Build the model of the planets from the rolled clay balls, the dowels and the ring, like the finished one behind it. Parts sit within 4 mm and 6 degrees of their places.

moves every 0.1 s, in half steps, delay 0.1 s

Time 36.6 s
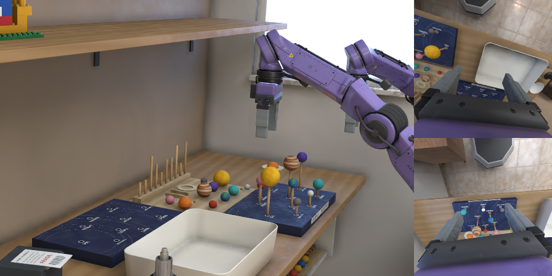C513 R610605753500600500470500405094e676583794 L540597682500600500470500405094e605581646

hold
R500496500 L500496500e500496500
R500486500e500486500 L500486500e500486500
R500470500e500470500 L500470500e500470500
R500452500e500454498 L500452500e498458502
R502438500e501442496 L500436500e492456509
R502432500e501436494 L500430500e490456510
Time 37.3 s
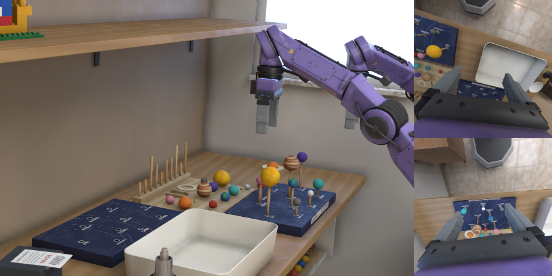C513 R610602753500600500470500405094e676579794 L540593682500600500470500405094e605578646

R500432500e501436494 L500432500e490454510
R500438500e501440496 L500438500e495450505
R500442500e500442498 L500442500e498446502
R500444498e500444500 L500444500e500442500
R500444498e500444500 L500444500e500442498
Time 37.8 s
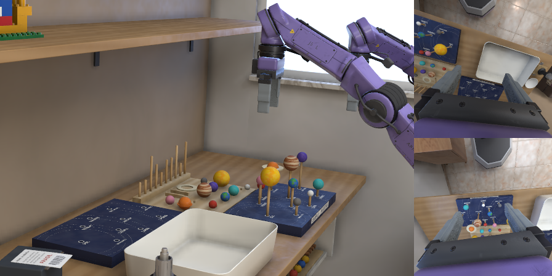C513 R610587753500600500470500405094e676564793 L540579682500600500470500405094e604566648

R500444498e498444502 L500444500e502442498
R500446500e500444502 L500444500e502442498
R500446500e500444502 L500444500e502440498
R500450500e499448504 L500450500e507434493
R500462500e499458508 L500462500e510436490
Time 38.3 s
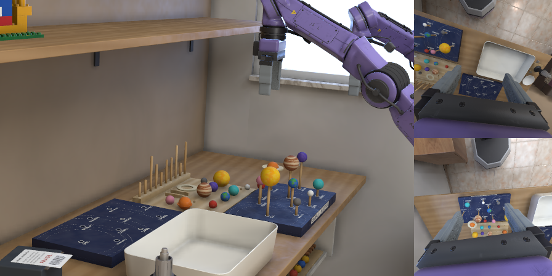C513 R610576753500600500470500405094e676553793 L540568682500600500470500405094e604554647

R500478500
hold
hold
hold
hold
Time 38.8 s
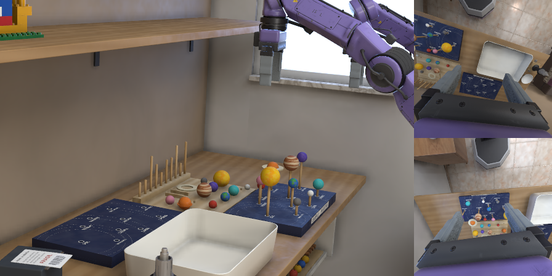C513 R610573753500600500470500405094e675550794 L540565682500600500470500405094e605548646

hold
hold
R498502500498500498500
R496512501497502495500
R489524502492504490500e496498497
R483538503486506487500e494498497
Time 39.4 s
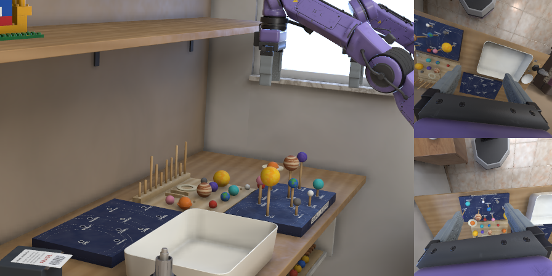C513 R609573753501600499470499405094e675550794 L540564682500600500470500405094e605548646

R475552505481510482500e491496494
R468566510477512481500e487498493
R458578517473518481500e485498493
R450590529471522482500e483498493
R445600543470528486500e483498493
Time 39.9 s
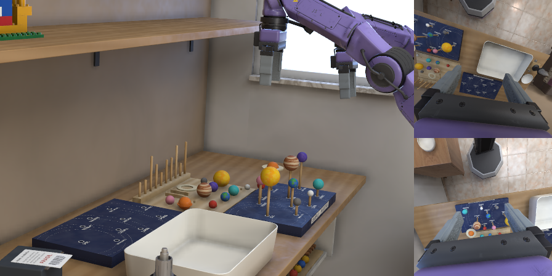C513 R603585755513598484461490408094e672550793 L540564682500600500470500405094e605548646

R440608560473532491500e483498493
R438616582476538498500e483500493
R437622608483542505500e485498491
R443626640490546512500e487498492
R454624670501548518500e489498492
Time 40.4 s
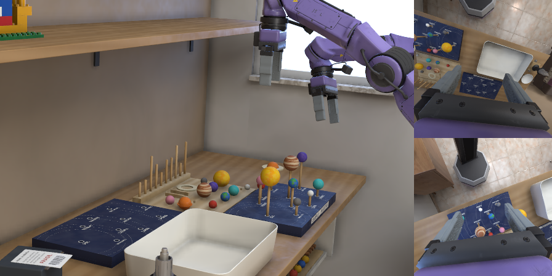C513 R591608769511592464440477423094e669549791 L540564682500600500470500405094e605548646

R471616700512550523500e491496492
R493604724526548525500e494494491
R517588743538544525500e496492489
R542568754547538523500e498492489
R564544756555534521500e498492487
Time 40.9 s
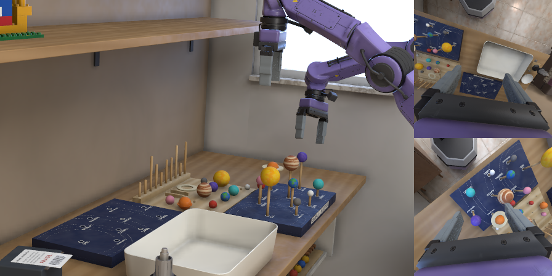C513 R588630810486596474422474443094e667549790 L540564682500600500470500405094e605548646

R583520750558530515500e498490487
R597498734561526511500e501490486
R605478711560520505500e498488487
R604466684555516500500e498490487
R596460652549512497500e498492489
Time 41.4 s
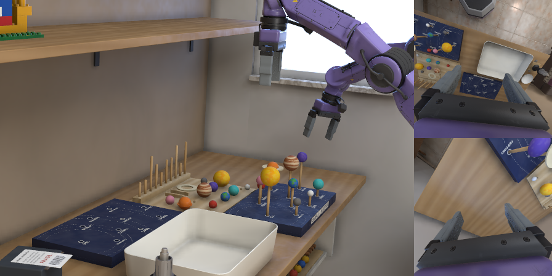C513 R605633857476596515414486450094e667547788 L540564682500600500470500405094e605548646

R581462619539510497500e498494491
R561468585531508498500
R539476552
R522486526511502498500
hold
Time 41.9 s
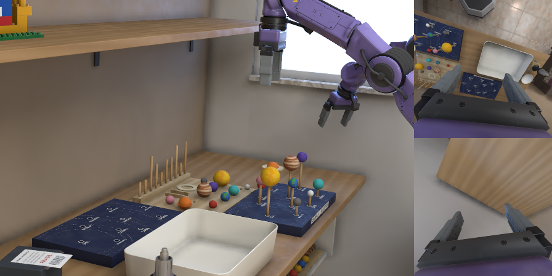C513 R619626878479590538411499454094e667547787 L540564682500600500470500405094e605548646

hold
hold
hold
B500500503
B500500509
B501500519
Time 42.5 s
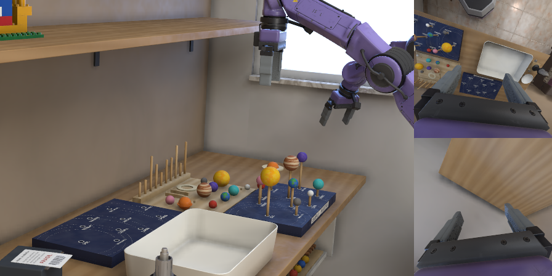C513 R619626878480590539411500453094e666547787 L540564682500600500470500405094e606548645

B501500529
R494500497 L499500496 B502500539
B502500547
B502500555
R498498498 L499500496 B502500562
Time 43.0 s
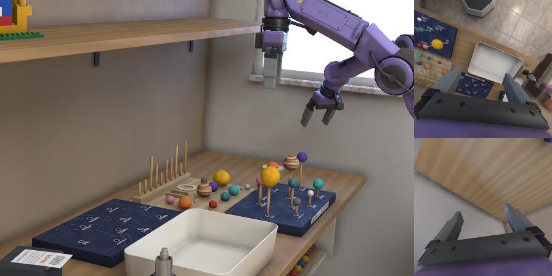C513 R593626868475590536418500442094e650547783 L541564663500600500482500402094e611548634

R498498498 L501500496 B502500568
B503500574
B503500578
R498498498 B503500582
L500500498 B503500584
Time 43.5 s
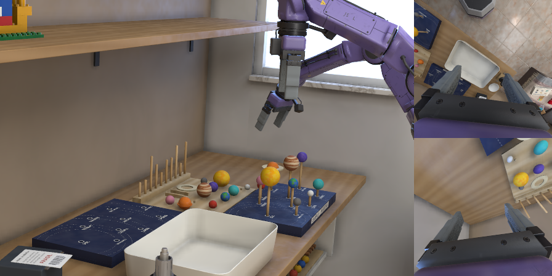C513 R551626841467590529434500425094e628547773 L547564630500600500506500400094e621548619

B503500585
B503500584
B503500583
B503500582
B503500578
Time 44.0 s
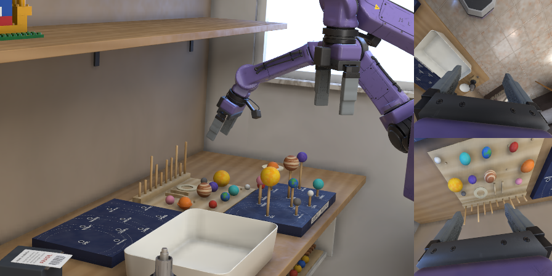C513 R504626788460590517462500408094e597547746 L570564587500600500538500408094e646548600

B503500573
R502500500 B503500568
B503500562
R502500502 B502500554
L500500502 B502500545
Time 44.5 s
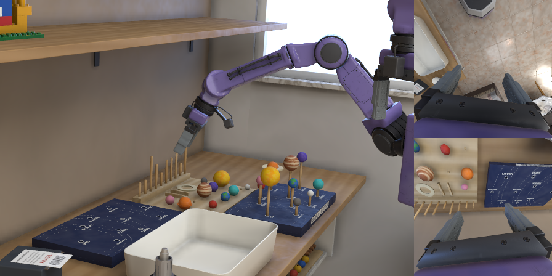C513 R482626739457590506486500401094e582547723 L596564561500600500560500420094e664548593

B501500537
R501500504 B501500528
B501500518
R501500506 L497498504 B501500508
B505500496
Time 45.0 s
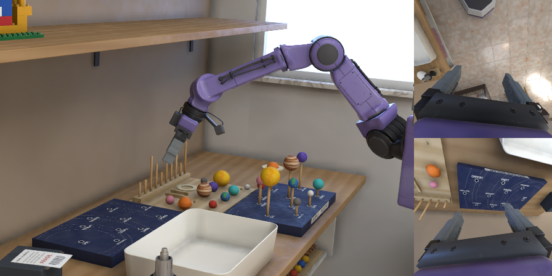C513 R476626717456590501497500400094e579547714 L609564552500600500568500427094e672548591

B514500483
B527499468
R494506499 L490504498 B539498455
R494506499 B550498444
R496506501 B558497436
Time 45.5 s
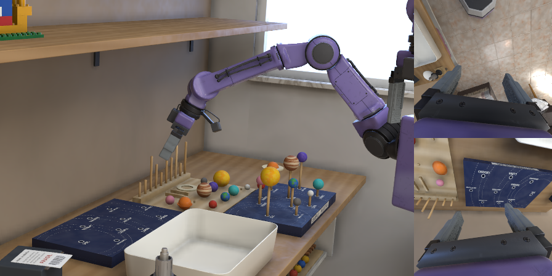C513 R472625731456590506486500401094e572547717 L586564553500600500560500420094e648548583

R497502504500502500500 B564496428
B567495423
B567495424
L497500504 B565496426
B561496431
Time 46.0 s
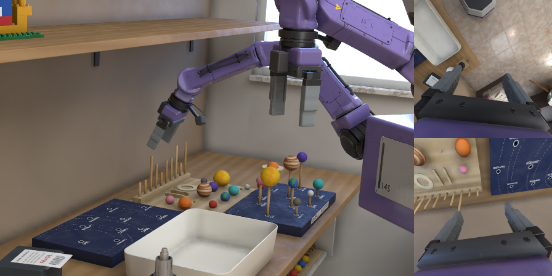C513 R465626765460590517460500408094e558547725 L528565563500600500537500407094e596549576

B554497438
B545497448
L506496501 B535498461
R504496499 L508496500 B523499475
L509496496 B510499490
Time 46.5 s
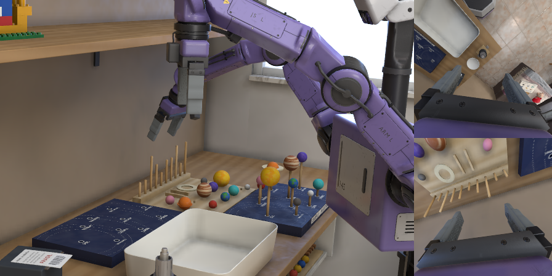C513 R466626791464590525443500418094e551547732 L488565580500600500518500402094e562549579

R503494493
hold
R503496496500498500500
hold
hold
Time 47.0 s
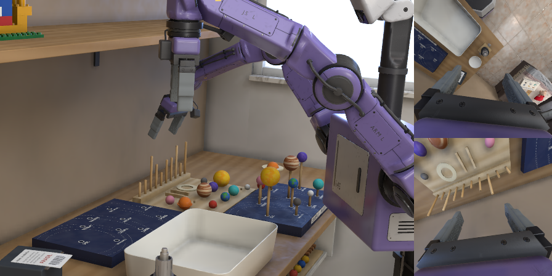C513 R467625791464590525443500418094e551547732 L488564580500600500518500402094e562548579

hold
hold
hold
hold
hold
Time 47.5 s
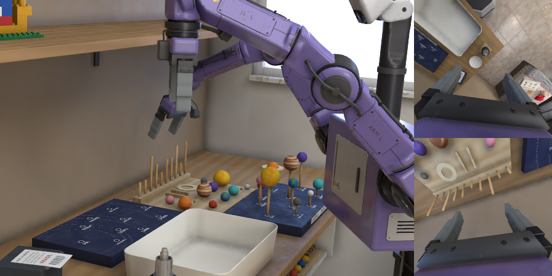C513 R467625791464590525443500418094e551547733 L488564581500600500517500402094e562548579

R498488500 B500500500
R500474500500496500500
R496456497500488500500
R495450495500476500500
R489460494500466500500
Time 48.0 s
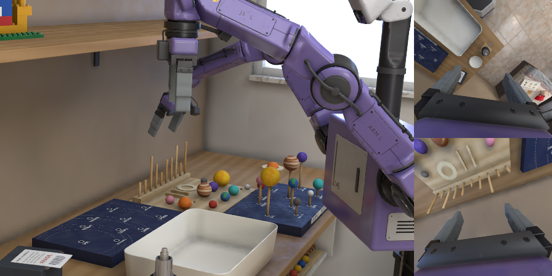C513 R466622791463590524446500416094e553546734 L488564581500600500517500402094e562548579

R487476493500458500500
R483490493500456500500
R479498492500456500500
R473500491500470500500
R469504490500486500500
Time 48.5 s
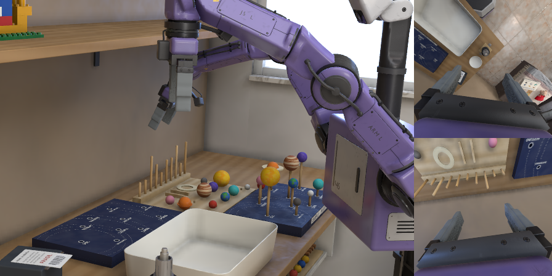C513 R463617789458590512471500404094e556548741 L488564581500600500517500402094e562548579

R469504492500510502500
R474504495500528502460
R482508499500540500460
R486514499500544500460
R490538500500540500468
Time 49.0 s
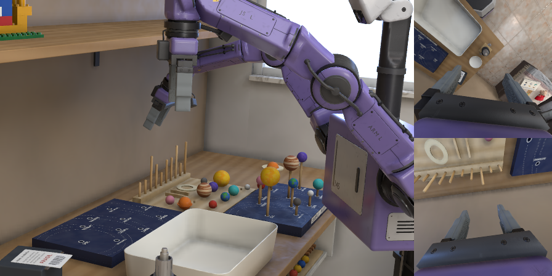C513 R458619788460590517461500408041e549550737 L488564581500600500517500402094e562548579

R494558501502534500500
R496564501502522500500
R498554500
R500538500500506500500
R502524500
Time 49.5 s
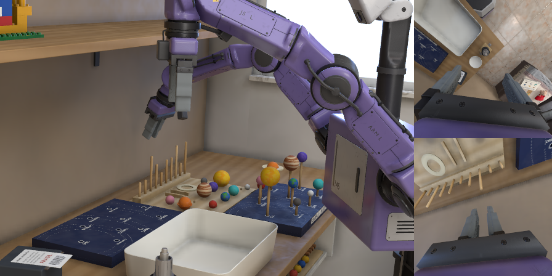C513 R456629789464590524445500417022e544553733 L487564581500600500517500402094e562548579

hold
hold
hold
hold
hold
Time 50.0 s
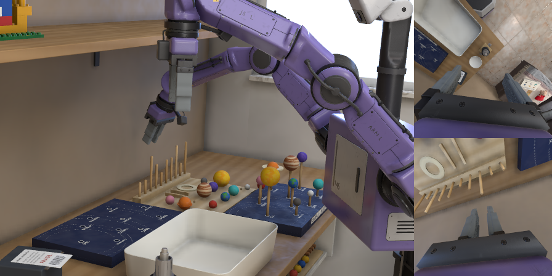C513 R457631789464590525444500417022e543553733 L488564581500600500517500402094e562548579

R501514496
R501532492
R501562492
R501584494
R500584498
R500572500
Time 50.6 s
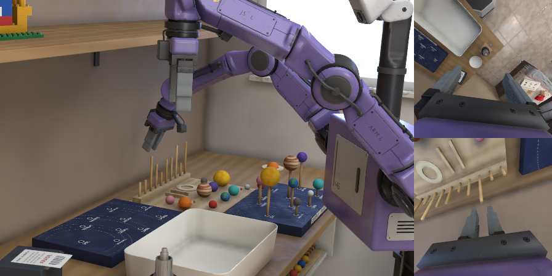C513 R457641788464590525444500417022e540557733 L488564581500600500517500402094e562548579

R502548500
R502528498
R500512498
hold
R500502500
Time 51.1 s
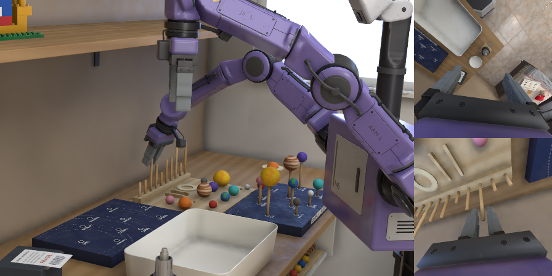C513 R457649787464590525444500417022e539559734 L488564581500600500517500402094e562548579

R500500500500500500478
hold
hold
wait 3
R500486500
R500468500
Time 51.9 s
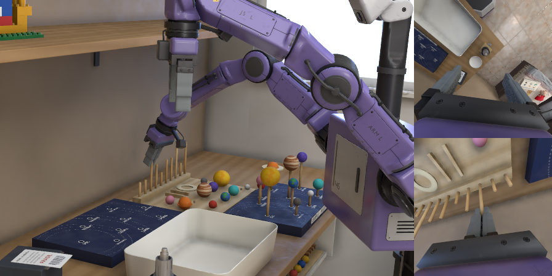C513 R457649788464590525444500417007e539559734 L488564581500600500517500402094e562548579

R500436498
R499406494500498500500
R493388472500494500500
R486388446500490500500
R476416410500484500500
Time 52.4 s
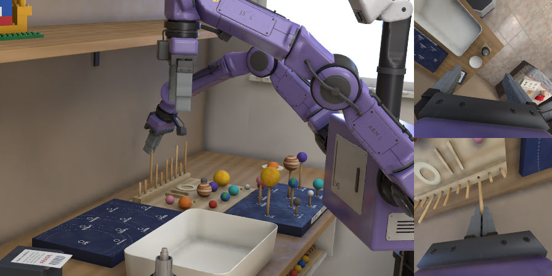C513 R456634786463590524445500416007e543552731 L488564581500600500517500402094e562548579

R467450384500478500500
R462480365500476500500
R459496358500474500500
R458504354500472500500
R460506354498472500500
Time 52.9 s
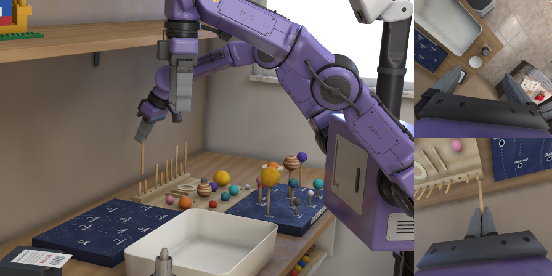C513 R449626762460590519458501409007e544547720 L488564581500600500517500402094e562548579

R460506354498472500500
R460506354498472500500
R460508354500472500500
R458506354500472500500
R458506354500474500500
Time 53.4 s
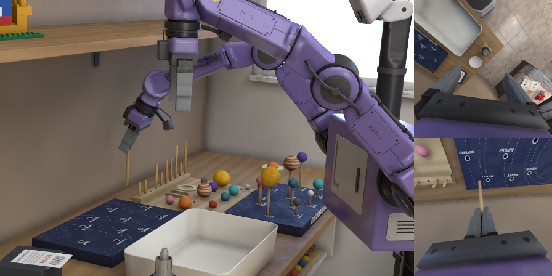C513 R441627733458590511477500403007e541548710 L488564581500600500517500402094e562548579

R460506354498474500500
R461506352498472500500
R460506354498472500500
R460506354500472502500
R460508354500472502500
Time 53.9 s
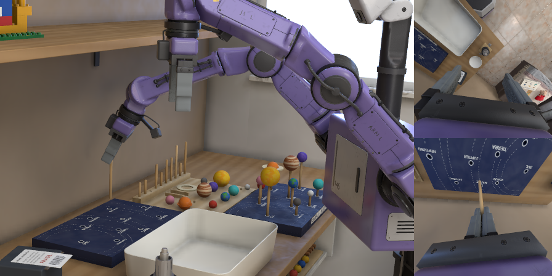C513 R432628704457590502495500400007e535554701 L488564581500600500517500402094e562548579

R461508352500472502500
R462510355500474500500
R464518365498476500500
R469528382498478500500
R477536414498484502500
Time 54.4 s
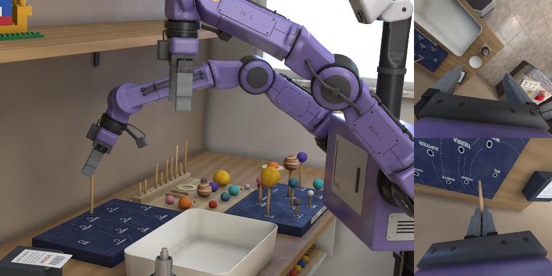C513 R424630675457590495513500401007e528565691 L488564581500600500517500402094e562548579

R486538444500490502500
R493532474500494502500
R496522489
R499512496
hold
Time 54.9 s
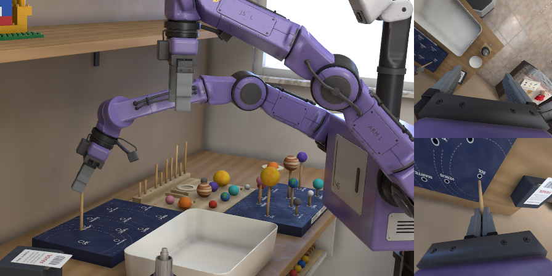C513 R422637666457590491520500402007e526572689 L488564581500600500517500402094e562548579

hold
hold
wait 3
R502510500
R502520500
R502534498
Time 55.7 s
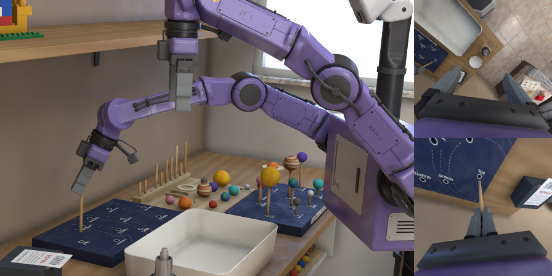C513 R422638666457590491520500402007e526572689 L488564581500600500517500402094e562548579

R502538500
R500538500
R500532500
R498526500
R500520500
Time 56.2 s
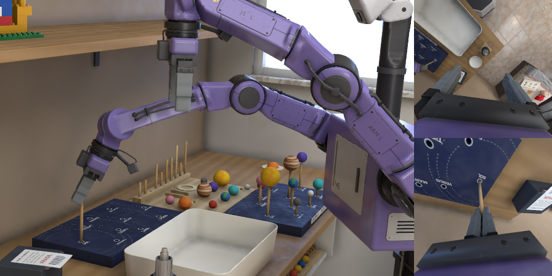C513 R422644665457590491520500402007e525574688 L488564581500600500517500402094e562548579

R500522500
hold
hold
hold
R498526502
R496534501
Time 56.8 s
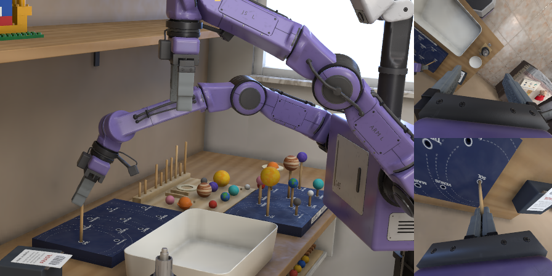C513 R422645665456589491520500402007e525574688 L488564581500600500517500402094e562548579

R496544501
R496552501
R494558501
R494560501
R494554501
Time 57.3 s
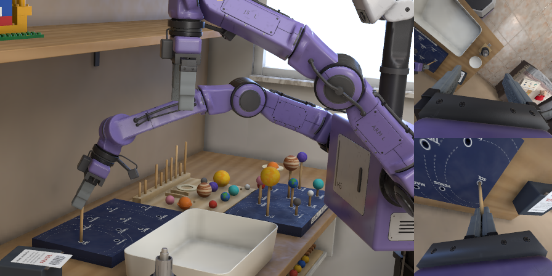C513 R422648665456589491520500402007e524576688 L489564580500600500517500402094e562548579

hold
hold
R498538502
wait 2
R500520502
R502504502501500496515
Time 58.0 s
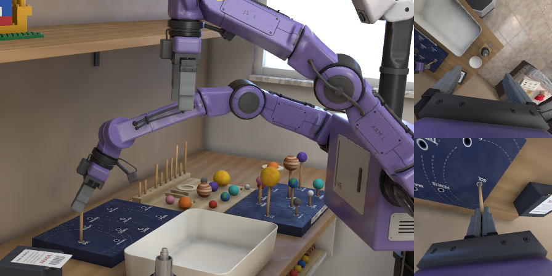C513 R422649665455589491520500402007e524577688 L489564580500600500517500402094e562548579

R502500502
hold
hold
hold
hold
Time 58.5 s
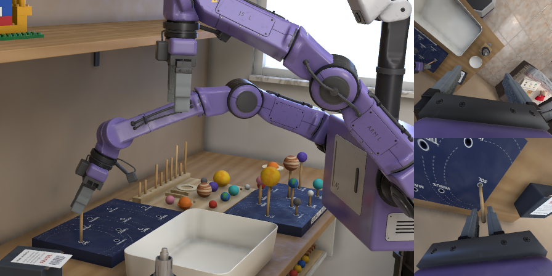C513 R422649666457590491520500402022e524576688 L488564581500600500517500402094e562548579

hold
R498502500
hold
hold
hold
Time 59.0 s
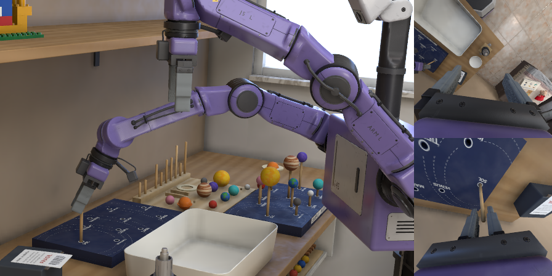C513 R422649666457590491520500402022e524576688 L488564581500600500517500402094e562548579

hold
R500486500
R500468502
R500432508500502500500
R502406521500504500500
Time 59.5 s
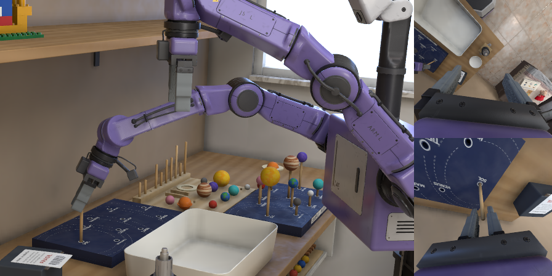C513 R422646666457590492520500402022e525574688 L487564581500600500517500402094e562548579

R507394552500510500500
R510402585500514498500
R512422618500520498500
R515444637501524496500
R515462647501526496500
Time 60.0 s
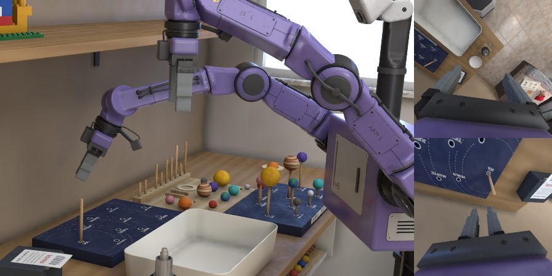C513 R423629677457590494513500401022e528564693 L488564580500600500517500402094e562548579

R518472652501526496500
R518478652500526498500
R522480655500526498500
R522482655500526498500
R524482653499528496500
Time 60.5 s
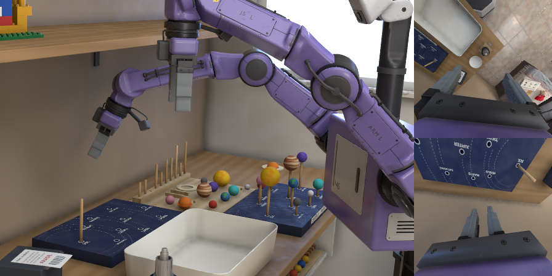C513 R427622710458591503493500400022e533556707 L488564581500600500517500402094e562548579

R526482653499528496500
R529484652501528496500
R532484653500528498500
R537484651500528498500
R541484650500526498500
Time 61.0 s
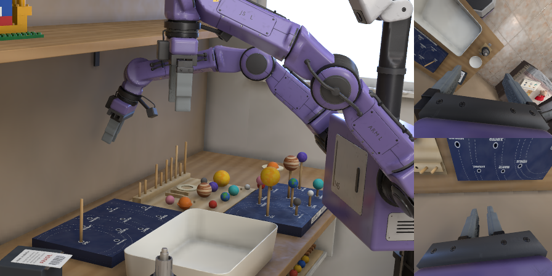C513 R433619740461592510475500403022e536555719 L488564581500600500517500402094e562548579

R543486649501526496500
R548486647501526496500
R552488646499528496500
R556490645498528498500
R561492644498528498500
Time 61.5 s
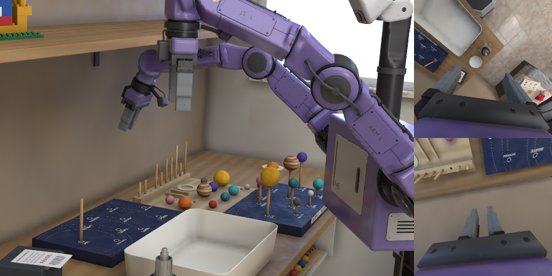C513 R442616770466593516457500410022e538557730 L488564581500600500517500402094e562548579

R565494642500528498500
R570498639500528498500
R574502636500528498500
R577506634498526498500
R581510631498526498500
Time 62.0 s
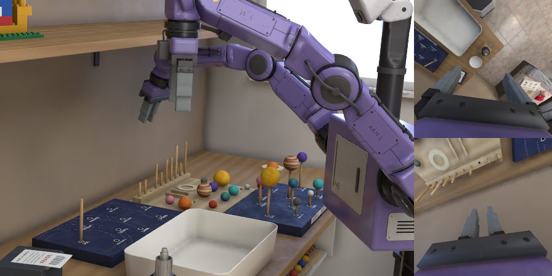C513 R456615798471593521441500419022e542561742 L488564581500600500517500402094e562548579

R584518630498526498500
R583536623500526498500
R579554612500524498500
R561578589500518498500
R543594561500512498500
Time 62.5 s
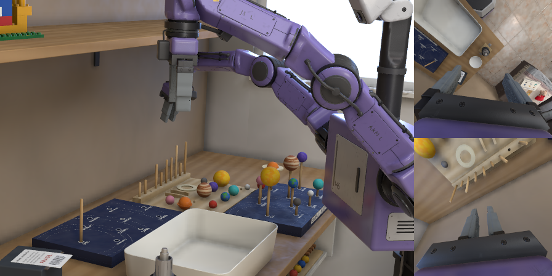C513 R472622823476594525428500431022e546568752 L488564581500600500517500402094e562548579

R524590535500508498500
R512572514
R503546505
R500526498
R500514498
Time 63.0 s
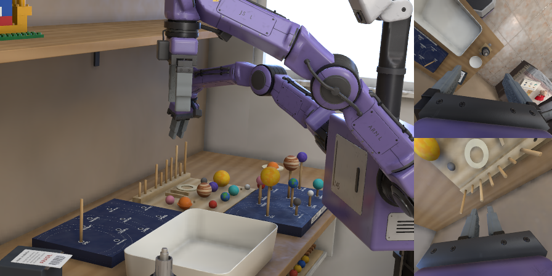C513 R476636829478594526425500434022e546573755 L487564581500600500517500402094e562548579

hold
hold
hold
R500498500
hold
hold
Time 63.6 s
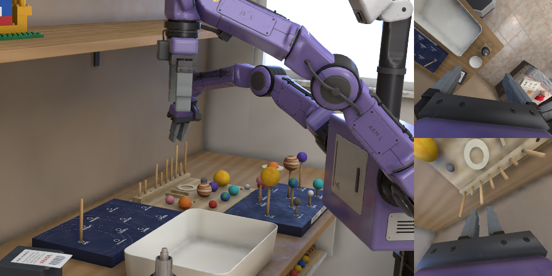C513 R476638829478594526425500434022e546573755 L488564581500600500517500402094e562548579

hold
R500510500
R500522500
R500540500
R500552500
R500552500
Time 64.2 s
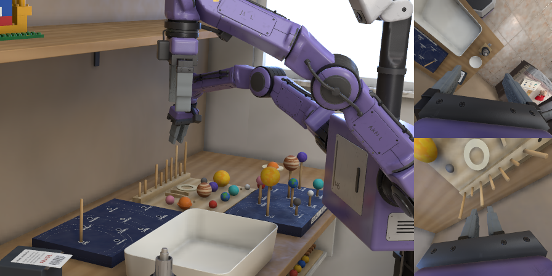C513 R476641829478594526425500434022e545575755 L488564581500600500517500402094e562548579

R500544500
R500528500
R500516500
R500508498
hold
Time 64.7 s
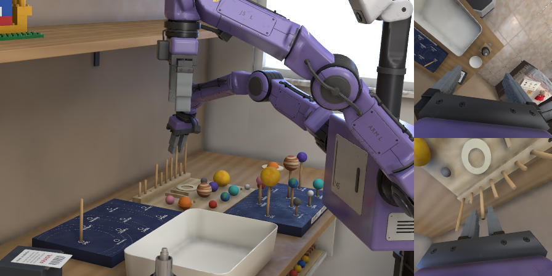C513 R476649829478594526425500434022e544577756 L488564581500600500517500402094e562548579

hold
R500498500500500500478
hold
hold
hold
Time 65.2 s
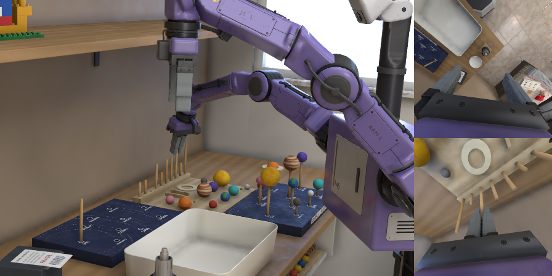C513 R476649829478594526425500434007e544577756 L488564581500600500517500402094e562548579

R500500500
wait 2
R500486500
R500470500
R500436500
R501408496
R499386482500496500500
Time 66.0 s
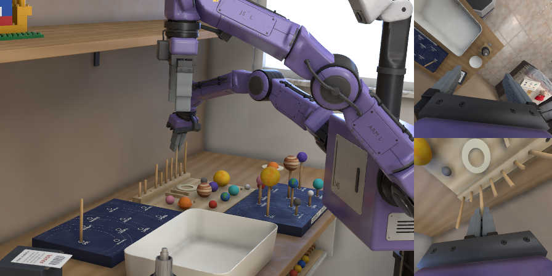C513 R476643829478594526425500434007e545574755 L487564581500600500517500402094e562548579

R499380461500492500500
R496402424500486500500
R496434393500480500500
R494468369500476500500
R490490358500474500500
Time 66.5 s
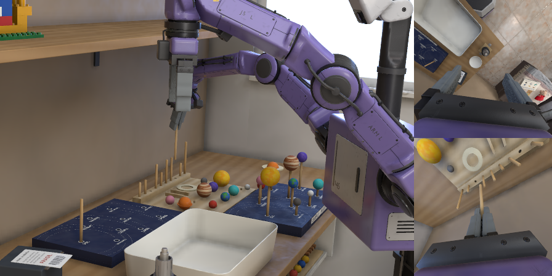C513 R475624817475594524430500428007e551557747 L488564581500600500517500402094e562548579

R485504355500474500500
R477510353498472500500
R470510356498472498500
R464510355498472498500
R460510356498472500500
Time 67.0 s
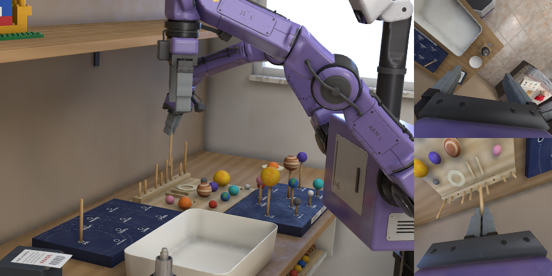C513 R470625788471594519445500417007e554546734 L488564581500600500517500402094e562548579

R458512356500472500500
R455510359500472500500
R453510359500472500500
R453510361498472500500
R451510361498472500500
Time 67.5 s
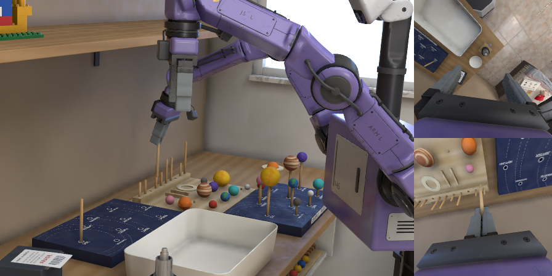C513 R461627760469594514462501408007e551543724 L488564581500600500517500402094e562548579

R449510360498472500500
R447510360500472500500
R447510362500472502500
R448514364500472502500
R450520375498474502500
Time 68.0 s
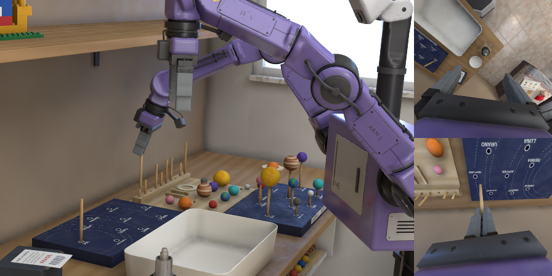C513 R451629732467594508480501402007e545545715 L488564581500600500517500402094e562548579

R457530390498478500500
R468538421498484500500
R481538450500490500500
R491532474
R498522489
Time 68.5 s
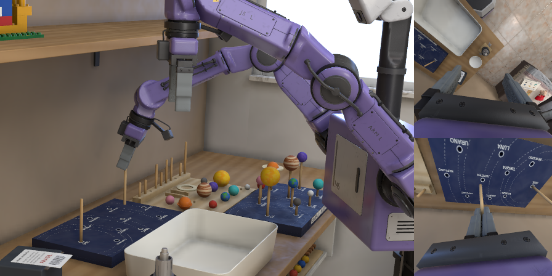C513 R443635714466594503493500400007e539550709 L487564581500600500517500402094e562548579

hold
R500504500
hold
hold
hold
hold
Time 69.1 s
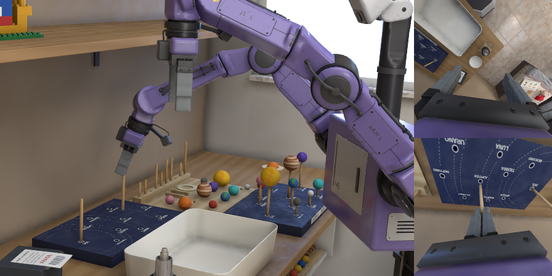C513 R443637713466594503493500400007e538550709 L488564581500600500517500402094e562548579

hold
R500510500
R500522498
R500534498
R500538498
R500536500
R500530500
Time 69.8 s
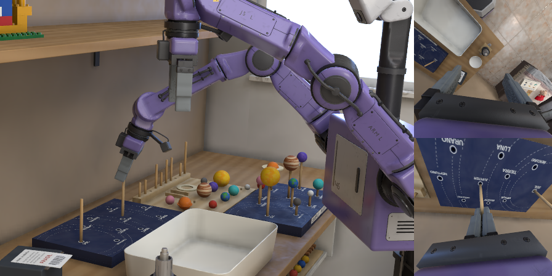C513 R443643713466594503493500400007e536552709 L488564581500600500517500402094e562548579

R500526500
R500520500
R500518500
hold
hold
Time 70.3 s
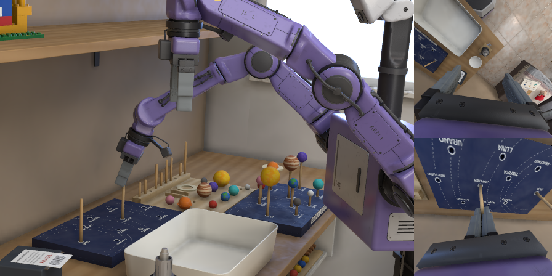C513 R443645713465594503493501400007e535553709 L488564580500600500517500402094e562548579

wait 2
R498520502
R498528502
R498536502
R498542502
R498542502
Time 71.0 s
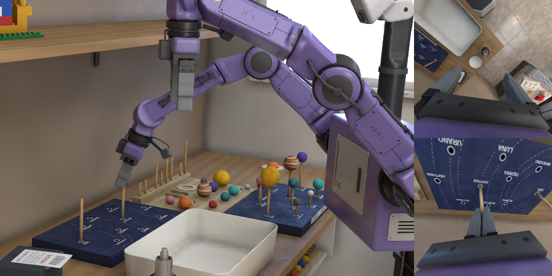C513 R443647713465594503493501400007e535555709 L488564580500600500517500402094e562548579

R498540502
hold
hold
hold
hold
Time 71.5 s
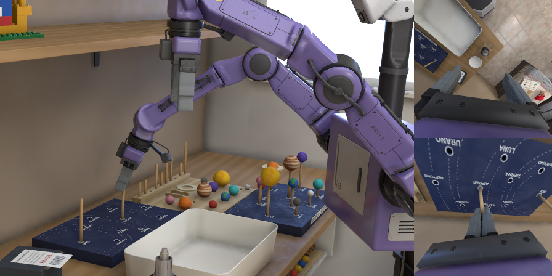C513 R443649713465594503493501400007e534555709 L489564580500600500517500402094e562548579

R498514502
R500504502498500498515
R500500502
hold
hold
hold
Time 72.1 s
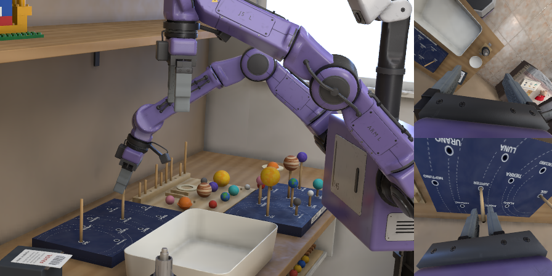C513 R443649713466594502493500400022e534555709 L487565581500600500517500402094e562548579

hold
hold
hold
hold
R502484498
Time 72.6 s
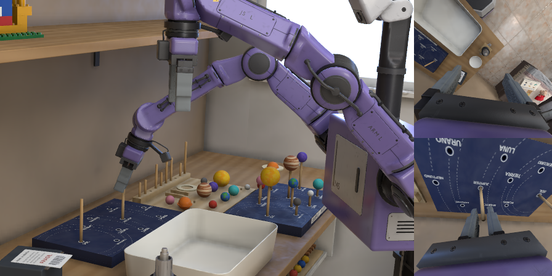C513 R443649713466594502493500400022e534555709 L487564581500600500517500402094e562548579

R502466500
R502434509
R508410524500504500500
R518402558500510502500
R529416593500518502500
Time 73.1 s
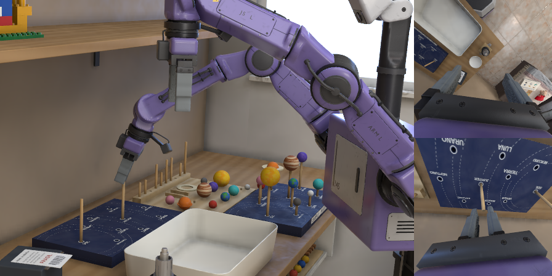C513 R444638715466594503492500400022e539549711 L487564581500600500517500402094e562548579

R538444625502524502500
R541470640502526502500
R543488649502528502500
R543496650502528502500
R543496650502528502500
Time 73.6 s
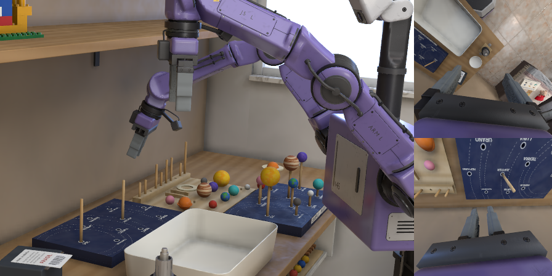C513 R451629740465593509476500403022e547545720 L488564581500600500517500402094e562548579

R545498649502528502500
R545498649502530502500
R545500651502530502500
R545500651501530504500
R545500651503528505500
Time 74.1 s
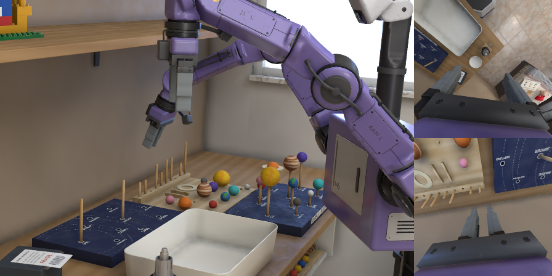C513 R460629770465592516457500410022e550546730 L488564581500600500517500402094e562548579

R545500651504528503500
R543500650504528503500
R543500650504528503500
R543502650504528503500
R545502651504530503500
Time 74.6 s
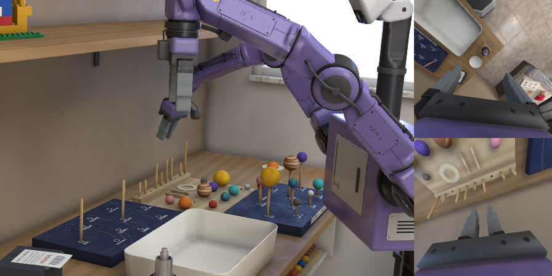C513 R469629800467591524441500420022e551552742 L488564581500600500517500402094e562548579

R545500651504530503500
R545500651504530503500
R543504649504528503500
R541516640504526503500
R538528625504524503500
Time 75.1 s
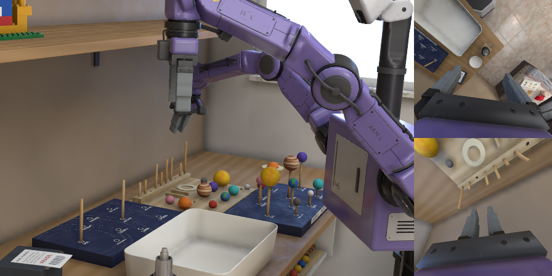C513 R478629830471591531426500433022e550566754 L488564581500600500517500402094e562548579

R529538595502518500500
R519540561502512500500
R510532532
R504522513
hold
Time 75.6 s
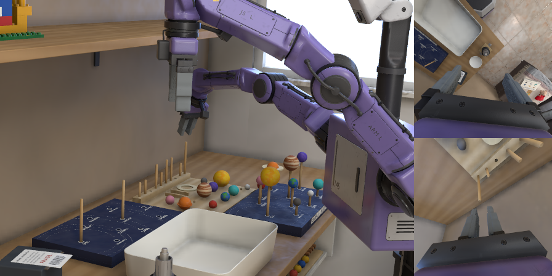C513 R483636846474590535419500441022e548580761 L487564581500600500517500402094e562548579

hold
R500502500
hold
hold
hold
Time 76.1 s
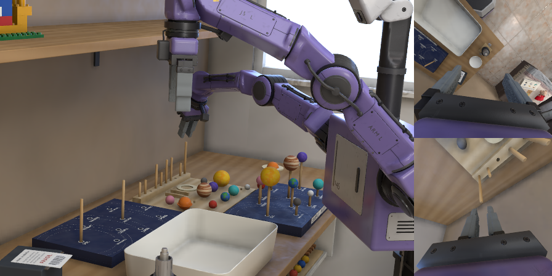C513 R483637846474590535419500441022e548581761 L488564581500600500517500402094e562548579

R500508500
R500520500
R502540500
R502554500
R502554498
R500544498
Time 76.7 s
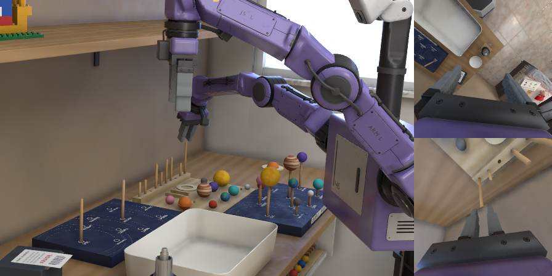C513 R483644846474590535419500441022e548583761 L488564581500600500517500402094e562548579

R500530498
R500518500
R500508500
hold
hold
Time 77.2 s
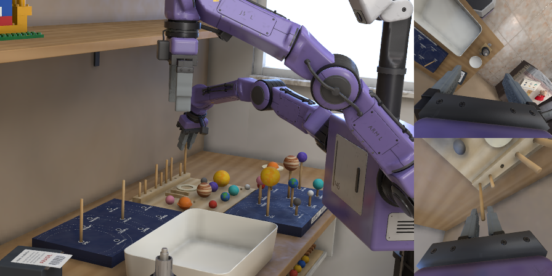C513 R483649846474590535419500441022e548584761 L488564581500600500517500402094e562548579

R500500500500500500478
hold
hold
hold
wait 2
R500484498
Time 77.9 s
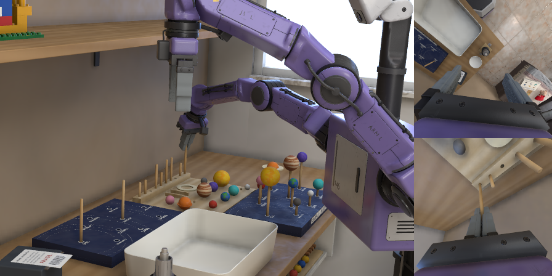C513 R483649846474590535419500441007e548584761 L488564581500600500517500402094e562548579

R500466498
R500430498
R500402492
R494386468500494500500
R485390436500488500500
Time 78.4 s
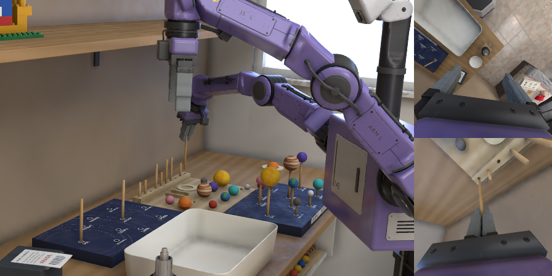C513 R483636845474590535420500440007e549578760 L488564581500600500517500402094e562548579

R480420401500482500500
R475454373500476500500
R472484356500474500500
R469498350500472498500
R468506347498472498500
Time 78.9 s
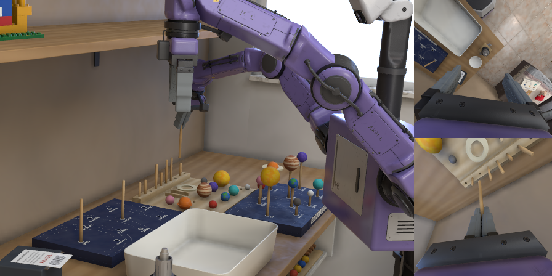C513 R477626821468590531430500429007e553556748 L488564581500600500517500402094e562548579

R464508347498470500500
R460508346498470500500
R457508348498470500500
R457508348500470500500
R457508348500470500500
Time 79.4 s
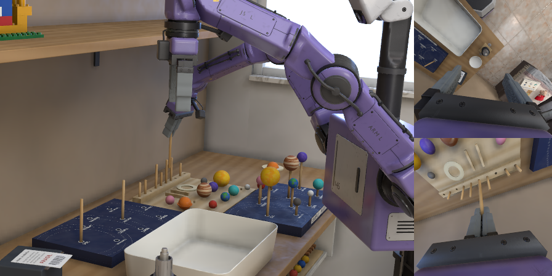C513 R469627791463590524445500416007e554546735 L488564581500600500517500402094e562548579

R457508348500470500500
R457508350498470500500
R457508350498470500500
R457510351498472500500
R459518360498474500500
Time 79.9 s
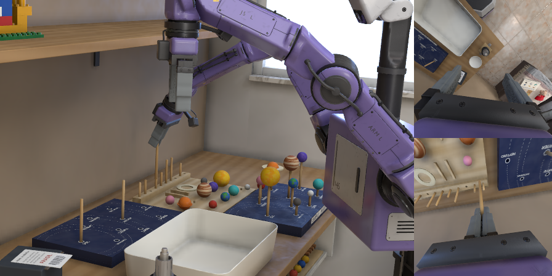C513 R460629761459590516463500407007e553542725 L488564581500600500517500402094e562548579

R463528373500476500500
R473538405500482500500
R483542440500488500500
R491536470
R496524487
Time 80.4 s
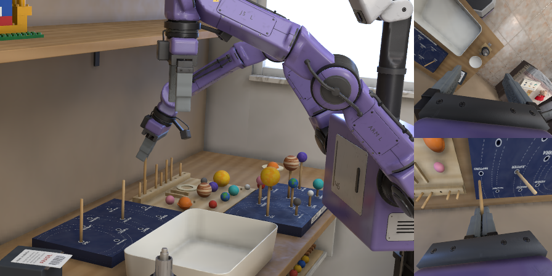C513 R454635743458590512475501403007e548543719 L487564581500600500517500402094e562548579

R499514496
hold
R502502500500498500500
hold
hold
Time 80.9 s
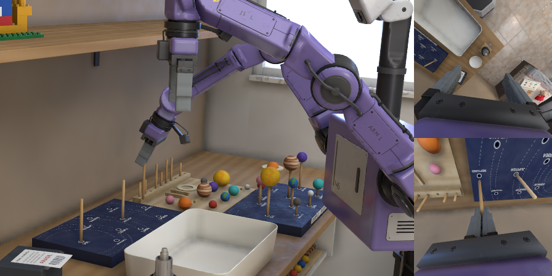C513 R454637742458590511475500403007e547544719 L488564581500600500517500402094e562548579

hold
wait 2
R502508498
R503520496
R503532496
R502538498
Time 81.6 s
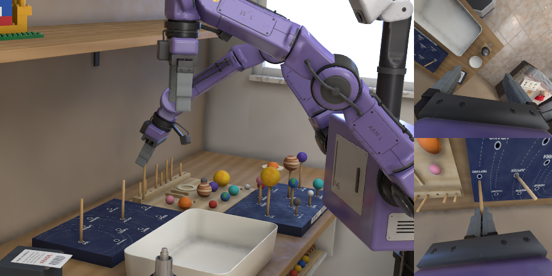C513 R455639742458590511476500403007e547545719 L488564581500600500517500402094e562548579

R500536500
R500532500
R498524500
R500520500
R500520500
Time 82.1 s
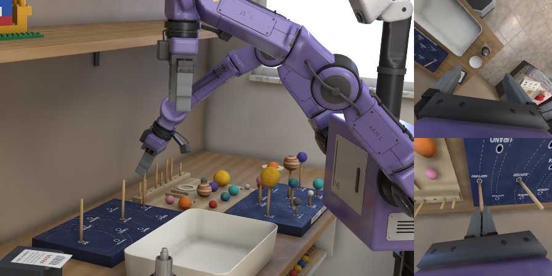C513 R455644742457590511476500403007e544547719 L488564581500600500517500402094e562548579

hold
hold
hold
R498520502
R498526502
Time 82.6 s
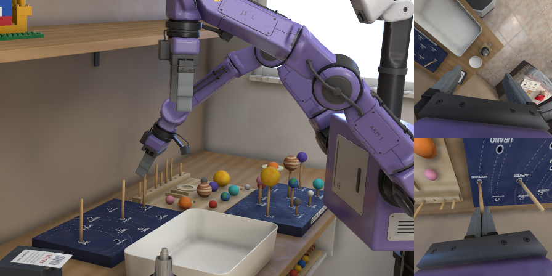C513 R455645742457590511476500403007e544547719 L488564580500600500517500402094e562548579

R498534502
R497540504
R497542504
R497540504
R498534502
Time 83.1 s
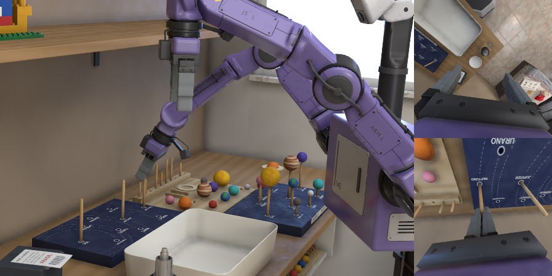C513 R455649742457590511476500403007e542548720 L488564580500600500517500402094e562548579

R498530502
hold
hold
hold
R500514502
R500502502498500498515
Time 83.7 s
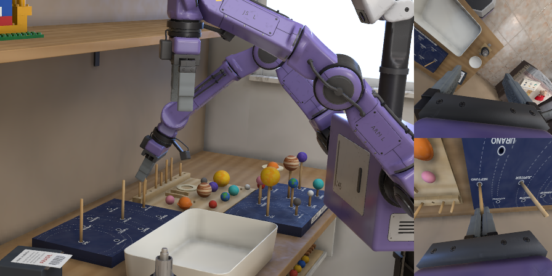C513 R455649742457589511476501403007e542549720 L489564580500600500517500402094e562548579

R500500502
R498492502
hold
hold
hold
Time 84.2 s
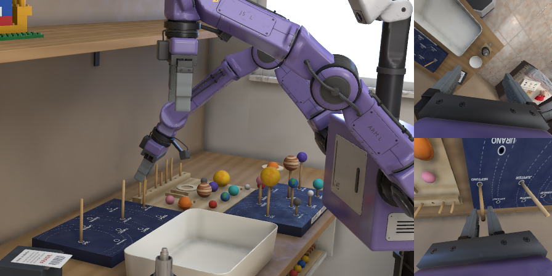C513 R455648742457590511476500403022e543548720 L488564580500600500517500402094e562548579

hold
hold
hold
hold
hold
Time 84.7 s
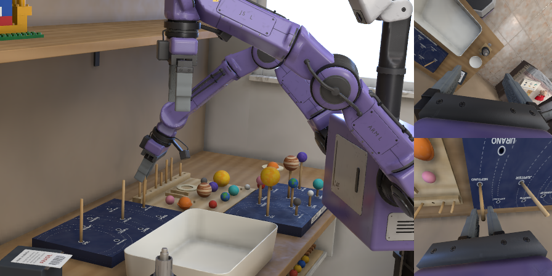C513 R455648742457590511476500403022e543548720 L488564581500600500517500402094e562548579

hold
R500488500
R500472502
R501440506500502500500
R501416516500504500500
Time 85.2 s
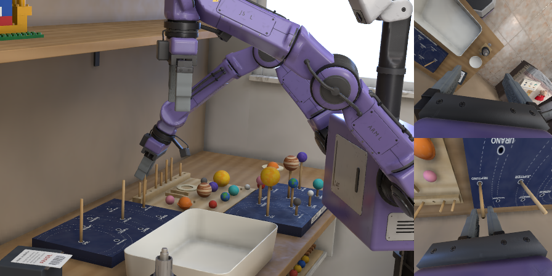C513 R455645742458590511475500403022e545546720 L487564581500600500517500402094e562548579

R501416547500510500500
R501434582500516500500
R503466615500520500500
R506494633500524500500
R510512642500526500500
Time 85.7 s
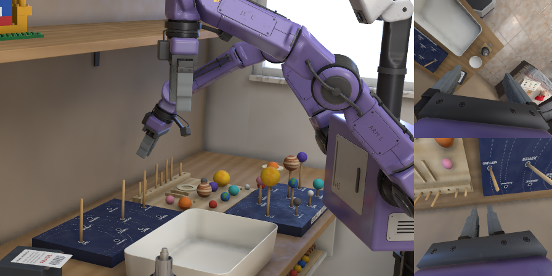C513 R455633755459590514467500405022e548544722 L488564580500600500517500402094e562548579

R514520643500528500500
R518522644500526500500
R519524640500526500500
R519532628502524500500
R516540609502520500500
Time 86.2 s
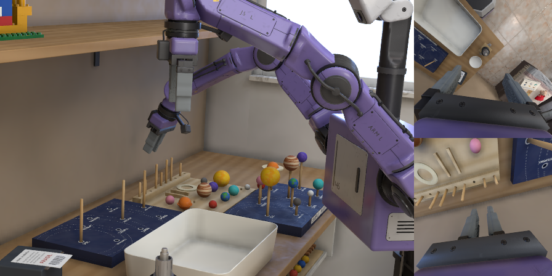C513 R459638786462590522449500414022e545553736 L488564581500600500517500402094e562548579

R512544576502514500500
R506542544
R503532519
R501520506
R502512500500502500500
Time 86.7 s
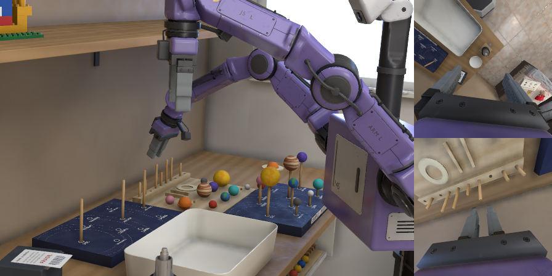C513 R460645796464590524444500417022e543559740 L488564581500600500517500402094e562548579

hold
hold
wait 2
R500508500
R502520498
R502540498
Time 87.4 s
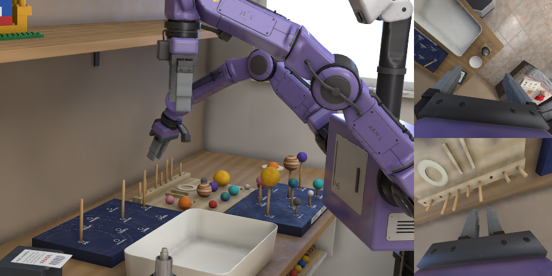C513 R460647796464590525444500417022e542560740 L488564581500600500517500402094e562548579

R502554498
R502554498
R500544500
R502530500
R500518500
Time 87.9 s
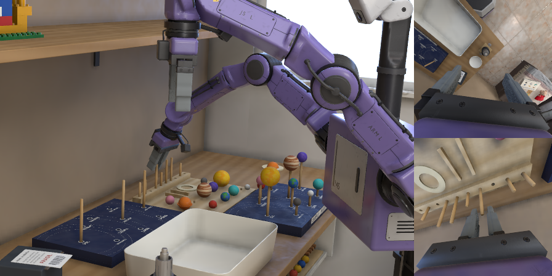C513 R460656796464590525443500418022e540564742 L487564581500600500517500402094e562548579

hold
hold
hold
R500500500500500500478
hold
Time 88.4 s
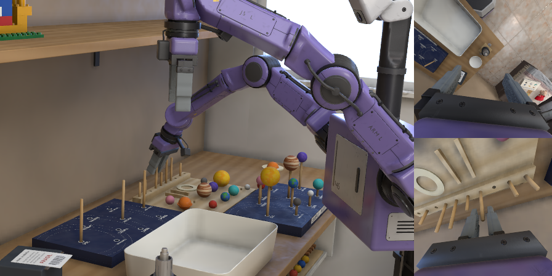C513 R460658796464590525444500417022e539564742 L488564581500600500517500402094e562548579

hold
hold
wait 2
R500486498
R500470498
R500438498
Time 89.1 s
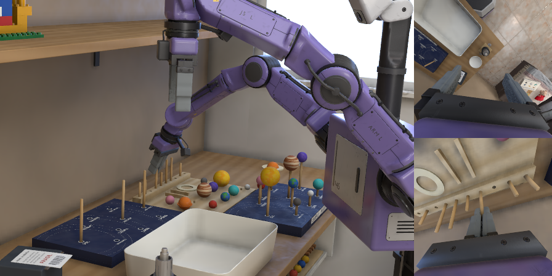C513 R460657796464590525444500417007e540564741 L488564581500600500517500402094e562548579

R499410496
R492390478500496500500
R482388454500492500500
R468416419500486500500
R455450392500482500500
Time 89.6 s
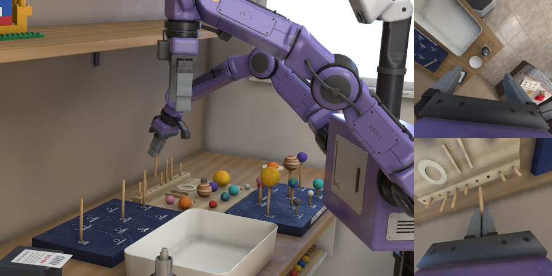C513 R459639792463590524446500416007e544555736 L488564581500600500517500402094e562548579

R446482374500478500500
R443498367500476500500
R442506365500476500500
R444508363500476500500
R445508361500476500500
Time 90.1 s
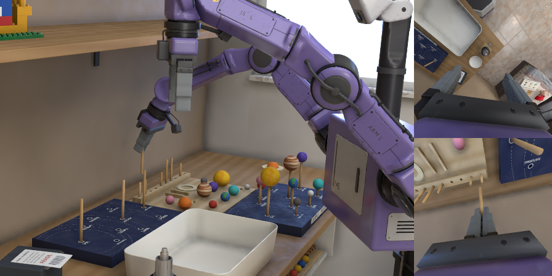C513 R448635767460590518459500409007e540552726 L488564581500600500517500402094e562548579

R445508361500476500500
R444508363498476500500
R444510363498476500500
R444508363498476502500
R444508363500476502500
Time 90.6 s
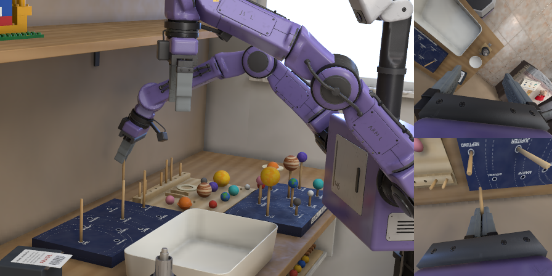C513 R436637739458590512474500403007e535555715 L488564581500600500517500402094e562548579

R444508363500476500500
R444508363500476500500
R444508363500476500500
R446512366500476502500
R450520377498478502500
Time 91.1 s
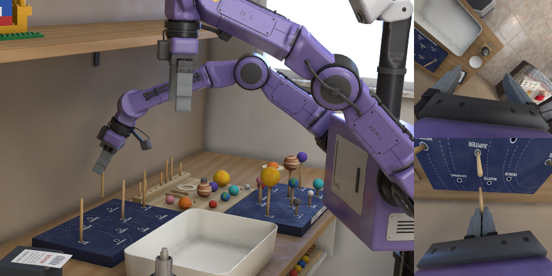C513 R425639712457590505490501400007e528564705 L488564581500600500517500402094e562548579

R457532392498480502500
R470538423498486500500
R481540452
R492532478500496500500
R498522491
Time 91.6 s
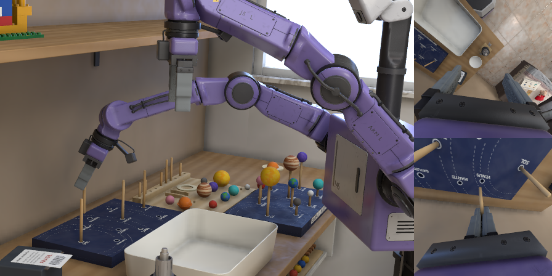C513 R418645695457590499501500400007e523575700 L487564581500600500517500402094e562548579

hold
hold
hold
R500500500
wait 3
R500508498
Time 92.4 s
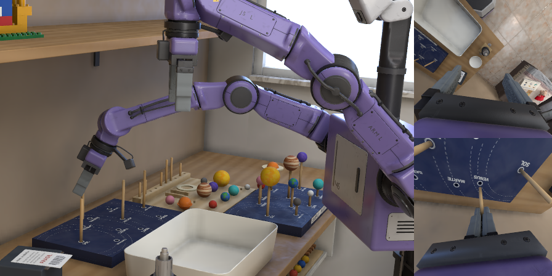C513 R417647694456590499502500400007e522575700 L488564581500600500517500402094e562548579

R500518498
R500528498
R500532500
R500532500
R500528500
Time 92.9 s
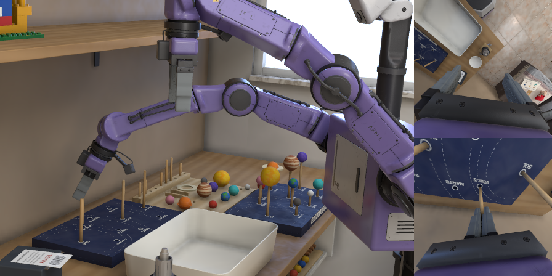C513 R418652694457590499502500400007e522578699 L488564581500600500517500402094e562548579

R498522500
R498520500
R498522500
hold
hold
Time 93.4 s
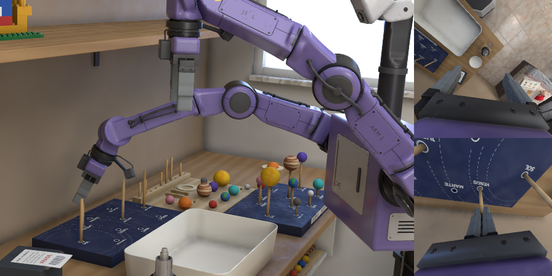C513 R418653694456590499502500400007e521579699 L488564581500600500517500402094e562548579

hold
R498524502
R498530502
R496540501
R496550501
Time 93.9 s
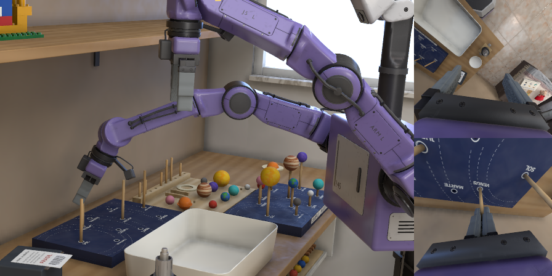C513 R418654694456590499502500400007e521580699 L489564580500600500517500402094e562548579

R496556501
R496556501
R496548501
hold
hold
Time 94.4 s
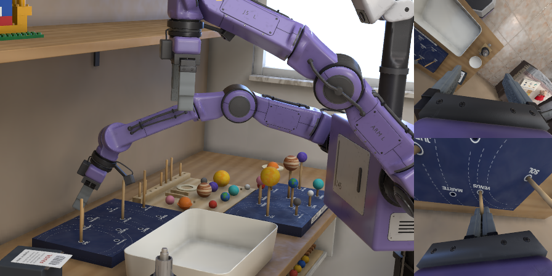C513 R417657694455589499502500400007e520582699 L489564580500600500517500402094e562548579

hold
R500520502
R502504502498500498515
R502500502
hold
R502488498500500500500
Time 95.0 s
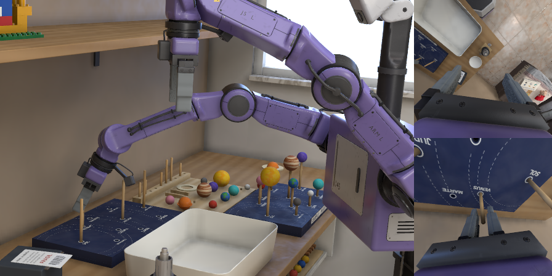C513 R417659694456590499502500400022e521580699 L487565581500600500517500402094e562548579

hold
R502496498
hold
hold
hold
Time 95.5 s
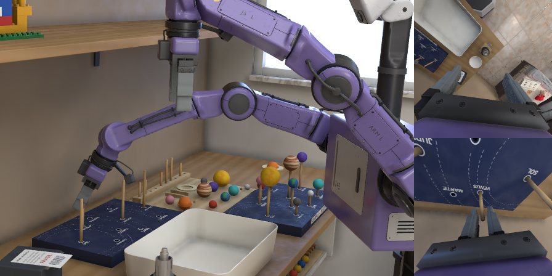C513 R418657694456590499502500400022e521580699 L488564581500600500517500402094e562548579

R500486500
R502468500
R503438507
R507414516500502500500
R520404544500506498500
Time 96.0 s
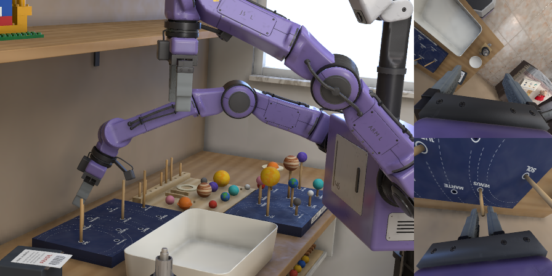C513 R418652694456590499502500400022e522576700 L487564581500600500517500402094e562548579

R535412576500510498500
R548438605501514496500
R556466624499516496500
R559486631499516496500
R560496635499518496500
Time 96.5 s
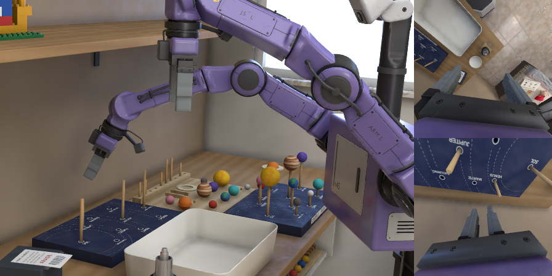C513 R425638711457590503494500400022e529561709 L488564581500600500517500402094e562548579

R560498635501518496500
R560500635501518496500
R560500637501516496500
R558500637499518496500
R558500637499518496500
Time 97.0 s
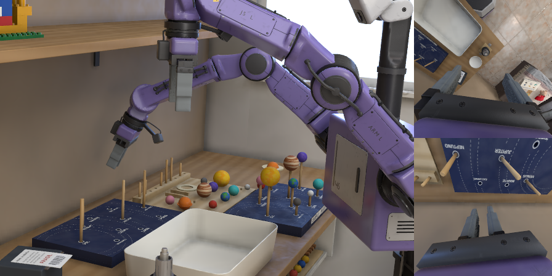C513 R437637738460591507482500402022e536555721 L488564581500600500517500402094e562548579

R558502637499518496500
R558502635501518496500
R558502635501518496500
R556502635501518496500
R556502637499518496500
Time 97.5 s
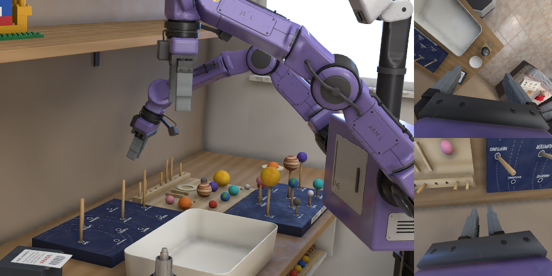C513 R448638763463592511471500404022e541554731 L488564581500600500517500402094e562548579

R556502637499516496500
R556502637499518496500
R556504637500518498500
R556506635500518498500
R552518624500516498500
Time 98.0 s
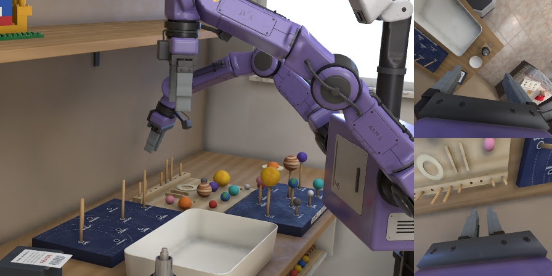C513 R460638793467593514459500409022e546559745 L488564581500600500517500402094e562548579

R547528608498514498500
R534538580500510498500
R521540551500506498500
R510532524
R502522509
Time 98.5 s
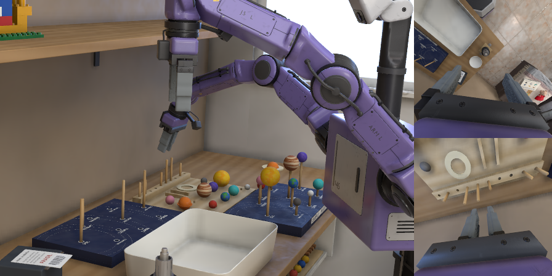C513 R468644811470594516452500412022e547567752 L488564581500600500517500402094e562548579

hold
hold
hold
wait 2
R500508500
R500520500
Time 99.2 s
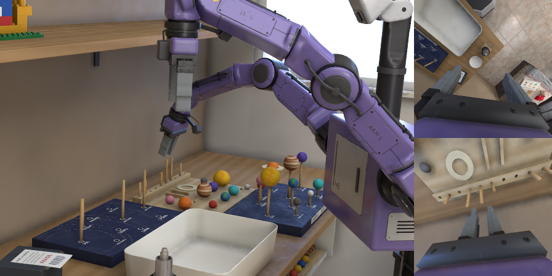C513 R468646812470594516452500412022e546568752 L488564581500600500517500402094e562548579

R502542500
R502554500
R502554500
R500542500
R500528500
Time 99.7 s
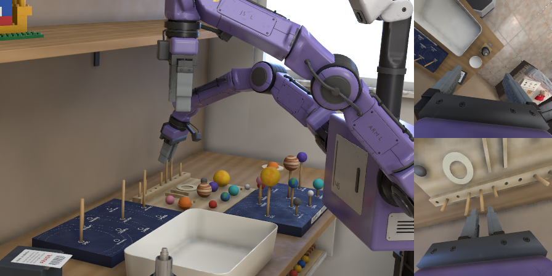C513 R468655812470594516452500412022e545572754 L488564581500600500517500402094e562548579

R500518500
hold
hold
hold
R500500500500500500478
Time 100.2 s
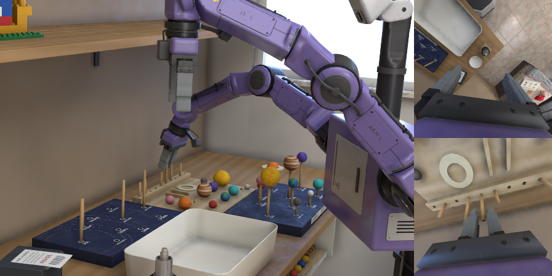C513 R468658812470594516452500412022e544573754 L488564581500600500517500402094e562548579

hold
hold
hold
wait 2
R500484500
R500466500
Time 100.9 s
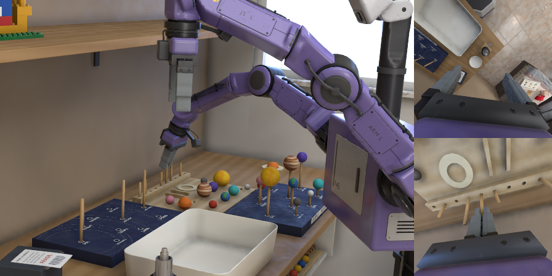C513 R468658812470594516452500412007e544573754 L488564581500600500517500402094e562548579

R500430498
R497400493
R483384472500496500500
R463388448500492500500
R440418418500488500500
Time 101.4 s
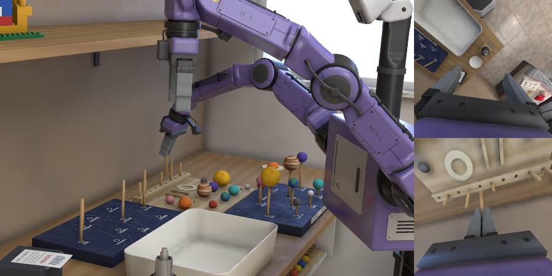C513 R467645811470594516452500412007e546567752 L488564581500600500517500402094e562548579

R424454396500484500500
R417484379500480500500
R419500369500480500500
R428506362500478500500
R437506358500478500500
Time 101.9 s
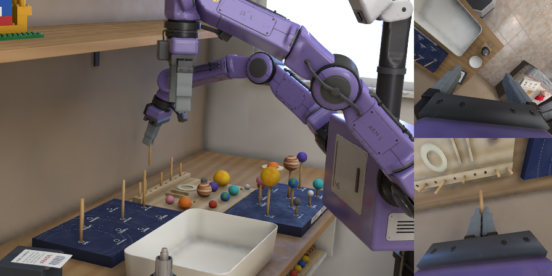C513 R452635788468594513463500407007e540562740 L487564581500600500517500402094e562548579

R450506352498478500500
R463504349498478500500
R482504346498478500500
R500502347500478500500
R520502349500478500500
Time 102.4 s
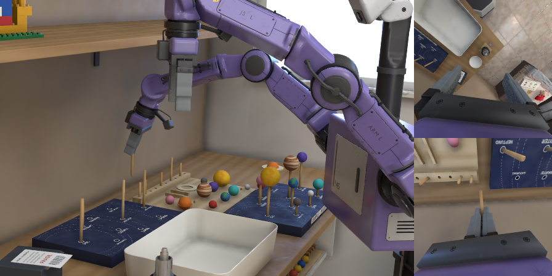C513 R443636762467594508476500403007e537559731 L487564581500600500517500402094e562548579

R536500350500480500500
R544500352498480500500
R546500352498480500500
R534502350498480500500
R518504349500480498500
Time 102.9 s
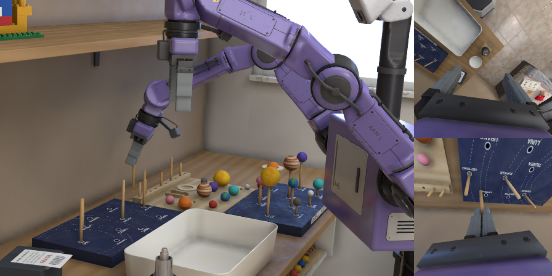C513 R450636729465594503492500400007e544546716 L488564581500600500517500402094e562548579

R492506350500478498500
R470512354500478498500
R458528366498480500500
R457544384498482502500
R467554416
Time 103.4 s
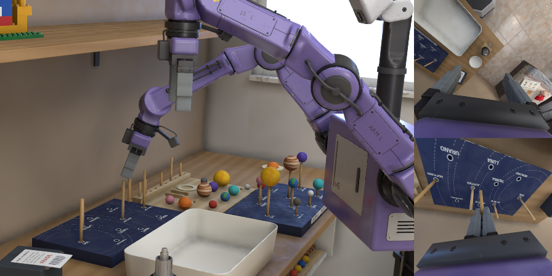C513 R446638700466594498506500400007e539550704 L488564580500600500517500402094e562548579

R479552449500492502500
R490540478
R496526491
hold
R500506500
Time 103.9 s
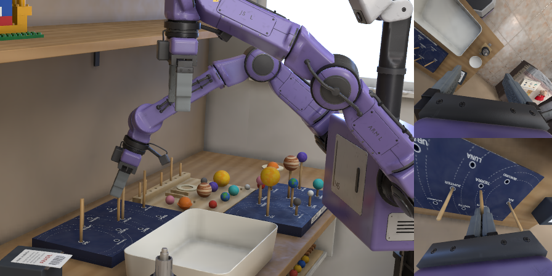C513 R443647691466594497510500401007e534555700 L488564581500600500517500402094e562548579

hold
hold
hold
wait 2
R502508498
R504516499
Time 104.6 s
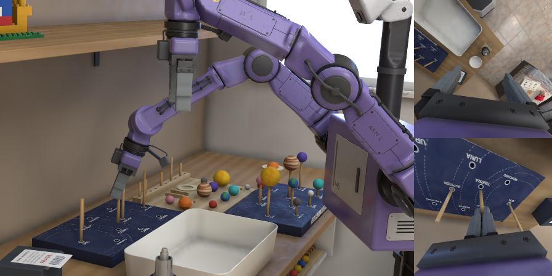C513 R443648691466594497510500401007e534555700 L488564581500600500517500402094e562548579

R504528499
R502532498
R500532500
R500526500
R498522500
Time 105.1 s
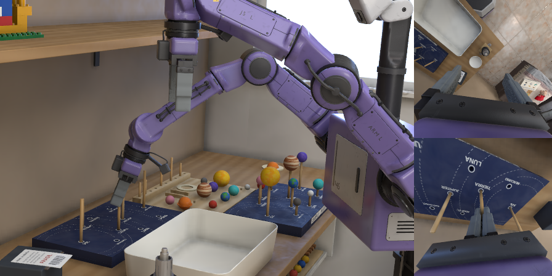C513 R443653691466594497510500401007e533557700 L488564581500600500517500402094e562548579

R500520500
hold
R498520502
hold
hold
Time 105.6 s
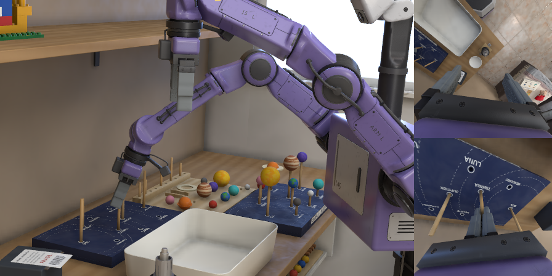C513 R443654691465594497510500401007e532557700 L488564580500600500517500402094e562548579

hold
R498526502
R498534502
R498542502
R498550502
R496556501
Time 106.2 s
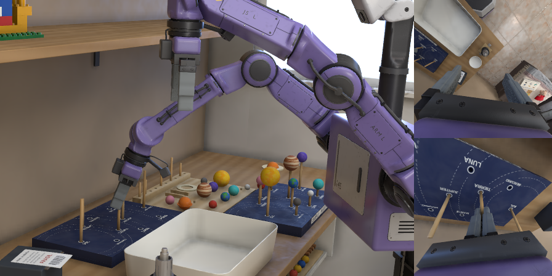C513 R443655691464593497510501401007e532558700 L489564580500600500517500402094e562548579

R496558501
hold
hold
hold
hold
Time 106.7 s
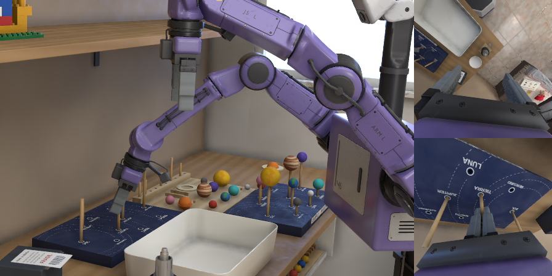C513 R443658691464593497510501401007e530560700 L489564580500600500517500402094e562548579

hold
R500518502
R502504502499500496515
R502500502
hold
R502488500
hold
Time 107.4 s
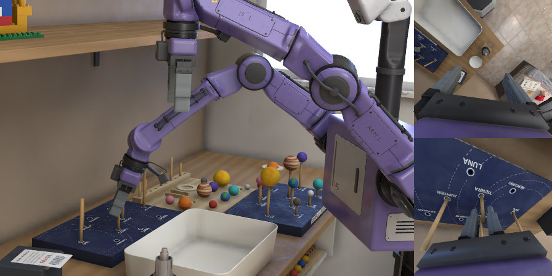C513 R443659691466594496510500401022e531559700 L487565581500600500517500402094e562548579

hold
hold
hold
hold
R502486500
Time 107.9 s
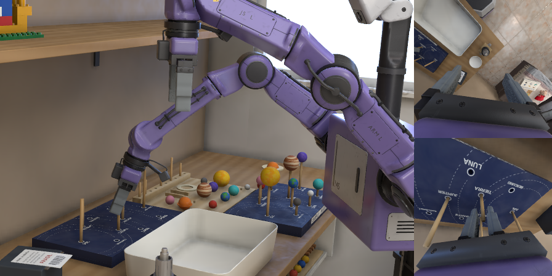C513 R443658691466594496510500401022e531559700 L487564581500600500517500402094e562548579

R502468500
R502434509
R504408523500504500500
R510398555500510500500
R518408587500518500500
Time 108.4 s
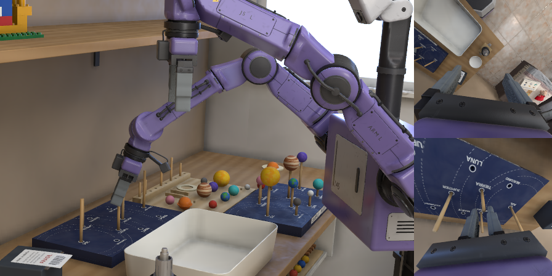C513 R443647693466594497510500400022e536553702 L487564581500600500517500402094e562548579

R525432619500522500500
R529454638500526498500
R530472646500528498500
R531480650500530498500
R531484650500530500500
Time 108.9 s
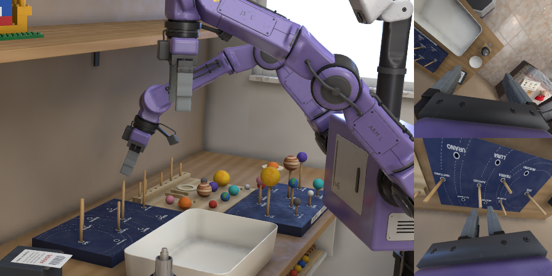C513 R449636717466594502493500400022e543546712 L488564581500600500517500402094e562548579

R533486651500530500500
R533490651502530500500
R533494651502530500500
R531494650502530500500
R533496651500528500500
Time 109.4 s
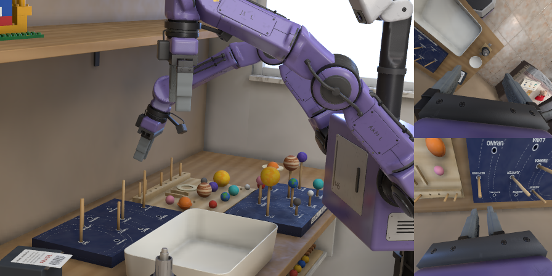C513 R455633747467594509473500404022e547546723 L488564581500600500517500402094e562548579

R532498653500528500500
R534502653500528500500
R535502651502530500500
R535504651502530498500
R535504649502530498500
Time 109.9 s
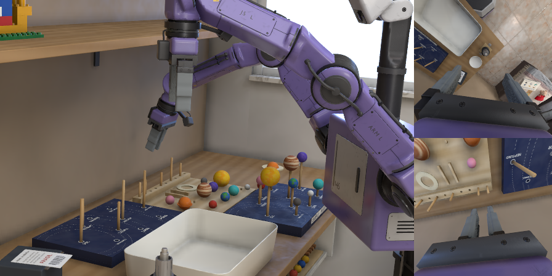C513 R462633778469594515455499411022e548550734 L488564581500600500517500402094e562548579

R535508649500530500500
R535512649500530500500
R536518647500528500500
R532534634502526500500
R528550613502522500500
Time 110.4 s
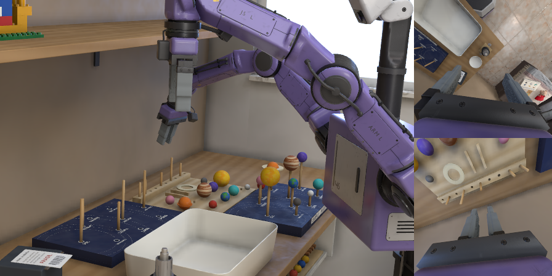C513 R469635807473594520438499422022e546561746 L488564581500600500517500402094e562548579

R520556579502516500500
R512554547
R505540519
R501528506
hold
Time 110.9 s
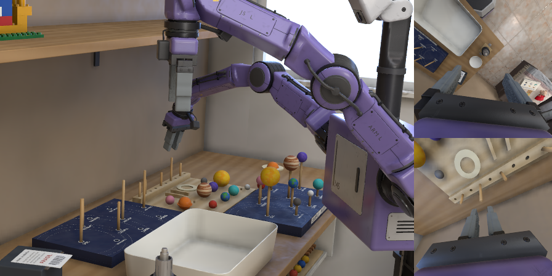C513 R472645821475594523431500428022e544570752 L487564581500600500517500402094e562548579

hold
hold
hold
hold
R500510500
R500522500
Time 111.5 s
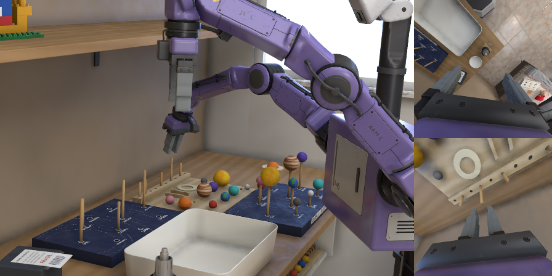C513 R472647821475594523431500428022e544571752 L488564581500600500517500402094e562548579

R502540500
R500554500
R502554500
R500544500
R500528498
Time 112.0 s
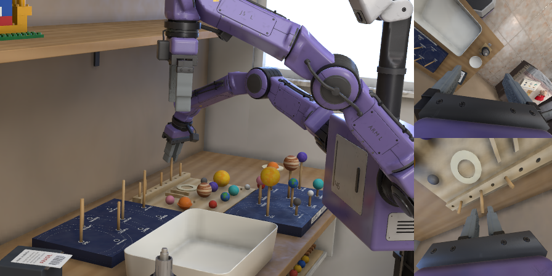C513 R472656821475594523431500428022e542575753 L487564581500600500517500402094e562548579

R500516498
hold
hold
R500502500
R500500500500502500478
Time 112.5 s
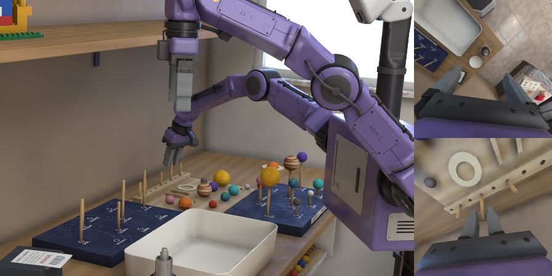C513 R472658821475594523431500428022e542576753 L488564581500600500517500402094e562548579

R500500500
hold
hold
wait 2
R500486500
R500470500
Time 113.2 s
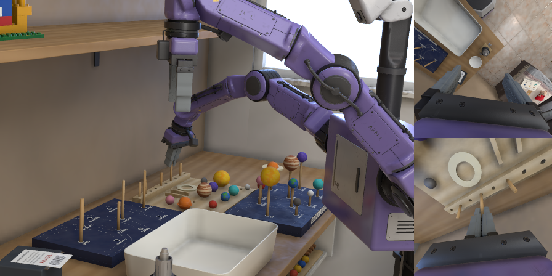C513 R472658821475594524430500428007e542576753 L488564581500600500517500402094e562548579

R500438500
R499410496500498500500
R491386482500496500500
R483382462500492500500
R467408429500486500500
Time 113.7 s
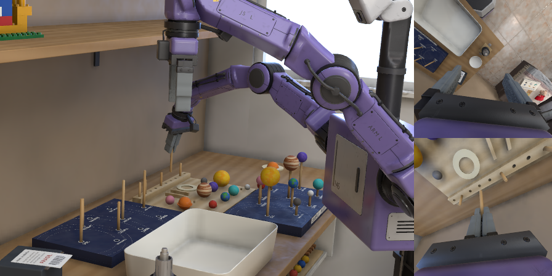C513 R471641818475594523432499427007e544568750 L488564581500600500517500402094e562548579

R451442401500480500500
R439474381500476500500
R435492372500474500500
R435502368500472500500
R436506366500472500500
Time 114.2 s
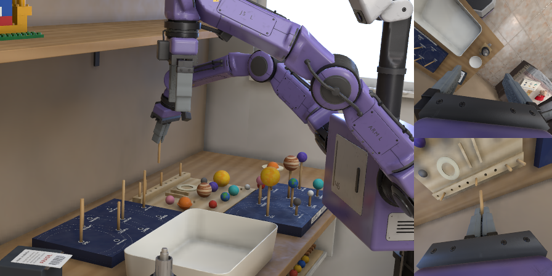C513 R460634796471594519444500417007e542559740 L487564581500600500517500402094e562548579

R438506366500472500500
R438506366500474500500
R438508366500474500500
R438508366498472500500
R440510367498472500500
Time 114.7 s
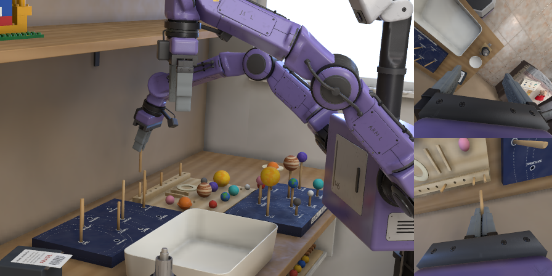C513 R447635770468594514460500408007e537558730 L488564581500600500517500402094e562548579

R440510367498472500500
R440512365500474500500
R442516367500474500500
R449532381500476500500
R458544400500480502500
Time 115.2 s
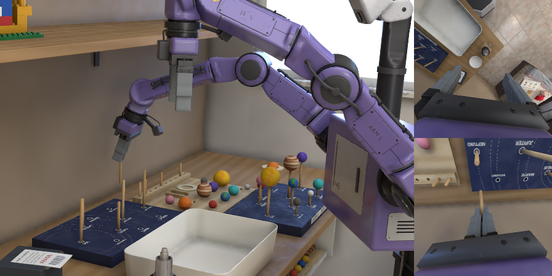C513 R435638743467594508478501402007e531562720 L488564581500600500517500402094e562548579

R470550431500486502500
R483548460
R493536482498496500500
R497524493
hold
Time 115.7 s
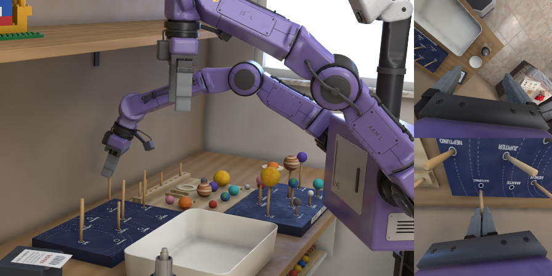C513 R431647734466594505484500401007e527567717 L488564581500600500517500402094e562548579

hold
hold
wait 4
R502508498
R502518498
R502528498
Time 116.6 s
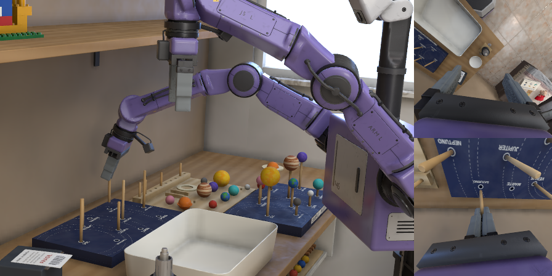C513 R431648734466594505484500401007e527568717 L488564581500600500517500402094e562548579

R502532498
R500532500
R500528500
R498522500
R500520500
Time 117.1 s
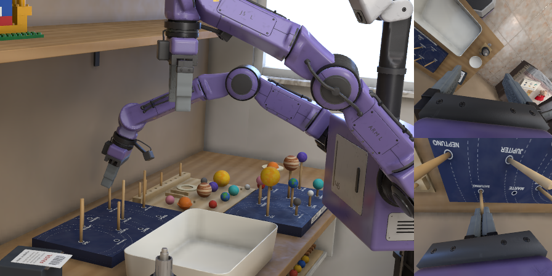C513 R431653734466594505484500401007e526570717 L488564581500600500517500402094e562548579

R500520500
hold
hold
hold
R498524502
R498532502
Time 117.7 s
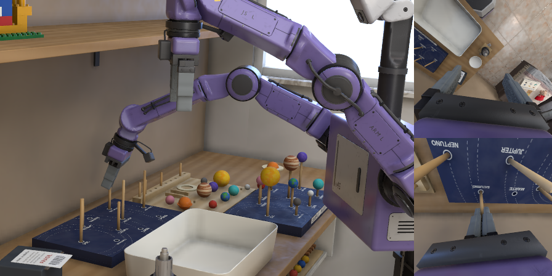C513 R431654734466594505484500401007e525570717 L488564580500600500517500402094e562548579

R498540502
R498548502
R498552502
R498552502
R498544502
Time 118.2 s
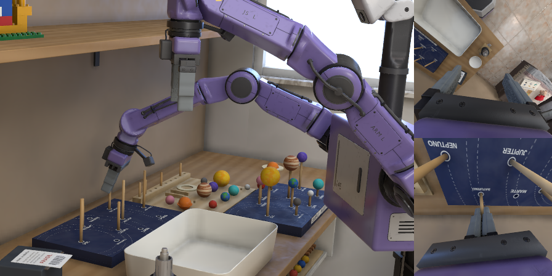C513 R431658734466594506484500401007e524573717 L488564580500600500517500402094e562548579

hold
hold
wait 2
R500518502
R500504502498500498515
R502500502
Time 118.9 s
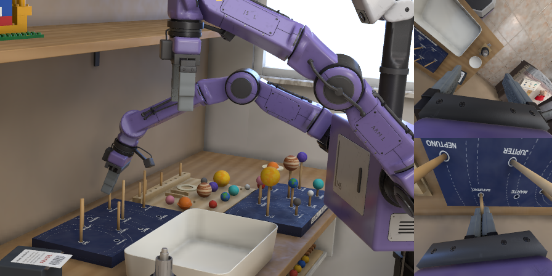C513 R431659734466594506484500401021e525573717 L488564580500600500517500402094e562548579

R498492502
R502486500500500500500
R504490499
hold
hold
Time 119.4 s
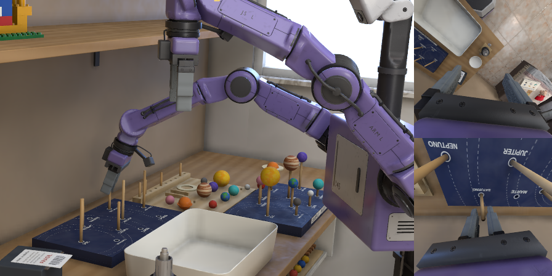C513 R431657734466594505484500401022e525572717 L488564580500600500517500402094e562548579

hold
hold
hold
hold
hold
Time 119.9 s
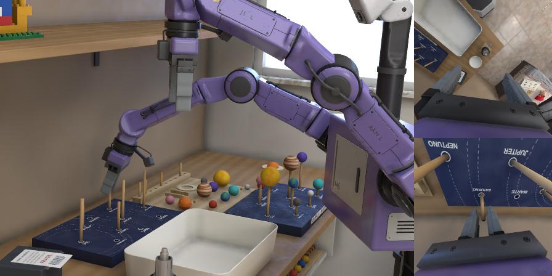C513 R431657734466594505484500401022e525572717 L488564581500600500517500402094e562548579

R500488500
R500472500
R504442503
R508420512500502500500
R523420539500508500500
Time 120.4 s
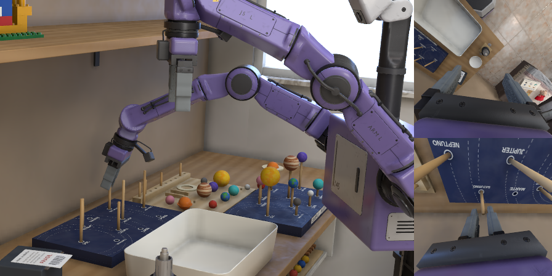C513 R431650735466594505484500401022e527568718 L488564581500600500517500402094e562548579

R540438571500516500500
R555472600500522500500
R562498615500524500500
R562518624500524498500
R560526623500524498500
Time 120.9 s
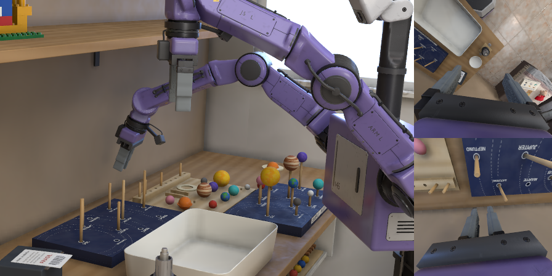C513 R441644753467594510471500404022e533560724 L488564581500600500517500402094e562548579

R554536612500522500500
R545544594500520500500
R531548563500514500500
R518544536
R507534516
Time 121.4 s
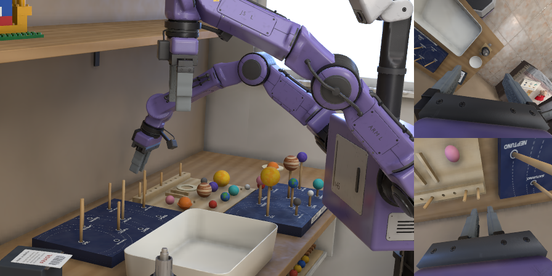C513 R449652770468594513460499408022e535562732 L488564581500600500517500402094e562548579

R503522505
R500512500
hold
hold
hold
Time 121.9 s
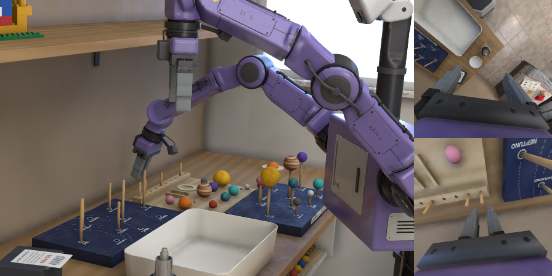C513 R450655771469594514459500409022e534564732 L488564581500600500517500402094e562548579

hold
R502510500
R502522498
R502540498
R500554498
R500554500
R500544500
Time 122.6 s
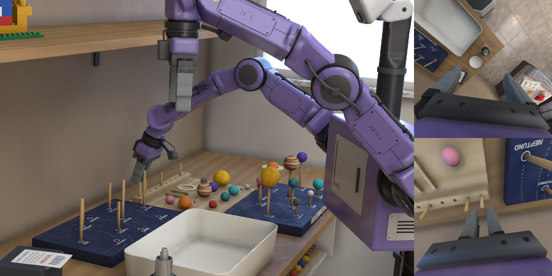C513 R450662770469594514459500409022e532567733 L488564581500600500517500402094e562548579

R500528500
R502516500
hold
hold
hold
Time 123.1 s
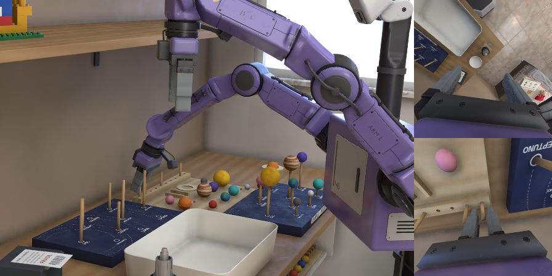C513 R450666770469594514459500409022e531569733 L488564581500600500517500402094e562548579

R500500500500500500478
hold
hold
hold
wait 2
R500486500
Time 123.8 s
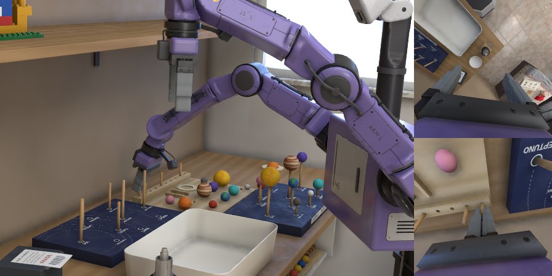C513 R450667770469594514459500409007e531569733 L488564581500600500517500402094e562548579

R500470500
R500436500
R501408496
R499382484500498500500
R498374465500494500500
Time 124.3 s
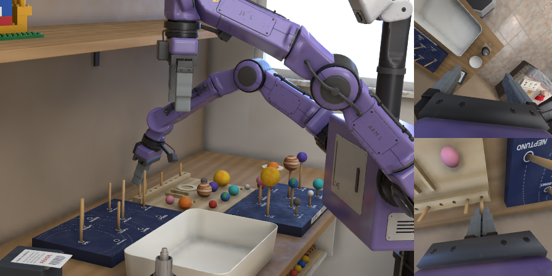C513 R450657770468594514459499409007e535563732 L487564581500600500517500402094e562548579

R496388434500488498500
R494410403500482498500
R495440377500478498500
R496460361500476500500
R505476354500476500500
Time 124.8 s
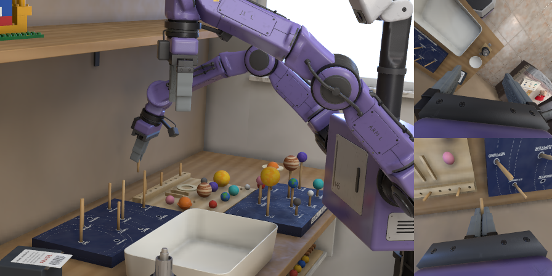C513 R449637754467594511469500405007e540552723 L488564581500600500517500402094e562548579

R512486352500474500500
R517492353500474500500
R517500353500474500500
R515506352498474500500
R513512352498474500500
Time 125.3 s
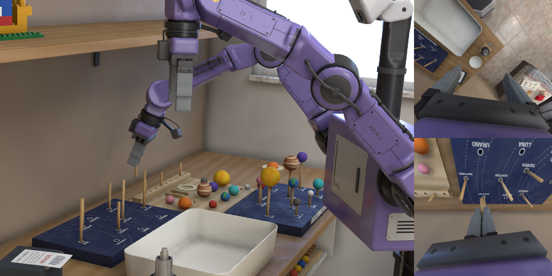C513 R451635725466594505486500401007e544545711 L488564581500600500517500402094e562548579

R508516351498472500500
R503520352500472500500
R493524352500474500500
R483526354500474500500
R472534358498474500500
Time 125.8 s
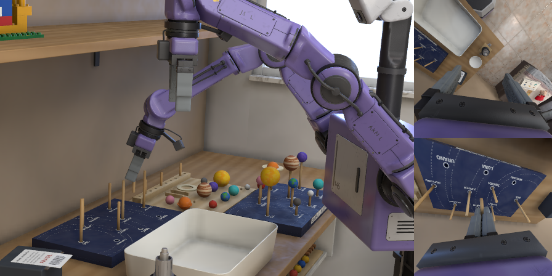C513 R451638698465594500502500400007e544545702 L488564581500600500517500402094e562548579

R465544369498476500500
R467564394498482500500
R476578424500486500500
R486576457
R492562478
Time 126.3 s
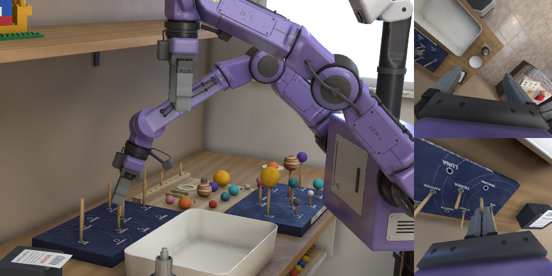C513 R445650673467594494518500402007e534557691 L487564581500600500517500402094e562548579

R497542493
R500526498
hold
hold
hold
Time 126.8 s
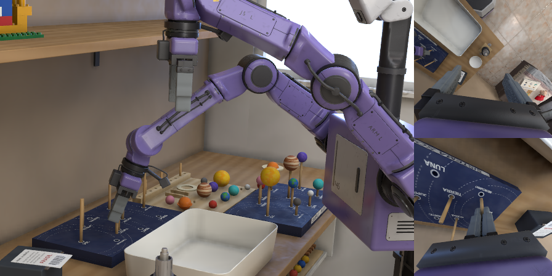C513 R445657671466594494519500402007e532560690 L488564581500600500517500402094e562548579

hold
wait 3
R498508500
R498516500
R498524500
R500528500
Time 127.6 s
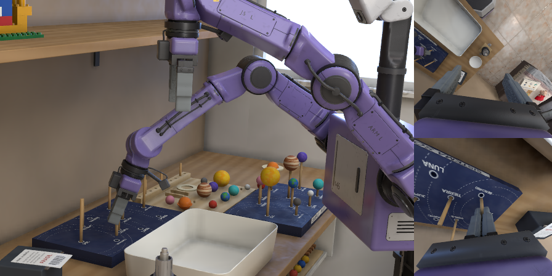C513 R444659671467594494519500402007e531561690 L488564581500600500517500402094e562548579

R500526500
R500524500
R500520500
R498522502
hold
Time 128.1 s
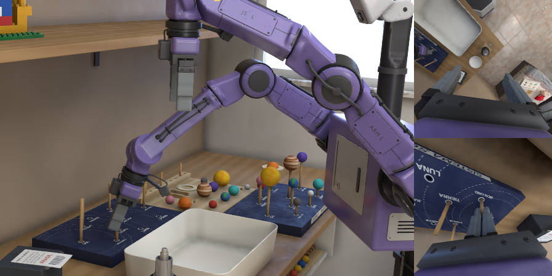C513 R445663671466594494519500402007e530563690 L488564581500600500517500402094e562548579

hold
hold
R498518502
R498526502
R498532502
R498536502
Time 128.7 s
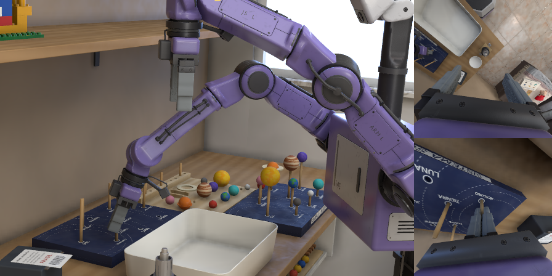C513 R445664671466594494519500402007e529564690 L488564581500600500517500402094e562548579

R498538502
R498536502
hold
hold
hold
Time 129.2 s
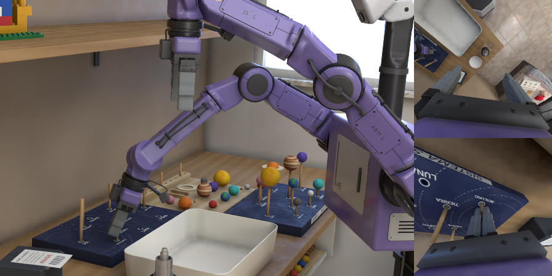C513 R445666671466594494519500402007e529566689 L489564580500600500517500402094e562548579

hold
R500514502
R500502502500500498515
R500500502
hold
hold
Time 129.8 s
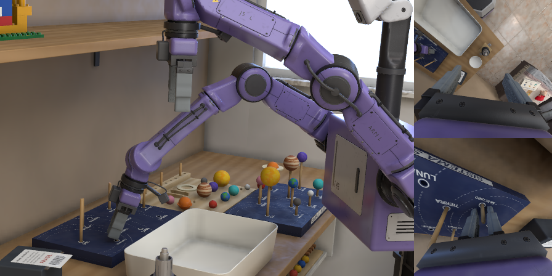C513 R444667671467594494519500402022e529565689 L487565581500600500517500402094e562548579

hold
hold
hold
hold
hold
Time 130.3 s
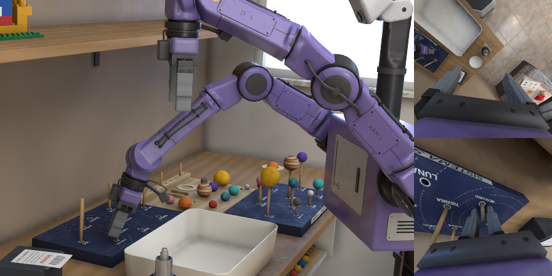C513 R444666671467594494519500402022e529565689 L487564581500600500517500402094e562548579

hold
hold
hold
R500486500
R500468500
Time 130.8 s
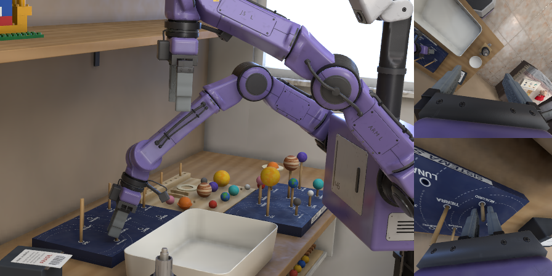C513 R444666671467594494519500402022e529565689 L488564581500600500517500402094e562548579

R505434507
R510410520500504500500
R521398551500510500500
R534406582500516500500
R543426610500520500500
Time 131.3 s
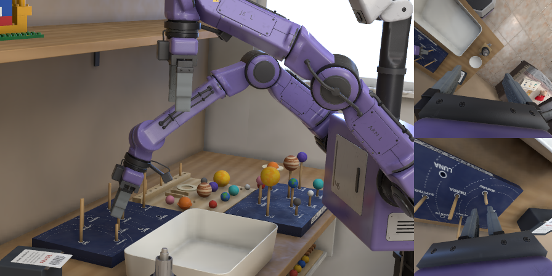C513 R447650677466594495515500401022e536554693 L488564580500600500517500402094e562548579

R547444627500524500500
R541456638500526500500
R534462643500528500500
R521464646500528498500
R511464649500528498500
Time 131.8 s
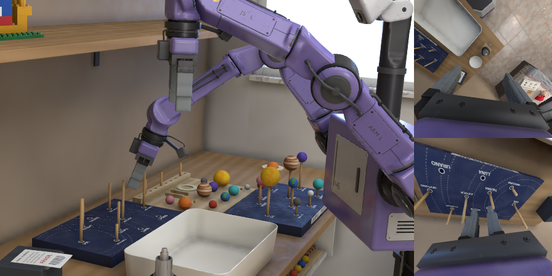C513 R455640704465594501498500400022e545544704 L488564581500600500517500402094e562548579

R503466649500528498500
R496468650500528500500
R492472651500528500500
R488478650500528500500
R486486650500528500500
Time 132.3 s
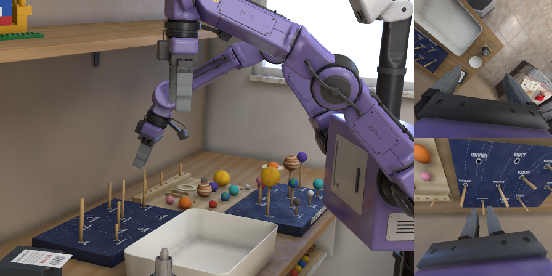C513 R454634734466594507478499402022e546544716 L488564581500600500517500402094e562548579

R486496650502528500500
R490506651502528500500
R496520650502528500500
R501538645502526500500
R506558633502524500500
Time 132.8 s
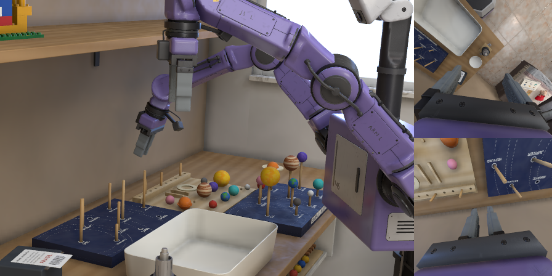C513 R453635761468594513462500408022e543550725 L488564581500600500517500402094e562548579

R505580605500520500500
R504592576500514500500
R502586543
R501568518
R501544506
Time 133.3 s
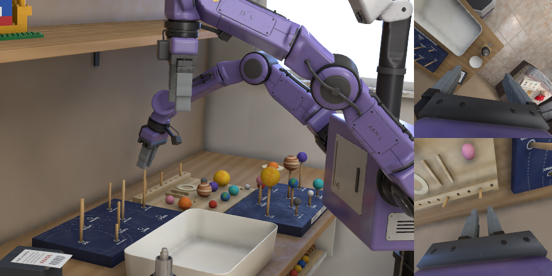C513 R453652779470594516452500412022e536562735 L487564581500600500517500402094e562548579

R502526500
hold
R500506498
hold
hold
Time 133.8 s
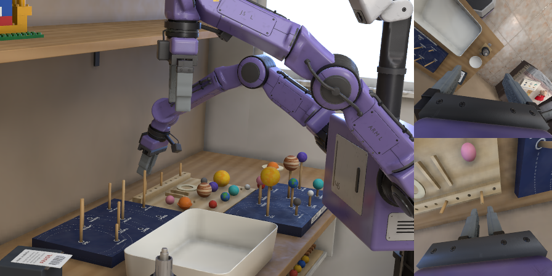C513 R454655779470594516452500412022e536564735 L488564581500600500517500402094e562548579

hold
R500510500
R500522500
R500540500
R500554500
R500552500
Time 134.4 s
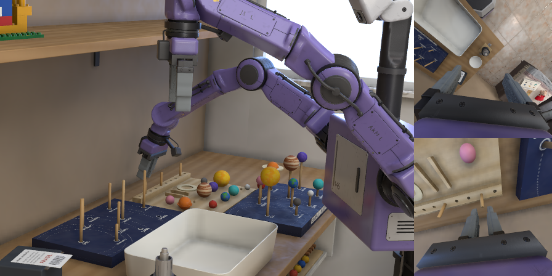C513 R454660779470594516452500412022e534567735 L488564581500600500517500402094e562548579

R500544500
R500528500
R500518498
hold
hold
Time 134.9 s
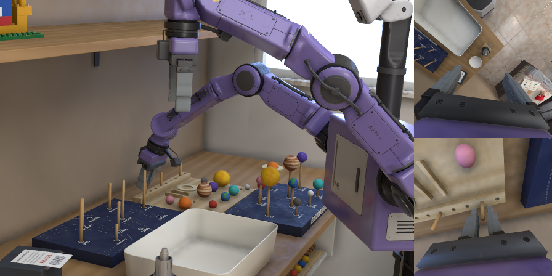C513 R454666779470594516452500412022e532570736 L488564581500600500517500402094e562548579

hold
R500500500500502500478
hold
hold
hold
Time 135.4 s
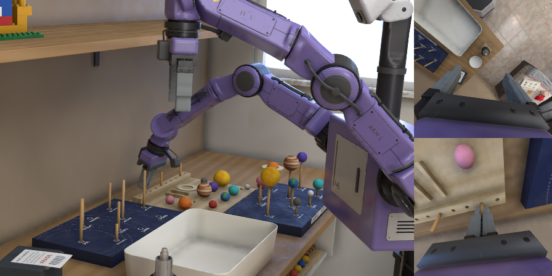C513 R454667779470594516451500413007e532570736 L488564581500600500517500402094e562548579

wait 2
R500484500
R500466500
R500430500
R501402496500498500500
R498380477500496500500
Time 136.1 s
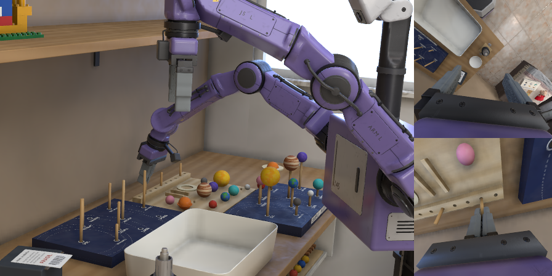C513 R453658779470594516451500413007e535565735 L487564581500600500517500402094e562548579

R495380450500492500500
R488410412500486500500
R482450381500482500500
R473484361500478498500
R466502353500476500500
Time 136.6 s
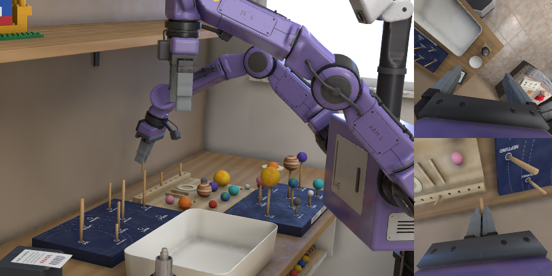C513 R451642762468594514460500409007e539555726 L488564581500600500517500402094e562548579

R459510352500474500500
R450514352500474500500
R439516358500474500500
R430518363500474500500
R416520372498474500500
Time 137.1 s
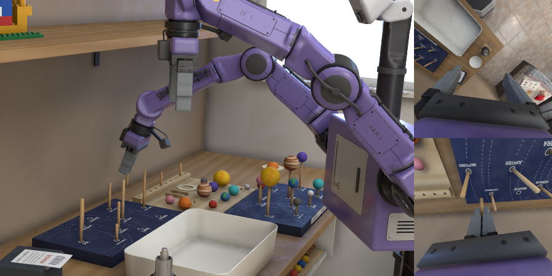C513 R442644736467594509475501403007e535556716 L488564581500600500517500402094e562548579

R408524381498476500500
R405534397498478502500
R413544412500480502500
R436552441500486502500
R462550466
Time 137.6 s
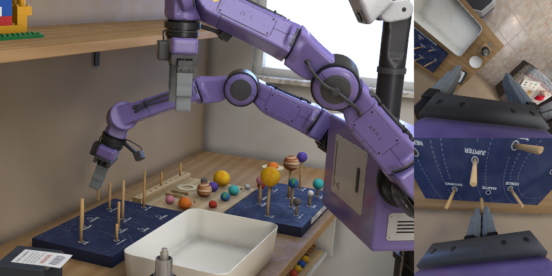C513 R423651713467594503491500400007e522577707 L487564581500600500517500402094e562548579

R483540485
R493526495500498502500
hold
hold
hold
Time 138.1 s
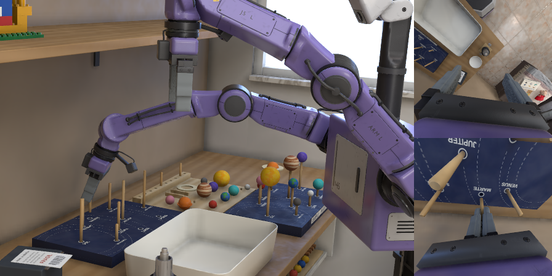C513 R420657711466594502493500400007e520583707 L488564581500600500517500402094e562548579

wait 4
R500508500
R500516500
R500524500
R500528500
R500528500
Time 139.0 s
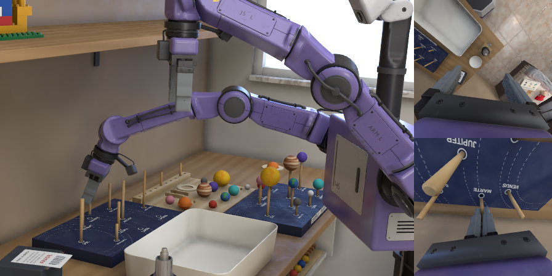C513 R420660711466594503493500400007e519584707 L488564581500600500517500402094e562548579

R500524500
R498520500
R498522500
R498518502
hold
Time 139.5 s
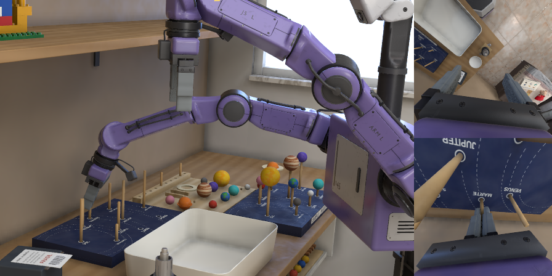C513 R420663711466594502493500400007e519587707 L488564580500600500517500402094e562548579

hold
R500520502
R498526502
R498534502
R498540502
R498540502
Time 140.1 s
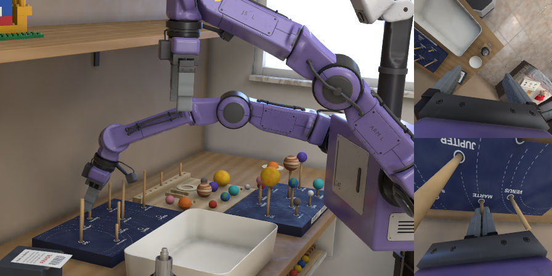C513 R420665711465594502493500400007e519588707 L488564580500600500517500402094e562548579

R498538502
hold
hold
hold
hold
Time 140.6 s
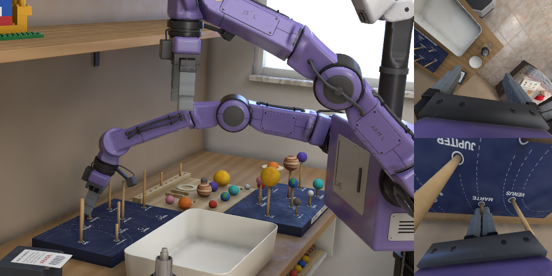C513 R420666711465594503493500400007e518590707 L489564580500600500517500402094e562548579

R500514502
R500502502500500498515
R500498502
hold
hold
hold
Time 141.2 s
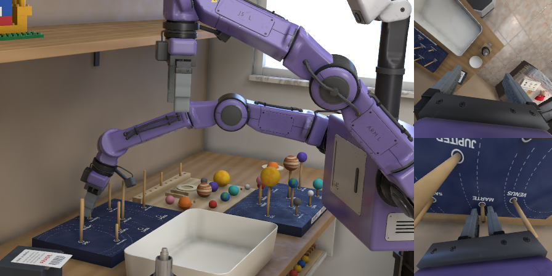C513 R420667711466594503493500400022e519588707 L487565581500600500517500402094e562548579

hold
hold
hold
hold
R502486500
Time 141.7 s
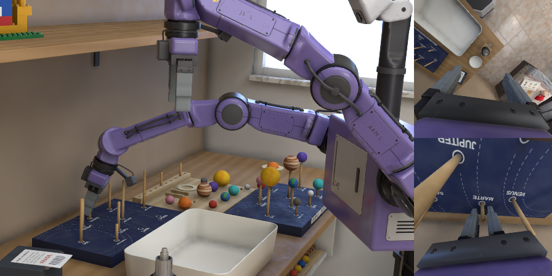C513 R420666711466594503493500400022e519588707 L487564581500600500517500402094e562548579

R502468500
R502436509500502500500
R508410520500504500500
R519400548500510500500
R532406577500514500500
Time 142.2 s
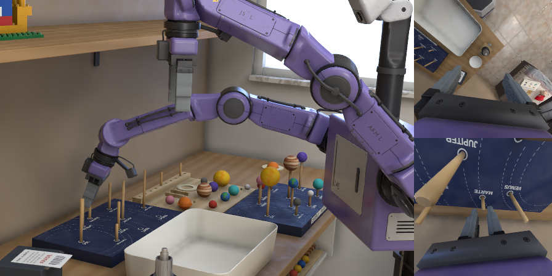C513 R421656713466594503492500400022e521579708 L487564581500600500517500402094e562548579

R543428608500520500500
R548450625498522500500
R554468636500524498500
R556476637500524498500
R560482637500526498500
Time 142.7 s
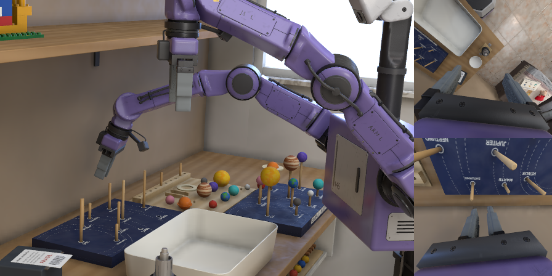C513 R429644735466594507478500402022e528566718 L488564581500600500517500402094e562548579

R562486636500526500500
R564492636500526500500
R566496636500526500500
R568498635500526498500
R568500635500526500500
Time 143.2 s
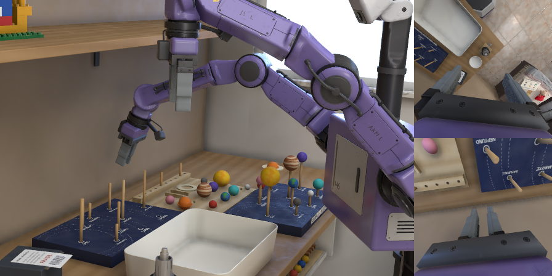C513 R442641762468594513461500408022e534561729 L488564581500600500517500402094e562548579

R571504633500526500500
R571506633500526500500
R573510632500526498500
R572516627502526498500
R563536611502522498500
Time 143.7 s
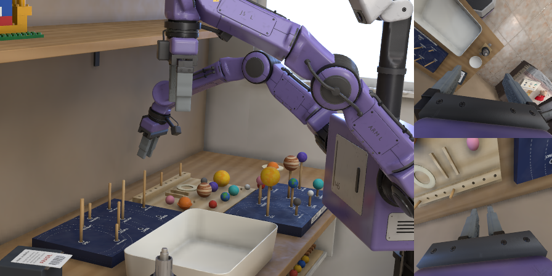C513 R456642789471594518445499416022e540561739 L488564581500600500517500402094e562548579

R552554591502518500500
R534562559500512500500
R520556534
R508542514
R503526505
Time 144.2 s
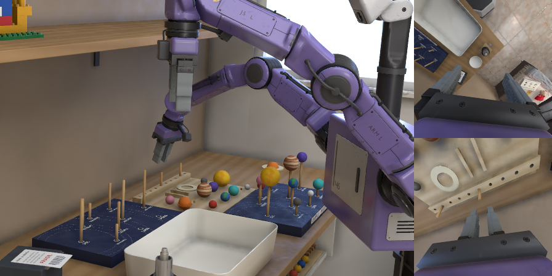C513 R465653804473594521437500422022e540567746 L488564581500600500517500402094e562548579

hold
R500504500
hold
hold
hold
R500510500
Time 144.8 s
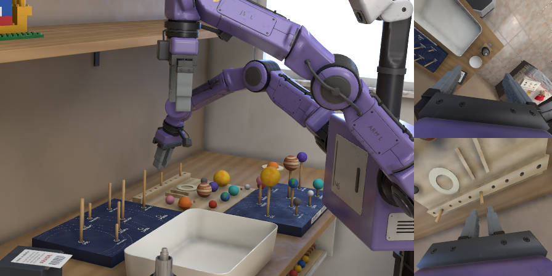C513 R465655804473594521437500422022e540568746 L488564581500600500517500402094e562548579

R500522500
R500540500
R500554500
R500554500
R500544500
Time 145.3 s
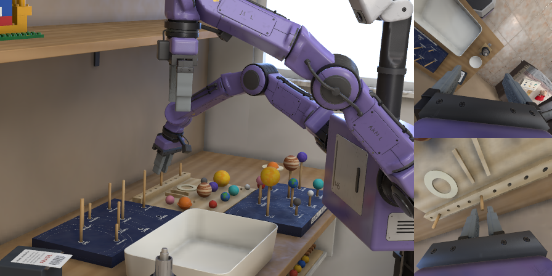C513 R465663804474594521437500422022e538572747 L488564581500600500517500402094e562548579

R500528500
R500516500
R500508500
hold
hold
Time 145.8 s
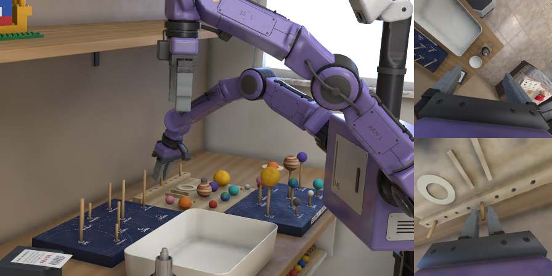C513 R465666804473594521437500422022e537574747 L488564581500600500517500402094e562548579

R500500500500500500478
hold
hold
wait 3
R502486498
R502470498
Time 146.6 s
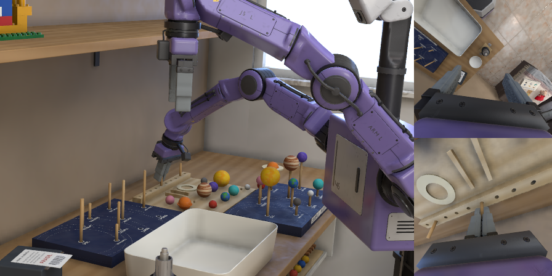C513 R465667804473594521437500422007e538574747 L488564581500600500517500402094e562548579

R500436498
R501408494
R505388474500496500500
R512388449500490500500
R516416414500482500500
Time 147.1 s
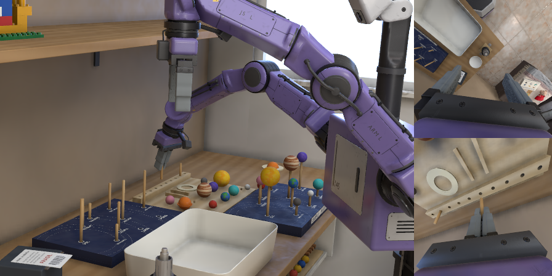C513 R465652802473594521438499422007e542563744 L488564581500600500517500402094e562548579

R522448384500476498500
R523480364500472498500
R523496356500470498500
R520506351500470500500
R516508350500468500500
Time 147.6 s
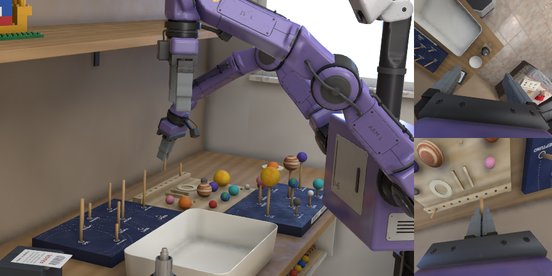C513 R469643779470594517452500412007e549548733 L488564581500600500517500402094e562548579

R512510350498468500500
R506510350498468500500
R500510349498470500500
R493510350500470500500
R487510351500468498500
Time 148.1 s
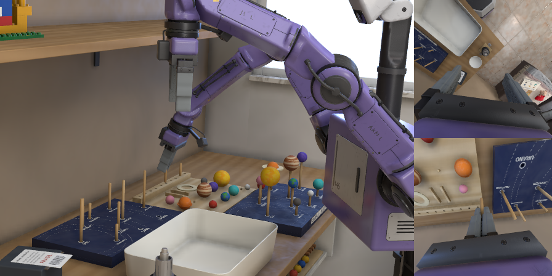C513 R470645749467594510471500404007e552542722 L488564581500600500517500402094e562548579

R481510352500468498500
R475510353498468500500
R468510356498470500500
R464512357498470500500
R459514360498470500500
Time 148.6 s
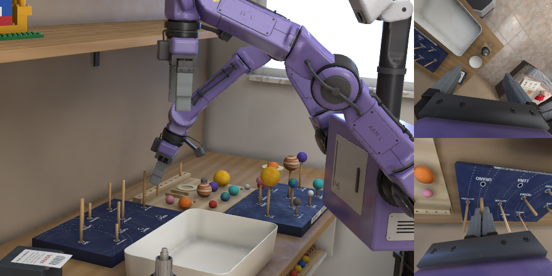C513 R465647720466594503492500400007e548542711 L488564581500600500517500402094e562548579

R459524370500472500500
R464536389500476502500
R474542420500484502500
R485542452498490502500
R492534478
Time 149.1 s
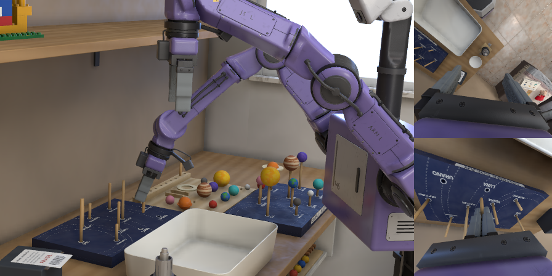C513 R458653697466594498509501400007e540548704 L487564580500600500517500402094e562548579

R496522491
R500512498
hold
R500502500
hold
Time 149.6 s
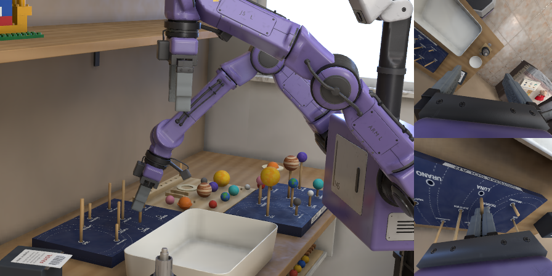C513 R457657695466594496510500401007e539550704 L488564581500600500517500402094e562548579

hold
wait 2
R502506498
R504514499
R504524499
R504528499
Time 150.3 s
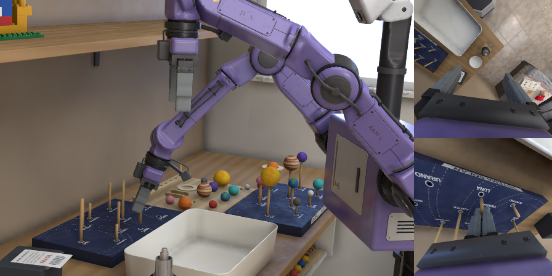C513 R457659695466594496510500401007e538551703 L488564581500600500517500402094e562548579

R502528498
R500524500
R500520500
R500518500
R500518500
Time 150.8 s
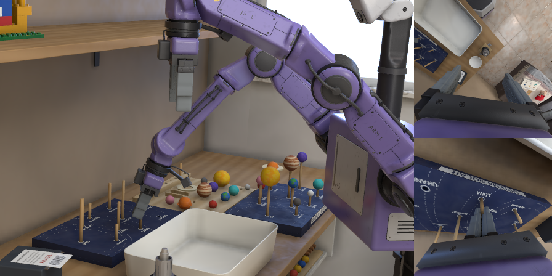C513 R458662695465594496510500401007e536552703 L488564580500600500517500402094e562548579

R500518500500500498500
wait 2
R500514502
hold
R500518502
R498524502
R498534502
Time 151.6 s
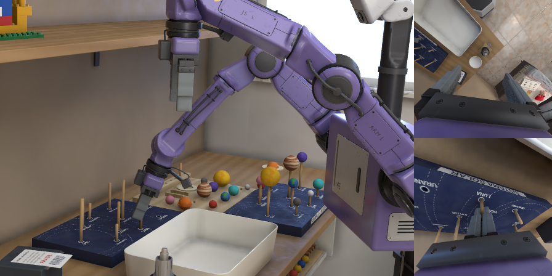C513 R458663695465594496510500401007e536553703 L488564580500600500517500402094e562548579

R498542502
R498546502
R498548502
R498542502
hold
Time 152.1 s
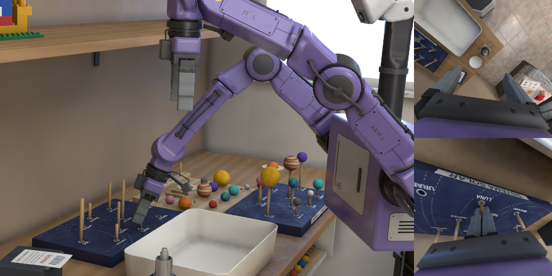C513 R457666695465594497510500401007e534555703 L488564580500600500517500402094e562548579

hold
hold
hold
R500516500
R500502500500500498515
R502498500
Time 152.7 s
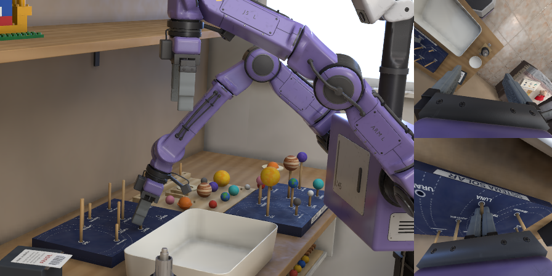C513 R457666695465594497510500401007e534555702 L488564580500600500517500402094e562548579

hold
R502490500
R502494500500500500500
R500498500
hold
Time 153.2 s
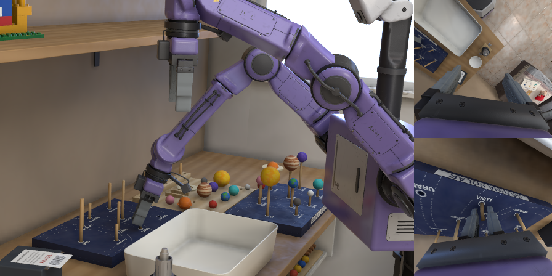C513 R458666695465594497510500401022e535554702 L488564581500600500517500402094e562548579

hold
hold
hold
hold
hold
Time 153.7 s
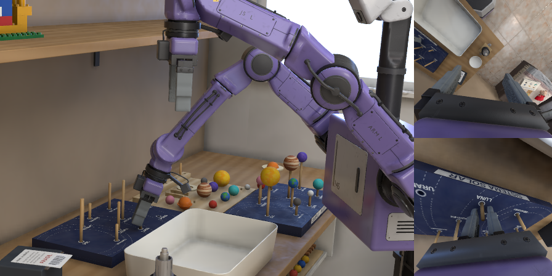C513 R458666695466594497510500401022e535554702 L488564581500600500517500402094e562548579

R500486500
R500468502
R501434506
R505408517500504500500
R508394546500508500500
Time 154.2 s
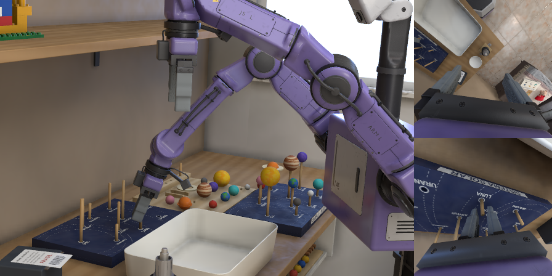C513 R457660695466594497510500401022e539550703 L487564581500600500517500402094e562548579

R512396578500516502500
R517414607500520502500
R521434628500524502500
R522452641500526502500
R522462644500528502500
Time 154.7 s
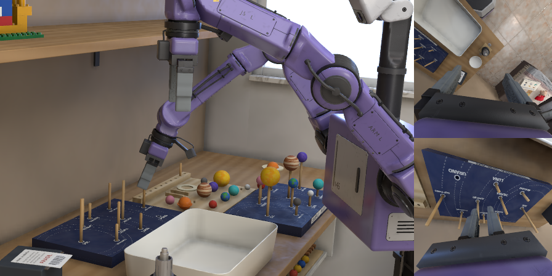C513 R460642713464593500499500400022e549541712 L488564581500600500517500402094e562548579

R521468646502530502500
R523472649502530502500
R523474651502530502500
R523478651502530502500
R523482651502530502500
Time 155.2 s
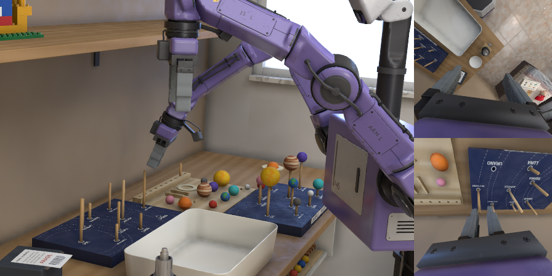C513 R465636742463593508479500402022e554540722 L488564581500600500517500402094e562548579

R521482650502530502500
R521486650502528502500
R523488651504528503500
R522492653504530503500
R522494653504530503500
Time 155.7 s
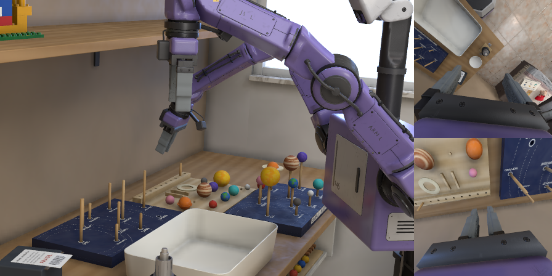C513 R469633773464592515460500409022e556543732 L488564581500600500517500402094e562548579

R522498653504530503500
R522500653503530505500
R523502651503530505500
R523504651502530502500
R523508651504530503500
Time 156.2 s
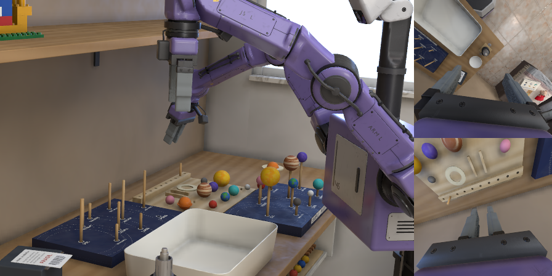C513 R474632803466591524442500419022e553552743 L488564581500600500517500402094e562548579

R523516651504528503500
R522536643504528503500
R520558630504526503500
R516582599502520502500
R510596567
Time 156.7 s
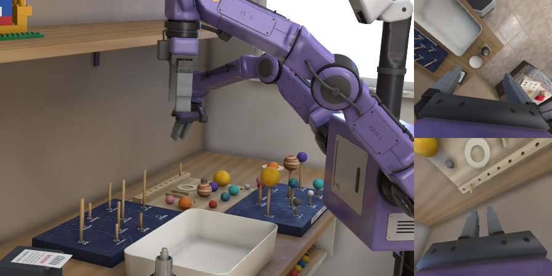C513 R478637829470590530428500430022e550565753 L488564581500600500517500402094e562548579

R504588533502506502500
R502570513
R500546502
R500528498
hold
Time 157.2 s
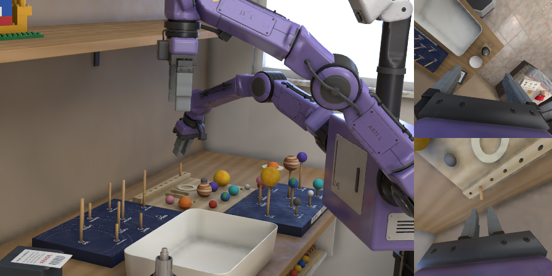C513 R479653838471590533425500434022e547579759 L488564581500600500517500402094e562548579

hold
hold
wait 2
R500500500
R500502500
R500510500
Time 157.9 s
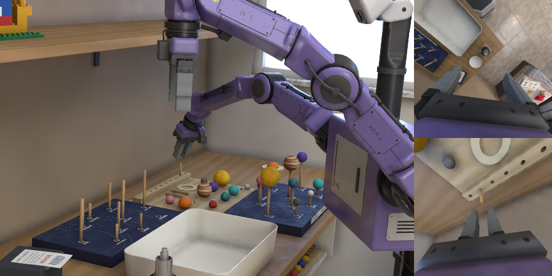C513 R479655838471590533425500434022e547579759 L488564581500600500517500402094e562548579

R500522500
R500540500
R500552500
R500552500
R500542500
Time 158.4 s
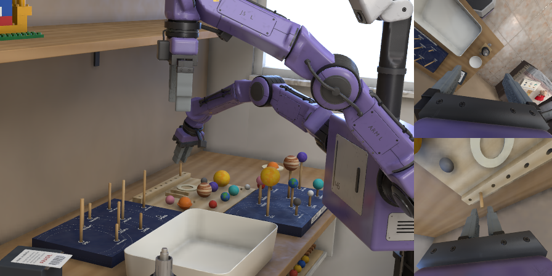C513 R479661838471590533425500434022e546583760 L488564581500600500517500402094e562548579

R500528498
R500516498
R500508498
hold
R500502500
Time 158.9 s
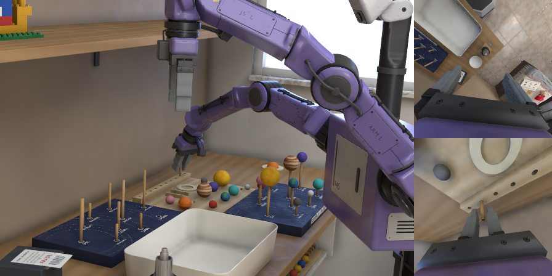C513 R479666838471590533425500434022e545585760 L488564581500600500517500402094e562548579

R500500500500500500478
R500500500
hold
hold
hold
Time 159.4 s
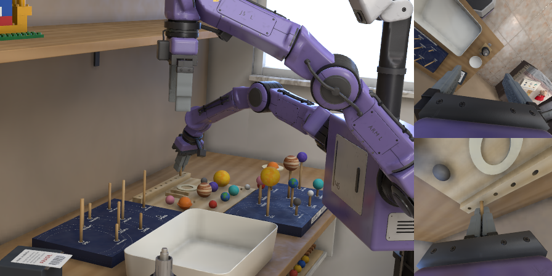C513 R479666838471590533425500434007e545585760 L488564581500600500517500402094e562548579

hold
R500486500
R500468500
R500434498
R500406492
R498388469500496500500
R495390442500490498500
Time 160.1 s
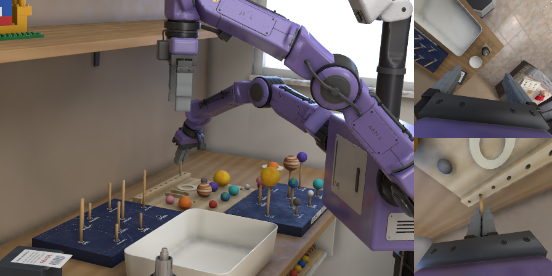C513 R479656837471590533425499434007e547577758 L487564581500600500517500402094e562548579

R493418407500484498500
R490452378500478498500
R490484360500476500500
R487500351500474500500
R488508349498474500500
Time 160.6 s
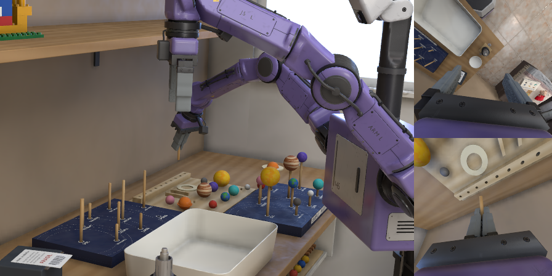C513 R477643817467590530433500426007e551557747 L488564581500600500517500402094e562548579

R486510347498472498500
R486510347498472498500
R484510346500472500500
R486510347500474500500
R486510347498474500500
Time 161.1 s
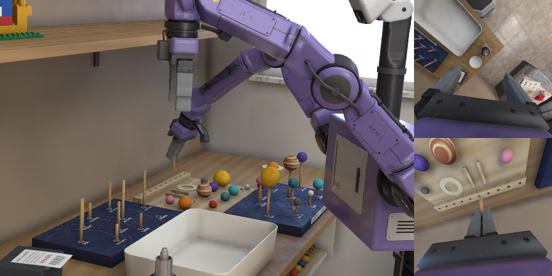C513 R474645787462590523448500415007e552547735 L488564581500600500517500402094e562548579

R486510347498474500500
R486510347498472500500
R486510349500472500500
R488510349500472500500
R488510349500474500500
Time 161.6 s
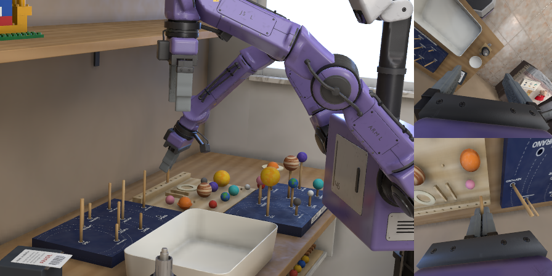C513 R471647756459590516465500406007e552542723 L488564581500600500517500402094e562548579

R487512351498474500500
R488522359498476500500
R491532376498478500500
R492540411500484500500
R496542444500490500500
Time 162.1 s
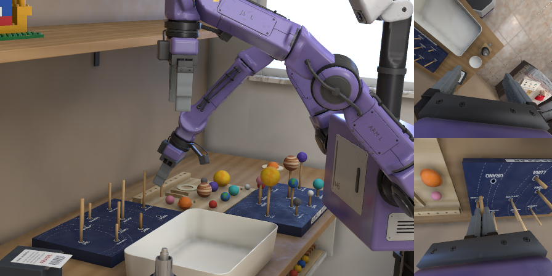C513 R468651728457590509481500402007e549542712 L488564581500600500517500402094e562548579

R497534473
R500524488
R501512496498498500500
hold
hold
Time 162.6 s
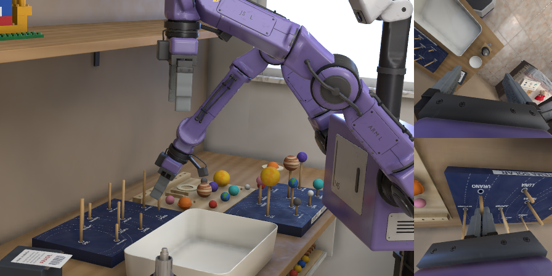C513 R467657723457590507484500401007e546544711 L488564581500600500517500402094e562548579

R500500500500500500500
hold
hold
hold
R500508500
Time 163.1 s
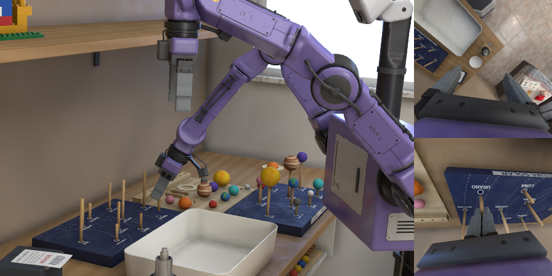C513 R467657723457590507484500401007e546544711 L488564581500600500517500402094e562548579

R498516500
R498524500
R498526500
R500526500
R500524500
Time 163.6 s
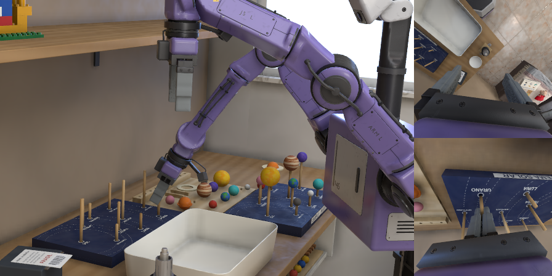C513 R467661723457590507484500401007e543546712 L487564581500600500517500402094e562548579

R500520500
R500520500
R498522502
hold
hold
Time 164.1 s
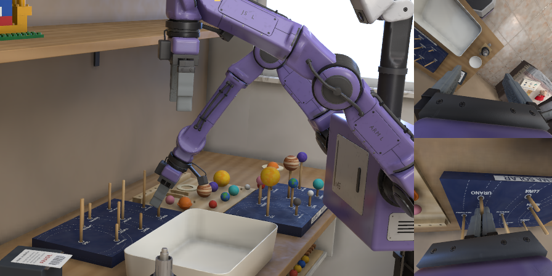C513 R467662723456590507484500401007e542547712 L488564580500600500517500402094e562548579

hold
hold
R498522502
R498530502
R498540502
R498546502
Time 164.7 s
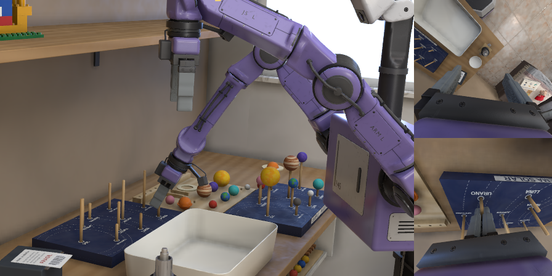C513 R467663723456589507484500401007e542547712 L488564580500600500517500402094e562548579

R498550502
R498548502
R498540502
R498534502
hold
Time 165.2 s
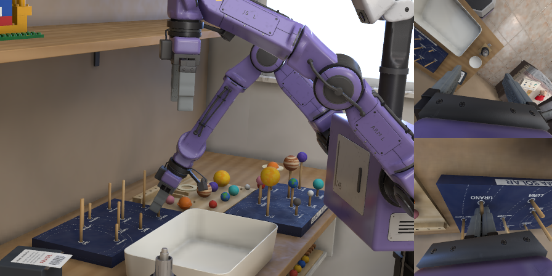C513 R467666723455589507484500401007e539550712 L489564580500600500517500402094e562548579

hold
hold
hold
R500516502
R502502502499500496515
R502498500
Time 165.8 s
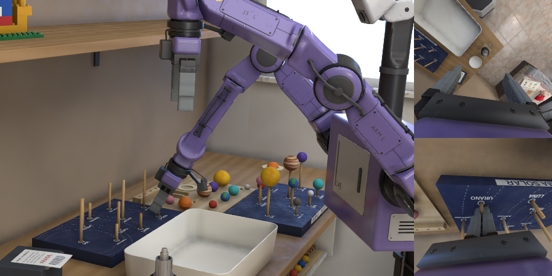C513 R468667723456590507484500401021e539550712 L488564580500600500517500402094e562548579

hold
hold
hold
hold
hold
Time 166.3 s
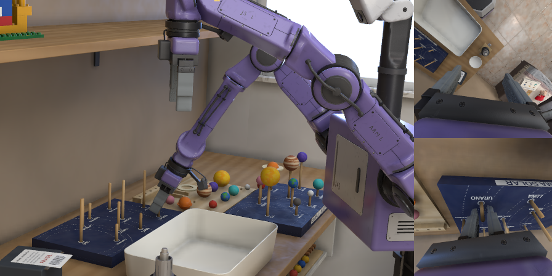C513 R468666723457590507484500401022e540549712 L488564580500600500517500402094e562548579

hold
hold
hold
hold
hold
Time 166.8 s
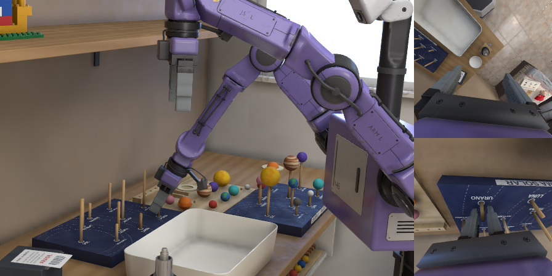C513 R467666723457590507484500401022e540549712 L488564581500600500517500402094e562548579

R500488502
R500472502
R501440504
R506414513500502500500
R513406541500508500500
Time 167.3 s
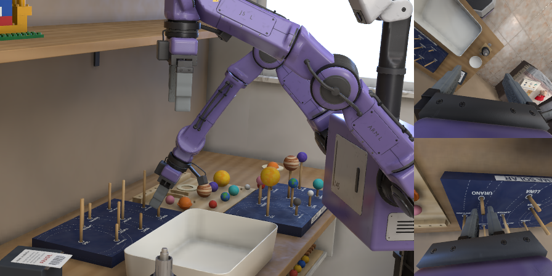C513 R467659724457590507484500401022e545545712 L487564581500600500517500402094e562548579

R523416573500516498517
R531448606501522496500
R535478627499526496500
R537500637499528496500
R541512642499530496500
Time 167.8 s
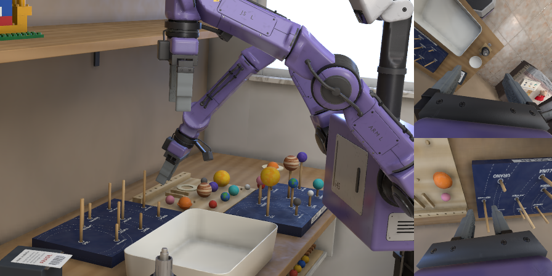C513 R473648743460591512470500404039e553540719 L488564581500600500517500402094e562548579

R543514640499530496500
R543514640499530496500
R543516638499530496500
R543516640501530496500
R545518639501530496500
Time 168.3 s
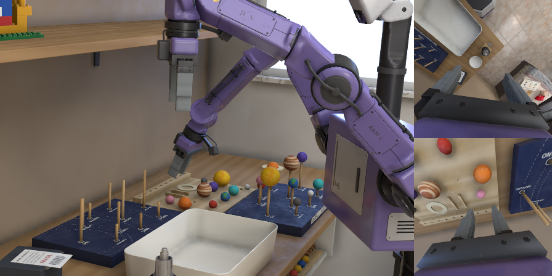C513 R482651771465592519451499413039e554544731 L488564581500600500517500402094e562548579

R545516639500530498500
R545516639498528498500e508534567
R545516639498528498500e508538567
R545516639498528498500
R545518639499530496500
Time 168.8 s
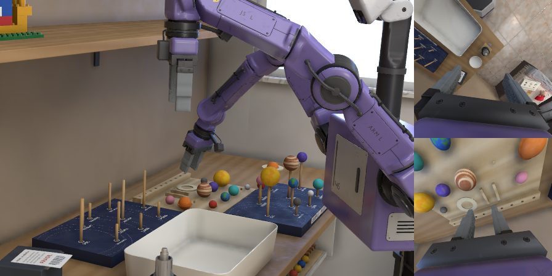C513 R491655799471593524435499424039e555550743 L488564581500600500517500402094e562548579

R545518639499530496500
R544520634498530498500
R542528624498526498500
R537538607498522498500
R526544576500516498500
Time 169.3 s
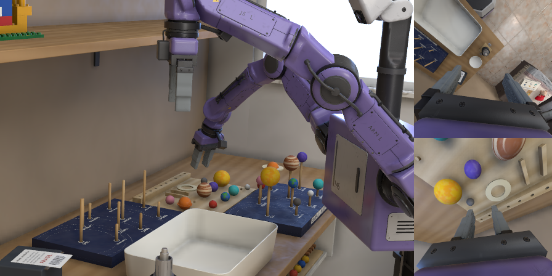C513 R499660825478594526422500438039e555562755 L488564581500600500517500402094e562548579

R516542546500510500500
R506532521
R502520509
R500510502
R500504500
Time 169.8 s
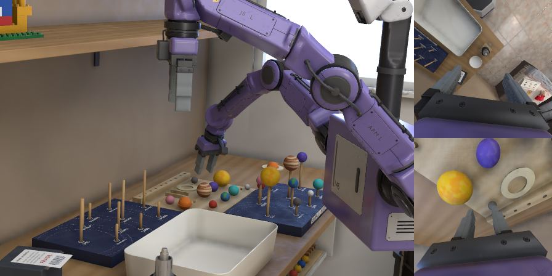C513 R501666831480594527419500441039e554569759 L488564581500600500517500402094e562548579

hold
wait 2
R498496500500498500500
R494492499500492500500
R484492499500482500500
R476494500500472500500
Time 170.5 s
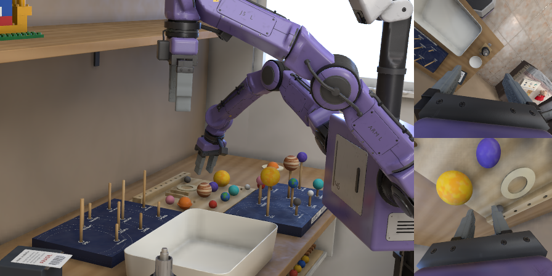C513 R501665831479594527420500439039e555569759 L488564581500600500517500402094e562548579

R467496500500464500500
R465498500500460500500
R462500499500456500500
R462500499500456500500
R465500500502458500500
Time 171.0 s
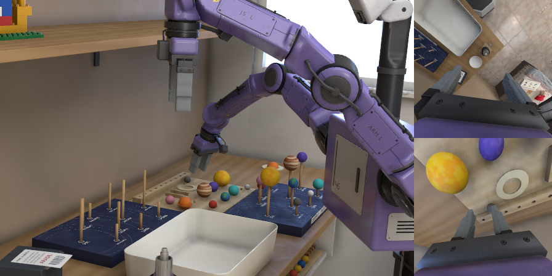C513 R495665831474594521436500423039e557573763 L488564581500600500517500402094e562548579

R469500500502464500500
R478502500500472500500
R484502499500480502500
R490504500500486502500
R494506499
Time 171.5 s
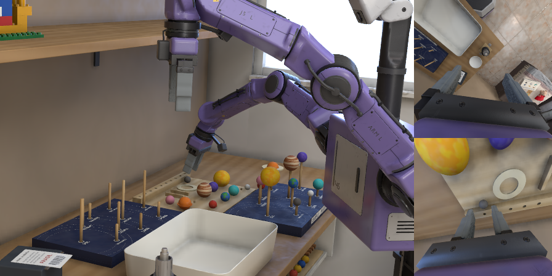C513 R489665831469594515457500410039e558580766 L488564581500600500517500402094e562548579

hold
hold
hold
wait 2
R500512500
R500526502
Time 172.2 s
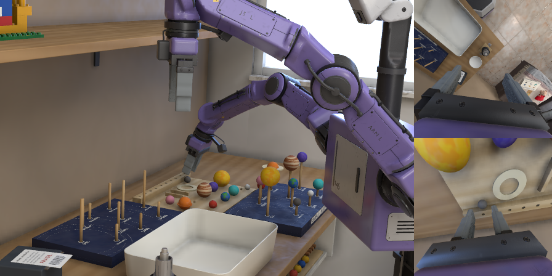C513 R488666831468594514459500409039e558581767 L488564581500600500517500402094e562548579

R500538502
R500542502
R498534500
R500524500
hold
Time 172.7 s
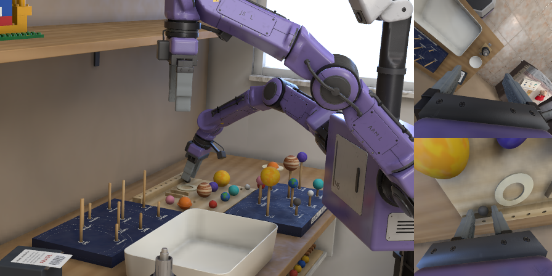C513 R488673831469594514459500409039e557586768 L488564581500600500517500402094e562548579

hold
hold
R500500498500500500497
hold
R500500498500500500497
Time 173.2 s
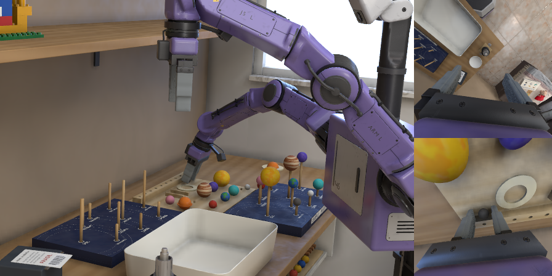C513 R488674831468594514459500409036e557586768 L488564581500600500517500402094e562548579

R500500500
R500500500500500500497
hold
R500500500500500500497
hold
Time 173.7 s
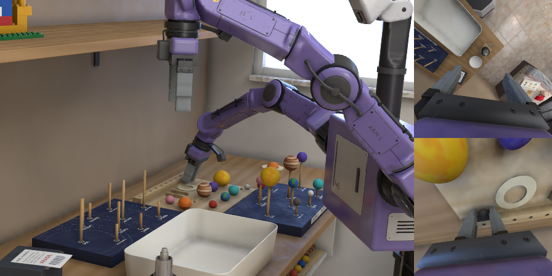C513 R488674831468594514459500409027e557586768 L488564581500600500517500402094e562548579

R500498500500500500497
hold
R500498500500500500497
hold
R500500500500500500497
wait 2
R500486498
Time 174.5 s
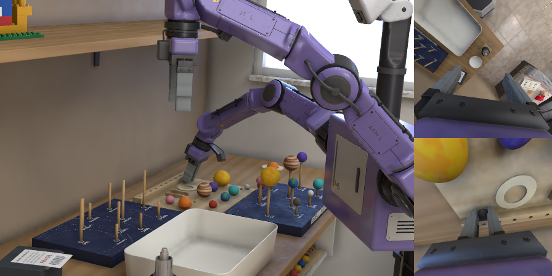C513 R488674831468594514459500409023e557586768 L488564581500600500517500402094e562548579

R500468498
R499436494
R499408486500498500500
R494396458500494500500
R490400425500492498500
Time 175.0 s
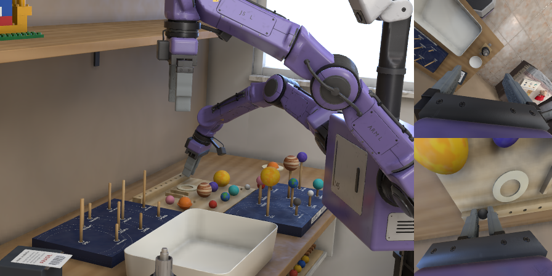C513 R488664830468594514460500409023e558577766 L488564581500600500517500402094e562548579

R485424393500488498500
R484450371500488498500e504398438
R482472358500486500500e500412437
R479484354498484500500e496424436
R479492352498484500500e495436438
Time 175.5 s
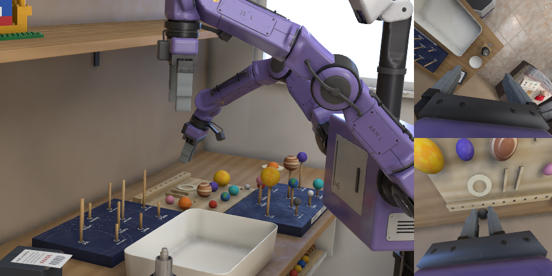C513 R484652808467594512467501406023e559558754 L488564581500600500517500402094e562548579

R477494349498484500500
R475494349498484500500
R473494349500482500500
R473494350500482500500
R473494352500484500500
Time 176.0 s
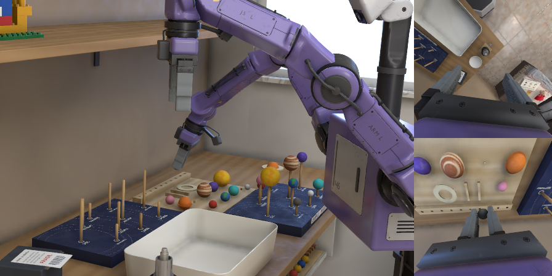C513 R479650778466594508478500402023e557548741 L488564581500600500517500402094e562548579

R473492352498484500500
R471492352498484500500
R468494354498484498500
R466494353500484498500
R464494355500484500500
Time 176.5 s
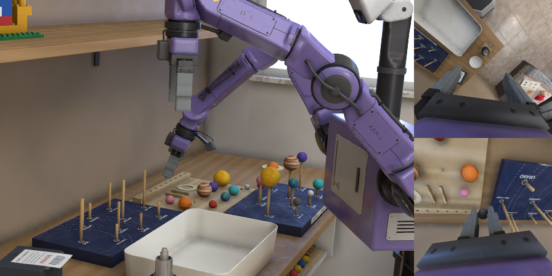C513 R473648749466594504489500401023e553543727 L488564581500600500517500402094e562548579

R462494355498484500500
R460492356498482500500
R458492356498482500500
R457492358500484500500
R456494357500484500500
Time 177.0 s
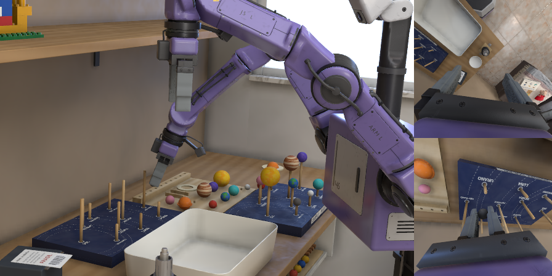C513 R465647720466594500500500400023e548543712 L488564581500600500517500402094e562548579

R454494357500484502500
R452494357498484502500
R451494359498484502500
R451496361498484500500
R453506369500484500500
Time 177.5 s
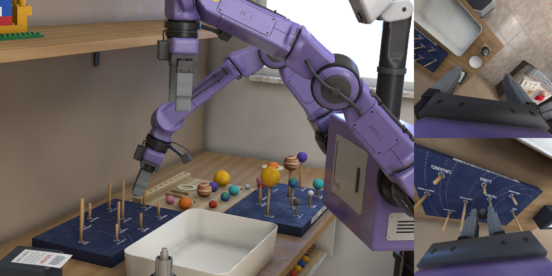C513 R455646692466594497511500401023e542547698 L488564581500600500517500402094e562548579

R457518382500486500500
R468530413500490500500
R478534443
R489530471498496502500
R496520487
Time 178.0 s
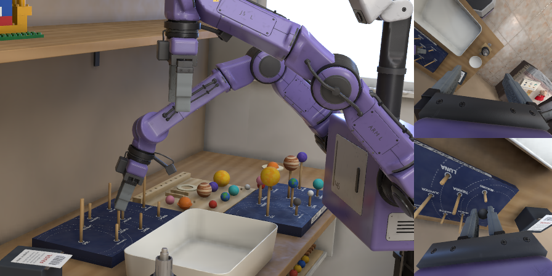C513 R448650672467594494518501402023e536555690 L487564580500600500517500402094e562548579

R501512496
hold
hold
hold
hold
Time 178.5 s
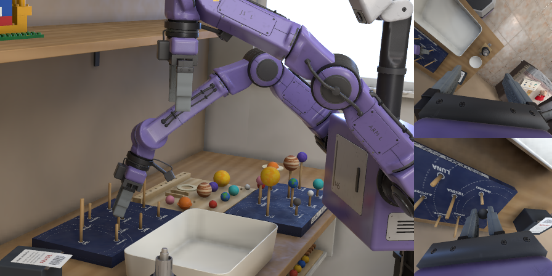C513 R447652671466594493519500402023e535556690 L488564581500600500517500402094e562548579

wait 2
R500508500
R500518500
R500528500
R500530500
R500532500
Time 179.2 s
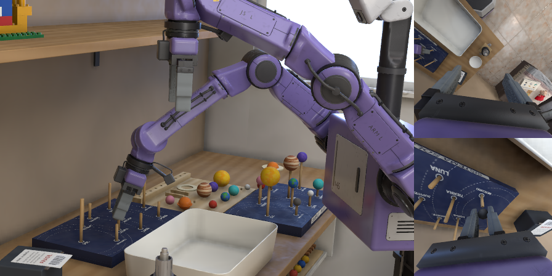C513 R447656671466594493519500402023e534557690 L488564581500600500517500402094e562548579

R500530500
R500528500
R500522500
R500514500
hold
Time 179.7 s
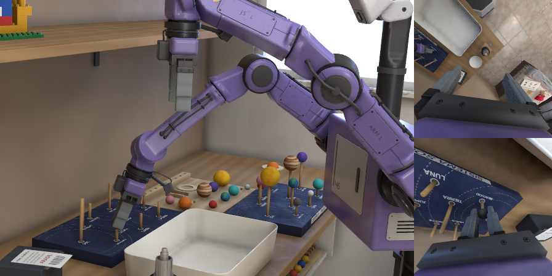C513 R447661671466594493519500402023e532560689 L488564581500600500517500402094e562548579

hold
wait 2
R500502500500500498516
hold
R500502500
hold
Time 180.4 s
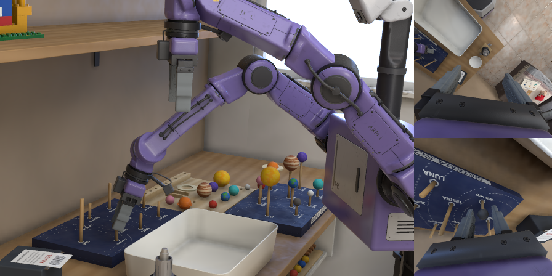C513 R447661671467594493519500402039e532560689 L488564581500600500517500402094e562548579

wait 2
R504486503
R506474511500504502500
R520460534500516502500
R535454562500528500500
R551460587500538500500
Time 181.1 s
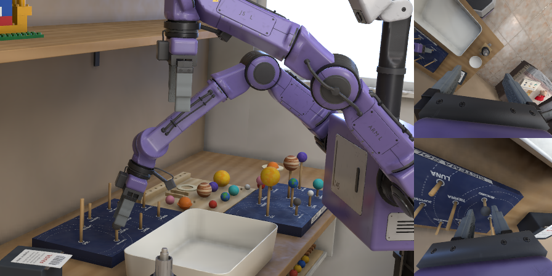C513 R450657676466594495513500401039e535555690 L487564581500600500517500402094e562548579

R560472603500544500500
R565486612500548500500
R566496614500550498500
R566500614500550498500
R566502614502550498500
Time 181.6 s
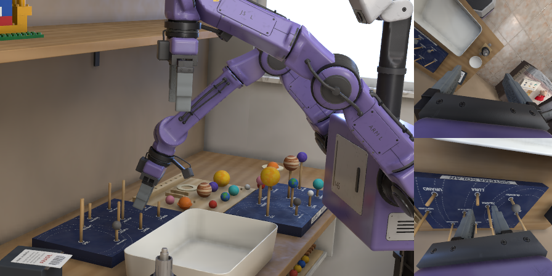C513 R462653697466594506481499402039e544546691 L488564581500600500517500402094e562548579

R568504613502550498500
R568504614502550500497
R568504613500550500500
R568504613500550500500
R568504613500552500500
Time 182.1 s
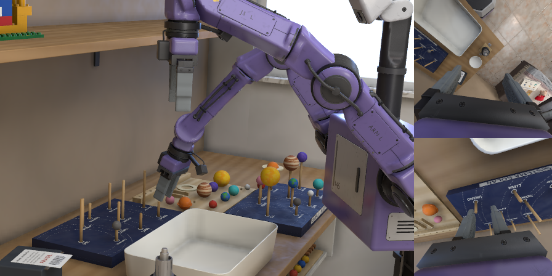C513 R476654720470594517449499414036e549543693 L488564581500600500517500402094e562548579

R568504613500550498500
R568504613500550498500
R568504613500550498500
R568504613502550500500
R568504613502550500500
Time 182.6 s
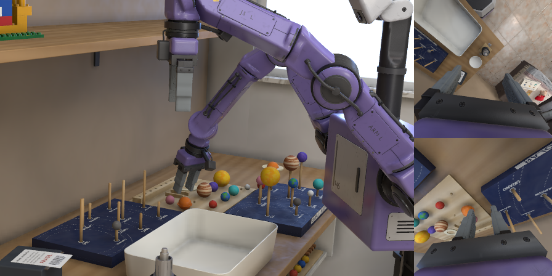C513 R489655742478594526422499437036e549541696 L488564581500600500517500402094e562548579

R571504611502550500500
R571504611500550498500
R571506611500550498500
R571506611500550498500
R571506611502550500500
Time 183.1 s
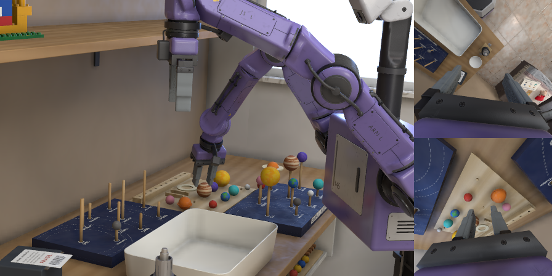C513 R504656764489594532405500467036e547543703 L488564581500600500517500402094e562548579

R571506609502550500500
R571504609502550500500
R571504609500550500500
R571506609500550500500
R571506609500550500500
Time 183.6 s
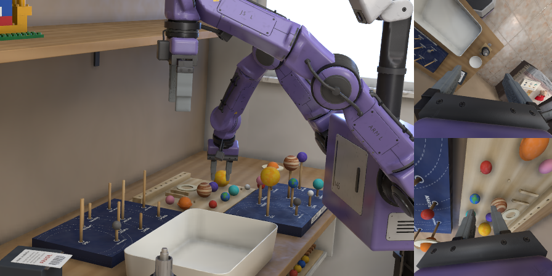C513 R518657786500594533400500502036e543546713 L488564581500600500517500402094e562548579

R571506609502550498500
R572504607502550498500
R572508607502550498500
R570510605502550500500
R567520600500546500500
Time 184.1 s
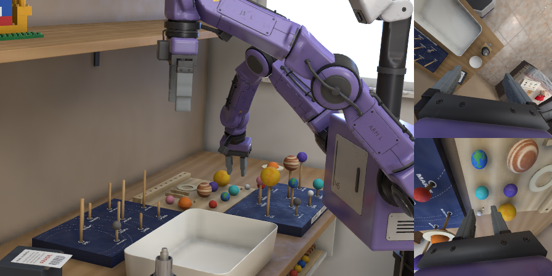C513 R532658808512594532407500536036e539554727 L488564581500600500517500402094e562548579

R560528591500542500500
R546536568500532500500
R532536545502522500500
R518530524
R508520510
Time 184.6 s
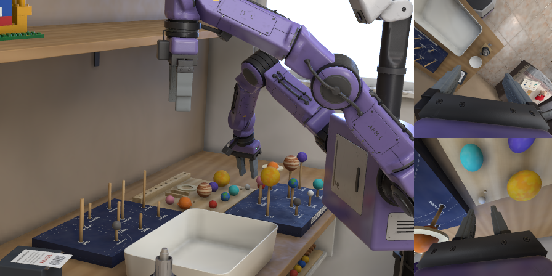C513 R541665821519594528417500555036e538563738 L488564581500600500517500402094e562548579

hold
R500504500
R498502500500500500500
hold
hold
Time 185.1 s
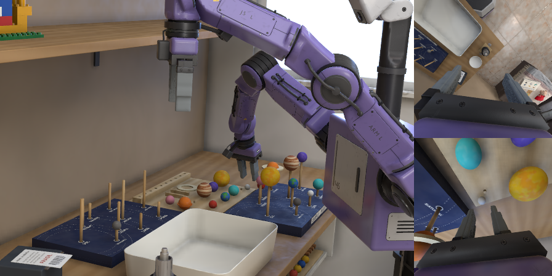C513 R541666821519594528417500556036e538564739 L488564581500600500517500402094e562548579

hold
R500512500
R498526500
R496538499
R498542500
R498534500
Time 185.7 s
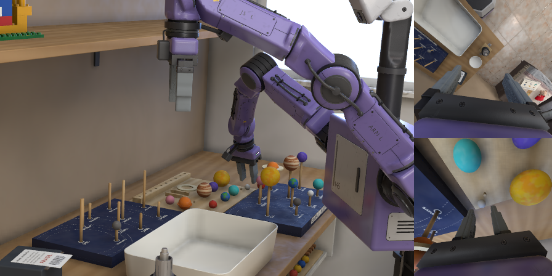C513 R541670821519594528417500556036e537567741 L488564581500600500517500402094e562548579

R500522500
hold
R500504498
hold
R500502500500500500497
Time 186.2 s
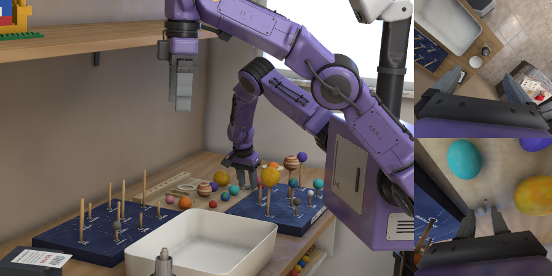C513 R541674821519594528417500556036e537568742 L488564581500600500517500402094e562548579

R500500500
R500500500500500500497
hold
R500498500500500500497
hold
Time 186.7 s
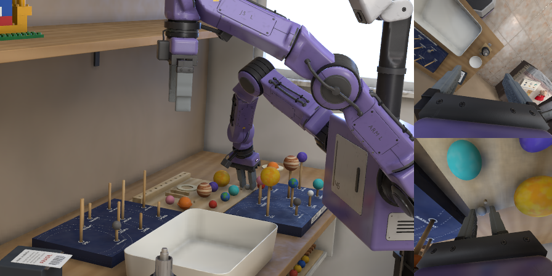C513 R541674821519594528417500556027e537568742 L488564581500600500517500402094e562548579

R500500500500500500497
R500500500
R500500500500500500497
hold
R500500500500500500497
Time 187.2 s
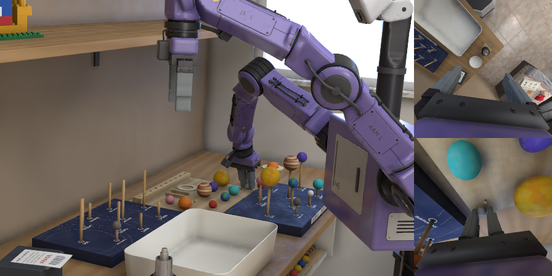C513 R541674821519594528417500556021e537568742 L488564581500600500517500402094e562548579

hold
R500500500500500500497
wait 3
R500486500
R500468498
R497436493500498500500
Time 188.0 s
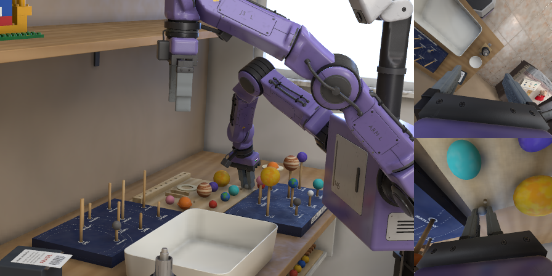C513 R541673821519594528417500556019e537568742 L488564581500600500517500402094e562548579

R491410484500492500500
R472402464500480500500
R456412441500468500500
R441440422500458500500
R435464413500452498500
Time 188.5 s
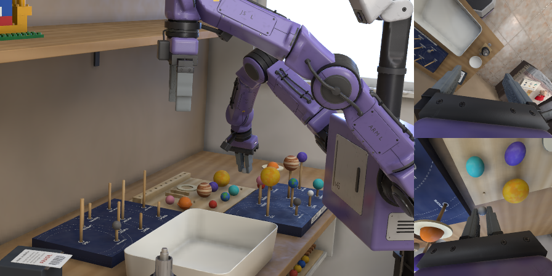C513 R535656814514594531410500543019e540555730 L488564581500600500517500402094e562548579

R431484410500450500500
R431492410500450500500
R432496408500450500500
R434496406500450500500
R434496406498450500500
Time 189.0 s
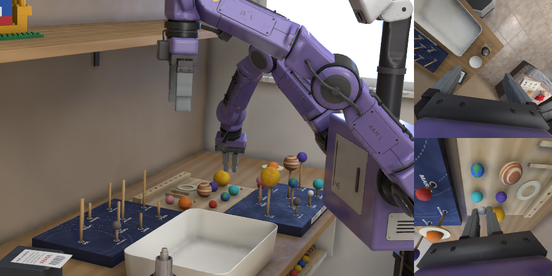C513 R521654796503594535400500510019e543547717 L488564581500600500517500402094e562548579

R435496404498450500500
R435494404498450500500
R436494405500450500500
R436494405500450500500
R437494403500450500500
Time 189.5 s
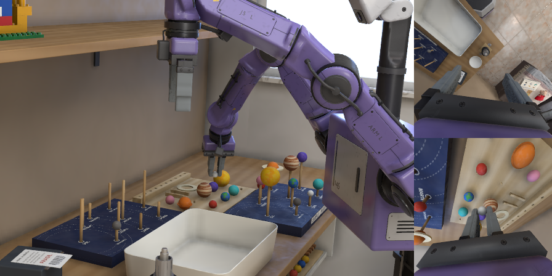C513 R508653777491594534403500475019e547543708 L488564581500600500517500402094e562548579

R437494403498450500500
R437492403498450500500
R437492403498450500500
R439492401500450500500
R439492401500450500500
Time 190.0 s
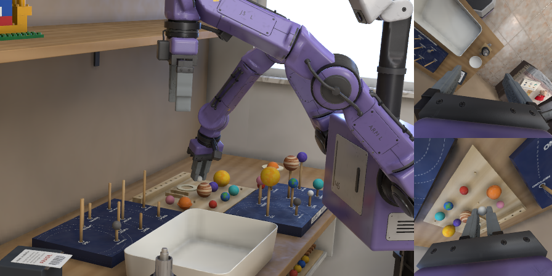C513 R495651757481594528418500443019e550540703 L488564581500600500517500402094e562548579

R440492399500450502500
R440490399498450502500
R440490399498450502500
R439490401500450500500
R440492399500450500500
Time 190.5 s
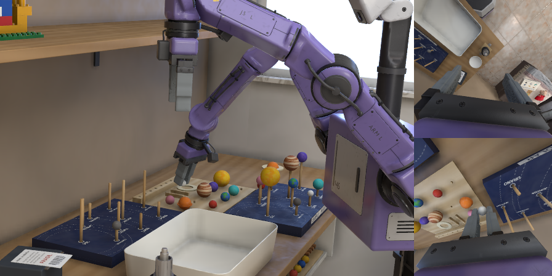C513 R484650739473594521439500421019e552539701 L488564581500600500517500402094e562548579

R442492400500450500500
R442492398498450500500
R442490398498450500500
R442490398498450500500
R442492398500450500500
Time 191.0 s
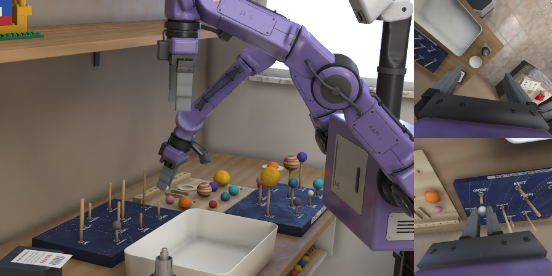C513 R472648719468594511470500405019e551540701 L488564581500600500517500402094e562548579

R443494400500450502500
R447504405500452502500
R451512414498456502500
R464522432498466500500
R474528452498478500500
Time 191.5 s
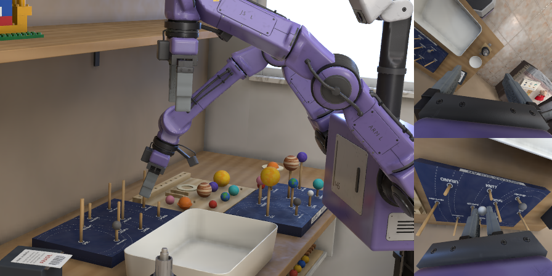C513 R460649699466594499505500400019e544545702 L488564581500600500517500402094e562548579

R487526473500488500500
R494520487
R499510496
R500504498500498502500
hold
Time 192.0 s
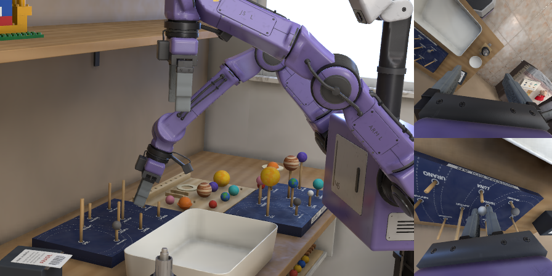C513 R458653695466594497510500401019e541547702 L488564581500600500517500402094e562548579

R500500500
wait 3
R500510500
R500518498
R500526498
R500526498
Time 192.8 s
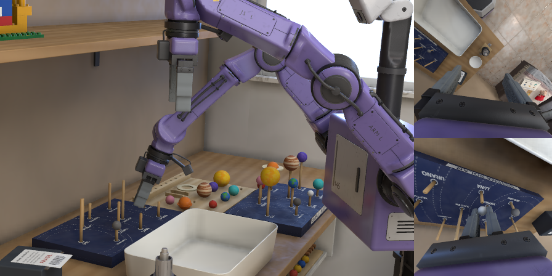C513 R458654695466594496510500401019e540548702 L488564581500600500517500402094e562548579

R500528500
R502526500
R502524500
R500520500
R500514500
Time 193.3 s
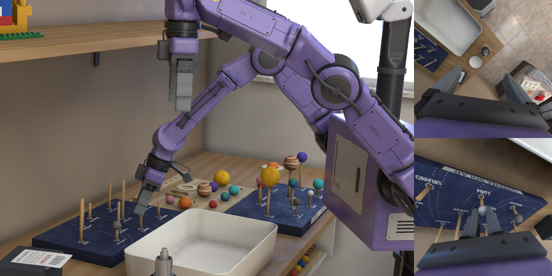C513 R458660695466594496510500401019e538551702 L488564581500600500517500402094e562548579

hold
hold
hold
hold
R500504500500500498516
hold
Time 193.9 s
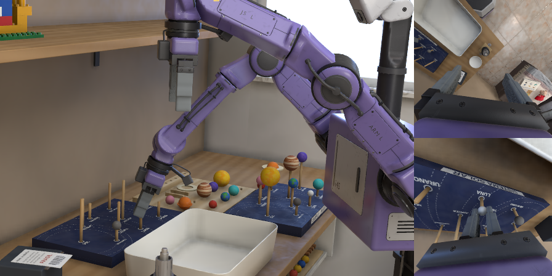C513 R458660695465594496510500401019e538551702 L488564581500600500517500402094e562548579

hold
hold
hold
hold
hold
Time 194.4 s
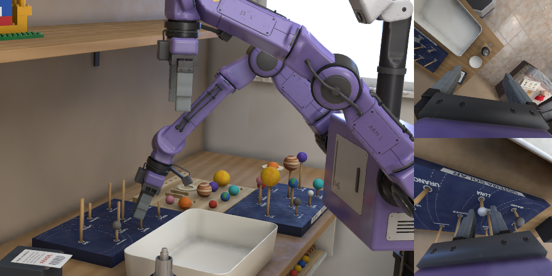C513 R458661695466594497510500401035e537551701 L488564581500600500517500402094e562548579

R502488502500502500500
R505474507500504500500
R518460526500514502500
R532456547500524502500
R548468568499536504500
R556484584499542504506
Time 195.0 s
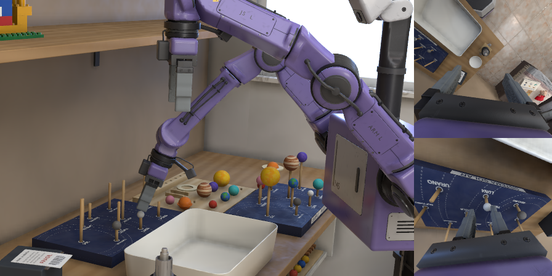C513 R462655701465594500500500400035e543546701 L488564581500600500517500402094e562548579

R560498591501546504500
R562504593502548502500
R564506591502550502500
R564506591502550502500
R564506591501548504500
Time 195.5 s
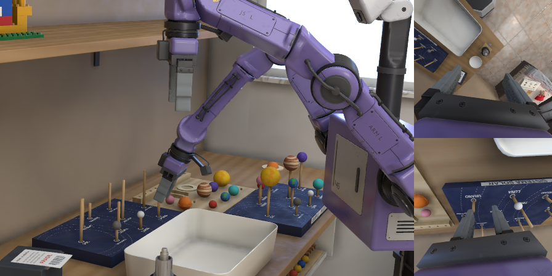C513 R475655719465593512467500406041e549541700 L488564581500600500517500402094e562548579

R564506593501548504500
R564506593504548503500
R566506594504548503500
R566506592504548503500
R566506592504548503500
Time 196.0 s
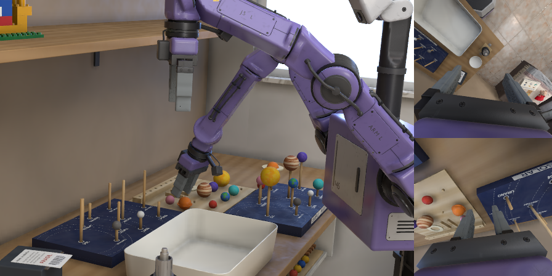C513 R488656737468592525438500422041e551540698 L488564581500600500517500402094e562548579

R566506592504548503500
R566506592504550503500
R566506592504548501500
R567510590504548501500
R561520585504544501500
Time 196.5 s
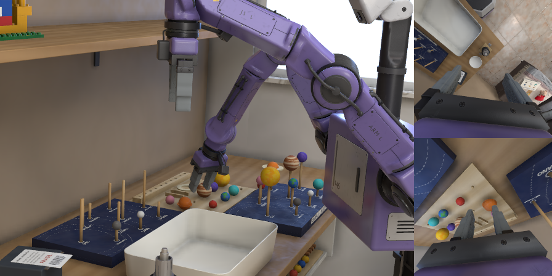C513 R500657754476591535417500444041e550541699 L488564581500600500517500402094e562548579

R555532573504540501500
R541540554502530500500
R526540533502518500500
R511532516
R505522507
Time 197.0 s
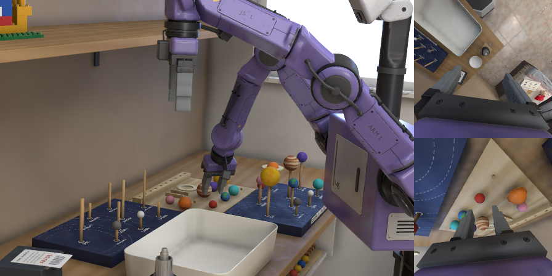C513 R509665766484590541407500464041e543546704 L487564581500600500517500402094e562548579

hold
hold
hold
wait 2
R500512498
R501524496
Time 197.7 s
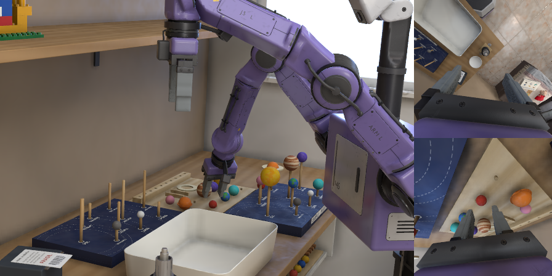C513 R509666767484590541407500464041e542547705 L488564581500600500517500402094e562548579

R501536496
R500538498
R500532498
R500522500
hold
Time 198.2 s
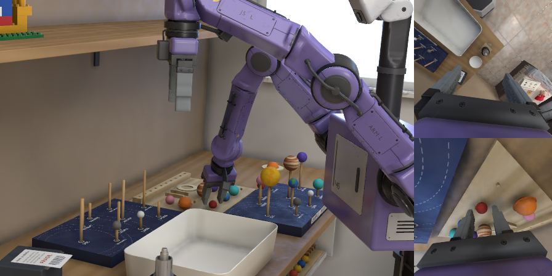C513 R509672766484590541407500464041e538550707 L487564581500600500517500402094e562548579

hold
hold
R500500500500502500497
hold
R500500500500500500497
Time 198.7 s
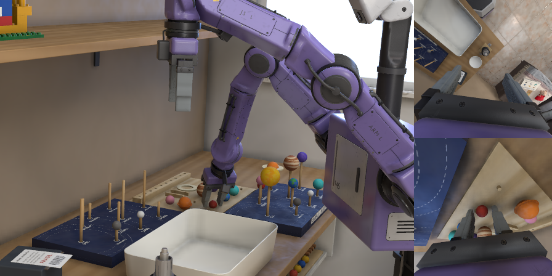C513 R509673766484590541407500464038e538551707 L488564581500600500517500402094e562548579

hold
R502500500500500500497
hold
R502500500500500500497
hold
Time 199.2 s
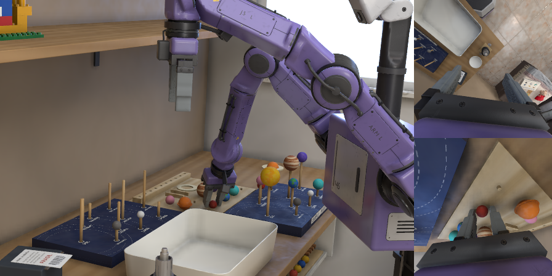C513 R509673766484590541407500464029e538551707 L488564581500600500517500402094e562548579

R500498498500500500497
hold
R500498500500500500497
R500500500
hold
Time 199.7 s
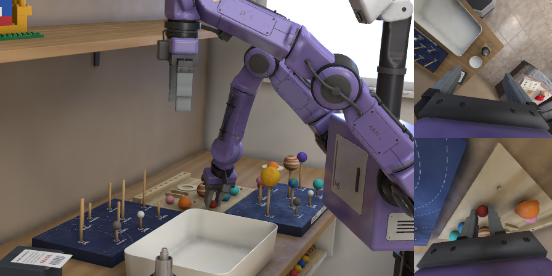C513 R509673766484590541407500464025e538551707 L488564581500600500517500402094e562548579

R500500500500500500497
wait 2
R500486500
R500470500
R500438500
R498408498
R489384492500496500500
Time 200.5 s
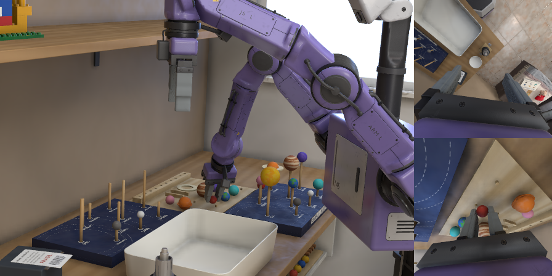C513 R509666766484590541407500464025e542546704 L487564581500600500517500402094e562548579

R473374481500490500500
R446388463500480500500
R419410444500470500500
R397436430500462500500
R386454422500456500500
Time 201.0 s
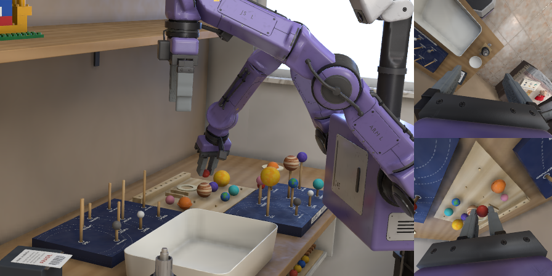C513 R500646760480590539411500454025e553540694 L488564581500600500517500402094e562548579

R381464419500454500500
R379470416500454500500
R377472416500454500500
R375476418500452500500
R373478419500452500500
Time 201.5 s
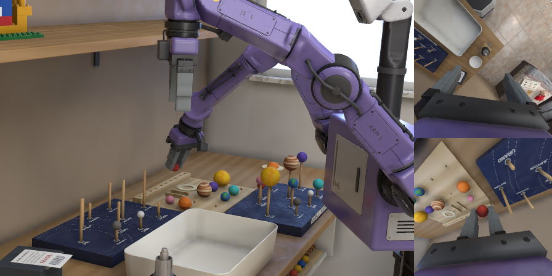C513 R474638742468590530432501426025e551541692 L488564581500600500517500402094e562548579

R373484419500452502500
R372488421498452502500
R372494423498452502500
R372500425498452502500
R369508427500454502500
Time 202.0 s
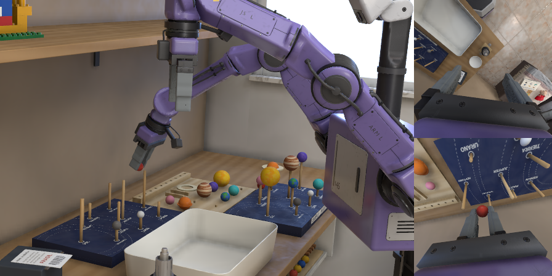C513 R448636726460590517460500408025e542547698 L488564581500600500517500402094e562548579

R371516427500454502500
R375528430500454502500
R395548440500460502500
R417566454500470502500
R448570472500482502500
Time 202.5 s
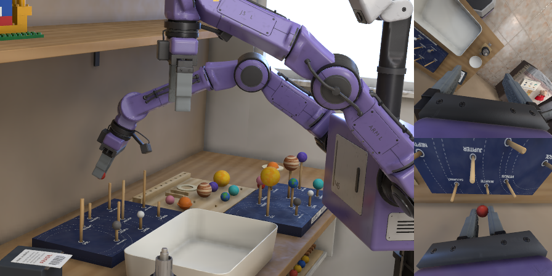C513 R426641714457590506486500401025e530561703 L487564581500600500517500402094e562548579

R470560486500490502500
R489542494
R496526497
hold
R500506500
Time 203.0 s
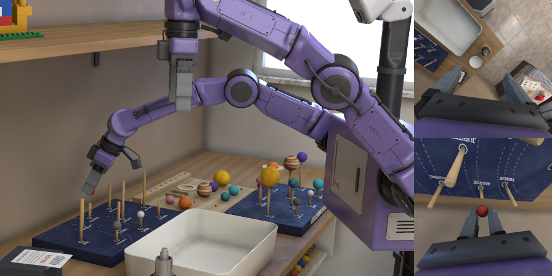C513 R421651711456590503493500400025e524572704 L488564581500600500517500402094e562548579

hold
hold
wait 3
R500510500
R500522498
R500530498
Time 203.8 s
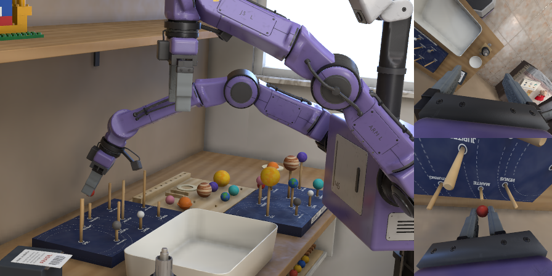C513 R421652711456590503493500400025e523573704 L488564581500600500517500402094e562548579

R500532498
R500532498
R500530500
R502528500
R500524500
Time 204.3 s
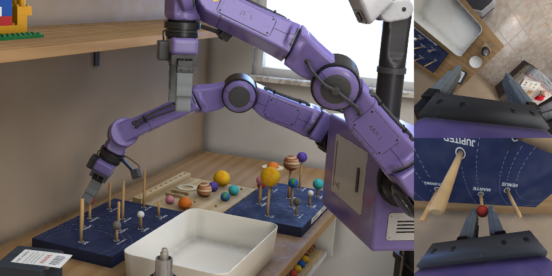C513 R421658711456590503493500400025e522576704 L488564581500600500517500402094e562548579

hold
hold
hold
hold
hold
R502504500500500500516
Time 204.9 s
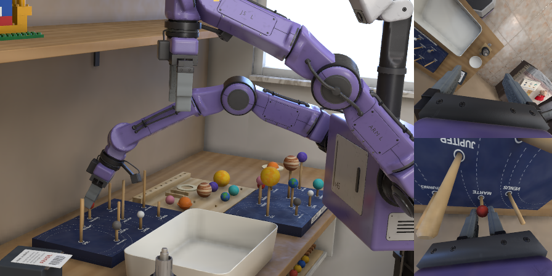C513 R421661711456590503493500400025e522577704 L488564581500600500517500402094e562548579

hold
hold
R500498500
hold
hold
hold
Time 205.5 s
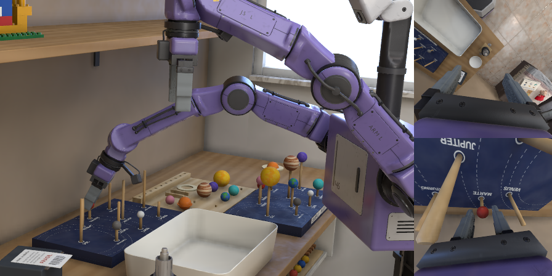C513 R421661711456590503493500400041e522577704 L488564581500600500517500402094e562548579

R500486500
R502466502
R508434512500504500500
R519412528500510498500
R540414560498524498500e535430500
R558432592498536498510e538428503
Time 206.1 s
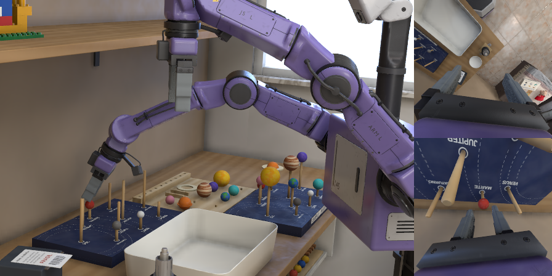C513 R423651713456590505490500401041e525569704 L487564581500600500517500402094e562548579

R574462616499544496500
R584484626499548496500
R590498629499552496500
R592500629499552496500
R594498626501552496500
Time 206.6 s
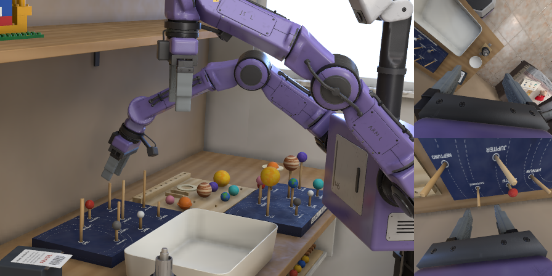C513 R438645736461591516460499408051e532557706 L488564581500600500517500402094e562548579

R597496622501552496500
R600496618499552496500
R605494615498552498500
R607496612498552498500
R610498606498552498500
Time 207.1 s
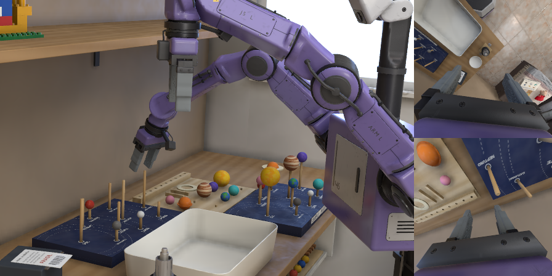C513 R457644760471592527431499428051e537551709 L488564581500600500517500402094e562548579

R615500601498552498500
R619500593498552498500
R624504588496552497500
R627506583496552497500
R632508580496552497500
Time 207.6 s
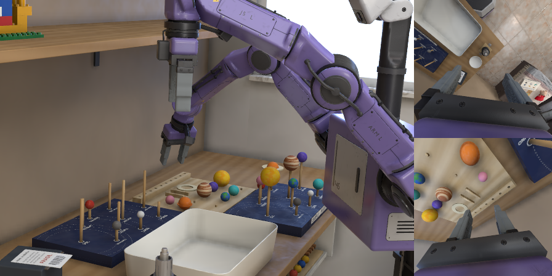C513 R481644779483593534410499457051e541548711 L488564581500600500517500402094e562548579

R634510576498552498500
R637512572498552498500
R640516567496552497500
R639526563496550497500
R634540558496548499500
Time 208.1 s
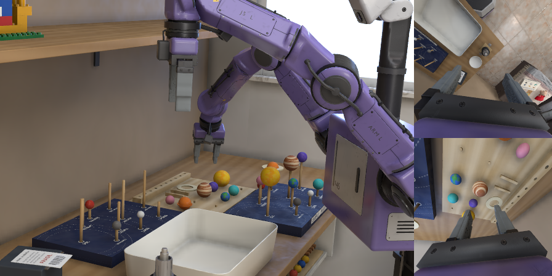C513 R508646794497594535400500491051e544546716 L488564581500600500517500402094e562548579

R613562548498540500500
R587580537500530500500
R553580522500518498500
R526566511500510498500
R509544504
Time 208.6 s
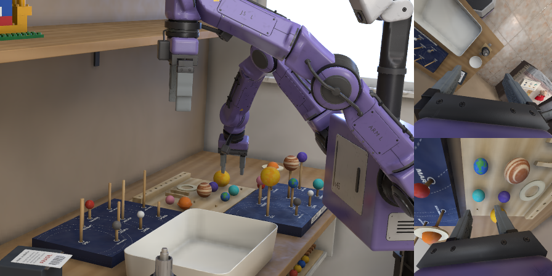C513 R527659802505594534401500515051e542551725 L488564581500600500517500402094e562548579

R504526501
hold
hold
hold
hold
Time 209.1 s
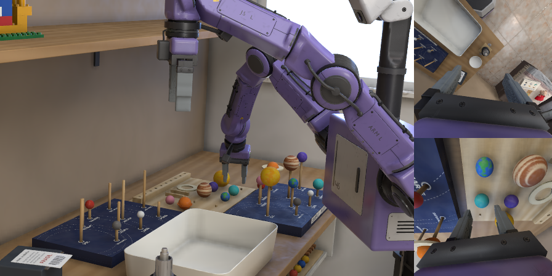C513 R528664802506594534401500516051e541553727 L488564581500600500517500402094e562548579

hold
R500508498
R498520498
R498536500
R498548500
R500546500
R500538500
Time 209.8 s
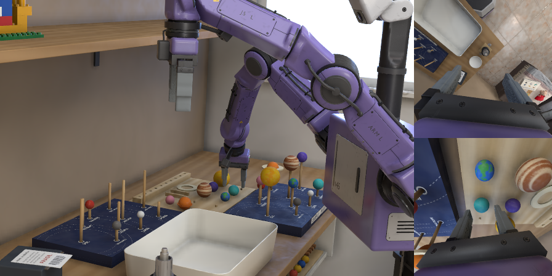C513 R528670802506594534401500516051e538556729 L488564581500600500517500402094e562548579

R500524500
R500516500
hold
hold
hold
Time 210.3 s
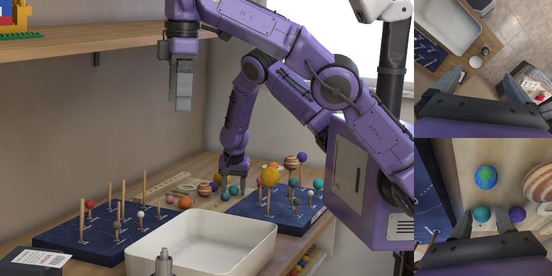C513 R527674802506594534401500516051e538558731 L488564581500600500517500402094e562548579

R500500500500500500497
hold
R500500500500500500497
hold
R502500500500500500497
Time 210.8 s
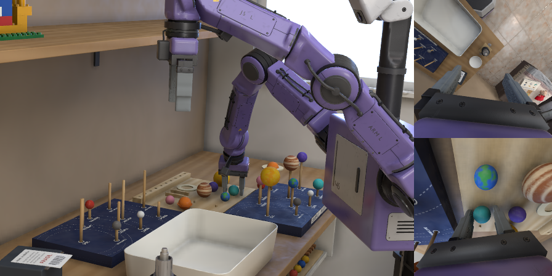C513 R527674802506594534401500516045e538558731 L488564581500600500517500402094e562548579

hold
R502498498500500500497
hold
R500498500500500500497
R500500500
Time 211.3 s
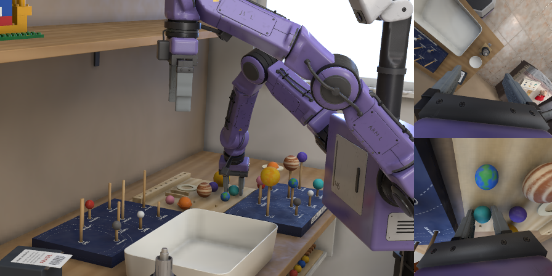C513 R528674802506594534401500516036e538558731 L488564581500600500517500402094e562548579

R500500500500500500497
hold
hold
R500500500500500500497
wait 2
R500486500
R498468500
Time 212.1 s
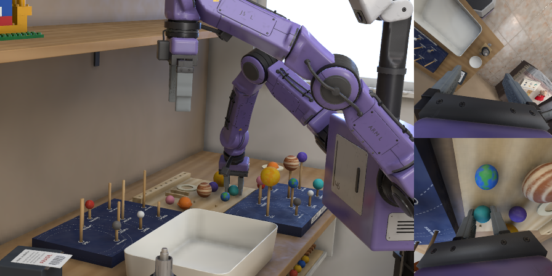C513 R528674802506594534401500516035e538558731 L488564581500600500517500402094e562548579

R497434495500498502500
R490408488500494502500
R476400467500482500500
R457408447500468500500
R442436430500458498500
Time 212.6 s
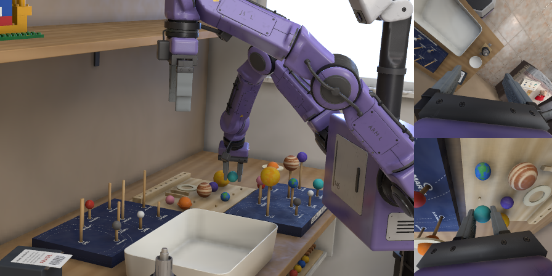C513 R525660799503594534401500510035e542551725 L488564581500600500517500402094e562548579

R434460420500452500500
R432480416500450500500
R432488416500450500500
R433490414500450500500
R433490412500450500500
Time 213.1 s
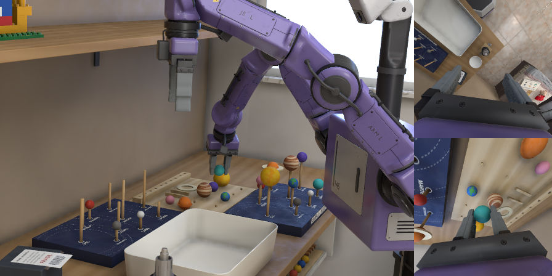C513 R511653782491594533403500474035e548542713 L488564581500600500517500402094e562548579

R433488412500450500500
R433488412500448500500
R435488413498448500500
R435488411498448500500
R435486411498450500500
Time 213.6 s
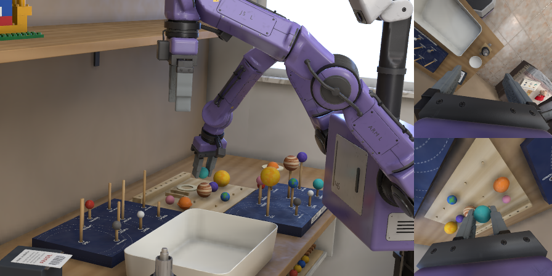C513 R497650764480594528418500442035e552539709 L488564581500600500517500402094e562548579

R436486409500450500500
R436486409500450502500
R436486409500450502500
R438486409498450500500
R438486409498450500500
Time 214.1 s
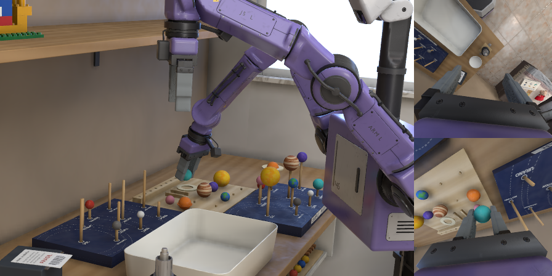C513 R484648746472594520443500418035e554538707 L488564581500600500517500402094e562548579

R438486409500450500500
R438488409500450502500
R443496412500452500500
R448508421498456500500
R460522440498466500500
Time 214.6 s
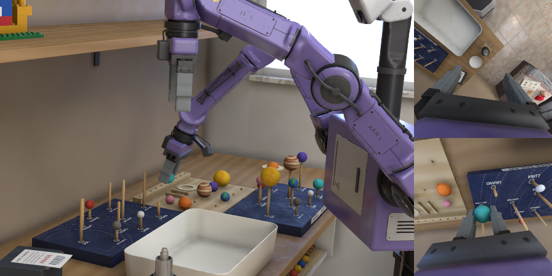C513 R472646729467594509474501404035e552539709 L488564581500600500517500402094e562548579

R473530458498476502500
R484528477
R494522489500494502500
hold
hold
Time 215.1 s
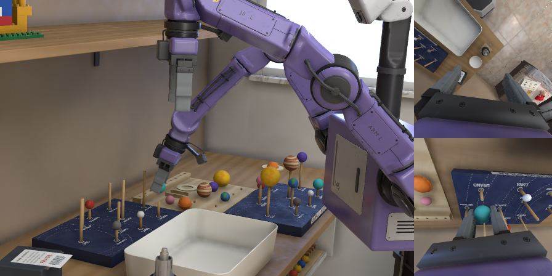C513 R468651723466594505484500401035e548542710 L488564581500600500517500402094e562548579

hold
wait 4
R500510500
R500520498
R500530498
R500532498
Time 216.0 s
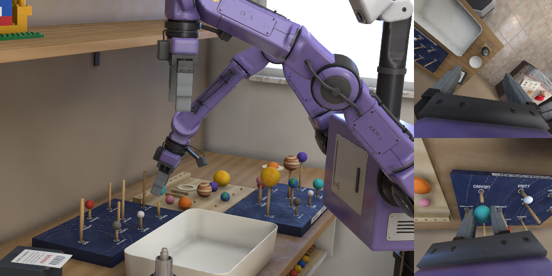C513 R468654723466594505484500401035e546543711 L488564581500600500517500402094e562548579

R500532498
R500530498
R502530498
R502530500
R502528500
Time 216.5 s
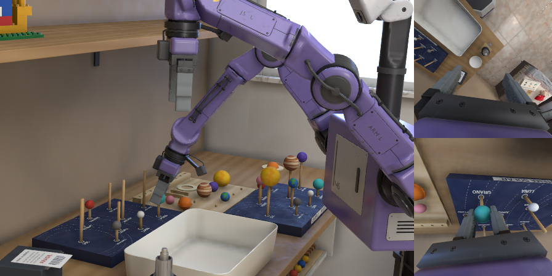C513 R469660723466594505484500401035e543546711 L488564581500600500517500402094e562548579

R500522500
R500514500
hold
hold
hold
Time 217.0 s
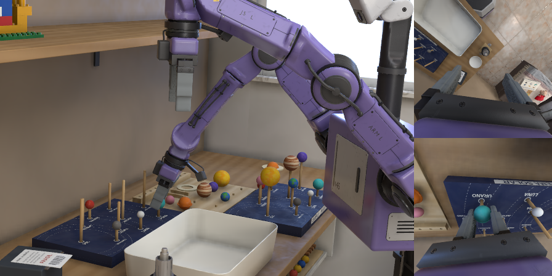C513 R469663723466594505484500401035e541548711 L488564581500600500517500402094e562548579

hold
R500504500500500498517
hold
hold
R500500500
hold
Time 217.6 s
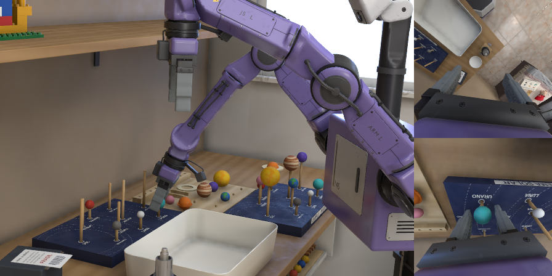C513 R468663723466594505484500401052e541548711 L487564581500600500517500402094e562548579

hold
hold
R500486500
R499470504
R499440516500502502500
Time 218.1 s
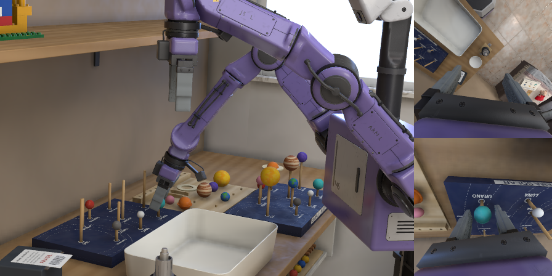C513 R469662723466594506484500401052e542547711 L487564581500600500517500402094e562548579

R500420535500508502500
R499430571501516504500
R500456608501524506500
R504490633502528509500
R507510646502530509500
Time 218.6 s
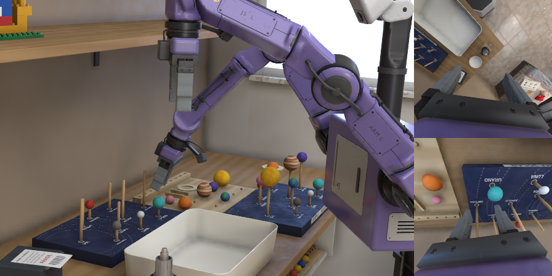C513 R469651737464593510474500404052e548543716 L488564580500600500517500402094e562548579

R517526648504532509500
R524532643504532509500
R529544626505528507500
R528554603505522507497
R521558571503516505500
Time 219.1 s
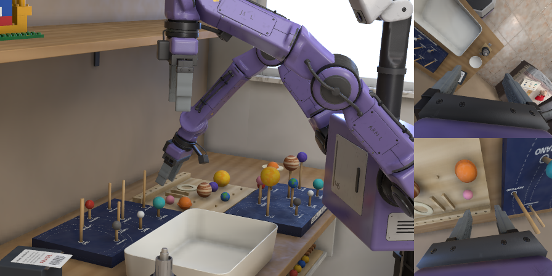C513 R473658764462591519455500411050e546548727 L488564581500600500517500402094e562548579

R513554541502510502497
R505540517502504500497
R501524504502502500497
R500512500
R500504500500500500500
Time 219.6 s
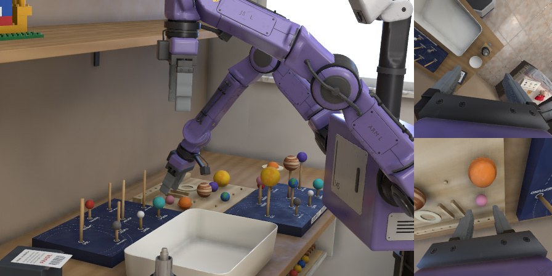C513 R474665769462590522451500413044e543552730 L488564581500600500517500402094e562548579

hold
hold
hold
hold
R500514500
R500528500
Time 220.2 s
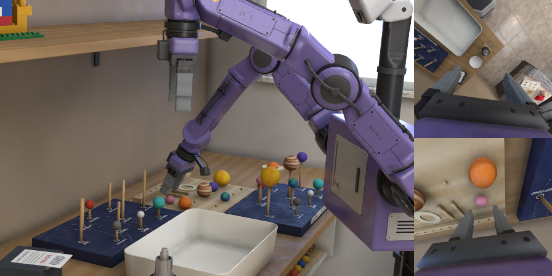C513 R474666770462590521451500413044e543552731 L488564581500600500517500402094e562548579

R500540502
R500544502
R500536500
R502524500
R500512498
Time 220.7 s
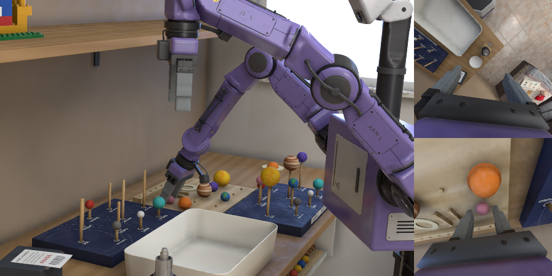C513 R474673770462590521451500413044e539557733 L487564581500600500517500402094e562548579

R500504500
hold
R500500500500500500497
hold
R502500500500500500497
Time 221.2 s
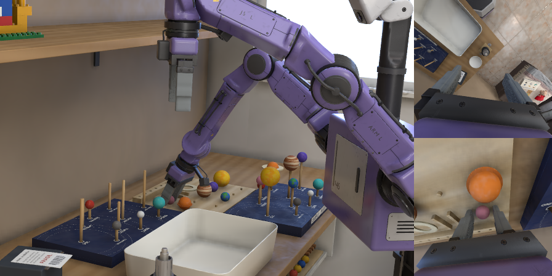C513 R474674770462590521451500413041e539558733 L488564581500600500517500402094e562548579

hold
R500500500500500500497
hold
R500500500500500500497
hold
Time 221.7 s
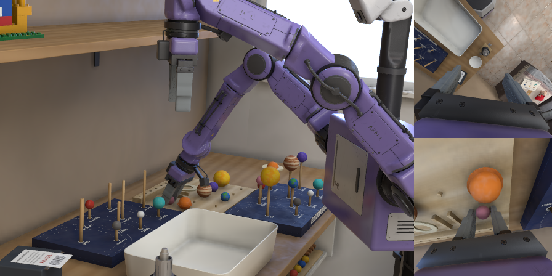C513 R474674770462590521451500413033e539558733 L488564581500600500517500402094e562548579

R500498500500500500497
hold
R500498500500500500497
hold
R500500500500500502497
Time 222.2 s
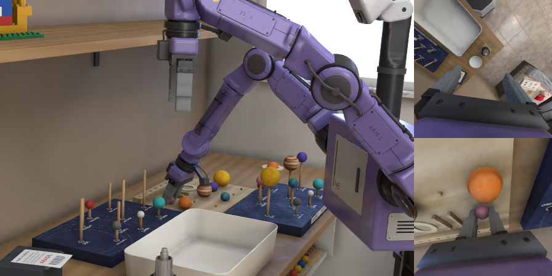C513 R474674770462590521451500413028e539558733 L488564581500600500517500402094e562548579

hold
hold
R500500500500500500500
hold
hold
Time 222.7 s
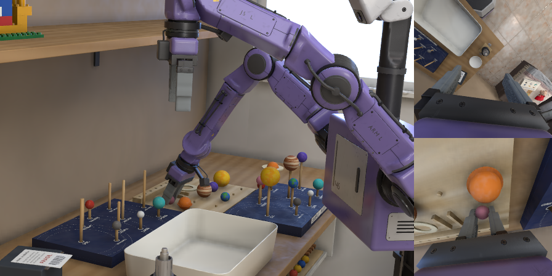C513 R474674770462590521451500413028e539558733 L488564581500600500517500402094e562548579

R502486500
R500470500
R500438498
R497410495
R480388486500496500500
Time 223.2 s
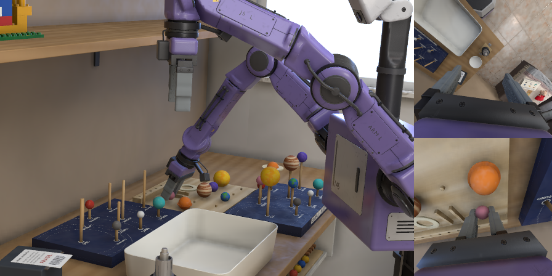C513 R474667770461590521451500413028e543553731 L487564581500600500517500402094e562548579

R460382474500492500500
R431398457500486500500
R407420440500480498500
R394442425500476498500
R392458413500474500500
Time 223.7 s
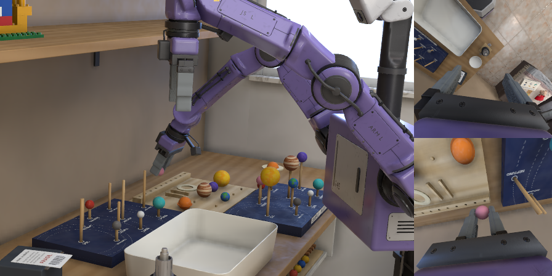C513 R461647761460590518460500408028e544548724 L488564581500600500517500402094e562548579

R399468400500474500500
R407474389500474502500
R415476380500474502500
R422480375500472502500
R429482371500472500500
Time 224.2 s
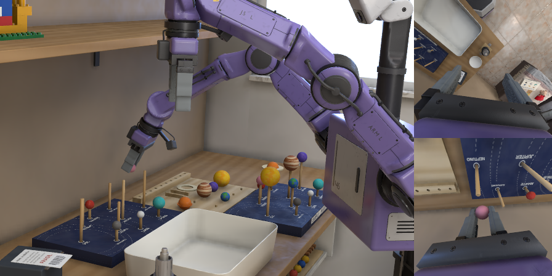C513 R442642740457590510477500403028e537553717 L488564581500600500517500402094e562548579

R435484368500472500500
R438482366500472500500
R438480366500472500500
R437476368498474502500
R436478372498474502500
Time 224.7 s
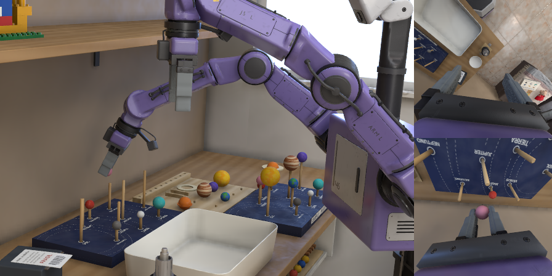C513 R429638713457590502496501400028e531559708 L488564581500600500517500402094e562548579

R441494383498476502500
R448512399500478500500
R465530428500484500500
R479536457
R491532482
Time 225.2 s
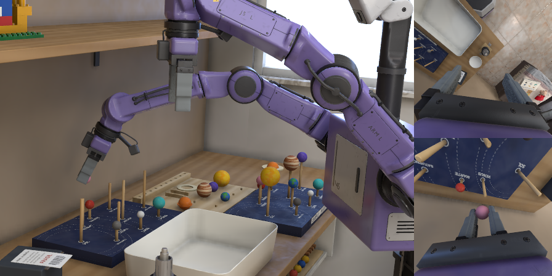C513 R419640695457590496510500400028e524571702 L487564581500600500517500402094e562548579

R497522493
R498512500
hold
R500502500
hold
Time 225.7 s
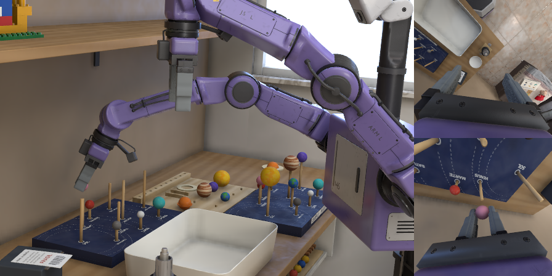C513 R418643694457590495510500401028e523573701 L487564581500600500517500402094e562548579

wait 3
R500512498
R500522498
R501532496
R500534498
R500534498
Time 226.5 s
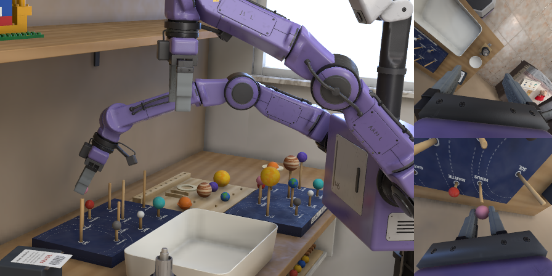C513 R419647693457590496510500401028e523574701 L488564581500600500517500402094e562548579

R502534500
R502530500
R502524500
R500516500
hold
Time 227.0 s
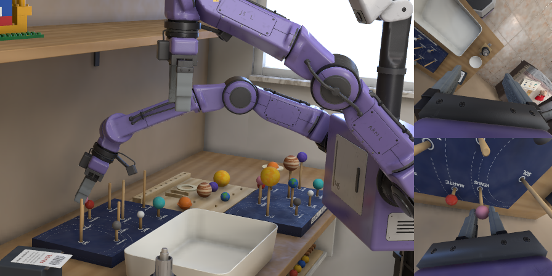C513 R419653693457590496510500401028e522576701 L488564581500600500517500402094e562548579

hold
hold
hold
R500504500500500500516
hold
hold
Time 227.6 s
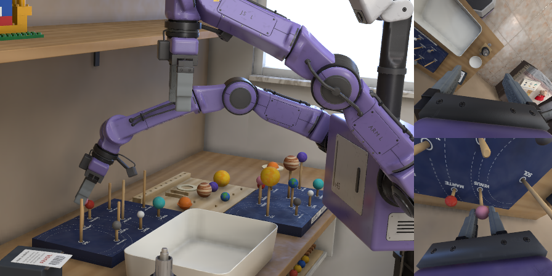C513 R419653693456590496510500401043e522577701 L488564581500600500517500402094e562548579

hold
hold
hold
hold
R502484500
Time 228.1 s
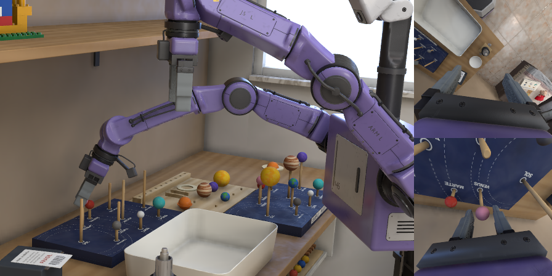C513 R419653693456590496510500401044e522577701 L488564581500600500517500402094e562548579

R505468505500502500500
R523440519500508500500
R544422535500518498500
R575420557500528498500
R598432575501538496503
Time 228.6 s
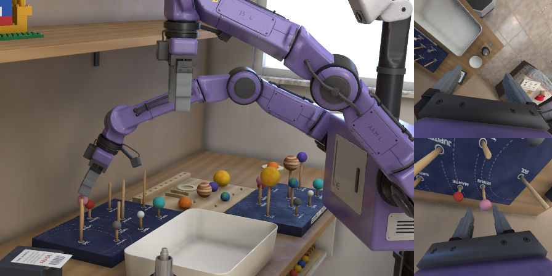C513 R424643698456590499503500400044e527565701 L487564581500600500517500402094e562548579

R613450590499544496500
R620464600499548496500
R621476604499550496500e576424484
R621484606499550496500e570436483
R618490610499552494500
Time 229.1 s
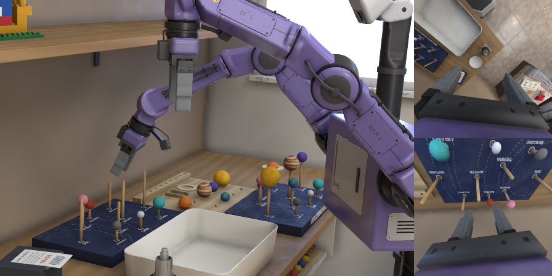C513 R447635716460591511472499404047e543546700 L488564581500600500517500402094e562548579

R617494612499552494500
R617502614499550494500
R615508615499550496500
R613516615499550496500
R611522614499550496500
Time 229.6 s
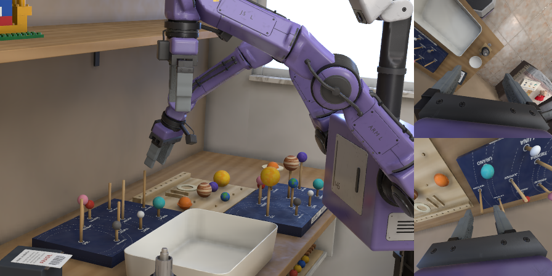C513 R470635739468592522441499419047e552539699 L488564581500600500517500402094e562548579

R611530612499550496500
R609534612498550498500
R611536612498550498500
R612538610498548498500
R612538607499548496500
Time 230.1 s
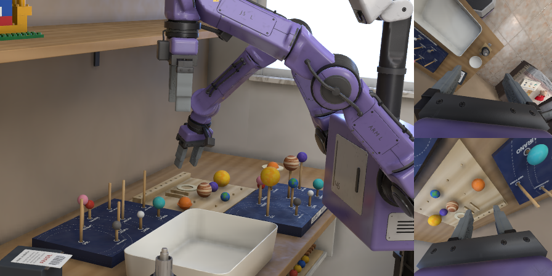C513 R492642761478593530417499444047e554538703 L488564581500600500517500402094e562548579

R613540605499548496500
R613546601498548498500
R609556594498546498500
R593572578498538500500
R574584563498530498500
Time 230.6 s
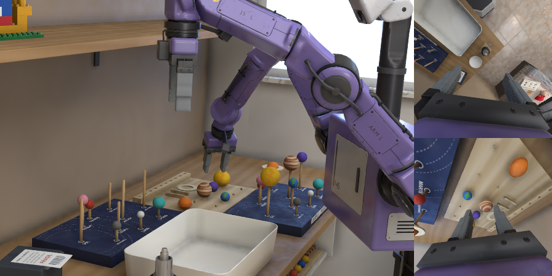C513 R513652780490594533404500472047e551540713 L488564581500600500517500402094e562548579

R547582541500520500500
R526568523
R511546508
R504526501
R502512498500500500500
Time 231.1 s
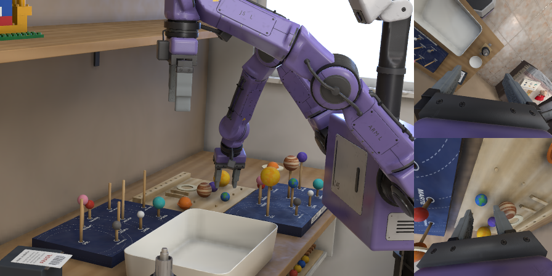C513 R520665786493594534402500481047e546546722 L487564581500600500517500402094e562548579

hold
R500502500
hold
hold
hold
R500514500
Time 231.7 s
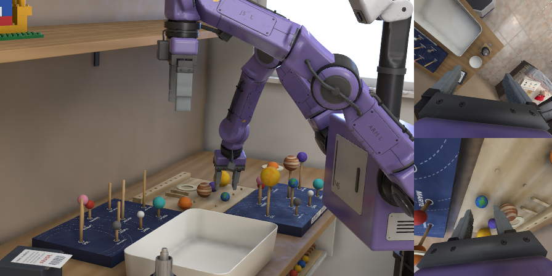C513 R520665785493594534402500481047e546546722 L488564581500600500517500402094e562548579

R500528500
R500542500
R498546500
R498538500
R498526500
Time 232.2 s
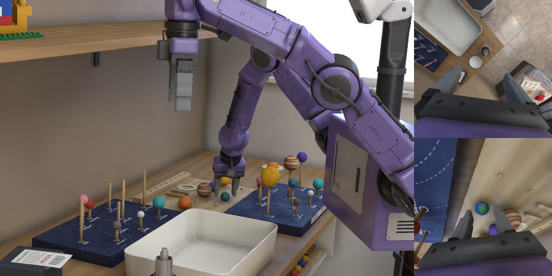C513 R519673786493594533402500481047e543550726 L487564581500600500517500402094e562548579

hold
hold
hold
R502500500500500500497
hold
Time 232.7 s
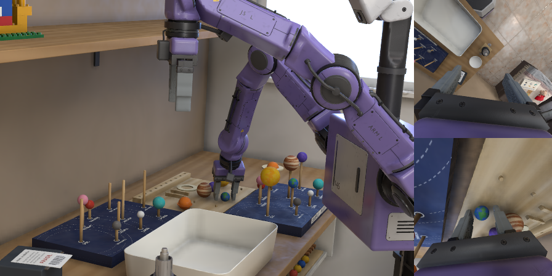C513 R519674786493594534402500481045e542551727 L488564581500600500517500402094e562548579

R500500500500500500497
R500500500
R500500500500500500497
hold
R500500500500500500497
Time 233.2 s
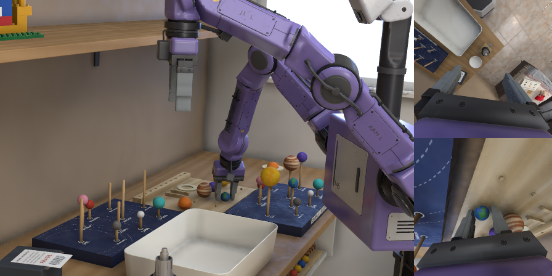C513 R519674786493594534402500481039e542551727 L488564581500600500517500402094e562548579

hold
R500500500500500500497
hold
R500500500500500500497
hold
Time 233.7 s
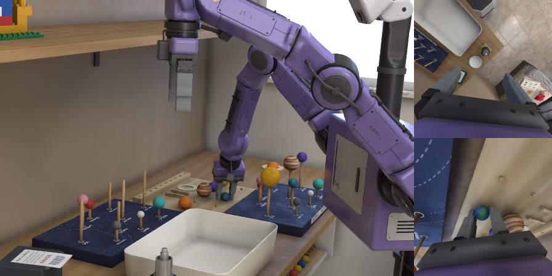C513 R519674786493594534402500481030e542551727 L488564581500600500517500402094e562548579

R500500500500500500497
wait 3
R500486500
R500470498
R497438495
R492410488500496500500
R473396469500486500500
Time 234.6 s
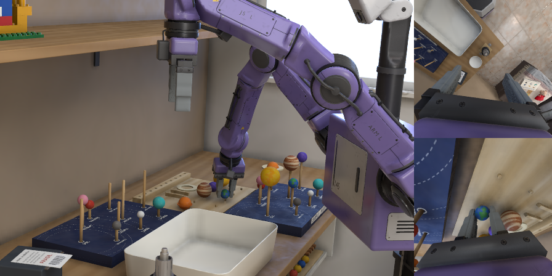C513 R519669785493594533402500481030e545547723 L487564581500600500517500402094e562548579

R455400445500474500500
R435424423500464500500
R422448408500456498500
R413468398500454498500
R410476394500452500500
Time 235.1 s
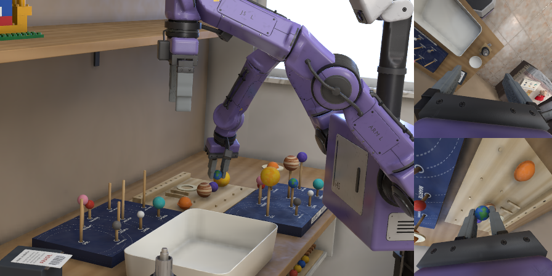C513 R508652773487594532408500461030e552539709 L488564581500600500517500402094e562548579

R410480392500452500500
R413480390500450500500
R413480390498450500500
R413478390498450500500
R413478390498450502500
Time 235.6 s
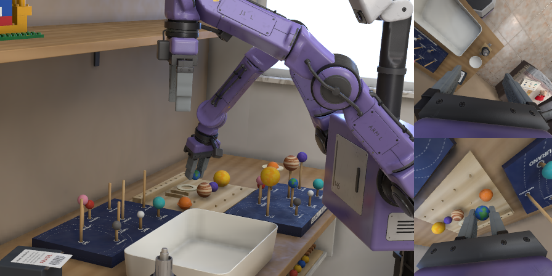C513 R490648751478594526426501433030e553538703 L488564581500600500517500402094e562548579

R413478390500450502500
R413478390500450502500
R415478388500450500500
R415478388498452500500
R415478388498452500500
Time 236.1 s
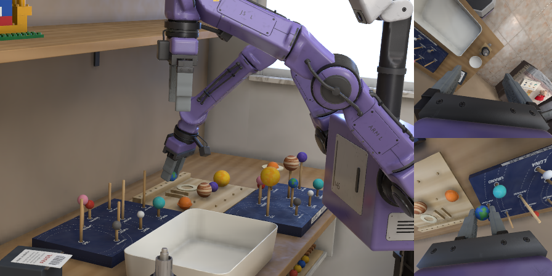C513 R473644729470594517453501412030e551540700 L488564581500600500517500402094e562548579

R415478388498452500500
R415476388500450502500
R417476389500450502500
R419478391500452502500
R424490396498454500500
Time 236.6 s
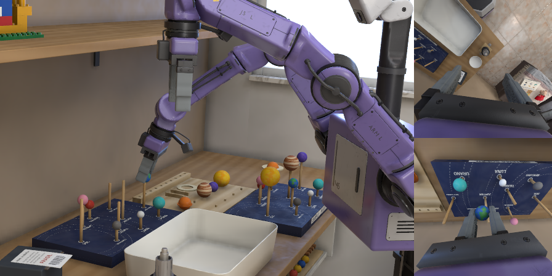C513 R456639707466594506486501401030e545544700 L488564581500600500517500402094e562548579

R432502408498460500500
R448518431498470500500
R466526455500480502500
R482526476
R494520491500494502500
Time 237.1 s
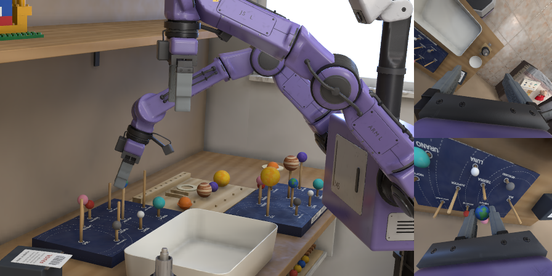C513 R444641692467594497509500400030e537552700 L487564581500600500517500402094e562548579

hold
R500506500
hold
hold
hold
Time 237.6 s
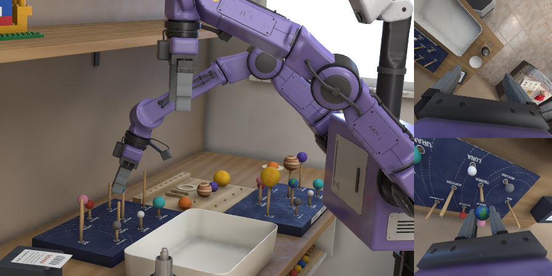C513 R444643691466594497510500401030e536552700 L488564581500600500517500402094e562548579

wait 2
R500510498
R500522498
R501532496
R500536498
R500536498
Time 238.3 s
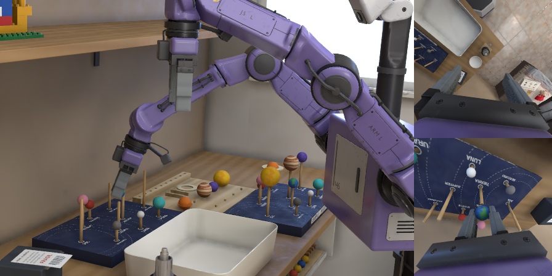C513 R444647691466594497510500401030e535554700 L488564581500600500517500402094e562548579

R500536500
R500532500
R500526500
R500516500
hold
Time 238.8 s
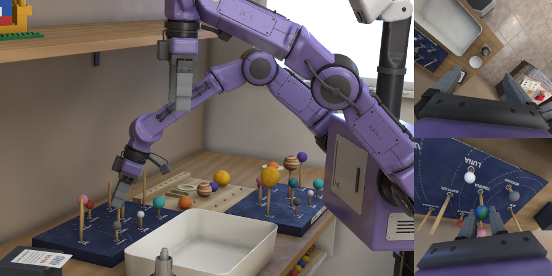C513 R444653691466594497510500401030e533557699 L488564581500600500517500402094e562548579

hold
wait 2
R502502500500500500516
hold
R500502500
hold
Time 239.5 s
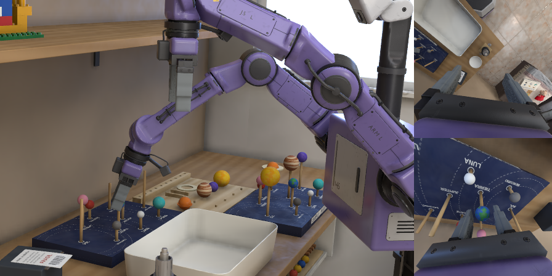C513 R444654691466594497510500401046e533557699 L488564581500600500517500402094e562548579

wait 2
R502488500
R505474505500502500500
R517452519500506500500
R533440539500512500500
R555452567500518500500
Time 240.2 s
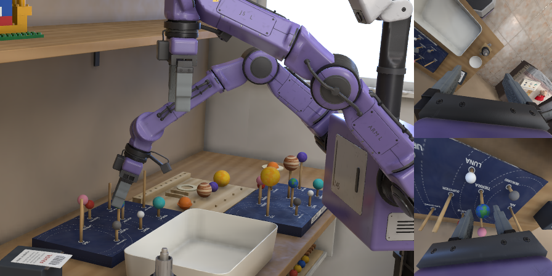C513 R445650692466594497509500400046e536553700 L487564581500600500517500402094e562548579

R573474589500524500516
R580498605500528500500
R583508613500530498500
R580514619500532498500
R577514620500532498500
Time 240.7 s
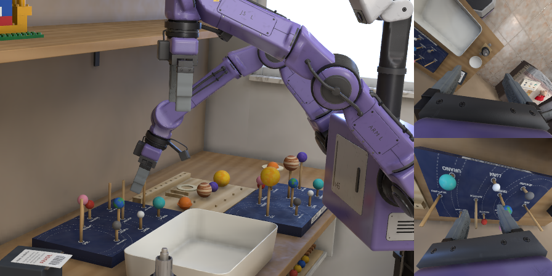C513 R459646710466594503492500400062e546543706 L488564581500600500517500402094e562548579

R575516622500532500500
R574516624500532500500
R570518625500532500500
R568520625500532498500
R566524624500530498500
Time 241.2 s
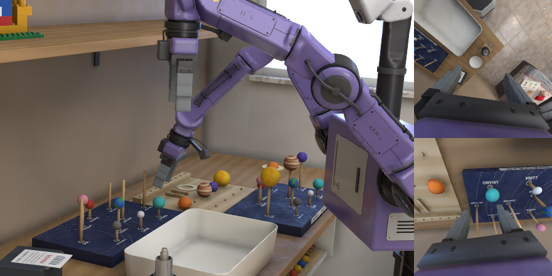C513 R474649735467594510470499405062e552540714 L488564581500600500517500402094e562548579

R563530622500530498500
R555544606502526500500
R543556585502520500500
R528558556502514500500
R516550532
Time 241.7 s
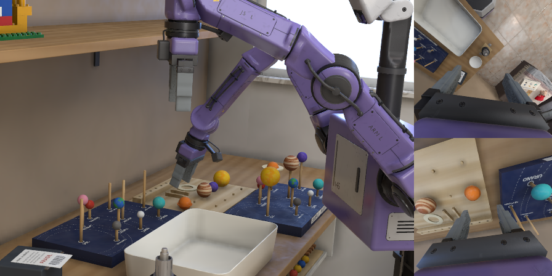C513 R485657756469594516453500412062e551543723 L488564581500600500517500402094e562548579

R508534514
R503522505
hold
hold
R500502500
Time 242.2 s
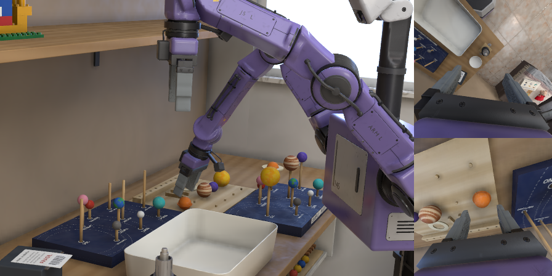C513 R487663759470594517451500413062e549545725 L488564581500600500517500402094e562548579

hold
hold
hold
R500510498
R500520498
R500540500
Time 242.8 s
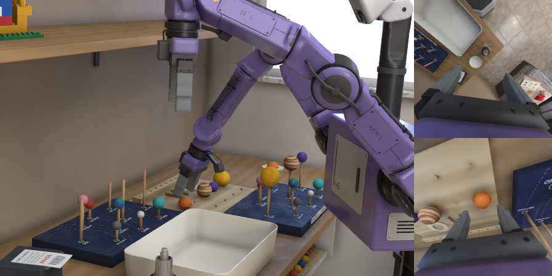C513 R487664759470594517451500413062e548546726 L488564581500600500517500402094e562548579

R500552500
R500552500
R500542500
R500526500
R500516498
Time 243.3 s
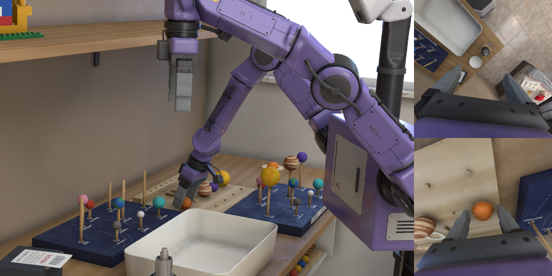C513 R486673759470594517451500413062e543551728 L487564581500600500517500402094e562548579

hold
hold
hold
R500500500500500500497
hold
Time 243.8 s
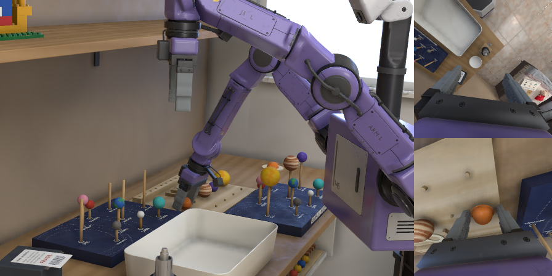C513 R486674759470594517451500413060e542552728 L488564581500600500517500402094e562548579

R500500500500500500497
hold
R500500500500500500497
hold
R502500500500500500497
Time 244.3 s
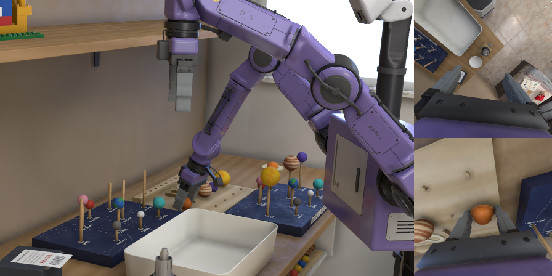C513 R486674759470594517451500413054e542552728 L488564581500600500517500402094e562548579

hold
R500500500500500500497
hold
R500500500500500500497
hold
hold
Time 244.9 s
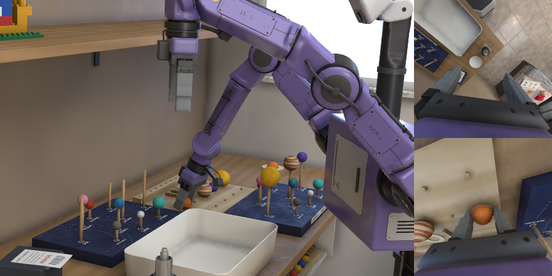C513 R486674759470594517451500413047e542552728 L488564581500600500517500402094e562548579

hold
R500486500500500500497
R500470500
R500440500
R498414498
R489390494500498500500
R476378489500496500500
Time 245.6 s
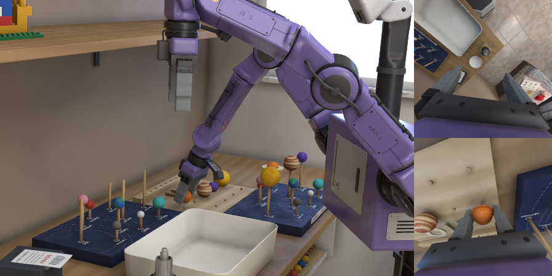C513 R486665759470594517451500413046e549545725 L487564581500600500517500402094e562548579

R449382478500490500500
R425396468500486500500
R404414458500482498500
R391426451500480500500
R386436446500480500500
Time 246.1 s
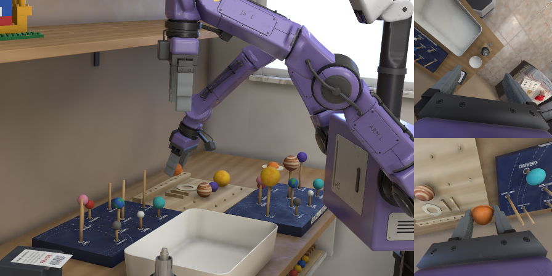C513 R474643754469594514458500409046e551541719 L488564581500600500517500402094e562548579

R382444443500478500500
R381452441500478500500
R379460441500478500500
R375474440500478502500
R377488442500478502500
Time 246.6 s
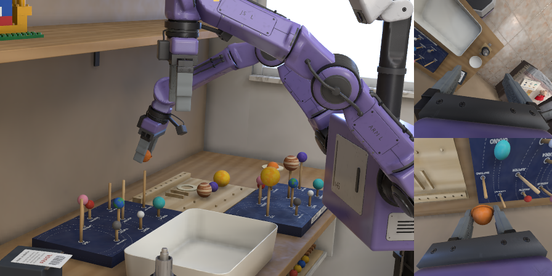C513 R450633743468594510472501404046e541549717 L488564581500600500517500402094e562548579

R395518452500480502500
R419542465500484502500
R451554479
R474550489500494502500
R491536496
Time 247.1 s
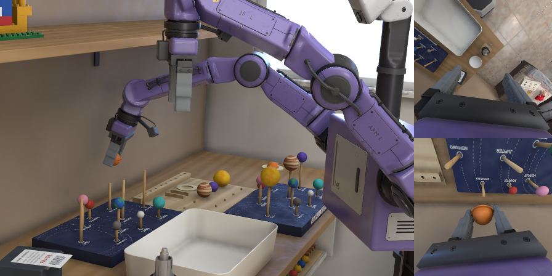C513 R432638734467594506483500401046e529563716 L487564581500600500517500402094e562548579

R498524500
R500512500
hold
hold
hold
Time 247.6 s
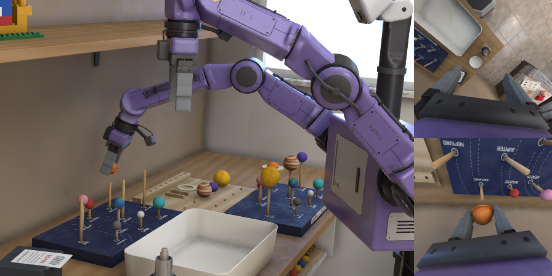C513 R431642734466594505484500401046e529564716 L488564581500600500517500402094e562548579

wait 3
R500510498
R501520496
R503532496
R503534496
R502532498
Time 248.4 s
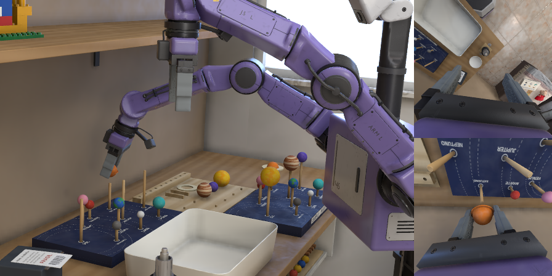C513 R432645734466594505484500401046e528565716 L488564581500600500517500402094e562548579

R500530498
R500532500
R500532500
R500530500
R500524500
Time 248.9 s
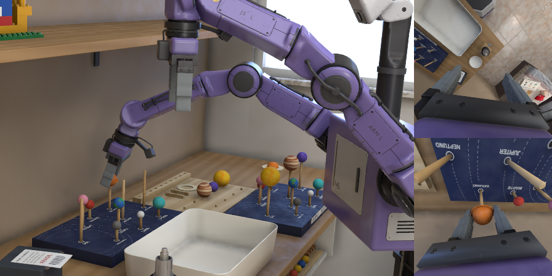C513 R432652734466594505484500401046e526568716 L488564581500600500517500402094e562548579

hold
hold
hold
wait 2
R500502500500500500516
hold
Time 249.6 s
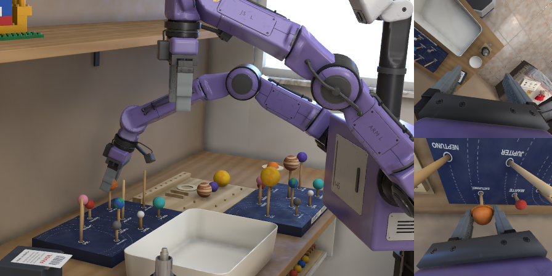C513 R432655734466594506484500401046e526569716 L488564581500600500517500402094e562548579

hold
R500500500
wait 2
R502484500
R503468505
R513438517500504500500
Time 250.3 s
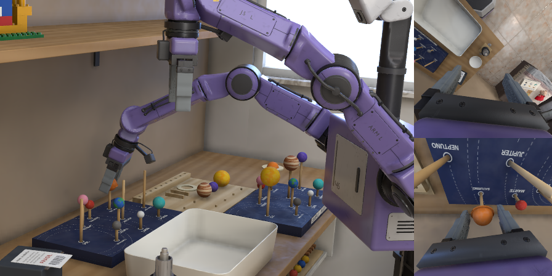C513 R432654734466594505484500401062e526568716 L487564581500600500517500402094e562548579

R526420533500508500500
R552426561500512500500
R573448589500518500524
R586478608500520500500
R590498619498522498500
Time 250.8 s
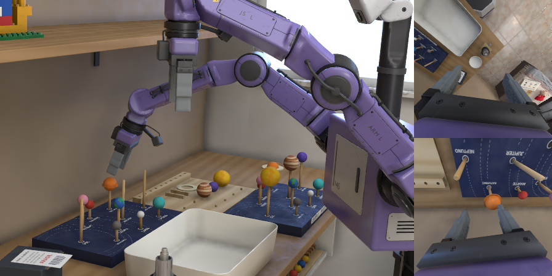C513 R440641744466594508477500403086e535557721 L488564580500600500517500402094e562548579

R591512623498524498500
R589518624500524498500
R587522624500524498500
R584524626500524500500
R582528627500524500500
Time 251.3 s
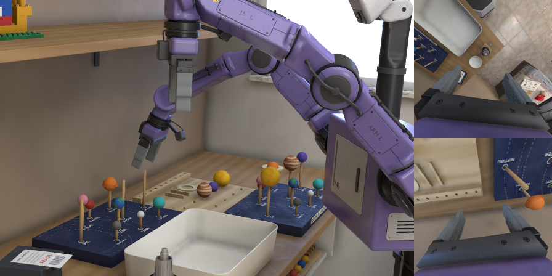C513 R458644768468594513462500407086e543552731 L488564581500600500517500402094e562548579

R582532627500522500500
R578534629502522500500
R578534629502522498500
R576536628502524498500
R574538626500524498500
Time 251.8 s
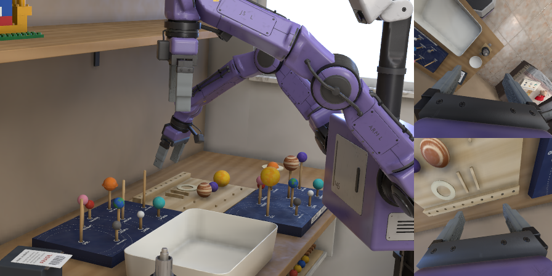C513 R474650794471594518448500415086e548556743 L488564581500600500517500402094e562548579

R566550614500520500500
R555562596500518500500
R538564566
R523558539502508500500
R511542518
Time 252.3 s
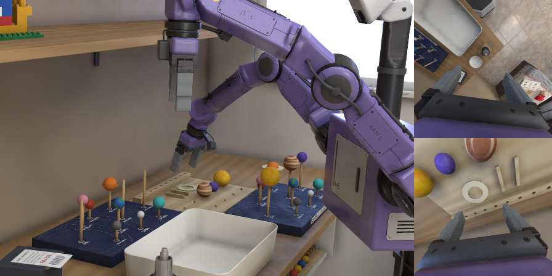C513 R485661814474594521438500422086e550564753 L488564581500600500517500402094e562548579

R505526507
R502514500
hold
hold
hold
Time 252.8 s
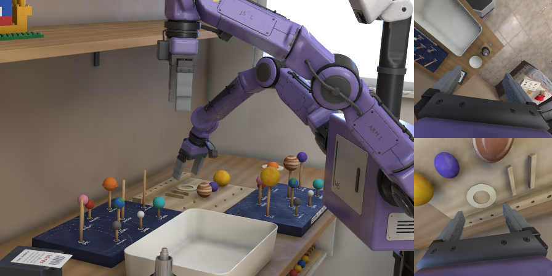C513 R486666815473594522437500423086e549566754 L488564581500600500517500402094e562548579

hold
R500512500
R500528498
R500542498
R500546500
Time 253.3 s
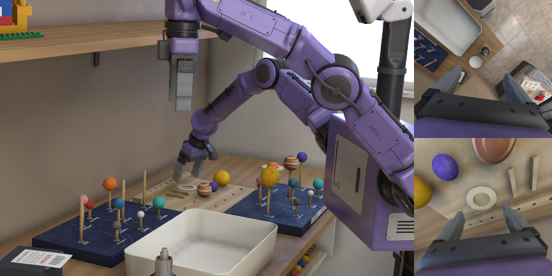C513 R486668815474594522437500422086e549567754 L488564581500600500517500402094e562548579

R500538500
R500526500
R500514500
hold
hold
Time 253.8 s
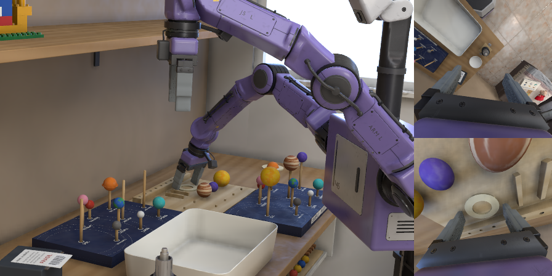C513 R486675815473594522437500422086e548572756 L488564581500600500517500402094e562548579

R500500500500500500496
hold
hold
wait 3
R500500498500500500496
hold
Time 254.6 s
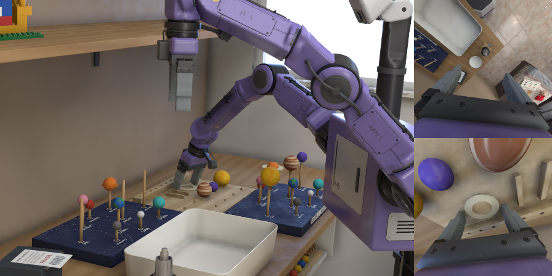C513 R486675815473594522437500422078e547572756 L488564581500600500517500402094e562548579

R500500500500500500496
R500500500
R500500500500500500496
hold
R500500500500500500496
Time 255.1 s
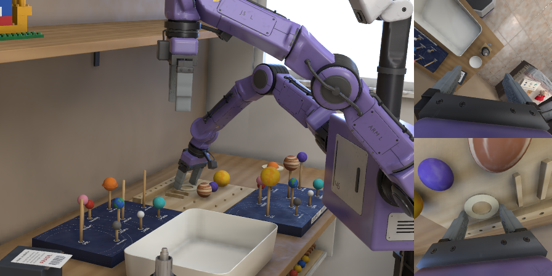C513 R486675815473594522437500422070e547572756 L488564581500600500517500402094e562548579

hold
R500500500500500500496
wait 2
R500488500
R500470500
R498438498
R496410491500498500500
R483394472500494500500
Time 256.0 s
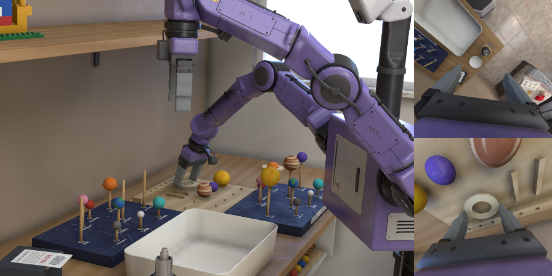C513 R486667815473594522437500422070e549567754 L487564581500600500517500402094e562548579

R467394449500490500500
R447412423500486500500
R433436402500482498500
R425456388500480498500
R420466383498478500500
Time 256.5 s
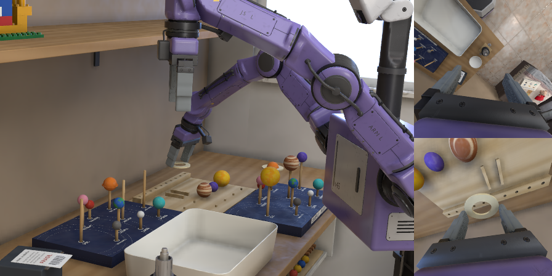C513 R476651800472594519445501417070e548557744 L488564581500600500517500402094e562548579

R420470381498478500500
R420470381498478500500
R420470381500478500500
R420470381500478500500
R419470381500478502500
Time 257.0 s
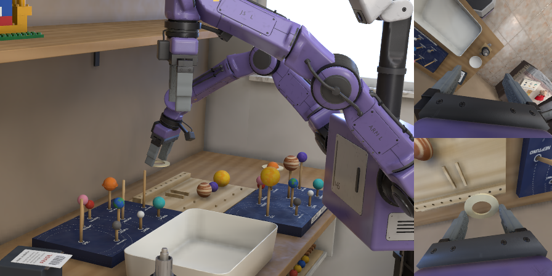C513 R460645777469594515458500409070e542554733 L488564581500600500517500402094e562548579

R420472381500478500500
R420470381498478500500
R421470379498476500500
R420470381500476502500
R422474382500478502500
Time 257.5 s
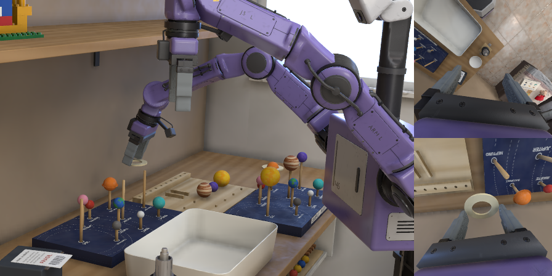C513 R443639753468594509473500404070e536557724 L488564581500600500517500402094e562548579

R427484391500480502500
R435500402500482500500
R452516430500486500500
R470526456
R486526479
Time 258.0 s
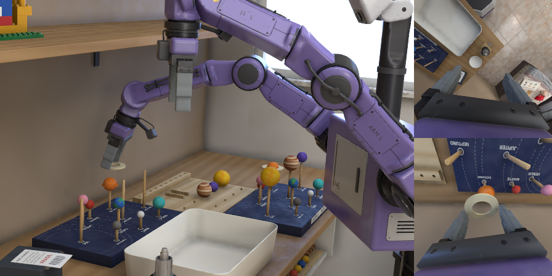C513 R431639735467594506484501401070e529564717 L487564581500600500517500402094e562548579

R496520491
hold
hold
R500502500
hold
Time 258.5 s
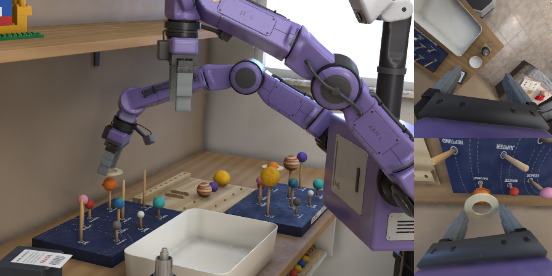C513 R430641734466594506484500401070e528565716 L488564581500600500517500402094e562548579

hold
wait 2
R502508498
R503518496
R503532496
R503540496
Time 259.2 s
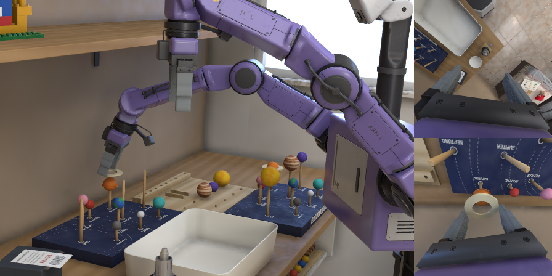C513 R431643734466594506484500401070e528566716 L488564581500600500517500402094e562548579

R500538498
R500532500
R500522500
R500516500
R502510500
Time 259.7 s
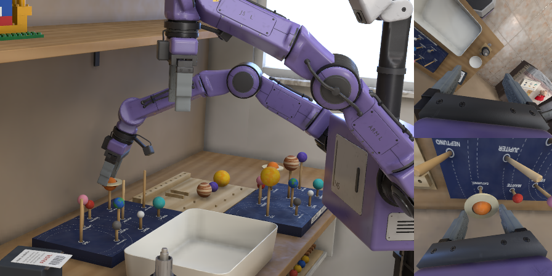C513 R431650734466594506484500401070e526568716 L488564581500600500517500402094e562548579

hold
R500502500
hold
hold
R500502500500500500516
hold
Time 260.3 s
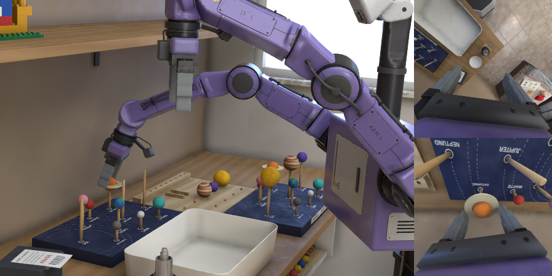C513 R431651734466594506484500401079e526569716 L488564581500600500517500402094e562548579

hold
hold
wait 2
R502486500
R505472505500502500500
R522456524500508500500
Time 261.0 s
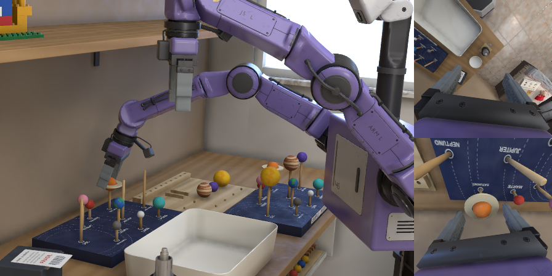C513 R431650734466594506484500401086e527568716 L487564581500600500517500402094e562548579

R544450547500518500500
R568462574500526500500
R584480593500534500500
R595498603500538500500
R598508606500540500500
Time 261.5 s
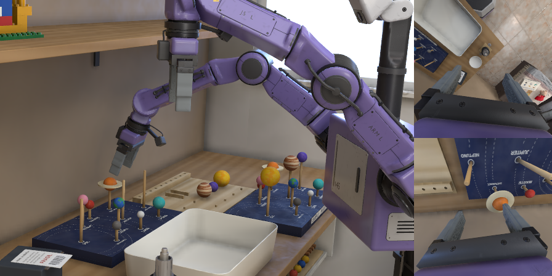C513 R443643748467594511467500406086e534557719 L488564581500600500517500402094e562548579

R600512606500540500500
R602514605500540498500
R604516605500540498500
R605518603500540498496
R605520601500540500500
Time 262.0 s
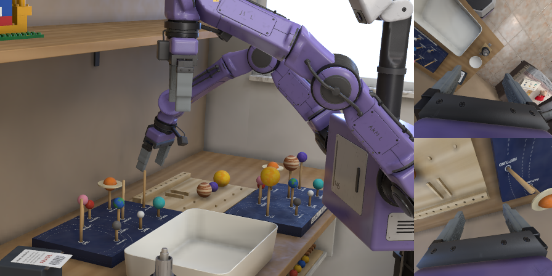C513 R464646769472594520442500418082e542550724 L488564581500600500517500402094e562548579

R605520601500540500496
R606520599500542500500
R606520599500542498496
R608522598500540498500
R608524598500540498496
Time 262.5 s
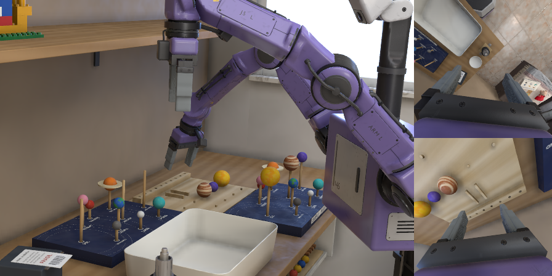C513 R485650789479594526422500438074e547548729 L488564581500600500517500402094e562548579

R608526596500540500500
R607530593500540500496
R596540583500534500500
R581550568502528498496
R557552545502520498500
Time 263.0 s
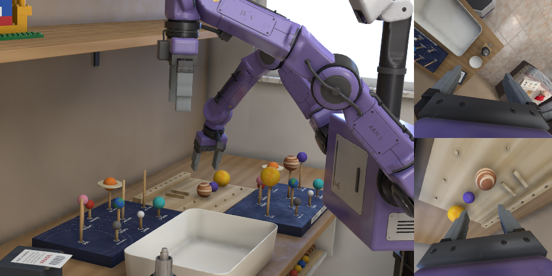C513 R505657806486594530409499459062e549550737 L488564581500600500517500402094e562548579

R534546527502512498496
R514534513500506500500
R505522505500502500496
R502512500
R500504500500500500496
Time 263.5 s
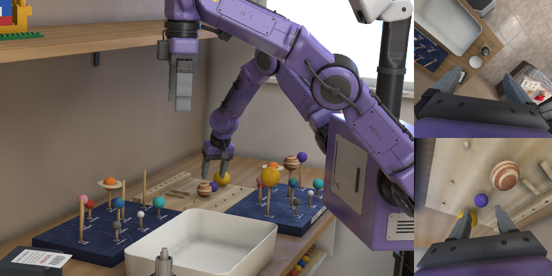C513 R509664810488594532407500464054e548554741 L488564581500600500517500402094e562548579

hold
R500500500
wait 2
R500508500
R500518500
R500534500
R500546500
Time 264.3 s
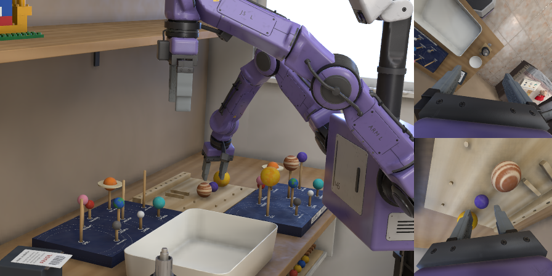C513 R509666810488594532407500464050e547556742 L488564581500600500517500402094e562548579

R500546500
R500538500
R500524500
R500514500
hold
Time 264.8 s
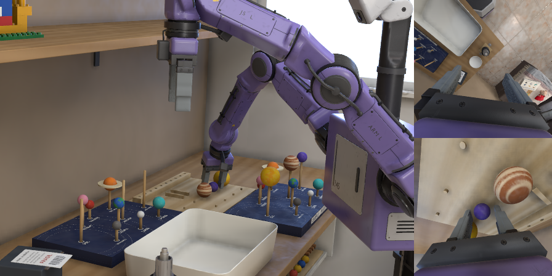C513 R509674810488594532407500464050e545560744 L488564581500600500517500402094e562548579

hold
hold
R500500500500500500497
hold
R500500500500500500497
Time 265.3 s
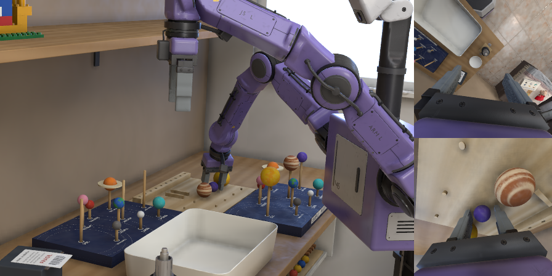C513 R509674810488594532407500464047e545560744 L488564581500600500517500402094e562548579

hold
R500500500500500500497
hold
R500498498500500500497
hold
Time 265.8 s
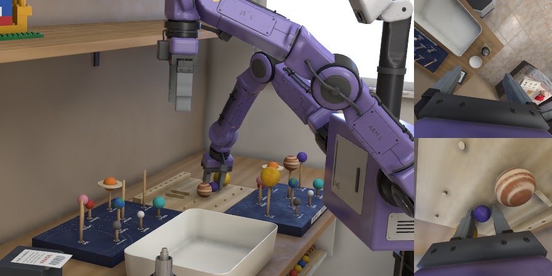C513 R509674810488594532407500464041e545560744 L488564581500600500517500402094e562548579

R500498498500500500497
R502500500
R502500500500500500497
hold
R500500500500500500497
hold
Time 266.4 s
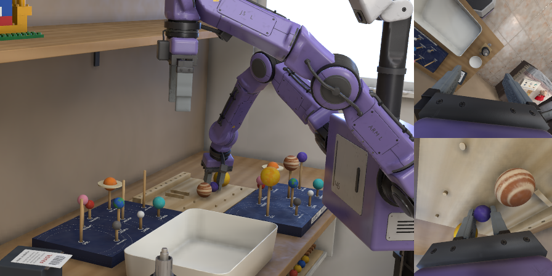C513 R509674810488594532407500464034e545560744 L488564581500600500517500402094e562548579

hold
R500488500
R500470500
R498438498
R497408493500498500500
R484386479500492500500
R469382460500484500500
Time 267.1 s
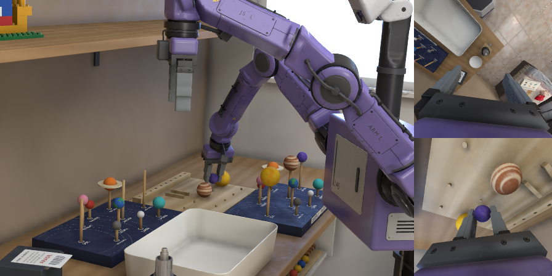C513 R509662809487594531407500463034e548553739 L488564581500600500517500402094e562548579

R445400433500472500500
R429422411500464500500
R418442395500458500500
R415452390500456500500
R413456386500454500500
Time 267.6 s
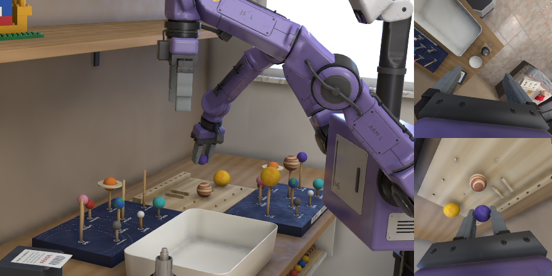C513 R495646792480594528418500442034e552544728 L488564581500600500517500402094e562548579

R413456386500454500500
R413456386500454500500
R412456386500454500500
R412456386500454500500
R412456386498454500500
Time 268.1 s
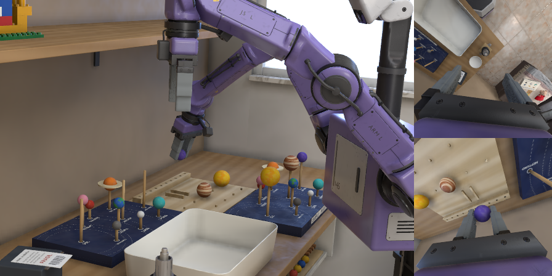C513 R477637769473594521440500420034e553541721 L488564581500600500517500402094e562548579

R413454386498454500500
R413458386498454500500
R418468393500456502500
R427484403500460502500
R446504429500472502500
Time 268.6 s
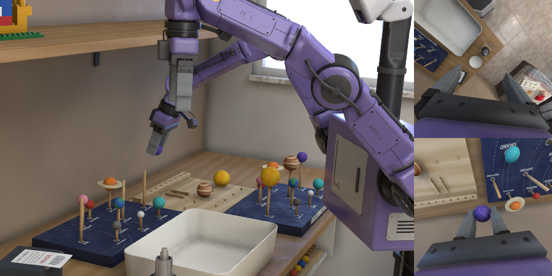C513 R460630748468594511468500405034e550542718 L488564581500600500517500402094e562548579

R468522455500482500500
R484526479
R494522491
hold
hold
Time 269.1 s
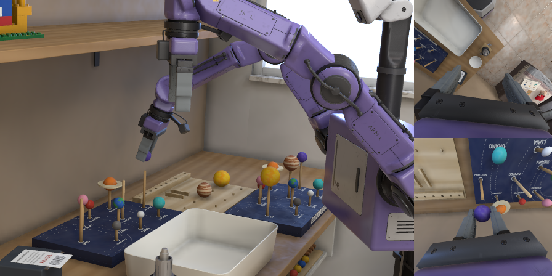C513 R456634742467594509475500403034e547544717 L487564581500600500517500402094e562548579

hold
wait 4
R500510498
R503520496
R503528496
R501530496
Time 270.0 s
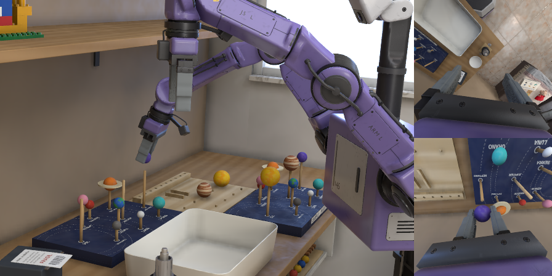C513 R456636742467594509475500403034e546545717 L488564581500600500517500402094e562548579

R500530498
R500530498
R500530500
R502532500
R500528500
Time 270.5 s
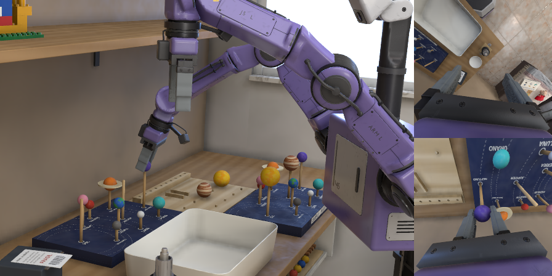C513 R456642741467594509475500403034e543547718 L488564581500600500517500402094e562548579

R500522500
hold
R500506500
hold
hold
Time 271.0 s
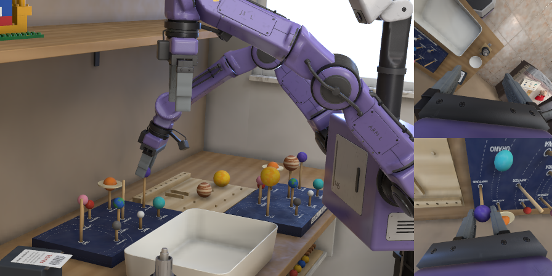C513 R456645741467594509475500403034e542548718 L488564581500600500517500402094e562548579

hold
hold
R502500502
hold
R502500502498500500516
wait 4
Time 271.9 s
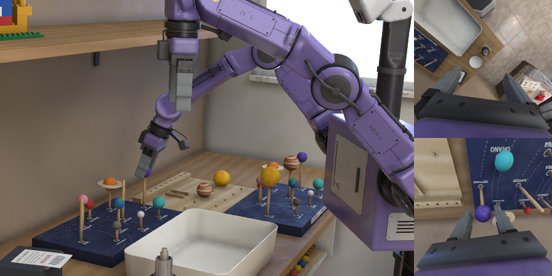C513 R456645742467594508475500403050e543548719 L488564581500600500517500402094e562548579

hold
R500488500
R504472503
R514444513500504500500
R529428528500510500500
R555440553500520500500
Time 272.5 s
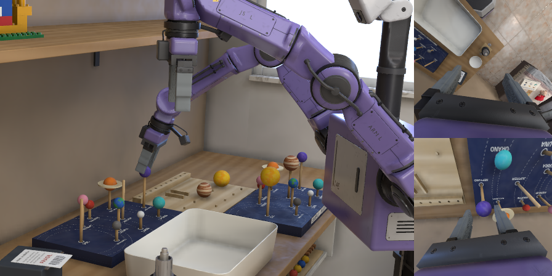C513 R458639743467594509474500404050e546545718 L487564581500600500517500402094e562548579

R577470578500528500515
R592504595500534500500
R596524606500536500500
R596536607500536498500
R594540609500536498500
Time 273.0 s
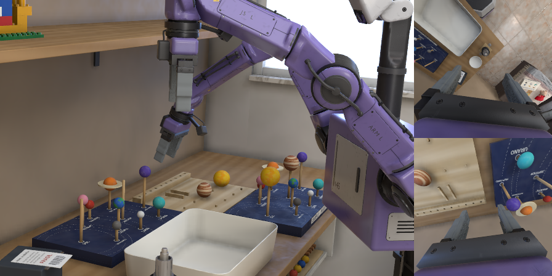C513 R475637761469594515454499411065e555540721 L488564581500600500517500402094e562548579

R592544609502536498500
R592546609502538500500
R590548608502536500500
R586552606500536500500
R574562593500530500500
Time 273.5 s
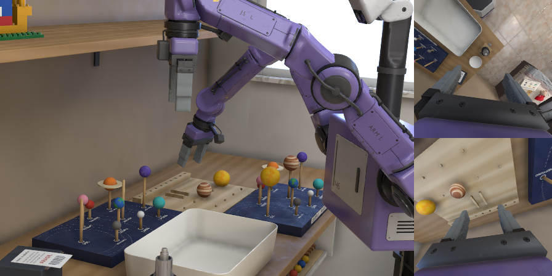C513 R493647783474594523433499426065e557541729 L488564581500600500517500402094e562548579

R559570574500526498500
R540568548
R522556526502510498500
R510538512
R503524505
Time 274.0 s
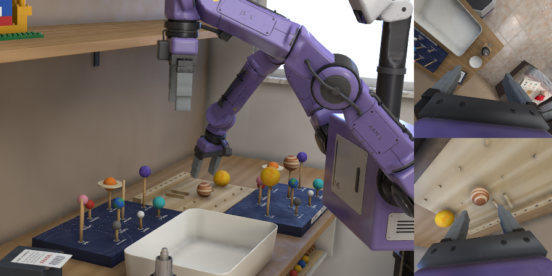C513 R501659793478594526425500434065e553547736 L487564581500600500517500402094e562548579

R502512500
hold
hold
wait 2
R502510498
R502524498
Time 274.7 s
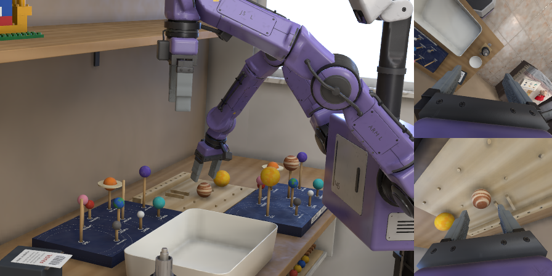C513 R501661793478594526424500435065e552548737 L488564581500600500517500402094e562548579

R502546498
R502560500
R502560500
R502548500
R500532498
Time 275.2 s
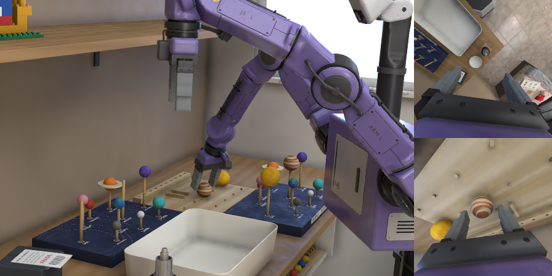C513 R502670793478594526424501435065e549553740 L487564581500600500517500402094e562548579

R500520498
hold
R500504500
hold
R500500500500500500497
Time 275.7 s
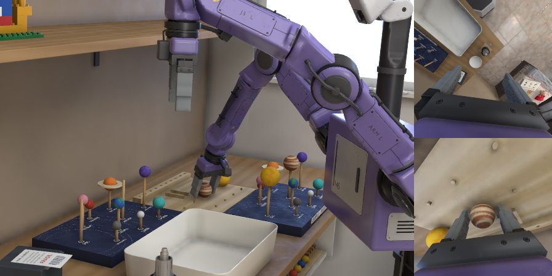C513 R502673793478594526424500435065e548554741 L488564581500600500517500402094e562548579

hold
R500500500500500500497
hold
R500500500500500500497
hold
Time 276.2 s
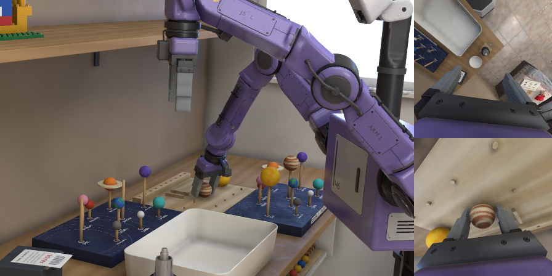C513 R501673793478594526424500435056e548555741 L488564581500600500517500402094e562548579

R502498500500500500497
hold
R500500500500500500497
R500500500
R500500500500500500497
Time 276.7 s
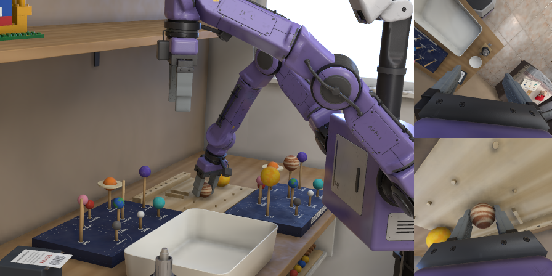C513 R502673793478594526424500435050e548555741 L488564581500600500517500402094e562548579

hold
R500500500500500500497
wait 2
R500486500
R500468500
R498434498
R497404493500498502500
R486384477500494500500
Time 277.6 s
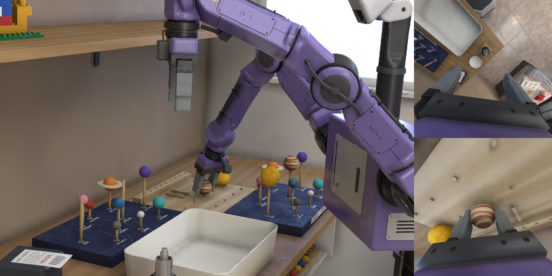C513 R501668793478594526424500434049e551550738 L487564581500600500517500402094e562548579

R473378458500488500500
R452394432500480500500
R434416408500474500500
R423436392500470500500
R418448385500468500500
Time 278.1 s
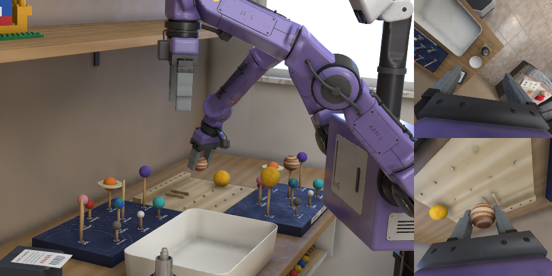C513 R495648784475594524431500428049e556541729 L488564581500600500517500402094e562548579

R416452383498466500500
R416454383498466500500
R416456383498466500500
R417456381500466500500
R415456380500466500500
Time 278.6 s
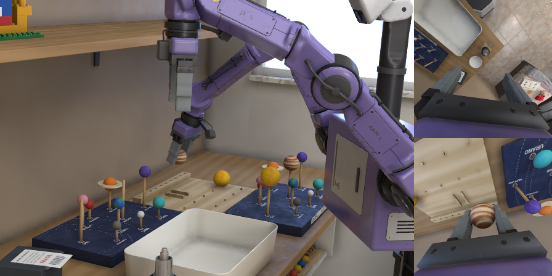C513 R476637759470594517451500413049e555539717 L488564581500600500517500402094e562548579

R415458380500466500500
R415460380500466500500
R415460380498466502500
R415462380498466502500
R417466381498466502500
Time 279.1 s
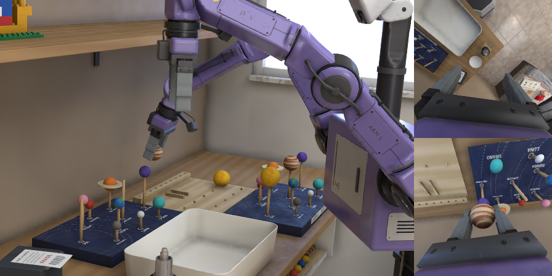C513 R459629735468594510472500404049e550541711 L488564581500600500517500402094e562548579

R421482388500468500500
R429500401500472500500
R448520429500480500500
R467532457500488502500
R485532481500494502500
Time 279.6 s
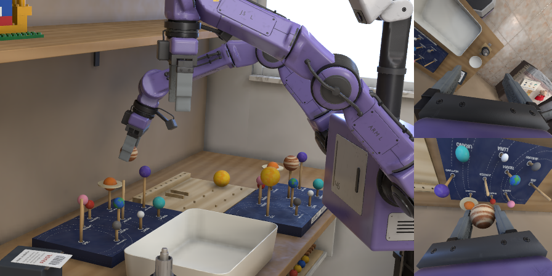C513 R445627716467594503491500400049e542546707 L487564581500600500517500402094e562548579

R496524491
hold
hold
hold
hold
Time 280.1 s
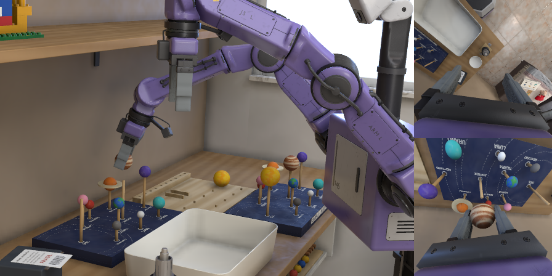C513 R443632713466594502493500400049e540548707 L488564581500600500517500402094e562548579

hold
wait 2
R502510500
R502522498
R502534498
R502538498
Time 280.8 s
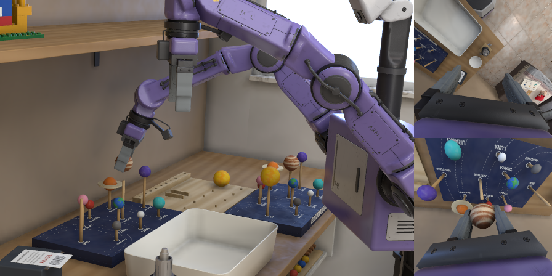C513 R444635713466594502493500400049e539549707 L488564581500600500517500402094e562548579

R502536498
R500532500
R502534500
R500534500
R502532500
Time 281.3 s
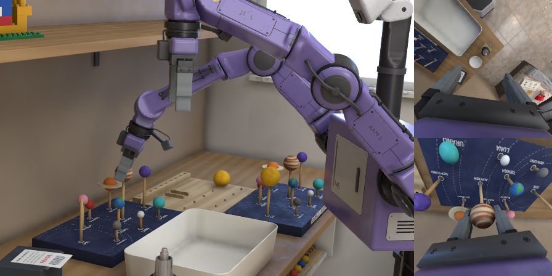C513 R444642713466594502493500400049e537551706 L488564581500600500517500402094e562548579

R500524500
hold
R500506500
hold
hold
hold
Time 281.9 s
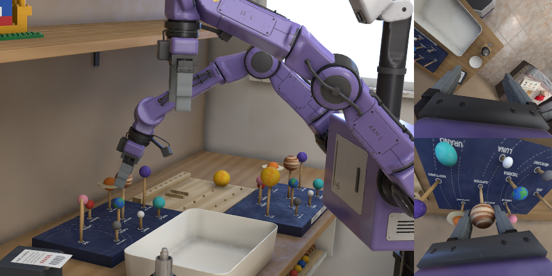C513 R444645713466594502493500400049e536553707 L488564581500600500517500402094e562548579

R500502500500500500516
hold
hold
hold
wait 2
R502486500
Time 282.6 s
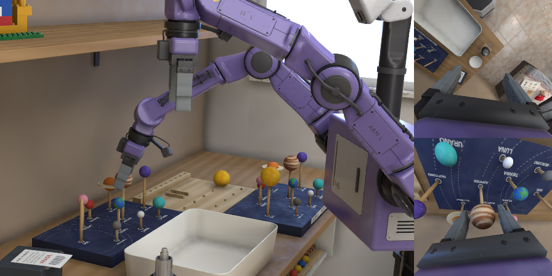C513 R444645713466594502493500400065e536553706 L488564581500600500517500402094e562548579

R502468502
R510438512500504500500
R523416529500510500500
R544416559500520502500
R565434587500530502507
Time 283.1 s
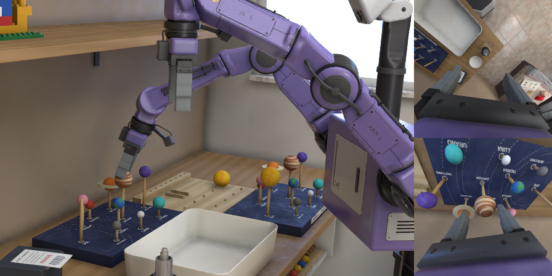C513 R447634717465594504489500401065e542547707 L487564581500600500517500402094e562548579

R581464609500538502500
R587486620502542502500
R589502624502544502500
R588510626502544502500
R586516628502544502500
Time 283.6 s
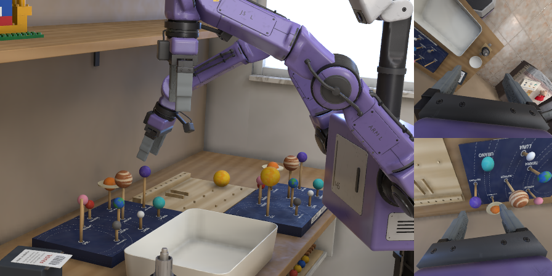C513 R463630740466593514462499408072e553539710 L488564581500600500517500402094e562548579

R586520628502542502500
R584522630502542502500
R584524630504542503500
R581526631504544501500
R582526629504544501500
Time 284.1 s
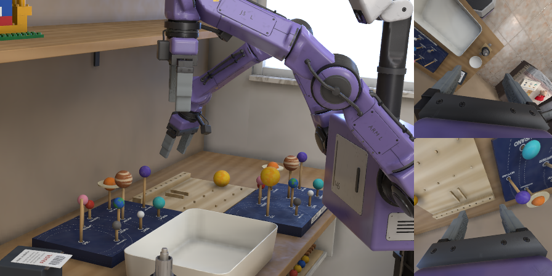C513 R480634766469592524437499423072e556537715 L488564581500600500517500402094e562548579

R579528631504542501500
R579530631504542503500
R579532631504542501500
R577532630504542501500
R577532630504542501500
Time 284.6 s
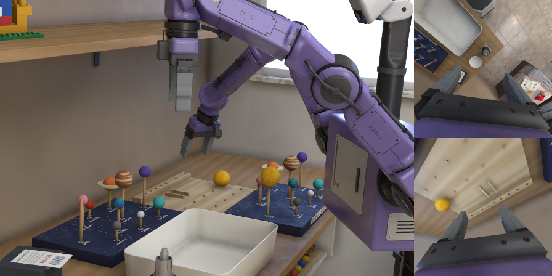C513 R496640792477591533417500444072e555540723 L488564581500600500517500402094e562548579

R577532630504542501500
R575534630504542503500
R576538628504542501500
R568548616504538501500
R559558599504532501500
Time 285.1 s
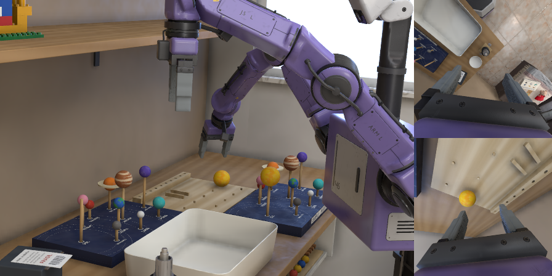C513 R511648817487591540405500470072e551548736 L488564581500600500517500402094e562548579

R542558569504524501500
R526552544
R512538521
R505526507
hold
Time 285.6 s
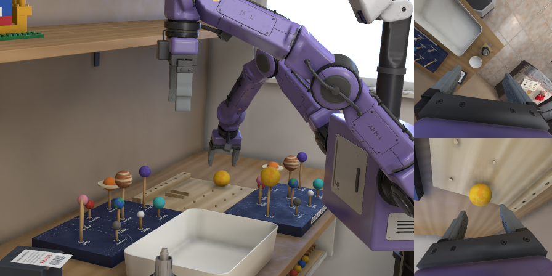C513 R517657827491590543402500480072e548556743 L488564581500600500517500402094e562548579

R500506500
hold
hold
hold
R500510498
R500524498
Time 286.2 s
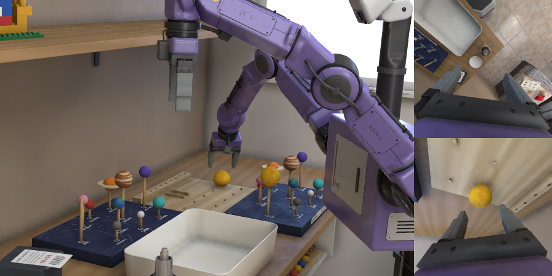C513 R517658827491590543402500480072e548556743 L488564581500600500517500402094e562548579

R500548498
R500566500
R500566500
R500554500500502500500
R500534500
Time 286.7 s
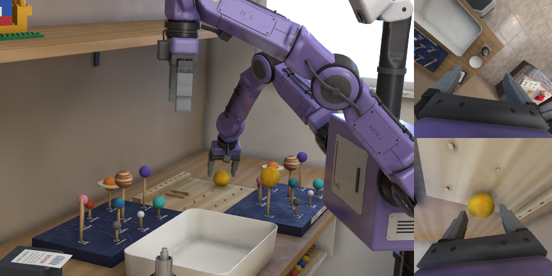C513 R517668827492590543402500480072e545562746 L488564581500600500517500402094e562548579

R500520500
hold
hold
hold
R500500498500500500497
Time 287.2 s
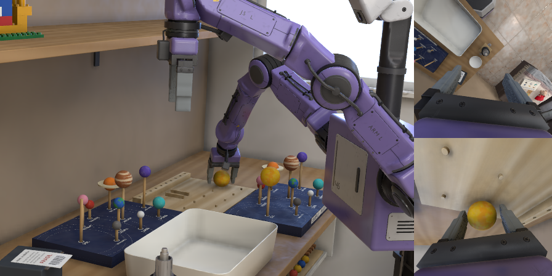C513 R517672827492590543402500481072e544564747 L488564581500600500517500402094e562548579

R500500498
R500500498500500500497
hold
R500500500500500500497
hold
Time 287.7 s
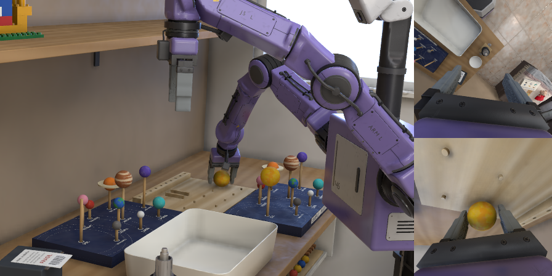C513 R517672826492590543402500481064e544564747 L488564581500600500517500402094e562548579

R502500500500500500497
hold
R502500500500500500497
hold
R500500500500500500497
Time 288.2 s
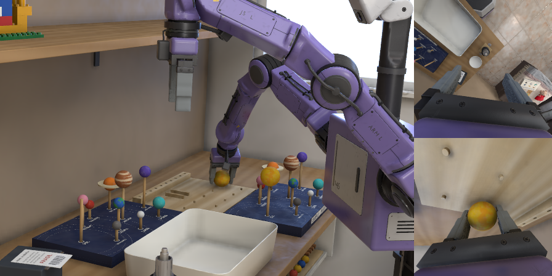C513 R517672827492590543402500481056e544564747 L488564581500600500517500402094e562548579

hold
R498498500500500500497
hold
hold
R500498500
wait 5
R500498498
hold
hold
hold
R500484500
R500466498
R498434498500498500500
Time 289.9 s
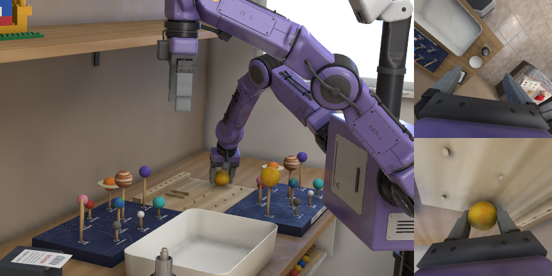C513 R517671827492590543402500481056e545563747 L487564581500600500517500402094e562548579

R496406491
R485390471500492500500
R470388445500484500500
R451404415500476500500
R438426395500470500500
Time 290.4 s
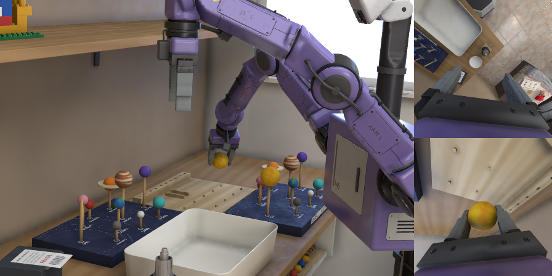C513 R513651820488590542403500474056e549550737 L488564581500600500517500402094e562548579

R431448381500466500500
R426464374500464500500
R424470372500464500500
R425472370500464500500
R425472368500464500500
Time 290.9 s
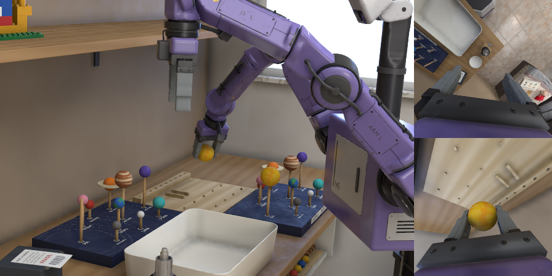C513 R498643796479590539412500452056e551542722 L488564581500600500517500402094e562548579

R425474368498464500500
R425474368498462500500
R423472368498462500500
R425472368500462500500
R425472368500464500500
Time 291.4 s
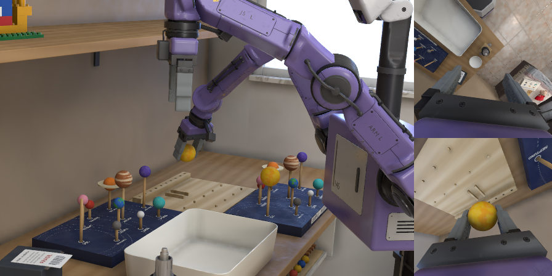C513 R483637770470590532427500432056e554539711 L488564581500600500517500402094e562548579

R425472366500464500500
R425470366500464500500
R427472368498464500500
R427472368498464500500
R427472368498462500500
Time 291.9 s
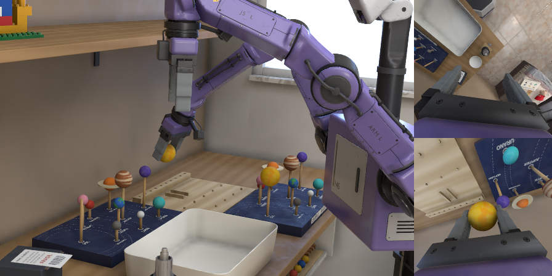C513 R468632744463590524446500416056e554538702 L488564581500600500517500402094e562548579

R427472368500462500500
R427474368500462500500
R427474368500464502500
R427476368498464502500
R427476368498464502500
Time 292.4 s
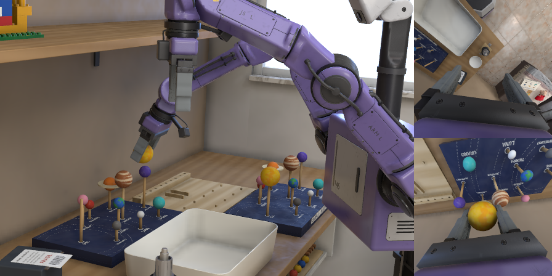C513 R454627720459590515467501406056e551540698 L488564581500600500517500402094e562548579

R427478368500464500500
R427478368500464500500
R427480368500462500500
R427482370498462502500
R425488370498462502500
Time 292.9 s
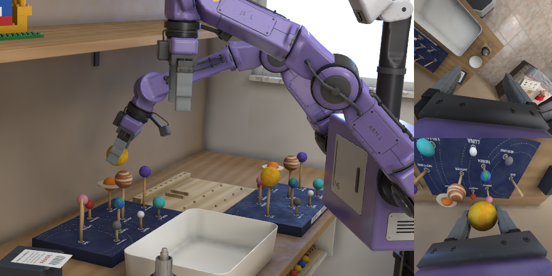C513 R438623691457590503494501400056e542548694 L487564581500600500517500402094e562548579

R424494372498464502500
R431508381500466502500
R440524395500470502500
R455534424500478502500
R472538452
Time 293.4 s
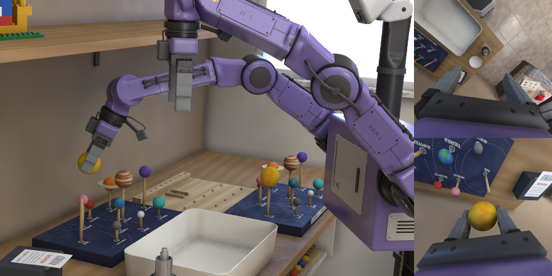C513 R425625669457590493516500401056e530564690 L487564580500600500517500402094e562548579

R486532477
R496522491
hold
hold
R500500500
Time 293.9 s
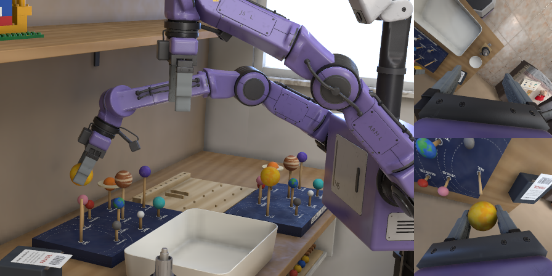C513 R423629666457590492519500402056e528568688 L488564581500600500517500402094e562548579

hold
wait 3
R502512500
R502524500
R502538498
R500542498
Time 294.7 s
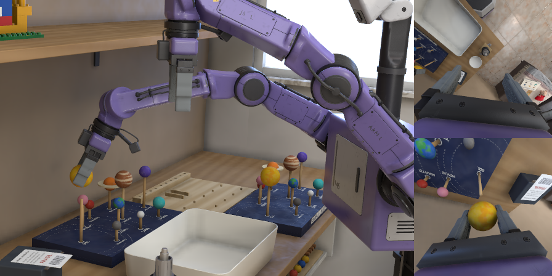C513 R423632666457590492519500402056e527568688 L488564581500600500517500402094e562548579

R502540498
R500534500500498500500
R502532500
R502534500
R502532500
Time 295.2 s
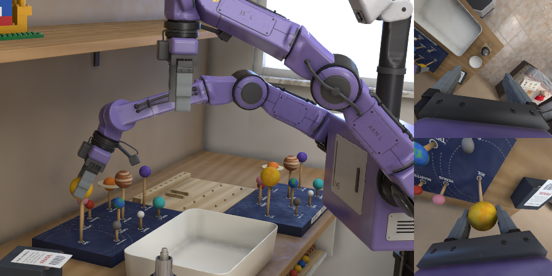C513 R423639666457590491519500402056e526571688 L488564581500600500517500402094e562548579

R500526500
R500514500
hold
hold
hold
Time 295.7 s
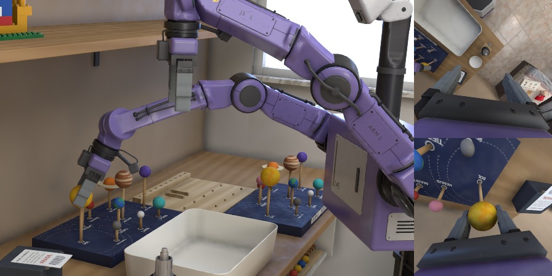C513 R423644666457590491519500402056e526572688 L488564581500600500517500402094e562548579

hold
hold
hold
R500500500
hold
hold
R500502500500500500516
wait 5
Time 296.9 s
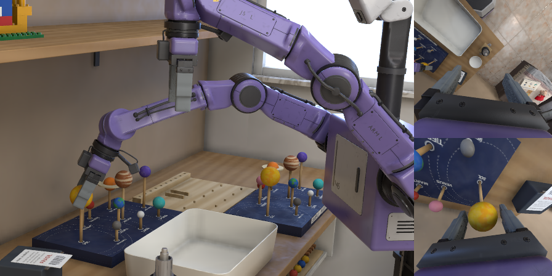C513 R423644666457590491519500402072e526572688 L488564581500600500517500402094e562548579

R506488501500504500500
R511474504500508500500
R527450509500518500500
R546434515500528500500
R561418520500538500500
R571412521500546500522
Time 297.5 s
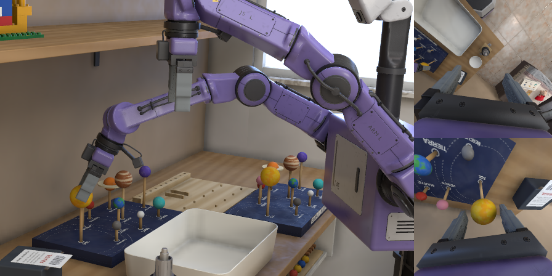C513 R427636667456590496509500400072e532562685 L487564581500600500517500402094e562548579

R571414523500546500500
R565422522500542498500
R553440520500534498500e552456483
R540460516500526498500e536470493
R525482509e518482501
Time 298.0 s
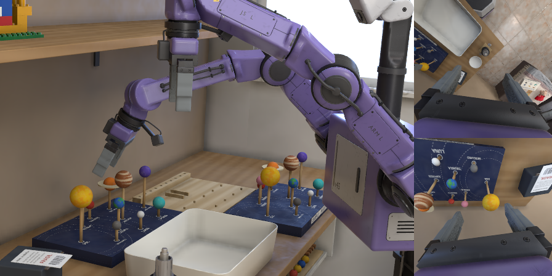C513 R440621671456590508481499402094e545550680 L488564581500600500517500402094e562548579

R513496505500508498500e507492505
R506504501e501498506
Re499500504
hold
hold
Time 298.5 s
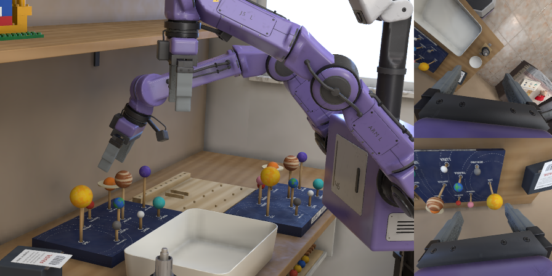C513 R442620672458590510476500403094e546549681 L487564581500600500517500402094e562548579

hold
hold
hold
hold
hold
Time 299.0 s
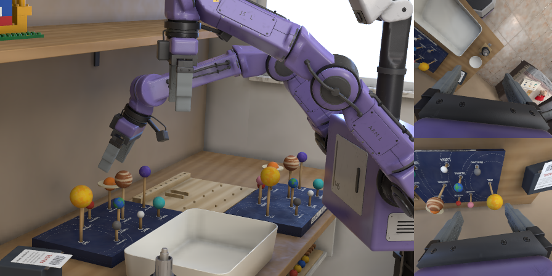C513 R442620672458590510476500403094e545549681 L488564581500600500517500402094e562548579

hold
hold
hold
hold
hold
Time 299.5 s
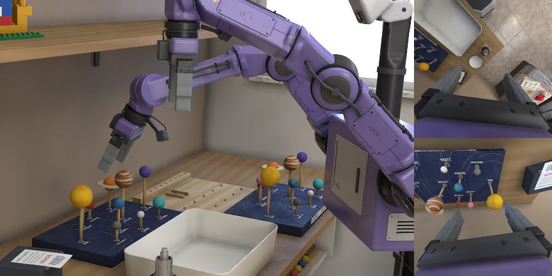C513 R442620672458590510476500403094e545549681 L488564581500600500517500402094e562548579

done
